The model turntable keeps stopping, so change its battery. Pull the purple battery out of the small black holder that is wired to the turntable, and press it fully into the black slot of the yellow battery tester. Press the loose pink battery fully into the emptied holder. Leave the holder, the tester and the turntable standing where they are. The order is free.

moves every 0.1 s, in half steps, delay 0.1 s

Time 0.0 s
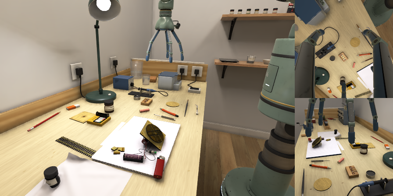C520 R520526476500600500466500406182t500400692i595469692m559581692r441581692l405469692e569431464

hold
Ri504499499l496499499
Ri515495493l485495493
Ri527491486l473491486
Ri530490483l470490483
Ri526492483l474492483
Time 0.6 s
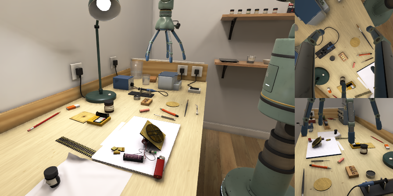C520 R520526476500600500466500406182t500400691i610464685m559581692r441581692l390464685e569431464

Ri515495488l485495488
Ri508497493l492497493
hold
Ri505498495l495498495
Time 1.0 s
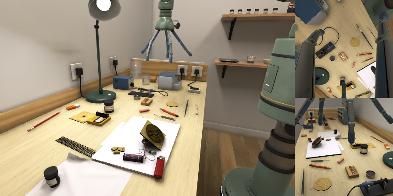C520 R520526476500600500466500406182t500400692i635456669m559581692r441581692l365456669e569431464

R500504500i503499497l497499497
R500514500e500514500
R500528500e500528500
R500542500e500540500
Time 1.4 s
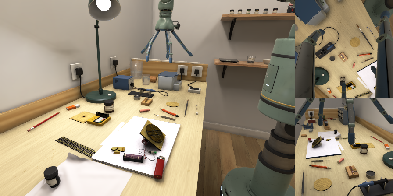C520 R520527476500600500466500406182t500400691i637456667m559581692r441581692l363456667e568432464

R500550500e498546501
R500548500e500544500
R500542500e500540500
R500536500e502536499
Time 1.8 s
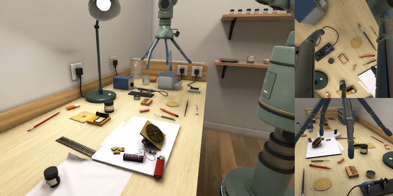C520 R520537476500600500466500406182t500400691i637456667m559581692r441581692l363456667e568442465

R500538500e500538500
R500536500e500538500
R500542500e500542500
R500542500e500542500
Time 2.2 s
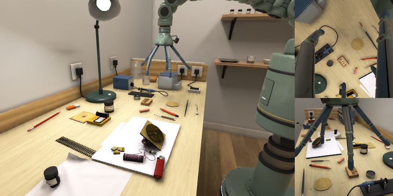C520 R520545476500600500466500406182t500400691i637456667m559581692r441581692l363456667e568450465

R500542500e500542500
R500540500e500540500
R500540500e500540500
R500536500e500538500
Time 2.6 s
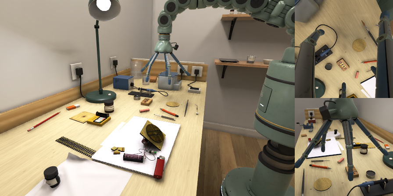C520 R520554476500600500466500406182t500400691i637456667m559581692r441581692l363456667e568458465

R500528500e502534499
R500516500e504520498
hold
R500500500
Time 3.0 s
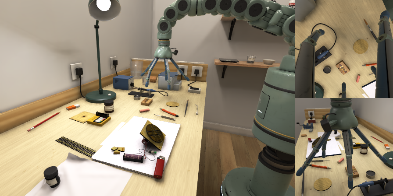C520 R520560476500600500466500406182t500400691i637456667m559581692r441581692l363456667e569465464

hold
hold
hold
R497500481501492502500t500504500m498497500r502497500
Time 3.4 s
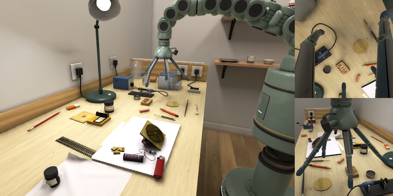C520 R520560476500600500466500406182t500400691i637456667m559581692r441581692l363456667e569465464

R491500460501484506500t500510500m495493500r505493500
R485498436503474510500t500512500m493491500r507491500
R483498426505468513500t500510500m494491500r506491500
R482498415505466513500t500507500m494491500r506491500
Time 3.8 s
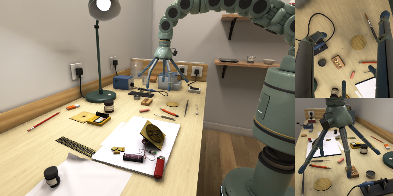C520 R518560466495600501479500402165t500412692i637456667m552572692r448572692l363456667e569462459

R480496412505464515500t500505500m494491500r506491500
R480500412507464514500t500505500m494491500r506491500
R483498412507464514500t500506500m494491500r506491500
R480498412509464513500t500507500m494491500r506491500
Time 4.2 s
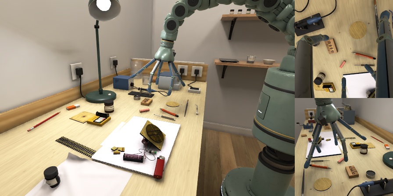C520 R513559448484599503505504400141t500420692i636456667m544561692r456561692l363456667e572458444

R478500412509464513500t500508500m494491500r506491500
R482500411511464512500t500508500m493491500r507491500
R481498413511466512500t500509500m493491500r507491500
R480498412512466514500t500509500m493491500r507491500
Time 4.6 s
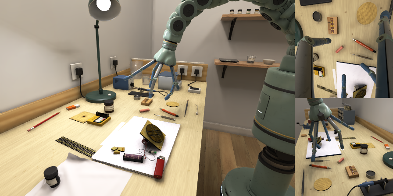C520 R508559430474596505530513406115t500430692i636456667m536549692r464549692l363456667e574457429

R480500412512466514500t500509500m493491500r507491500
R480498412513466513500t500509500m493490500r507490500
R478498412515466512500t500509500m493490500r507490500
R480500412515466512500t500509500m493490500r507490500
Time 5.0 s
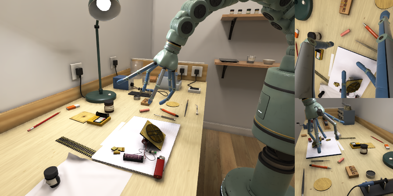C520 R503558411464593507551526418087t500442692i636456667m527537692r473537692l363456667e577460416

R479500410516466514500t500512500m493490500r507490500
R479500410516466514500t500512500m492490500r508490500
R480504412518466513500t500512500m497495500r503495500
R479504410518466513500t500513500m497496500r503496500
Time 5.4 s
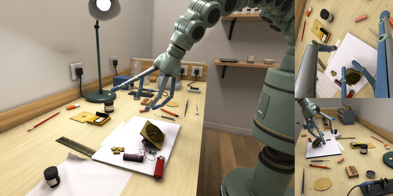C520 R499558393454588508566540436057t500457692i636456667m518525692r482525692l363456667e579465405

R479510410520468512500t500513500
R476516409519470511500t500504499i501500498m496495499r504495499l499500498
R474522410517472512500t500514495i498501501m491488495r509488495l502501501
R474528414517474512500t500504499i502499497m499498499r501498499l498499497
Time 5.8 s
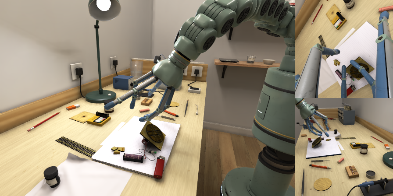C520 R493560374446583510574553459041t500469691i634456669m515520691r485520691l366456669e577476396

R474528412517476512500t500511498i503499497m497495498r503495498l497499497
R476530418517478512500t500495503i511496490m505507503r495507503l489496490
R478528426517480512500
R484522443513484509500t500494502i505498495m504506502r496506502l495498495
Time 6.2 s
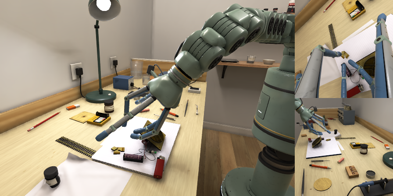C520 R488566356439578510576562479033t500476690i635456669m513518690r487518690l365456669e575492383

R488516463510488506500i501500499l499500499
R492506484i501500499l499500499e503508483
Ri504499496
R499498498499500503500
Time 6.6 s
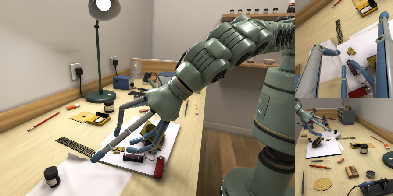C520 R485568350436576511575565488042t500473691i636456668m516522692r484522692l364456668e576501374

hold
Ri504499496
R500500500
hold
R497508499
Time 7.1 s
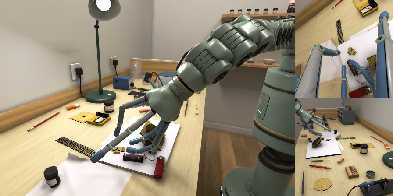C520 R485568350435575510574566488042t500473691i636456668m516522692r484522692l364456667e577500374

R492524502
R491534500e496514488
R494532501e498506487
R498524501e499504489
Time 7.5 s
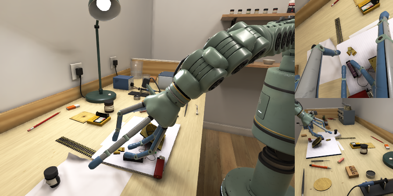C520 R484573350435576510575565488042t500473691i636456668m516522692r484522692l364456667e576503373

R498520501e501508493
R501514497e501504493
R499500498
R501504502
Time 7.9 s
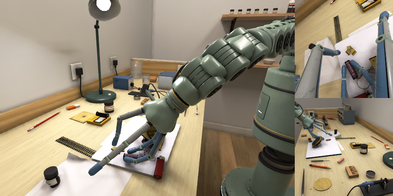C520 R484577350435575510574566488042t500473691i636456668m516522692r484522692l364456667e576504371

hold
Rt500505500i503499497m497496500r503496500l498499498
hold
Rt500505500m497496500r503496500
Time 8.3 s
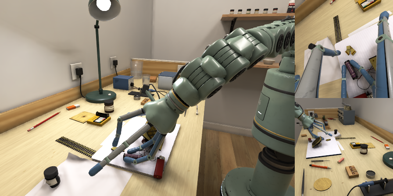C520 R484577350435575510574566488036t500476691i636456668m515520692r486520692l363456667e576503371

Rt500505500m497496500r503496500
Rt500505500m497496500r503496500
Rt500505500m497496500r503496500
Rt500505500m500499500r500499500
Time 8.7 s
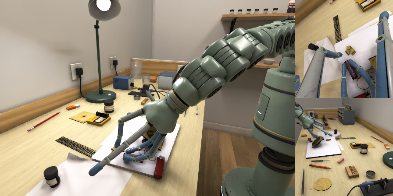C520 R484577350435575510574566488026t500482691i636456668m512516692r488516692l362455666e576504371

Rt500505500
Rt500505500
Rt500505500
Rt500505500
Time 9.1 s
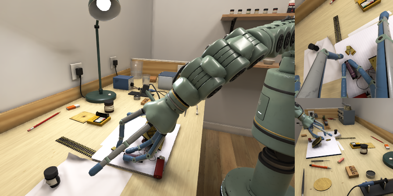C520 R484577350435575510574566488022t500489691i636456668m512516692r488516692l362455666e576503371

Rt500505500
Rt500505500
Rt500505500
Rt500505500
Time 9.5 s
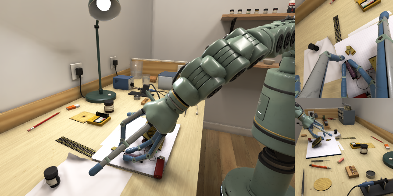C520 R484577350435575510574566488017t500495692i636456668m512516692r488516692l362455666e576504371

Rt500505500
Rt500503499i502499498m497496499r503496499l501500500
Ri499500500m497495499r503495499l502501502
Rt500501499i498501501l503501502
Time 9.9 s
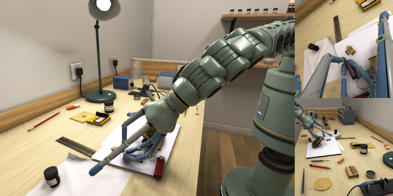C520 R484577350435575510574566488015t500501691i635456668m512516692r488516692l365456669e576504371

Ri499500501l501500500
Ri503499498
Ri504499497
Rl494498495
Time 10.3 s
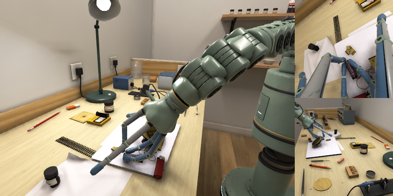C520 R484577350435575510574566488015t500502690i632457671m512516693r488516693l374459676e576503371

Rl494498495
hold
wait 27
R500498500
R502494499
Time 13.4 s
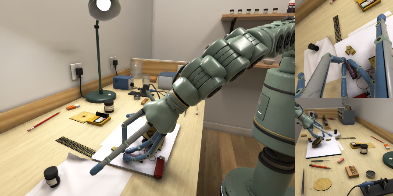C520 R484576350435575510574566488015t500502690i631457672m512516693r488516693l371458674e576503371

R502490499
R504490500r504495498
R504490500
R504490498
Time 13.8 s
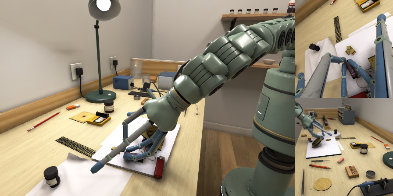C520 R484575350435575510574566488015t500502690i631457672m512516693r488516693l371458674e576501371

Rm496495498
hold
hold
R502494499501500497500
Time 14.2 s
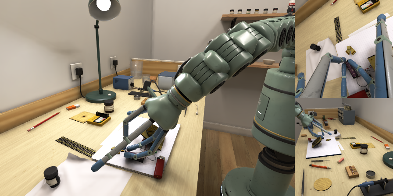C520 R485574350435575510574566488015t500502690i631457672m512516693r488516693l371458674e577500371

R504490500500500496500
R504488500499500494500
R504488500499500494500
R504490498499500494500
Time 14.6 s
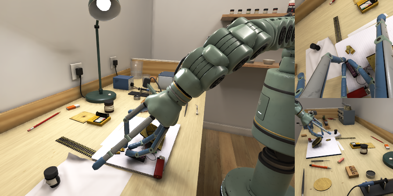C520 R486572350438578510577563488015t500502690i631457672m512516693r488516693l371458674e576499371

R506492499499500494500
hold
hold
hold
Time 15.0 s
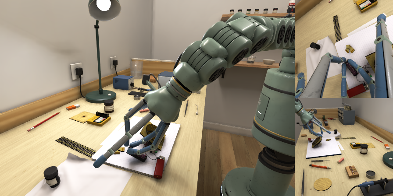C520 R487571349440580510579560487015t500502690i631457672m512516693r488516693l371458674e576498371

hold
R502496499500500496500
R504494500498500492500
Re498502496
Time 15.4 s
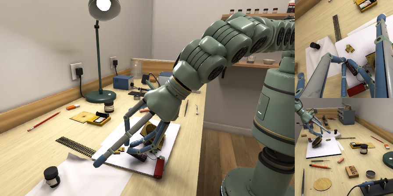C520 R487570349442581509580559487015t500502690i631457672m512516693r488516693l371458674e576499371

R502496499
R503498496
hold
R502502499
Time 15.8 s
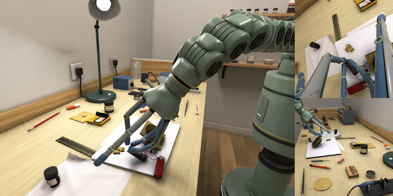C520 R487570349443582509581558487015t500502690i631457672m512516693r488516693l371458674e575499371

hold
hold
hold
hold
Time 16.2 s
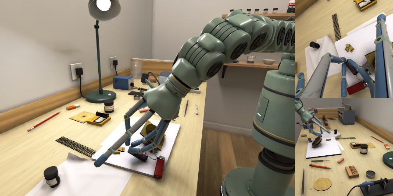C520 R488570349443582509581558487015t500502690i631457672m512516693r488516693l371458674e575499371

hold
Rt500502499m496494497r505494497
Rt500506497i499500500m493491496r507491496l499500499
Rt500509495i495502504m491488494r509488494l502501502
Ri493502505l505502504
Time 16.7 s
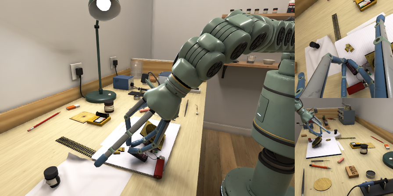C520 R488570349443582509581558487017t500506688i628458675m511516692r488516693l373459675e575499371

Rt500504498i496501503l505502504
Rt500501500i498501501l505502504
Ri501500499l504501503
hold
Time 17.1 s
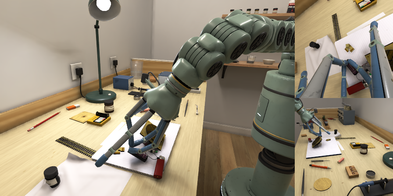C520 R488570349443582509581558487021t500511686i616462683m511516692r488516692l379461680e575499371

Rt500506496m488483492r513483492
Rt500507495m487482491r514481491
Rt500506496i505498496m486481491l501500500
Rt500502499
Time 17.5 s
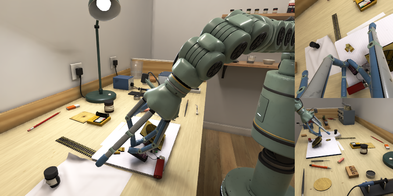C520 R488570349443582509581558487025t500517681i614463685m511516692r488516692l380461681e575499371

Ri505498496
Rl506502503
Rl507502504
Rt500498502m488483492r512483492l508503505
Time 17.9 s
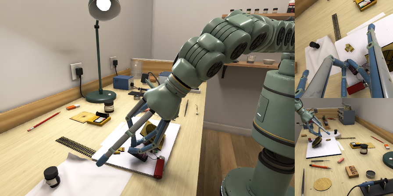C520 R488570349443582509581558487026t500518681i612464686m511516692r488516692l385463683e575499371

Rt500494504i507498495m490487494r510486494l507502504
R500502500t500491505m492489495r508489495
R496506500501500502500t500492504m493491496r507490496
R489512501501500506500t500494503i508497494m494492497r506492497l501500500
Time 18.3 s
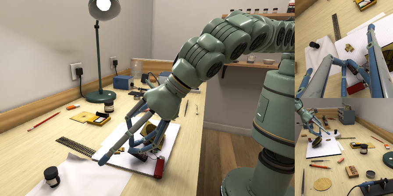C520 R487570349443582509581558487021t500511686i611464687m511516692r488516692l393465688e575499371

R487516502502500508500t500495502i510497493m495493497r505493497l498500499
R490514503502500508500t500496502i512496492l495498497
R491516500501500506500i513496491m496494498r505494498l492497495
R494514501501500506500t500498501i512496491l491497494
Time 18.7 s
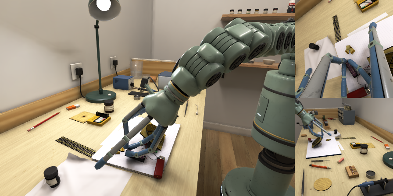C520 R485573350439579510578562488016t500504689i617462683m511516692r488516692l390464686e576502370

R496512500501500506500i509497493r504494498l491497495
R497508499500500504500t500498501i508497494l493498495
R497508499500500504500i508498494l495498496
R498510501t500498501l496499497
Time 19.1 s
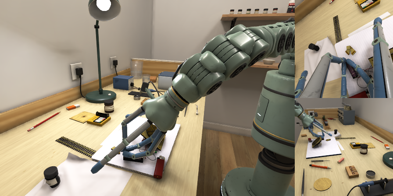C520 R484575350436576511575564488007t500502690i627459676m508511691r492511691l380461680e576503370

Rt500491501i504499496m502502500r498502500l493498495
Rt500481502i506498495m505507501r495507501l489496492
Rt500476501i509497491m507510501r493509501l487496490
Ri511496490m507509501r494508501l490497492
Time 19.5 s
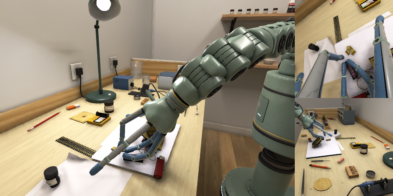C520 R484576350436576511575565488020t500487692i630458673m510514691r489515691l369457672e576503370

Ri505498495
Ri505498495m501501500
hold
hold
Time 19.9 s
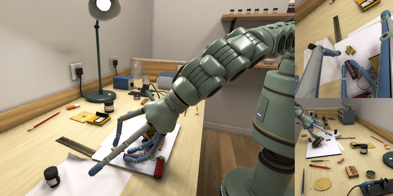C520 R484576350436576511575565488038t500475692i638455666m515521691r485521692l362455666e576503370

hold
R504502500
R507502501t500503500m499498500r502497500
Rt500505500m497496500r503495500
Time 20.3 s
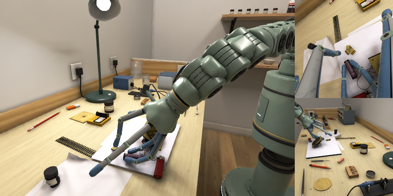C520 R484577350436576511575565488038t500475692i639455665m515520691r485521692l362455666e577503370

Rt500505500
Rt500505500m497496500r503495500
Rt500505500m497496500r503495500
Rt500505500m500500501r501499500
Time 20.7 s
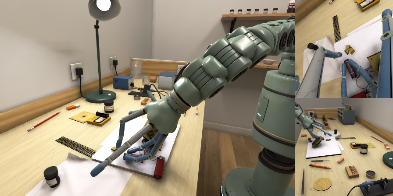C520 R485577350436576511575565488026t500482692i639455665m512516692r488516692l362455666e577502370

Rt500505500m500500499
Rt500505500m500500499
Rt500505500
Rt500505500
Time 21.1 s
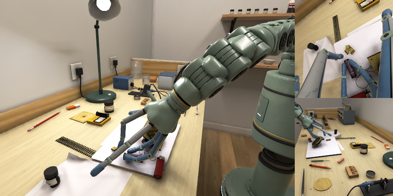C520 R485577350436576511575565488022t500489692i639455665m512517691r489516692l362455666e577502370

Rt500505500
Rt500505500
Rt500505500
Rt500505500
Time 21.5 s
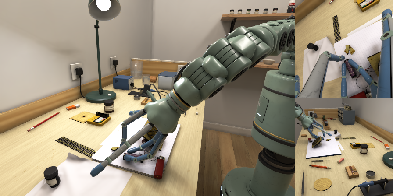C520 R485577350436576511575565488017t500495692i639455665m512517691r489516692l362455666e577502370

Rt500505500
Rt500503498i497501502m498497499r503496498l501500501
Rt500502498i494502505r504495498l503501503
Rt500501499i493502506m497496499l504501504
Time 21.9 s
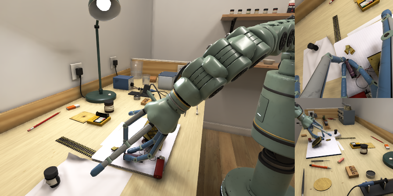C520 R485577350436576511575565488015t500501690i636456667m512517691r489515692l362455666e577502370

Rl504501503
Ri495502504l503501502
Ri496501503l503501502
Rm497496499l505502504
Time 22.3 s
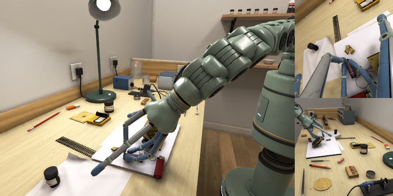C520 R485577350436576511575565488015t500502690i629458673m512517692r489515692l368457671e577502370

hold
Ri499500501
hold
R500502500
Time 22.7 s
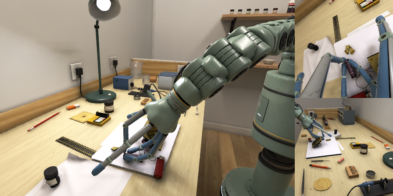C520 R485577350436576511575565488015t500502690i628459674m512517692r489515692l372458674e577502370

hold
hold
hold
hold
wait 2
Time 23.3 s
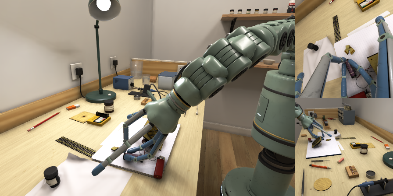C520 R485577350436576511575565488015t500502690i627459675m512517692r489515692l372458674e577502370

hold
hold
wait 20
R500494500499500498500
R502488499498500496500
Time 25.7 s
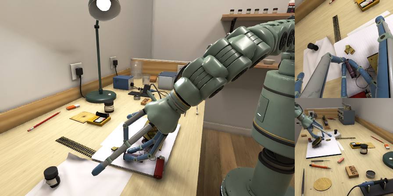C520 R485577350436576511575565488015t500502690i627459675m512517692r489515692l372458674e577502370

R504482498497500495500
R505482497498500492500
R504482500500500491500
R505484497498500492500r503496499
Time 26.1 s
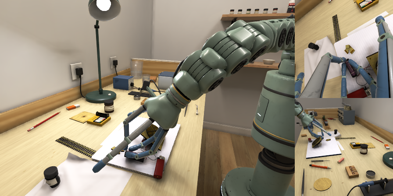C520 R486574350439578510577562487015t500502690i627459675m512517692r489515692l372458674e576500371

R509490500497500490500
R508488498498500492500e498514496
R506496499501500493500e499516494
R504500498501500497500
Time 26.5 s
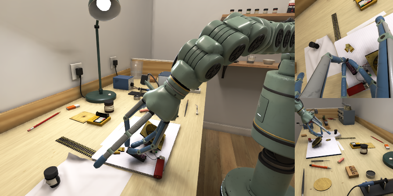C520 R487571350444582509581557487015t500502690i627459675m512517692r489515692l372458674e575501371

R498496501
hold
hold
hold
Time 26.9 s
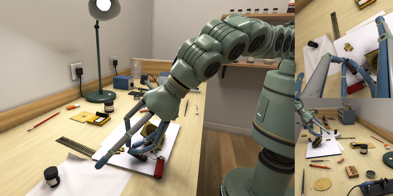C520 R488571349445583509582556487015t500502690i627459675m512517692r489515692l372458674e575503370

hold
hold
hold
hold
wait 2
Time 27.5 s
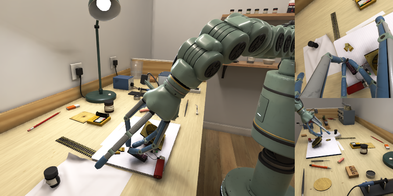C520 R488571349445583509582556487015t500502690i627459675m512517692r489515692l372458674e575503370

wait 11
Rt500502499m496495498r504495498
Rt500506497i497501502m494492496r506491496l504501503
Rt500509495i491503507m492489495r508488495l509503507
Ri491503506m492488495l509503507
Ri490503506l510503506
Ri491503506l508503505
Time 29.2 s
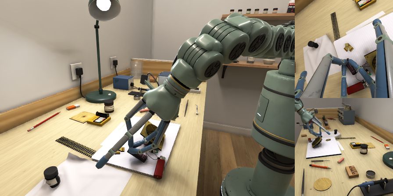C520 R488571349445583509582556487019t500509686i620461680m513517692r490514692l380461680e575503370

Ri490503506l507502504
Rt500500501i491503505m493490496r507491496l508503504
Rt500498502i496501502m494492497r506492497l506502503
R502498499t500496502i499500500m495493497r505494497l503501501
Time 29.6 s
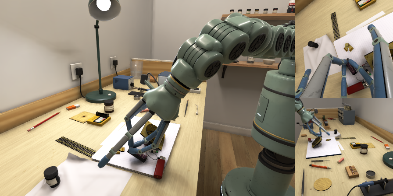C520 R488571349445583509582556487019t500509687i608465687m513517692r490514692l390464686e575503370

R504496500499500498500t500495502i504499498m496494498r504494498l497499498
R508494498499500494500i507498496m496495498r504495498l493498496
R509494500499500494500t500497501i510497494l490497494e502526495
R510496497500500496500t500498501i510497494m497495498r503496498l490497494e505528493
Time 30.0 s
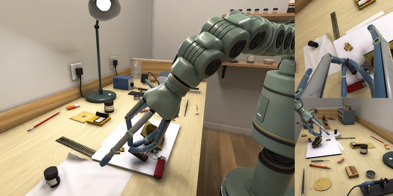C520 R489570349446584508583555487016t500504689i610464686m513517692r490514692l390464685e575501370

Rt500498501i509497494l491497494e503510496
R504500496t500498501i508498495l492497495
Rt500496502i519494485m499498501r502497501l481494486
R499498503
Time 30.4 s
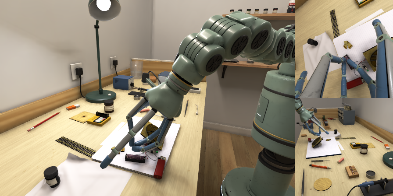C520 R490570349448585508584553487008t500502690i622460678m509513690r492511691l378460678e576505369

Rm498498501r502497501
Rt500499500m497497500r503496500
Rt500489500m499499500r499502500
Rt500484500m503505500r495507499
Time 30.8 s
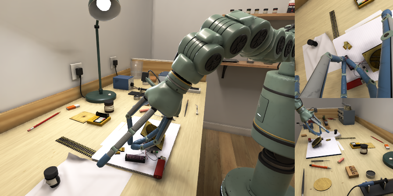C520 R490570349448585508584553487003t500498692i638455665m507510691r494508692l362455666e576504369

Rt500481500m507510500r491512499
Rt500487500m507510500r492511500
hold
hold
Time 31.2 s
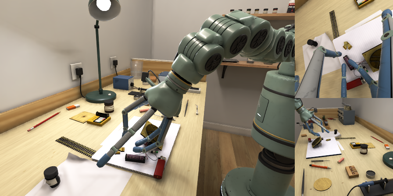C520 R490570349448585508584553487032t500477692i638455665m513518691r487518691l362455666e576504369

hold
hold
R495506498500498504500
R490514498502498513500
R487528502503498514500e509566509
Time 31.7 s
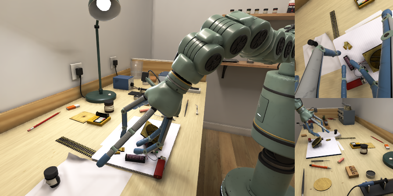C520 R490570349447584508583554487038t500475692i638455665m515520691r485520692l362455666e576507369

R490530503502500513500e502522526
R492514502499498512500e498490532
R497510495500494509500e498486523
R495510498500496504500e497486515
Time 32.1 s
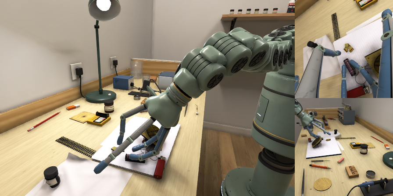C520 R487574349439579509578561488038t500475692i638455665m515520691r485521692l362455666e577513373

R494514501e495492507
R499514498e496496502
R500508500e497494504
hold
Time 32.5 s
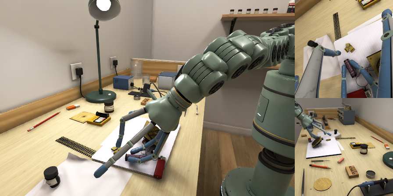C520 R486577349438578509577563490038t500475692i638455665m515520691r485521692l362455666e576511374

hold
hold
hold
Rt500505500m498497500r502497500
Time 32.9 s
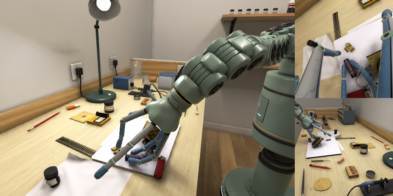C520 R486577349438578508577563490038t500475692i638455665m515520691r485521692l362455666e576511374

Rt500506500m497496500r503496500
Rt500506500r503496500
Rt500506500m497496500r503496500
Rt500506500m497496500r503496500
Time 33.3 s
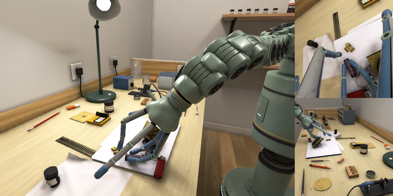C520 R486577349438578508577563490028t500481692i638455665m512517691r487517692l362455666e576511375

Rt500506500m500499500r503496500
Rt500506500r500500499
Rt500506500
Rt500506499r500500499
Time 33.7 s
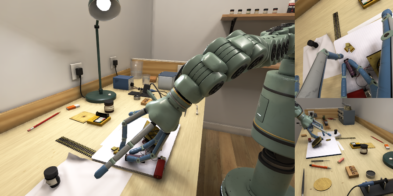C520 R486577349438578508577563490021t500489692i638455665m512516692r488516692l362455666e576510375

Rt500506500
Rt500505500
Rt500504500
Rt500505500
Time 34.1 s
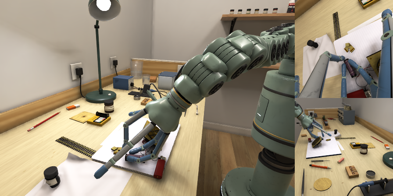C520 R486577349438578508577563490017t500497692i638455665m512516692r488516691l362455666e576511375

Rt500502499i497501503m498497499r502498499l501500501
Rt500502499i494502505m497496499r502497499l503501503
Rt500501499i492502507l504501504
Ri494502505l504501504
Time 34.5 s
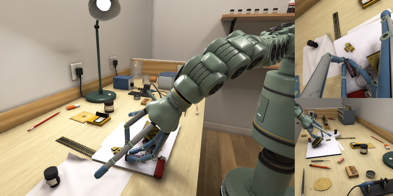C520 R486577349438578508577563490015t500501691i635456668m512516692r488516691l363455667e576511375

Ri496501504
Ri497501502l502501502
hold
Ri501500499
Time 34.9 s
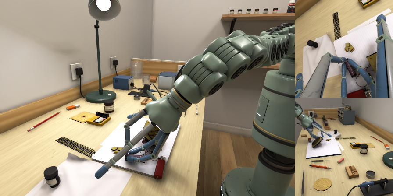C520 R486577349438578508577563490015t500502690i629458674m512516692r488516691l368457672e576511374

Ri501500500
Ri499500501
Ri498501501
Ri501500499
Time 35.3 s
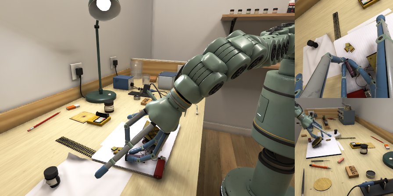C520 R486577349438578508577563490015t500502690i629458674m512516692r488516691l368457671e576511374

Ri500500499
Ri499500500
hold
hold
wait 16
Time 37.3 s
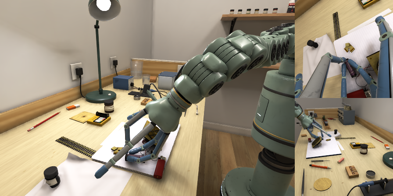C520 R486577349438578508577563490015t500502690i627459674m512516692r488516691l368457671e576511374

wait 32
R500496500499500498500
R502492499500500496500e496478496
R504490498499500494500e494468492
R505488497499500494500e496470496
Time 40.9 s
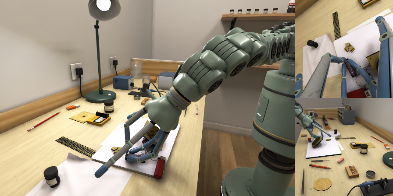C520 R486576349439579508578561490015t500502690i627459674m511516692r488516691l368457671e576509374

R505492502499500494500r503496499
R504490500499500494500
R503494501500500496500
R500498500
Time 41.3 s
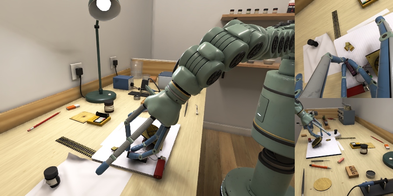C520 R488574349443582507581558489015t500502690i627459674m511516692r488516692l368457671e575505373

hold
hold
hold
hold
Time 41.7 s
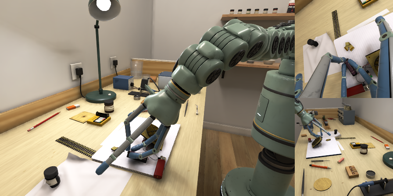C520 R488574349443582507581557489015t500502690i627459674m511516692r488516692l368457671e575505373

hold
hold
hold
hold
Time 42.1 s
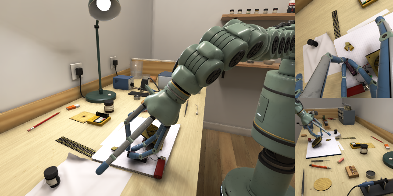C520 R488574349443582508581558489015t500502690i627459674m511516692r488516692l368457671e575505373

hold
hold
hold
hold
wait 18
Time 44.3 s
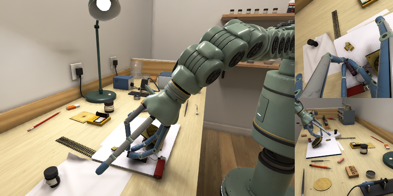C520 R488574349443582508581558489015t500502690i627459674m511516692r488516692l368457671e575505373

hold
hold
hold
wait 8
Rt500502499i501500500m496495498r503495498
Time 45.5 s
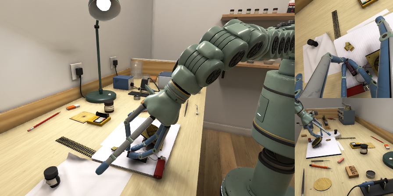C520 R488574349443582508581558489015t500502690i627459674m511516692r488516692l368457671e575505373

Rt500508496i499500502m493491496r507491496l501500501
Rt500514493i494502505m490486494r510486494l504501503
Rt500513492i491503507m488484492r512484492l508502506
Rt500508495i491503506l508503506
Rt500502499i491503506l509503507
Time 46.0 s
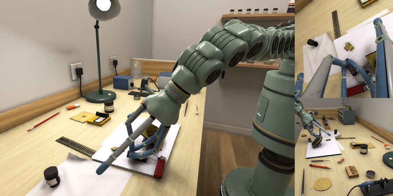C520 R488574349443582508581558489024t500515683i622460679m511515692r488516692l372459675e575505373

Ri493502504l510503506
Ri493502504l508503505
Ri495502503
Ri495502502l507502504
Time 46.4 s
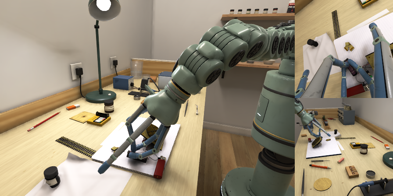C520 R488574349443582508581558489025t500517682i612464685m511515692r488516692l385463683e575505373

hold
Ri497501501l506502503
Ri495501502l504501501
Rl503501501
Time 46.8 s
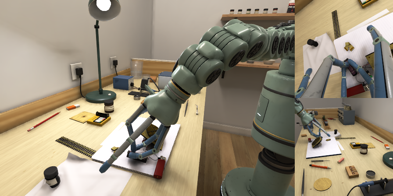C520 R488574349443582508581558489025t500517682i607465687m511515692r488516692l391465687e575505373

Rl504501502
hold
Rl503501501
hold
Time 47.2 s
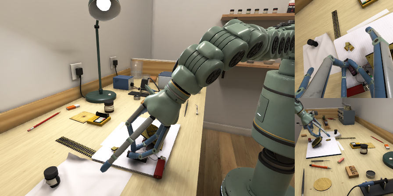C520 R488574349443582508581558489025t500517682i603467689m511515692r488516692l396466689e575505373

Rt500508495i502500499m483477488r517477488l499500499
Rt500512491i501500500m481473485r519473485
Rr520473485l499500500
Rt500504497i499500500
Rt500500501m480473485l501500501
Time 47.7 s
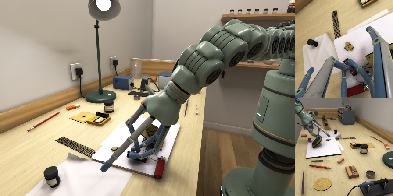C520 R488574349443582508581558489032t500528674i604466689m511515692r488516692l396466689e575505373

Rt500499502i499500500
Rt500499501
Rt500499501m481474486r519474486
R504498500502500508500t500497502m482475487r518475487
R509494500502500517500t500496503m483477488r517476488e517494520
R513492500503500523500t500496503m484478489r516478489
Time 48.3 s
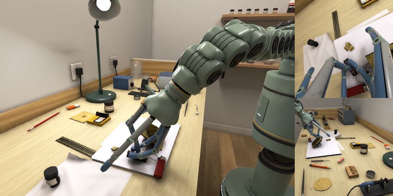C520 R488574349441581508580559489031t500527676i603467689m511515692r488516692l397467690e575504374

R517490498503500528500
R518490500505500531500m485479489r516478489
R520492499505500531500t500499500
R521496496505500531500t500501500m493490495r515480490e538508492
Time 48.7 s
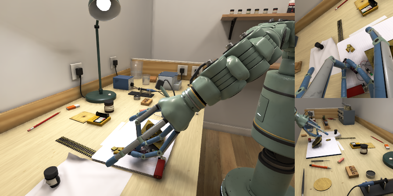C520 R490571349426567510566574491017t500523679i603467689m503504687r490514691l397467690e583503377

R521496496504500534500t500491505i492503503m499499501r506492497l506502502e541514484
R521498496504500534500t500484509i490503504m504505504r501498500l510503504e537522481
R520500499506502533500t500479511i496501502m506509506r499502502l505502502e531534477
R518498495504502529500i511497496m506509505l491497496e526538480
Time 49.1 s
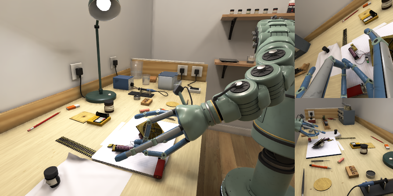C520 R493569349412547511546588494009t500522679i596469691m500500685r495507689l403468692e591506375

R516502496504502525500i518494492l482494492e520538481
R510498497502502517500i518494491l482494491e512524485
R504498496502500508500i512496493l487496493
Ri508497495l492498495
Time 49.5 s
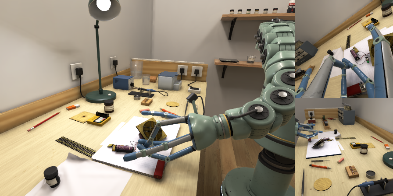C520 R496568348405530512530595496010t500522679i612464685m500500685r493509691l388464685e595513371

R501504502
Ri503499498l497499498
hold
hold
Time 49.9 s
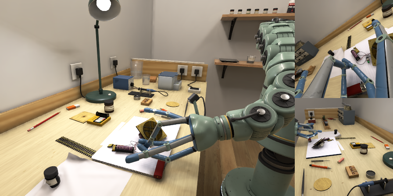C520 R496568348405529512529596496010t500522679i620461680m500500685r493509691l380461680e595513371

Ri501500500l499500499
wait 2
Rt500477511i501500499m507510505r500501500l498499499
Rt500470512i507498494m511515506r496506501l493498495
Rt500454513i514495489m516521507r491512501l486496489
Rt500456513i515495488m518524507r490513501l486495488
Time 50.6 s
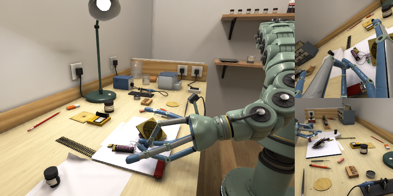C520 R496568348405529513529596497011t500522678i623460678m499499685r492510691l376460677e595513371

Rt500457514
Rr497504500
hold
hold
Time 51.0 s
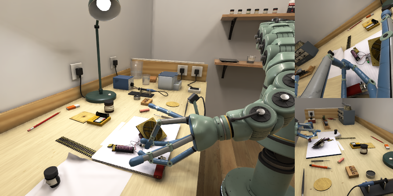C520 R496568348405529513529596497023t500522674i638455666m499499680r483524692l362455666e595513371

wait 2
R496502504500500496500m519526513
R487500513499498485500e490458503
R478500522498498474500t500456516e479432504
R472496528497496468500e474416506
R469496527494496462500e465414511
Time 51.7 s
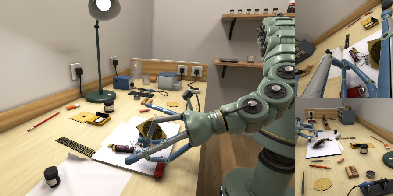C520 R494569350408538512538593497023t500522674i638455666m499498680r483524692l362455666e593506372

R469496527495494460500e456418515
R470494524494494462500m519526513e451428518
R474500520494494467500
R479504515495496473500
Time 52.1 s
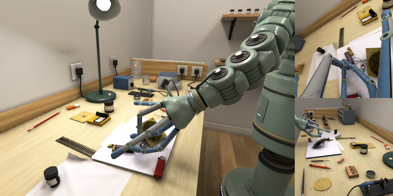C520 R488570356421561508561579496023t500522673i638455666m499498679r483524692l362455666e585491375

R485512510498498483500
R491518505499498489500
R495520503501498493500
R493520504499500494500
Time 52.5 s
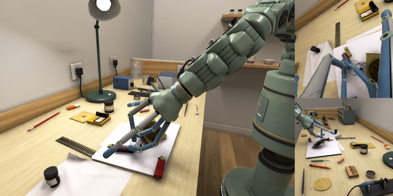C520 R485573358430571505571570495023t500522673i638455666m499498679r483524692l362455666e578488377

R494520501500500496500
R497518499500500496500
hold
Rt500456516
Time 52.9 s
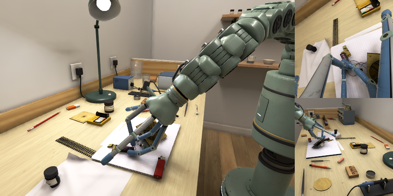C520 R484577358433574504574567495023t500522673i638455666m499498679r483524692l362455666e576492377

R498498501
hold
hold
hold
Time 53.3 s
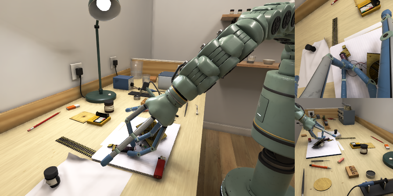C520 R484577358434575504574567495023t500522673i638455666m499498679r483524692l362455666e576492378

hold
hold
hold
Rm519526514
hold
hold
hold
hold
hold
hold
hold
hold
Rt500456516
Rm519527514
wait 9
R504480500
R509458500
R513442503
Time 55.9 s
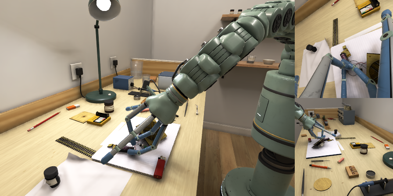C520 R485574358433574504574567495023t500521672i638455666m498498679r483524692l362455666e576491378

R513444503
R509446500500500500500
R509464500t500458517m514520515r506492500
R504482500t500459516m517523514r502497500
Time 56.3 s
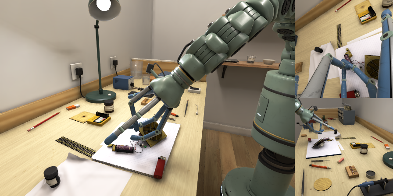C520 R487563358433574504574567495023t500521672i638455666m498498679r483524692l362455666e579480378

Rt500451517m521529515r498503500
Rt500442517m523532515r492511500
R500500500m527537515r490513500
Rt500432517m526536515r490514500
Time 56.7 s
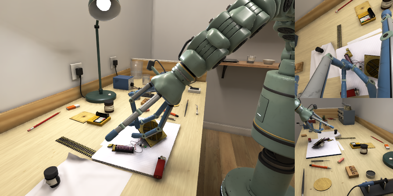C520 R487562358433574504574567495026t500521672i638455666m498498679r480527692l362455666e580478378

Rm532545515r491512500
hold
hold
hold
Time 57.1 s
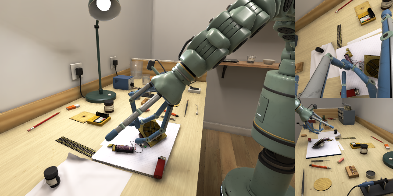C520 R488562358433574504574567495037t500521672i638455666m499498680r470541692l362455666e580478378

hold
hold
hold
hold
hold
hold
R502498499
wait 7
R503480501t500442518m525535515r506491500
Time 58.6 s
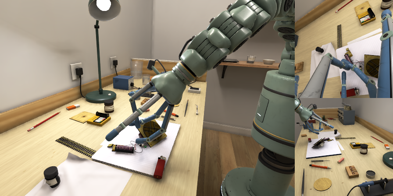C520 R488561358433574504574567495037t500521672i638455666m499498680r470541692l362455666e580478378

R507462501t500453517m520527514r513483500
R509456500t500444517m523532514r508489499
R506468499t500445517m527537514r500500499
R502480499t500435518m526536515r493510500
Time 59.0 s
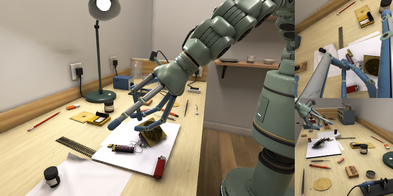C520 R489555358433574504574567495026t500521671i638455666m498497679r480528691l362455666e582472378

R500490500m533545515r490513500
Rt500424518m532544515r490514500
Rm533545516r490514500
Rt500414518m541556515r490514500
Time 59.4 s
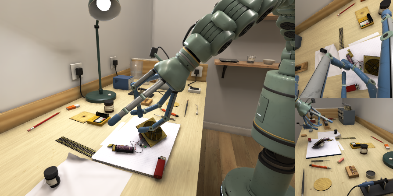C520 R489553358433574504574567495037t500508678i638455666m507509686r468544691l362455666e582471378

Rt500456501m524533501r490514500
Rm513518498
hold
Rt500498501m501502498
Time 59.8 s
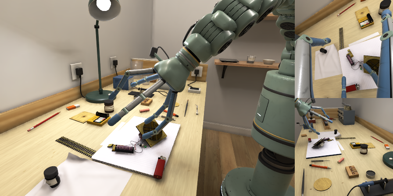C520 R489553358433574504574567495134t500427690i638455666m543560694r457559692l362455666e582471378

Rt500504501m504505499r500499500
Rt500516501m500501499r504495500
Rt500513500m496495499r507490500
Rt500507501r507490500
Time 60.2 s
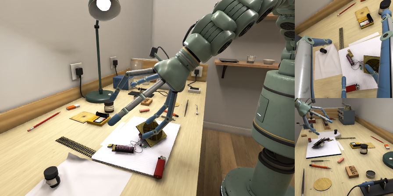C520 R489553358433574504574567495127t500437691i638455666m545562692r459556691l362455666e582471378

Rt500501500m494492499r507490500
Rm493491500r507490500
Rt500503500m493490500r507490500
Rt500506500m493490500r507490500
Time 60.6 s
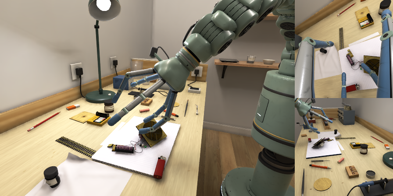C520 R489553358433574504574567495105t500440691i638455666m537551691r469543691l362455666e582471378

Rt500507500m493490500r507490500
Rt500508500m493490500r507490500
Rt500511500m493490500r507490500
Rt500512500m493490500r506491500
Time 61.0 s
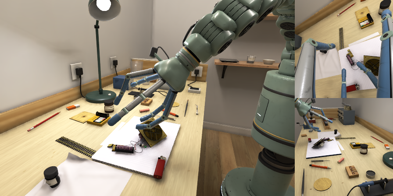C520 R489553358433574504574567495078t500449691i638455666m528538691r478531692l362455666e582471378

Rt500512500m493490500r503496500
Rt500511500m493490500r502497500
Rt500511500m497496500
Rt500504500m498497500
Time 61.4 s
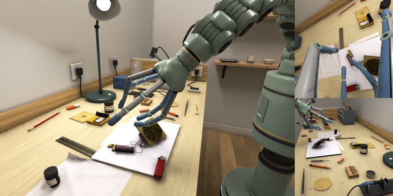C520 R489553358433574504574567495052t500465691i638455666m519526691r482524691l362455666e582471378

hold
Rt500504499i498501501m496495499r503496499l502501502
Rt500503500i500500499m499499500r500501500l499500500
Rt500505499i500500501m497496499r502497499l501500501
Rt500499501i502499499m501502501r498502501l499500499
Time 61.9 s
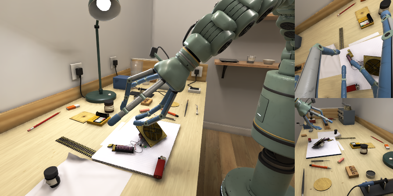C520 R489553358433574504574567495042t500472691i636456667m516522691r484521691l363455666e582471378

hold
hold
R500502500
R496518500
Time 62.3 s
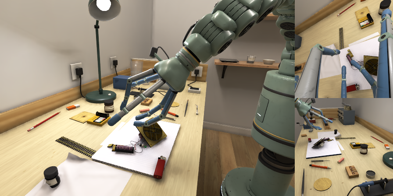C520 R489553358433574504574567495046t500471692i638455666m517523692r483523692l362455665e582471378

R490536498
R488550499
R490556498
R488554499
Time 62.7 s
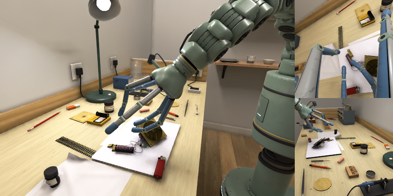C520 R488559358433574504574567495046t500471692i638455666m517524692r483523692l362455665e580476378

R487550497
R490544498
R492538497
R496528500
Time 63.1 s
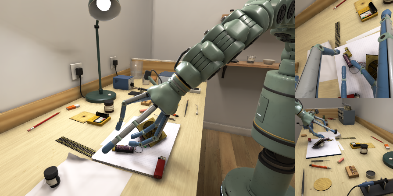C520 R485570358434575505574567495046t500471692i638455666m517524692r483523692l362455665e577486378

R496526502
R498522501
R500520500
R500512500
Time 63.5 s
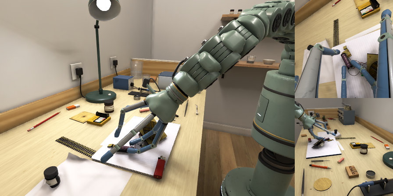C520 R484575358433574504574567495046t500471692i638455666m517524692r483523692l362455665e576491378

hold
Rm501501500
R498500501
hold
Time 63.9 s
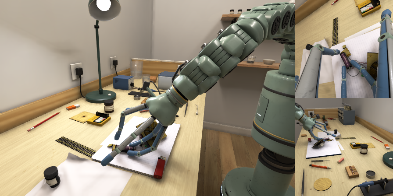C520 R484577358433574504574567495045t500471692i638455666m516523692r483523692l362455665e576492378

Rm501502500
Rt500505500m497496500r504495500
hold
Rt500505500r504495499
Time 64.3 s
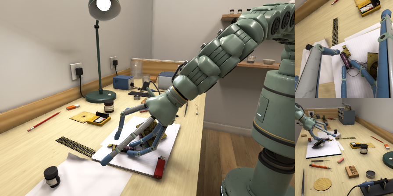C520 R484577358433574504574567495043t500472692i638455666m516522691r484523692l362455665e576492378

Rt500505500m497496500r504495499
Rt500505500m497496500r501499500
Rt500505500m500500499
Rt500505500
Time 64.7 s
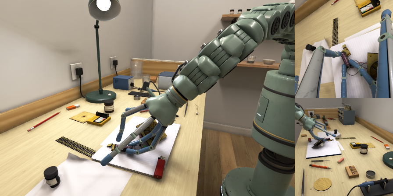C520 R484577358433574504574567495032t500479692i638455666m514519692r487518692l362455665e576492378

Rt500505500m500501500r501499499
Rt500505500
Rt500505500m500501500
Rt500505500
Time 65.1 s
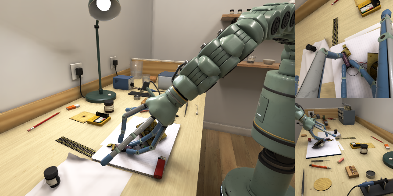C520 R484577358433574504574567495028t500486692i638455666m514520692r487518692l362455665e576492378

Rt500505500
Rt500505500
Rt500505500
Rt500505500
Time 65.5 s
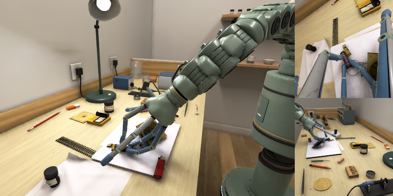C520 R484577358433574504574567495024t500492692i638455666m515520691r487518691l362455665e576492378

Rt500505500
Rt500505500
Rt500503499m499498500r502498500l500500501
Rt500506497i497501503m496494499r504494498l505502505
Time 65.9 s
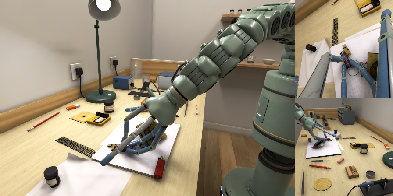C520 R484577358433574504574567495020t500499692i638455666m515520691r487518691l362455665e576492378

Rt500509495i492503507m494492497r506491497l509503508
Ri489504510m494492497l509503508
Ri490503508l509503507
Ri491503507l509503507
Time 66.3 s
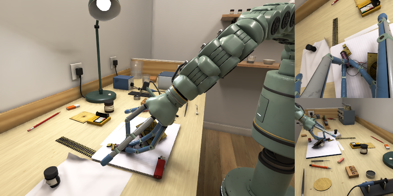C520 R484577358433574504574567495020t500508687i631458673m513518691r489515691l370458673e576492378

Ri491503506l509503507
Ri491503506l510503506
Ri492503505l510503506
Ri492503505l507502504
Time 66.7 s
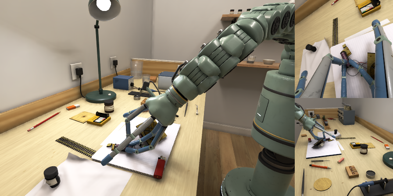C520 R484577358433574504574567495020t500509687i619461681m513518691r489515691l381461681e576492378

Ri493502504l509503505
Ri495502503
Ri496501502
R502500499l504501501
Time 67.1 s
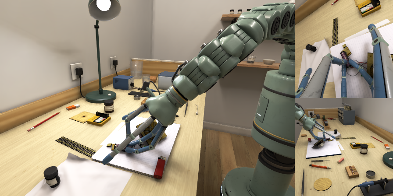C520 R484577358433574504574567495020t500509687i610464687m513518691r489515691l393465687e576492378

R506496499l503501501
R513494495i498501501l503501501
R516496487500504500500
R519502479502506499500
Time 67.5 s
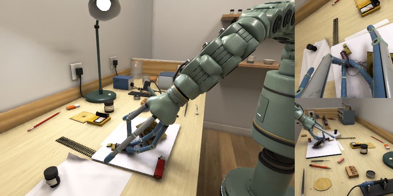C520 R485576357433574504574567495020t500509687i607465688m513518691r489515691l397466689e577490378

R520502472500508500500i498501500
R519500470500508500500e515508468
R517500471500508500500i498501500e514510470
R516500474500508500500i498501501e513510473
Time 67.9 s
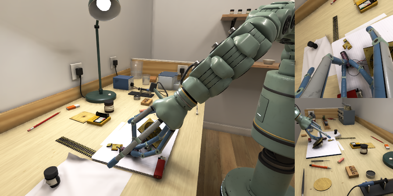C520 R489576353434574508574567492020t500509687i604466688m513518691r489515691l397467689e579492372

R512500480500506500500
R511504486500504500500
R504506496
hold
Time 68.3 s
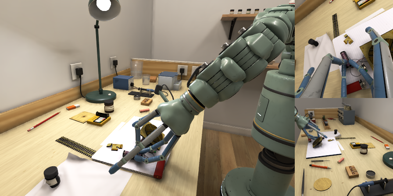C520 R492576348434574510574567488020t500509687i602467689m513518691r489515691l397467689e581494368

hold
hold
hold
hold
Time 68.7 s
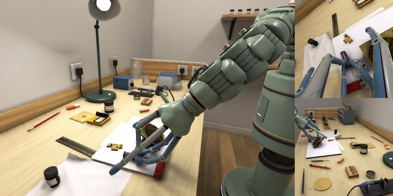C520 R492577348434574510573567488020t500509687i602467689m513518691r489515691l397467689e581494368

hold
hold
Rt500499501i501500499l499500500
Rt500490503i511496494m498497499r502497499l489496495
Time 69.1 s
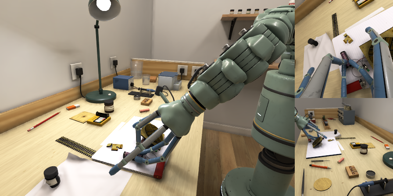C520 R492577348434574510573567488020t500509687i602467689m513518691r489515691l397467689e581494368

Rt500475504i520494489m501502500r497503500l480494489
Rt500468503i527491483m504505500r495507500l474491482
Rt500475502i520493486m504506501r495507501l477493483
Ri515495488r496505501l484495488
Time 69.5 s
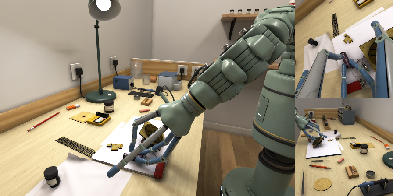C520 R492577348434574510573567488029t500484691i622460678m514519691r487518691l378460678e581494368

Ri509497493r499502500l492497493
hold
hold
hold
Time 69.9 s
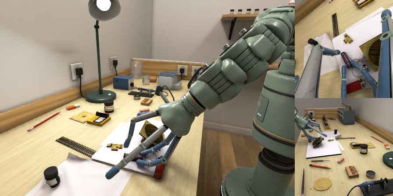C520 R492577348434574510573567488044t500472692i638455665m516522691r483523691l362455666e581494368

Rm501502500
R498498501
R496486502
R496474502
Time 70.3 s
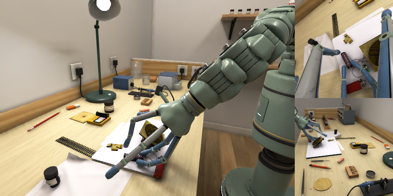C520 R492576348434574510573567488044t500472692i638455665m517523691r483523691l362455665e581494368

R495468503m500500501
R490466503501500497500t500501499m499499500
R484458504500500496500
R479450502498500492500
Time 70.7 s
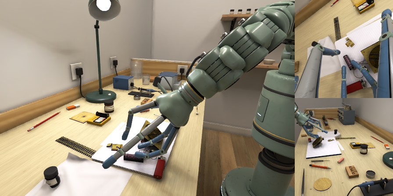C520 R491570349435575511574566488044t500472691i638455665m517523692r483523691l362455665e581490369

R478448505497500490500
R478452500497500490500
R483464502499500494500e484528495
R487476502500500496500e494538488
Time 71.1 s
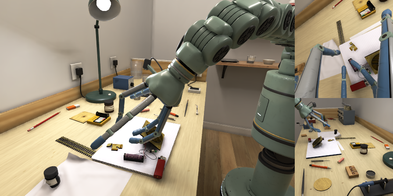C520 R487559349440580509579560487043t500473691i638455665m517523691r483523691l362455665e577490371

R496488502e498528487
R498496501e501516493
R500502500e502510495
Re501502497
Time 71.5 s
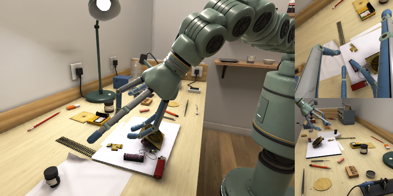C520 R486557350442581509580559487043t500473691i638455665m517523691r483523691l362455665e576495370

hold
hold
Rt500498501i499500501m501501501r500501501l501500501
R500500500t500485505i492503507m508511504r492511504l508503508
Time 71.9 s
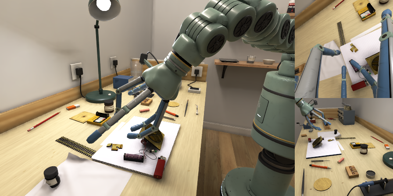C520 R486557350441581509579559487044t500472691i638455665m517523691r483523691l362455665e576495370

Rt500465506i478507516m523531505r478531505l522507517
Rt500444502i466511521m534547501r466547501l535511522
Rt500445496i467511518m532545496r468545496l534511518
Rt500467494i479507510m520527494
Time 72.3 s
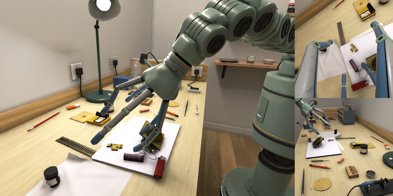C520 R486557350441580509579559487143t500422697i610464685m546563696r454563696l391464686e576495370

Rt500486496
hold
hold
Rt500501500
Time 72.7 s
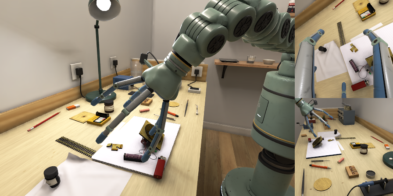C520 R486557350441580509579559487182t500399692i596469692m559581691r441581692l404469691e576495370

Rt500508500i496501500m497497500r502497499l504501500
Rt500513500i491503500m494492500r505493499l509503500
Rt500511500i489503500m493490500r506491500l511504500
Rt500508500i490503500m493491500r507490500l511503500
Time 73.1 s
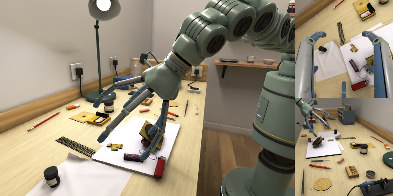C520 R486557350441580509579559487171t500410692i588471692m554574692r446575691l412471692e576495370

Rt500505500i490503500m493491500r507490500l511503500
Rt500504500i490503500m493491500r507491500l511503500
Rt500505500i490503500m493490500r507491500l511503500
Rt500507500i490503500m493490500r507490500l511503500
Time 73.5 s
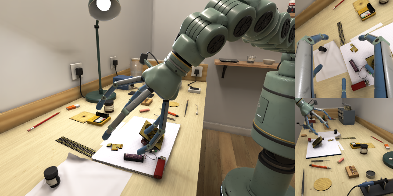C520 R486557350441580509579559487146t500417692i575476692m545562692r454563692l426476692e576495370

Rt500508500i490503500m493490500r507491500l511503500
Rt500508500i490503500m493490500r507490500l511504500
Rt500509500i489503500m493490500r507490500l511504500
Rt500509500i489503500m493490500r507490500l511504500
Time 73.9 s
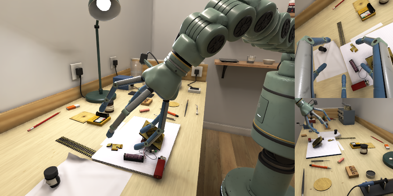C520 R486557350441580509579559487118t500428692i562480692m536550691r464550692l440481692e576495370

Rt500510500i489504500m493490500r507490500l511504500
Rt500510500i489504500m493490500r507490500l511504500
Rt500510500i489504500m493490500r507490500l511504500
Rt500510500i489504500m493490500r507490500l512504500
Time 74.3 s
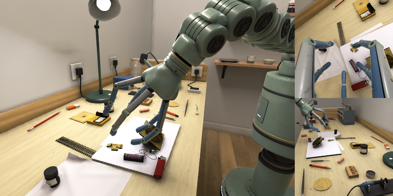C520 R486557350441580509579559487088t500441692i548484692m527537692r473538692l454485692e576495370

Rt500511500i488504500m493490500r507490500l512504500
Rt500512500i488504500m497496500r506492500l512504500
Rt500512500i490503500m497496500r503496500l505502500
Rt500512500m498497500r502498500l504501500
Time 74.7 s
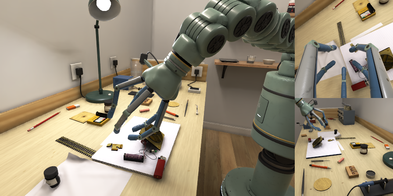C520 R486557350441580509579559487061t500456692i533489692m520527692r481526692l469490692e576495370

Rm499499500
Rt500511497i483505495m490486495r510486495l517506495
Rt500503500i499500500m500499500r500499500l501500500
Rt500507498i493502498m495494498r504494498l506502498
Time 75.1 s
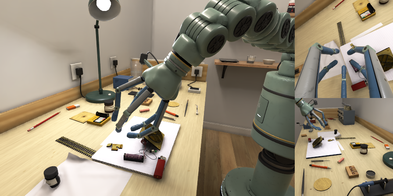C520 R486557350441580509579559487038t500470690i521493689m513519689r487518689l479493689e576495370

Rt500500501i509497502m505507502r495507502l491497502
Ri505498501
Rr496505502
hold
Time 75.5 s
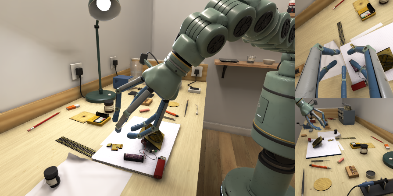C520 R486557350441580509579559487046t500470691i528491691m517524691r483523691l472491691e576495370

hold
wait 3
R502510499
R502520499
R504526500
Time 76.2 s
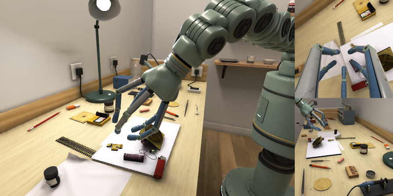C520 R486559350441580509579559487048t500470691i528491691m518524691r482524692l471491691e576494370

R503524501499500498500
R503524501e502510495
R503528501e502514495
R505526497e502510495
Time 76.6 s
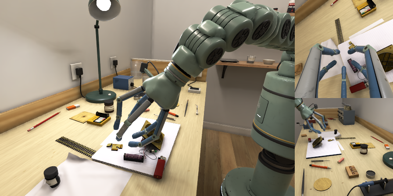C520 R486564349442581509580559487048t500470691i528491691m518524691r482524692l471491691e576495369

R503524501e499510498
R501524497499500498500e499510498
R502526499
R502522499
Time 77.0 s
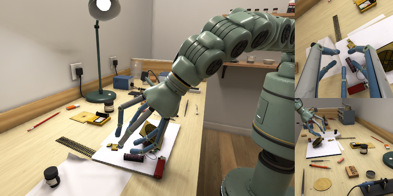C520 R487569350443582509580558487048t500470691i528491691m518524691r482524692l471491691e577498369

R502522499
R500510500
hold
hold
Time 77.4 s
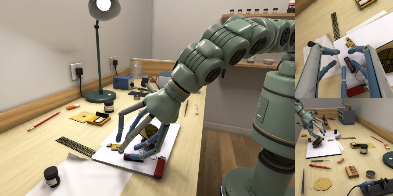C520 R487573349443581509580558487048t500470691i528491691m518524691r482524692l471491691e577499369

hold
R501510502503502505500t500502500i498501500m499499500r502497500l502501500
R507518501504500512500t500504500i496501500m498497500r503496500l504501500
R511522499502500513500r502497500
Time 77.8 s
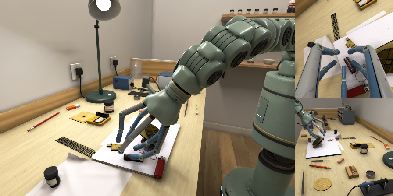C520 R487574350441580510579560487045t500471691i527491691m517524691r483523692l472491691e577499368

R512520496500500509500t500501500m500499500r501498499l501500500
R506518499t500505498i492502497m496494498r505493497l507502498
R501512497t500501500i500500501m500499500r500500501l501500500
R500510500t500502500i497501500m498498500r502498500l503501500
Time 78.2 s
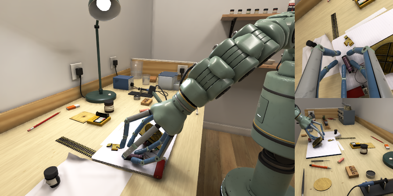C520 R489578349436576510575565487034t500476690i521493690m514520690r487518690l478493690e581497366

R500510500t500498501i504499501m501501501r498503501l497499501
R500506500m501501502
Rm502502502r498503501
Rr497503501
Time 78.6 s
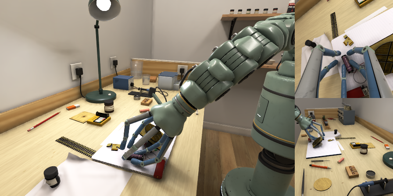C520 R489579349436576510575565487035t500475691i524492691m514519691r486519691l476492691e580498366

Rm502503501
Rm503504501r497504501
Rm503504501
Rm503504502
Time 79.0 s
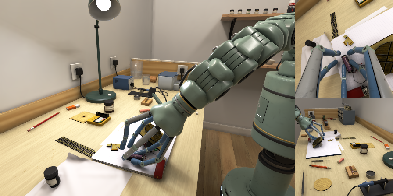C520 R489579349436576510575564487036t500475691i524492691m514519691r486519691l476492691e580498366

Rr497505501
R499504498m503505502
R497502499r496505501
R498500501m504505502r497505502
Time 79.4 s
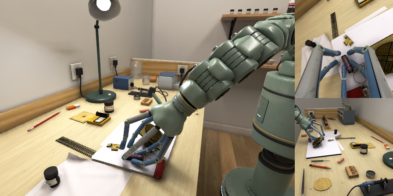C520 R489578349436576510575564487037t500475691i524492691m514520691r485520691l476492691e580498366

R496500502
hold
hold
hold
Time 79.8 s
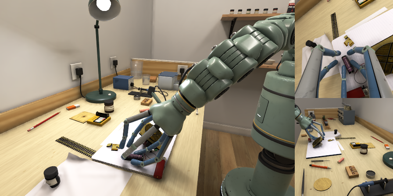C520 R488578349436576510575564487040t500475691i524492691m516522692r484522692l476492691e580498366

Rm501502501
Rm499499500r500499500
Rt500504499i494502499m495493498r504494498l506502499
Rt500508498i489504497m492489496r508489496l511504497
Rt500508498i489504497m492490496l511504497
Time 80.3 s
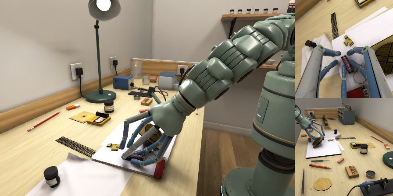C520 R488578349436577510575564487034t500477690i521493691m513518691r486519691l479493690e580498366

Rt500506499i492503498m493491497r507491497l508503498
Rt500504500i495502499m493490497r507490497
Rt500495502i508497503m501501501r500500501l492497503
hold
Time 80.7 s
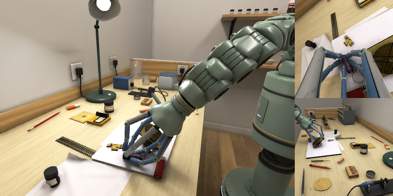C520 R488578349436576510575564487025t500485689i511496688m512516691r487518691l489496688e580499366

Rt500494502m501501500
hold
Rr501498500
hold
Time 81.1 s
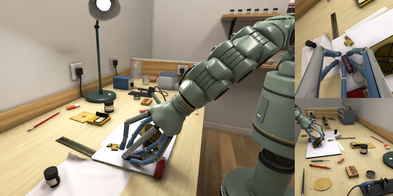C520 R488578349436576510575565487033t500478692i520493691m513518692r486519692l479493691e580499366

R502500499500498500500r502497500
R504498500501496497500
R505498502502494495500m499499500
R506498504500492491500r502497499
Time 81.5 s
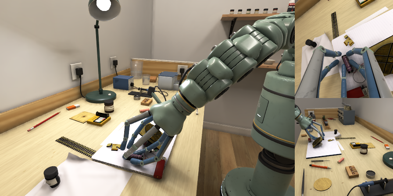C520 R489578349437577509576564489033t500478692i521493691m514519692r487518692l479493691e580498366

R506500504499490489500
R508500503501488488500
R508502503501488488500m498497499
R508500503499488489500r502497499
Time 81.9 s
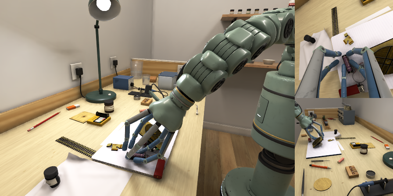C520 R491578349442581505581558495033t500478692i521493691m514519692r487518692l479493691e578494370

R506500504499490489500
R508502503499490489500r502497498
R508502503499488489500
R508500503499488489500m497496498
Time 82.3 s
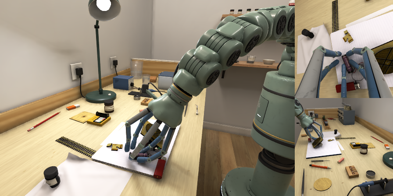C520 R492579350448585501585552501032t500478692i521493691m514519692r487517692l479493691e576492373

R505500502499488489500
R504502503499490489500
R504502503497492490500
R503502501499496494500
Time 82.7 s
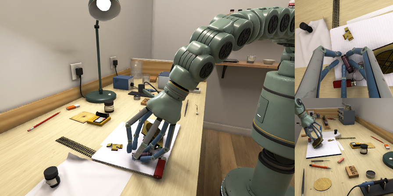C520 R494579350454589497588546508032t500478692i521493691m513518691r487518691l479493691e573492377

hold
hold
hold
hold
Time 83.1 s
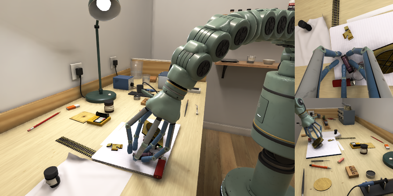C520 R494579350456590496589544509032t500478692i521493691m513518691r487518691l479493691e572493378

hold
hold
Rt500497500i503499500m500499499r500500499l497499500
hold
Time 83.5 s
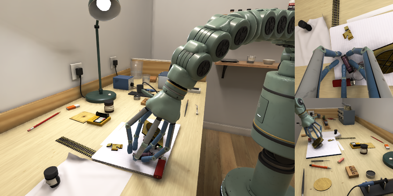C520 R494579350456590496589544509032t500478692i521493691m513518691r487518691l479493691e572492378

Rm500500499
Rm500501500
Rr500499500
hold
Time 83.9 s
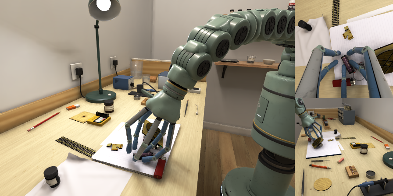C520 R494579350456590496589544509035t500475692i523492691m514519691r486519691l477492691e572492378

hold
Rm500500501r500500501
R498500501r500500501
R498500501500502500500m500501501r500501500
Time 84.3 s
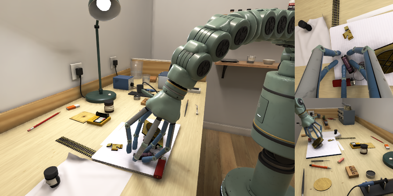C520 R494579350456590496589544509036t500475692i523492691m514519691r486519692l477492691e572492378

R496500500500504500500
R496500500499506498500
R496500500499506498500m501501500
R496502500
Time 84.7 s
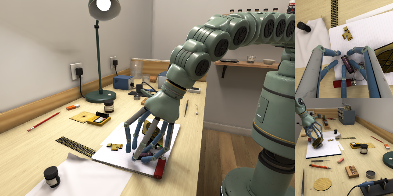C520 R494579350457590497590543506037t500475692i523492691m514520692r485520691l477492691e572494377

hold
hold
hold
hold
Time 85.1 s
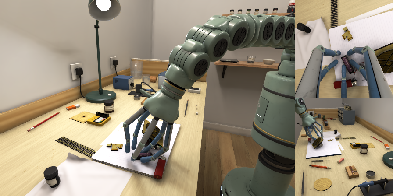C520 R493579350457590497590543505037t500475692i523492691m514520691r485520691l477492691e572496377

hold
Rt500504500i497501500m498497500r502497500l503501500
Rt500505500i496501500m497496500r503496500l504501500
R500500500t500505500m497496500r500501500
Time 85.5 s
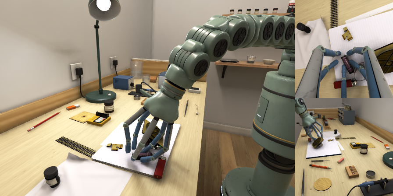C520 R493579350457590497590543505034t500477692i522493691m514519692r486519691l478493691e572496377

Rt500504500i496501501m500501500r499501500l504501501
Rt500501499i500500501m499498499r501499499l500500501
Rt500505498i494502498m495493497r506492498l506502498
Rt500509497i489504495m490487495r510487496l511504495
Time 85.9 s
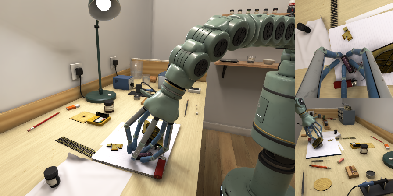C520 R493579350457590497590543505031t500482691i519494692m513518692r486519691l481494692e572496377

R500500500r509488496
hold
Rt500503500i497501500m491488496r509488496l503501500
Rt500502500
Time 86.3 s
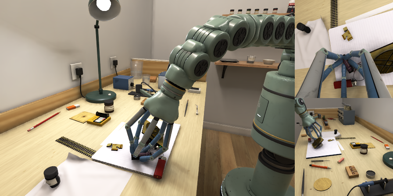C520 R493579350457590497590543505022t500490689i508497687m512516691r488517691l492497687e572496377

Rt500501500i500500501m492489496r508490496l500500501
Ri501500501m493490497r507491497l498499501
Rt500499500i503499501m494492497r506492497l497499501
Rt500498501i504499502m495493498r505493498l496499502
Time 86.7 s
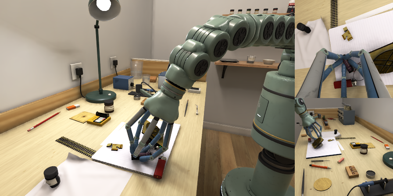C520 R493579350457590497590543505022t500490689i509497689m512516692r487517692l491497689e572496377

Ri504499502m496494498r504494498l496499502
R503500501t500498501i503499501l497499501
R505500502t500498501r504495498
R510500502i502499500m496495498l498499500
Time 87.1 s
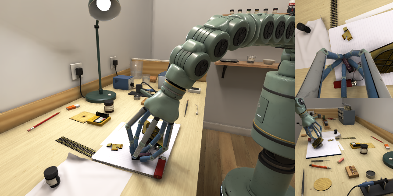C520 R494579350457590497590543505023t500488690i513496690m512517693r487518692l487496690e572495377

R510500502
Rr503495499l499500501
hold
hold
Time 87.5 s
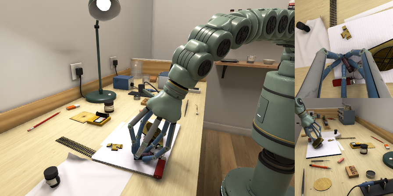C520 R495579350457590497590544505024t500487691i515495691m512517693r487518693l485495691e573492377

hold
R500500500t500499500i501500500m497496498l499500499
Rt500495501i503499501m499498499r502498499l497499500
R500498500t500491501i507498501m501502499r499501499l493498501
Rt500490501i508497501m502503499r498502499l492497501
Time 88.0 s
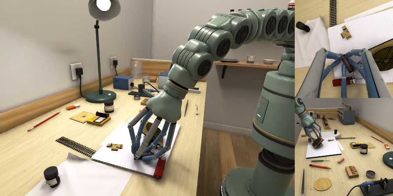C520 R495579351457590497590543505026t500485691i516495691m512517693r487518693l484495691e573492377

Rt500493500m502503499
Ri503499500r499501499
hold
hold
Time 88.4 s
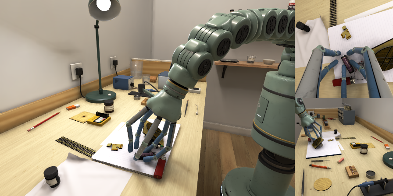C520 R495579351457590497590543505037t500475692i523492692m515520691r485520692l476492692e573492377

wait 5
Rt500498500i502499500m501502500r499501500l498499500
hold
hold
hold
hold
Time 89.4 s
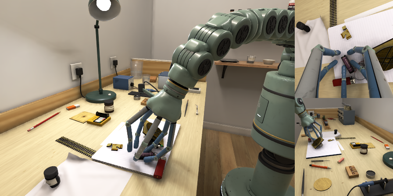C520 R495579350457590497590543505041t500473692i526492692m516522691r484522691l474492692e573492377

hold
R498500501
R498500501501500502500
R496502500
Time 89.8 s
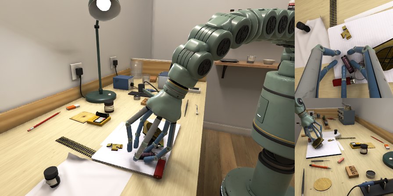C520 R495579351457590497590543505041t500473692i526492692m516522691r484522691l474492692e573492377

hold
R496502500
R496500500
hold
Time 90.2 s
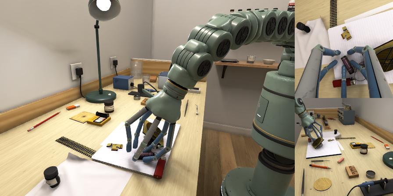C520 R494579351456590498590544505041t500473692i526492692m516522691r484522691l474492692e572493377

hold
hold
hold
R500502500t500505500i495502500m497497501r502497501l505502500
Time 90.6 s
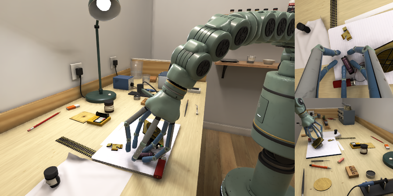C520 R494579351456590498590544505041t500473692i526492692m516522691r484522691l474492692e572494377

Rm497496500r502497500
Rt500501500i499500500m500499500r500499500l501500500
Rt500505499i493502498m496494498r505494498l507502498
Rt500501500i499500500m499498500r502498500l501500500
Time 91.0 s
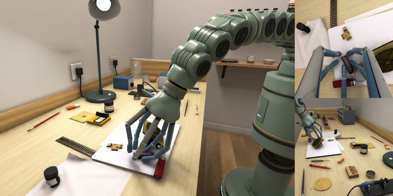C520 R494579351456590498590544505034t500477692i522493692m514519692r486519691l478493692e572494377

hold
hold
Rm499498500r501498500
hold
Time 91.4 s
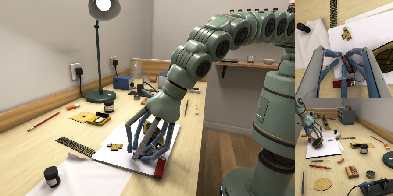C520 R494579351456590498590544505032t500479691i520493692m513519692r486519692l480493692e572494377

Rr502498500
Rm498498499
hold
Rr502497499
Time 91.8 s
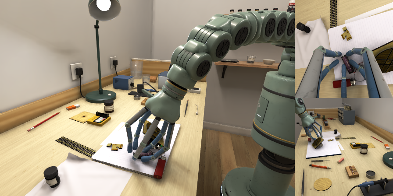C520 R494579351456590498590544505032t500478691i520493692m513518692r487518692l480493692e572494377

hold
Rm498497499
hold
R498502501r502497499
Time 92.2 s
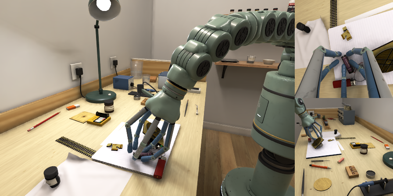C520 R494579351456590498590544505032t500478691i520493692m513518692r487518692l480493692e572494377

R498504501
R500504500
R500506500m498497499r502497499
hold
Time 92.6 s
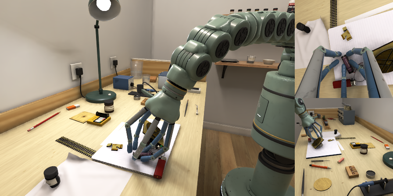C520 R494579351456590498590544505031t500478691i520493692m513518692r487518692l480493692e572494377

R500506500m498497499r502497499
hold
hold
R500504500m498497499
R500502500
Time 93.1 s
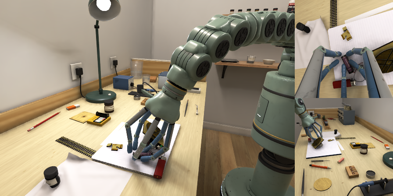C520 R494579351456590498590544505031t500478691i520493692m513518691r487517691l480493692e572494377

R500500500
R503498501500498500500
R505498502499496498500
R506498504500494496500
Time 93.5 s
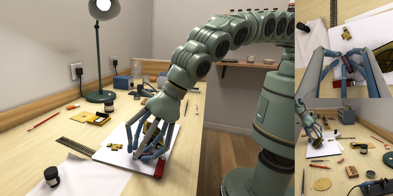C520 R494579351456590497590544506031t500478691i520493692m513518691r487518692l480493692e572493377

R507500505500494496500
R506502504500494496500r502497498
R505500502m497496499
hold
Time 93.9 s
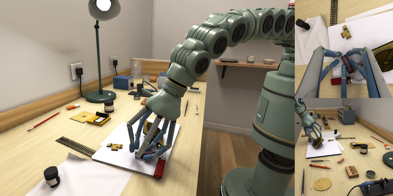C520 R496579351459591495591541510031t500478691i520493692m513518691r487518691l480493692e572492379

Rr502497499
hold
hold
hold
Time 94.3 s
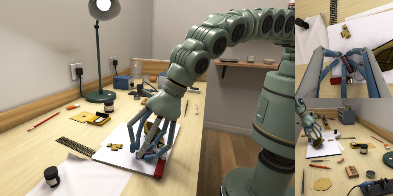C520 R496579351459591495591541510031t500478691i520493692m513518692r487518691l480493692e572492379

R500498500t500494500i506498500m501502499r499502499l494498500
Rm502503499r498503500
Rm503503499r498503500
Rm502503500r498502500
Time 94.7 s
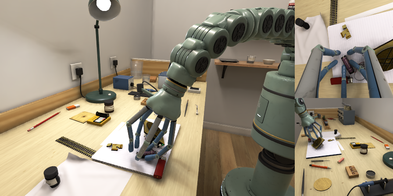C520 R496579351459591495591541510039t500473692i526492692m514520691r485521691l474492692e572491379

hold
hold
Rm501501501r500500501
hold
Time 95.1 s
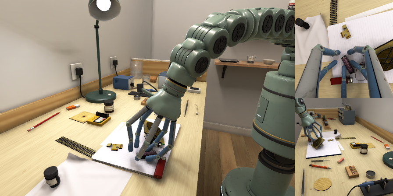C520 R496579351459591495591541510042t500473691i526491692m516522691r484522691l474491692e572491379

hold
hold
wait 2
R500496500r499501500
R500492500501500502500
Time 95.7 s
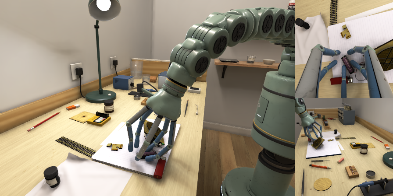C520 R496579351459591495591541510042t500473691i526491692m516522691r484522692l474491692e572491379

R500490500
R502492499501500502500
R501492502
R501490502
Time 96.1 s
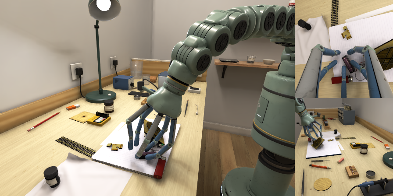C520 R496577351458591496590542510043t500473691i526491692m516522692r483523692l474491692e572489379

R500494500498500501500
R500498500
hold
hold
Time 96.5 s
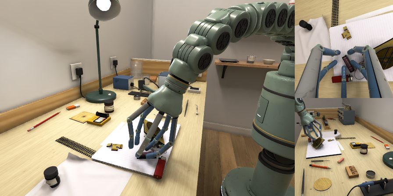C520 R496576351458590495590543510043t500473691i526491692m516522692r483523692l474491692e573488380

hold
hold
hold
R496502500502504499500
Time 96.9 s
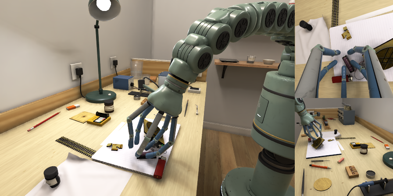C520 R496576351458590495590543510043t500473691i526491692m516522692r483523692l474491692e573488380

R493504499501508497500
R496508500500506496500
R498508501
R501510502
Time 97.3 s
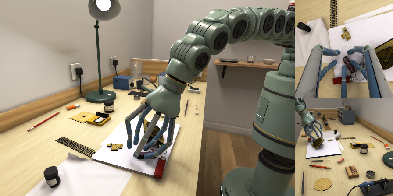C520 R495576351459591497591541507043t500473691i526491692m516522692r483523692l474491692e571492379

R500508500500500500500
R500508500501500497500
R500508500
hold
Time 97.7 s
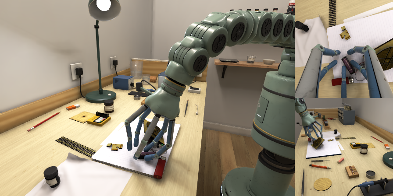C520 R495578352460592497592540507043t500473691i526491692m516522692r483523692l474491692e571494379

hold
hold
hold
Rt500501500i499500500m500499500r501499500l501500500
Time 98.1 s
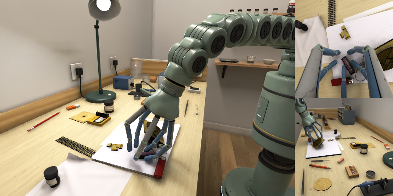C520 R495579352460592497592540507043t500473691i526491692m516522692r483523692l474491692e571495379

Rt500505500i495502500m497496500r503496500l505502500
R497502499
Rt500501500i498501500m499499500r501499500l502501500
R500502500t500505498i492502497m495493497r505493497l508503497
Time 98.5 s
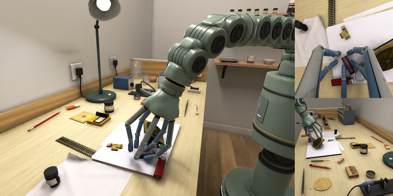C520 R495579352460592497592540507035t500477691i522493692m514519692r485520692l477493692e571496379

R503502501t500509497i488504496m492489496r508489496l513504496
Ri489504496r508489496
R500502500t500505499l506502498
Rt500493503i509497504m501501501r500501501l490497503
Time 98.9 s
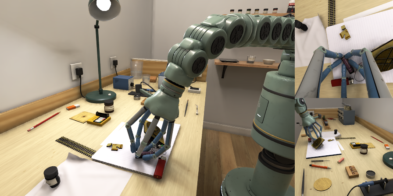C520 R495579352461592497592540507026t500485689i511496688m512517691r488517691l489496688e571496379

hold
Rt500494502
hold
Ri501500500
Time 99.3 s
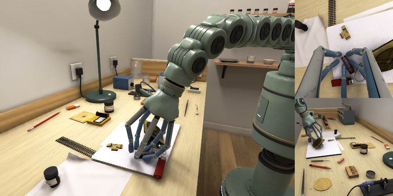C520 R495579351460592497592540507032t500478692i520494692m513518692r487518692l480493691e571496379

hold
Rr501499500
hold
Rm499499500
hold
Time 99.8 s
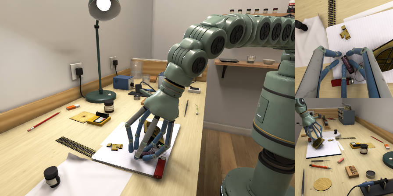C520 R495579351460592497592540507032t500478692i521493692m513518692r487518692l479493691e571496379

Rr501498500
hold
Rm499499499r501498499
hold
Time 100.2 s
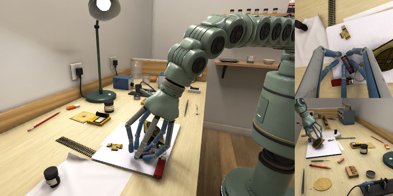C520 R495579351460592497592540507032t500478692i521493692m513518692r487518692l479493691e571496379

R500504500
R500504500
R500506500
hold
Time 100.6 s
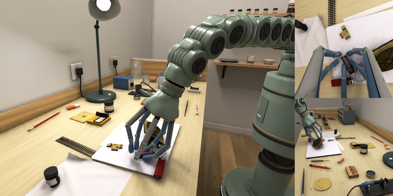C520 R495579351460592497592540507031t500478692i521493692m513518691r487518691l479493691e571496379

Rr501498500
hold
hold
Rt500504500i496501500m500500501r500500501l502501501
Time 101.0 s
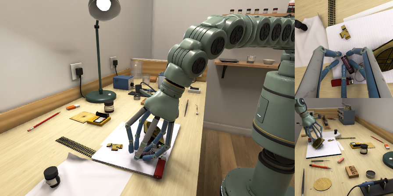C520 R495580351460592497592540507031t500478692i521493692m513518691r487518691l479493691e571496379

Rt500505500i495502500m501501501l504501501
Rt500505500i495502500r500501500l505502500
Rt500505500i495502500l506502500
Rt500503499i496501498m498497499r503496499l505501498
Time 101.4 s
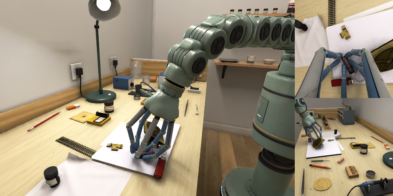C520 R495579351460592497592540507028t500484691i515495692m513518691r487518691l484495692e571496379

Rt500506497i490503496m493491497r507490497l510503496
Rt500511496i486505494m489485495r511485495l514505494
Rt500511496i487504495m489485494r511485494l513504495
hold
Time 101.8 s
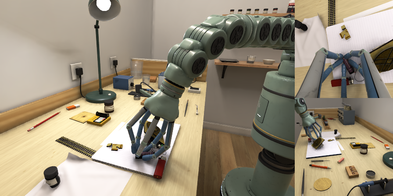C520 R495580351460592497592540507023t500487690i511497690m512517691r488517691l492497689e571496379

Rl509503496
Rr511485494
hold
hold
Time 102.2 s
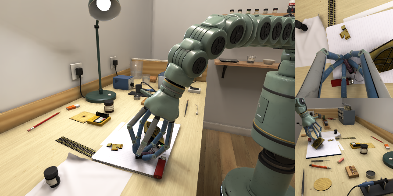C520 R495579352460592497591540507021t500490689i510497690m512517691r488517691l494498688e571496379

hold
hold
hold
R500504500t500505498i490503495m490487494r510486494l506502497
Rt500498500i498501498m494492497r506492497l498499500
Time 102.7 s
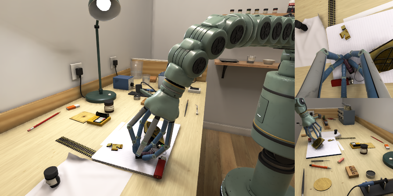C520 R495579352460592497591540507021t500490689i510497690m512517691r488517691l494498688e571496379

R500502500t500491502i507498501m499499500r501499500l489496503
R499500498t500489503i512496503m501501500r499501500l486495504
Rt500489503i512496503l488496503
Rt500495501i506498501l495498501
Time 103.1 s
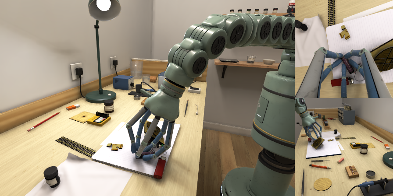C520 R495579352460592497592540507029t500482691i515495690m513518692r487518692l484495691e571496379

R500500500t500499500i501500500
hold
hold
Rm499499500r501499500
hold
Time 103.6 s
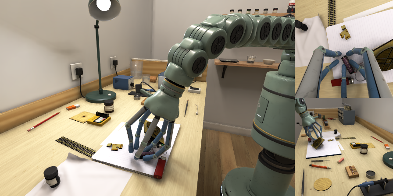C520 R495579351461592497592540507033t500478692i521493691m513519692r487519692l479493692e571496379

hold
R501500502m499498499r501498499
R504500503
R504500504
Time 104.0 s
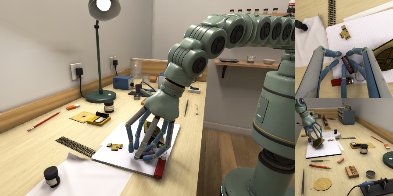C520 R495579351461592497592540507033t500478692i521493691m513518692r487518692l479493692e571495379

R504500503m499498500
Rr502498500
hold
Rr502497499
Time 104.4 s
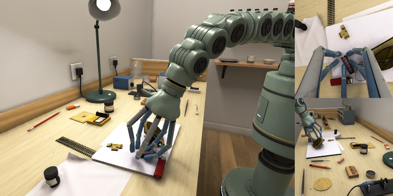C520 R496579352460592497591540507032t500478692i521493691m513518692r487518692l479493692e571493379

hold
Rm498498499
Rt500495500i505498500m502502499r499502499l495498500
R500498500t500494500i507498500m503505499r497504499l493498500
Rm504506499r496505499
R500498500r497504500
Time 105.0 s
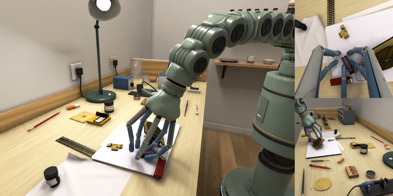C520 R496579352461592497592540507038t500473692i525492691m514520691r486520691l475492692e571493379

Rm501502501r499502501
hold
hold
hold
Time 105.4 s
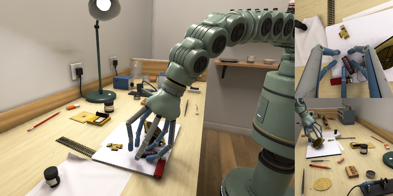C520 R496579352460592497592540507045t500472692i527491691m517523691r483523691l473491692e571493379

hold
hold
hold
R500494500499502503500i499500500m499499501r501499501l501500500
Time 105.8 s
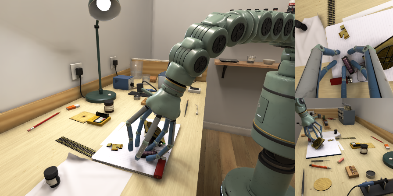C520 R496579352461592497592540507044t500472692i527491691m517523691r483523691l473491692e571493379

R503490501500504504500
R503486501500504504500m500499500r501499500
R502488499500502504500
R502494499
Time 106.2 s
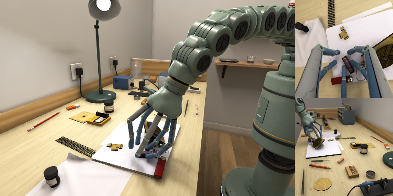C520 R496577352458591498591542505043t500472692i527491691m516522692r484522692l473491692e572490379

hold
hold
hold
hold
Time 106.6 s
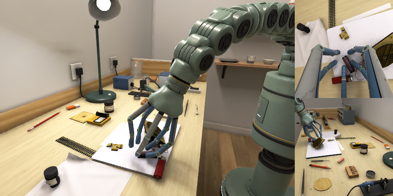C520 R496576352457590498590543505043t500472692i527491691m516522692r484522692l473491692e573488378

R497500499t500503500i497501500m498498500r501498500l503501500
R496500500t500505498i495502498m497495498r503495498l505502498
R494502501t500509497i489504496m493490496r507490496l511504496
R494502501t500501500i500500501m500500501r500500501l501500500
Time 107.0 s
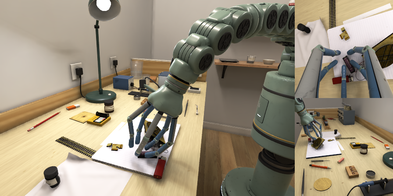C520 R496576352457590498590543505037t500475691i524492691m515520691r485520691l476492691e573489378

Ri503499502m502503502r498503502l497499502
hold
hold
R500504500t500499500
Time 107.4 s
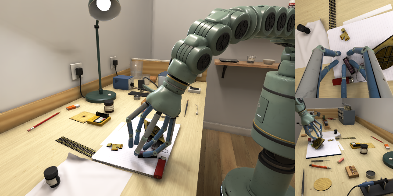C520 R495576352457590498590543505035t500476691i523493691m514519692r486519692l477493691e572490379

R500508500499500498500
R500510500500500496500
R497508499
R497508499501500497500
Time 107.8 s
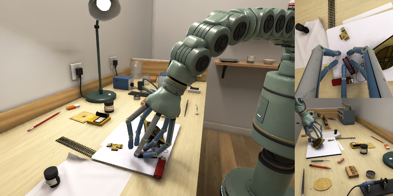C520 R495578352459591498591541505036t500475691i523492691m514520692r486519692l477492692e572492379

R498506501
R498506501499500498500
hold
R501506502
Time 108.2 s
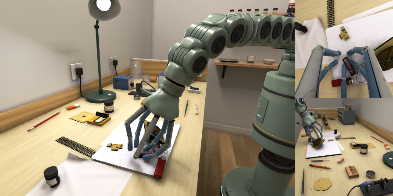C520 R495579352460592498592540505037t500475691i523492691m514520692r486520692l477492692e571495379

R500506500
R500506500
hold
Rr499501500
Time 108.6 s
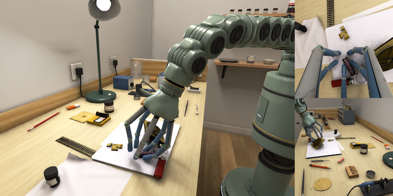C520 R495579352460592498592540505036t500475691i523492691m514519691r486519691l477492692e571496379

hold
Rm501501500
hold
hold
Rr499502501
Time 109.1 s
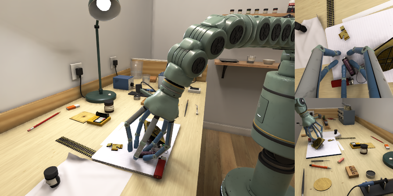C520 R495579352460592498592540505036t500475691i523492691m514519691r486519691l477492692e571496379

Rm501502501
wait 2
Rt500503500i498501500m500500501l503501500
R501506502t500503500i496501499m498498500r502497500l505501499
Rt500507498i490503497m494492498r506492498l511503497
Rt500508497i488504496m492489496r508489496l512504496
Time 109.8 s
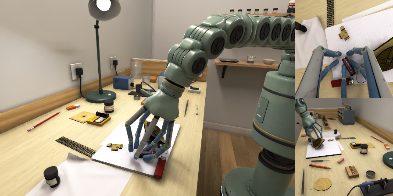C520 R495579352460592498592540505033t500478691i521493691m513518691r487518691l480494691e571496379

Rt500499500i502499501m500500501r500500501l497499501
Rt500496502
R500506500
hold
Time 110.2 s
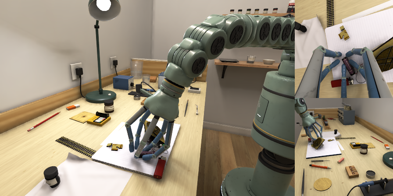C520 R495579352460592498592540505031t500479691i520494691m513518691r487518691l480494691e571496379

hold
hold
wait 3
R500506500t500496500i504499500m502503500r497504500l496499500
R500504500m503504500
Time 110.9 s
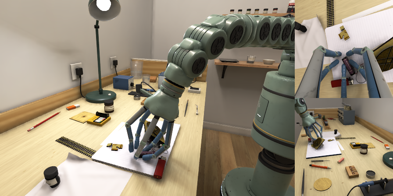C520 R495579352460592498592540505031t500479691i521493691m513518691r487518691l479493691e571496379

Rr497504500
R503502501m503504501r497504501
R501500502
R501498502
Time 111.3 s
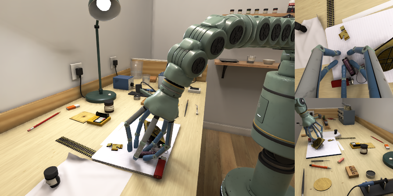C520 R495579352460592498592540505037t500475691i524492691m514520691r486520691l476492691e571496379

R500500500m502503501r498503501
hold
hold
Rm501501501
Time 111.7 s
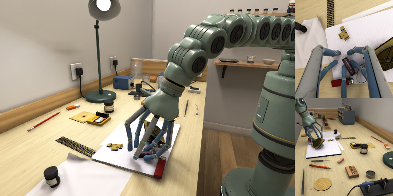C520 R495579352460592498592540505040t500475691i524492691m516522691r484522691l476492691e571496379

Rr499501501
R503502501
hold
R503502501m501501501r500501501
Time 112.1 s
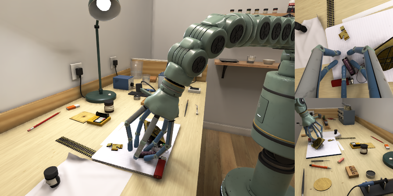C520 R495579352460592498592540505040t500475691i524492691m516521692r484522692l476492691e571495379

R503502501
R504502500
hold
hold
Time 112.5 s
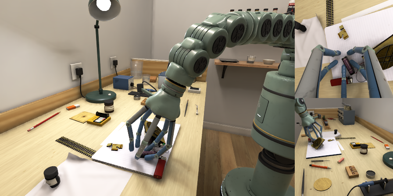C520 R496579352460592498592540505037t500475691i524492691m515520692r485520692l476492691e571494379

hold
Rm501501500r499501500
Rt500502499i498501499m499498499r501498499l502501499
Rt500505498i494502498m496494498r504494498l506502498
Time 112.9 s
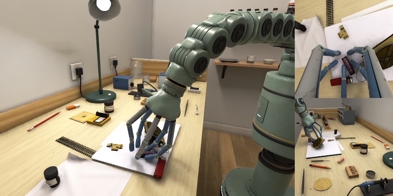C520 R496579352461592498592540505037t500475691i524492691m515520692r486520692l476492691e571494379

Rt500504499i495502499
hold
Rt500501500l502501500
Rt500501500i499500500m497495499r503495499
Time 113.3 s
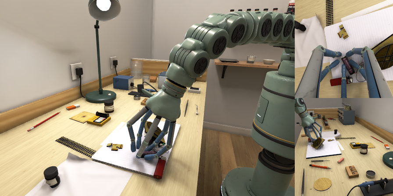C520 R496580352461592498592539505031t500479690i519494690m513518691r487518691l481494689e571494379

R500500500i499500500
Rt500497502i503499502m500501501r500501501l496499502
hold
Rt500498501
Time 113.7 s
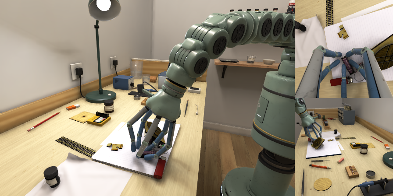C520 R496579352460592498592540505031t500479691i519494690m513518691r487518691l481494690e571494379

hold
hold
hold
Rr500501500
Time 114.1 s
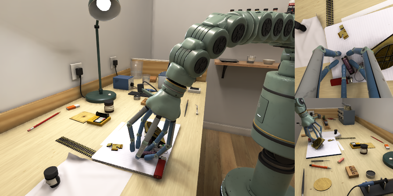C520 R496579352460592498592540505033t500477692i522493692m513519692r487518692l478493692e571493379

hold
hold
Rm500501500
hold
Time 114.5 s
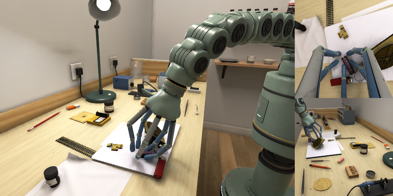C520 R496579352460592498592540505033t500477692i522493692m513518692r486519692l478493692e571493379

hold
hold
R500500500
Rr500500499
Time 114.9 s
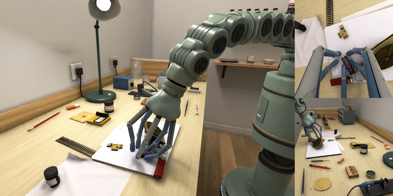C520 R496579352460592498592540505034t500477692i522493692m514519692r486519692l478493692e571493379

R500498500
Rm500500499
R498496501
hold
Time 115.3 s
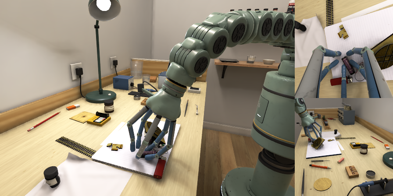C520 R496579352461592498592540505035t500477692i522493692m514519691r486519691l478493692e571493379

Rr501499500
Rm499499500
hold
Rm499498500r501499500
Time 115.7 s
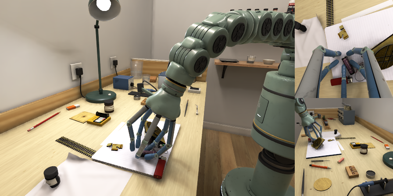C520 R496579352461592498592540505035t500477692i522493692m514520691r486519691l478493692e571493379

hold
R500502500
Rr501499500
R500502500m499498500
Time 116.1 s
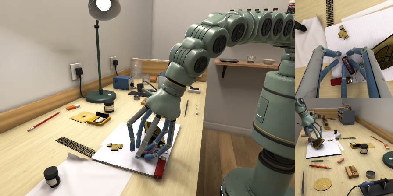C520 R496579352460592498592540505034t500477692i522493692m514519691r486519691l478493692e571493379

R500502500
Rr501498500
hold
hold
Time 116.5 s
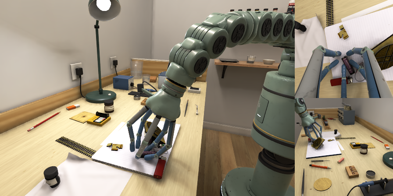C520 R496579352460592498592540505034t500477692i522493692m514519692r486519692l478493692e571494379

Rt500497500i503499500m500501500r499501500l497499500
hold
Rm501501500r499502500
hold
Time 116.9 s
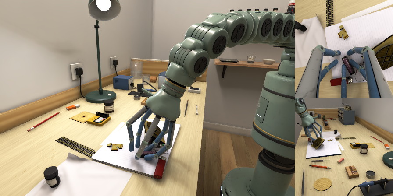C520 R496579352460592498592540505036t500474692i524492692m514519692r486519692l476492692e571494379

Rm501501500r499502500
hold
Rm501502500
Rr499502500
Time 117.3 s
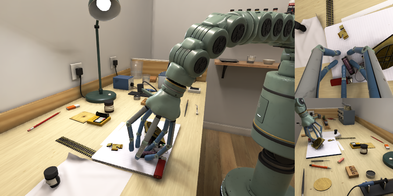C520 R496579352460592498592540505037t500474692i524492692m514520691r485520691l476492692e571494379

hold
hold
R502500499r499502500
R503500501m501502500
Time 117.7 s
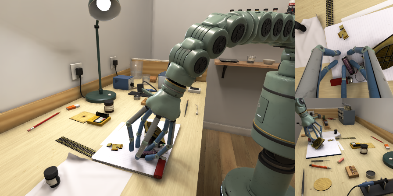C520 R496579352460592498592540505038t500474692i524492692m515520691r485521691l476492692e571494379

R504500500
Rr499501501
R503500501
Rm501501501
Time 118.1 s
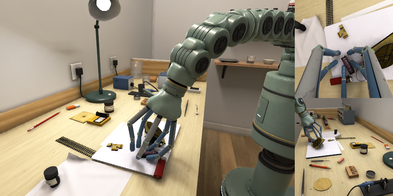C520 R497579352460592498592540505040t500474692i524492692m515521691r485521691l476492692e572492379

hold
hold
hold
Rm500500501r500500501
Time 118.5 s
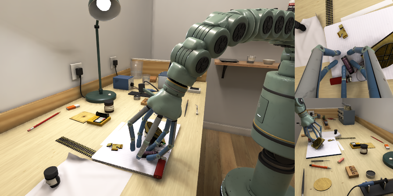C520 R497579352461592498592540505040t500474692i524492692m515521691r484521691l476492692e572492379

hold
hold
Rm500500499
Rt500501500i499500500m499498500r501499500l501500500
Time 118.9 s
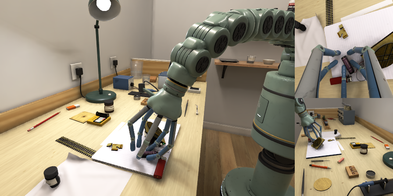C520 R497579352461592498592539505039t500474692i524492692m515521692r485521692l476492692e572492379

Rt500505499i493502498m495493498r505493498l507502498
hold
R498502501t500505499i494502498r504494498l506502498
Rt500499500i503499501m500501500r500501500l497499501
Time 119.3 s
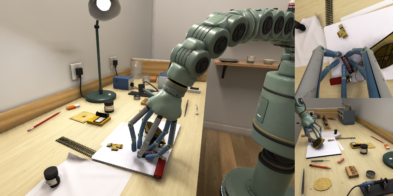C520 R497579352461592498592539505031t500479691i518494690m513518691r487518691l482494690e572492379

Rt500498501
hold
hold
hold
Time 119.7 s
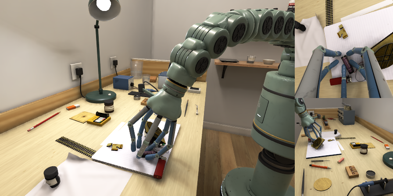C520 R497579353460592498592540505034t500477692i522493691m514519691r486519691l478493691e572492379

hold
hold
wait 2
R500498500
hold
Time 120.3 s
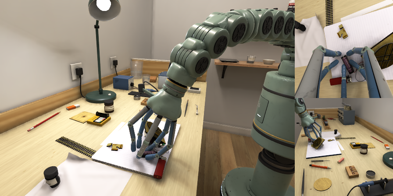C520 R497579353460592498592540505034t500477692i522493691m514519691r486519691l478493691e572492379

R500496500r501499500
hold
hold
hold
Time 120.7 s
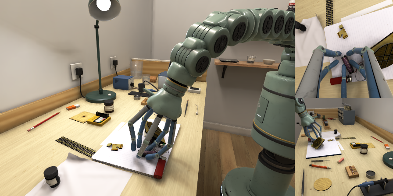C520 R497579353460592498592540505034t500477692i522493691m514519692r486519692l478493691e572492379

Rm499499500
hold
hold
Rr501498499
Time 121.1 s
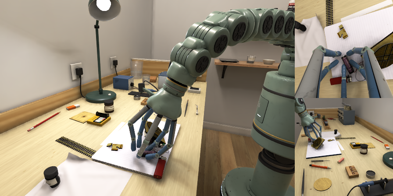C520 R497579353460592498592540505034t500477692i522493691m514519692r486519692l478493691e572492379

Rt500505500i495502501l504501501
Ri490503501r501499500l510503501
Rt500506500i495502500l509503500
Rt500505500i495502500
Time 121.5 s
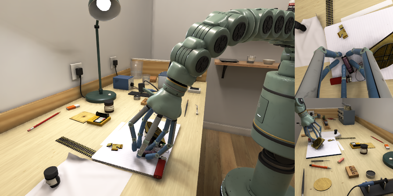C520 R497579353460592498592540505031t500481692i517494692m514519692r486519692l482494692e572492379

Rt500503499i495502498m497495498r503495498l504501498
Rt500506497i488504496m492490496r508490496l509503496
Rt500508497i487504495m491488496r509488496l511504496
Rt500506498r508489496
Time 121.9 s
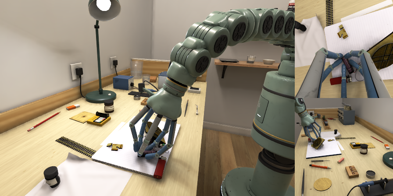C520 R497579353460592498592540505026t500487690i509497690m513518691r487518691l491497690e572492379

R501500497t500505498i492503496m491487495r509488495l508502497
Rt500506498i490503496m490487495r509488495l509503497
Rt500507497i489504495m489485493r510486494l510503495
hold
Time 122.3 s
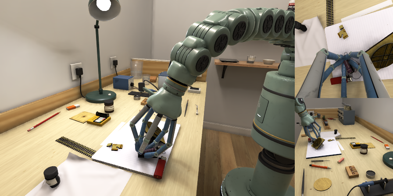C520 R497578352460592498592540505020t500491689i506498689m512517691r489516691l494498689e572491379

hold
Rt500506498m489485494l510503496
hold
hold
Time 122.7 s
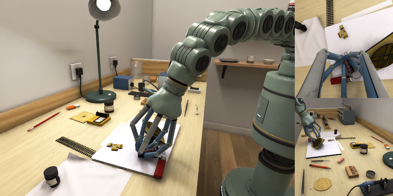C520 R497578352460592498592540505020t500491689i506498689m512517691r489516691l494498689e572492379

Ri488504495l510503496
Rt500507497
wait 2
R500502500
hold
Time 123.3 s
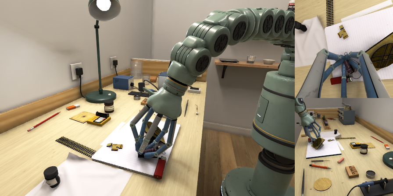C520 R497578352460592498592540505020t500491689i506498689m512517692r489516691l494498689e572491379

Rl511503495
R500500500
R500498500
R500496500
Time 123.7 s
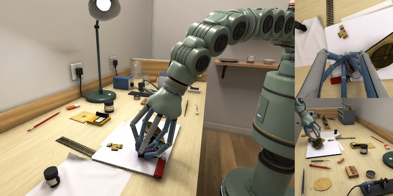C520 R497578352460592498592540505020t500491689i506498689m512517692r489516691l494498689e572491379

R502494499m489485493
R502494499
R501494502r511485493
R501496502
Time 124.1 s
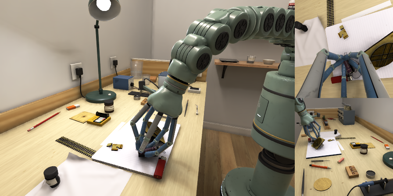C520 R497577352460592498592540505020t500491689i505498689m512516692r488516692l495498689e572490379

R500494500
R502494499
hold
hold
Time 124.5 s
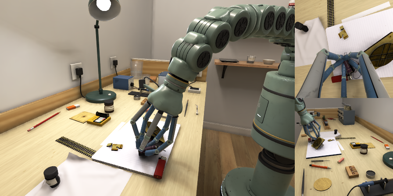C520 R497576352460592498592540505020t500491689i505499689m512516692r488516692l495498689e572489379

hold
hold
hold
R500504500
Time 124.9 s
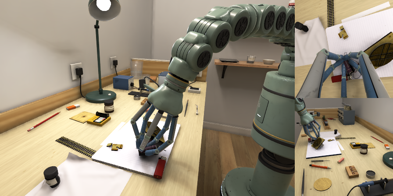C520 R497576352460592498592540505020t500491689i505499689m512516692r488516692l495498689e572489379

R500506500
R500506500
R500504500
R498506501
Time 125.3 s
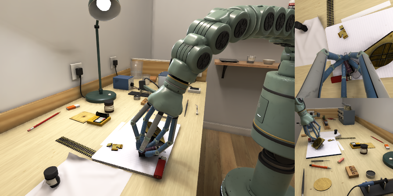C520 R497577352460592498592540505020t500491689i505499689m512516692r488516692l495498689e572490379

R498506501
R500506500
R499506498
hold
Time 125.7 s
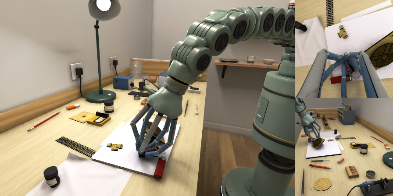C520 R497578352460592498592540505020t500491689i505499689m512516692r488516692l495498689e572491379

R500506500
R500506500
hold
hold
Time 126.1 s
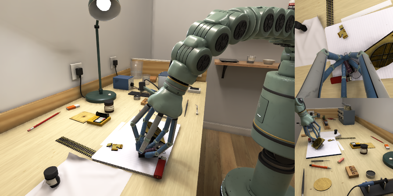C520 R497578352460592498592540505020t500491689i505498689m512516692r488516692l495498689e572491379

Rl510503496
R500506500497500499500
R498506501493500499500
R499506503490500498500
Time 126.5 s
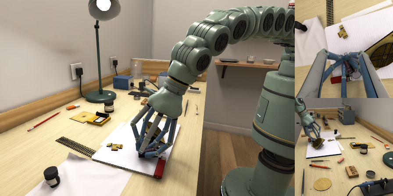C520 R497578353460592496592540504020t500491689i505498689m512516692r488516692l495498689e572490380

R499506503488500499500
R500506504488500499500
R499504503488500499500
R501504502487500497500
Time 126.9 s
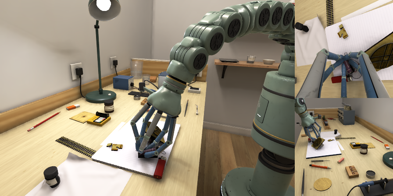C520 R497578353460591489592540501020t500491689i505498689m512516692r488516692l495498689e571487384

R499504503487500497500t500503499i494502498m492489496r508489496l506502498
R499504503488500499500t500499500i499500500m495494498r504494498l501500500
R502504504488500499500
R502504504490500498500t500501500
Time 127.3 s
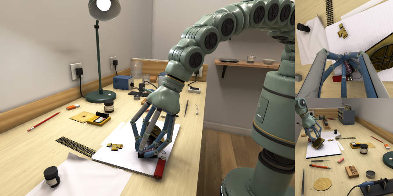C520 R497578353461590482592540498021t500490690i505498690m512516692r488516692l494498689e570485388

Rt500505498i493502497m492489495r508489495l507502497
R500502500t500509497i488504495m489485493r511485493l512504495
hold
hold
R499502498500500496500
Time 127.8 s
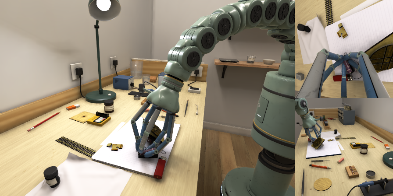C520 R497578353461590479592539496020t500491690i505498690m512516692r488516692l494498689e570484390

R499502498501500493500t500496502i507498502m495494500r504494499l494498502
R497502499501500493500i508497502m494492499r505493499l492498502
R499502498500500491500t500497501m494491499r506492499l492497503
R497502499500500491500m493490498r507490498l497499501
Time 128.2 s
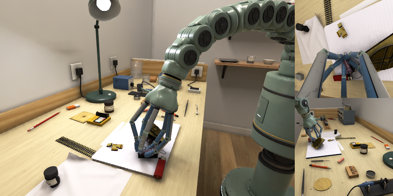C520 R497578353464591479593536496022t500488691i509497691m512516693r488516693l490497691e568486390

R499502498500498491500m492489497r508489497
R497504499501500493500m491488496r509488496
R497504499501500493500m491487495r509487495l501500500
Rm490486494r510486494
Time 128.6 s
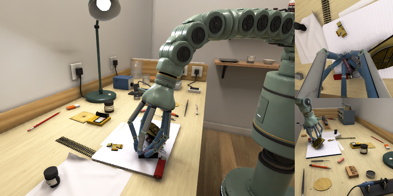C520 R497578353470593479595530497022t500487691i512496691m511516694r488516694l487496692e566491391

Rm489485494r511485493
Rm488484493r512484492
Rm488483492r512483492
Rm487482491r513482491
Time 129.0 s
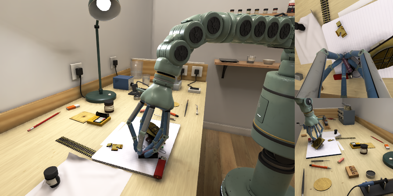C520 R497578353472594479596528497022t500487691i512496691m511516694r488516694l488496692e565494391

R500502500m486481491r514481490
Rm486480490r514480489
R500500500m485479489r515479489
R500498500m484478489r516478488
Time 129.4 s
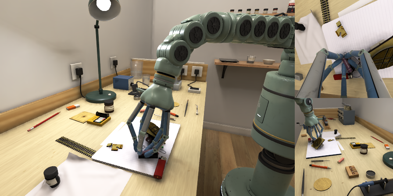C520 R497578353472594479596528497022t500487691i512496691m511516694r488516694l488496692e565493391

R500496500i502500501m484478488r517477488
R500494500m483477487r518476487
Ri501500500m483476487r519475486
R500494500m483476487r520473485
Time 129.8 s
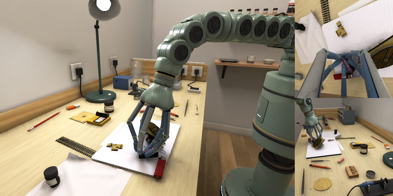C520 R497578353472594479596528497022t500487691i513496692m511515693r488517694l488496692e565493391

Ri499500500m484479488r521471484
Rm499498499r512484491
Rm511515511r495506504
Rm513518513r492511506
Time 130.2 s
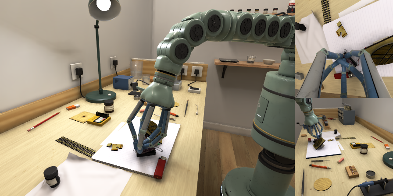C520 R497577353472594479596528497008t500487692i513496692m491488678r502498685l487496692e565492391

Rm514519512r493510505
Rm511515508
Rm506509503r499501500
R503496501501500502500m506508503
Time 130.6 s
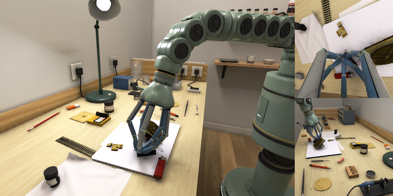C520 R497577353472594479596528497007t500487691i512496692m503504689r493510691l487496692e565492391

R504490500503502505500m506509503
R504486500505502506500m506508503
R506486499505500506500m502503501
R505486497507498510500m499499500
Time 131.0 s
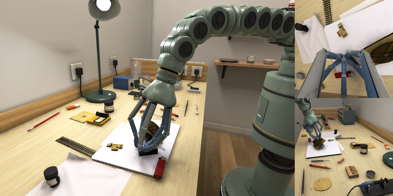C520 R497575353469593481595531496015t500487691i512496692m509512692r492510691l487496692e567488390

R507484496509496513500m498497499
R506484495510494515500
R508488498512492514500
R507486496513492513500
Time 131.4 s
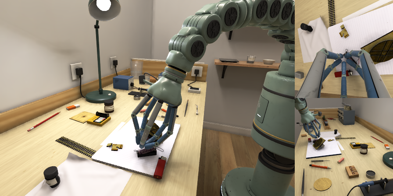C520 R498572353462591485592539501014t500487691i512496692m508511691r492510691l487496692e572481387

R506490495513492513500
R504492498512494514500
R504492500510494511500
R501494497505496506500
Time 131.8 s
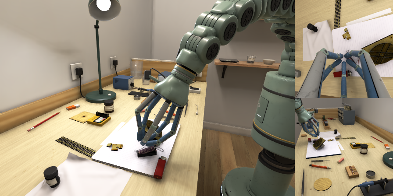C520 R499569353453588491587548510013t500487691i512496692m508511691r492510691l487496692e577477383

hold
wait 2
Rt500499500i501500499
Rt500494500i506498499m504505500r496505500l494498499
Rt500488500i511496500m507509500r493510500l489496499
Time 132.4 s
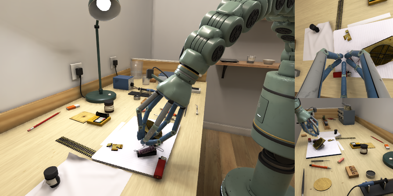C520 R499569352451587492586550513013t500487691i512496692m508511691r492510691l487496692e578476382

Rt500486500i514495500m509512500r491512500l486495500
Rt500490500
Ri505498500
hold
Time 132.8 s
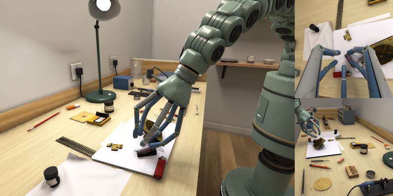C520 R499569353451587492586550513043t500472691i526492691m516522691r484522691l474491691e578476382

hold
R504506504501496502500t500502500i498501500m499499500r501499500l502500500
R509512509500494504500t500504499i495502499m497495499r503496499l506502498
R511516512500492504500t500502500i499500500m499499500r501499500l501500500
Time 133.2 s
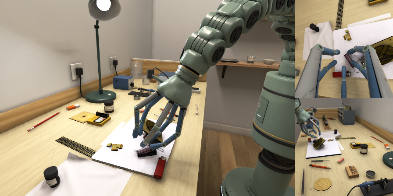C520 R499569353450586492585551514044t500472691i526491691m517523691r483523691l473491691e578476382

R509516509499492503500t500503499i496501499m498497499r502497499l504501499
R505514506499492503500t500499501i502499501m501501501r499501501l498499501
R504512504
R502510504i502499501
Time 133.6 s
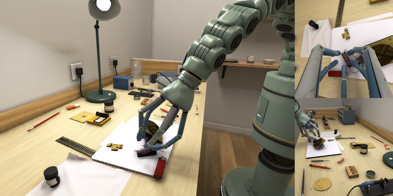C520 R501573355448585489583553519040t500474691i524492691m515521691r485521691l476492691e579475384

R500508500
R500508500
R499508498
R500510500
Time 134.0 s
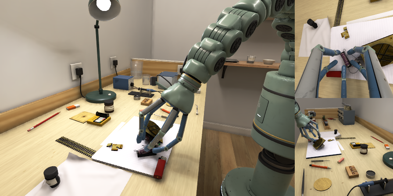C520 R501575355448585489583553519042t500473692i526492692m516522692r484522691l475492691e579476384

R500510500
R500506500
hold
hold
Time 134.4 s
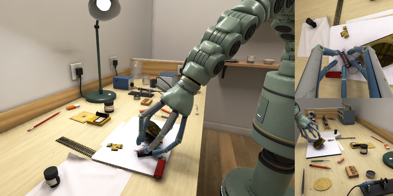C520 R501576355448585488583553518042t500473692i526492692m516522692r484522691l475492691e579478384

Rt500504500i497501500m498497500r502498500l502501500
Rt500506500i495502500m497496500r503496500l505501500
Rt500506500m497496500r503496500
Rt500504500i495502500m497496500r503496500l505501500
Rt500504499i495501499m497496499r503496499l504501499
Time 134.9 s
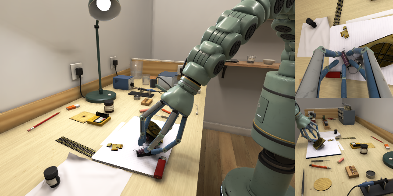C520 R501576355448585488583553519031t500479692i521493692m513518692r487518692l479493691e579478384

Rt500508497i490503496m494491496r506491496l510503496
Rt500501500i499500500m499499500r501498500l501500500
Rt500498501
hold
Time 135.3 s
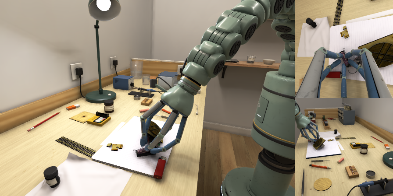C520 R501576355448585488583553519025t500484691i515495690m512516692r488517691l484495690e579478384

Ri502499501
Rt500499500r502498499
Rm499498499
Rr502497499
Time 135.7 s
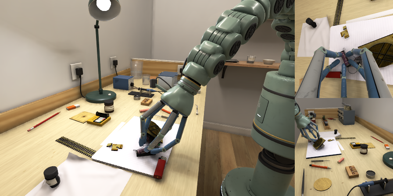C520 R501576355448585488583553519028t500481691i518494692m512517692r488517692l482494691e579478384

R497496499
R497494499m498498499r502497499
R497494499
R497494499r502497499
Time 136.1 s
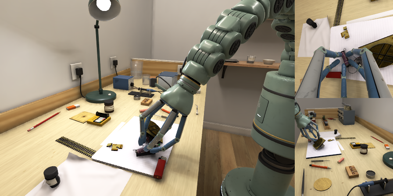C520 R501575355448585488583553519027t500481691i518494692m512516692r488516692l482494691e579478384

R496494497
R495494498m498497499
R496494500
Rr503496499
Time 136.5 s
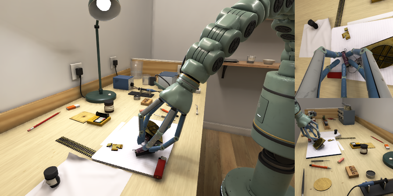C520 R500574354448585488583553519027t500481691i518494692m512516692r488516692l482494691e578477384

hold
hold
Rm497496499
hold
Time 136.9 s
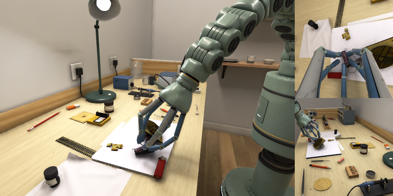C520 R500574355448585488583553519027t500481691i518494692m512516692r489516692l482494691e578477384

hold
Rm497496498r502497498
hold
R502502499
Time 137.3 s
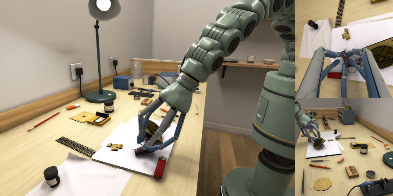C520 R500574355448585488583553519026t500481691i518494692m512516692r489516692l482494691e578477384

R503504501
R503504501
R503504501
R503504501
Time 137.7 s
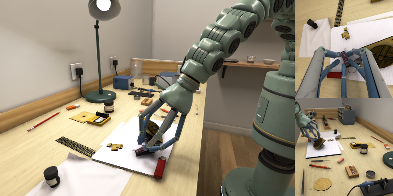C520 R500575355448585489583553519026t500481691i518494692m511516691r488516691l482494691e579477384

R503504501r503496499
R502504499
R502504499
Rm497496498
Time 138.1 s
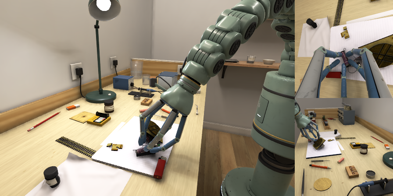C520 R501576355448585488583553519026t500481691i518494692m511516691r489516692l482494691e579478384

hold
hold
Rt500499500i501500500m498497499r502497499l498500501
Rt500494500i506498500m501502499r499502499l494498501
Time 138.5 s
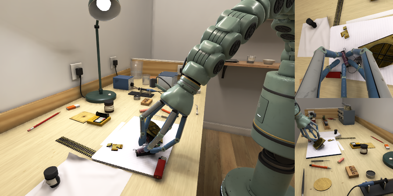C520 R501576355448585488583553519026t500481691i518494692m511516691r488516692l482494691e579478384

Rm502503499r498502499l494498500
Rm502503499r498503499
Rm502502500
Rm501502501r499502500
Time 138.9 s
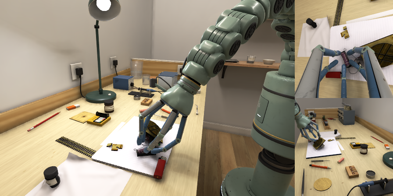C520 R501576355448585488583553519035t500475691i524492692m513519690r486519691l476492691e579478384

Rr499501501
hold
hold
R496502497502502499500t500499500i501500500m501501500r499501500l499500500
R492502497504506498500
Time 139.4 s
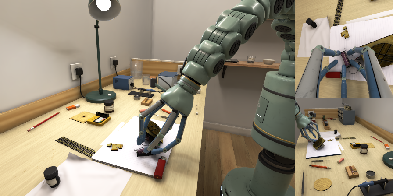C520 R501576355448585489583553518037t500475691i524492692m515520691r485520692l476492691e579478384

R489502496506508499500
R491502500509508500500
R489500496510504502500
R491500496513502503500
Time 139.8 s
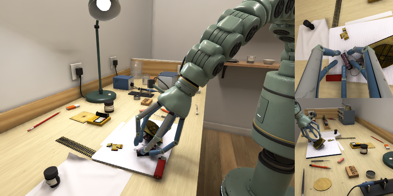C520 R499576354449586495584551517040t500474691i525492692m515521691r485521692l475492691e578481382

R493504495511500504500
R496504496508500503500
R496504500
R496504500
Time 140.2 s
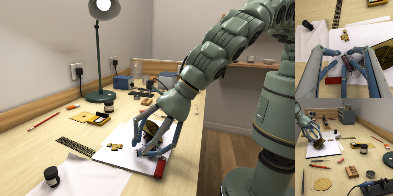C520 R497577354448585501583551520040t500474691i525492692m515521691r485521692l475492691e578485378

hold
R500500500500500500500
hold
hold
Rt500503500i497501500m499498500r502498500l503501500
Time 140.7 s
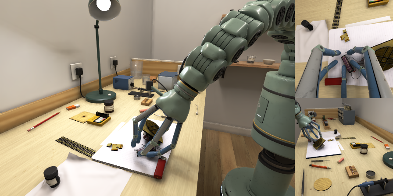C520 R497577354447585501583551520040t500474691i525492692m515521691r484521692l475492691e577486378

Rt500505500i495502500m497496500r503496500l505502500
Rt500505500i495502500r503496500
Rt500505500i495502500m497496500r503496500l505502500
Rt500501499i498501499m499499499r501498499l502501499
Rt500504498i493502497m496494497r505494497l507502497
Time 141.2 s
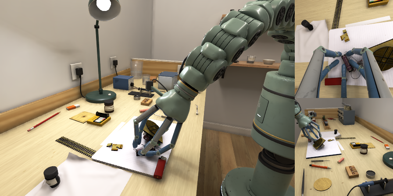C520 R497577354447585501583551520030t500480691i519494692m513518691r487518692l480494691e577486378

Rt500508497i488504495m492490495r508489495l511504495
Rt500509497i487504495m491488495r509488495l512504496
hold
hold
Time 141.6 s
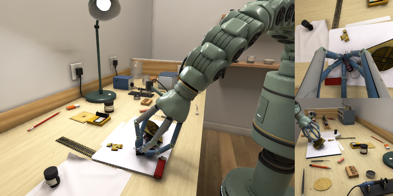C520 R497577354447585501583551520022t500488688i507498687m512517690r489516691l491497687e577486378

hold
R499500498504500500500t500494502i508497503m498497499r502497499l491497503
R500502496510500502500t500493504i512496505m498498501r501499501l489496505
R500504496513500503500
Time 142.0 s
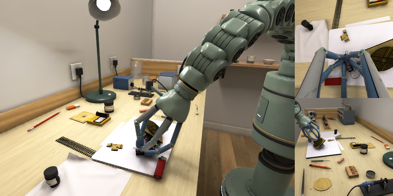C520 R497577354447585502583551521022t500488688i507498687m512517690r489516691l492497687e577486378

R501504497513500503500m498497501
R501506497513500503500m497496500r501498500
R503504496513500503500
R500502496513500503500
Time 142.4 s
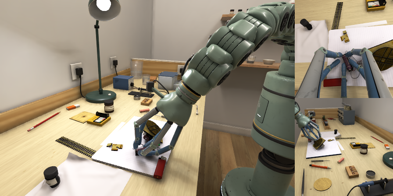C520 R497577354446584510583550525026t500482692i517494691m513517693r489515691l483494691e578490374

R501504497513500503500m496495498
R501504497513500503500m496494498
R501504497513500503500m495494497
R501504497513500504500
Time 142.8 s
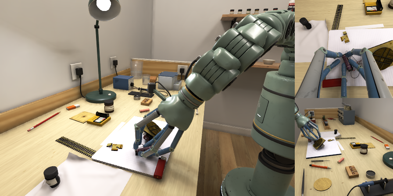C520 R497577353445582517582549530026t500482692i517494691m512517693r489515692l483494691e579495370

R499502498512500505500m495493496
R501504497513500503500m495493496
R499502498513500503500m494492496
R500502496513498503500
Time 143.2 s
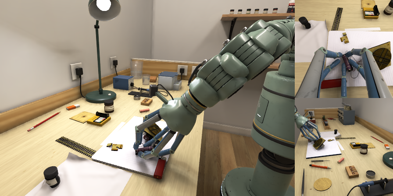C520 R497577353443579524581548534026t500482692i517494691m512517692r489515692l483494691e581502366

R502504499511498504500m494492497
R501502497508500503500m494491497
Rr502498499e506506486
hold
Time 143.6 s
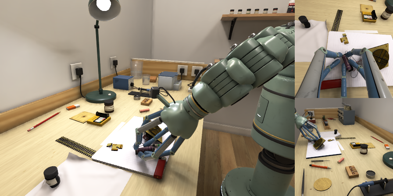C520 R497577353442576529580547538026t500482692i517494691m512516692r488516692l483494691e583508362

Rm493491496
hold
Rm493490496r502497499
Rr503496498
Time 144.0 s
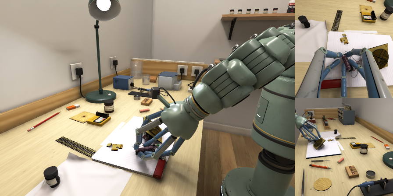C520 R497577353442576529580547538026t500482692i517494691m512516692r488516692l483494691e583507361

hold
R500502500497500499500m492489496
R498500501491500500500
R497500504486502498500
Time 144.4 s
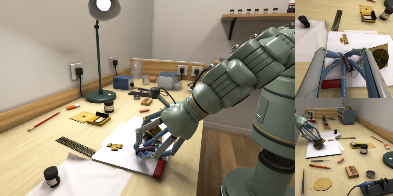C520 R497577353442576529580547538026t500482692i517494691m512516692r488516692l483494691e583507362

R498500505483502497500m492489495r503495498
R501500506480504497500r504494498
R501500506480504497500
R498502505482504496500r505493498
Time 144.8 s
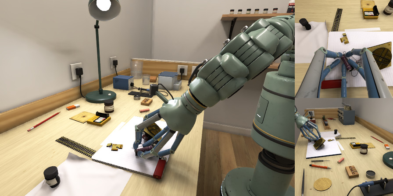C520 R497577353443579521581550531026t500482692i517494691m511515691r488517692l483494691e581497367

R498502505482502496500m493490496
R498502505482502496500r506492498
R501502506482504496500
R498502505482504496500r507491497
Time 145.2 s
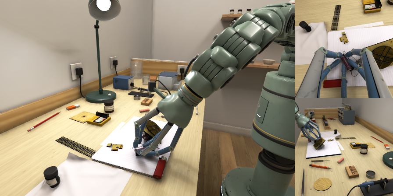C520 R497577354445583512583552522025t500482692i517494691m510514691r487517692l483494691e579490372

R498502505484502495500
R496502502484502495500r508490496
R493502499488502495500m494492497r508489496
R492502497493500495500
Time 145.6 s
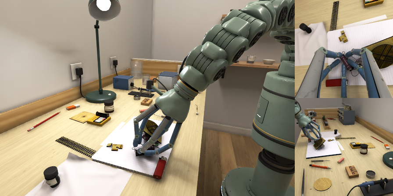C520 R497577355448585503585551514025t500482692i517494691m510514691r487518692l483494691e577486377

R488502495496500496500r509488495
R487502497496500496500m495492497
Rr509487495
R496502500500500500500m495493497r510487495
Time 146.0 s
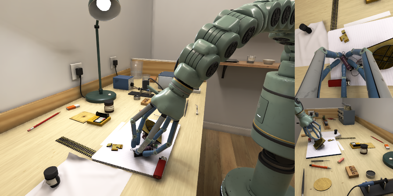C520 R495577354451587500587548511025t500482692i517494691m510514691r487518692l483494691e575487379

Rr510486494
hold
Rr511485494
Rt500494500i506498500m499499498r508490494l494498500
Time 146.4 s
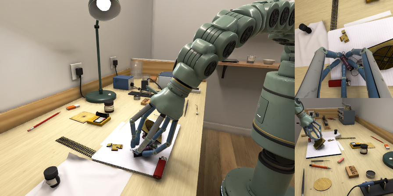C520 R495577354452588499587548511025t500482692i517494691m510514691r487517692l483494691e574487379

Rt500490500i509497500m502503498r505493494l491497500
Rm503505499r504494495
Rm502503499r502497497
Rm502502499r499501499
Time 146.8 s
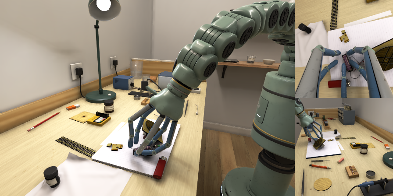C520 R495577354452587500587548511032t500473692i525492691m514519690r490514688l475492692e574488379

R500498500m501502500r497503501
Rm501502500r496505501
Rm501502501r495507503
Rm501501501r496506503
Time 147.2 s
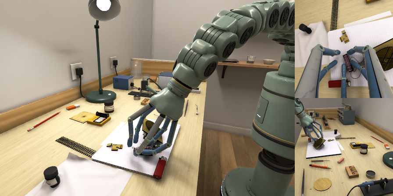C520 R495577354451587500587548511037t500472692i526492691m515521690r488516688l474492692e574487379

hold
Rm500500501
R500498500499500498500
R503494501497500495500
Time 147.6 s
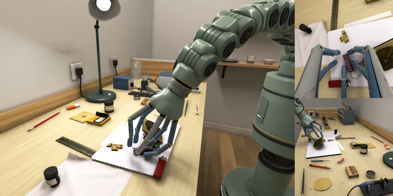C520 R495577354451587500587548511043t500472692i526492691m516523691r484522691l474492692e574488379

R504492504495500491500
R506490504495500489500
R508492503495500491500
R504494500496500496500
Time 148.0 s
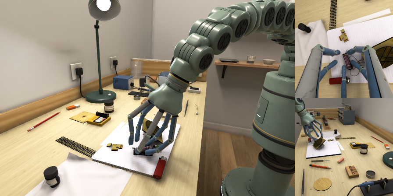C520 R496575354457590497590543510043t500472692i526492691m516522692r484522691l474492692e573486381

R502498499
hold
hold
Rt500501500l501500500
R503502501501506497500t500504499i497501499m498497499r502497499l504501499
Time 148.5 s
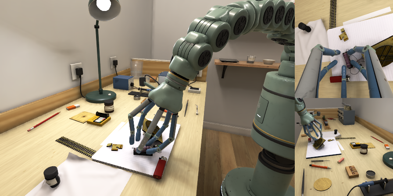C520 R497575354458590495590543509043t500472692i526492691m516522692r484522691l474492692e572485382

R504504503501514497500t500508497i491503497m494491497r506492497l510503497
R506504504501518497500t500501500i499500500m499499500r500500501l500500501
R504500503499516498500t500497501r498503501l497499501
R503500501499514498500r497504502
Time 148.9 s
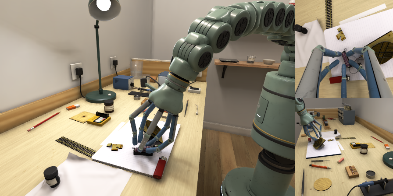C520 R498576355459591499591541502030t500478690i520493689m512517690r488517690l480494690e573487381

R503504501502512499500
R504508503502508499500i501500501
R501510502i501500501
R501510502
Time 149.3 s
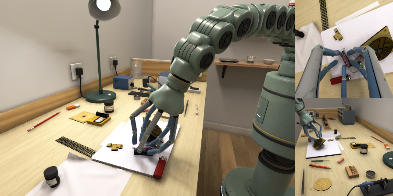C520 R498576355460592503591540494039t500474691i524492691m515521691r485521692l475492691e573489379

R500508500i501500501
R500508500i502499500
R500510500
R500508500m501501500
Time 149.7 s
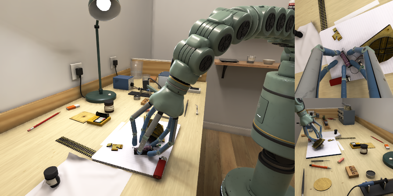C520 R498578355460592503591540494039t500474691i525492692m515520691r485521692l475492691e572490379

R500510500
Rm501502501
hold
Ri499500500
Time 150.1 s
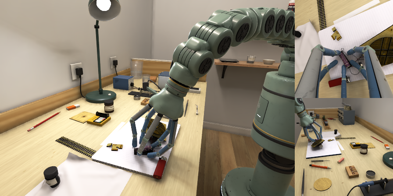C520 R498579356460592503592540494039t500474691i526492691m515521691r485521691l475492691e572491379

hold
hold
hold
Rt500504500i497501500r502498500l503501500
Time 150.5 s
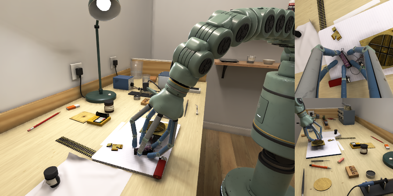C520 R498579355460592503591540494040t500474691i525492691m515521691r485521692l475492691e572491379

Rt500504499i494502498m496495498r504495498l506502498
Rt500509497i488504496m492489496r508489496l512504496
R500502500t500508497i489504496m492488496r508490496l511504496
Ri493502498
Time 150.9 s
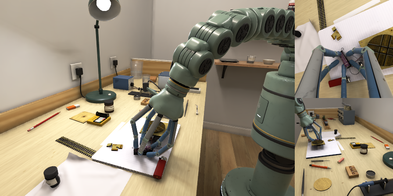C520 R498579355460592503592540494031t500479690i519494689m514519690r488517690l482494689e572491379

Rt500495502i507498503m500501501r498502501l492497503
Rt500493503i509497504l490497504
Rt500493503i509497503m500500501r498502501
Rt500498501i502499501
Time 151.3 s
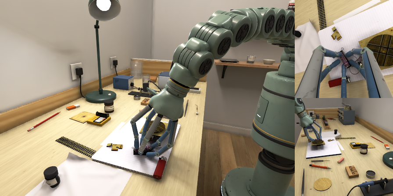C520 R498579355460592503591540494033t500478691i520493691m514519691r487518691l481494690e572491379

Rt500501500r499501501
hold
hold
Ri499500500
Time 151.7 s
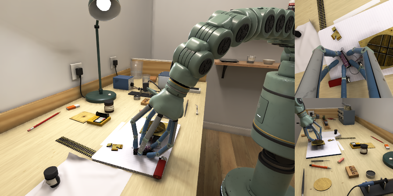C520 R498579355460592503591540494034t500477692i522493692m514519692r486519692l478493691e572491379

hold
hold
Rt500506500i495502500r500499500l505502500
Rl509503500
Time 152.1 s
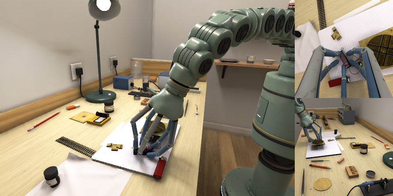C520 R498579355460592503591540494034t500477692i522493692m514519692r486519692l478493691e572491379

Rt500506500i495502500l504501500
Rt500500499i495502500l505501500
Rt500505499i496501499m497496499r503496499l503501499
Rt500509496i491503496m493490496r507490496l509503496
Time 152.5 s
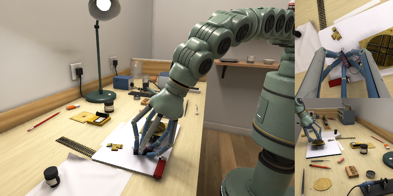C520 R498579355460592503591540494032t500481692i516495692m514519692r486519692l485495691e572491379

Rt500511496i489503495m492489495r508488495l510503495
Rt500511496i489503496m491488495r509488495l510503496
Rt500511497i490503496m490487495r510487495l511504496
Rt500512496i489504495m490486494r510486494l512504495
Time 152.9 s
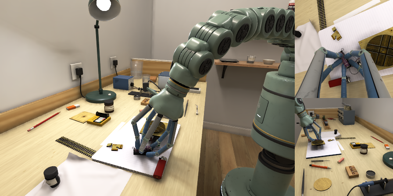C520 R498579355460592503591540494027t500484691i511496690m513517691r488517691l489496689e572491379

hold
hold
hold
hold
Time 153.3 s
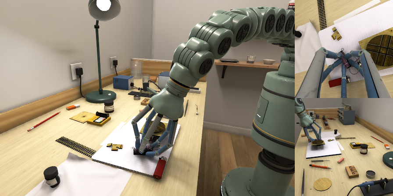C520 R498579355460591503591540494026t500485691i510497689m512517691r488517691l490497690e572491379

hold
hold
hold
hold
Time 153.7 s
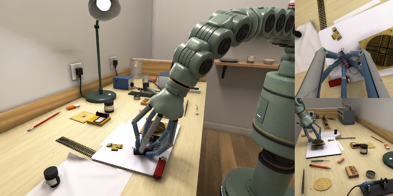C520 R498579355460591503591540494026t500485691i510497689m512517691r488517691l490497690e572491379

R502504499501500502500
R503504501500500504500
R503504501499500507500
R503504501500500509500
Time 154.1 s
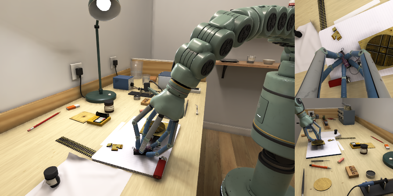C520 R498579355458591503591542494026t500485691i510497689m512517691r488517691l490497690e573490379

R503504501502500508500
R502504499501500506500
R503504501501500506500
R503504501502500508500
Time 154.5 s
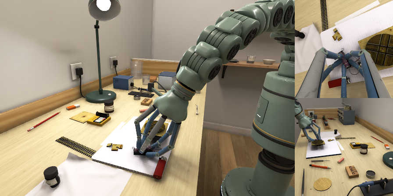C520 R498579355453588503588548494024t500486690i510497689m512517691r488517691l490497690e576487378

R502502499502500508500
R503502501499500507500
R503502501499500507500
R502502499500502509500
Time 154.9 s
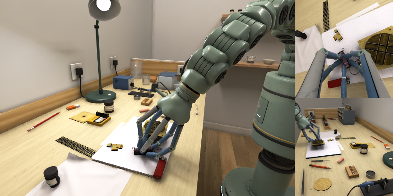C520 R499579355448585503585552495023t500487690i510497689m512517691r488516691l490497690e578485377

R500502500502502508500
R500502500502500508500
R500504500
hold
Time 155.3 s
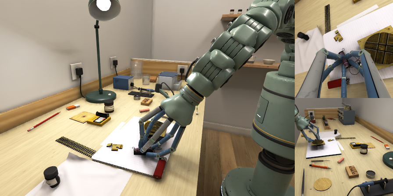C520 R499579355443582504582557495022t500489689i510497689m512517691r488517691l490497689e581485376

hold
R500500500
Rt500502499i495502498m493490496r507490496l506502497
R498498501t500493501i505498501m498497499r502497499l495498501
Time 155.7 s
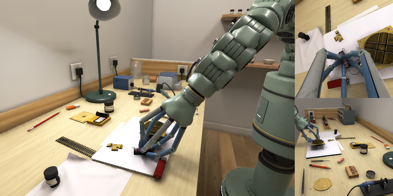C520 R499579355442582504581558495022t500489689i510497689m512517691r488517691l490497689e581485375

Rt500487502i512496502m502502500r498502500l488496502
R497496499t500487502i513496502m502503501r498503500l487496502
Rt500493501
R499496498i503499500r499502500
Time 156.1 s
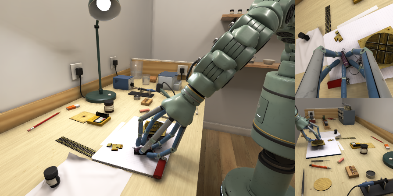C520 R499579356442582504581558495034t500477691i520493691m514519691r486519691l480494691e581485376

Rr500501500
hold
R500500500
Rr501499500
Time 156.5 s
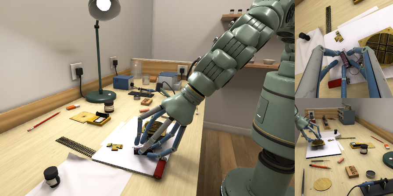C520 R499578355442582504581558495037t500475691i523493691m515520692r485520691l476492691e581484375

Ri501500500m501501499r500500501
Rt500497500i504499500m503504499r498503500l497499500
R500498500
Rt500497500
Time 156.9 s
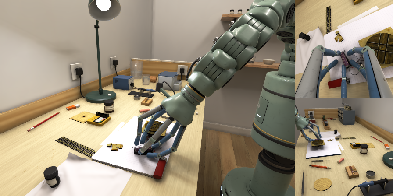C520 R499578355442581504581558495039t500475691i524492691m515521691r485521692l476492691e581484376

R500498500m500500501
R500498500
hold
R500498500
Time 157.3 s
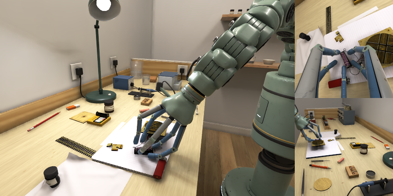C520 R499578355442581504581558495044t500472691i526492691m517523692r483523691l474491692e581484376

hold
hold
hold
hold
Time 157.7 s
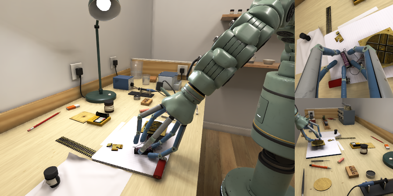C520 R499577355442581504581558495044t500472691i526492691m517523692r483523691l474491692e581484376

R500498500
R500494500
R500494500
R500494500
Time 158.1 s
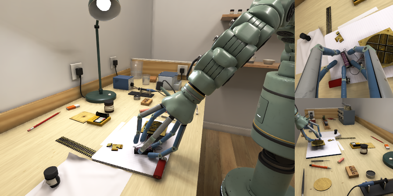C520 R499577355442581504581558495044t500472691i526492691m517523692r483523691l474491692e581483376

R500494500
R499494498
R499494498
R500494500
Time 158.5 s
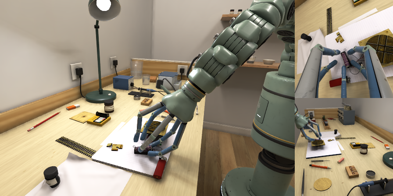C520 R499576355442581504581558495044t500472691i526491691m517523692r483523691l474491692e581483376

R500494500
R498494501
R498494501
R498494501499500498500
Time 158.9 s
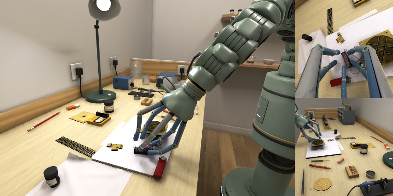C520 R499575355442582504581558495044t500472691i526491691m517523692r483523691l474491692e582482376

R497492499498500496500
R497490499499500494500
R498490501501500493500
R498494501501500493500
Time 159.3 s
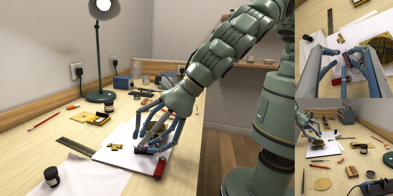C520 R498573355444583503583556494044t500472691i526491691m517523692r483523691l474491692e581481376

R498496501500500496500
R497498499
hold
hold
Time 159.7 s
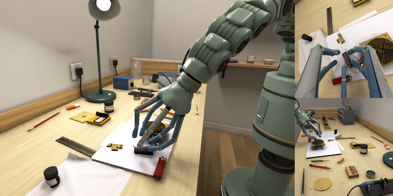C520 R498572355447585503585553495044t500472691i526491691m517523692r483523691l474491692e579480377

R503508501500502504500t500501500m499498500r501499500l501500500
R505514502501502506500t500506499i494502499m495493498r504494498l508502498
R505518502500502509500t500502500i499500501m498498500r501499500l502501500
R506516504500502509500t500502499i498501499m498497499r502498499l503501499
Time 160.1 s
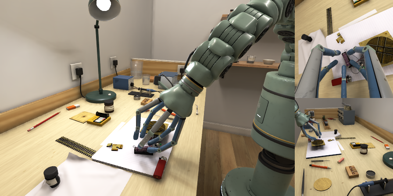C520 R499574355444583504583556494036t500475691i524492691m514519691r486520690l478493691e580481376

R507514501t500506498i493502498m495493498r505494498l507502498
R504506498t500504501i496501501m499498501r502498501l502501501
R502504499t500502501m501502501r498503501
R502502499t500498500i501500500m499499499r500499500l500500501
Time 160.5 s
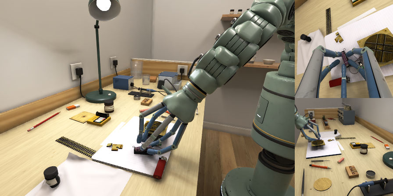C520 R500576356442581504581558493029t500479691i520494691m512516691r487518691l481494691e582482375

R502504499t500499500i501500500m500501500r501499501l499500500
R503504501t500500501
R503502501t500501501i500500501l499500500
hold
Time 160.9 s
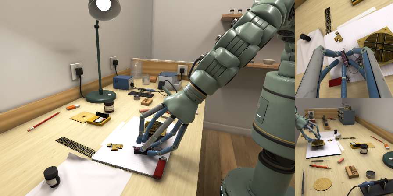C520 R500577356442581504581558493031t500478692i521493691m513517691r487518692l480493691e582483375

hold
hold
Rt500501500i499500500r501498499
Rt500506498i493502498m496494498r505493497l506502498
R502502499t500503500i497501500m499498500r502497500l502501500
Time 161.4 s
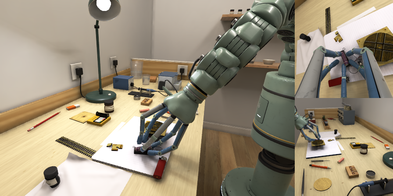C520 R500577356442581504581558493030t500479692i520494692m513518691r488517692l480493691e582483375

Rt500502499i498501499m499498499r501498499l502501499
R500500500t500504499i494502498m494492497r505493497l506502498
Rt500510496i487504494m491487494r509487494l513504495
R500500500t500510497i487504495m489486494r510486494l513504496
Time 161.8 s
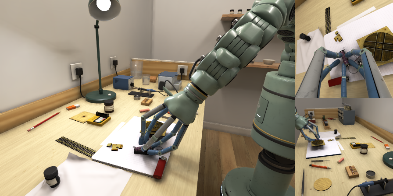C520 R500577356442581504581558493025t500484690i515495690m512517691r489515691l484495690e582483375

R502500499
Rt500492503i510497504m498497500r501499500l490497504
R502502499
Ri510497504m497496500l491497504
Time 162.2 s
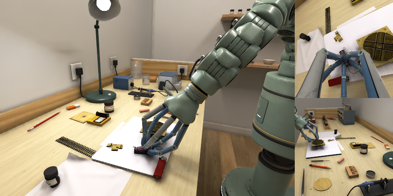C520 R500577356442581504581558493021t500489689i507498687m512517691r489515691l492497688e582483375

Rt500498501r502498500
hold
Rm497496499r502497499
Rm497495499
Rt500501500i499500500m497496499l501500500
Rt500505499i494502498m494492497r506492497l507502498
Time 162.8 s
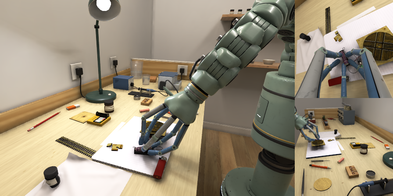C520 R501577356442581504581558493026t500482692i517495691m512516692r488516692l483495692e582483375

R500504500t500509496i488504495m491487494r509487494l513504495
Rt500499500i500500501m498497499r502497499l499500500
R502504499t500496501m497496499r503496499l495498502
Ri506498503
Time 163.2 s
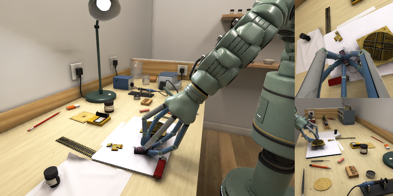C520 R501577356442581504581558493023t500486690i511496690m512516692r488516692l489496690e582483375

Rt500499501m496495499r503495499
Rm496494498r504495498
Rr504494498
Rm495493497
Rr505493498
Rm494492497r505493497
R502506499503500501500r506492497
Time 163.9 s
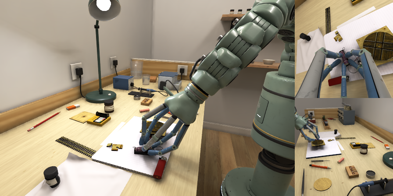C520 R501577356442581504581559493025t500484692i515495692m512516693r489516693l485495691e583483375

R501506497509500500500m493491496
R501504497511500499500
R500504496513500498500m493490496r507491496
R499504498513500500500m492489495
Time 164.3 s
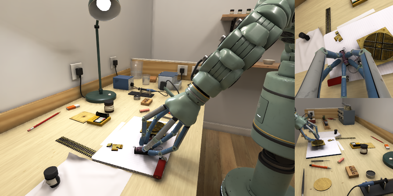C520 R501577355442581509581559497025t500484692i515495692m512516693r489515692l485495691e583484373

R500504496513500500500r507490496
R499504498513500498500m491488495
R498502496513500498500m490487494r507490496
R498502496512500501500m490486494
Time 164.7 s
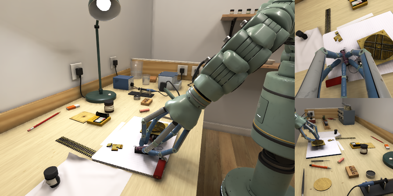C520 R501577355443580517582558503024t500484692i515495692m512517693r490514692l485495691e583488370

R497502495512500501500m489485493
R502502499509502500500m488484493r507490496
R499500498504502500500m488483492
Rm487482492
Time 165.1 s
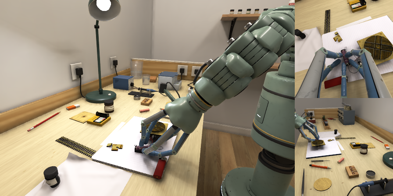C520 R501577355443579522582557506024t500484692i515495692m513517693r490514691l485495691e583493367

Rm487481491
Rm486481491
Rm485480490r507490496
Rm485479490
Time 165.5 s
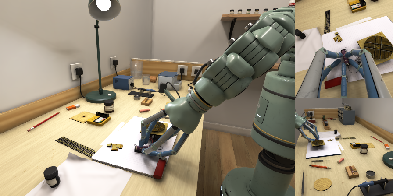C520 R501577355443579523582557506024t500484692i515495692m513517693r490514692l485495691e583494367

Rm484478489
hold
Rm483477488e503492492
Rm483476488
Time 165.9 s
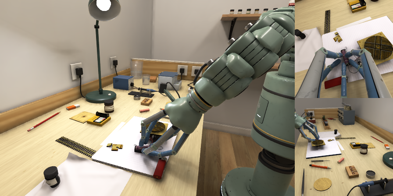C520 R501577355443579523582557506024t500484692i515495692m513517693r490514692l485495691e583494367

Rm482476487e505492488
Rm482475487r508489496
Rm481474486e507494487
hold
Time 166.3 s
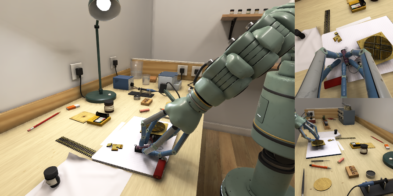C520 R501577355443579523582557506024t500484692i515495692m513517693r490513691l485495691e583492365

R501500497m480473485
R499504503503500501500m480472484r508489495e508508494
R500504500m479471484e506508490
R500506500503500501500m479471483e503510492
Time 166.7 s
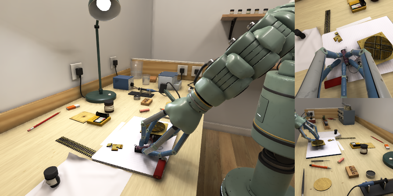C520 R501577355443579523582557507024t500484692i515495692m513517693r490513691l485495691e584492363

R498504501504500500500m478470483
R499506498506500499500m478469482
R499506498509500500500m477469482
R499504498512500501500m477468482
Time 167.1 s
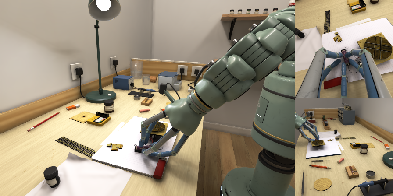C520 R501577355443578526582556509023t500484692i515495692m513517693r491513691l485495691e585494362

R498504496513500500500m476468481
R498504496513500500500m476467481
R501506497513500498500
R501506497511500499500e512564480
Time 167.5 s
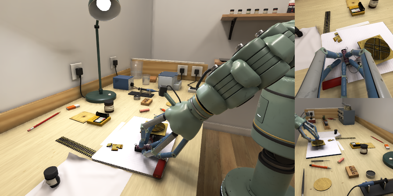C520 R501577354444576533582555514023t500484692i515495692m513518693r491512691l485495691e585502358

R503504501509500500500r506492497
Re513540487
R500502500r503496499
Rr500500501
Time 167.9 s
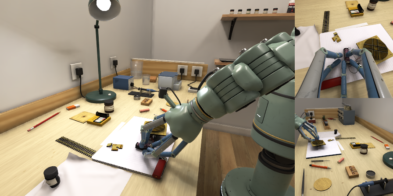C520 R501578355445575536583553516017t500484692i517494692m513517693r496506688l485495691e587512356

Ri497501499r499501502
Rr498503502
Rr497504502
Ri497501499r496506503
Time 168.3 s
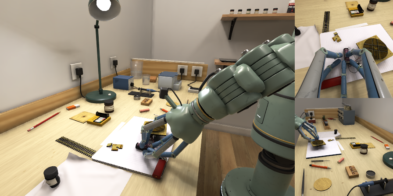C520 R501578355444575536583554516018t500484692i517494692m513517693r496506689l485495691e588513355

Rr495507504
R497498499i496501499r494508504e496498504
R496496497499500503500r493510504e494492505
R496494500i497501499r493510504e496478504
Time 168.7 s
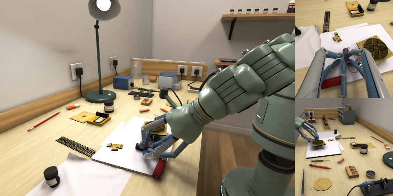C520 R501578354444574536583554516017t500484692i515495692m510514692r494508690l485495691e587512355

R502498499498500501500i500500499r494508503e500468500
R501500502t500507497i502499500m496494496r499502500e502470499
R503496501497500499500t500507498m500500501l503501499e502474499
R503498501497500499500t500507498m503504504r501498499
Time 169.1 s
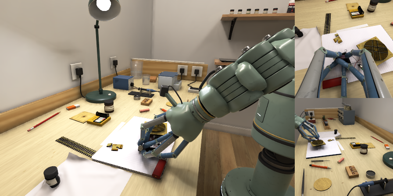C520 R501577354443574536582555516024t500481692i515495691m490486675r489515692l482494693e587507355

R500494500496500502500m506508507l505502498
Rt500506498m509512509r501498500
Rt500505498m510513508l507502497
Rm513518509l508503497
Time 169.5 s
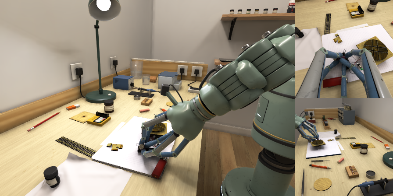C520 R501576354443574534581556515013t500484692i515495691m497496684r490514692l480494693e588503356

Rm510514506l509503497
Rm507509504l510503497
R497498504494500501500
R499498507486500503500l511504496e502450517
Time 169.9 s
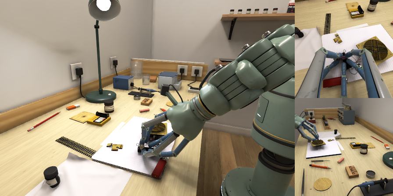C520 R501576354443574534581556515019t500484692i515495691m509512691r490513692l481494692e588503356

R501496511479500504500l512504496
R505498509477500503500
R503496510476500501500l513504496
R501498511476500501500l513504495
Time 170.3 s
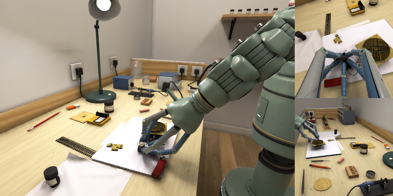C520 R501576356440577523580560506020t500484692i515495691m509513691r490513692l481494692e588492360

R501498511478500500500t500505498l514505495
R503500510478500500500
R500494504482500500500l515505495
R504494503488498499500
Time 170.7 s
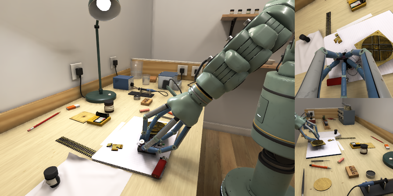C520 R501576357439579511579561497020t500483692i515495691m509513691r490513692l482494692e587485368

R499488498493498499500l515505495
R500488500496500500500
R500488500496500500500t500508497
R502490499l513504495
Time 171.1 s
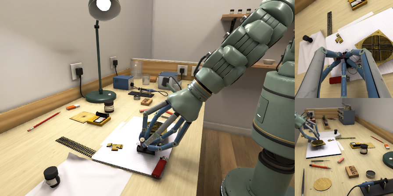C520 R501574356439579507579561494022t500480692i515495691m509513691r490513692l486495691e586481372

R500494500497500499500t500511496
Rt500512496l510503495
R500500500t500513496l508503496
Rt500515496l507502497
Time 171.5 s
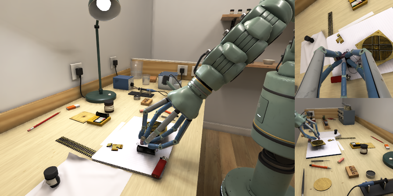C520 R501572356439579505579561493023t500478693i515495691m509513691r490513692l490497690e586480373

Rt500516495l505502498
Rt500518494l503501499
Rt500519493l499500500
Rt500520493l496499501
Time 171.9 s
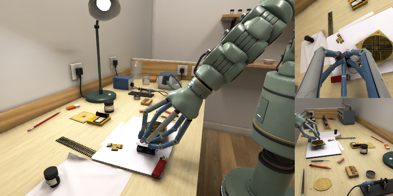C520 R501572356439579505579561493023t500478693i515495691m509513691r490513692l494498688e586480373

Rt500521492l495498502
Rt500522492l493498503
Rt500523491l493498503
Rt500522492l498499501
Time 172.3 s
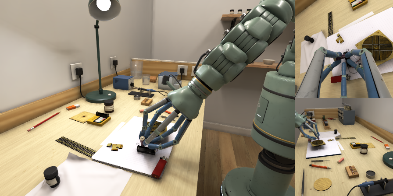C520 R501572356439579505579561493018t500486691i515495691m509513691r490513692l481494692e586480373

Rt500508497l506502498
Rt500498501l507502498
Rt500494503l507502497
Rt500490504l508503497
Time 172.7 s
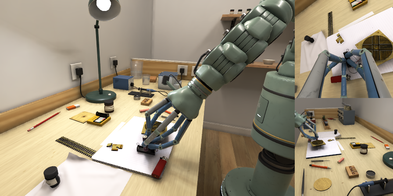C520 R501572356439579505579561493009t500501685i515495691m509513691r490513692l479493693e586480373

Rt500488505l510503497
Rt500487505l511504496
Rt500491503l506502498
Rl498499501
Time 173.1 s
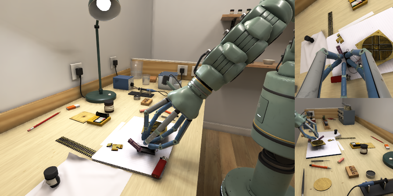C520 R501572356439579505579561493018t500487691i515495691m509513691r490513692l489496690e586480373

Rl496499502
hold
hold
hold
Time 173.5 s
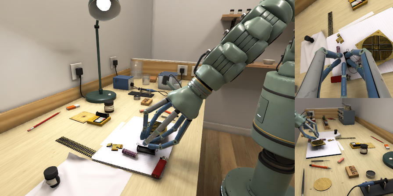C520 R501572356439579505579561493019t500484691i515495691m509513691r490513692l485495692e586480373

R484500499501500502500t500503500i498501500m498497500r502497499l503501500
R467502497500502504500t500502499i497501499m498497498r503496498l504501498
R456504498501502506500t500506498i491503497m494492496r507491496l510503496
R453500497500502509500t500502500i498501500m500499500r501499500l501500500
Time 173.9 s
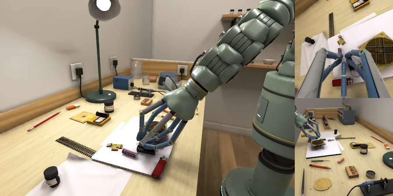C520 R497573355438578506578562493013t500486690i513496690m507510690r493510690l489496690e585482372

R453502497500502509500t500502500i498501500m498498500r501498500l502501500e489542488
R455504496500500509500t500498502i502499502m502502502r498502502l497499502
R464506496502500508500t500501500i499500500m499499500r501498500l502501500
R476512497501500506500t500506498i492502497m496494497r505493497l508502497
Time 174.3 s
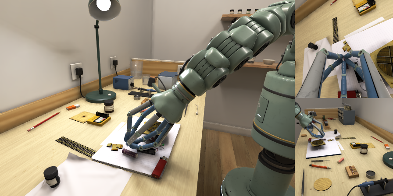C520 R488573355435575507575566493010t500488691i511496691m506508691r494509691l490497691e582490370

R489516496501500506500t500500501i501500501m501501501r499501501l498499501
R494514501t500498501r498503501
R496510500
R497504499499500503500
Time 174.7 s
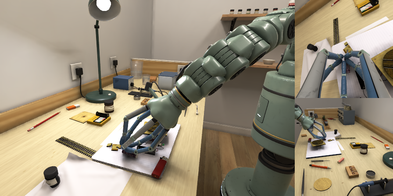C520 R485576355433574508573568493011t500488692i511496692m507509691r493509692l489496691e581495369

hold
hold
hold
hold
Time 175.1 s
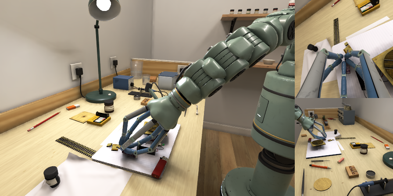C520 R485576355432573507573568492012t500488691i511496692m507509692r493510692l488496692e581496369

hold
R500502500
R499504498
R499504494
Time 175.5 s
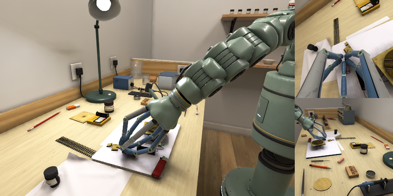C520 R485577354432573507573568493011t500488691i512496692m507509691r493510692l488496692e581496369

R498502492m501501500
R497502490499500503500
R496502488m502503501
R498500487
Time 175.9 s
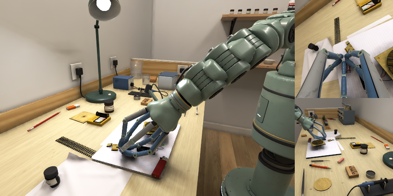C520 R485577353431572507572569492010t500488691i512496692m506508690r493510692l488496692e581497368

R496500488501500502500m503504502
R497502490
R497502490499500503500m503504502
R499502489499500503500
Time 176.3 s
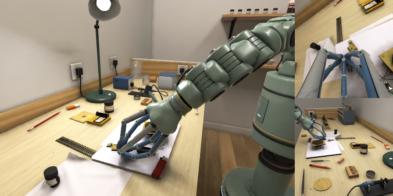C520 R484577350431572508571570493010t500488691i512496692m506508691r493510692l488496692e581499366

R498504487
R498504492501500502500m504505502
hold
hold
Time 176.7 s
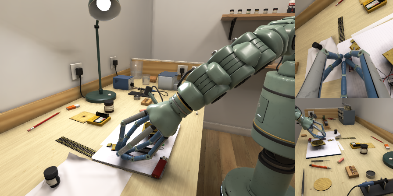C520 R483576348429571507570571493011t500488691i512496692m506508691r493510692l488496692e582501365

Rm504506503
hold
R500504496500498500500m505506503
R497504490500496500500
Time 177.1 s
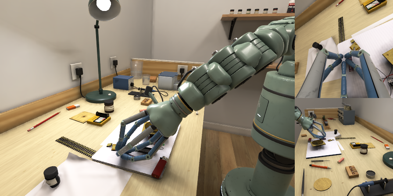C520 R483576348429570507570571493011t500488691i512496692m506509691r493510692l488496692e582501365

R496506488502494499500m505507502
R495506491502494499500
R495504491499496498500m503504501
R495504489499496498500m502503501
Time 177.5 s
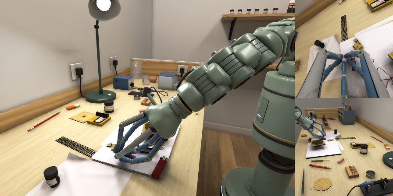C520 R482576346429570505570571496014t500488691i512496692m509512692r493510692l488496692e581502365

R495504489500494500500
R495502491500494500500m501502501
R495502489498496501500
R495498491498496501500
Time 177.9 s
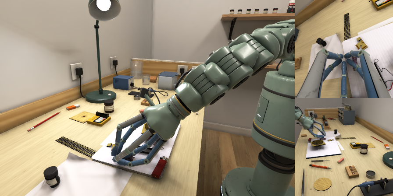C520 R481577343430571503571570498013t500488691i512496692m508511692r493510692l488496692e580503366

R497492495m501502501
R499484503t500497500i503499500m503504501r498502500l497499500
R502484513500502500500t500491500i509497500m504506499r495507500l492497500
R505486520501504497500t500486500i513496500m506509499r492511500l487496500
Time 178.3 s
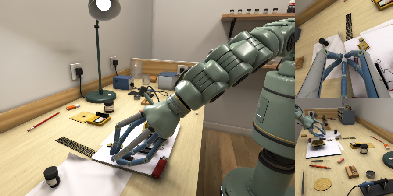C520 R481575343429570501570571498018t500486691i513496692m510514693r492511692l487496692e580502366

R509492522501504497500t500489500i511496500m505507499
R507492519501504497500
R504494512
Rr499501500l499500500
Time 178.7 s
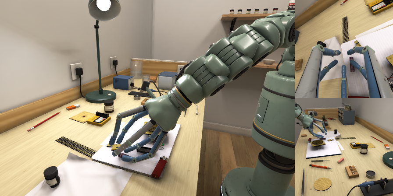C520 R483573347430571503571570497041t500473691i526492692m516522692r485521692l475492692e580497367

hold
hold
R501500502500502500500i499500500m499499500r501499500l501500500
R502504504500510500500t500502499i496501499m498497499r502497499l504501499
R504508504500518500500t500507498i490503497m494492497r506492497l510503497
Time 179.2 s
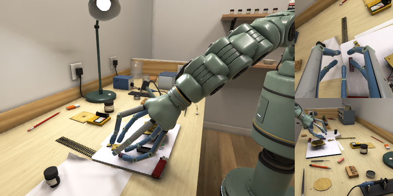C520 R483573348430572504572570496041t500473691i525492692m516521692r484522692l475492692e580496368

R507512505500520500500t500501500i498501500m499499500r501499500l502501500
R506510504500518500500t500504500i495502499m497495499r503495499l505502499e511542477
R504512504500512500500t500498502i504499502m502503502r498503502l496499502
R501510502501506502500t500499501i503499501l497499501
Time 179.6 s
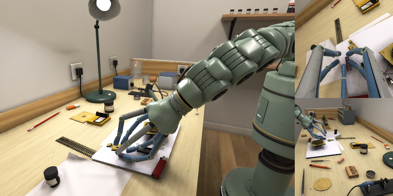C520 R484575349432572513571569486029t500478691i519494690m512516690r488516690l481494690e581503364

R501510502
R499510498
R500508500
R498508501
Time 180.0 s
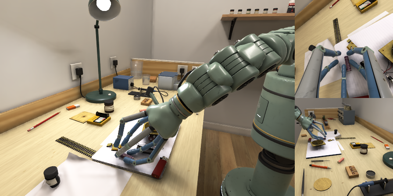C520 R484577349432572514570569485035t500476692i523493692m514519692r486519692l478493692e582506363

R499506498
hold
hold
hold
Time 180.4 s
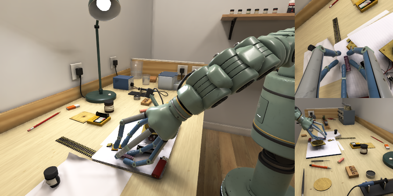C520 R484578349432572514570570486035t500476692i523493692m514519692r486519692l477493692e582508363

Rt500504500i497501500m498497500r502498500l503501500
Rt500506500i495502500m497496500r503496500l505502500
Rt500506500i495502500m497495500r503496500l505502500
Rt500502499i497501499m498497499r502497499l503501499
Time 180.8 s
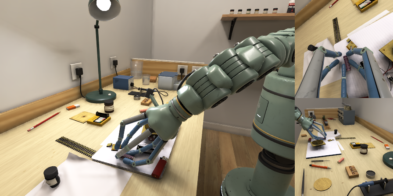C520 R484578349432572514570570486029t500481692i519494692m512517692r487517692l481494692e582508363

Rt500504498i493502497m495493496r505493496l507502497
Rt500501500i499500500m498497499r503496499l501500500
Rt500500501
Rm498497500r503496500
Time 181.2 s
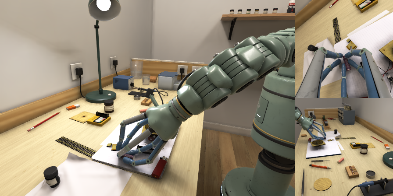C520 R484578349432572514570570486025t500484691i515495690m512516692r488517692l485495691e582508363

hold
Rm497496499r504495499
R501498502
R501492502m496495498r504494498
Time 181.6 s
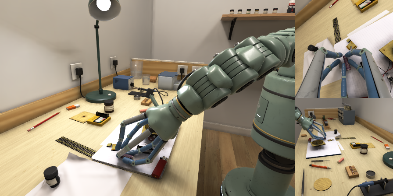C520 R484578349432572514570570486025t500483692i516495691m512516692r488516693l484495691e582508363

R503488501
R503486501
R503488501m496494498r505494497
R503488501
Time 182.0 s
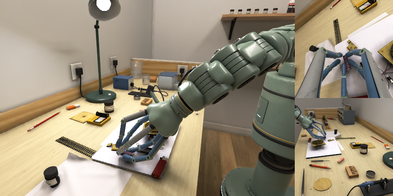C520 R484576350432572514570570486025t500483692i517495691m511516692r489516693l484495691e582505363

R502490499m495494497r505493497
R502494499m495493497r505493497
hold
Rm495493497
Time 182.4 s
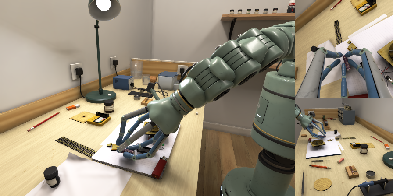C520 R485574350432572514570570486024t500483692i517495691m511515692r489515692l484495691e582503363

Rr506492496
R499498503
R494484510497500504500m494492497
R489470519492500506500
R486458525490500507500m494492496
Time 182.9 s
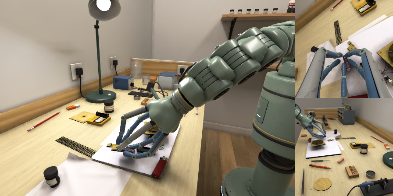C520 R484573351431571514570570485024t500483692i517495691m511515692r489515692l484495691e582501363

R484460535490500507500r506492496
R477462543491500509500m494491496r506491496
R475476557494500505500
R466482574e479482551
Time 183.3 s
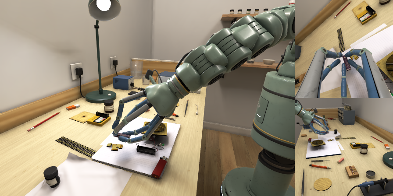C520 R480565357427568509565573480024t500483692i517495691m511515692r489515691l484495691e582492370

R464492588
R459502597500502500500m493491496r507490496
R459502600
R459502600
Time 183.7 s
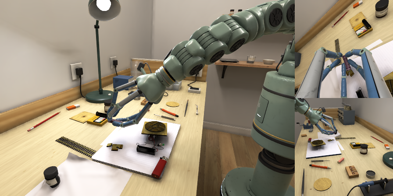C520 R473562374426567508564574479024t500483692i517495691m511515692r489515691l484495691e577489382

R458500598m493490496
R458500591
R463504582498502501500r508490497
R466510571
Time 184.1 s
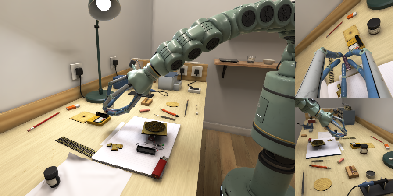C520 R464563394426567509564574479023t500483692i517495691m511515692r489515691l484495691e569488396

R468516561r508489496
R471520553497500499500m492490496
R473524548
R477520539m492489496r508489495
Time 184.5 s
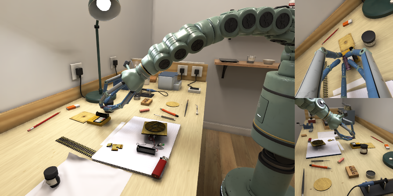C520 R457566408427567510564573477023t500483692i517495691m511515692r489515692l484495691e563492407

R482514527499500503500
R491508513m492489495
R496502506r508488495
hold
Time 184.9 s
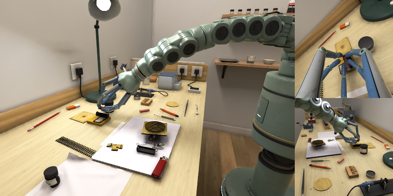C520 R453569414426567510564573476023t500483692i517495691m511515692r489515692l484495691e560497412

hold
Rr509488494
R500502500498500501500m492488495
R497506504496500502500
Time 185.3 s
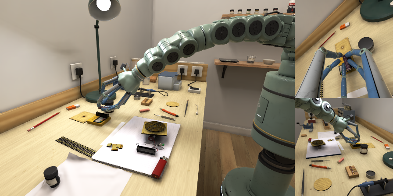C520 R453569414426567509564574476023t500483692i517495691m511515692r489515692l484495691e560497412

R496510506497500504500m491488494
R495510507497502504500
R496510504496502504500
R494508505496500504500
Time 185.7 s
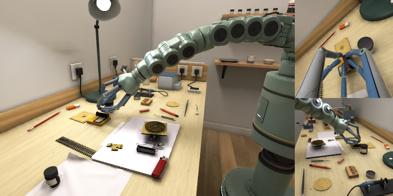C520 R453571415425566508562574475023t500483692i517495691m511514692r489515692l484495691e560498413

R496506502497500504500r509487494
R498502501
hold
hold
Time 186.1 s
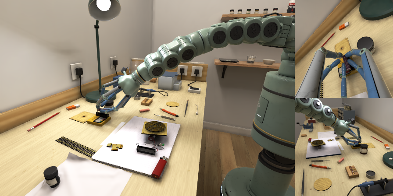C520 R452572415424564507560575473023t500483692i517495691m511514692r489515692l484495691e560500414

hold
R499502498m491487494
R497504499
R497504499
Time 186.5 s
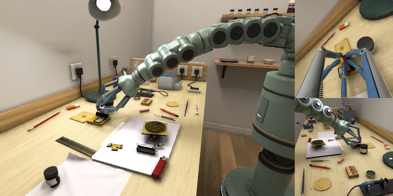C520 R451572415424564507560575473023t500483692i517495691m510514692r489515692l484495691e560500414

R500506500
Rr510486493
R500506500
R500506500
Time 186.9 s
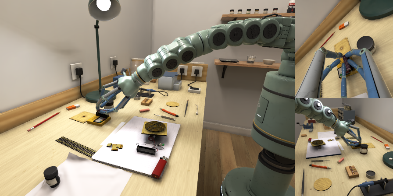C520 R451573415423564507560575473023t500483692i517495691m511514692r490514691l484495691e559501414

R500508500m490487493
R502506499
R500506500
hold
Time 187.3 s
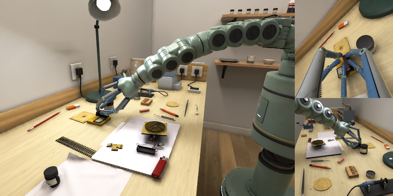C520 R451574415423564507560575473023t500483692i517495691m511514691r490514691l484495691e559502414

hold
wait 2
R502502499m490486494
hold
R502504499
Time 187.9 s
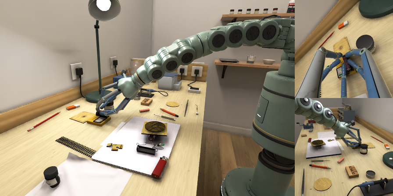C520 R451575415423564507560575473023t500483692i517495691m510514691r490514691l484495691e559503414

hold
R500506500r511485494
R500504500r511485493
Rr512484493
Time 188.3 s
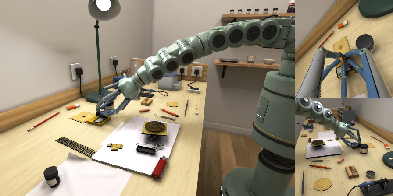C520 R451575415423564507560575473022t500483692i517495691m509513691r489516692l484495691e559503413

Rm492489495
Rm493490496r513482492
hold
Rm493491496r513482491
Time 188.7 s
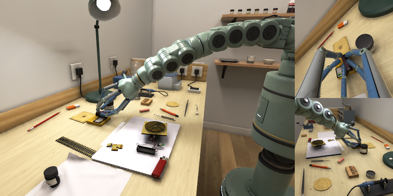C520 R452575415424564507560575473022t500483692i517495691m508512690r488516692l484495691e559503413

Rm494491496r514481491
Rm494492496
Rm494492497
R500500500500502500500m495493497r514480490
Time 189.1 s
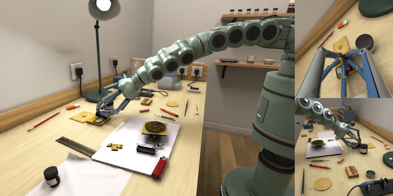C520 R452575415424564507560575473022t500483692i517495691m508512691r488516692l484495691e559503413

R500500500500504500500r515480490
R500500500501506502500
R500500500501506502500m495494497r515479489
R500498500500506500500
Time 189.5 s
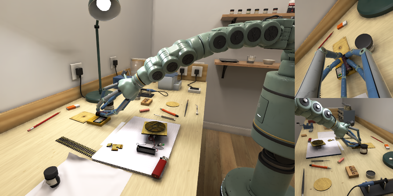C520 R452575415424564510559575471022t500483692i517495691m509512691r488516692l484495691e560504412

R500498500500506500500m496495498r516478489
hold
hold
R497498499m497495498r516478488
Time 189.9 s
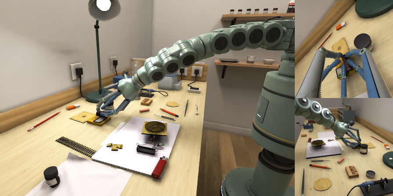C520 R452575415424564512558575469022t500483692i517495691m509512691r489516692l484495691e560505410

Rr516477488
Rm496495498
hold
Rm493490497r509487493
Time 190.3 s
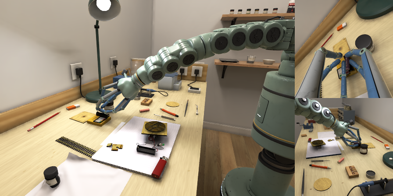C520 R452574415424563512558576469014t500483692i517494692m513518692r499501684l484495691e560505410

Ri498501500m493490496r501499499
Ri497501499r496505505
Ri496501499r494509507
Rr491513510
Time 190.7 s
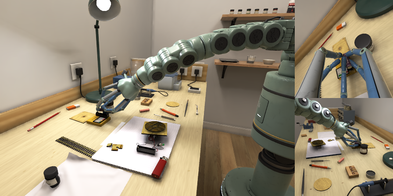C520 R452575415424564512558575469017t500483692i519494692m511515692r506492679l484495691e560505410

Ri496501499m494491496r490514509
Rr487518510
Rm491488495r485520509
Ri501500500r486520507
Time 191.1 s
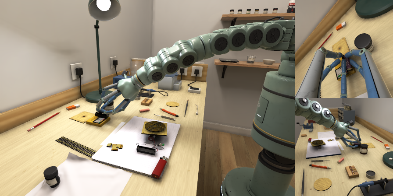C520 R452575415424564512558575469018t500483692i515495691m514519693r497504688l484495691e560505410

Rm489485494r490514504
Rr496505501
Rm500501500r499501500
Rm505507503r501499499
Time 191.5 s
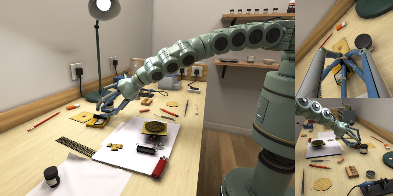C520 R452575415424564512558575469020t500483692i516495691m503504687r485521694l484495691e560505410

Rm506509504r502498499
Rr503497499
Rm502503501r503496499
R500498500t500497500i503499500m503504500r501498499l497499500
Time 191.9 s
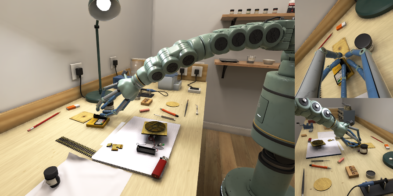C520 R452575415424564512558575469025t500483692i516495691m509513691r486519693l484495691e560505410

R500490500t500492500i508497500m506508500r498503499l492497500
R502480499t500492500i508497500r497504499l492497500
R503476501i506498500e504482496
R504476503501500497500e504480498
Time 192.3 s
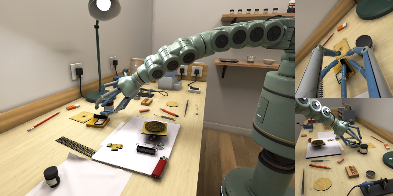C520 R452572415424564512558575469038t500475692i524492691m515520691r485520691l476492691e560503410

R507478510505496493500
R508472521511494490500
R514478527513490487500
R514472527515488486500
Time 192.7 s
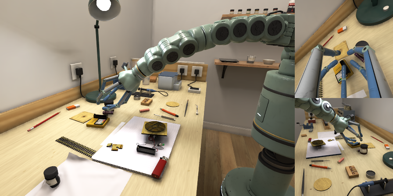C520 R454568418427567513563574475039t500474692i525492691m515521691r485521691l475492691e560497411

R513476525513490487500
R511488517510494488500
R505494511
R502496504501498497500
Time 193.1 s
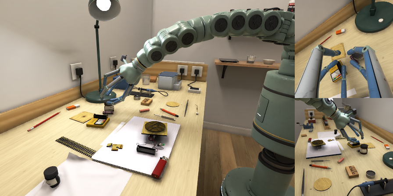C520 R456563423431571515570570485040t500474692i525492691m515521691r485521691l475492691e560490415

R500500500
R500500500
hold
R504506500502502499500t500506500i495501500m497496500r503496500l505502500
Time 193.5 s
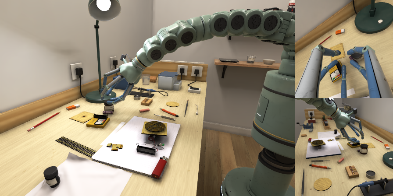C520 R456563423432572514570570486040t500474692i525492691m515521691r485521691l475492691e560490416

R512516505506504499500
R519524506509506500500t500506500l505502500
R522526504512506501500t500506500i495501500m497496500r503496500l505502500
R520526503512506501500t500506500i496501500l505502500
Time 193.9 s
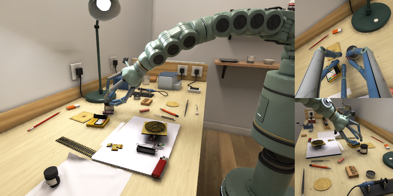C520 R459567424433571519570570487028t500481692i520493691m512517691r488517691l481494691e560491414

R519526506512506501500t500506500i495501500m497496500r503496500l505502500
R517526507509506500500t500506500i495501500m497496500r503496500l505502500
R512524505506504499500t500506500i495501500m497496500r503496500l505502500
R502520504504502500500t500506500i495501500m497496500r503496500l505502500
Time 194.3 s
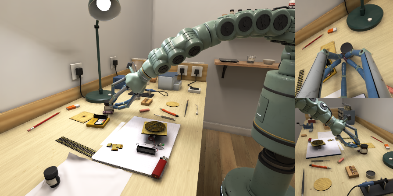C520 R463572426433569526569571489014t500489692i514495691m509512691r491512691l487496692e563494408

R497518504t500506500i495502500m497496500r503496500l505502500
R494516501t500506500i495502500m497496500r503496500l505502500
R490514503i495502500m497496500r503496500l506502499
R490512503i494502500m497496500r503496500l507502499
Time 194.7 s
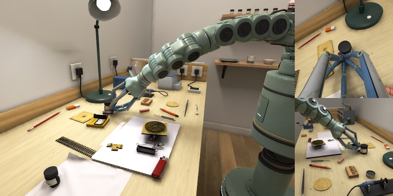C520 R462576426433569528569571490004t500495693i510497692m506508692r494508692l491497693e562498407

R491510500i493502499m497495500r504495500
R493508499t500504498i496501498m498498499r502497499l504501498
R496506502t500507496i490503495m495493496r505493496l510503495
Rt500507497i491503496
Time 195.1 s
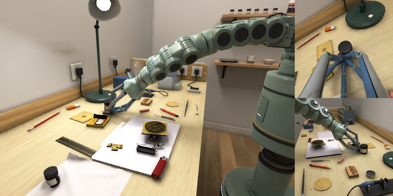C520 R461578427433569528569571490001t500495693i509497693m505507693r495507693l491497693e561501408

R500502500l510503496
hold
Rt500506497
hold
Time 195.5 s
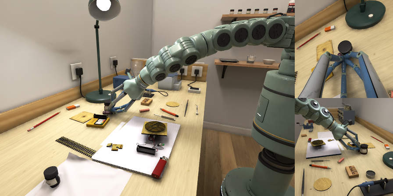C520 R461578427433569528569572490000t500496692i508497692m504506692r496506692l492497692e561502408

Rl509503497
R500504500
R500506500
R501506502l508503497
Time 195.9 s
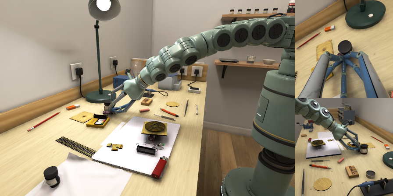C520 R461578427433569528569572490000t500496692i508497692m504506692r496506692l492497693e561502408

R503504501i492503497l508503496
R507504501m496494497
R509502500
R512502501
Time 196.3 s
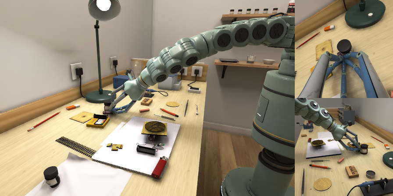C520 R461579427433569528569572490000t500496692i508497692m504506692r496506692l492497692e561502408

R512502501t500505497i492502497r504495497l508502497
R512500501
R509500500i493502497m496495497l507502497
hold
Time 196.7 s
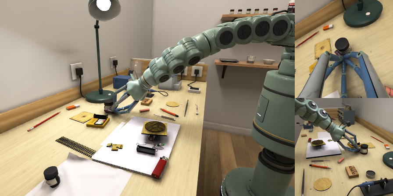C520 R464579427433569528569572490000t500496691i508497692m504506692r496506691l492497692e563500407

hold
hold
hold
R500494500r503495497
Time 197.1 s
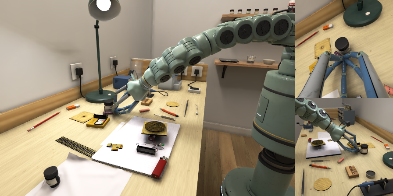C520 R464579427433569528569571490000t500496691i509497692m504506692r496506691l492497692e563500407

R500490500t500502498i497501498m498498498r502498498l503501498
R497490499t500495499i502499499m502502499r498502499l497499499
R496496500500498500500t500491499i506498500m504505500r496505500l494498500
R496498500t500492500l494498500
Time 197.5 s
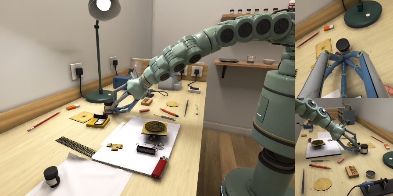C520 R464578426433569528569572490005t500493690i510497692m506508691r494508691l489497692e563499407

R494500501503496501500r498503501l497499501
R493500499t500499501i500500499
R493500499500496500500i499500500l501500500
R495498498500496500500t500501500r501499500l502501499
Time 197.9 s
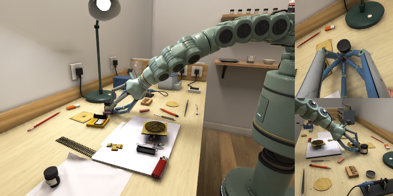C520 R463578427432568527569572492015t500486691i514495692m508511691r492512692l485495693e562499408

R494500501501496502500t500501500i499500500m500499500
R493500499501496502500
R494500501
R494500501500496500500i499500500
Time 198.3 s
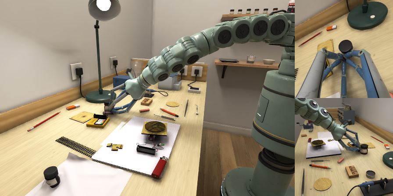C520 R461578426431568525569572494014t500487691i513496692m508511691r492510691l487496692e562500409

R495500498l501500500
R496500500501498502500
Ri499500500
R500500500
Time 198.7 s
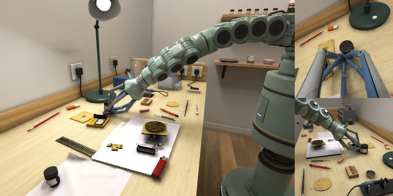C520 R460578426430567525569573496013t500487691i512496692m508511691r492510691l488496692e561500410

hold
hold
hold
R498502501
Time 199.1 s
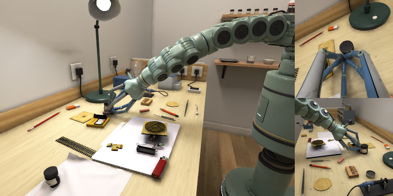C520 R460578426430567525568573496013t500487691i511496691m508511691r492510691l488496692e562500409

R498504501
R497506499i501500500
R496506497
R497506499
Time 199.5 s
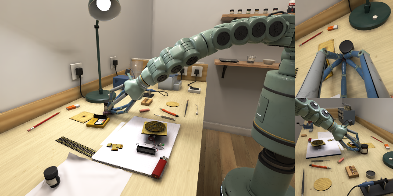C520 R460578426430567525569573496013t500487691i511496691m508511691r493510691l488496692e561501409

R498506501
R501506502
hold
R504506500m499499500
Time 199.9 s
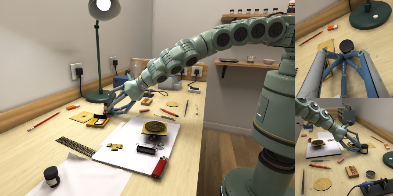C520 R460579426430567525568573496012t500487691i511496691m508511691r494509691l488496692e561502409

R509506500
R512506501r498503502
R511504504
R511504504m501501501r497504502
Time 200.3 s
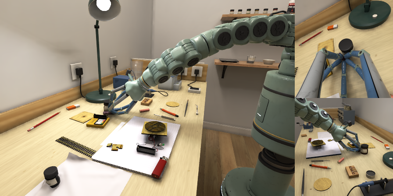C520 R461579426430567524568573496010t500487691i512496691m506509691r494508690l488496692e562501409

R512504501
Rm501502501r496505502
hold
Rr496506502
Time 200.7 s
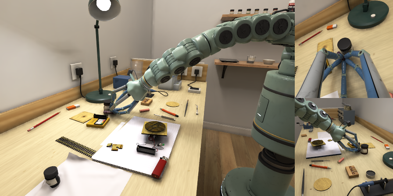C520 R462579426430567524568573496010t500487691i512496691m506509691r494508691l488496692e563500409

Rm502503501r496506503
Rr496506503
Rm502503501
hold
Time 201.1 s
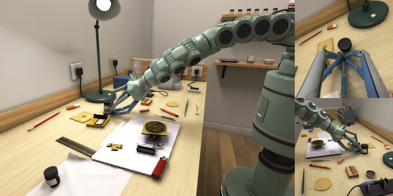C520 R462579426430567524568573496011t500487691i512496691m507509691r493509691l488496692e563500408

Rm502503501r496506502
R502502504
R502498504m501501500
R498492501m499499499r499501500
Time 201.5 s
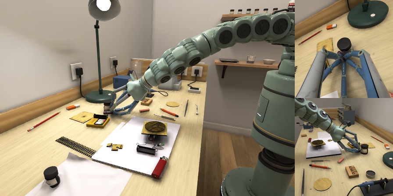C520 R463579427430567525568573496017t500487691i512496691m509512692r490514693l488496692e563500409

R495492498r502497499
R493496499m499499500r503496499
R494500501
Rr501498499
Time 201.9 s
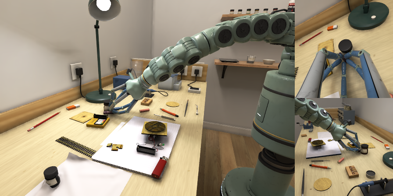C520 R461578426430567525568573496014t500487691i512496691m508511692r492511692l488496692e562499409

hold
hold
R504490500
R510480502i501500500
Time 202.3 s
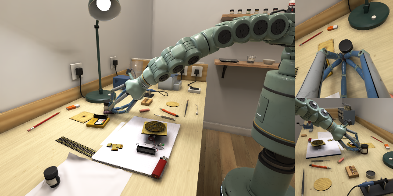C520 R461578426430567525569573496013t500487691i512496691m508510692r493510691l488496692e562500409

R512474501496496497500
R510472502496492496500
R509464504490488494500
R510458502487482491500
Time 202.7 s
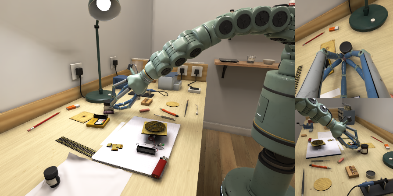C520 R463572426430569521570572497013t500487691i513496691m508510692r493510691l488496692e563493412

R511456508484480490500
R513456507485480492500r500501500
R510468506488484495500
R505476506491488496500
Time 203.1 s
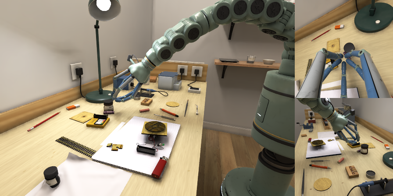C520 R466564426432573505573568500013t500487691i513496691m507510692r493510691l488496692e564480423

hold
R503496501
hold
R500500500
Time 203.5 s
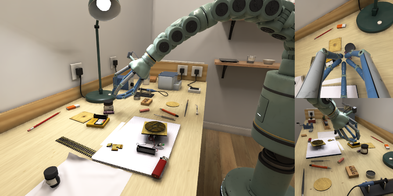C520 R466562426433574501574567501013t500487691i513496691m507510692r492511691l488496692e564477428

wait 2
Rt500499501i501500500m501501500l499500500
Rt500487504i518494505m508511503r493510504l481494505
Rt500460508i557481507m524533507r476533508l438480506
Rt500437504i593470493m537550504r460554504l407470493
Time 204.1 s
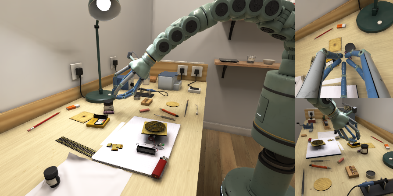C520 R466562426433574501574567500020t500483693i517495693m510513692r491513692l483495693e564477428

Rt500434496i593470476m540556496r460556496l404469472
Rt500458493i557482476m528538493r473538492l439480471
Rt500477494
Rt500490498i516495487l489496490
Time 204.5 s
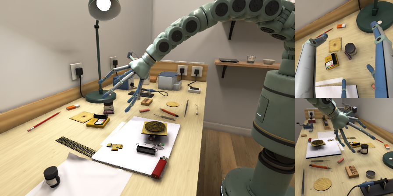C520 R466562426433574501574567500174t500407694i623460678m555575694r445576694l373459675e564477428

Rt500495499
Rt500501500
Rt500509500m499498500r501498500
Rt500513500m495494500r505493500
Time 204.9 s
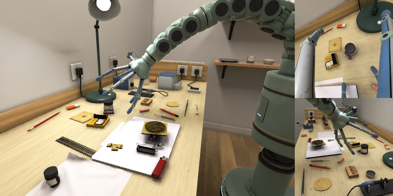C520 R466562426433574501574567500182t500398691i638455666m559581692r441581692l362455666e564477428

R500502500t500512500m494491500r507491500
Rt500509500m494492500r506491500
R500504500t500506500m494492500r506491500
Rt500504500m494492500r506491500
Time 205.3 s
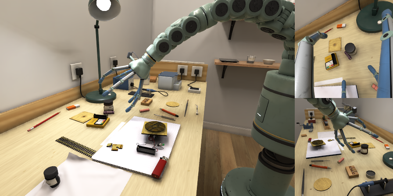C520 R466562426433574501574567500162t500413692i638455665m552571692r448571692l362455665e564477428

R500504500t500505500m494492500r506491500
Rt500506500m494492500r506491500
R500502500t500507500m494492500r506491500
R498502501t500508500m494492500r506491500
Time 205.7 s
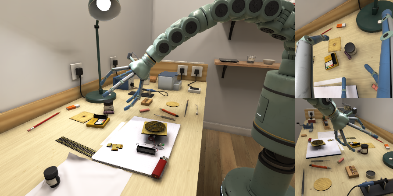C520 R466563426433574501574567500140t500421692i638455665m544561692r457560692l362455665e564477428

R500504500t500508500m494492500r507491500
R500504500t500508500m494492500r507491500
Rt500508500m494491500r507491500
R500502500t500508500m494491500r507491500
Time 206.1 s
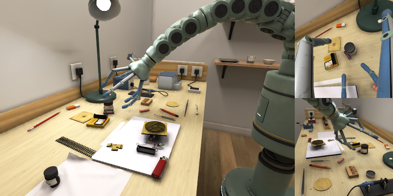C520 R466563426433574501574567500115t500431692i638455665m537550692r465548692l362455665e564478428

R500502500t500509500m493491500r507490500
R500502500t500509500m493490500r507490500
R500502500t500509500m493490500r507490500
R500502500t500510500m492490500r507490500
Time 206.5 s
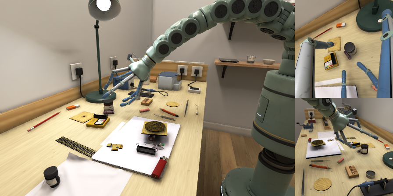C520 R466564426433574501574567501087t500443692i638455665m528539692r474536692l362455665e564478428

R500504500t500512500m492489500r508490500
Rt500512500m492489500r508490500
R500502500t500512500m492490500r503495500
R498502501t500513499m496494499r503495499
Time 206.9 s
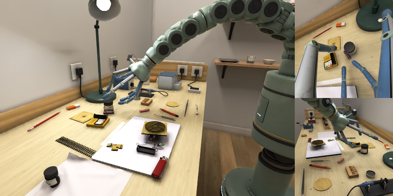C520 R466564426433574501574567500056t500457692i638455665m518525692r483523692l362455665e564479428

R500504500t500513499m497496499
Rt500508500r501499500
R500502500t500502499i498501502m497496499r503496499l501500502
Rt500501500i500500499m500500501r500499500l499500500
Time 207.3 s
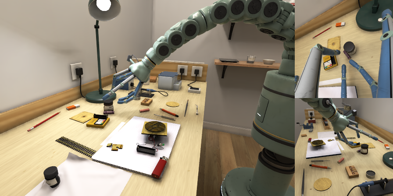C520 R466565426433574501574567500037t500473691i638455665m513519691r486519691l362455665e563479428

R500504500i500500499m500501500
R500502500498500501500t500505499i499500501m498498499r501498499l502501501
R500504500t500501501i501500500m500501500r500501501l501500500
R498506501500498500500t500499500m500501500r500500501
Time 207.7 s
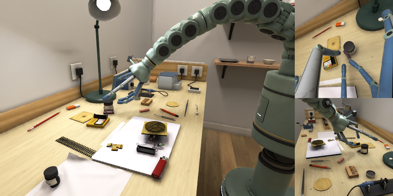C520 R466566426433574500574567500033t500475691i638455665m513517691r487518691l362455666e563479428

R496510502t500503499i498501502m499498499r502497499l501500501e496512511
R495514503t500502500i500500499m501501500r500501500l499500500e496516511
R496516502500498500500i501500499e498518510
R497516499e497516508
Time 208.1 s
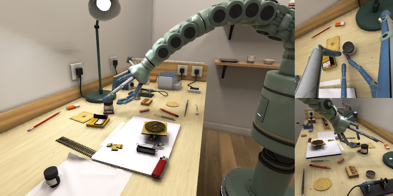C520 R465567427433574500574567501029t500478690i636456667m512516690r488516691l363455666e563482429

R497516504500498500500e498518510
R498516501502496499500e497516508
R497516499e498520510
R495512503
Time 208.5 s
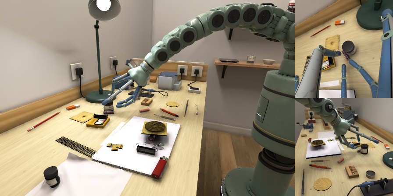C520 R465571427433574500574567503033t500477691i639455665m513518691r487518691l362455666e562485431

R494512501501498502500
R496512500
R497514504500498500500e500520513
R496514502500498500500e499524516
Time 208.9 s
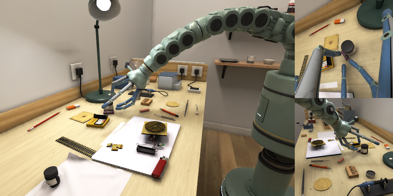C520 R464573427433574500574567504033t500477691i639455665m513518691r487518691l362455666e562488432

R496516500500496500500e500524513
R495514498e500520509
R496510504501498502500e502520513
R497512504e502522513
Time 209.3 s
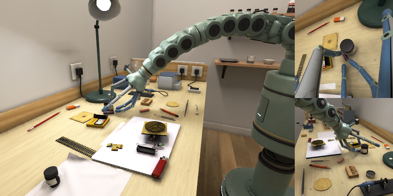C520 R463576427433575499574567506033t500477691i639455665m513518691r487518691l362455666e561493435

R498514501e500520509
R498510501500498500500
hold
hold
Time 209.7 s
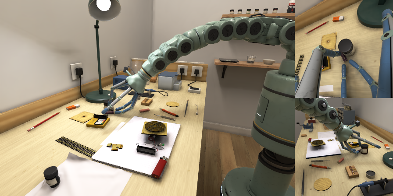C520 R462578428433574499574567507033t500477691i639455665m513518691r487518691l362455666e561497436

R499498498
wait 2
R497504499t500497500m502502500r498502500
R496506500
R494506501t500498500
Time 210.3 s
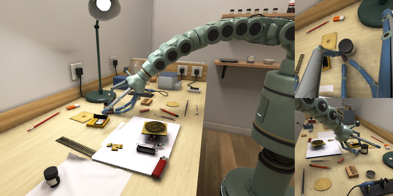C520 R462579428433574498574567507034t500476691i639455665m514519691r486519691l362455666e561497437

R493504499
R490504498
R490504498
R491502500
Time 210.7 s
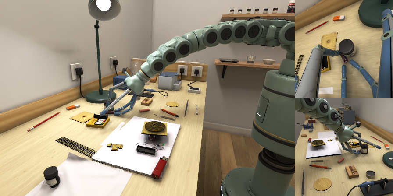C520 R460580428433574498574567507038t500474691i639455665m515520691r485521691l362455666e560500437

R491502500
hold
hold
hold
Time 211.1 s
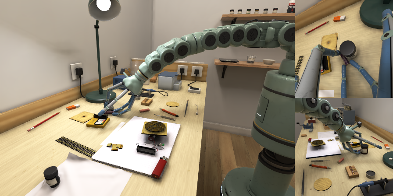C520 R459580427433574498574567507038t500474691i639455665m515520691r486520691l362455666e560503437

hold
Rt500502500m499498500r501499500
Rt500505500m497497500r502497500
hold
Rt500505500m497497500r502497500
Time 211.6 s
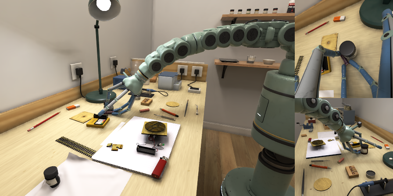C520 R459580428433574498574567507032t500478691i639455665m513518691r487518691l362455666e560503437

Rt500501500m500500501r500500501
Rt500504499i498501502m498497499r502497499l501500501
Rt500507497i491503508m496494497r504494497l505502505
Rt500510496m494492496r506492496l510503509
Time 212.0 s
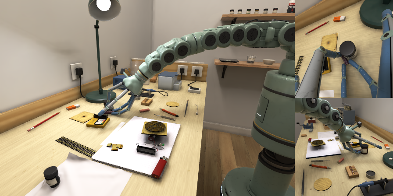C520 R459580427433574498574567507027t500482691i637455666m512517691r488517691l362455666e560503437

Ri491503507l511504509
Rt500504499i491503507m495493498r505493498l511504509
Ri491503507m495493498r505493498l508503506
Rt500501500i491503506m495493498l510503507
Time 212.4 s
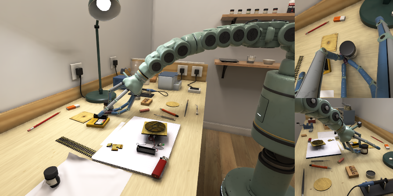C520 R459580427433574498574567507018t500491687i625459677m511515691r489515690l376460678e560503437

Rt500501500i490503506m494492497r506492497l507502504
Rt500502500i490503506l506502504
Ri490503506l505502503
Rt500490504i524492482m500499501r500500501l478493482
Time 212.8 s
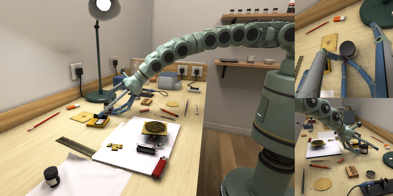C520 R459580427433574498574567507017t500493687i613463684m511515691r489515691l385462683e560503437

Ri522493485l476492481
Ri519494486r501499501
Ri508498493
R502500499m498497499r502497499
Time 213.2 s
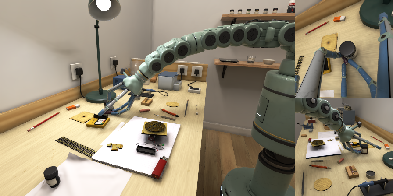C520 R459580427433574498574567507026t500483691i634457670m512516692r488516693l362455666e560503437

R506498499
R511498499r503496498
R517500498m497496498
R519500497
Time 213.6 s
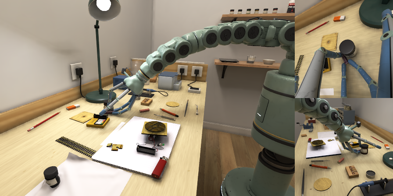C520 R460580427433574499574567507025t500482691i638455665m512516692r489515692l362455665e560501437

R520500499
R520498499
R521502496m497496498r503496498
R516502496m497495498
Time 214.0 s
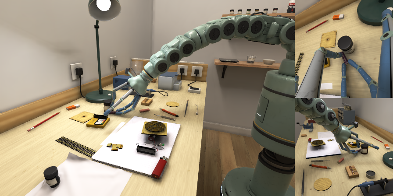C520 R465580427433574499574567507025t500482691i638455665m511516692r489515692l362455665e562496436

hold
Rr503495498
Rm496495498
hold
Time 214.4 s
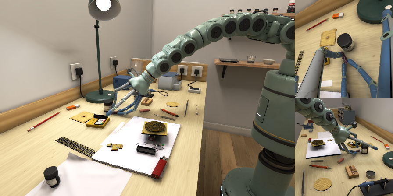C520 R466580427433574498574567507024t500482691i638455665m511515692r489515692l362455665e563494435

Rt500497500m498497498r502497498
Rt500491500m501502498r498503498
Rm502503499r497504499
Rm503504499r497504499
Rm502503500r498503500
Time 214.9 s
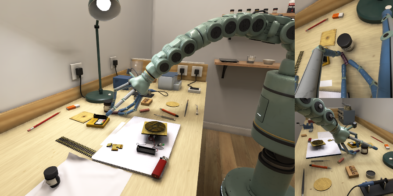C520 R466580427433574498574567507033t500475691i638455665m513517690r487518690l362455665e563494435

Rm502503501r498502501
hold
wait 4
R496498500
R491496500499498503500
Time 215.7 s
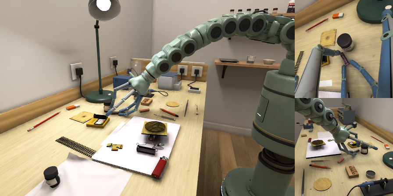C520 R466580427433574498574567507040t500474691i638455665m515521691r485521691l362455665e563494435

R487498502498496505500
R489498501496494506500
R489500501495494507500e510526529
R491502500496492509500e510530533
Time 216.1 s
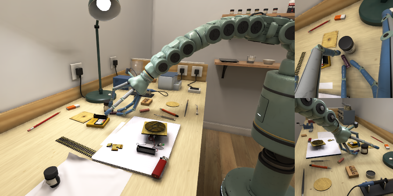C520 R463579427431572495572569508040t500474691i638455665m515521691r485521691l362455665e563496437

R491506500496492509500e511534530
R491502500496492509500e510530529
Re506518521
hold
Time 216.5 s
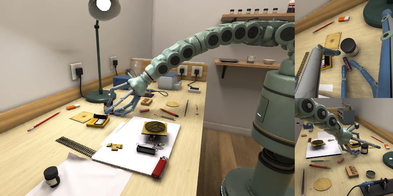C520 R461579427427568490567573510040t500474691i638455665m515521691r485521691l362455665e565502443

hold
hold
hold
Rt500505500m497497500r502497500
hold
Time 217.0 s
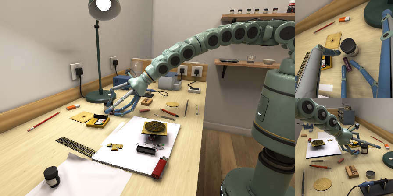C520 R461579427427568490567574510040t500474691i638455665m515521691r485521691l362455665e565503444

Rt500505500m497496500r502497500
Rt500504500m497497500r502497500
Rm498497500r502497500
Rt500503499i499500501l501500501
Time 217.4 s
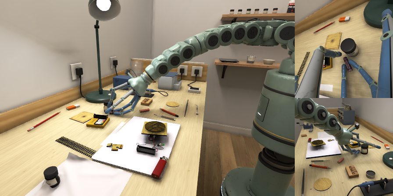C520 R461579427427568490567574510029t500480691i638455665m512517691r487518691l362455665e565503444

Rt500507498i494502505m496495498r504495498l506502505
Rt500511496i491503508m494492497r506492497l509503508
Ri491503507l509503507
Rt500493502i505498495m501501501r500500501l495498495
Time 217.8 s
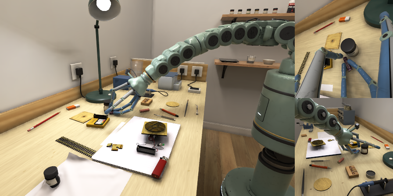C520 R461579427427568490567574510018t500488689i633457670m510514691r490514690l367457670e565503444

R500500500t500490504
Rm502503501r499501501
Rm502502501r499501501
hold
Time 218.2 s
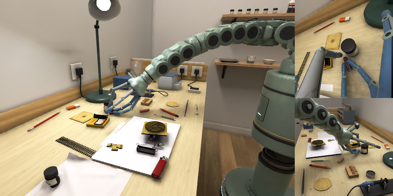C520 R461579427427568490567574510023t500482691i637455666m510514691r490514691l363455666e565503444

R500496500m500499500r499501501
R500492500e504502507
R500490500
R500488500r500500499
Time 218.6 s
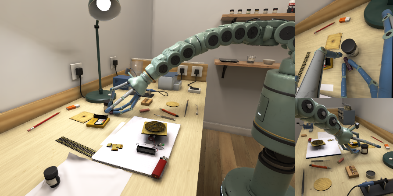C520 R461578427427568490567574510025t500482691i638455665m511515692r489515692l362455665e565503445

R498486501
R498488501
hold
R500496500
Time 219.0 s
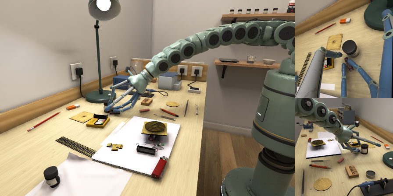C520 R461576426427568490567574510024t500482692i638455665m511515692r489515691l362455665e566502445

hold
hold
hold
R497502499501498497500t500494500m503505500r497504500e504528512
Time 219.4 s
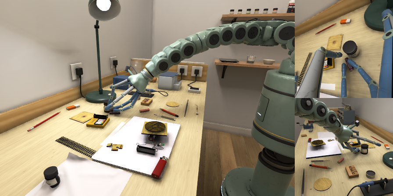C520 R461576427427568490567574510024t500482692i638455665m511515692r489515691l362455665e566502445

R498502501500496496500t500493500m504506500r496505500e505540518
R499502503
hold
R501500502500498500500
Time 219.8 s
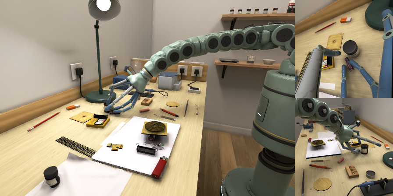C520 R461576426429569488568572511037t500475692i638455665m515520692r485520691l362455665e566507447

hold
hold
hold
Rt500505500m497496500r503496500
hold
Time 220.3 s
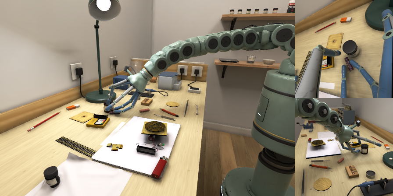C520 R461576427429569488568572512038t500475692i638455665m515521692r485520691l362455665e567507448

Rt500505500m497496500r503496500
Rt500501500m499499500r500499500
Rt500505498i498501502m497496498r503496498l502501502
Rt500502500i501500500m499498500r501498500l499500500
Rt500502500i500500501m499498500r501499500l500500501
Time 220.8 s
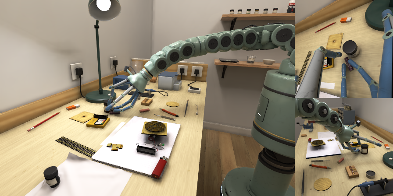C520 R461576427429569488568572512026t500481691i638455666m511516691r489516691l362455666e567507448

Rt500505499i496501504m497496499r502497499l504501504
Rt500501500i499500500m500499500r500500501l501500500
Rt500498501r500500501
Ri503499497l497499497
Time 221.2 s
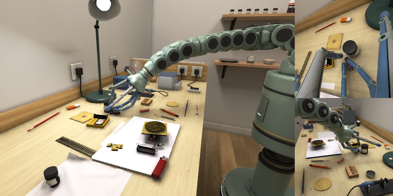C520 R461576427429569488568572512017t500486690i635456669m509512690r491513690l365456669e567507448

hold
hold
R497500499502502499500t500495500m504505501r497504500
R497502499501506497500t500492500m505507501r495507500
R497502499500506496500m504506500r496506500
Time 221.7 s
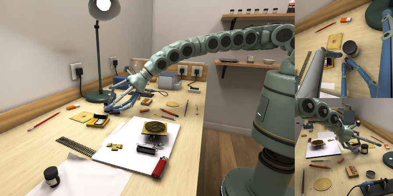C520 R461576427429569488568572512024t500481692i638455665m510514691r489515692l362455665e566507447

R498502501501506497500
R497504499501506497500
R496504497
R498506501
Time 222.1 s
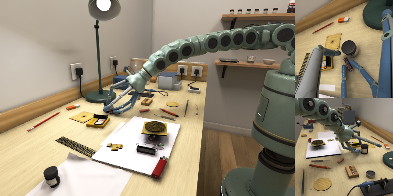C520 R461577427430571492570570509038t500475692i638455665m515520691r485520692l362455665e565506445

R500508500e496492496
R500508500
R500508500499502498500
R502510499
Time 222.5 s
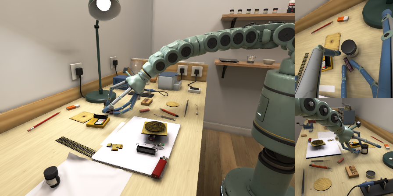C520 R460578427430571492571570508038t500475692i638455665m515520691r485520692l362455665e564506444

R499510498
hold
Re496488493
hold
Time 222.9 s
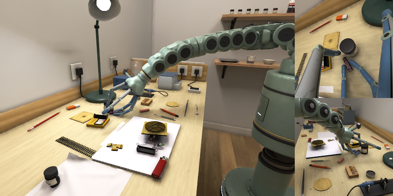C520 R460580427431572492571570508037t500475692i638455665m514520691r486520691l362455665e564507444

R500502500502500499500
R502502499
Rt500501500
Rt500506500m498497500r503497500
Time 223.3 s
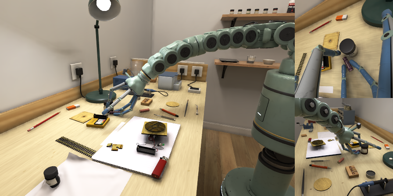C520 R460580427431572493572569508037t500475692i638455665m514520691r486519691l362455665e563506443

hold
Rt500505500m498497500r503496500
Rt500503500m497497500r502497500
Rt500504499i499500501m498498499r502498499l501500501
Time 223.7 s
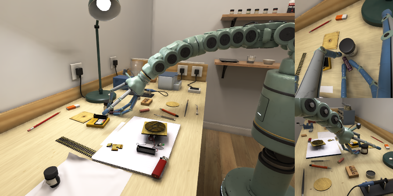C520 R461580427431572493572569508029t500481692i638455665m513518691r488517691l362455665e563506443

Rt500507497i493502506m496495498r504495498l507502506
Rt500509496i491503508m495493497r505492497l509503508
Rt500507497i491503507m495493497r505493497l509503507
Rt500505499i491503507m494492497r506492497l509503507
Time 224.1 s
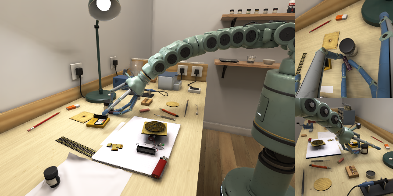C520 R461580427431572493572569508021t500489689i632457671m512516691r489515691l368457671e563506443

Ri491503507l509503507
Ri491503506l509503506
Rt500489504i514495488m498498501r500500501l486495488
Rt500489504m498497501
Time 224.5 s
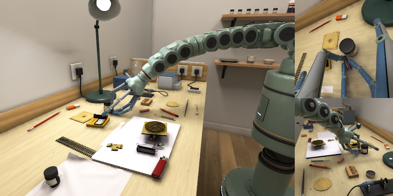C520 R461580427431572493572569508016t500494688i621461679m512516691r490514691l379461679e563506443

Ri514495489l486495489
Ri505499496m497496499l495499496
Rm497495498r502497499
hold
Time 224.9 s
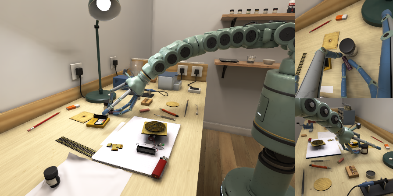C520 R461580427431572493572569508025t500483692i638455666m512516693r488516693l362455666e563506443

R500498500m496495498
R501490497r503496498
R501486497m496495498
R501484497r504495498
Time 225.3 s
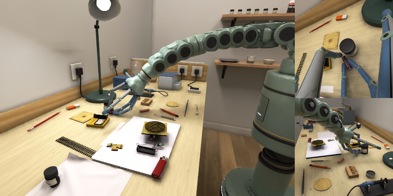C520 R461579427431572493572569508025t500483692i638455665m511515692r488516693l362455665e563505443

R502484499r504495498
R502482499m496494497
R502486499r504494498
R500492500r504494497
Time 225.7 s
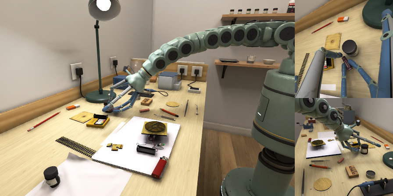C520 R461576426431572493572569508024t500483692i638455665m511515692r488516692l362455665e564502443

Rm496494497r505493497
hold
hold
Rm495493498r505493497
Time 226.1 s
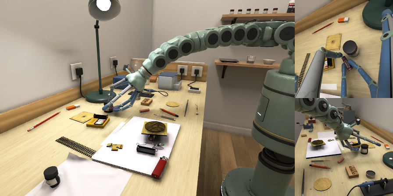C520 R461575426431572493572569508024t500483692i638455665m511515691r489516692l362455665e564502443

R498496496498502501500r506492497
R495488491497508504500
R494482483496514504500m495493497
R494480479496516504500
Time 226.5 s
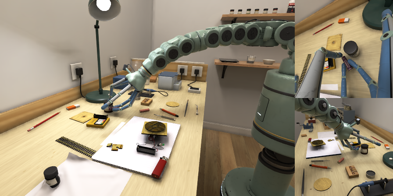C520 R460574425430571493571570506024t500483692i638455665m511515692r489515692l362455665e564500441

R490482476496516504500r506492497
R486482471496516504500
R482492469496518504500m495492497r507491496
R478498466496518506500
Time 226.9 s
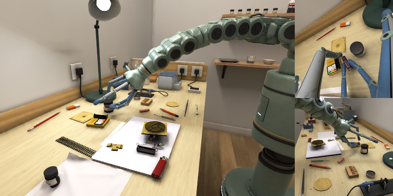C520 R458570421427569499569573495024t500483692i638455665m511515692r489515692l362455665e563496433

R476498465497518508500
R477498467497518508500
R481504471498514505500m494492496r507490496
R482502478498510505500e494530465
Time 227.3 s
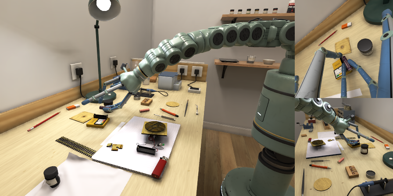C520 R454570414425566506564575484024t500483692i638455665m511515692r489515692l362455665e561503424

R487508487500508504500
R489510488e497518477
R491512496r508490496e495514485
hold
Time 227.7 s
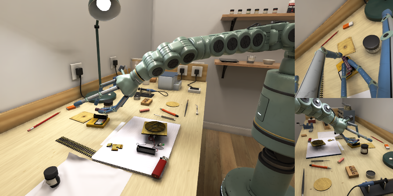C520 R451571411424564510562576480023t500483692i638455665m511515691r489515692l362455665e560508418

R499506498m494491497
hold
Rm493491496r508489495
hold
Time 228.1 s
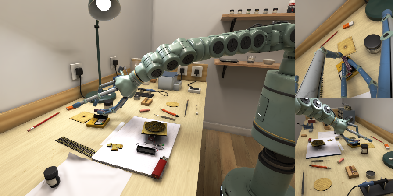C520 R450571411424564510561576480023t500483692i638455665m511515692r489514692l362455665e559509417

Rm493490496
hold
R500502500500498500500m492490496
R502502499500496500500
R503504501500494500500
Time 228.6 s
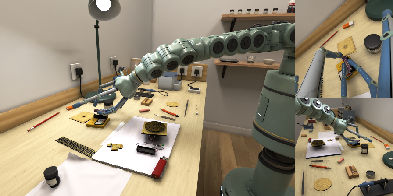C520 R450572411424564510561576481023t500483692i638455665m511515692r490514692l362455665e559509417

R503504501500494500500m492489495
R500502500500496500500
R499500498
R499504498m492488495
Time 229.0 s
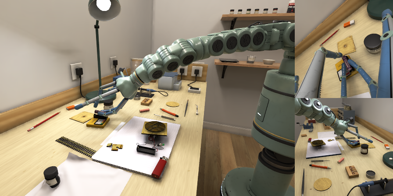C520 R450573411423564507562577483023t500483692i638455665m511515692r490514692l362455665e559508419

R499504498r508489495
R499504498
R500504500m491488495
R500506500
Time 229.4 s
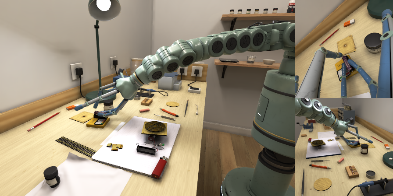C520 R450573410423564507562577483023t500483692i638455665m511515692r490514692l362455665e559509418

R500504500
R500504500
hold
Rm491487494
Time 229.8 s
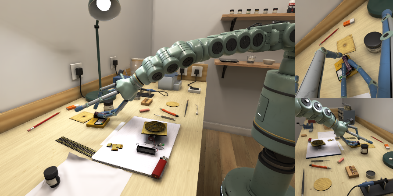C520 R450574410423564507562577483023t500483692i638455665m511515692r490514692l362455665e559509418

hold
hold
Rt500495500m494491495r505493495
Rt500494500m495494495r504495495
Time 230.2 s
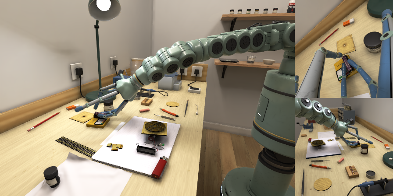C520 R450575411423564507562577483023t500483692i638455665m511515692r490514692l362455665e559510418

Rt500495500m496494496r503496496
Rm497495496r503496497
Rm497496497r502497498
Rm498497498
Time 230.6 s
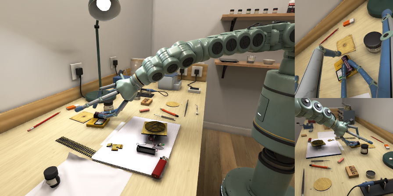C520 R450575411423564507562577483028t500477692i638455665m511515690r489516690l362455665e559510418

Rm498498499r502497499
Rm499498500r502498500
Rm499499500e498490492
R498498501m500499500r501498500
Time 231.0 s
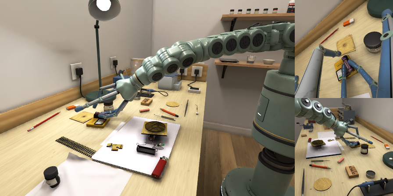C520 R450575411423564507562577483029t500477692i638455665m511515689r488517690l362455665e559510418

R498496501m500500501r501499500
Rm500501501e497484495
Rr500499500
Rm500501500e496486493
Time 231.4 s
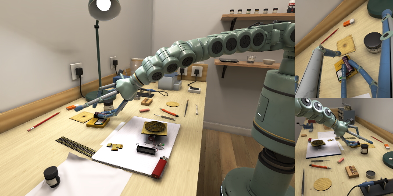C520 R450574411423564507562577483031t500477692i638455665m512517691r488517690l362455665e559509418

Rr500501500
hold
Rm501501501r499501501
Rr499501501
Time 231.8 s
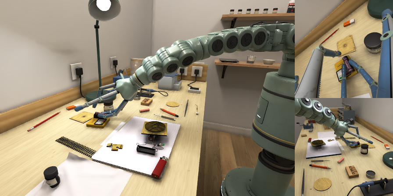C520 R450574411423563507562577483032t500476692i638455665m513518691r487518691l362455665e559507417

hold
Rm500501500
Rt500497500m502503500r498503500
R500498500
hold
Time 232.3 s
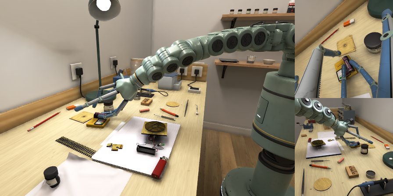C520 R450574411423564507562577483037t500475692i638455665m515520692r485520692l362455665e559507417

R500496500
R500494500
R500488500
R501486502
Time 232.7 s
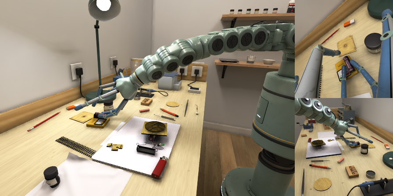C520 R450573410423564507562577483040t500474692i638455665m516521692r484521692l362455665e559506417

R501484502
R499486503
hold
R500500500
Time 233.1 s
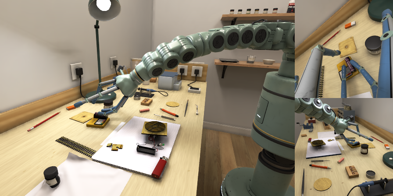C520 R450570411423564507562577483040t500474692i638455665m516521692r484521692l362455665e559504417

hold
hold
R500500500503498501500t500502500m499498500r501498500
R500502500t500508500m495494500r505494500
R500504500503498501500t500513500m493490500r507490500
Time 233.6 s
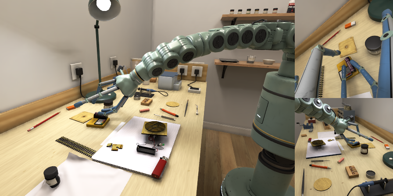C520 R450570411423563507562577484040t500474692i638455665m515521692r485521692l362455665e559504417

R498504501502498499500t500503499m499498499r501498499
R500504500502498499500t500507498i496501503m496494498r504495498l504501503
R500504500503498501500t500503500i499500500m497496500r503496500l501500500
R499502498503498501500t500504500i500500501m498497500r502497500l500500501
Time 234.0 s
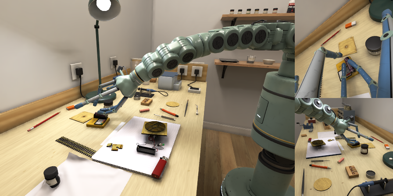C520 R450571411423564507562577486023t500483691i637455666m511514691r489515691l363455666e559505417

R497502499503498501500t500506498i496501504m497496498r503496498l504501504
R498502501t500499500i502499499m500499500r500500501l498499499
Rt500503499i500500501m498497499r502498499l500500501
R500504500t500505498i495502504m497495498r503495498l505501504
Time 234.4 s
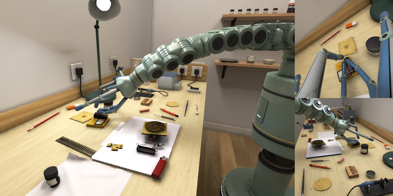C520 R450572411423563507562578488009t500490690i635456668m507509690r493510690l365456668e559505417

R500506500t500499501i501500499m501501501r500499500l499500499
R500508500t500501500i501500499m500499500r501498500l500500499
R500508500t500495502i505498495m502503502r498503502l495498495
R500508500t500497501
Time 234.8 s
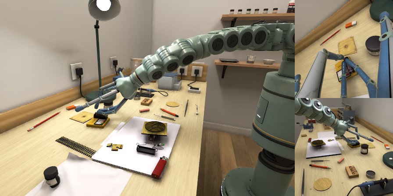C520 R450573411423563507562578488008t500490690i636456668m506508690r494508690l365456668e559506417

R500506500l497499498
R500506500
R500508500m501502501
R500508500r498503502
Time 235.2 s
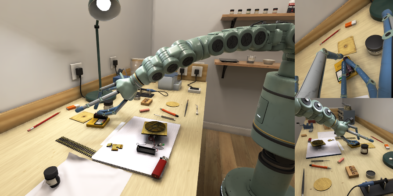C520 R449574411422563507562578488010t500487691i638455665m507509691r494508690l361455665e559507417

R502510499r497504502
R502510499m502502501
R500512500r497505502
R500510500m502503501
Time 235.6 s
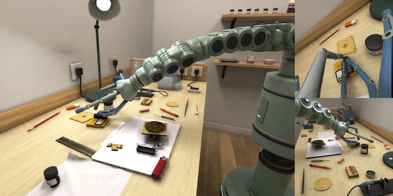C520 R450575411422563507562578488010t500487691i638455665m507509691r494508691l361455665e559508417

Rr496505502
R500510500
Rr496506503
Rm502503502
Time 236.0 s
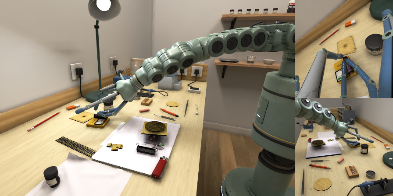C520 R449575411422562507562578488011t500487691i638455665m507510691r494509690l361455665e559508417

Rr495507503
hold
R502508499r495507503
R502502499
R504498498m502503501r495507503
R504494500m502503501
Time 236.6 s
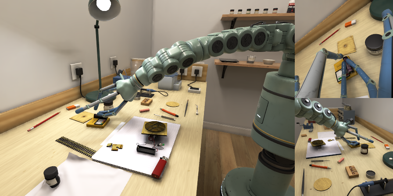C520 R450574411422563507562578488014t500487691i638455665m508511692r492511692l361455665e559508417

R509492500501500497500
R514492497503500496500m499499499r501499499
R518494495504500494500m498498499r503496498
R516498496504500494500r503495498
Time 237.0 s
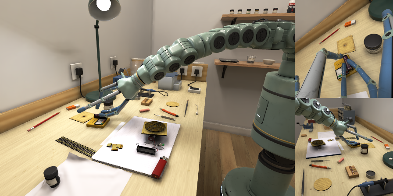C520 R452573410423564508563577489018t500487691i638455665m509512692r489515693l361455665e559504416

R513502498503500496500
R508508498
R503508501
R501508502
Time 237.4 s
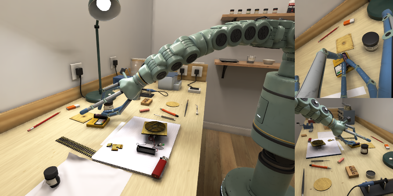C520 R454574410425565508565576490014t500487691i638455665m508511692r492511692l361455665e560502415

R501506502
R500508500
R500510500
R501510502
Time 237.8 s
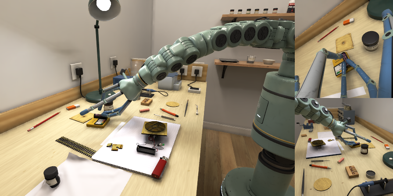C520 R454575410425565508565576490013t500487691i638455665m508511692r493510691l361455665e560502415

R501510502
R501510502
Rm500499500
R500512500
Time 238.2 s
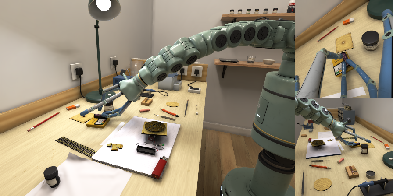C520 R454575410424565508564576490013t500487691i638455665m508511692r493510691l361455665e560503415

hold
hold
R500504500
R498498501498500501500
R495492503497500504500r500501501
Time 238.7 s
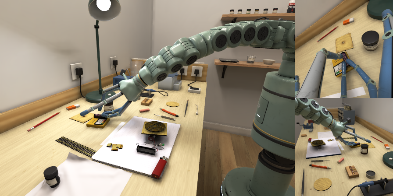C520 R454575410425565509564576490013t500487691i638455665m508511692r493510691l361455665e560503415

R490490503497500504500t500497500m502502500r498503501
R486492503497500504500t500492500m505507500r495507500
R483496502496500506500
R481498503496500506500t500495500
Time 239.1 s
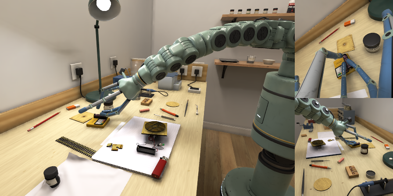C520 R452573410423564507563577489020t500483691i638455665m509513692r490513692l361455665e560503416

R479498504498500505500r499501500
R481500503498500505500
R487502502
R491506500
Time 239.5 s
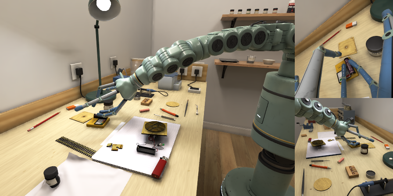C520 R448573411421561506560579487030t500479691i638455665m512517692r487517692l361455665e559507417

R496508500
R498508501
R500504504498502501500
R499502507500504500500
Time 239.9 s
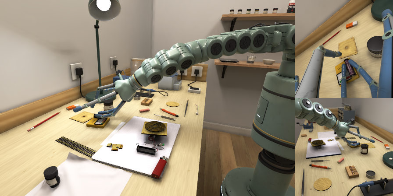C520 R447574411421560506559579487030t500479691i638455665m512517692r487517692l361455665e558510418

R500502509500504500500
R502502508500504500500
R503500510500504500500
R503500510500504500500
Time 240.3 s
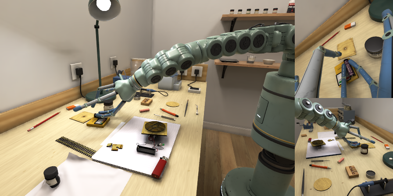C520 R447574413421560508559579485030t500479691i638455665m512517692r488517692l361455665e558510418

R501500511500506500500
R500500509
R501500506501504502500
R501500511501504502500
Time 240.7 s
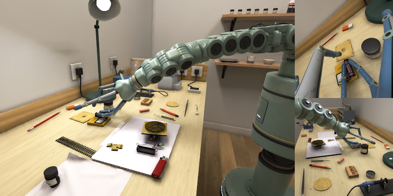C520 R448574415421560510558579483030t500479691i638455665m512517692r488517692l361455665e558510418

R502500508500504500500
R501500506
hold
hold
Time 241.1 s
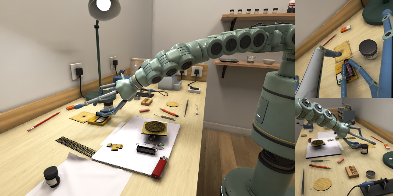C520 R448574417421560512558580482030t500479691i638455665m512517692r487517692l361455665e559510418

hold
R500492500t500497500m502503500r498503500
R499486498
R501480497
R503478496t500498500m502502500r499502500
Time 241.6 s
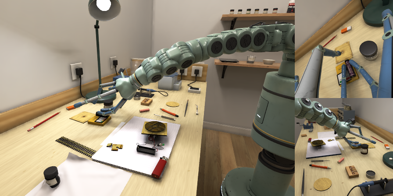C520 R448573417421560512558580482036t500476691i638455665m514519692r486520692l361455665e559509418

R509468495t500493500m504506500r496506500
R514460493t500487500m507510500r493510500
R521454492t500484500m509513500r491513500
R521454492t500483500m510514500r490514500
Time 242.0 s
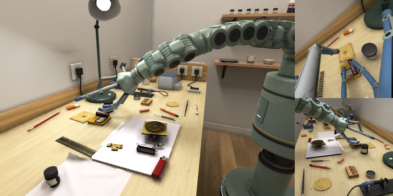C520 R450566415421559513557580482056t500465691i638455665m520527692r480527692l361455665e560501417

R523460488500500496500t500483500m510514500r490514500
R526468485t500483500m510514500r490514500
R529476481501500493500t500484500m510514500r490514500
R529486481500500491500t500484500m511514500r490514500
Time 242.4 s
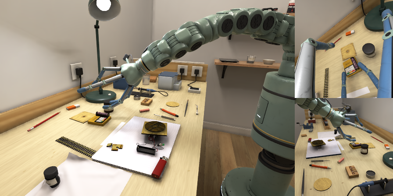C520 R455558413421561512558579482100t500443691i638455665m533545692r467545692l361455665e563490415

R528490479500498491500t500484500m511515499r490514499
R528492479500498491500t500483500m510514499r490514499
R528498479502498490500t500485500m509512500r491512500
R527498477500498491500
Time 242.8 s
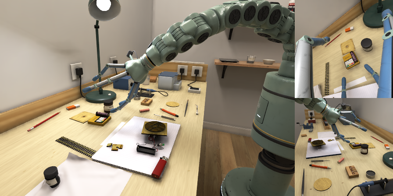C520 R461556408425565512563576483145t500420692i638455665m546564691r454563691l361455665e566483411

R527494477500498491500
R528492479500500491500
R528496479500500491500
R529498478501498493500t500501500
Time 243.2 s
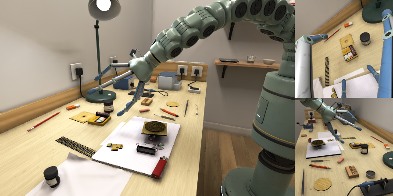C520 R467555404428569511567572484158t500414691i638455665m550569692r450569692l361455665e568478408

R528500479500498491500
R528498479500498491500
R528494479500498491500
R528492479502498490500
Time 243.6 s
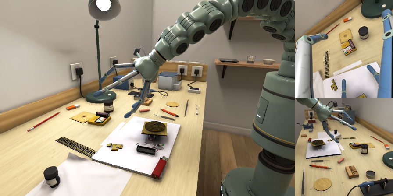C520 R473555399432573510571569485158t500415691i638455665m550569692r450569692l361455665e571474405

R527494477
R526496480501500493500
R528496479500498491500
R527498477499498489500
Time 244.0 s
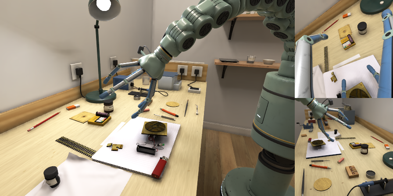C520 R479554395436576509575565486158t500415691i638455665m550569692r450569692l361455665e574470402

R526498480500498491500
R528496479500498491500
R528496479500498491500
R528494479501498493500
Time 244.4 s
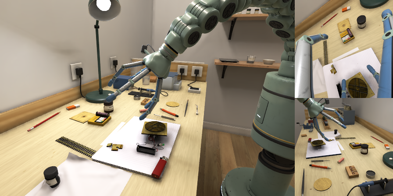C520 R485553390440580508579560487158t500415691i638455665m550569692r450569692l361455665e576467399

R527496477501498493500
R528494479500498491500
R525496478500498491500
R527496477500498491500
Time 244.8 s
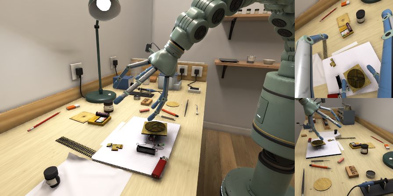C520 R491552386445583507582556489158t500415691i638455665m550569692r450569692l361455665e578464396

R528498479500498491500
R527500482500498491500
R521506485499498494500
R514512488499498494500
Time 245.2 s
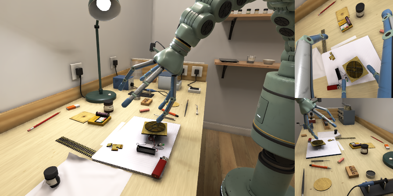C520 R497552382449586506585551490158t500415691i638455665m550569692r450569692l361455665e581461394

R505516493499500494500
R500520496
R500524500501500497500
R501522502501500497500
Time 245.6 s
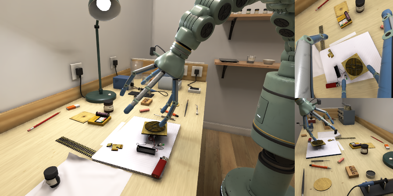C520 R498556380452587506587549490158t500415691i638455665m550569692r450569692l361455665e580463393

R500520500
R498518501499500498500
hold
hold
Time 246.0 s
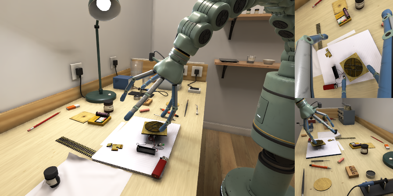C520 R498560380453588506588547490158t500415691i638455665m550569692r450569692l361455665e578466393

hold
R500500500
hold
R502504499
R503510501
R503514501
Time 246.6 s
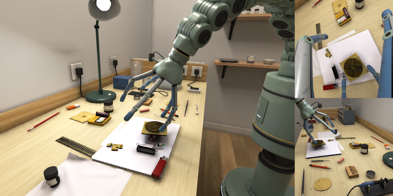C520 R498561380453588506588547490158t500415691i638455665m550569692r450569692l361455665e578466393

R503516501
R504516500
R504516500
R503516501
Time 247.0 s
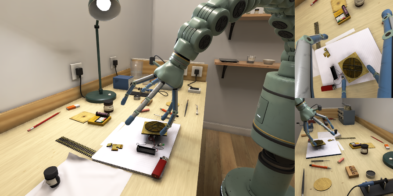C520 R499564380453588506588547490158t500415691i638455665m550569692r450569692l361455665e578468393

R503516501
R503512501
hold
hold
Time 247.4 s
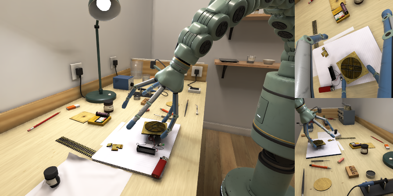C520 R500567381453588506588547490158t500415691i638455665m550569692r450569692l361455665e578470393

hold
R504500498t500505500m497496500r503496500
R505500497t500511500m494492500r506492500
Rt500508500m497496500r502497500
Rt500501501i498501502r501498501l501500501
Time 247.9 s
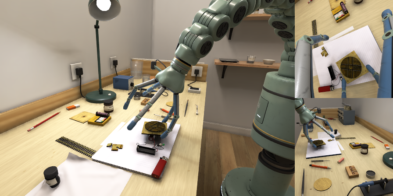C520 R500567380453588506588547490148t500421691i638455665m548565692r453565692l361455665e578469392

R500500500t500503501i494502505m497496501r503495501l505502505
Rt500507501i491503507m495493501r506492501l510503509
Ri491503507m495493502r505493501l511504510
Rt500507500i491503507m493490501r507491501l511504509
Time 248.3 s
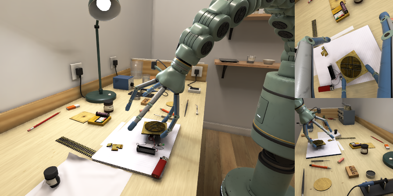C520 R501567380453588506588547490141t500427693i632457670m547564692r454564692l366457670e578469392

Ri491503507l509503506
Ri491503506l506502504
Ri490503506l507502504
Ri490503506l509503506
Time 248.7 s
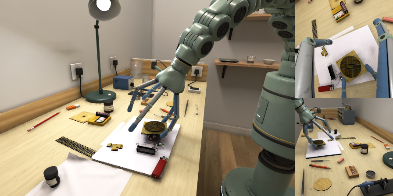C520 R500567380453588506588547490136t500434692i621461679m546563692r454563692l380461680e578469392

Ri492503505l509503505
Ri493502504l507502504
Ri493502504l504501502
Ri493502504l505501502
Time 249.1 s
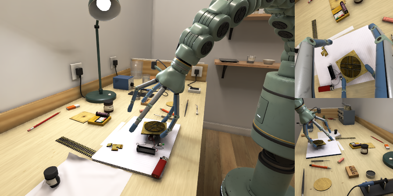C520 R500567380453588506588547490136t500434692i610464685m546563692r454563692l390464686e578469392

R501502497500502500500
R503504492500504500500l503501501
R502504490500504500500l503501501
R499504489500504500500i499500500
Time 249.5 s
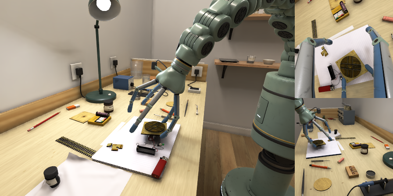C520 R501567380453588506588547489136t500434692i603466689m546563692r454563692l395466688e578470392

R497506490500506500500
R497506490500506500500
R495506491500504500500
R495504489498504501500
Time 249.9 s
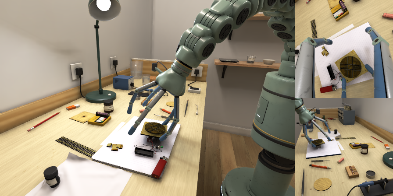C520 R500568377454588508587547486135t500434693i602467689m546563692r454563692l397467689e578472390

R494502488498506501500
R495502489
R496504493500502500500
hold
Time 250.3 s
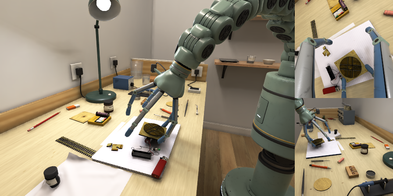C520 R499569375454588509587547483135t500434693i602467689m546563692r454563692l397467689e577474388

hold
hold
hold
hold
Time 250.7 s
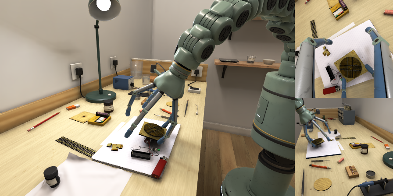C520 R499569375454588510587547483135t500434693i602467689m546563692r454563692l397467689e577475388

hold
hold
hold
hold
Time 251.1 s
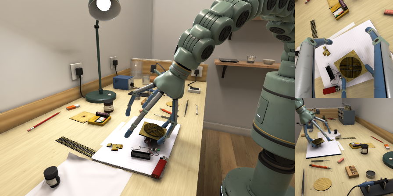C520 R499569375454588510587547483135t500434693i602467689m546563692r454563692l397467689e577475388

hold
hold
hold
hold
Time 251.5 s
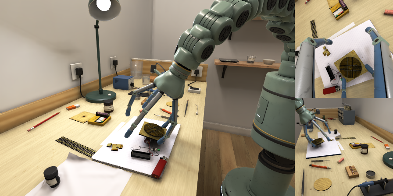C520 R499569375454588510587547483135t500434693i602467689m546563692r454563692l397467689e577475388

hold
hold
hold
hold
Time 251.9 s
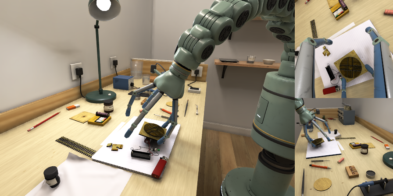C520 R499569375454588510587547483135t500434693i602467689m546563692r454563692l397467689e577475388

hold
hold
hold
hold
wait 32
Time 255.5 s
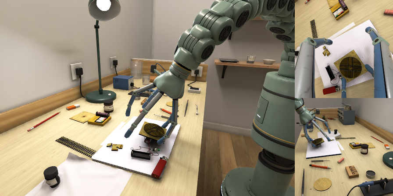C520 R499569375454588510587547483135t500434693i602467689m546563692r454563692l397467689e577475388

hold
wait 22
R499500498500502500500
R498502496
R497504495
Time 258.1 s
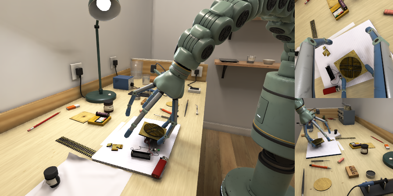C520 R499569375455589510587546482135t500434693i602467689m546563692r454563692l397467689e576475388

R497502495498502501500
R497502495
R497502495501502502500
hold
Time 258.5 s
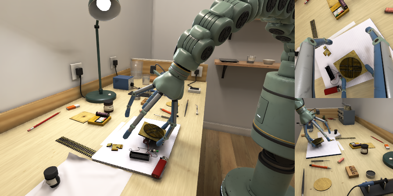C520 R499570374455588510586547481135t500434693i602467689m546563692r454563692l397467689e576476387

hold
hold
hold
hold
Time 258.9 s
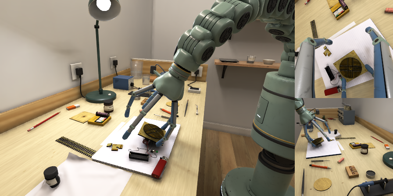C520 R498570374454588511586547481135t500434693i602467689m546563692r454563692l397467689e576477387

hold
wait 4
R499502498
R501504497500502500500
R500504496
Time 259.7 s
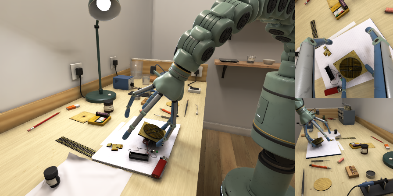C520 R498570373454588511586547481135t500434693i602467689m546563692r454563692l397467689e576477387

hold
R498502496
R498502496498502501500
hold
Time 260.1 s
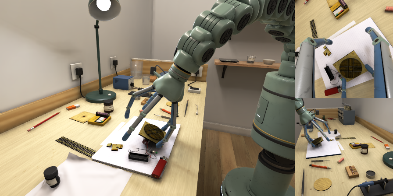C520 R498570373454588511586547480135t500434693i602467689m546563692r454563692l397467689e576478386

hold
hold
hold
hold
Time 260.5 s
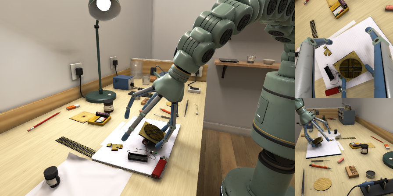C520 R498571373454588511586547479135t500434693i602467689m546563692r454563692l397467689e576478386

R500502500
hold
hold
hold
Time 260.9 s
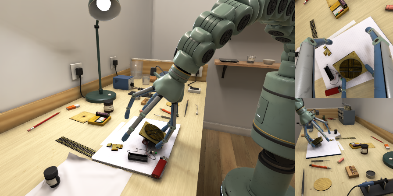C520 R498571373454588511586547479135t500434693i602467689m546563692r454563692l397467689e576478386

hold
hold
hold
hold
hold
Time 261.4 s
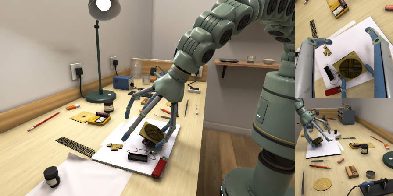C520 R498571373454588511586547479135t500434693i602467689m546563692r454563692l397467689e576478386

hold
hold
hold
hold
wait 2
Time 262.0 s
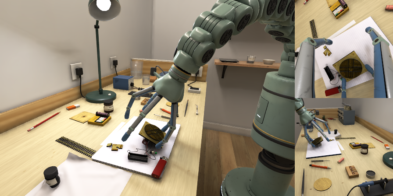C520 R498571373454588511586547479135t500434693i602467689m546563692r454563692l397467689e576478386

hold
hold
hold
hold
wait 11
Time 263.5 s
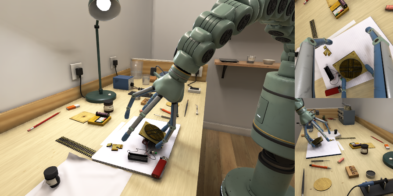C520 R498571373454588511586547479135t500434693i602467689m546563692r454563692l397467689e576478386

hold
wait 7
R500502500
R502502499
R502504499
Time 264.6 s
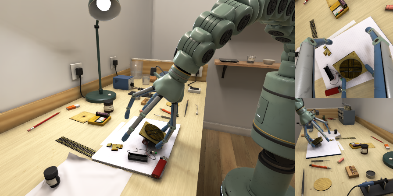C520 R498571373454588511586547479135t500434693i602467689m546563692r454563692l397467689e576478386

hold
R503502501
hold
hold
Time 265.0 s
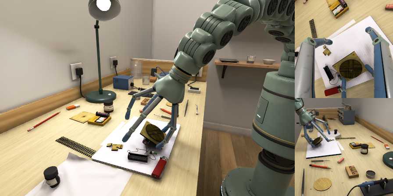C520 R499571372454588511586547479135t500434693i602467689m546563692r454563692l397467689e576478386

R500502500
hold
hold
hold
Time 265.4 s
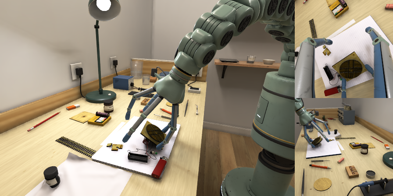C520 R499571372454588511586547479135t500434693i602467689m546563692r454563692l397467689e576478386

hold
hold
hold
hold
hold
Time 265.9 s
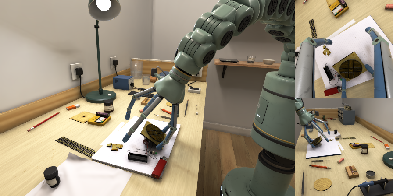C520 R499571372454588511586547479135t500434693i602467689m546563692r454563692l397467689e576478386

hold
hold
hold
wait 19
R494496501t500499500i502499499m494492501r506492501l498499499
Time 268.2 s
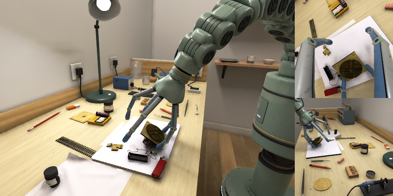C520 R499571372454588511586547479135t500434693i602467689m546563692r454563692l397467689e576478386

R490494503t500493500i514495493m497496501r503496501l486496493
Rt500485499i524492486m501502500r498502500l480494489
Rt500484499i527491483m503505500r497505500l475492484
Ri521493484r497504499l479493485
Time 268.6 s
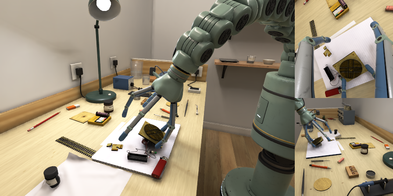C520 R498571373455588511586547479146t500423692i621461679m547565692r453565692l381461680e575479386

Ri512496490m503504499r498503499l485495488
Rm501501500
Ri505498495r500500501
Ri502499498r500499500
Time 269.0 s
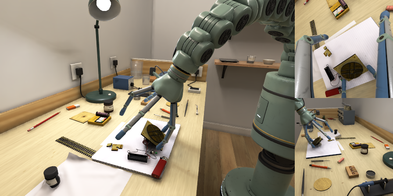C520 R498571373454588511586547479157t500416692i637455667m550569691r450569691l362455666e575479386

hold
Ri502499498
Ri501500499
hold
hold
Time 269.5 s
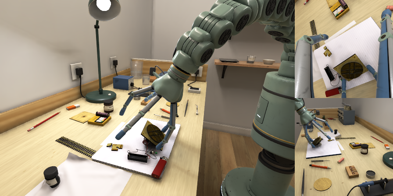C520 R498571373454588511586547479156t500416692i638455666m550569692r451568691l362455666e575479386

R498484501
R498468501
R499458498
R499458498
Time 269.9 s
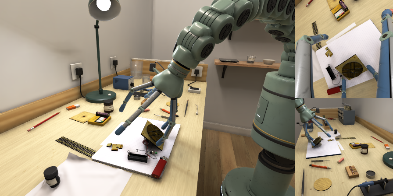C520 R498566373454588511586547479156t500416692i638455665m550569692r451568691l362455666e576477387

R499460498
R499462498t500502500m499498500r502497500
R499470489t500508500m495494500r505493500
R495478480502498504500t500511500m493491500r508490500
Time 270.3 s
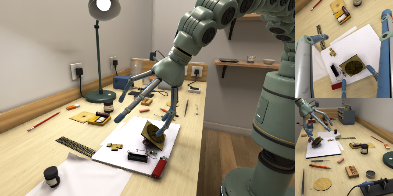C520 R497558372454588511586547479153t500417692i638455665m549567692r452566691l362455666e577472387

R492494475503498505500t500509500m493491500r508490500
R493506472501500506500t500506500m493491500r508490500
R490510471501500506500t500504500m493491500r508490500
R490506471501498506500t500505500m493491500r508490500
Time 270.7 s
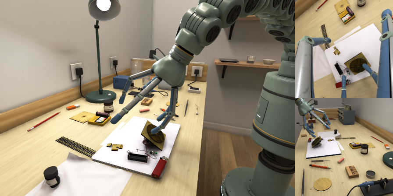C520 R496557367451586512584550480124t500429692i638455665m540555692r462553691l362455666e577474384

R490508471501498506500t500507500m493491500r507490500
R492510471502498508500t500509500m493490500r507490500
R491508469502498508500t500509500m493490500r507490500
R491506469502498508500t500509500m493490500r507490500
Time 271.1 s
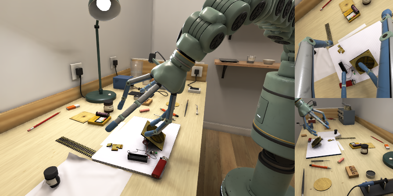C520 R493559361447584512582554482097t500438692i638455665m531543692r471540691l362455666e577479380

R492510471501500506500t500509500m493490500r507491500
R492510471501498506500t500511500m493490500r507491500
R490508471501498506500t500512500m493490500r506491500
R490508471502498508500t500512500m497496500r503496500
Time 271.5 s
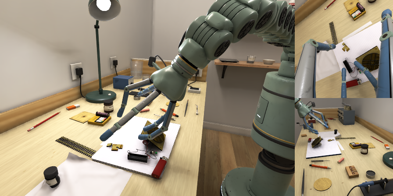C520 R491560355444582513580558483068t500452692i638455665m522531692r480528691l362455666e577487376

R492510471501498506500t500512500m497496500r502497500
R493508477501500506500t500512500m498497500
R495504485500500504500t500502499i499500501m497496499r502497499
Rt500505498i496501504m495493498r504494499l503501503
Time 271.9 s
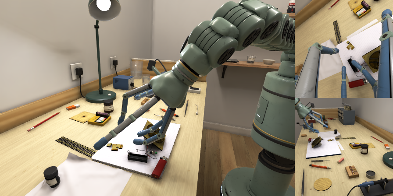C520 R490562350441580513578561484049t500467692i638455665m518525692r483524691l362455666e577495372

Rt500501500i500500499m500499500r499501500l500500499
Rt500506500i500500499m499499500r501499500l501500500
Rt500499501i503499497m502503501r498503501l498499498
Rt500500501m500501500r500500501
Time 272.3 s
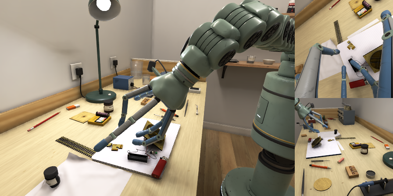C520 R489561349440579513577561484043t500471691i637455666m516522691r484522691l368457671e578496371

Rt500500501m501502501r499502501l495498495
Rl497499497
Rl497499497
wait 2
R500510500t500506500m496495500r504495500l498499498
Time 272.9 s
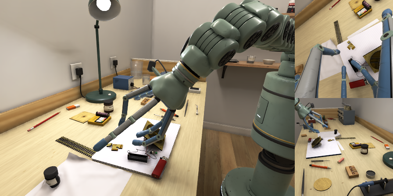C520 R489561349440579513577561484046t500471692i639455665m517524692r483524692l364456667e578496371

R501518502t500512500m493490500r507491500
R501522502501500502500t500513500m492489500r507490500
R501520502t500503499i499500501m498498499r501498499
R503522501t500507498i496501504m496495498r504494498l502501501
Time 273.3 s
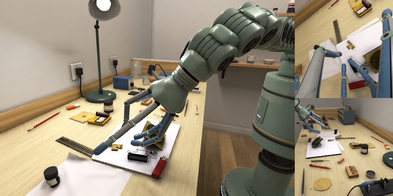C520 R489564350440579513577562484025t500482692i639455665m511515692r489515692l362455666e578497371

R501520502t500504500i499500500m498497500r503496500l500500499
R500520500t500504499i499500500m497496499r502497499l499500499
R500520500499500503500t500506498i498501502m496494498r503496498l499500499
R501520502t500501500i505498495m500499500r500500501l494498494
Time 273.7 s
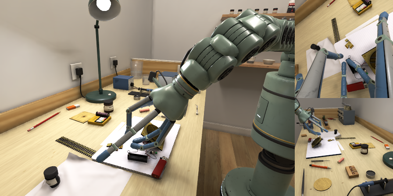C520 R490569350439578513577562484014t500487691i633457670m508511691r492511691l368457671e578499371

R502518504t500503500i505498495m499498500r502498500l496499496
R501514502t500505498i499500500m497497498r503495498l499500499
Rt500497501i505498495m501502501r499501501l497499497
Ri509497491l493498493
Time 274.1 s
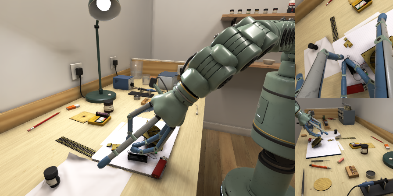C520 R490572350438578513576563484006t500492689i631457672m506508690r494508690l369457672e578500372

Rr498503502l489497490
Ri505498495
R500502500i505498495l495498495
R498506501l497499497
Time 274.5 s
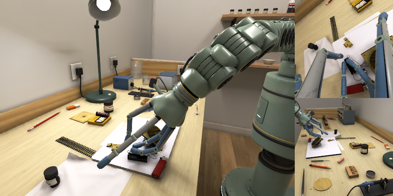C520 R490572350438578513576563484014t500487691i634456669m508511691r492511692l364456668e578500372

R498508501
R500508500i505498495
R500508500
R498508501
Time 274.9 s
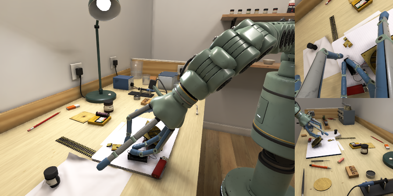C520 R490574350439578513576563484014t500487691i636456668m508511691r492511692l363456667e578501372

R498508501i503499497
R500508500i502499498
R500508500
Ri501500499
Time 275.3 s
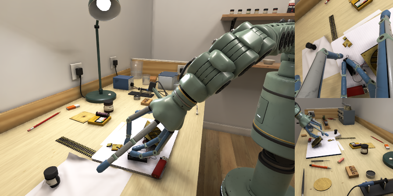C520 R489575350439578513576563484014t500487691i638455666m508511691r492511692l363456667e577502372

hold
hold
hold
hold
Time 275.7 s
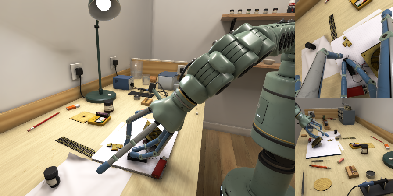C520 R489576350438578513576563484014t500487691i638455665m508511691r492511692l363456667e577503372

R500502500
R500504500
R502506499
R502506499
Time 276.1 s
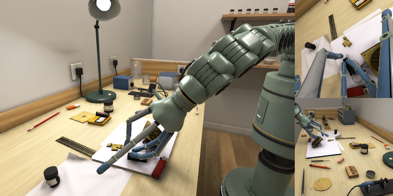C520 R489576350438578513576563484014t500487691i638455665m508511691r492511692l363456667e577503372

R500506500
hold
R499504498
hold
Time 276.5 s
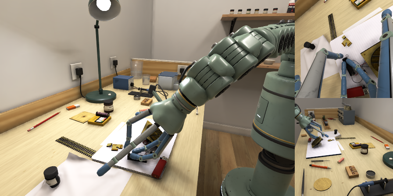C520 R489577350438578513576563484014t500487691i638455665m508511691r492510691l363456667e577504372

R500502500
hold
hold
Rr499501500
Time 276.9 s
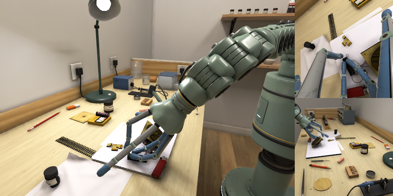C520 R489577350438578513576563484013t500487691i638455665m507510691r493510691l363456667e577504372

hold
hold
R497502499501498502500m501501501
R495502498r499502501
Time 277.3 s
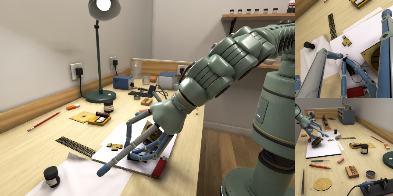C520 R489577350438578513576563484013t500487691i638455665m507510691r493510691l363456667e577504372

R493500499
R494502501500498500500
R496502500499498503500
R495502498
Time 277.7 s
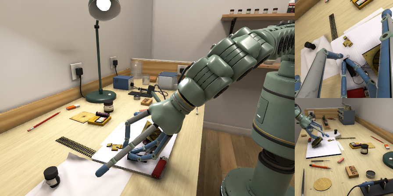C520 R488577350438577513576563485013t500487691i638455665m507510691r492510691l363456667e577505372

R495502498501498502500
R493502499m501502501
R494502501501498502500
R496502500
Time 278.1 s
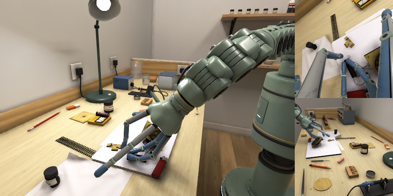C520 R487577350437576512575565486014t500487691i638455665m507510692r492511691l363456667e577505372

R494502501501498502500
R494502501r499501501
R496502500
hold
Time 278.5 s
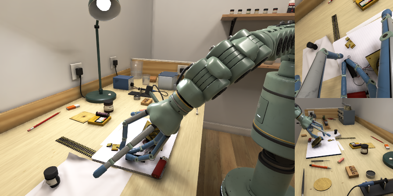C520 R486577350436576512575565487014t500487691i638455665m508510692r492511691l363456667e577506372

Rm502502500
hold
hold
R496500500499500503500
Rm502502501
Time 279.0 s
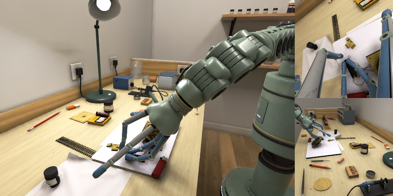C520 R486577349436576511575565487013t500487691i638455665m508511691r493510692l363456667e577506372

R494502501
R496502500501500502500
R494502501
R493502499m501502502
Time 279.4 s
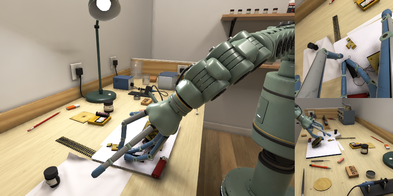C520 R485577349435575512574566488014t500487691i638455665m508511691r492511692l363456667e577507372

R493500499499500503500r499502500
R493500499
hold
R496500500
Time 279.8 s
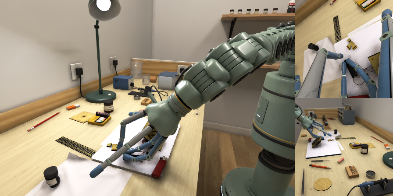C520 R484577349434574511573567488014t500487691i638455665m508510691r492511691l363456667e577508372

hold
hold
hold
hold
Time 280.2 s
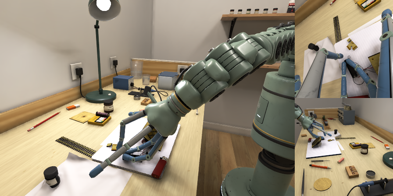C520 R484577349434574511573567488014t500487691i638455665m508510691r492511691l363456667e577508372

R500498500
R500496500
R500492500t500497500m504505501r498503500
R499484498t500491500m507510501r495506500
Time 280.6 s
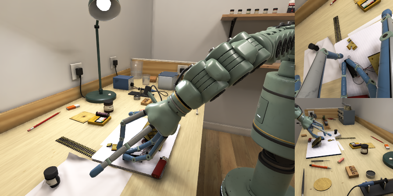C520 R484577349434574511573567488016t500487691i638455665m508511692r491512692l363456667e577507372

R502474499t500489500m507510500r494508500
R504470498m504505499
R504470498
R503472496
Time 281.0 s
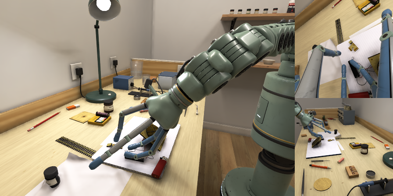C520 R485571349433574511573567487038t500475691i638455665m515521692r485520692l363456667e577503372

R502470499
R502470499
R502474499
R502486499
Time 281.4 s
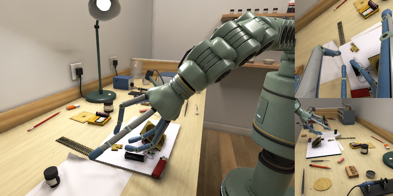C520 R485565349434574511573567487038t500475691i638455665m515521692r485520692l363456667e578498372

R502496499
hold
hold
R503490510492508497500
R507478523480516492500
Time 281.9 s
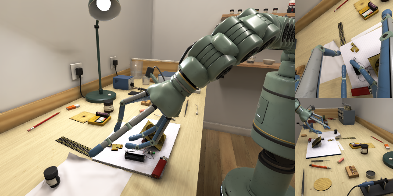C520 R485564349434574511573567487038t500475691i638455665m515521692r485520692l363456667e578497372

R514464540467524488500
R517454552457534481500
R521448563447546475500
R524448569443556473500
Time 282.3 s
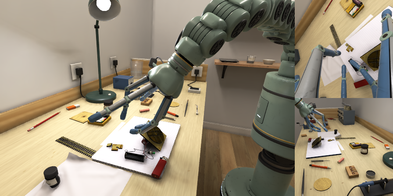C520 R489557357443582504573553456038t500475691i639455665m515521692r485521692l363456667e577482380

R519460569447568475500
R512478563452576480500
R508496561457580481500
R507496562462580483500
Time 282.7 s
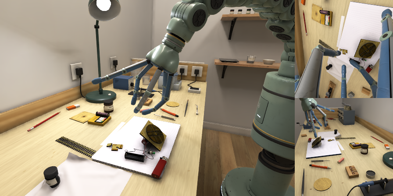C520 R493551371455589496544518412038t500475691i639455665m515521692r485521692l363455667e575467393

R506496560465580484500
R506498560465582484500
R505498558468584485500
R503500559470584486500
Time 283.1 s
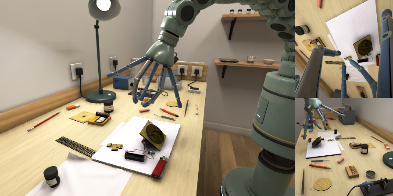C520 R495551383463593496487490401038t500475691i639455665m515521692r485521692l363455667e573463401

R504500561470584486500
R507498562473584487500
R506500560475584486500
R507502559475586486500
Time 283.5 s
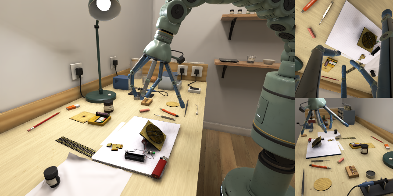C520 R497551396470595496432476431038t500475691i639455665m515521692r485521692l363455667e570463409

R504506561478586487500
R502508557480586488500e488522522
R504514556481586489500e488528517
R505518558484588490500e488532517
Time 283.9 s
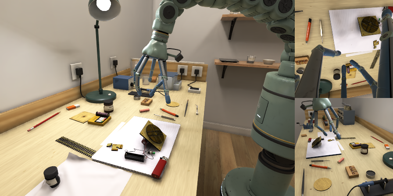C520 R498552408477597496403477489038t500475691i639455665m515521692r485521692l363455667e568465415

R503518559486588489500e488538515
R503518555486588489500e484546513
R502516557487588491500
R502520557489586492500e483544524
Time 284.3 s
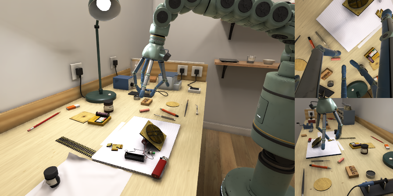C520 R499556421482598498415486552038t500475691i639455665m515521692r485521692l363455667e565473419

R501524551492578493500e483532529
R500530545494566492500t500498500m501501500r499501500e481524534
R495542534495544494500e478528536
R490550530497526495500e476540537
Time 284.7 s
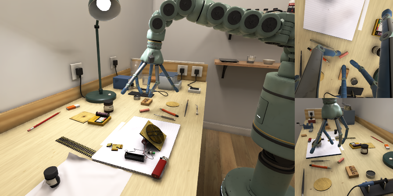C520 R500561431488599500453494588040t500474691i639455665m515521692r485521692l363455667e561481425

R490550521500516496500e480544531
R490536516499510498500e485538523
R495518507e494520514
R497508504e498504505
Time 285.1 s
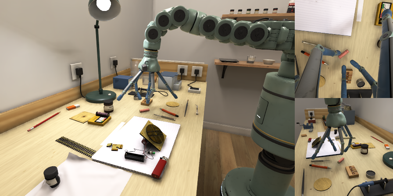C520 R498570435491600501462496592041t500473691i639455665m516522692r484522692l363455667e557490431

R499500498500500500500e500496500
Re500496500
hold
R500500500
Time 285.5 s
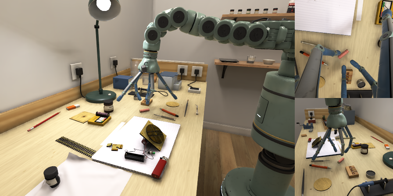C520 R498570435491600500462496593041t500473691i639455665m516522692r484522692l363455667e557491432

R499506503t500505500m497496500r503496500l499500498
R497520504500498500500t500504499i498501502m497496499r503496499l500500499e498502510
R497532504500496500500t500501500i499500500m499498500r501498500l498499498e497508513
R497536504500494500500t500501500m499498500r501498500e498516510
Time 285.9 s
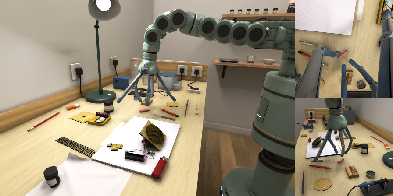C520 R498573436491600501462496592033t500477691i638455666m513518691r487518691l368457671e557491433

R498534501500494500500t500506499i498501502m497496499r503496499l496499496e498520505
R497526504t500501500i501500499m499499500r501499500l497499497
R498520501i501500499r499501500l496499496
R497514499l495498495
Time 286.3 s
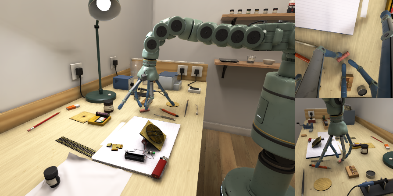C520 R497579436491600500459496591028t500479691i637456667m512516691r488516691l366457670e556496434

R499514498m501501500l495498495
R499514498
R500510500
R500506500
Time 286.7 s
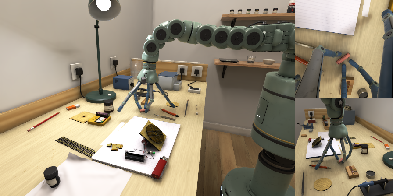C520 R497582436491600500459496591032t500478691i638455665m513518691r487518691l364456668e556498434

hold
hold
R498498501
Rt500502500m499498500r501498500l498499498
Rt500507500m495494500r505494500
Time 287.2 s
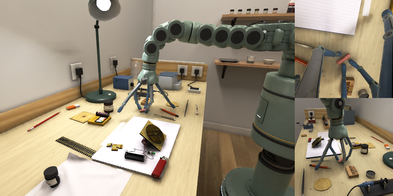C520 R497583436491600500459496591032t500478691i638455665m513518691r487518691l364456668e556497434

Rt500511500m494491500r507491500
Rt500502499i500500501m499498499r501498499l499500499
Rt500506498i497501503m496495498r504495498l502501501
Rt500499500i500500501m500501500r500499500l498499498
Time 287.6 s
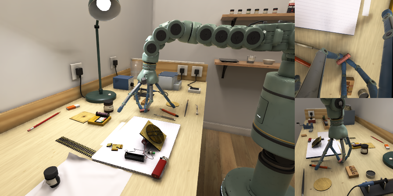C520 R497583436491600500459496591015t500486691i639455665m508511691r492511691l363456667e556497434

Rt500504500i499500501m498497500r502497500l497499497
Rt500507498i500500499m496495498r504494498l499500499
Rt500511496i493502506m494492497r506492497l508503507
Ri491503507m495493497l509503507
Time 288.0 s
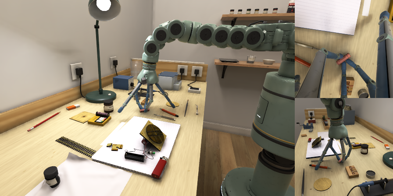C520 R497583436491600500459496591012t500487691i635456668m507510691r493510691l364456668e556497434

Rt500510496i491503507r505493497l509503507
Ri491503507l509503507
Ri490503506l509503507
Ri490503506l510503506
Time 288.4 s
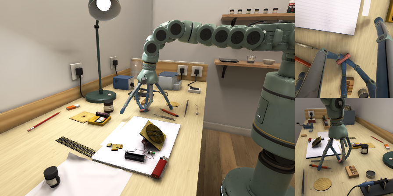C520 R497583436491600500459496591011t500487691i624460677m506509690r493509691l376460677e556497434

R500498500t500511496i491503506m496494498l507502504
R500494500i490503505m496494498l506502503
R502490499i491503505m496494498l508503504
R502488499i495502502m496494497r505492496
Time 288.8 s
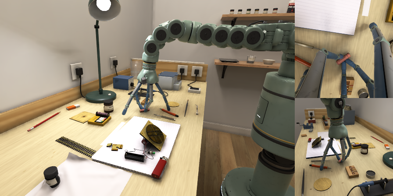C520 R497582436491600500459496591010t500488691i611464686m506509691r493509691l386463684e556497434

R502488499i495501502m496494497r505492496l507502503
R502490499m496494497r504492496l505502502
R502492499
Rm496495498r504495498
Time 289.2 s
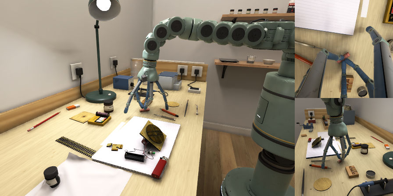C520 R497580436490600500459496591001t500496688i603466689m505506690r496506689l396466688e556494434

hold
Rt500493503i535488476m502502501r498503502l465489477
Rt500498502i532489479m499499500r500500501l468490480
Rt500501500i518494488m498497499r501498499l482494488
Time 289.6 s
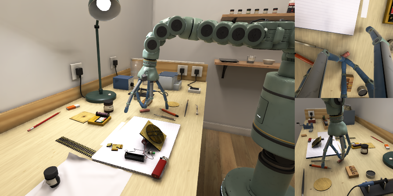C520 R498579436491600500459496591001t500495688i611464685m505506690r495506690l388464685e556494434

Rt500499500i503499498m500499499r500500499l497499498
Rt500490501i503499497m504506500r496506500l497499497
Rt500485502i507498494m507510501r493510501l494498494
Rt500489502m507509502r494509502l496499496
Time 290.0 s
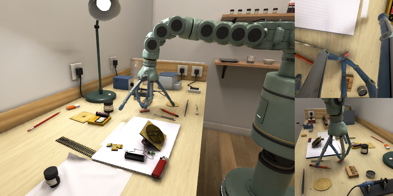C520 R498579436491600500459496591008t500490690i633457670m506508690r494508690l366456669e556494434

Rl495498495
hold
Rt500499500l495498495
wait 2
R500506500499506498500t500502500m499499500r501499500l495498495
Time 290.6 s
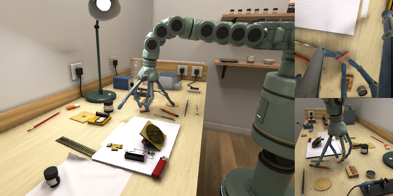C520 R498579436491600500459496591030t500479691i638455665m512517692r488517692l366456670e556494434

R501510497499510498500
R499508498499508498500t500501500l495498495
hold
hold
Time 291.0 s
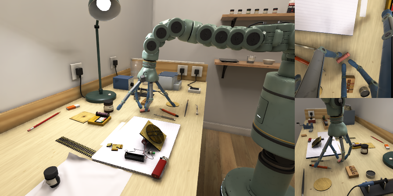C520 R498580435492600500463497593027t500480691i638455665m512516692r488516692l364456668e556499434

R502500499
hold
hold
hold
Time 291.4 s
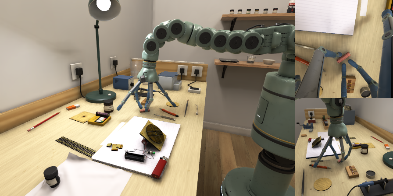C520 R498581435492600500463497593027t500480691i638455665m512516692r488516692l364456667e556500434

R498502501500502500500e502480504
R500506500501502502500e502468504
R500508500e503472501
R502512499499502503500e504484498
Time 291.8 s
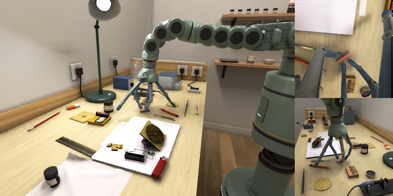C520 R498582435491600501464496593027t500480691i638455665m512516692r488516692l363456667e556497435

R497502499e502484499
R502506499e500492500
Re500494500
hold
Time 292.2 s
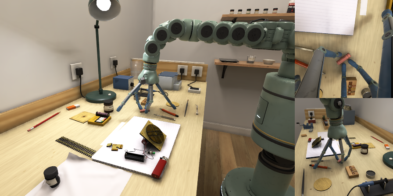C520 R498583435490600500465497594027t500480691i638455665m512516692r488516692l363456667e556495434

hold
hold
Rt500505500m497495500r503496500l498499498
hold
Rt500505500m497495500r503496500
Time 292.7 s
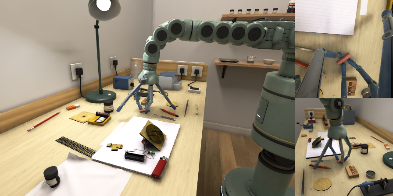C520 R498583435490600500465496594022t500483691i638455665m510514692r490514692l363456667e556494434

Rt500502499m498498499r501498499l499500499
Rt500506498i495502505m497495498r503495498l502501502
Ri492503507l506502505
Ri491503507l507502506
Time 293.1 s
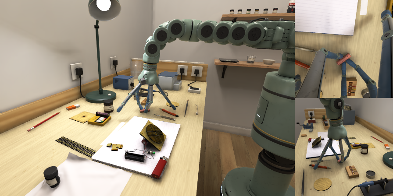C520 R498583435490600500465496594014t500487691i636456668m507510691r492511691l365456669e556495434

Ri491503507l506502505
Ri491503507
Rt500505498l500500499
Ri492503506l499500499
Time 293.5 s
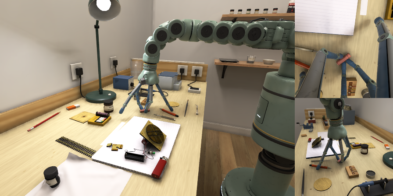C520 R498583435490600500465496594013t500487691i623460677m507510691r493510691l375460678e556494434

Ri493502504
R500494500
R500488500
R500484500
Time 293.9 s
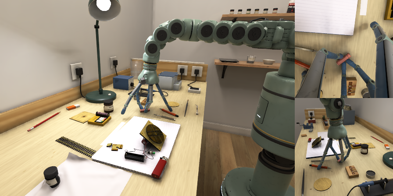C520 R498582435490600500465496594013t500487691i615463682m507510691r492510691l379461680e556494434

R500484500
R502484499
R502484499
R502484499
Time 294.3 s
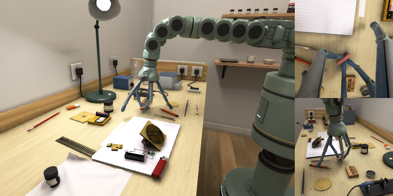C520 R498579435490600500465496594013t500487691i615463682m507510691r492510691l379461680e557492434

R500486500
hold
R500496500
hold
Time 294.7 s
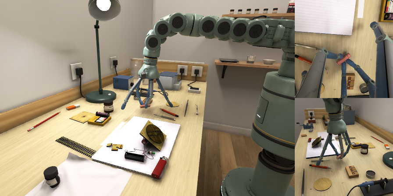C520 R498577435490600500465496594013t500487691i615463682m507510691r492510691l379461680e557490434

hold
hold
R503496496502488499500
R505490493504470498500
R507482487504452498500
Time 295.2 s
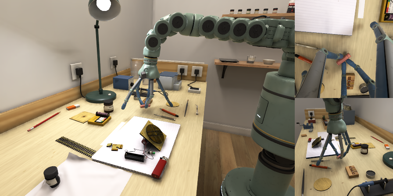C520 R498577435490600500462496593013t500487691i615463682m507510691r492510691l379461680e557490434

R508478485504438496500
R510478484506424495500
R509486482505416497500
R511492486505414497500e501500497
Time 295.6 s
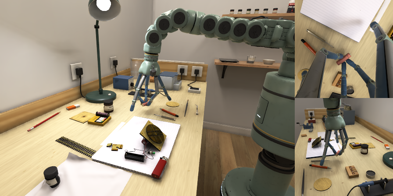C520 R500572432492600501427494568013t500487691i615463682m507510691r492510691l379461680e557489434

R508496489504412496500e498508496
R506500486504412496500e499506489
R504498489504412498500e499500494
R506502486504412498500e499506494
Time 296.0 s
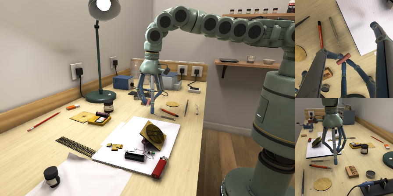C520 R502571429494600500401494511013t500487691i615463682m507510691r492510691l379461680e557488433

R504498489504412498500e501500493
R506500486504412498500e502500490
R507498483504414498500e502496486
R512502467503428496500e503498479
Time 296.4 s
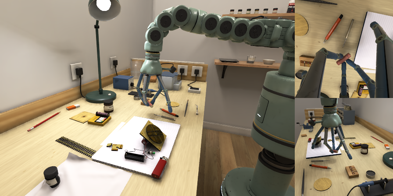C520 R503571426496600500414496449013t500487691i615463682m507510691r492510691l379461680e557488432

R513502446503446496500e505500466
R516506434501462497500e507504461
R518510426501474497500e508502453
R518506426501480497500e508496445
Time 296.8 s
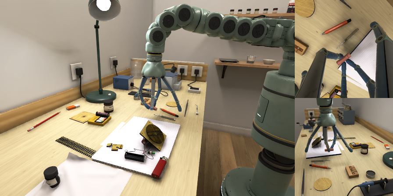C520 R506572416498600500443499418013t500487691i615463682m507510691r492510691l379461680e558488425

R518508426501480497500e507504447
R515512441501482497500e505516462
R509510460499488498500e502518472
R507516474e502514486
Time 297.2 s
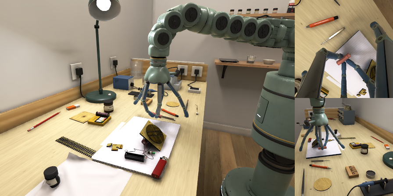C520 R509574402499600501455500411013t500487691i615463682m507510691r493510691l379461680e559489415

R505520488499498498500e500512496
R502518499500498500500e500506500
R499520498
R500518500
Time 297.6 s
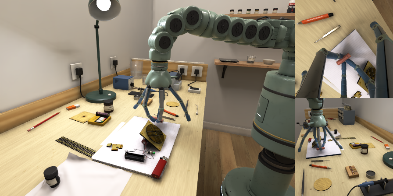C520 R510577398500600500458500409013t500487691i615463682m507510691r492510691l379461680e559491413

R500510500
R500510500
R501510502
hold
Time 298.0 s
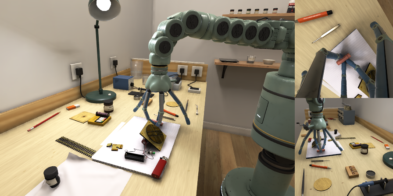C520 R510580399500600500458500409013t500487691i615463682m507510691r492510691l379461680e559493413

hold
hold
hold
R500502500t500504498m499497499l497499497
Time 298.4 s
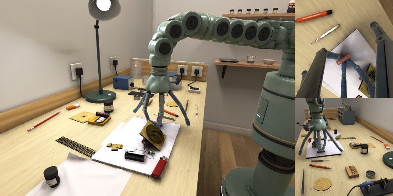C520 R510581399500600500458500409013t500487691i615463682m507510691r492510691l379461680e559493413

Rt500501500m500499500r501499500l499500499
Rt500499500m500501500r500501500l499500500
Rt500499500m501501500r499501500
Rt500498500m501502500r499502500
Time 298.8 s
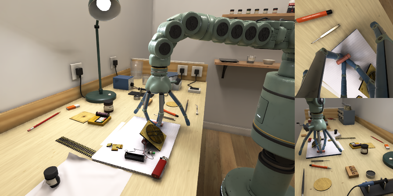C520 R510581399500600500458500409015t500485691i615463682m508511691r492511691l381461682e559493413

Rt500498500m502502500r498502500l499500500
Rt500495500i504499498m504505500r497505500l497499498
Ri513496491l490497492
Rt500497500i515495489m503504500r498503500l487496490
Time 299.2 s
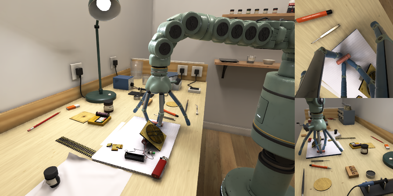C520 R510581399500600500458500409024t500481691i618462681m511515691r489514691l378460680e559493413

Rt500498500i514495489r499502500l489497491
Ri509497493l490497491
Ri506498495
Ri504499497l496499496
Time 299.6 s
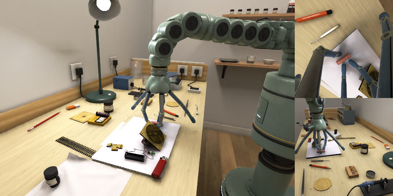C520 R510581399500600500458500409030t500479691i635456668m513517691r488517691l365456668e559493413

Ri503499498
hold
hold
R500484500t500496500m502503500r497503500
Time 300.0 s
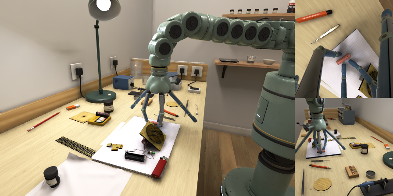C520 R510581399500600500458500409030t500479691i638455665m513517691r488517691l362455666e559493413

R500470500500498500500
R500466500502490504500
R498474501503480505500
R498482501507464510500
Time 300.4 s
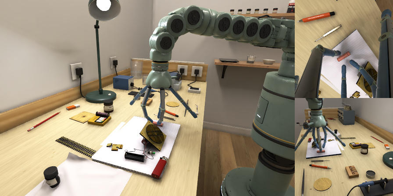C520 R510576399498600501462500407038t500475691i638455666m515520691r485520691l362455666e560489413

R497492499510448515500
R501498502515438517500
R499496503518434518500
R498498501522434516500
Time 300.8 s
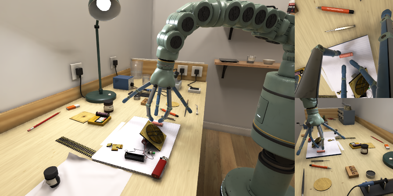C520 R509574399487599507500507400038t500475691i638455666m515520691r485520691l362455666e565480411

R499498503523434515500
R496496502525434514500
R498498501529436512500
R498498501532438511500
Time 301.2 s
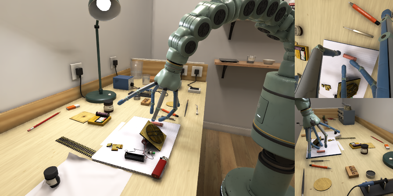C520 R508574400471595513544526414038t500475691i638455666m515520691r485520691l362455666e573475407

R500498500534438510500
R498498501531444509500
R501502502530452505500
R497498499522464504500
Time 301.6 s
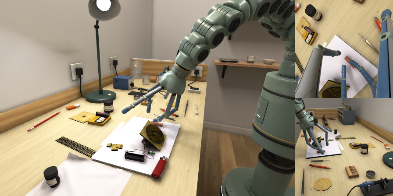C520 R507573401458589519572546448038t500475691i638455666m515520691r485520691l362455666e581475401

R500500500517478503500
R500500500508490503500
R500500500
hold
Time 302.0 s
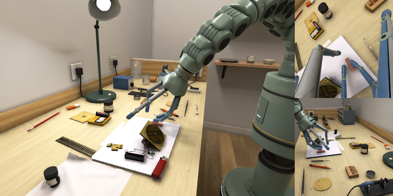C520 R506573401453586522578552464038t500475691i638455666m515520691r485520691l362455666e584476398

hold
hold
R503510501
R506520499
R506522499
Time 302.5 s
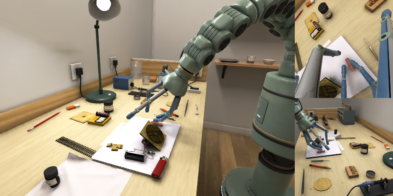C520 R506573401453586522578552464038t500475691i638455666m515520691r485520691l362455666e584476398

R504518500
R503514501
R501510502
R500508500
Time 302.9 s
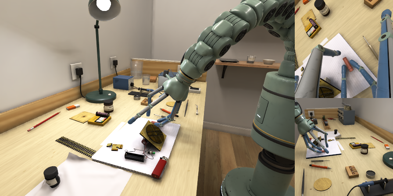C520 R507578401453586522578552464038t500475691i638455666m515520691r485520691l362455666e584479397

R500508500
hold
hold
Rr500500501
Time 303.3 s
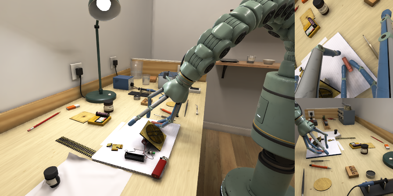C520 R507579401453586522578552464037t500475691i638455666m514520691r485520691l362455666e584480397

hold
Rm501501501
R498500501r499501501
hold
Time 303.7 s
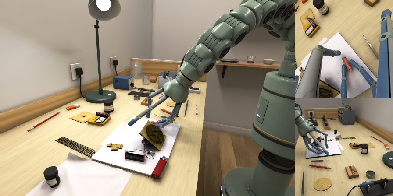C520 R507579401453586522578552464037t500475691i638455666m514520691r486519691l362455666e584480397

Rt500504500m497496500r503496500
R498502501
Rt500504501m497496500r503495500
Rt500504501m500499500r500499500
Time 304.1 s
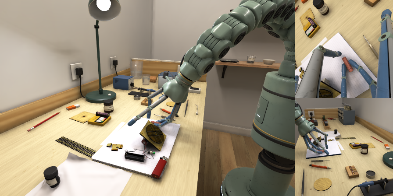C520 R507579401453586522578552464030t500478691i638455666m512517692r488517692l362455666e583480398

Rt500501499m499499499r501498499
Rt500504498i498501501m497495498r504495498l503501503
Rt500507497i494502506m494492497r506492497l508503507
Rt500509496i491503508m493491496r506491496l509503508
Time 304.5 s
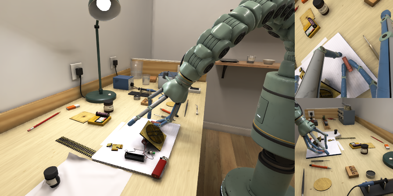C520 R507579401453586522578552464025t500482690i636456667m512516691r489515691l364456667e583480398

Rt500506498i491503507m494492497l509503507
Rt500502499i491503507l509503507
Ri491503507l509503507
Ri490503506l510503506
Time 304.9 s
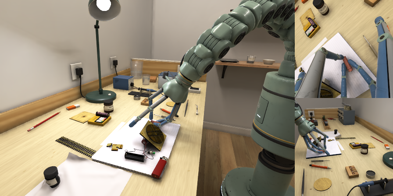C520 R507579401453586522578552464019t500490688i625459676m511516691r490514691l376460677e583480398

Ri490503506l510503506
R500498500i491503506l510503506
R500492500i490503505l510503505
R500486500i492503504l509503505
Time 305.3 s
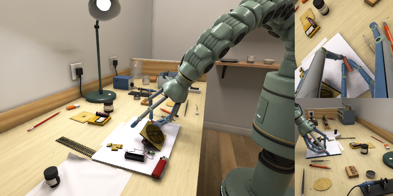C520 R507579401453586522578552464019t500490687i613463685m511516691r490514691l388464685e583480398

R500484500l507502503
R500484500i496501502
R500486500i496501502
R502486499
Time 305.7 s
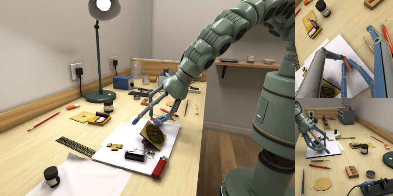C520 R507575401453586522578552464019t500490687i605466688m511516691r490514691l397467689e584478397

hold
hold
hold
R500500500
hold
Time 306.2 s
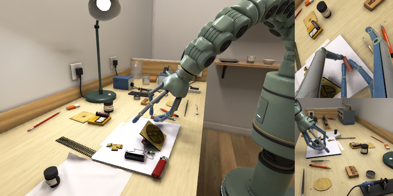C520 R507574401453586522578552464019t500490687i603467689m511516691r490514691l397467689e585476397

R499488498501498502500
R497470495
R497452490502496504500
R495440487504496507500
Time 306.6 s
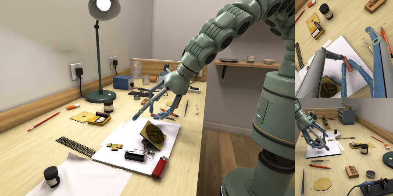C520 R507570400452585521578552465019t500490687i603467689m511516691r490514691l397467689e586474397

R492440475505494509500
R485456456506492508500
R476472436505490509500e497504477
R473486420503490510500e488518472
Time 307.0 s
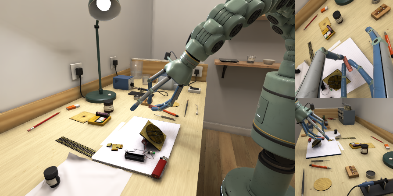C520 R504559393446581522576558471019t500490687i603467689m512516691r490514691l397467689e589469393

R471494412503488510500e483534475
R466496407504486512500e480548479
R467500409504486512500
R466504410503488510500
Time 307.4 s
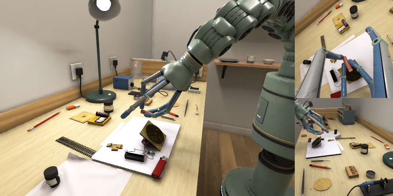C520 R497557375439577519574564479019t500490687i603467689m512516691r490514691l397467689e586476388

R467506413501488511500
R467510418501490511500
R473512429501490511500
R478520444502492508500
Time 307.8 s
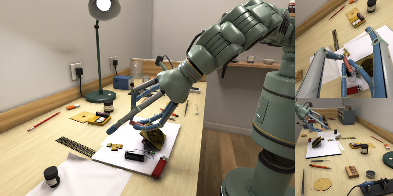C520 R490558357433573516571569485019t500490687i603467689m512516691r490514690l397467689e581490380

R484524463502494508500
R491536478501496506500
R495536489
R498532496500498504500
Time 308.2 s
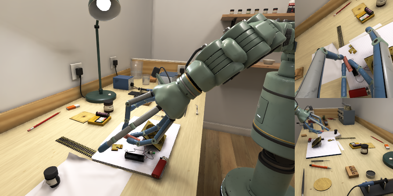C520 R487565350430570515569571488019t500490687i603467689m512516691r490514690l397467689e580500373

R500526500
hold
hold
hold
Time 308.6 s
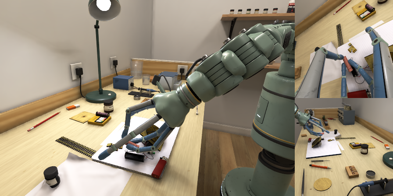C520 R487568350429569515568573488019t500490687i603467689m512516691r490514690l397467689e580503373

hold
R502510499
R502520499499500503500
R502522499
R500516500501500502500
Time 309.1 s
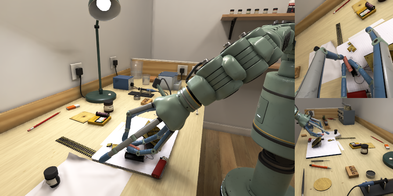C520 R487571350428568515567573488019t500490687i603467689m512516691r490514690l397467689e580504373

R500512500
R500510500
R500508500
R500508500t500502500m493490496r506492497
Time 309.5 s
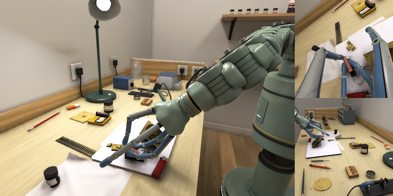C520 R487574350428568515567573489019t500490687i603467689m512516691r490514690l397467689e580507373

hold
hold
Rt500501500r506492497
hold
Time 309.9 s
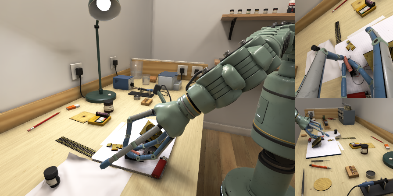C520 R487575350428568515567573489017t500492687i603467689m512516691r490514691l397467689e580508373

hold
R502502499501500502500t500491504i535489476m498498500r500501501l465489476
R504504498501498502500m498497500
R504504500501498502500l475492482
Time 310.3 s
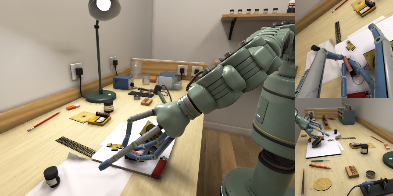C520 R487575350428567515566574489022t500487690i622460678m512517692r489515692l378460678e581508373

R503502501501498502500m497496499l492497494
R504504500i502499498m497496499l498499499
R506504499501500502500m497495499r502497499
R506502499i501500500r503496499
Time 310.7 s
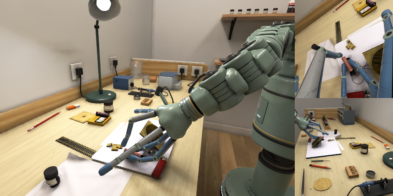C520 R488575350427566515566575490025t500483691i638455665m511515692r488516693l362455666e581507373

R506502499m497495498
R506502499r503495498l499500499
R506504499r504495498
Rm497495498
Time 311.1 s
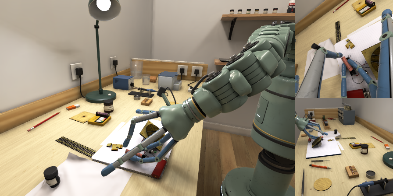C520 R489576349426566515565575490024t500483691i639455665m511515692r488516693l362455666e582507373

Rr504494497
hold
Rr505494497
Rr505493497
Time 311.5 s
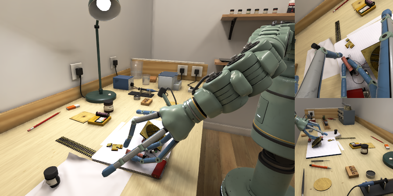C520 R490576349426566515565575490024t500483691i638455665m510514692r488516692l361455665e582507373

R500500500
R500498500m496495497
Rr506492497
R501496502
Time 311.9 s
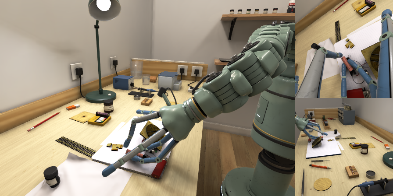C520 R490576349426566515565575490024t500483691i638455665m511515692r489516692l361455665e582507373

hold
Rr506491497
hold
hold
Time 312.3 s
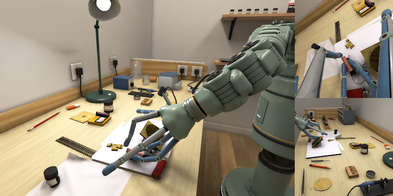C520 R490575350426566515565575490023t500483691i638455665m511515691r489515692l361455665e582506373

Rm495493498r506491496
hold
hold
hold
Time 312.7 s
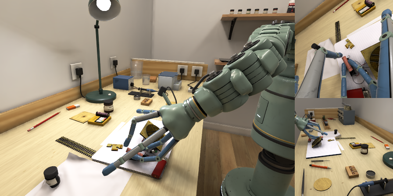C520 R490575350426566515565575490023t500483691i638455665m511516692r490514691l361455665e582506373

Rm494492497r506492497
Rm494491497
Rm493491496
R502502499499500503500
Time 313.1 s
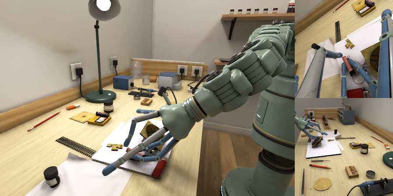C520 R490575350426566515565575490023t500483691i638455665m512516692r490514691l361455665e582506373

R503502501498500505500m493490496
R503502501499500507500
R502502499499498507500m492489495
R502502499499498507500
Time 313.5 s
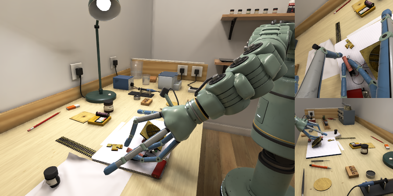C520 R490576350424563514562578490023t500483691i638455665m511516692r490514691l361455665e583507374

R501502502498500505500
R502502499m492489495
hold
Rm491488495
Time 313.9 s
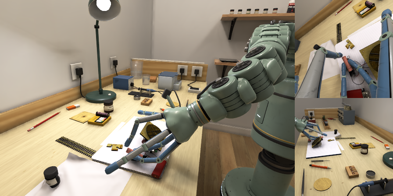C520 R490576350422561514560579489023t500483691i638455665m511515692r490514691l361455665e584508375

hold
hold
Rm491488494
R503502501
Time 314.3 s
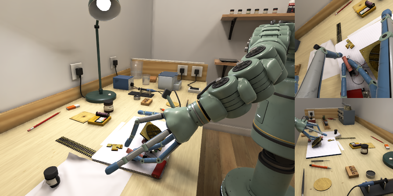C520 R490576350422561514560579489023t500483691i638455665m511515692r490514692l361455665e584508374

Rm491487494
R503500501
R502500499
R504500498
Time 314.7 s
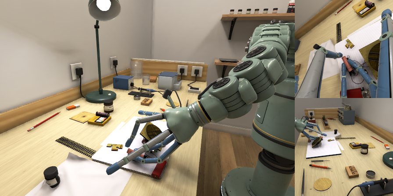C520 R491576350422561514560579490023t500483691i638455665m511515691r489515692l361455665e585507375

Rr507491496
R503500501m491488495
R503500501r508489495
hold
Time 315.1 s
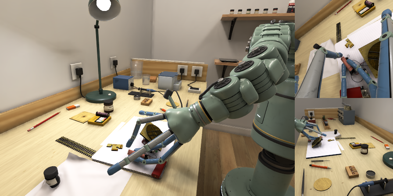C520 R491576350422561514560579490022t500483691i638455665m508512690r488517693l361455665e585507374

Rm494492496r509487494
Rm496494498r510486494
Rm498498499r511485493
Rm500500501r511484493
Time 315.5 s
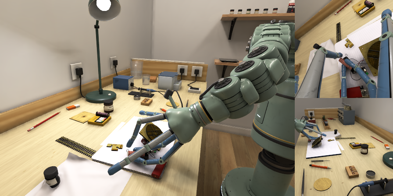C520 R491576350422561514560579489019t500483691i638455665m505506688r487518693l361455665e585507374

Rm501501501r512484492
Rm502502502r512483492
Rm502503502r513482492
Rm502503501r513482491
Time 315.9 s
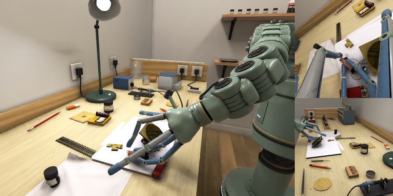C520 R491576350422561514560579489021t500483691i638455665m507510690r487517693l361455665e585507374

Rm501501500r513482491
Rr512484492
Rr505493497
Rm495493497r500499500
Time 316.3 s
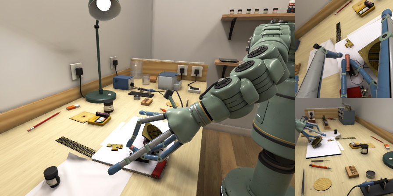C520 R491576350422561514560579489014t500483691i638455665m513518693r500500684l361455665e585507374

Rm494492497r498503502
Rr496506503
Rm494491496r494509504
Rm493490496r492511506
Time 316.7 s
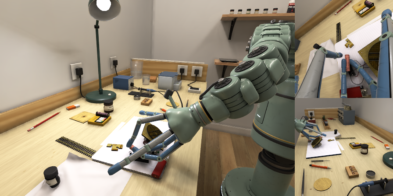C520 R491576350422561514560579489014t500483691i638455665m513518693r500501684l361455665e585507374

Rr491512506
Rm491488495r491513506
Rm491487495r493510504
Rm491487495r495507503
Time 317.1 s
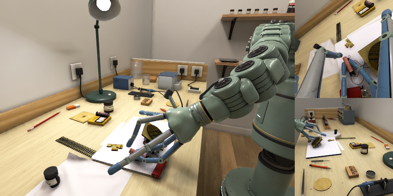C520 R491576350422561514560579489024t500483691i638455665m512516692r490514691l361455665e585507374

hold
Rr502498500
Rm500501500r503496499
Rm502503501r504494498
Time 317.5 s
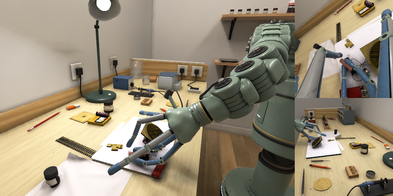C520 R491576350422561514560579489020t500483691i638455665m504505688r485520694l361455665e585507374

Rm503504502r505494498
Rm503505502r505493497
Rm503505502r506492497
Rm503505502r506491497
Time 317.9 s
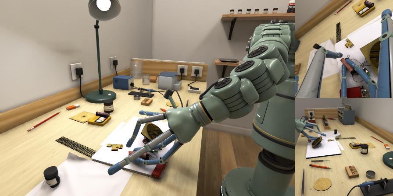C520 R491576350422561514560579489022t500483691i638455665m507510690r486519693l361455665e585507374

Rm503504502r507491497
Rr507491497
Rm502503501r507490496
hold
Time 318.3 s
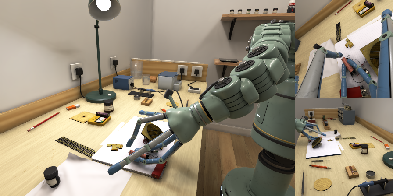C520 R491576350422561514560579490024t500483691i638455665m510514692r488517693l361455665e585507374

Rr507491496
hold
Rm498497499
Rm497496499
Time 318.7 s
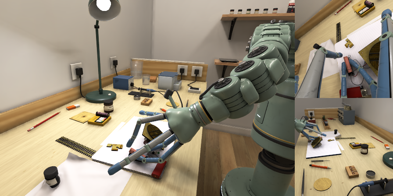C520 R491576350422561514560579490023t500483691i638455665m513518693r492511690l361455665e585507374

Rm496495498
Rm495493498r502497499
Rr501498499
Rm494492497r501499500
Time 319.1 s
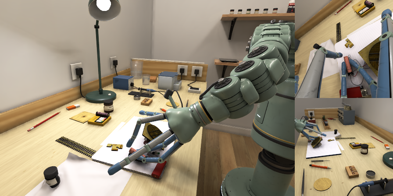C520 R491576350422561514560579490023t500483691i638455665m513518693r492511690l361455665e585507374

Rm494491496
Rm493491496r501499500
Rm493490496r501499500
Rm493490496
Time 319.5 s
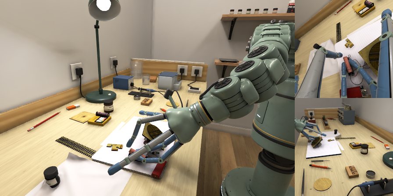C520 R491576350422561514560579489024t500483691i638455665m512517693r491513691l361455665e585507374

Rm493490496
Rm493490496
Rr503496498
hold
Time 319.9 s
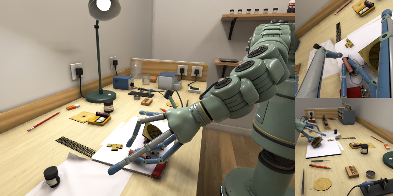C520 R491576350422561514560579489024t500483691i638455665m510514691r488516693l361455665e585507374

Rr505494497
hold
Rr506492496
Rm497495498r507491496
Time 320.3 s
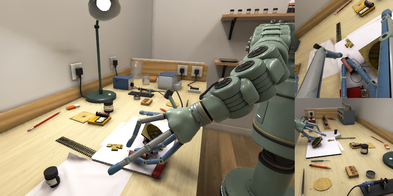C520 R491576350422561514560579489023t500483691i638455665m508511690r487518693l361455665e585507374

Rm497496498r507490496
Rt500497500m499499499r506492496
Rm500499499
R500498500m500500499r506491495
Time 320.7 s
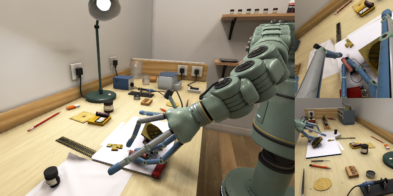C520 R491576350422561514560579489024t500481691i638455665m509513690r488517692l361455665e585507374

hold
Rm499498499
hold
Rr504495498
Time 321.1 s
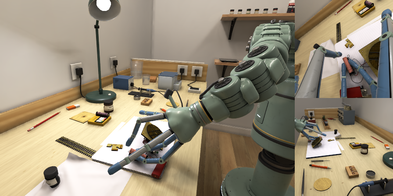C520 R491576350422561514560579489026t500480691i638455665m512517691r490514690l361455665e585507374

Rr503496499
hold
Rr502497500
Rm497495499
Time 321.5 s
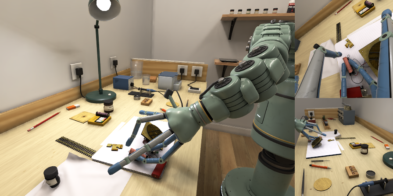C520 R491576350422561514560579490026t500480691i638455665m512517691r490514690l361455665e585507374

hold
Rr502497499
Rm496495498
Rr502498499
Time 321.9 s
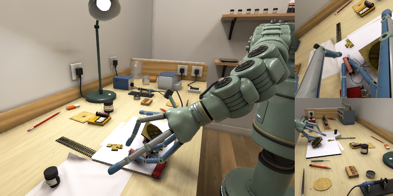C520 R491576350422561514560579489026t500480691i638455665m512517692r490514691l361455665e585507374

Rr501498500
hold
R502500499m496495498
hold
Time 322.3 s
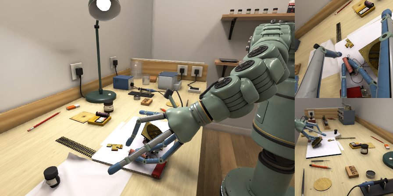C520 R491576350422561514560579489027t500480691i638455665m511516691r488516692l361455665e585507374

R502500499r502497499
R503500501
Rr502497498
R502498499
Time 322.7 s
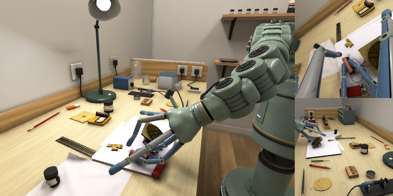C520 R492576350422561514560579489027t500480691i638455665m511515691r488516692l361455665e585507374

hold
hold
hold
R500500500
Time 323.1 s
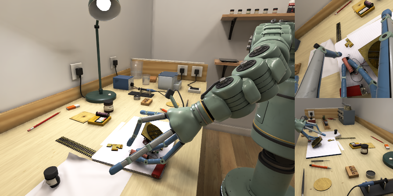C520 R492575349422561514560579489027t500480691i638455665m511515691r488517692l361455665e586507374

Rt500496500m501501499r500499499
Rt500495500m502503499r499501499
R499498503m503504499r499502499
Rt500498500m502503500r499502499
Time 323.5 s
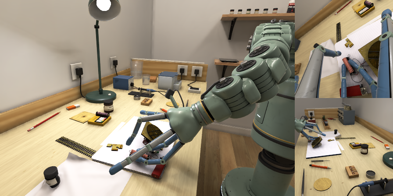C520 R492575349422561514560579489032t500476691i638455665m512517690r487518691l361455665e586507374

R498498501m502503500r499502500
Rm501502501r499502501
Rm501502501
hold
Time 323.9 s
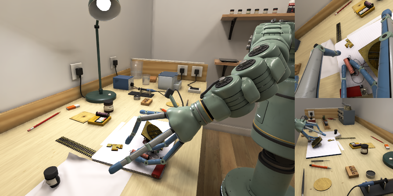C520 R492575350422561514560579489037t500475691i638455665m515520691r485520691l361455665e585506375

hold
hold
R497488504500502496500
R497478504498504492500t500503500m499498500r502498500
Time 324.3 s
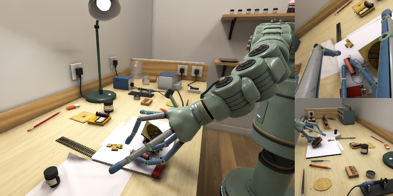C520 R492575350422561514560579489038t500475691i638455665m515521691r485520691l361455665e585506375

R497478504498504487500t500508500m496494500r505493500
R496486502497502486500t500512500m493491500r507490500
R496490502496502484500t500501500m500499500r501499500
R496494502496502484500t500510496i498501502m494492497r505493497l504501503
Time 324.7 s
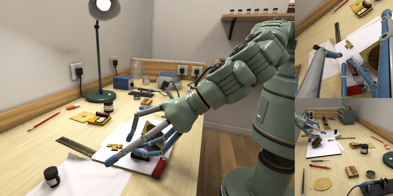C520 R491571350428568514567573487020t500485691i638455665m510514691r491513692l361455665e583502374

R499500498498502487500t500503500i499500500m499498500r502498500l500500501
R500504500500500491500t500503501i500500499
R501502497499500494500t500498501i501500499m501501501r499501501
R498500501498500496500t500513495i497501503m493490496r507490496l505502504
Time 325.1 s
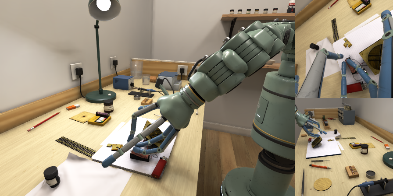C520 R492572350435574514573567485014t500488691i637455666m509512691r492510691l362455666e580501374

R499504503498500496500t500500501i501500500m499499500r500499500l500500499
R501504502500500496500t500503499i499500501m498498499r502497499l500500501
Rt500492503i502499498m502503502r497504502l496499497
Rt500496501
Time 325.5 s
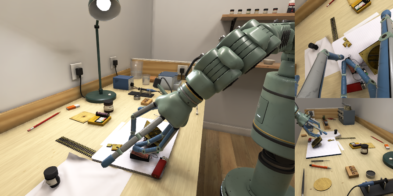C520 R492572350437576513575565484006t500492690i637456667m506509690r495507690l363455666e579501374

hold
hold
R501504502500502500500
R501508502
R501510502500502500500
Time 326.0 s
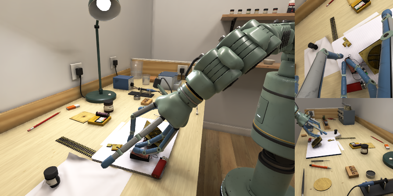C520 R492573351437576514575565484013t500487691i638455665m507510691r493510692l361455665e579502374

R499508503
R498508501
R500508500
R500508500
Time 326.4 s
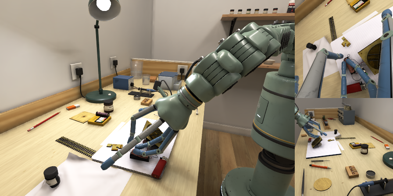C520 R492574351437576514575565484012t500487691i638455665m507510691r493510691l361455665e579503374

R498508501
R498510501r498502501
R498510501m502503501r498503501
R498510501
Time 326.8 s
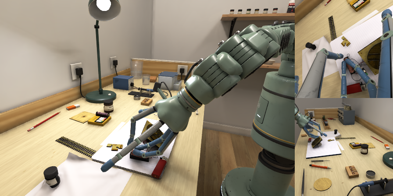C520 R492575351437576514574565484010t500487691i638455665m506508690r494508691l361455665e579504374

R498508501m503503502r497504502
R501508502
R501508502m503504502
hold
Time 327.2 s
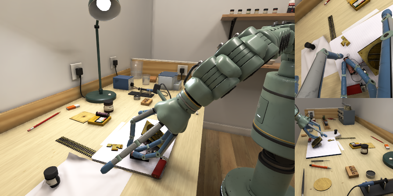C520 R491576351437576514574565484012t500487691i638455665m507509691r492511692l361455665e579505374

R498508501m503504502
hold
Rr499501500
hold
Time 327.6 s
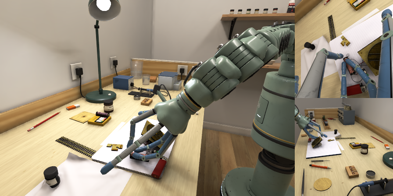C520 R491577351437576514574565484013t500487691i638455665m507509691r492511692l361455665e579505374

Rm504505503
hold
R500502500499502498500r500499500
R501496502499504498500m504506503
R504492500
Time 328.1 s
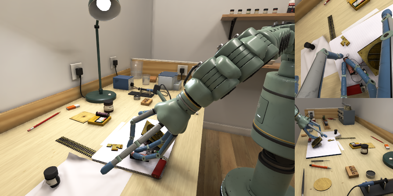C520 R491577351437576514575564483013t500487691i638455665m506509691r491512692l361455665e579505373

R513490498m505506503
R516492496m501502501r501499500
R521498496m498497499
R519504497m497496498
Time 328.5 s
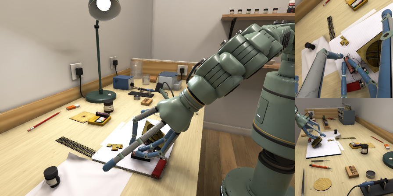C520 R494575351437576515574564482017t500487691i638455665m511515694r492511692l361455665e580503374

R511504499500502500500
R502504499
R499506498
R500506500
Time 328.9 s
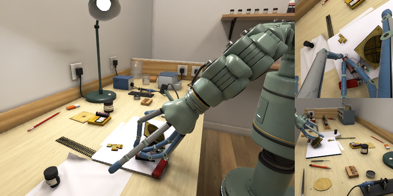C520 R496576350437576515574564482013t500487691i638455665m508510692r492511692l361455665e581502373

R500508500
R500510500
hold
hold
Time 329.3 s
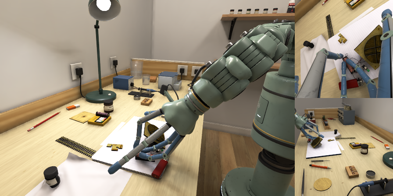C520 R496576350437576515574565481013t500487691i638455665m507510691r493510691l361455665e581503373

hold
R500498500
R501486502
R502472504
R504460504
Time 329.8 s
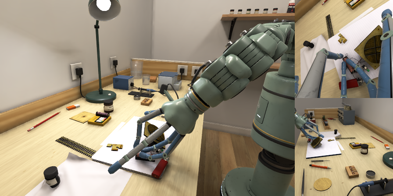C520 R496576350438577515574564482013t500487691i638455665m508510692r492511692l361455665e581502374

R506450508e506462512
R509444513e508458516
R509450513
R507462510
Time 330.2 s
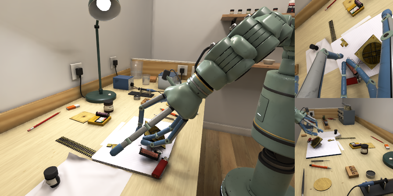C520 R497565352437576515574565481013t500487691i638455665m508511692r492511692l361455665e583493376

R503476505m500499499
hold
hold
hold
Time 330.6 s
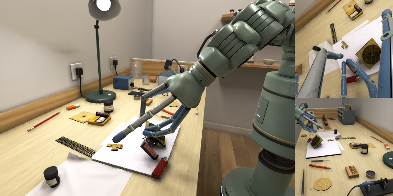C520 R498560353437576515574564481013t500487691i638455665m508511691r492511692l361455665e584489377

hold
hold
Rm499499500
hold
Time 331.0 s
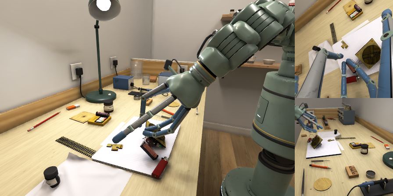C520 R498560353437577515574564481013t500487691i638455665m508511691r492511692l361455665e584489377

hold
hold
R499506498
R496512497
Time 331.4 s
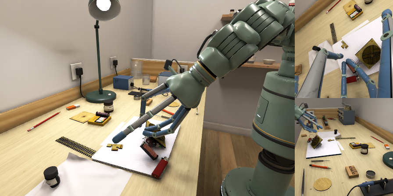C520 R498560353437576515574564481013t500487691i638455665m507510692r492511692l361455665e584489377

R496516496
R494516496
R494516496
R496514497
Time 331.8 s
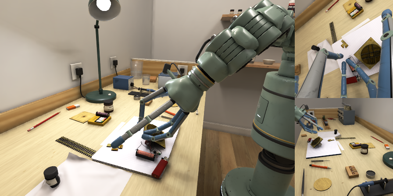C520 R497563353438577516574564482013t500487691i638455665m507510691r492511692l361455665e583492376

R497508499
Rm500501500
hold
hold
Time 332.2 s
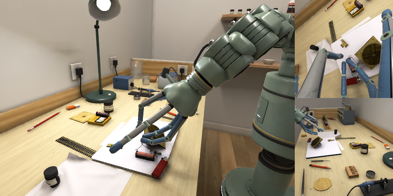C520 R497566352438577516574564481013t500487691i638455665m507510691r492511692l361455665e582494376

hold
hold
hold
hold
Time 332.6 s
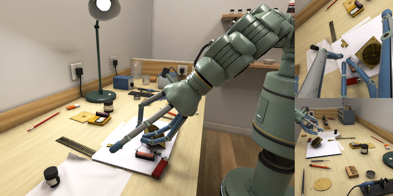C520 R497565352437577515574564481013t500487691i638455665m508510691r492511692l361455665e582493376

hold
R494500496
R487502493
R485504492
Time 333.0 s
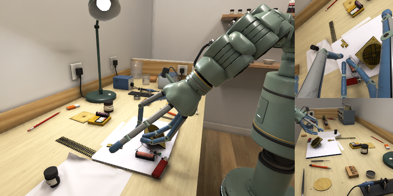C520 R496565352438577515574564481013t500487691i638455665m508510691r492511692l361455665e582494376

R486504494
R487506493
R486504494
R484502495
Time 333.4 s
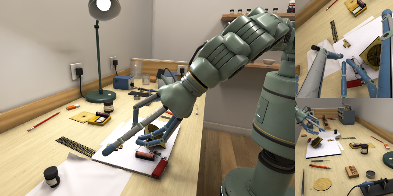C520 R493566351438577515575564481013t500487691i638455665m508510691r492511692l361455665e580498373

R487502496
R494504496
hold
hold
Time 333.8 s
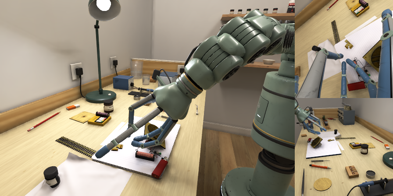C520 R491567350438577515574564481013t500487691i638455665m508510691r492511692l361455665e579501371

hold
R508510503501502502500
R519518506501504502500
R524524508502504504500
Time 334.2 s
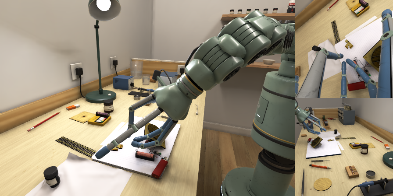C520 R491567350437576516574565481013t500487691i638455665m508510691r492511692l361455665e579501371

R522524509502506504500
R519520506
R516520505500504500500
R511518504
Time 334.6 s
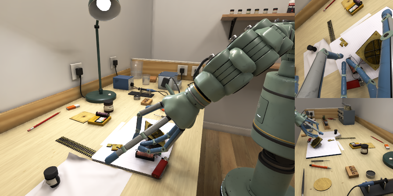C520 R496572351436574519572567479013t500487691i638455665m508510691r492511692l361455665e582501372

R504516500
R500512500
R499510498
R500508500
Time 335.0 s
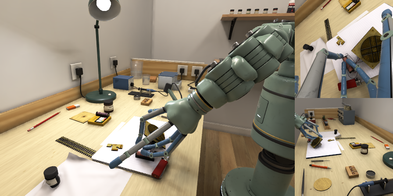C520 R497575352436575519571567479013t500487691i638455665m508510691r492511692l361455665e583503373

R500506500
R500504500
hold
hold
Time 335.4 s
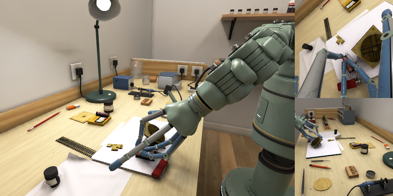C520 R497576352436575519571567479012t500487691i638455665m508510691r493509691l361455665e583503372

R496502500501498502500
R490502498500496500500
R486502498500494500500r498502501
R487502496500494500500
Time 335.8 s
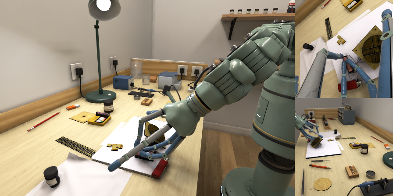C520 R496576352436574518572567480012t500487691i638455665m507510691r493509691l361455665e582504373

R488502495500494500500
R488502495500494500500e494512510
R487502497500494500500r498503501
R487502497500494500500
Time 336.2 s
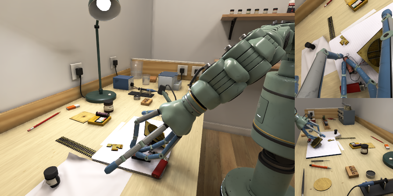C520 R493576351435574515572567483013t500487691i638455665m507510691r492510692l361455665e581505373

R487502497500494500500
R487502497500494500500
R487502497500494500500
R489502496498494501500r501499500
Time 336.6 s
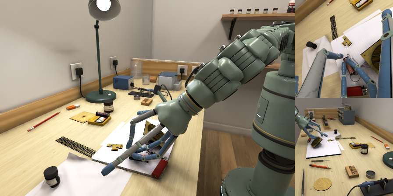C520 R491576350435575513573567486014t500487691i638455665m507510691r491512692l361455665e579505374

R492502497
R497502499500498500500r501499499
R499502498r501498499
Rm500501501
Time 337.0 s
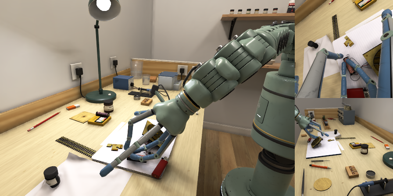C520 R489576349434574511573567488014t500487691i638455665m507510691r491512692l361455665e579505375

hold
R500500500
R500498500r501499500
R501496497
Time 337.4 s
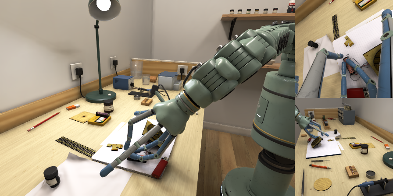C520 R489576349434575511574567488013t500487691i638455665m507510691r492511691l361455665e579505375

R502496495
R503496492
R504498491
R504496491
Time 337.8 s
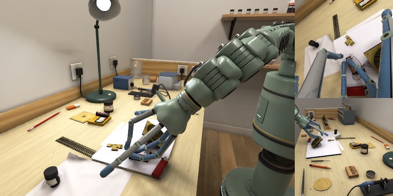C520 R490576348434575511574567488013t500487691i638455665m508510692r493510691l361455665e579505374

R504492491
R503486492
R501480493
R500478496
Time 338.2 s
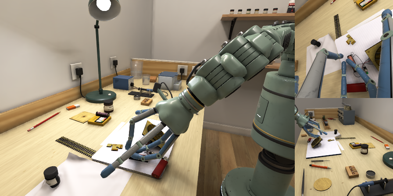C520 R491574346434574511574567488013t500487691i638455665m508510692r493510691l361455665e580504373

R501478497
R502484499
hold
hold
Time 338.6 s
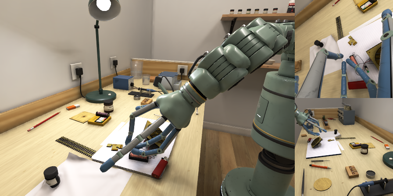C520 R491570346434574511573567488013t500487691i638455665m508510692r493510691l361455665e580502372

hold
hold
R501478502t500495500m503504499r497505500
R504456503t500491500m505507499r495507500e504472507
R505438506t500493500m504506500
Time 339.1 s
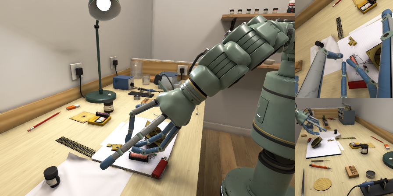C520 R491567346434574511573567488018t500484691i638455665m509512691r491512691l361455665e580500372

R509432509t500499500m501501500r499502500
R514434524499500498500t500496500m503504500r497504500
R522436543498500496500t500490500m506508500r494508500
R529450566499500494500t500485500m509512500r491512500
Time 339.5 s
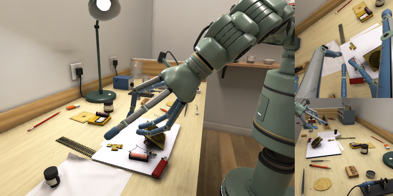C520 R494553350434575510573567488032t500477691i638455665m513518691r487518691l361455665e582489376

R534460581500500491500t500484500m510514500r490514500
R537470591499502489500t500484500m510514500r490514500
R535472587498502487500t500483500m510514500r490514500e537450560
R534480575499500489500t500483500m510514500r490514500e540450534
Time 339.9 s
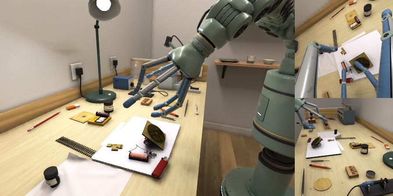C520 R501545366437577510576563487075t500456692i638455665m526535691r475535691l361455665e588474390

R527484562500500491500t500483500m510514500r490514500e541448506
R523478554501502493500t500484500m510514500r490514500e538446490
R527478562500502491500t500484500m510514500r490514500e538450487
R534474575500502491500t500483500m510514500r490514500e543450492
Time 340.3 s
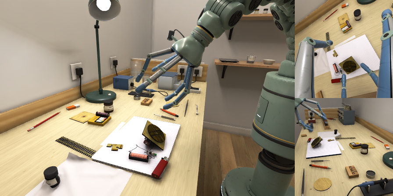C520 R506542380442581509580559487119t500433692i638455665m539553692r461553692l361455665e597463393

R535468583501502493500t500482500m510514500r490514500e538446499
R535470579501502493500t500483500m510514500r490514500
R531482565503502492500t500487501m510514500r490514500
R525490545t500491501m509512500r491512500
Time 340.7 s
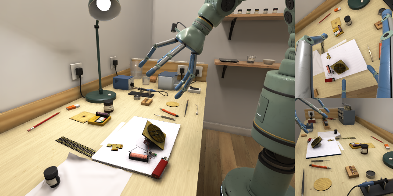C520 R513536396445583508582555485166t500410692i638455665m552572692r448572692l361455665e604452393

R515494526503502496500t500491500
Rt500495499r498502500
R502502504
hold
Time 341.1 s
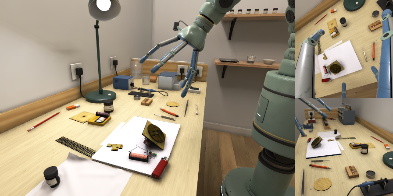C520 R516535401447584509583553485182t500400692i638455665m559582692r441581692l361455665e606448395

hold
hold
hold
hold
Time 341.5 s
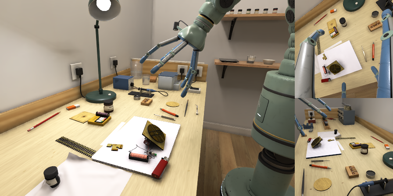C520 R516535401447585509583553485182t500400692i638455665m559582692r441581692l361455665e606448395

hold
hold
hold
hold
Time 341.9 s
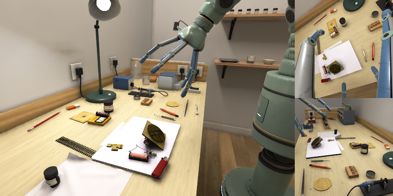C520 R516535401447585509583553485182t500400692i638455665m559582692r441581692l361455665e606448395

done
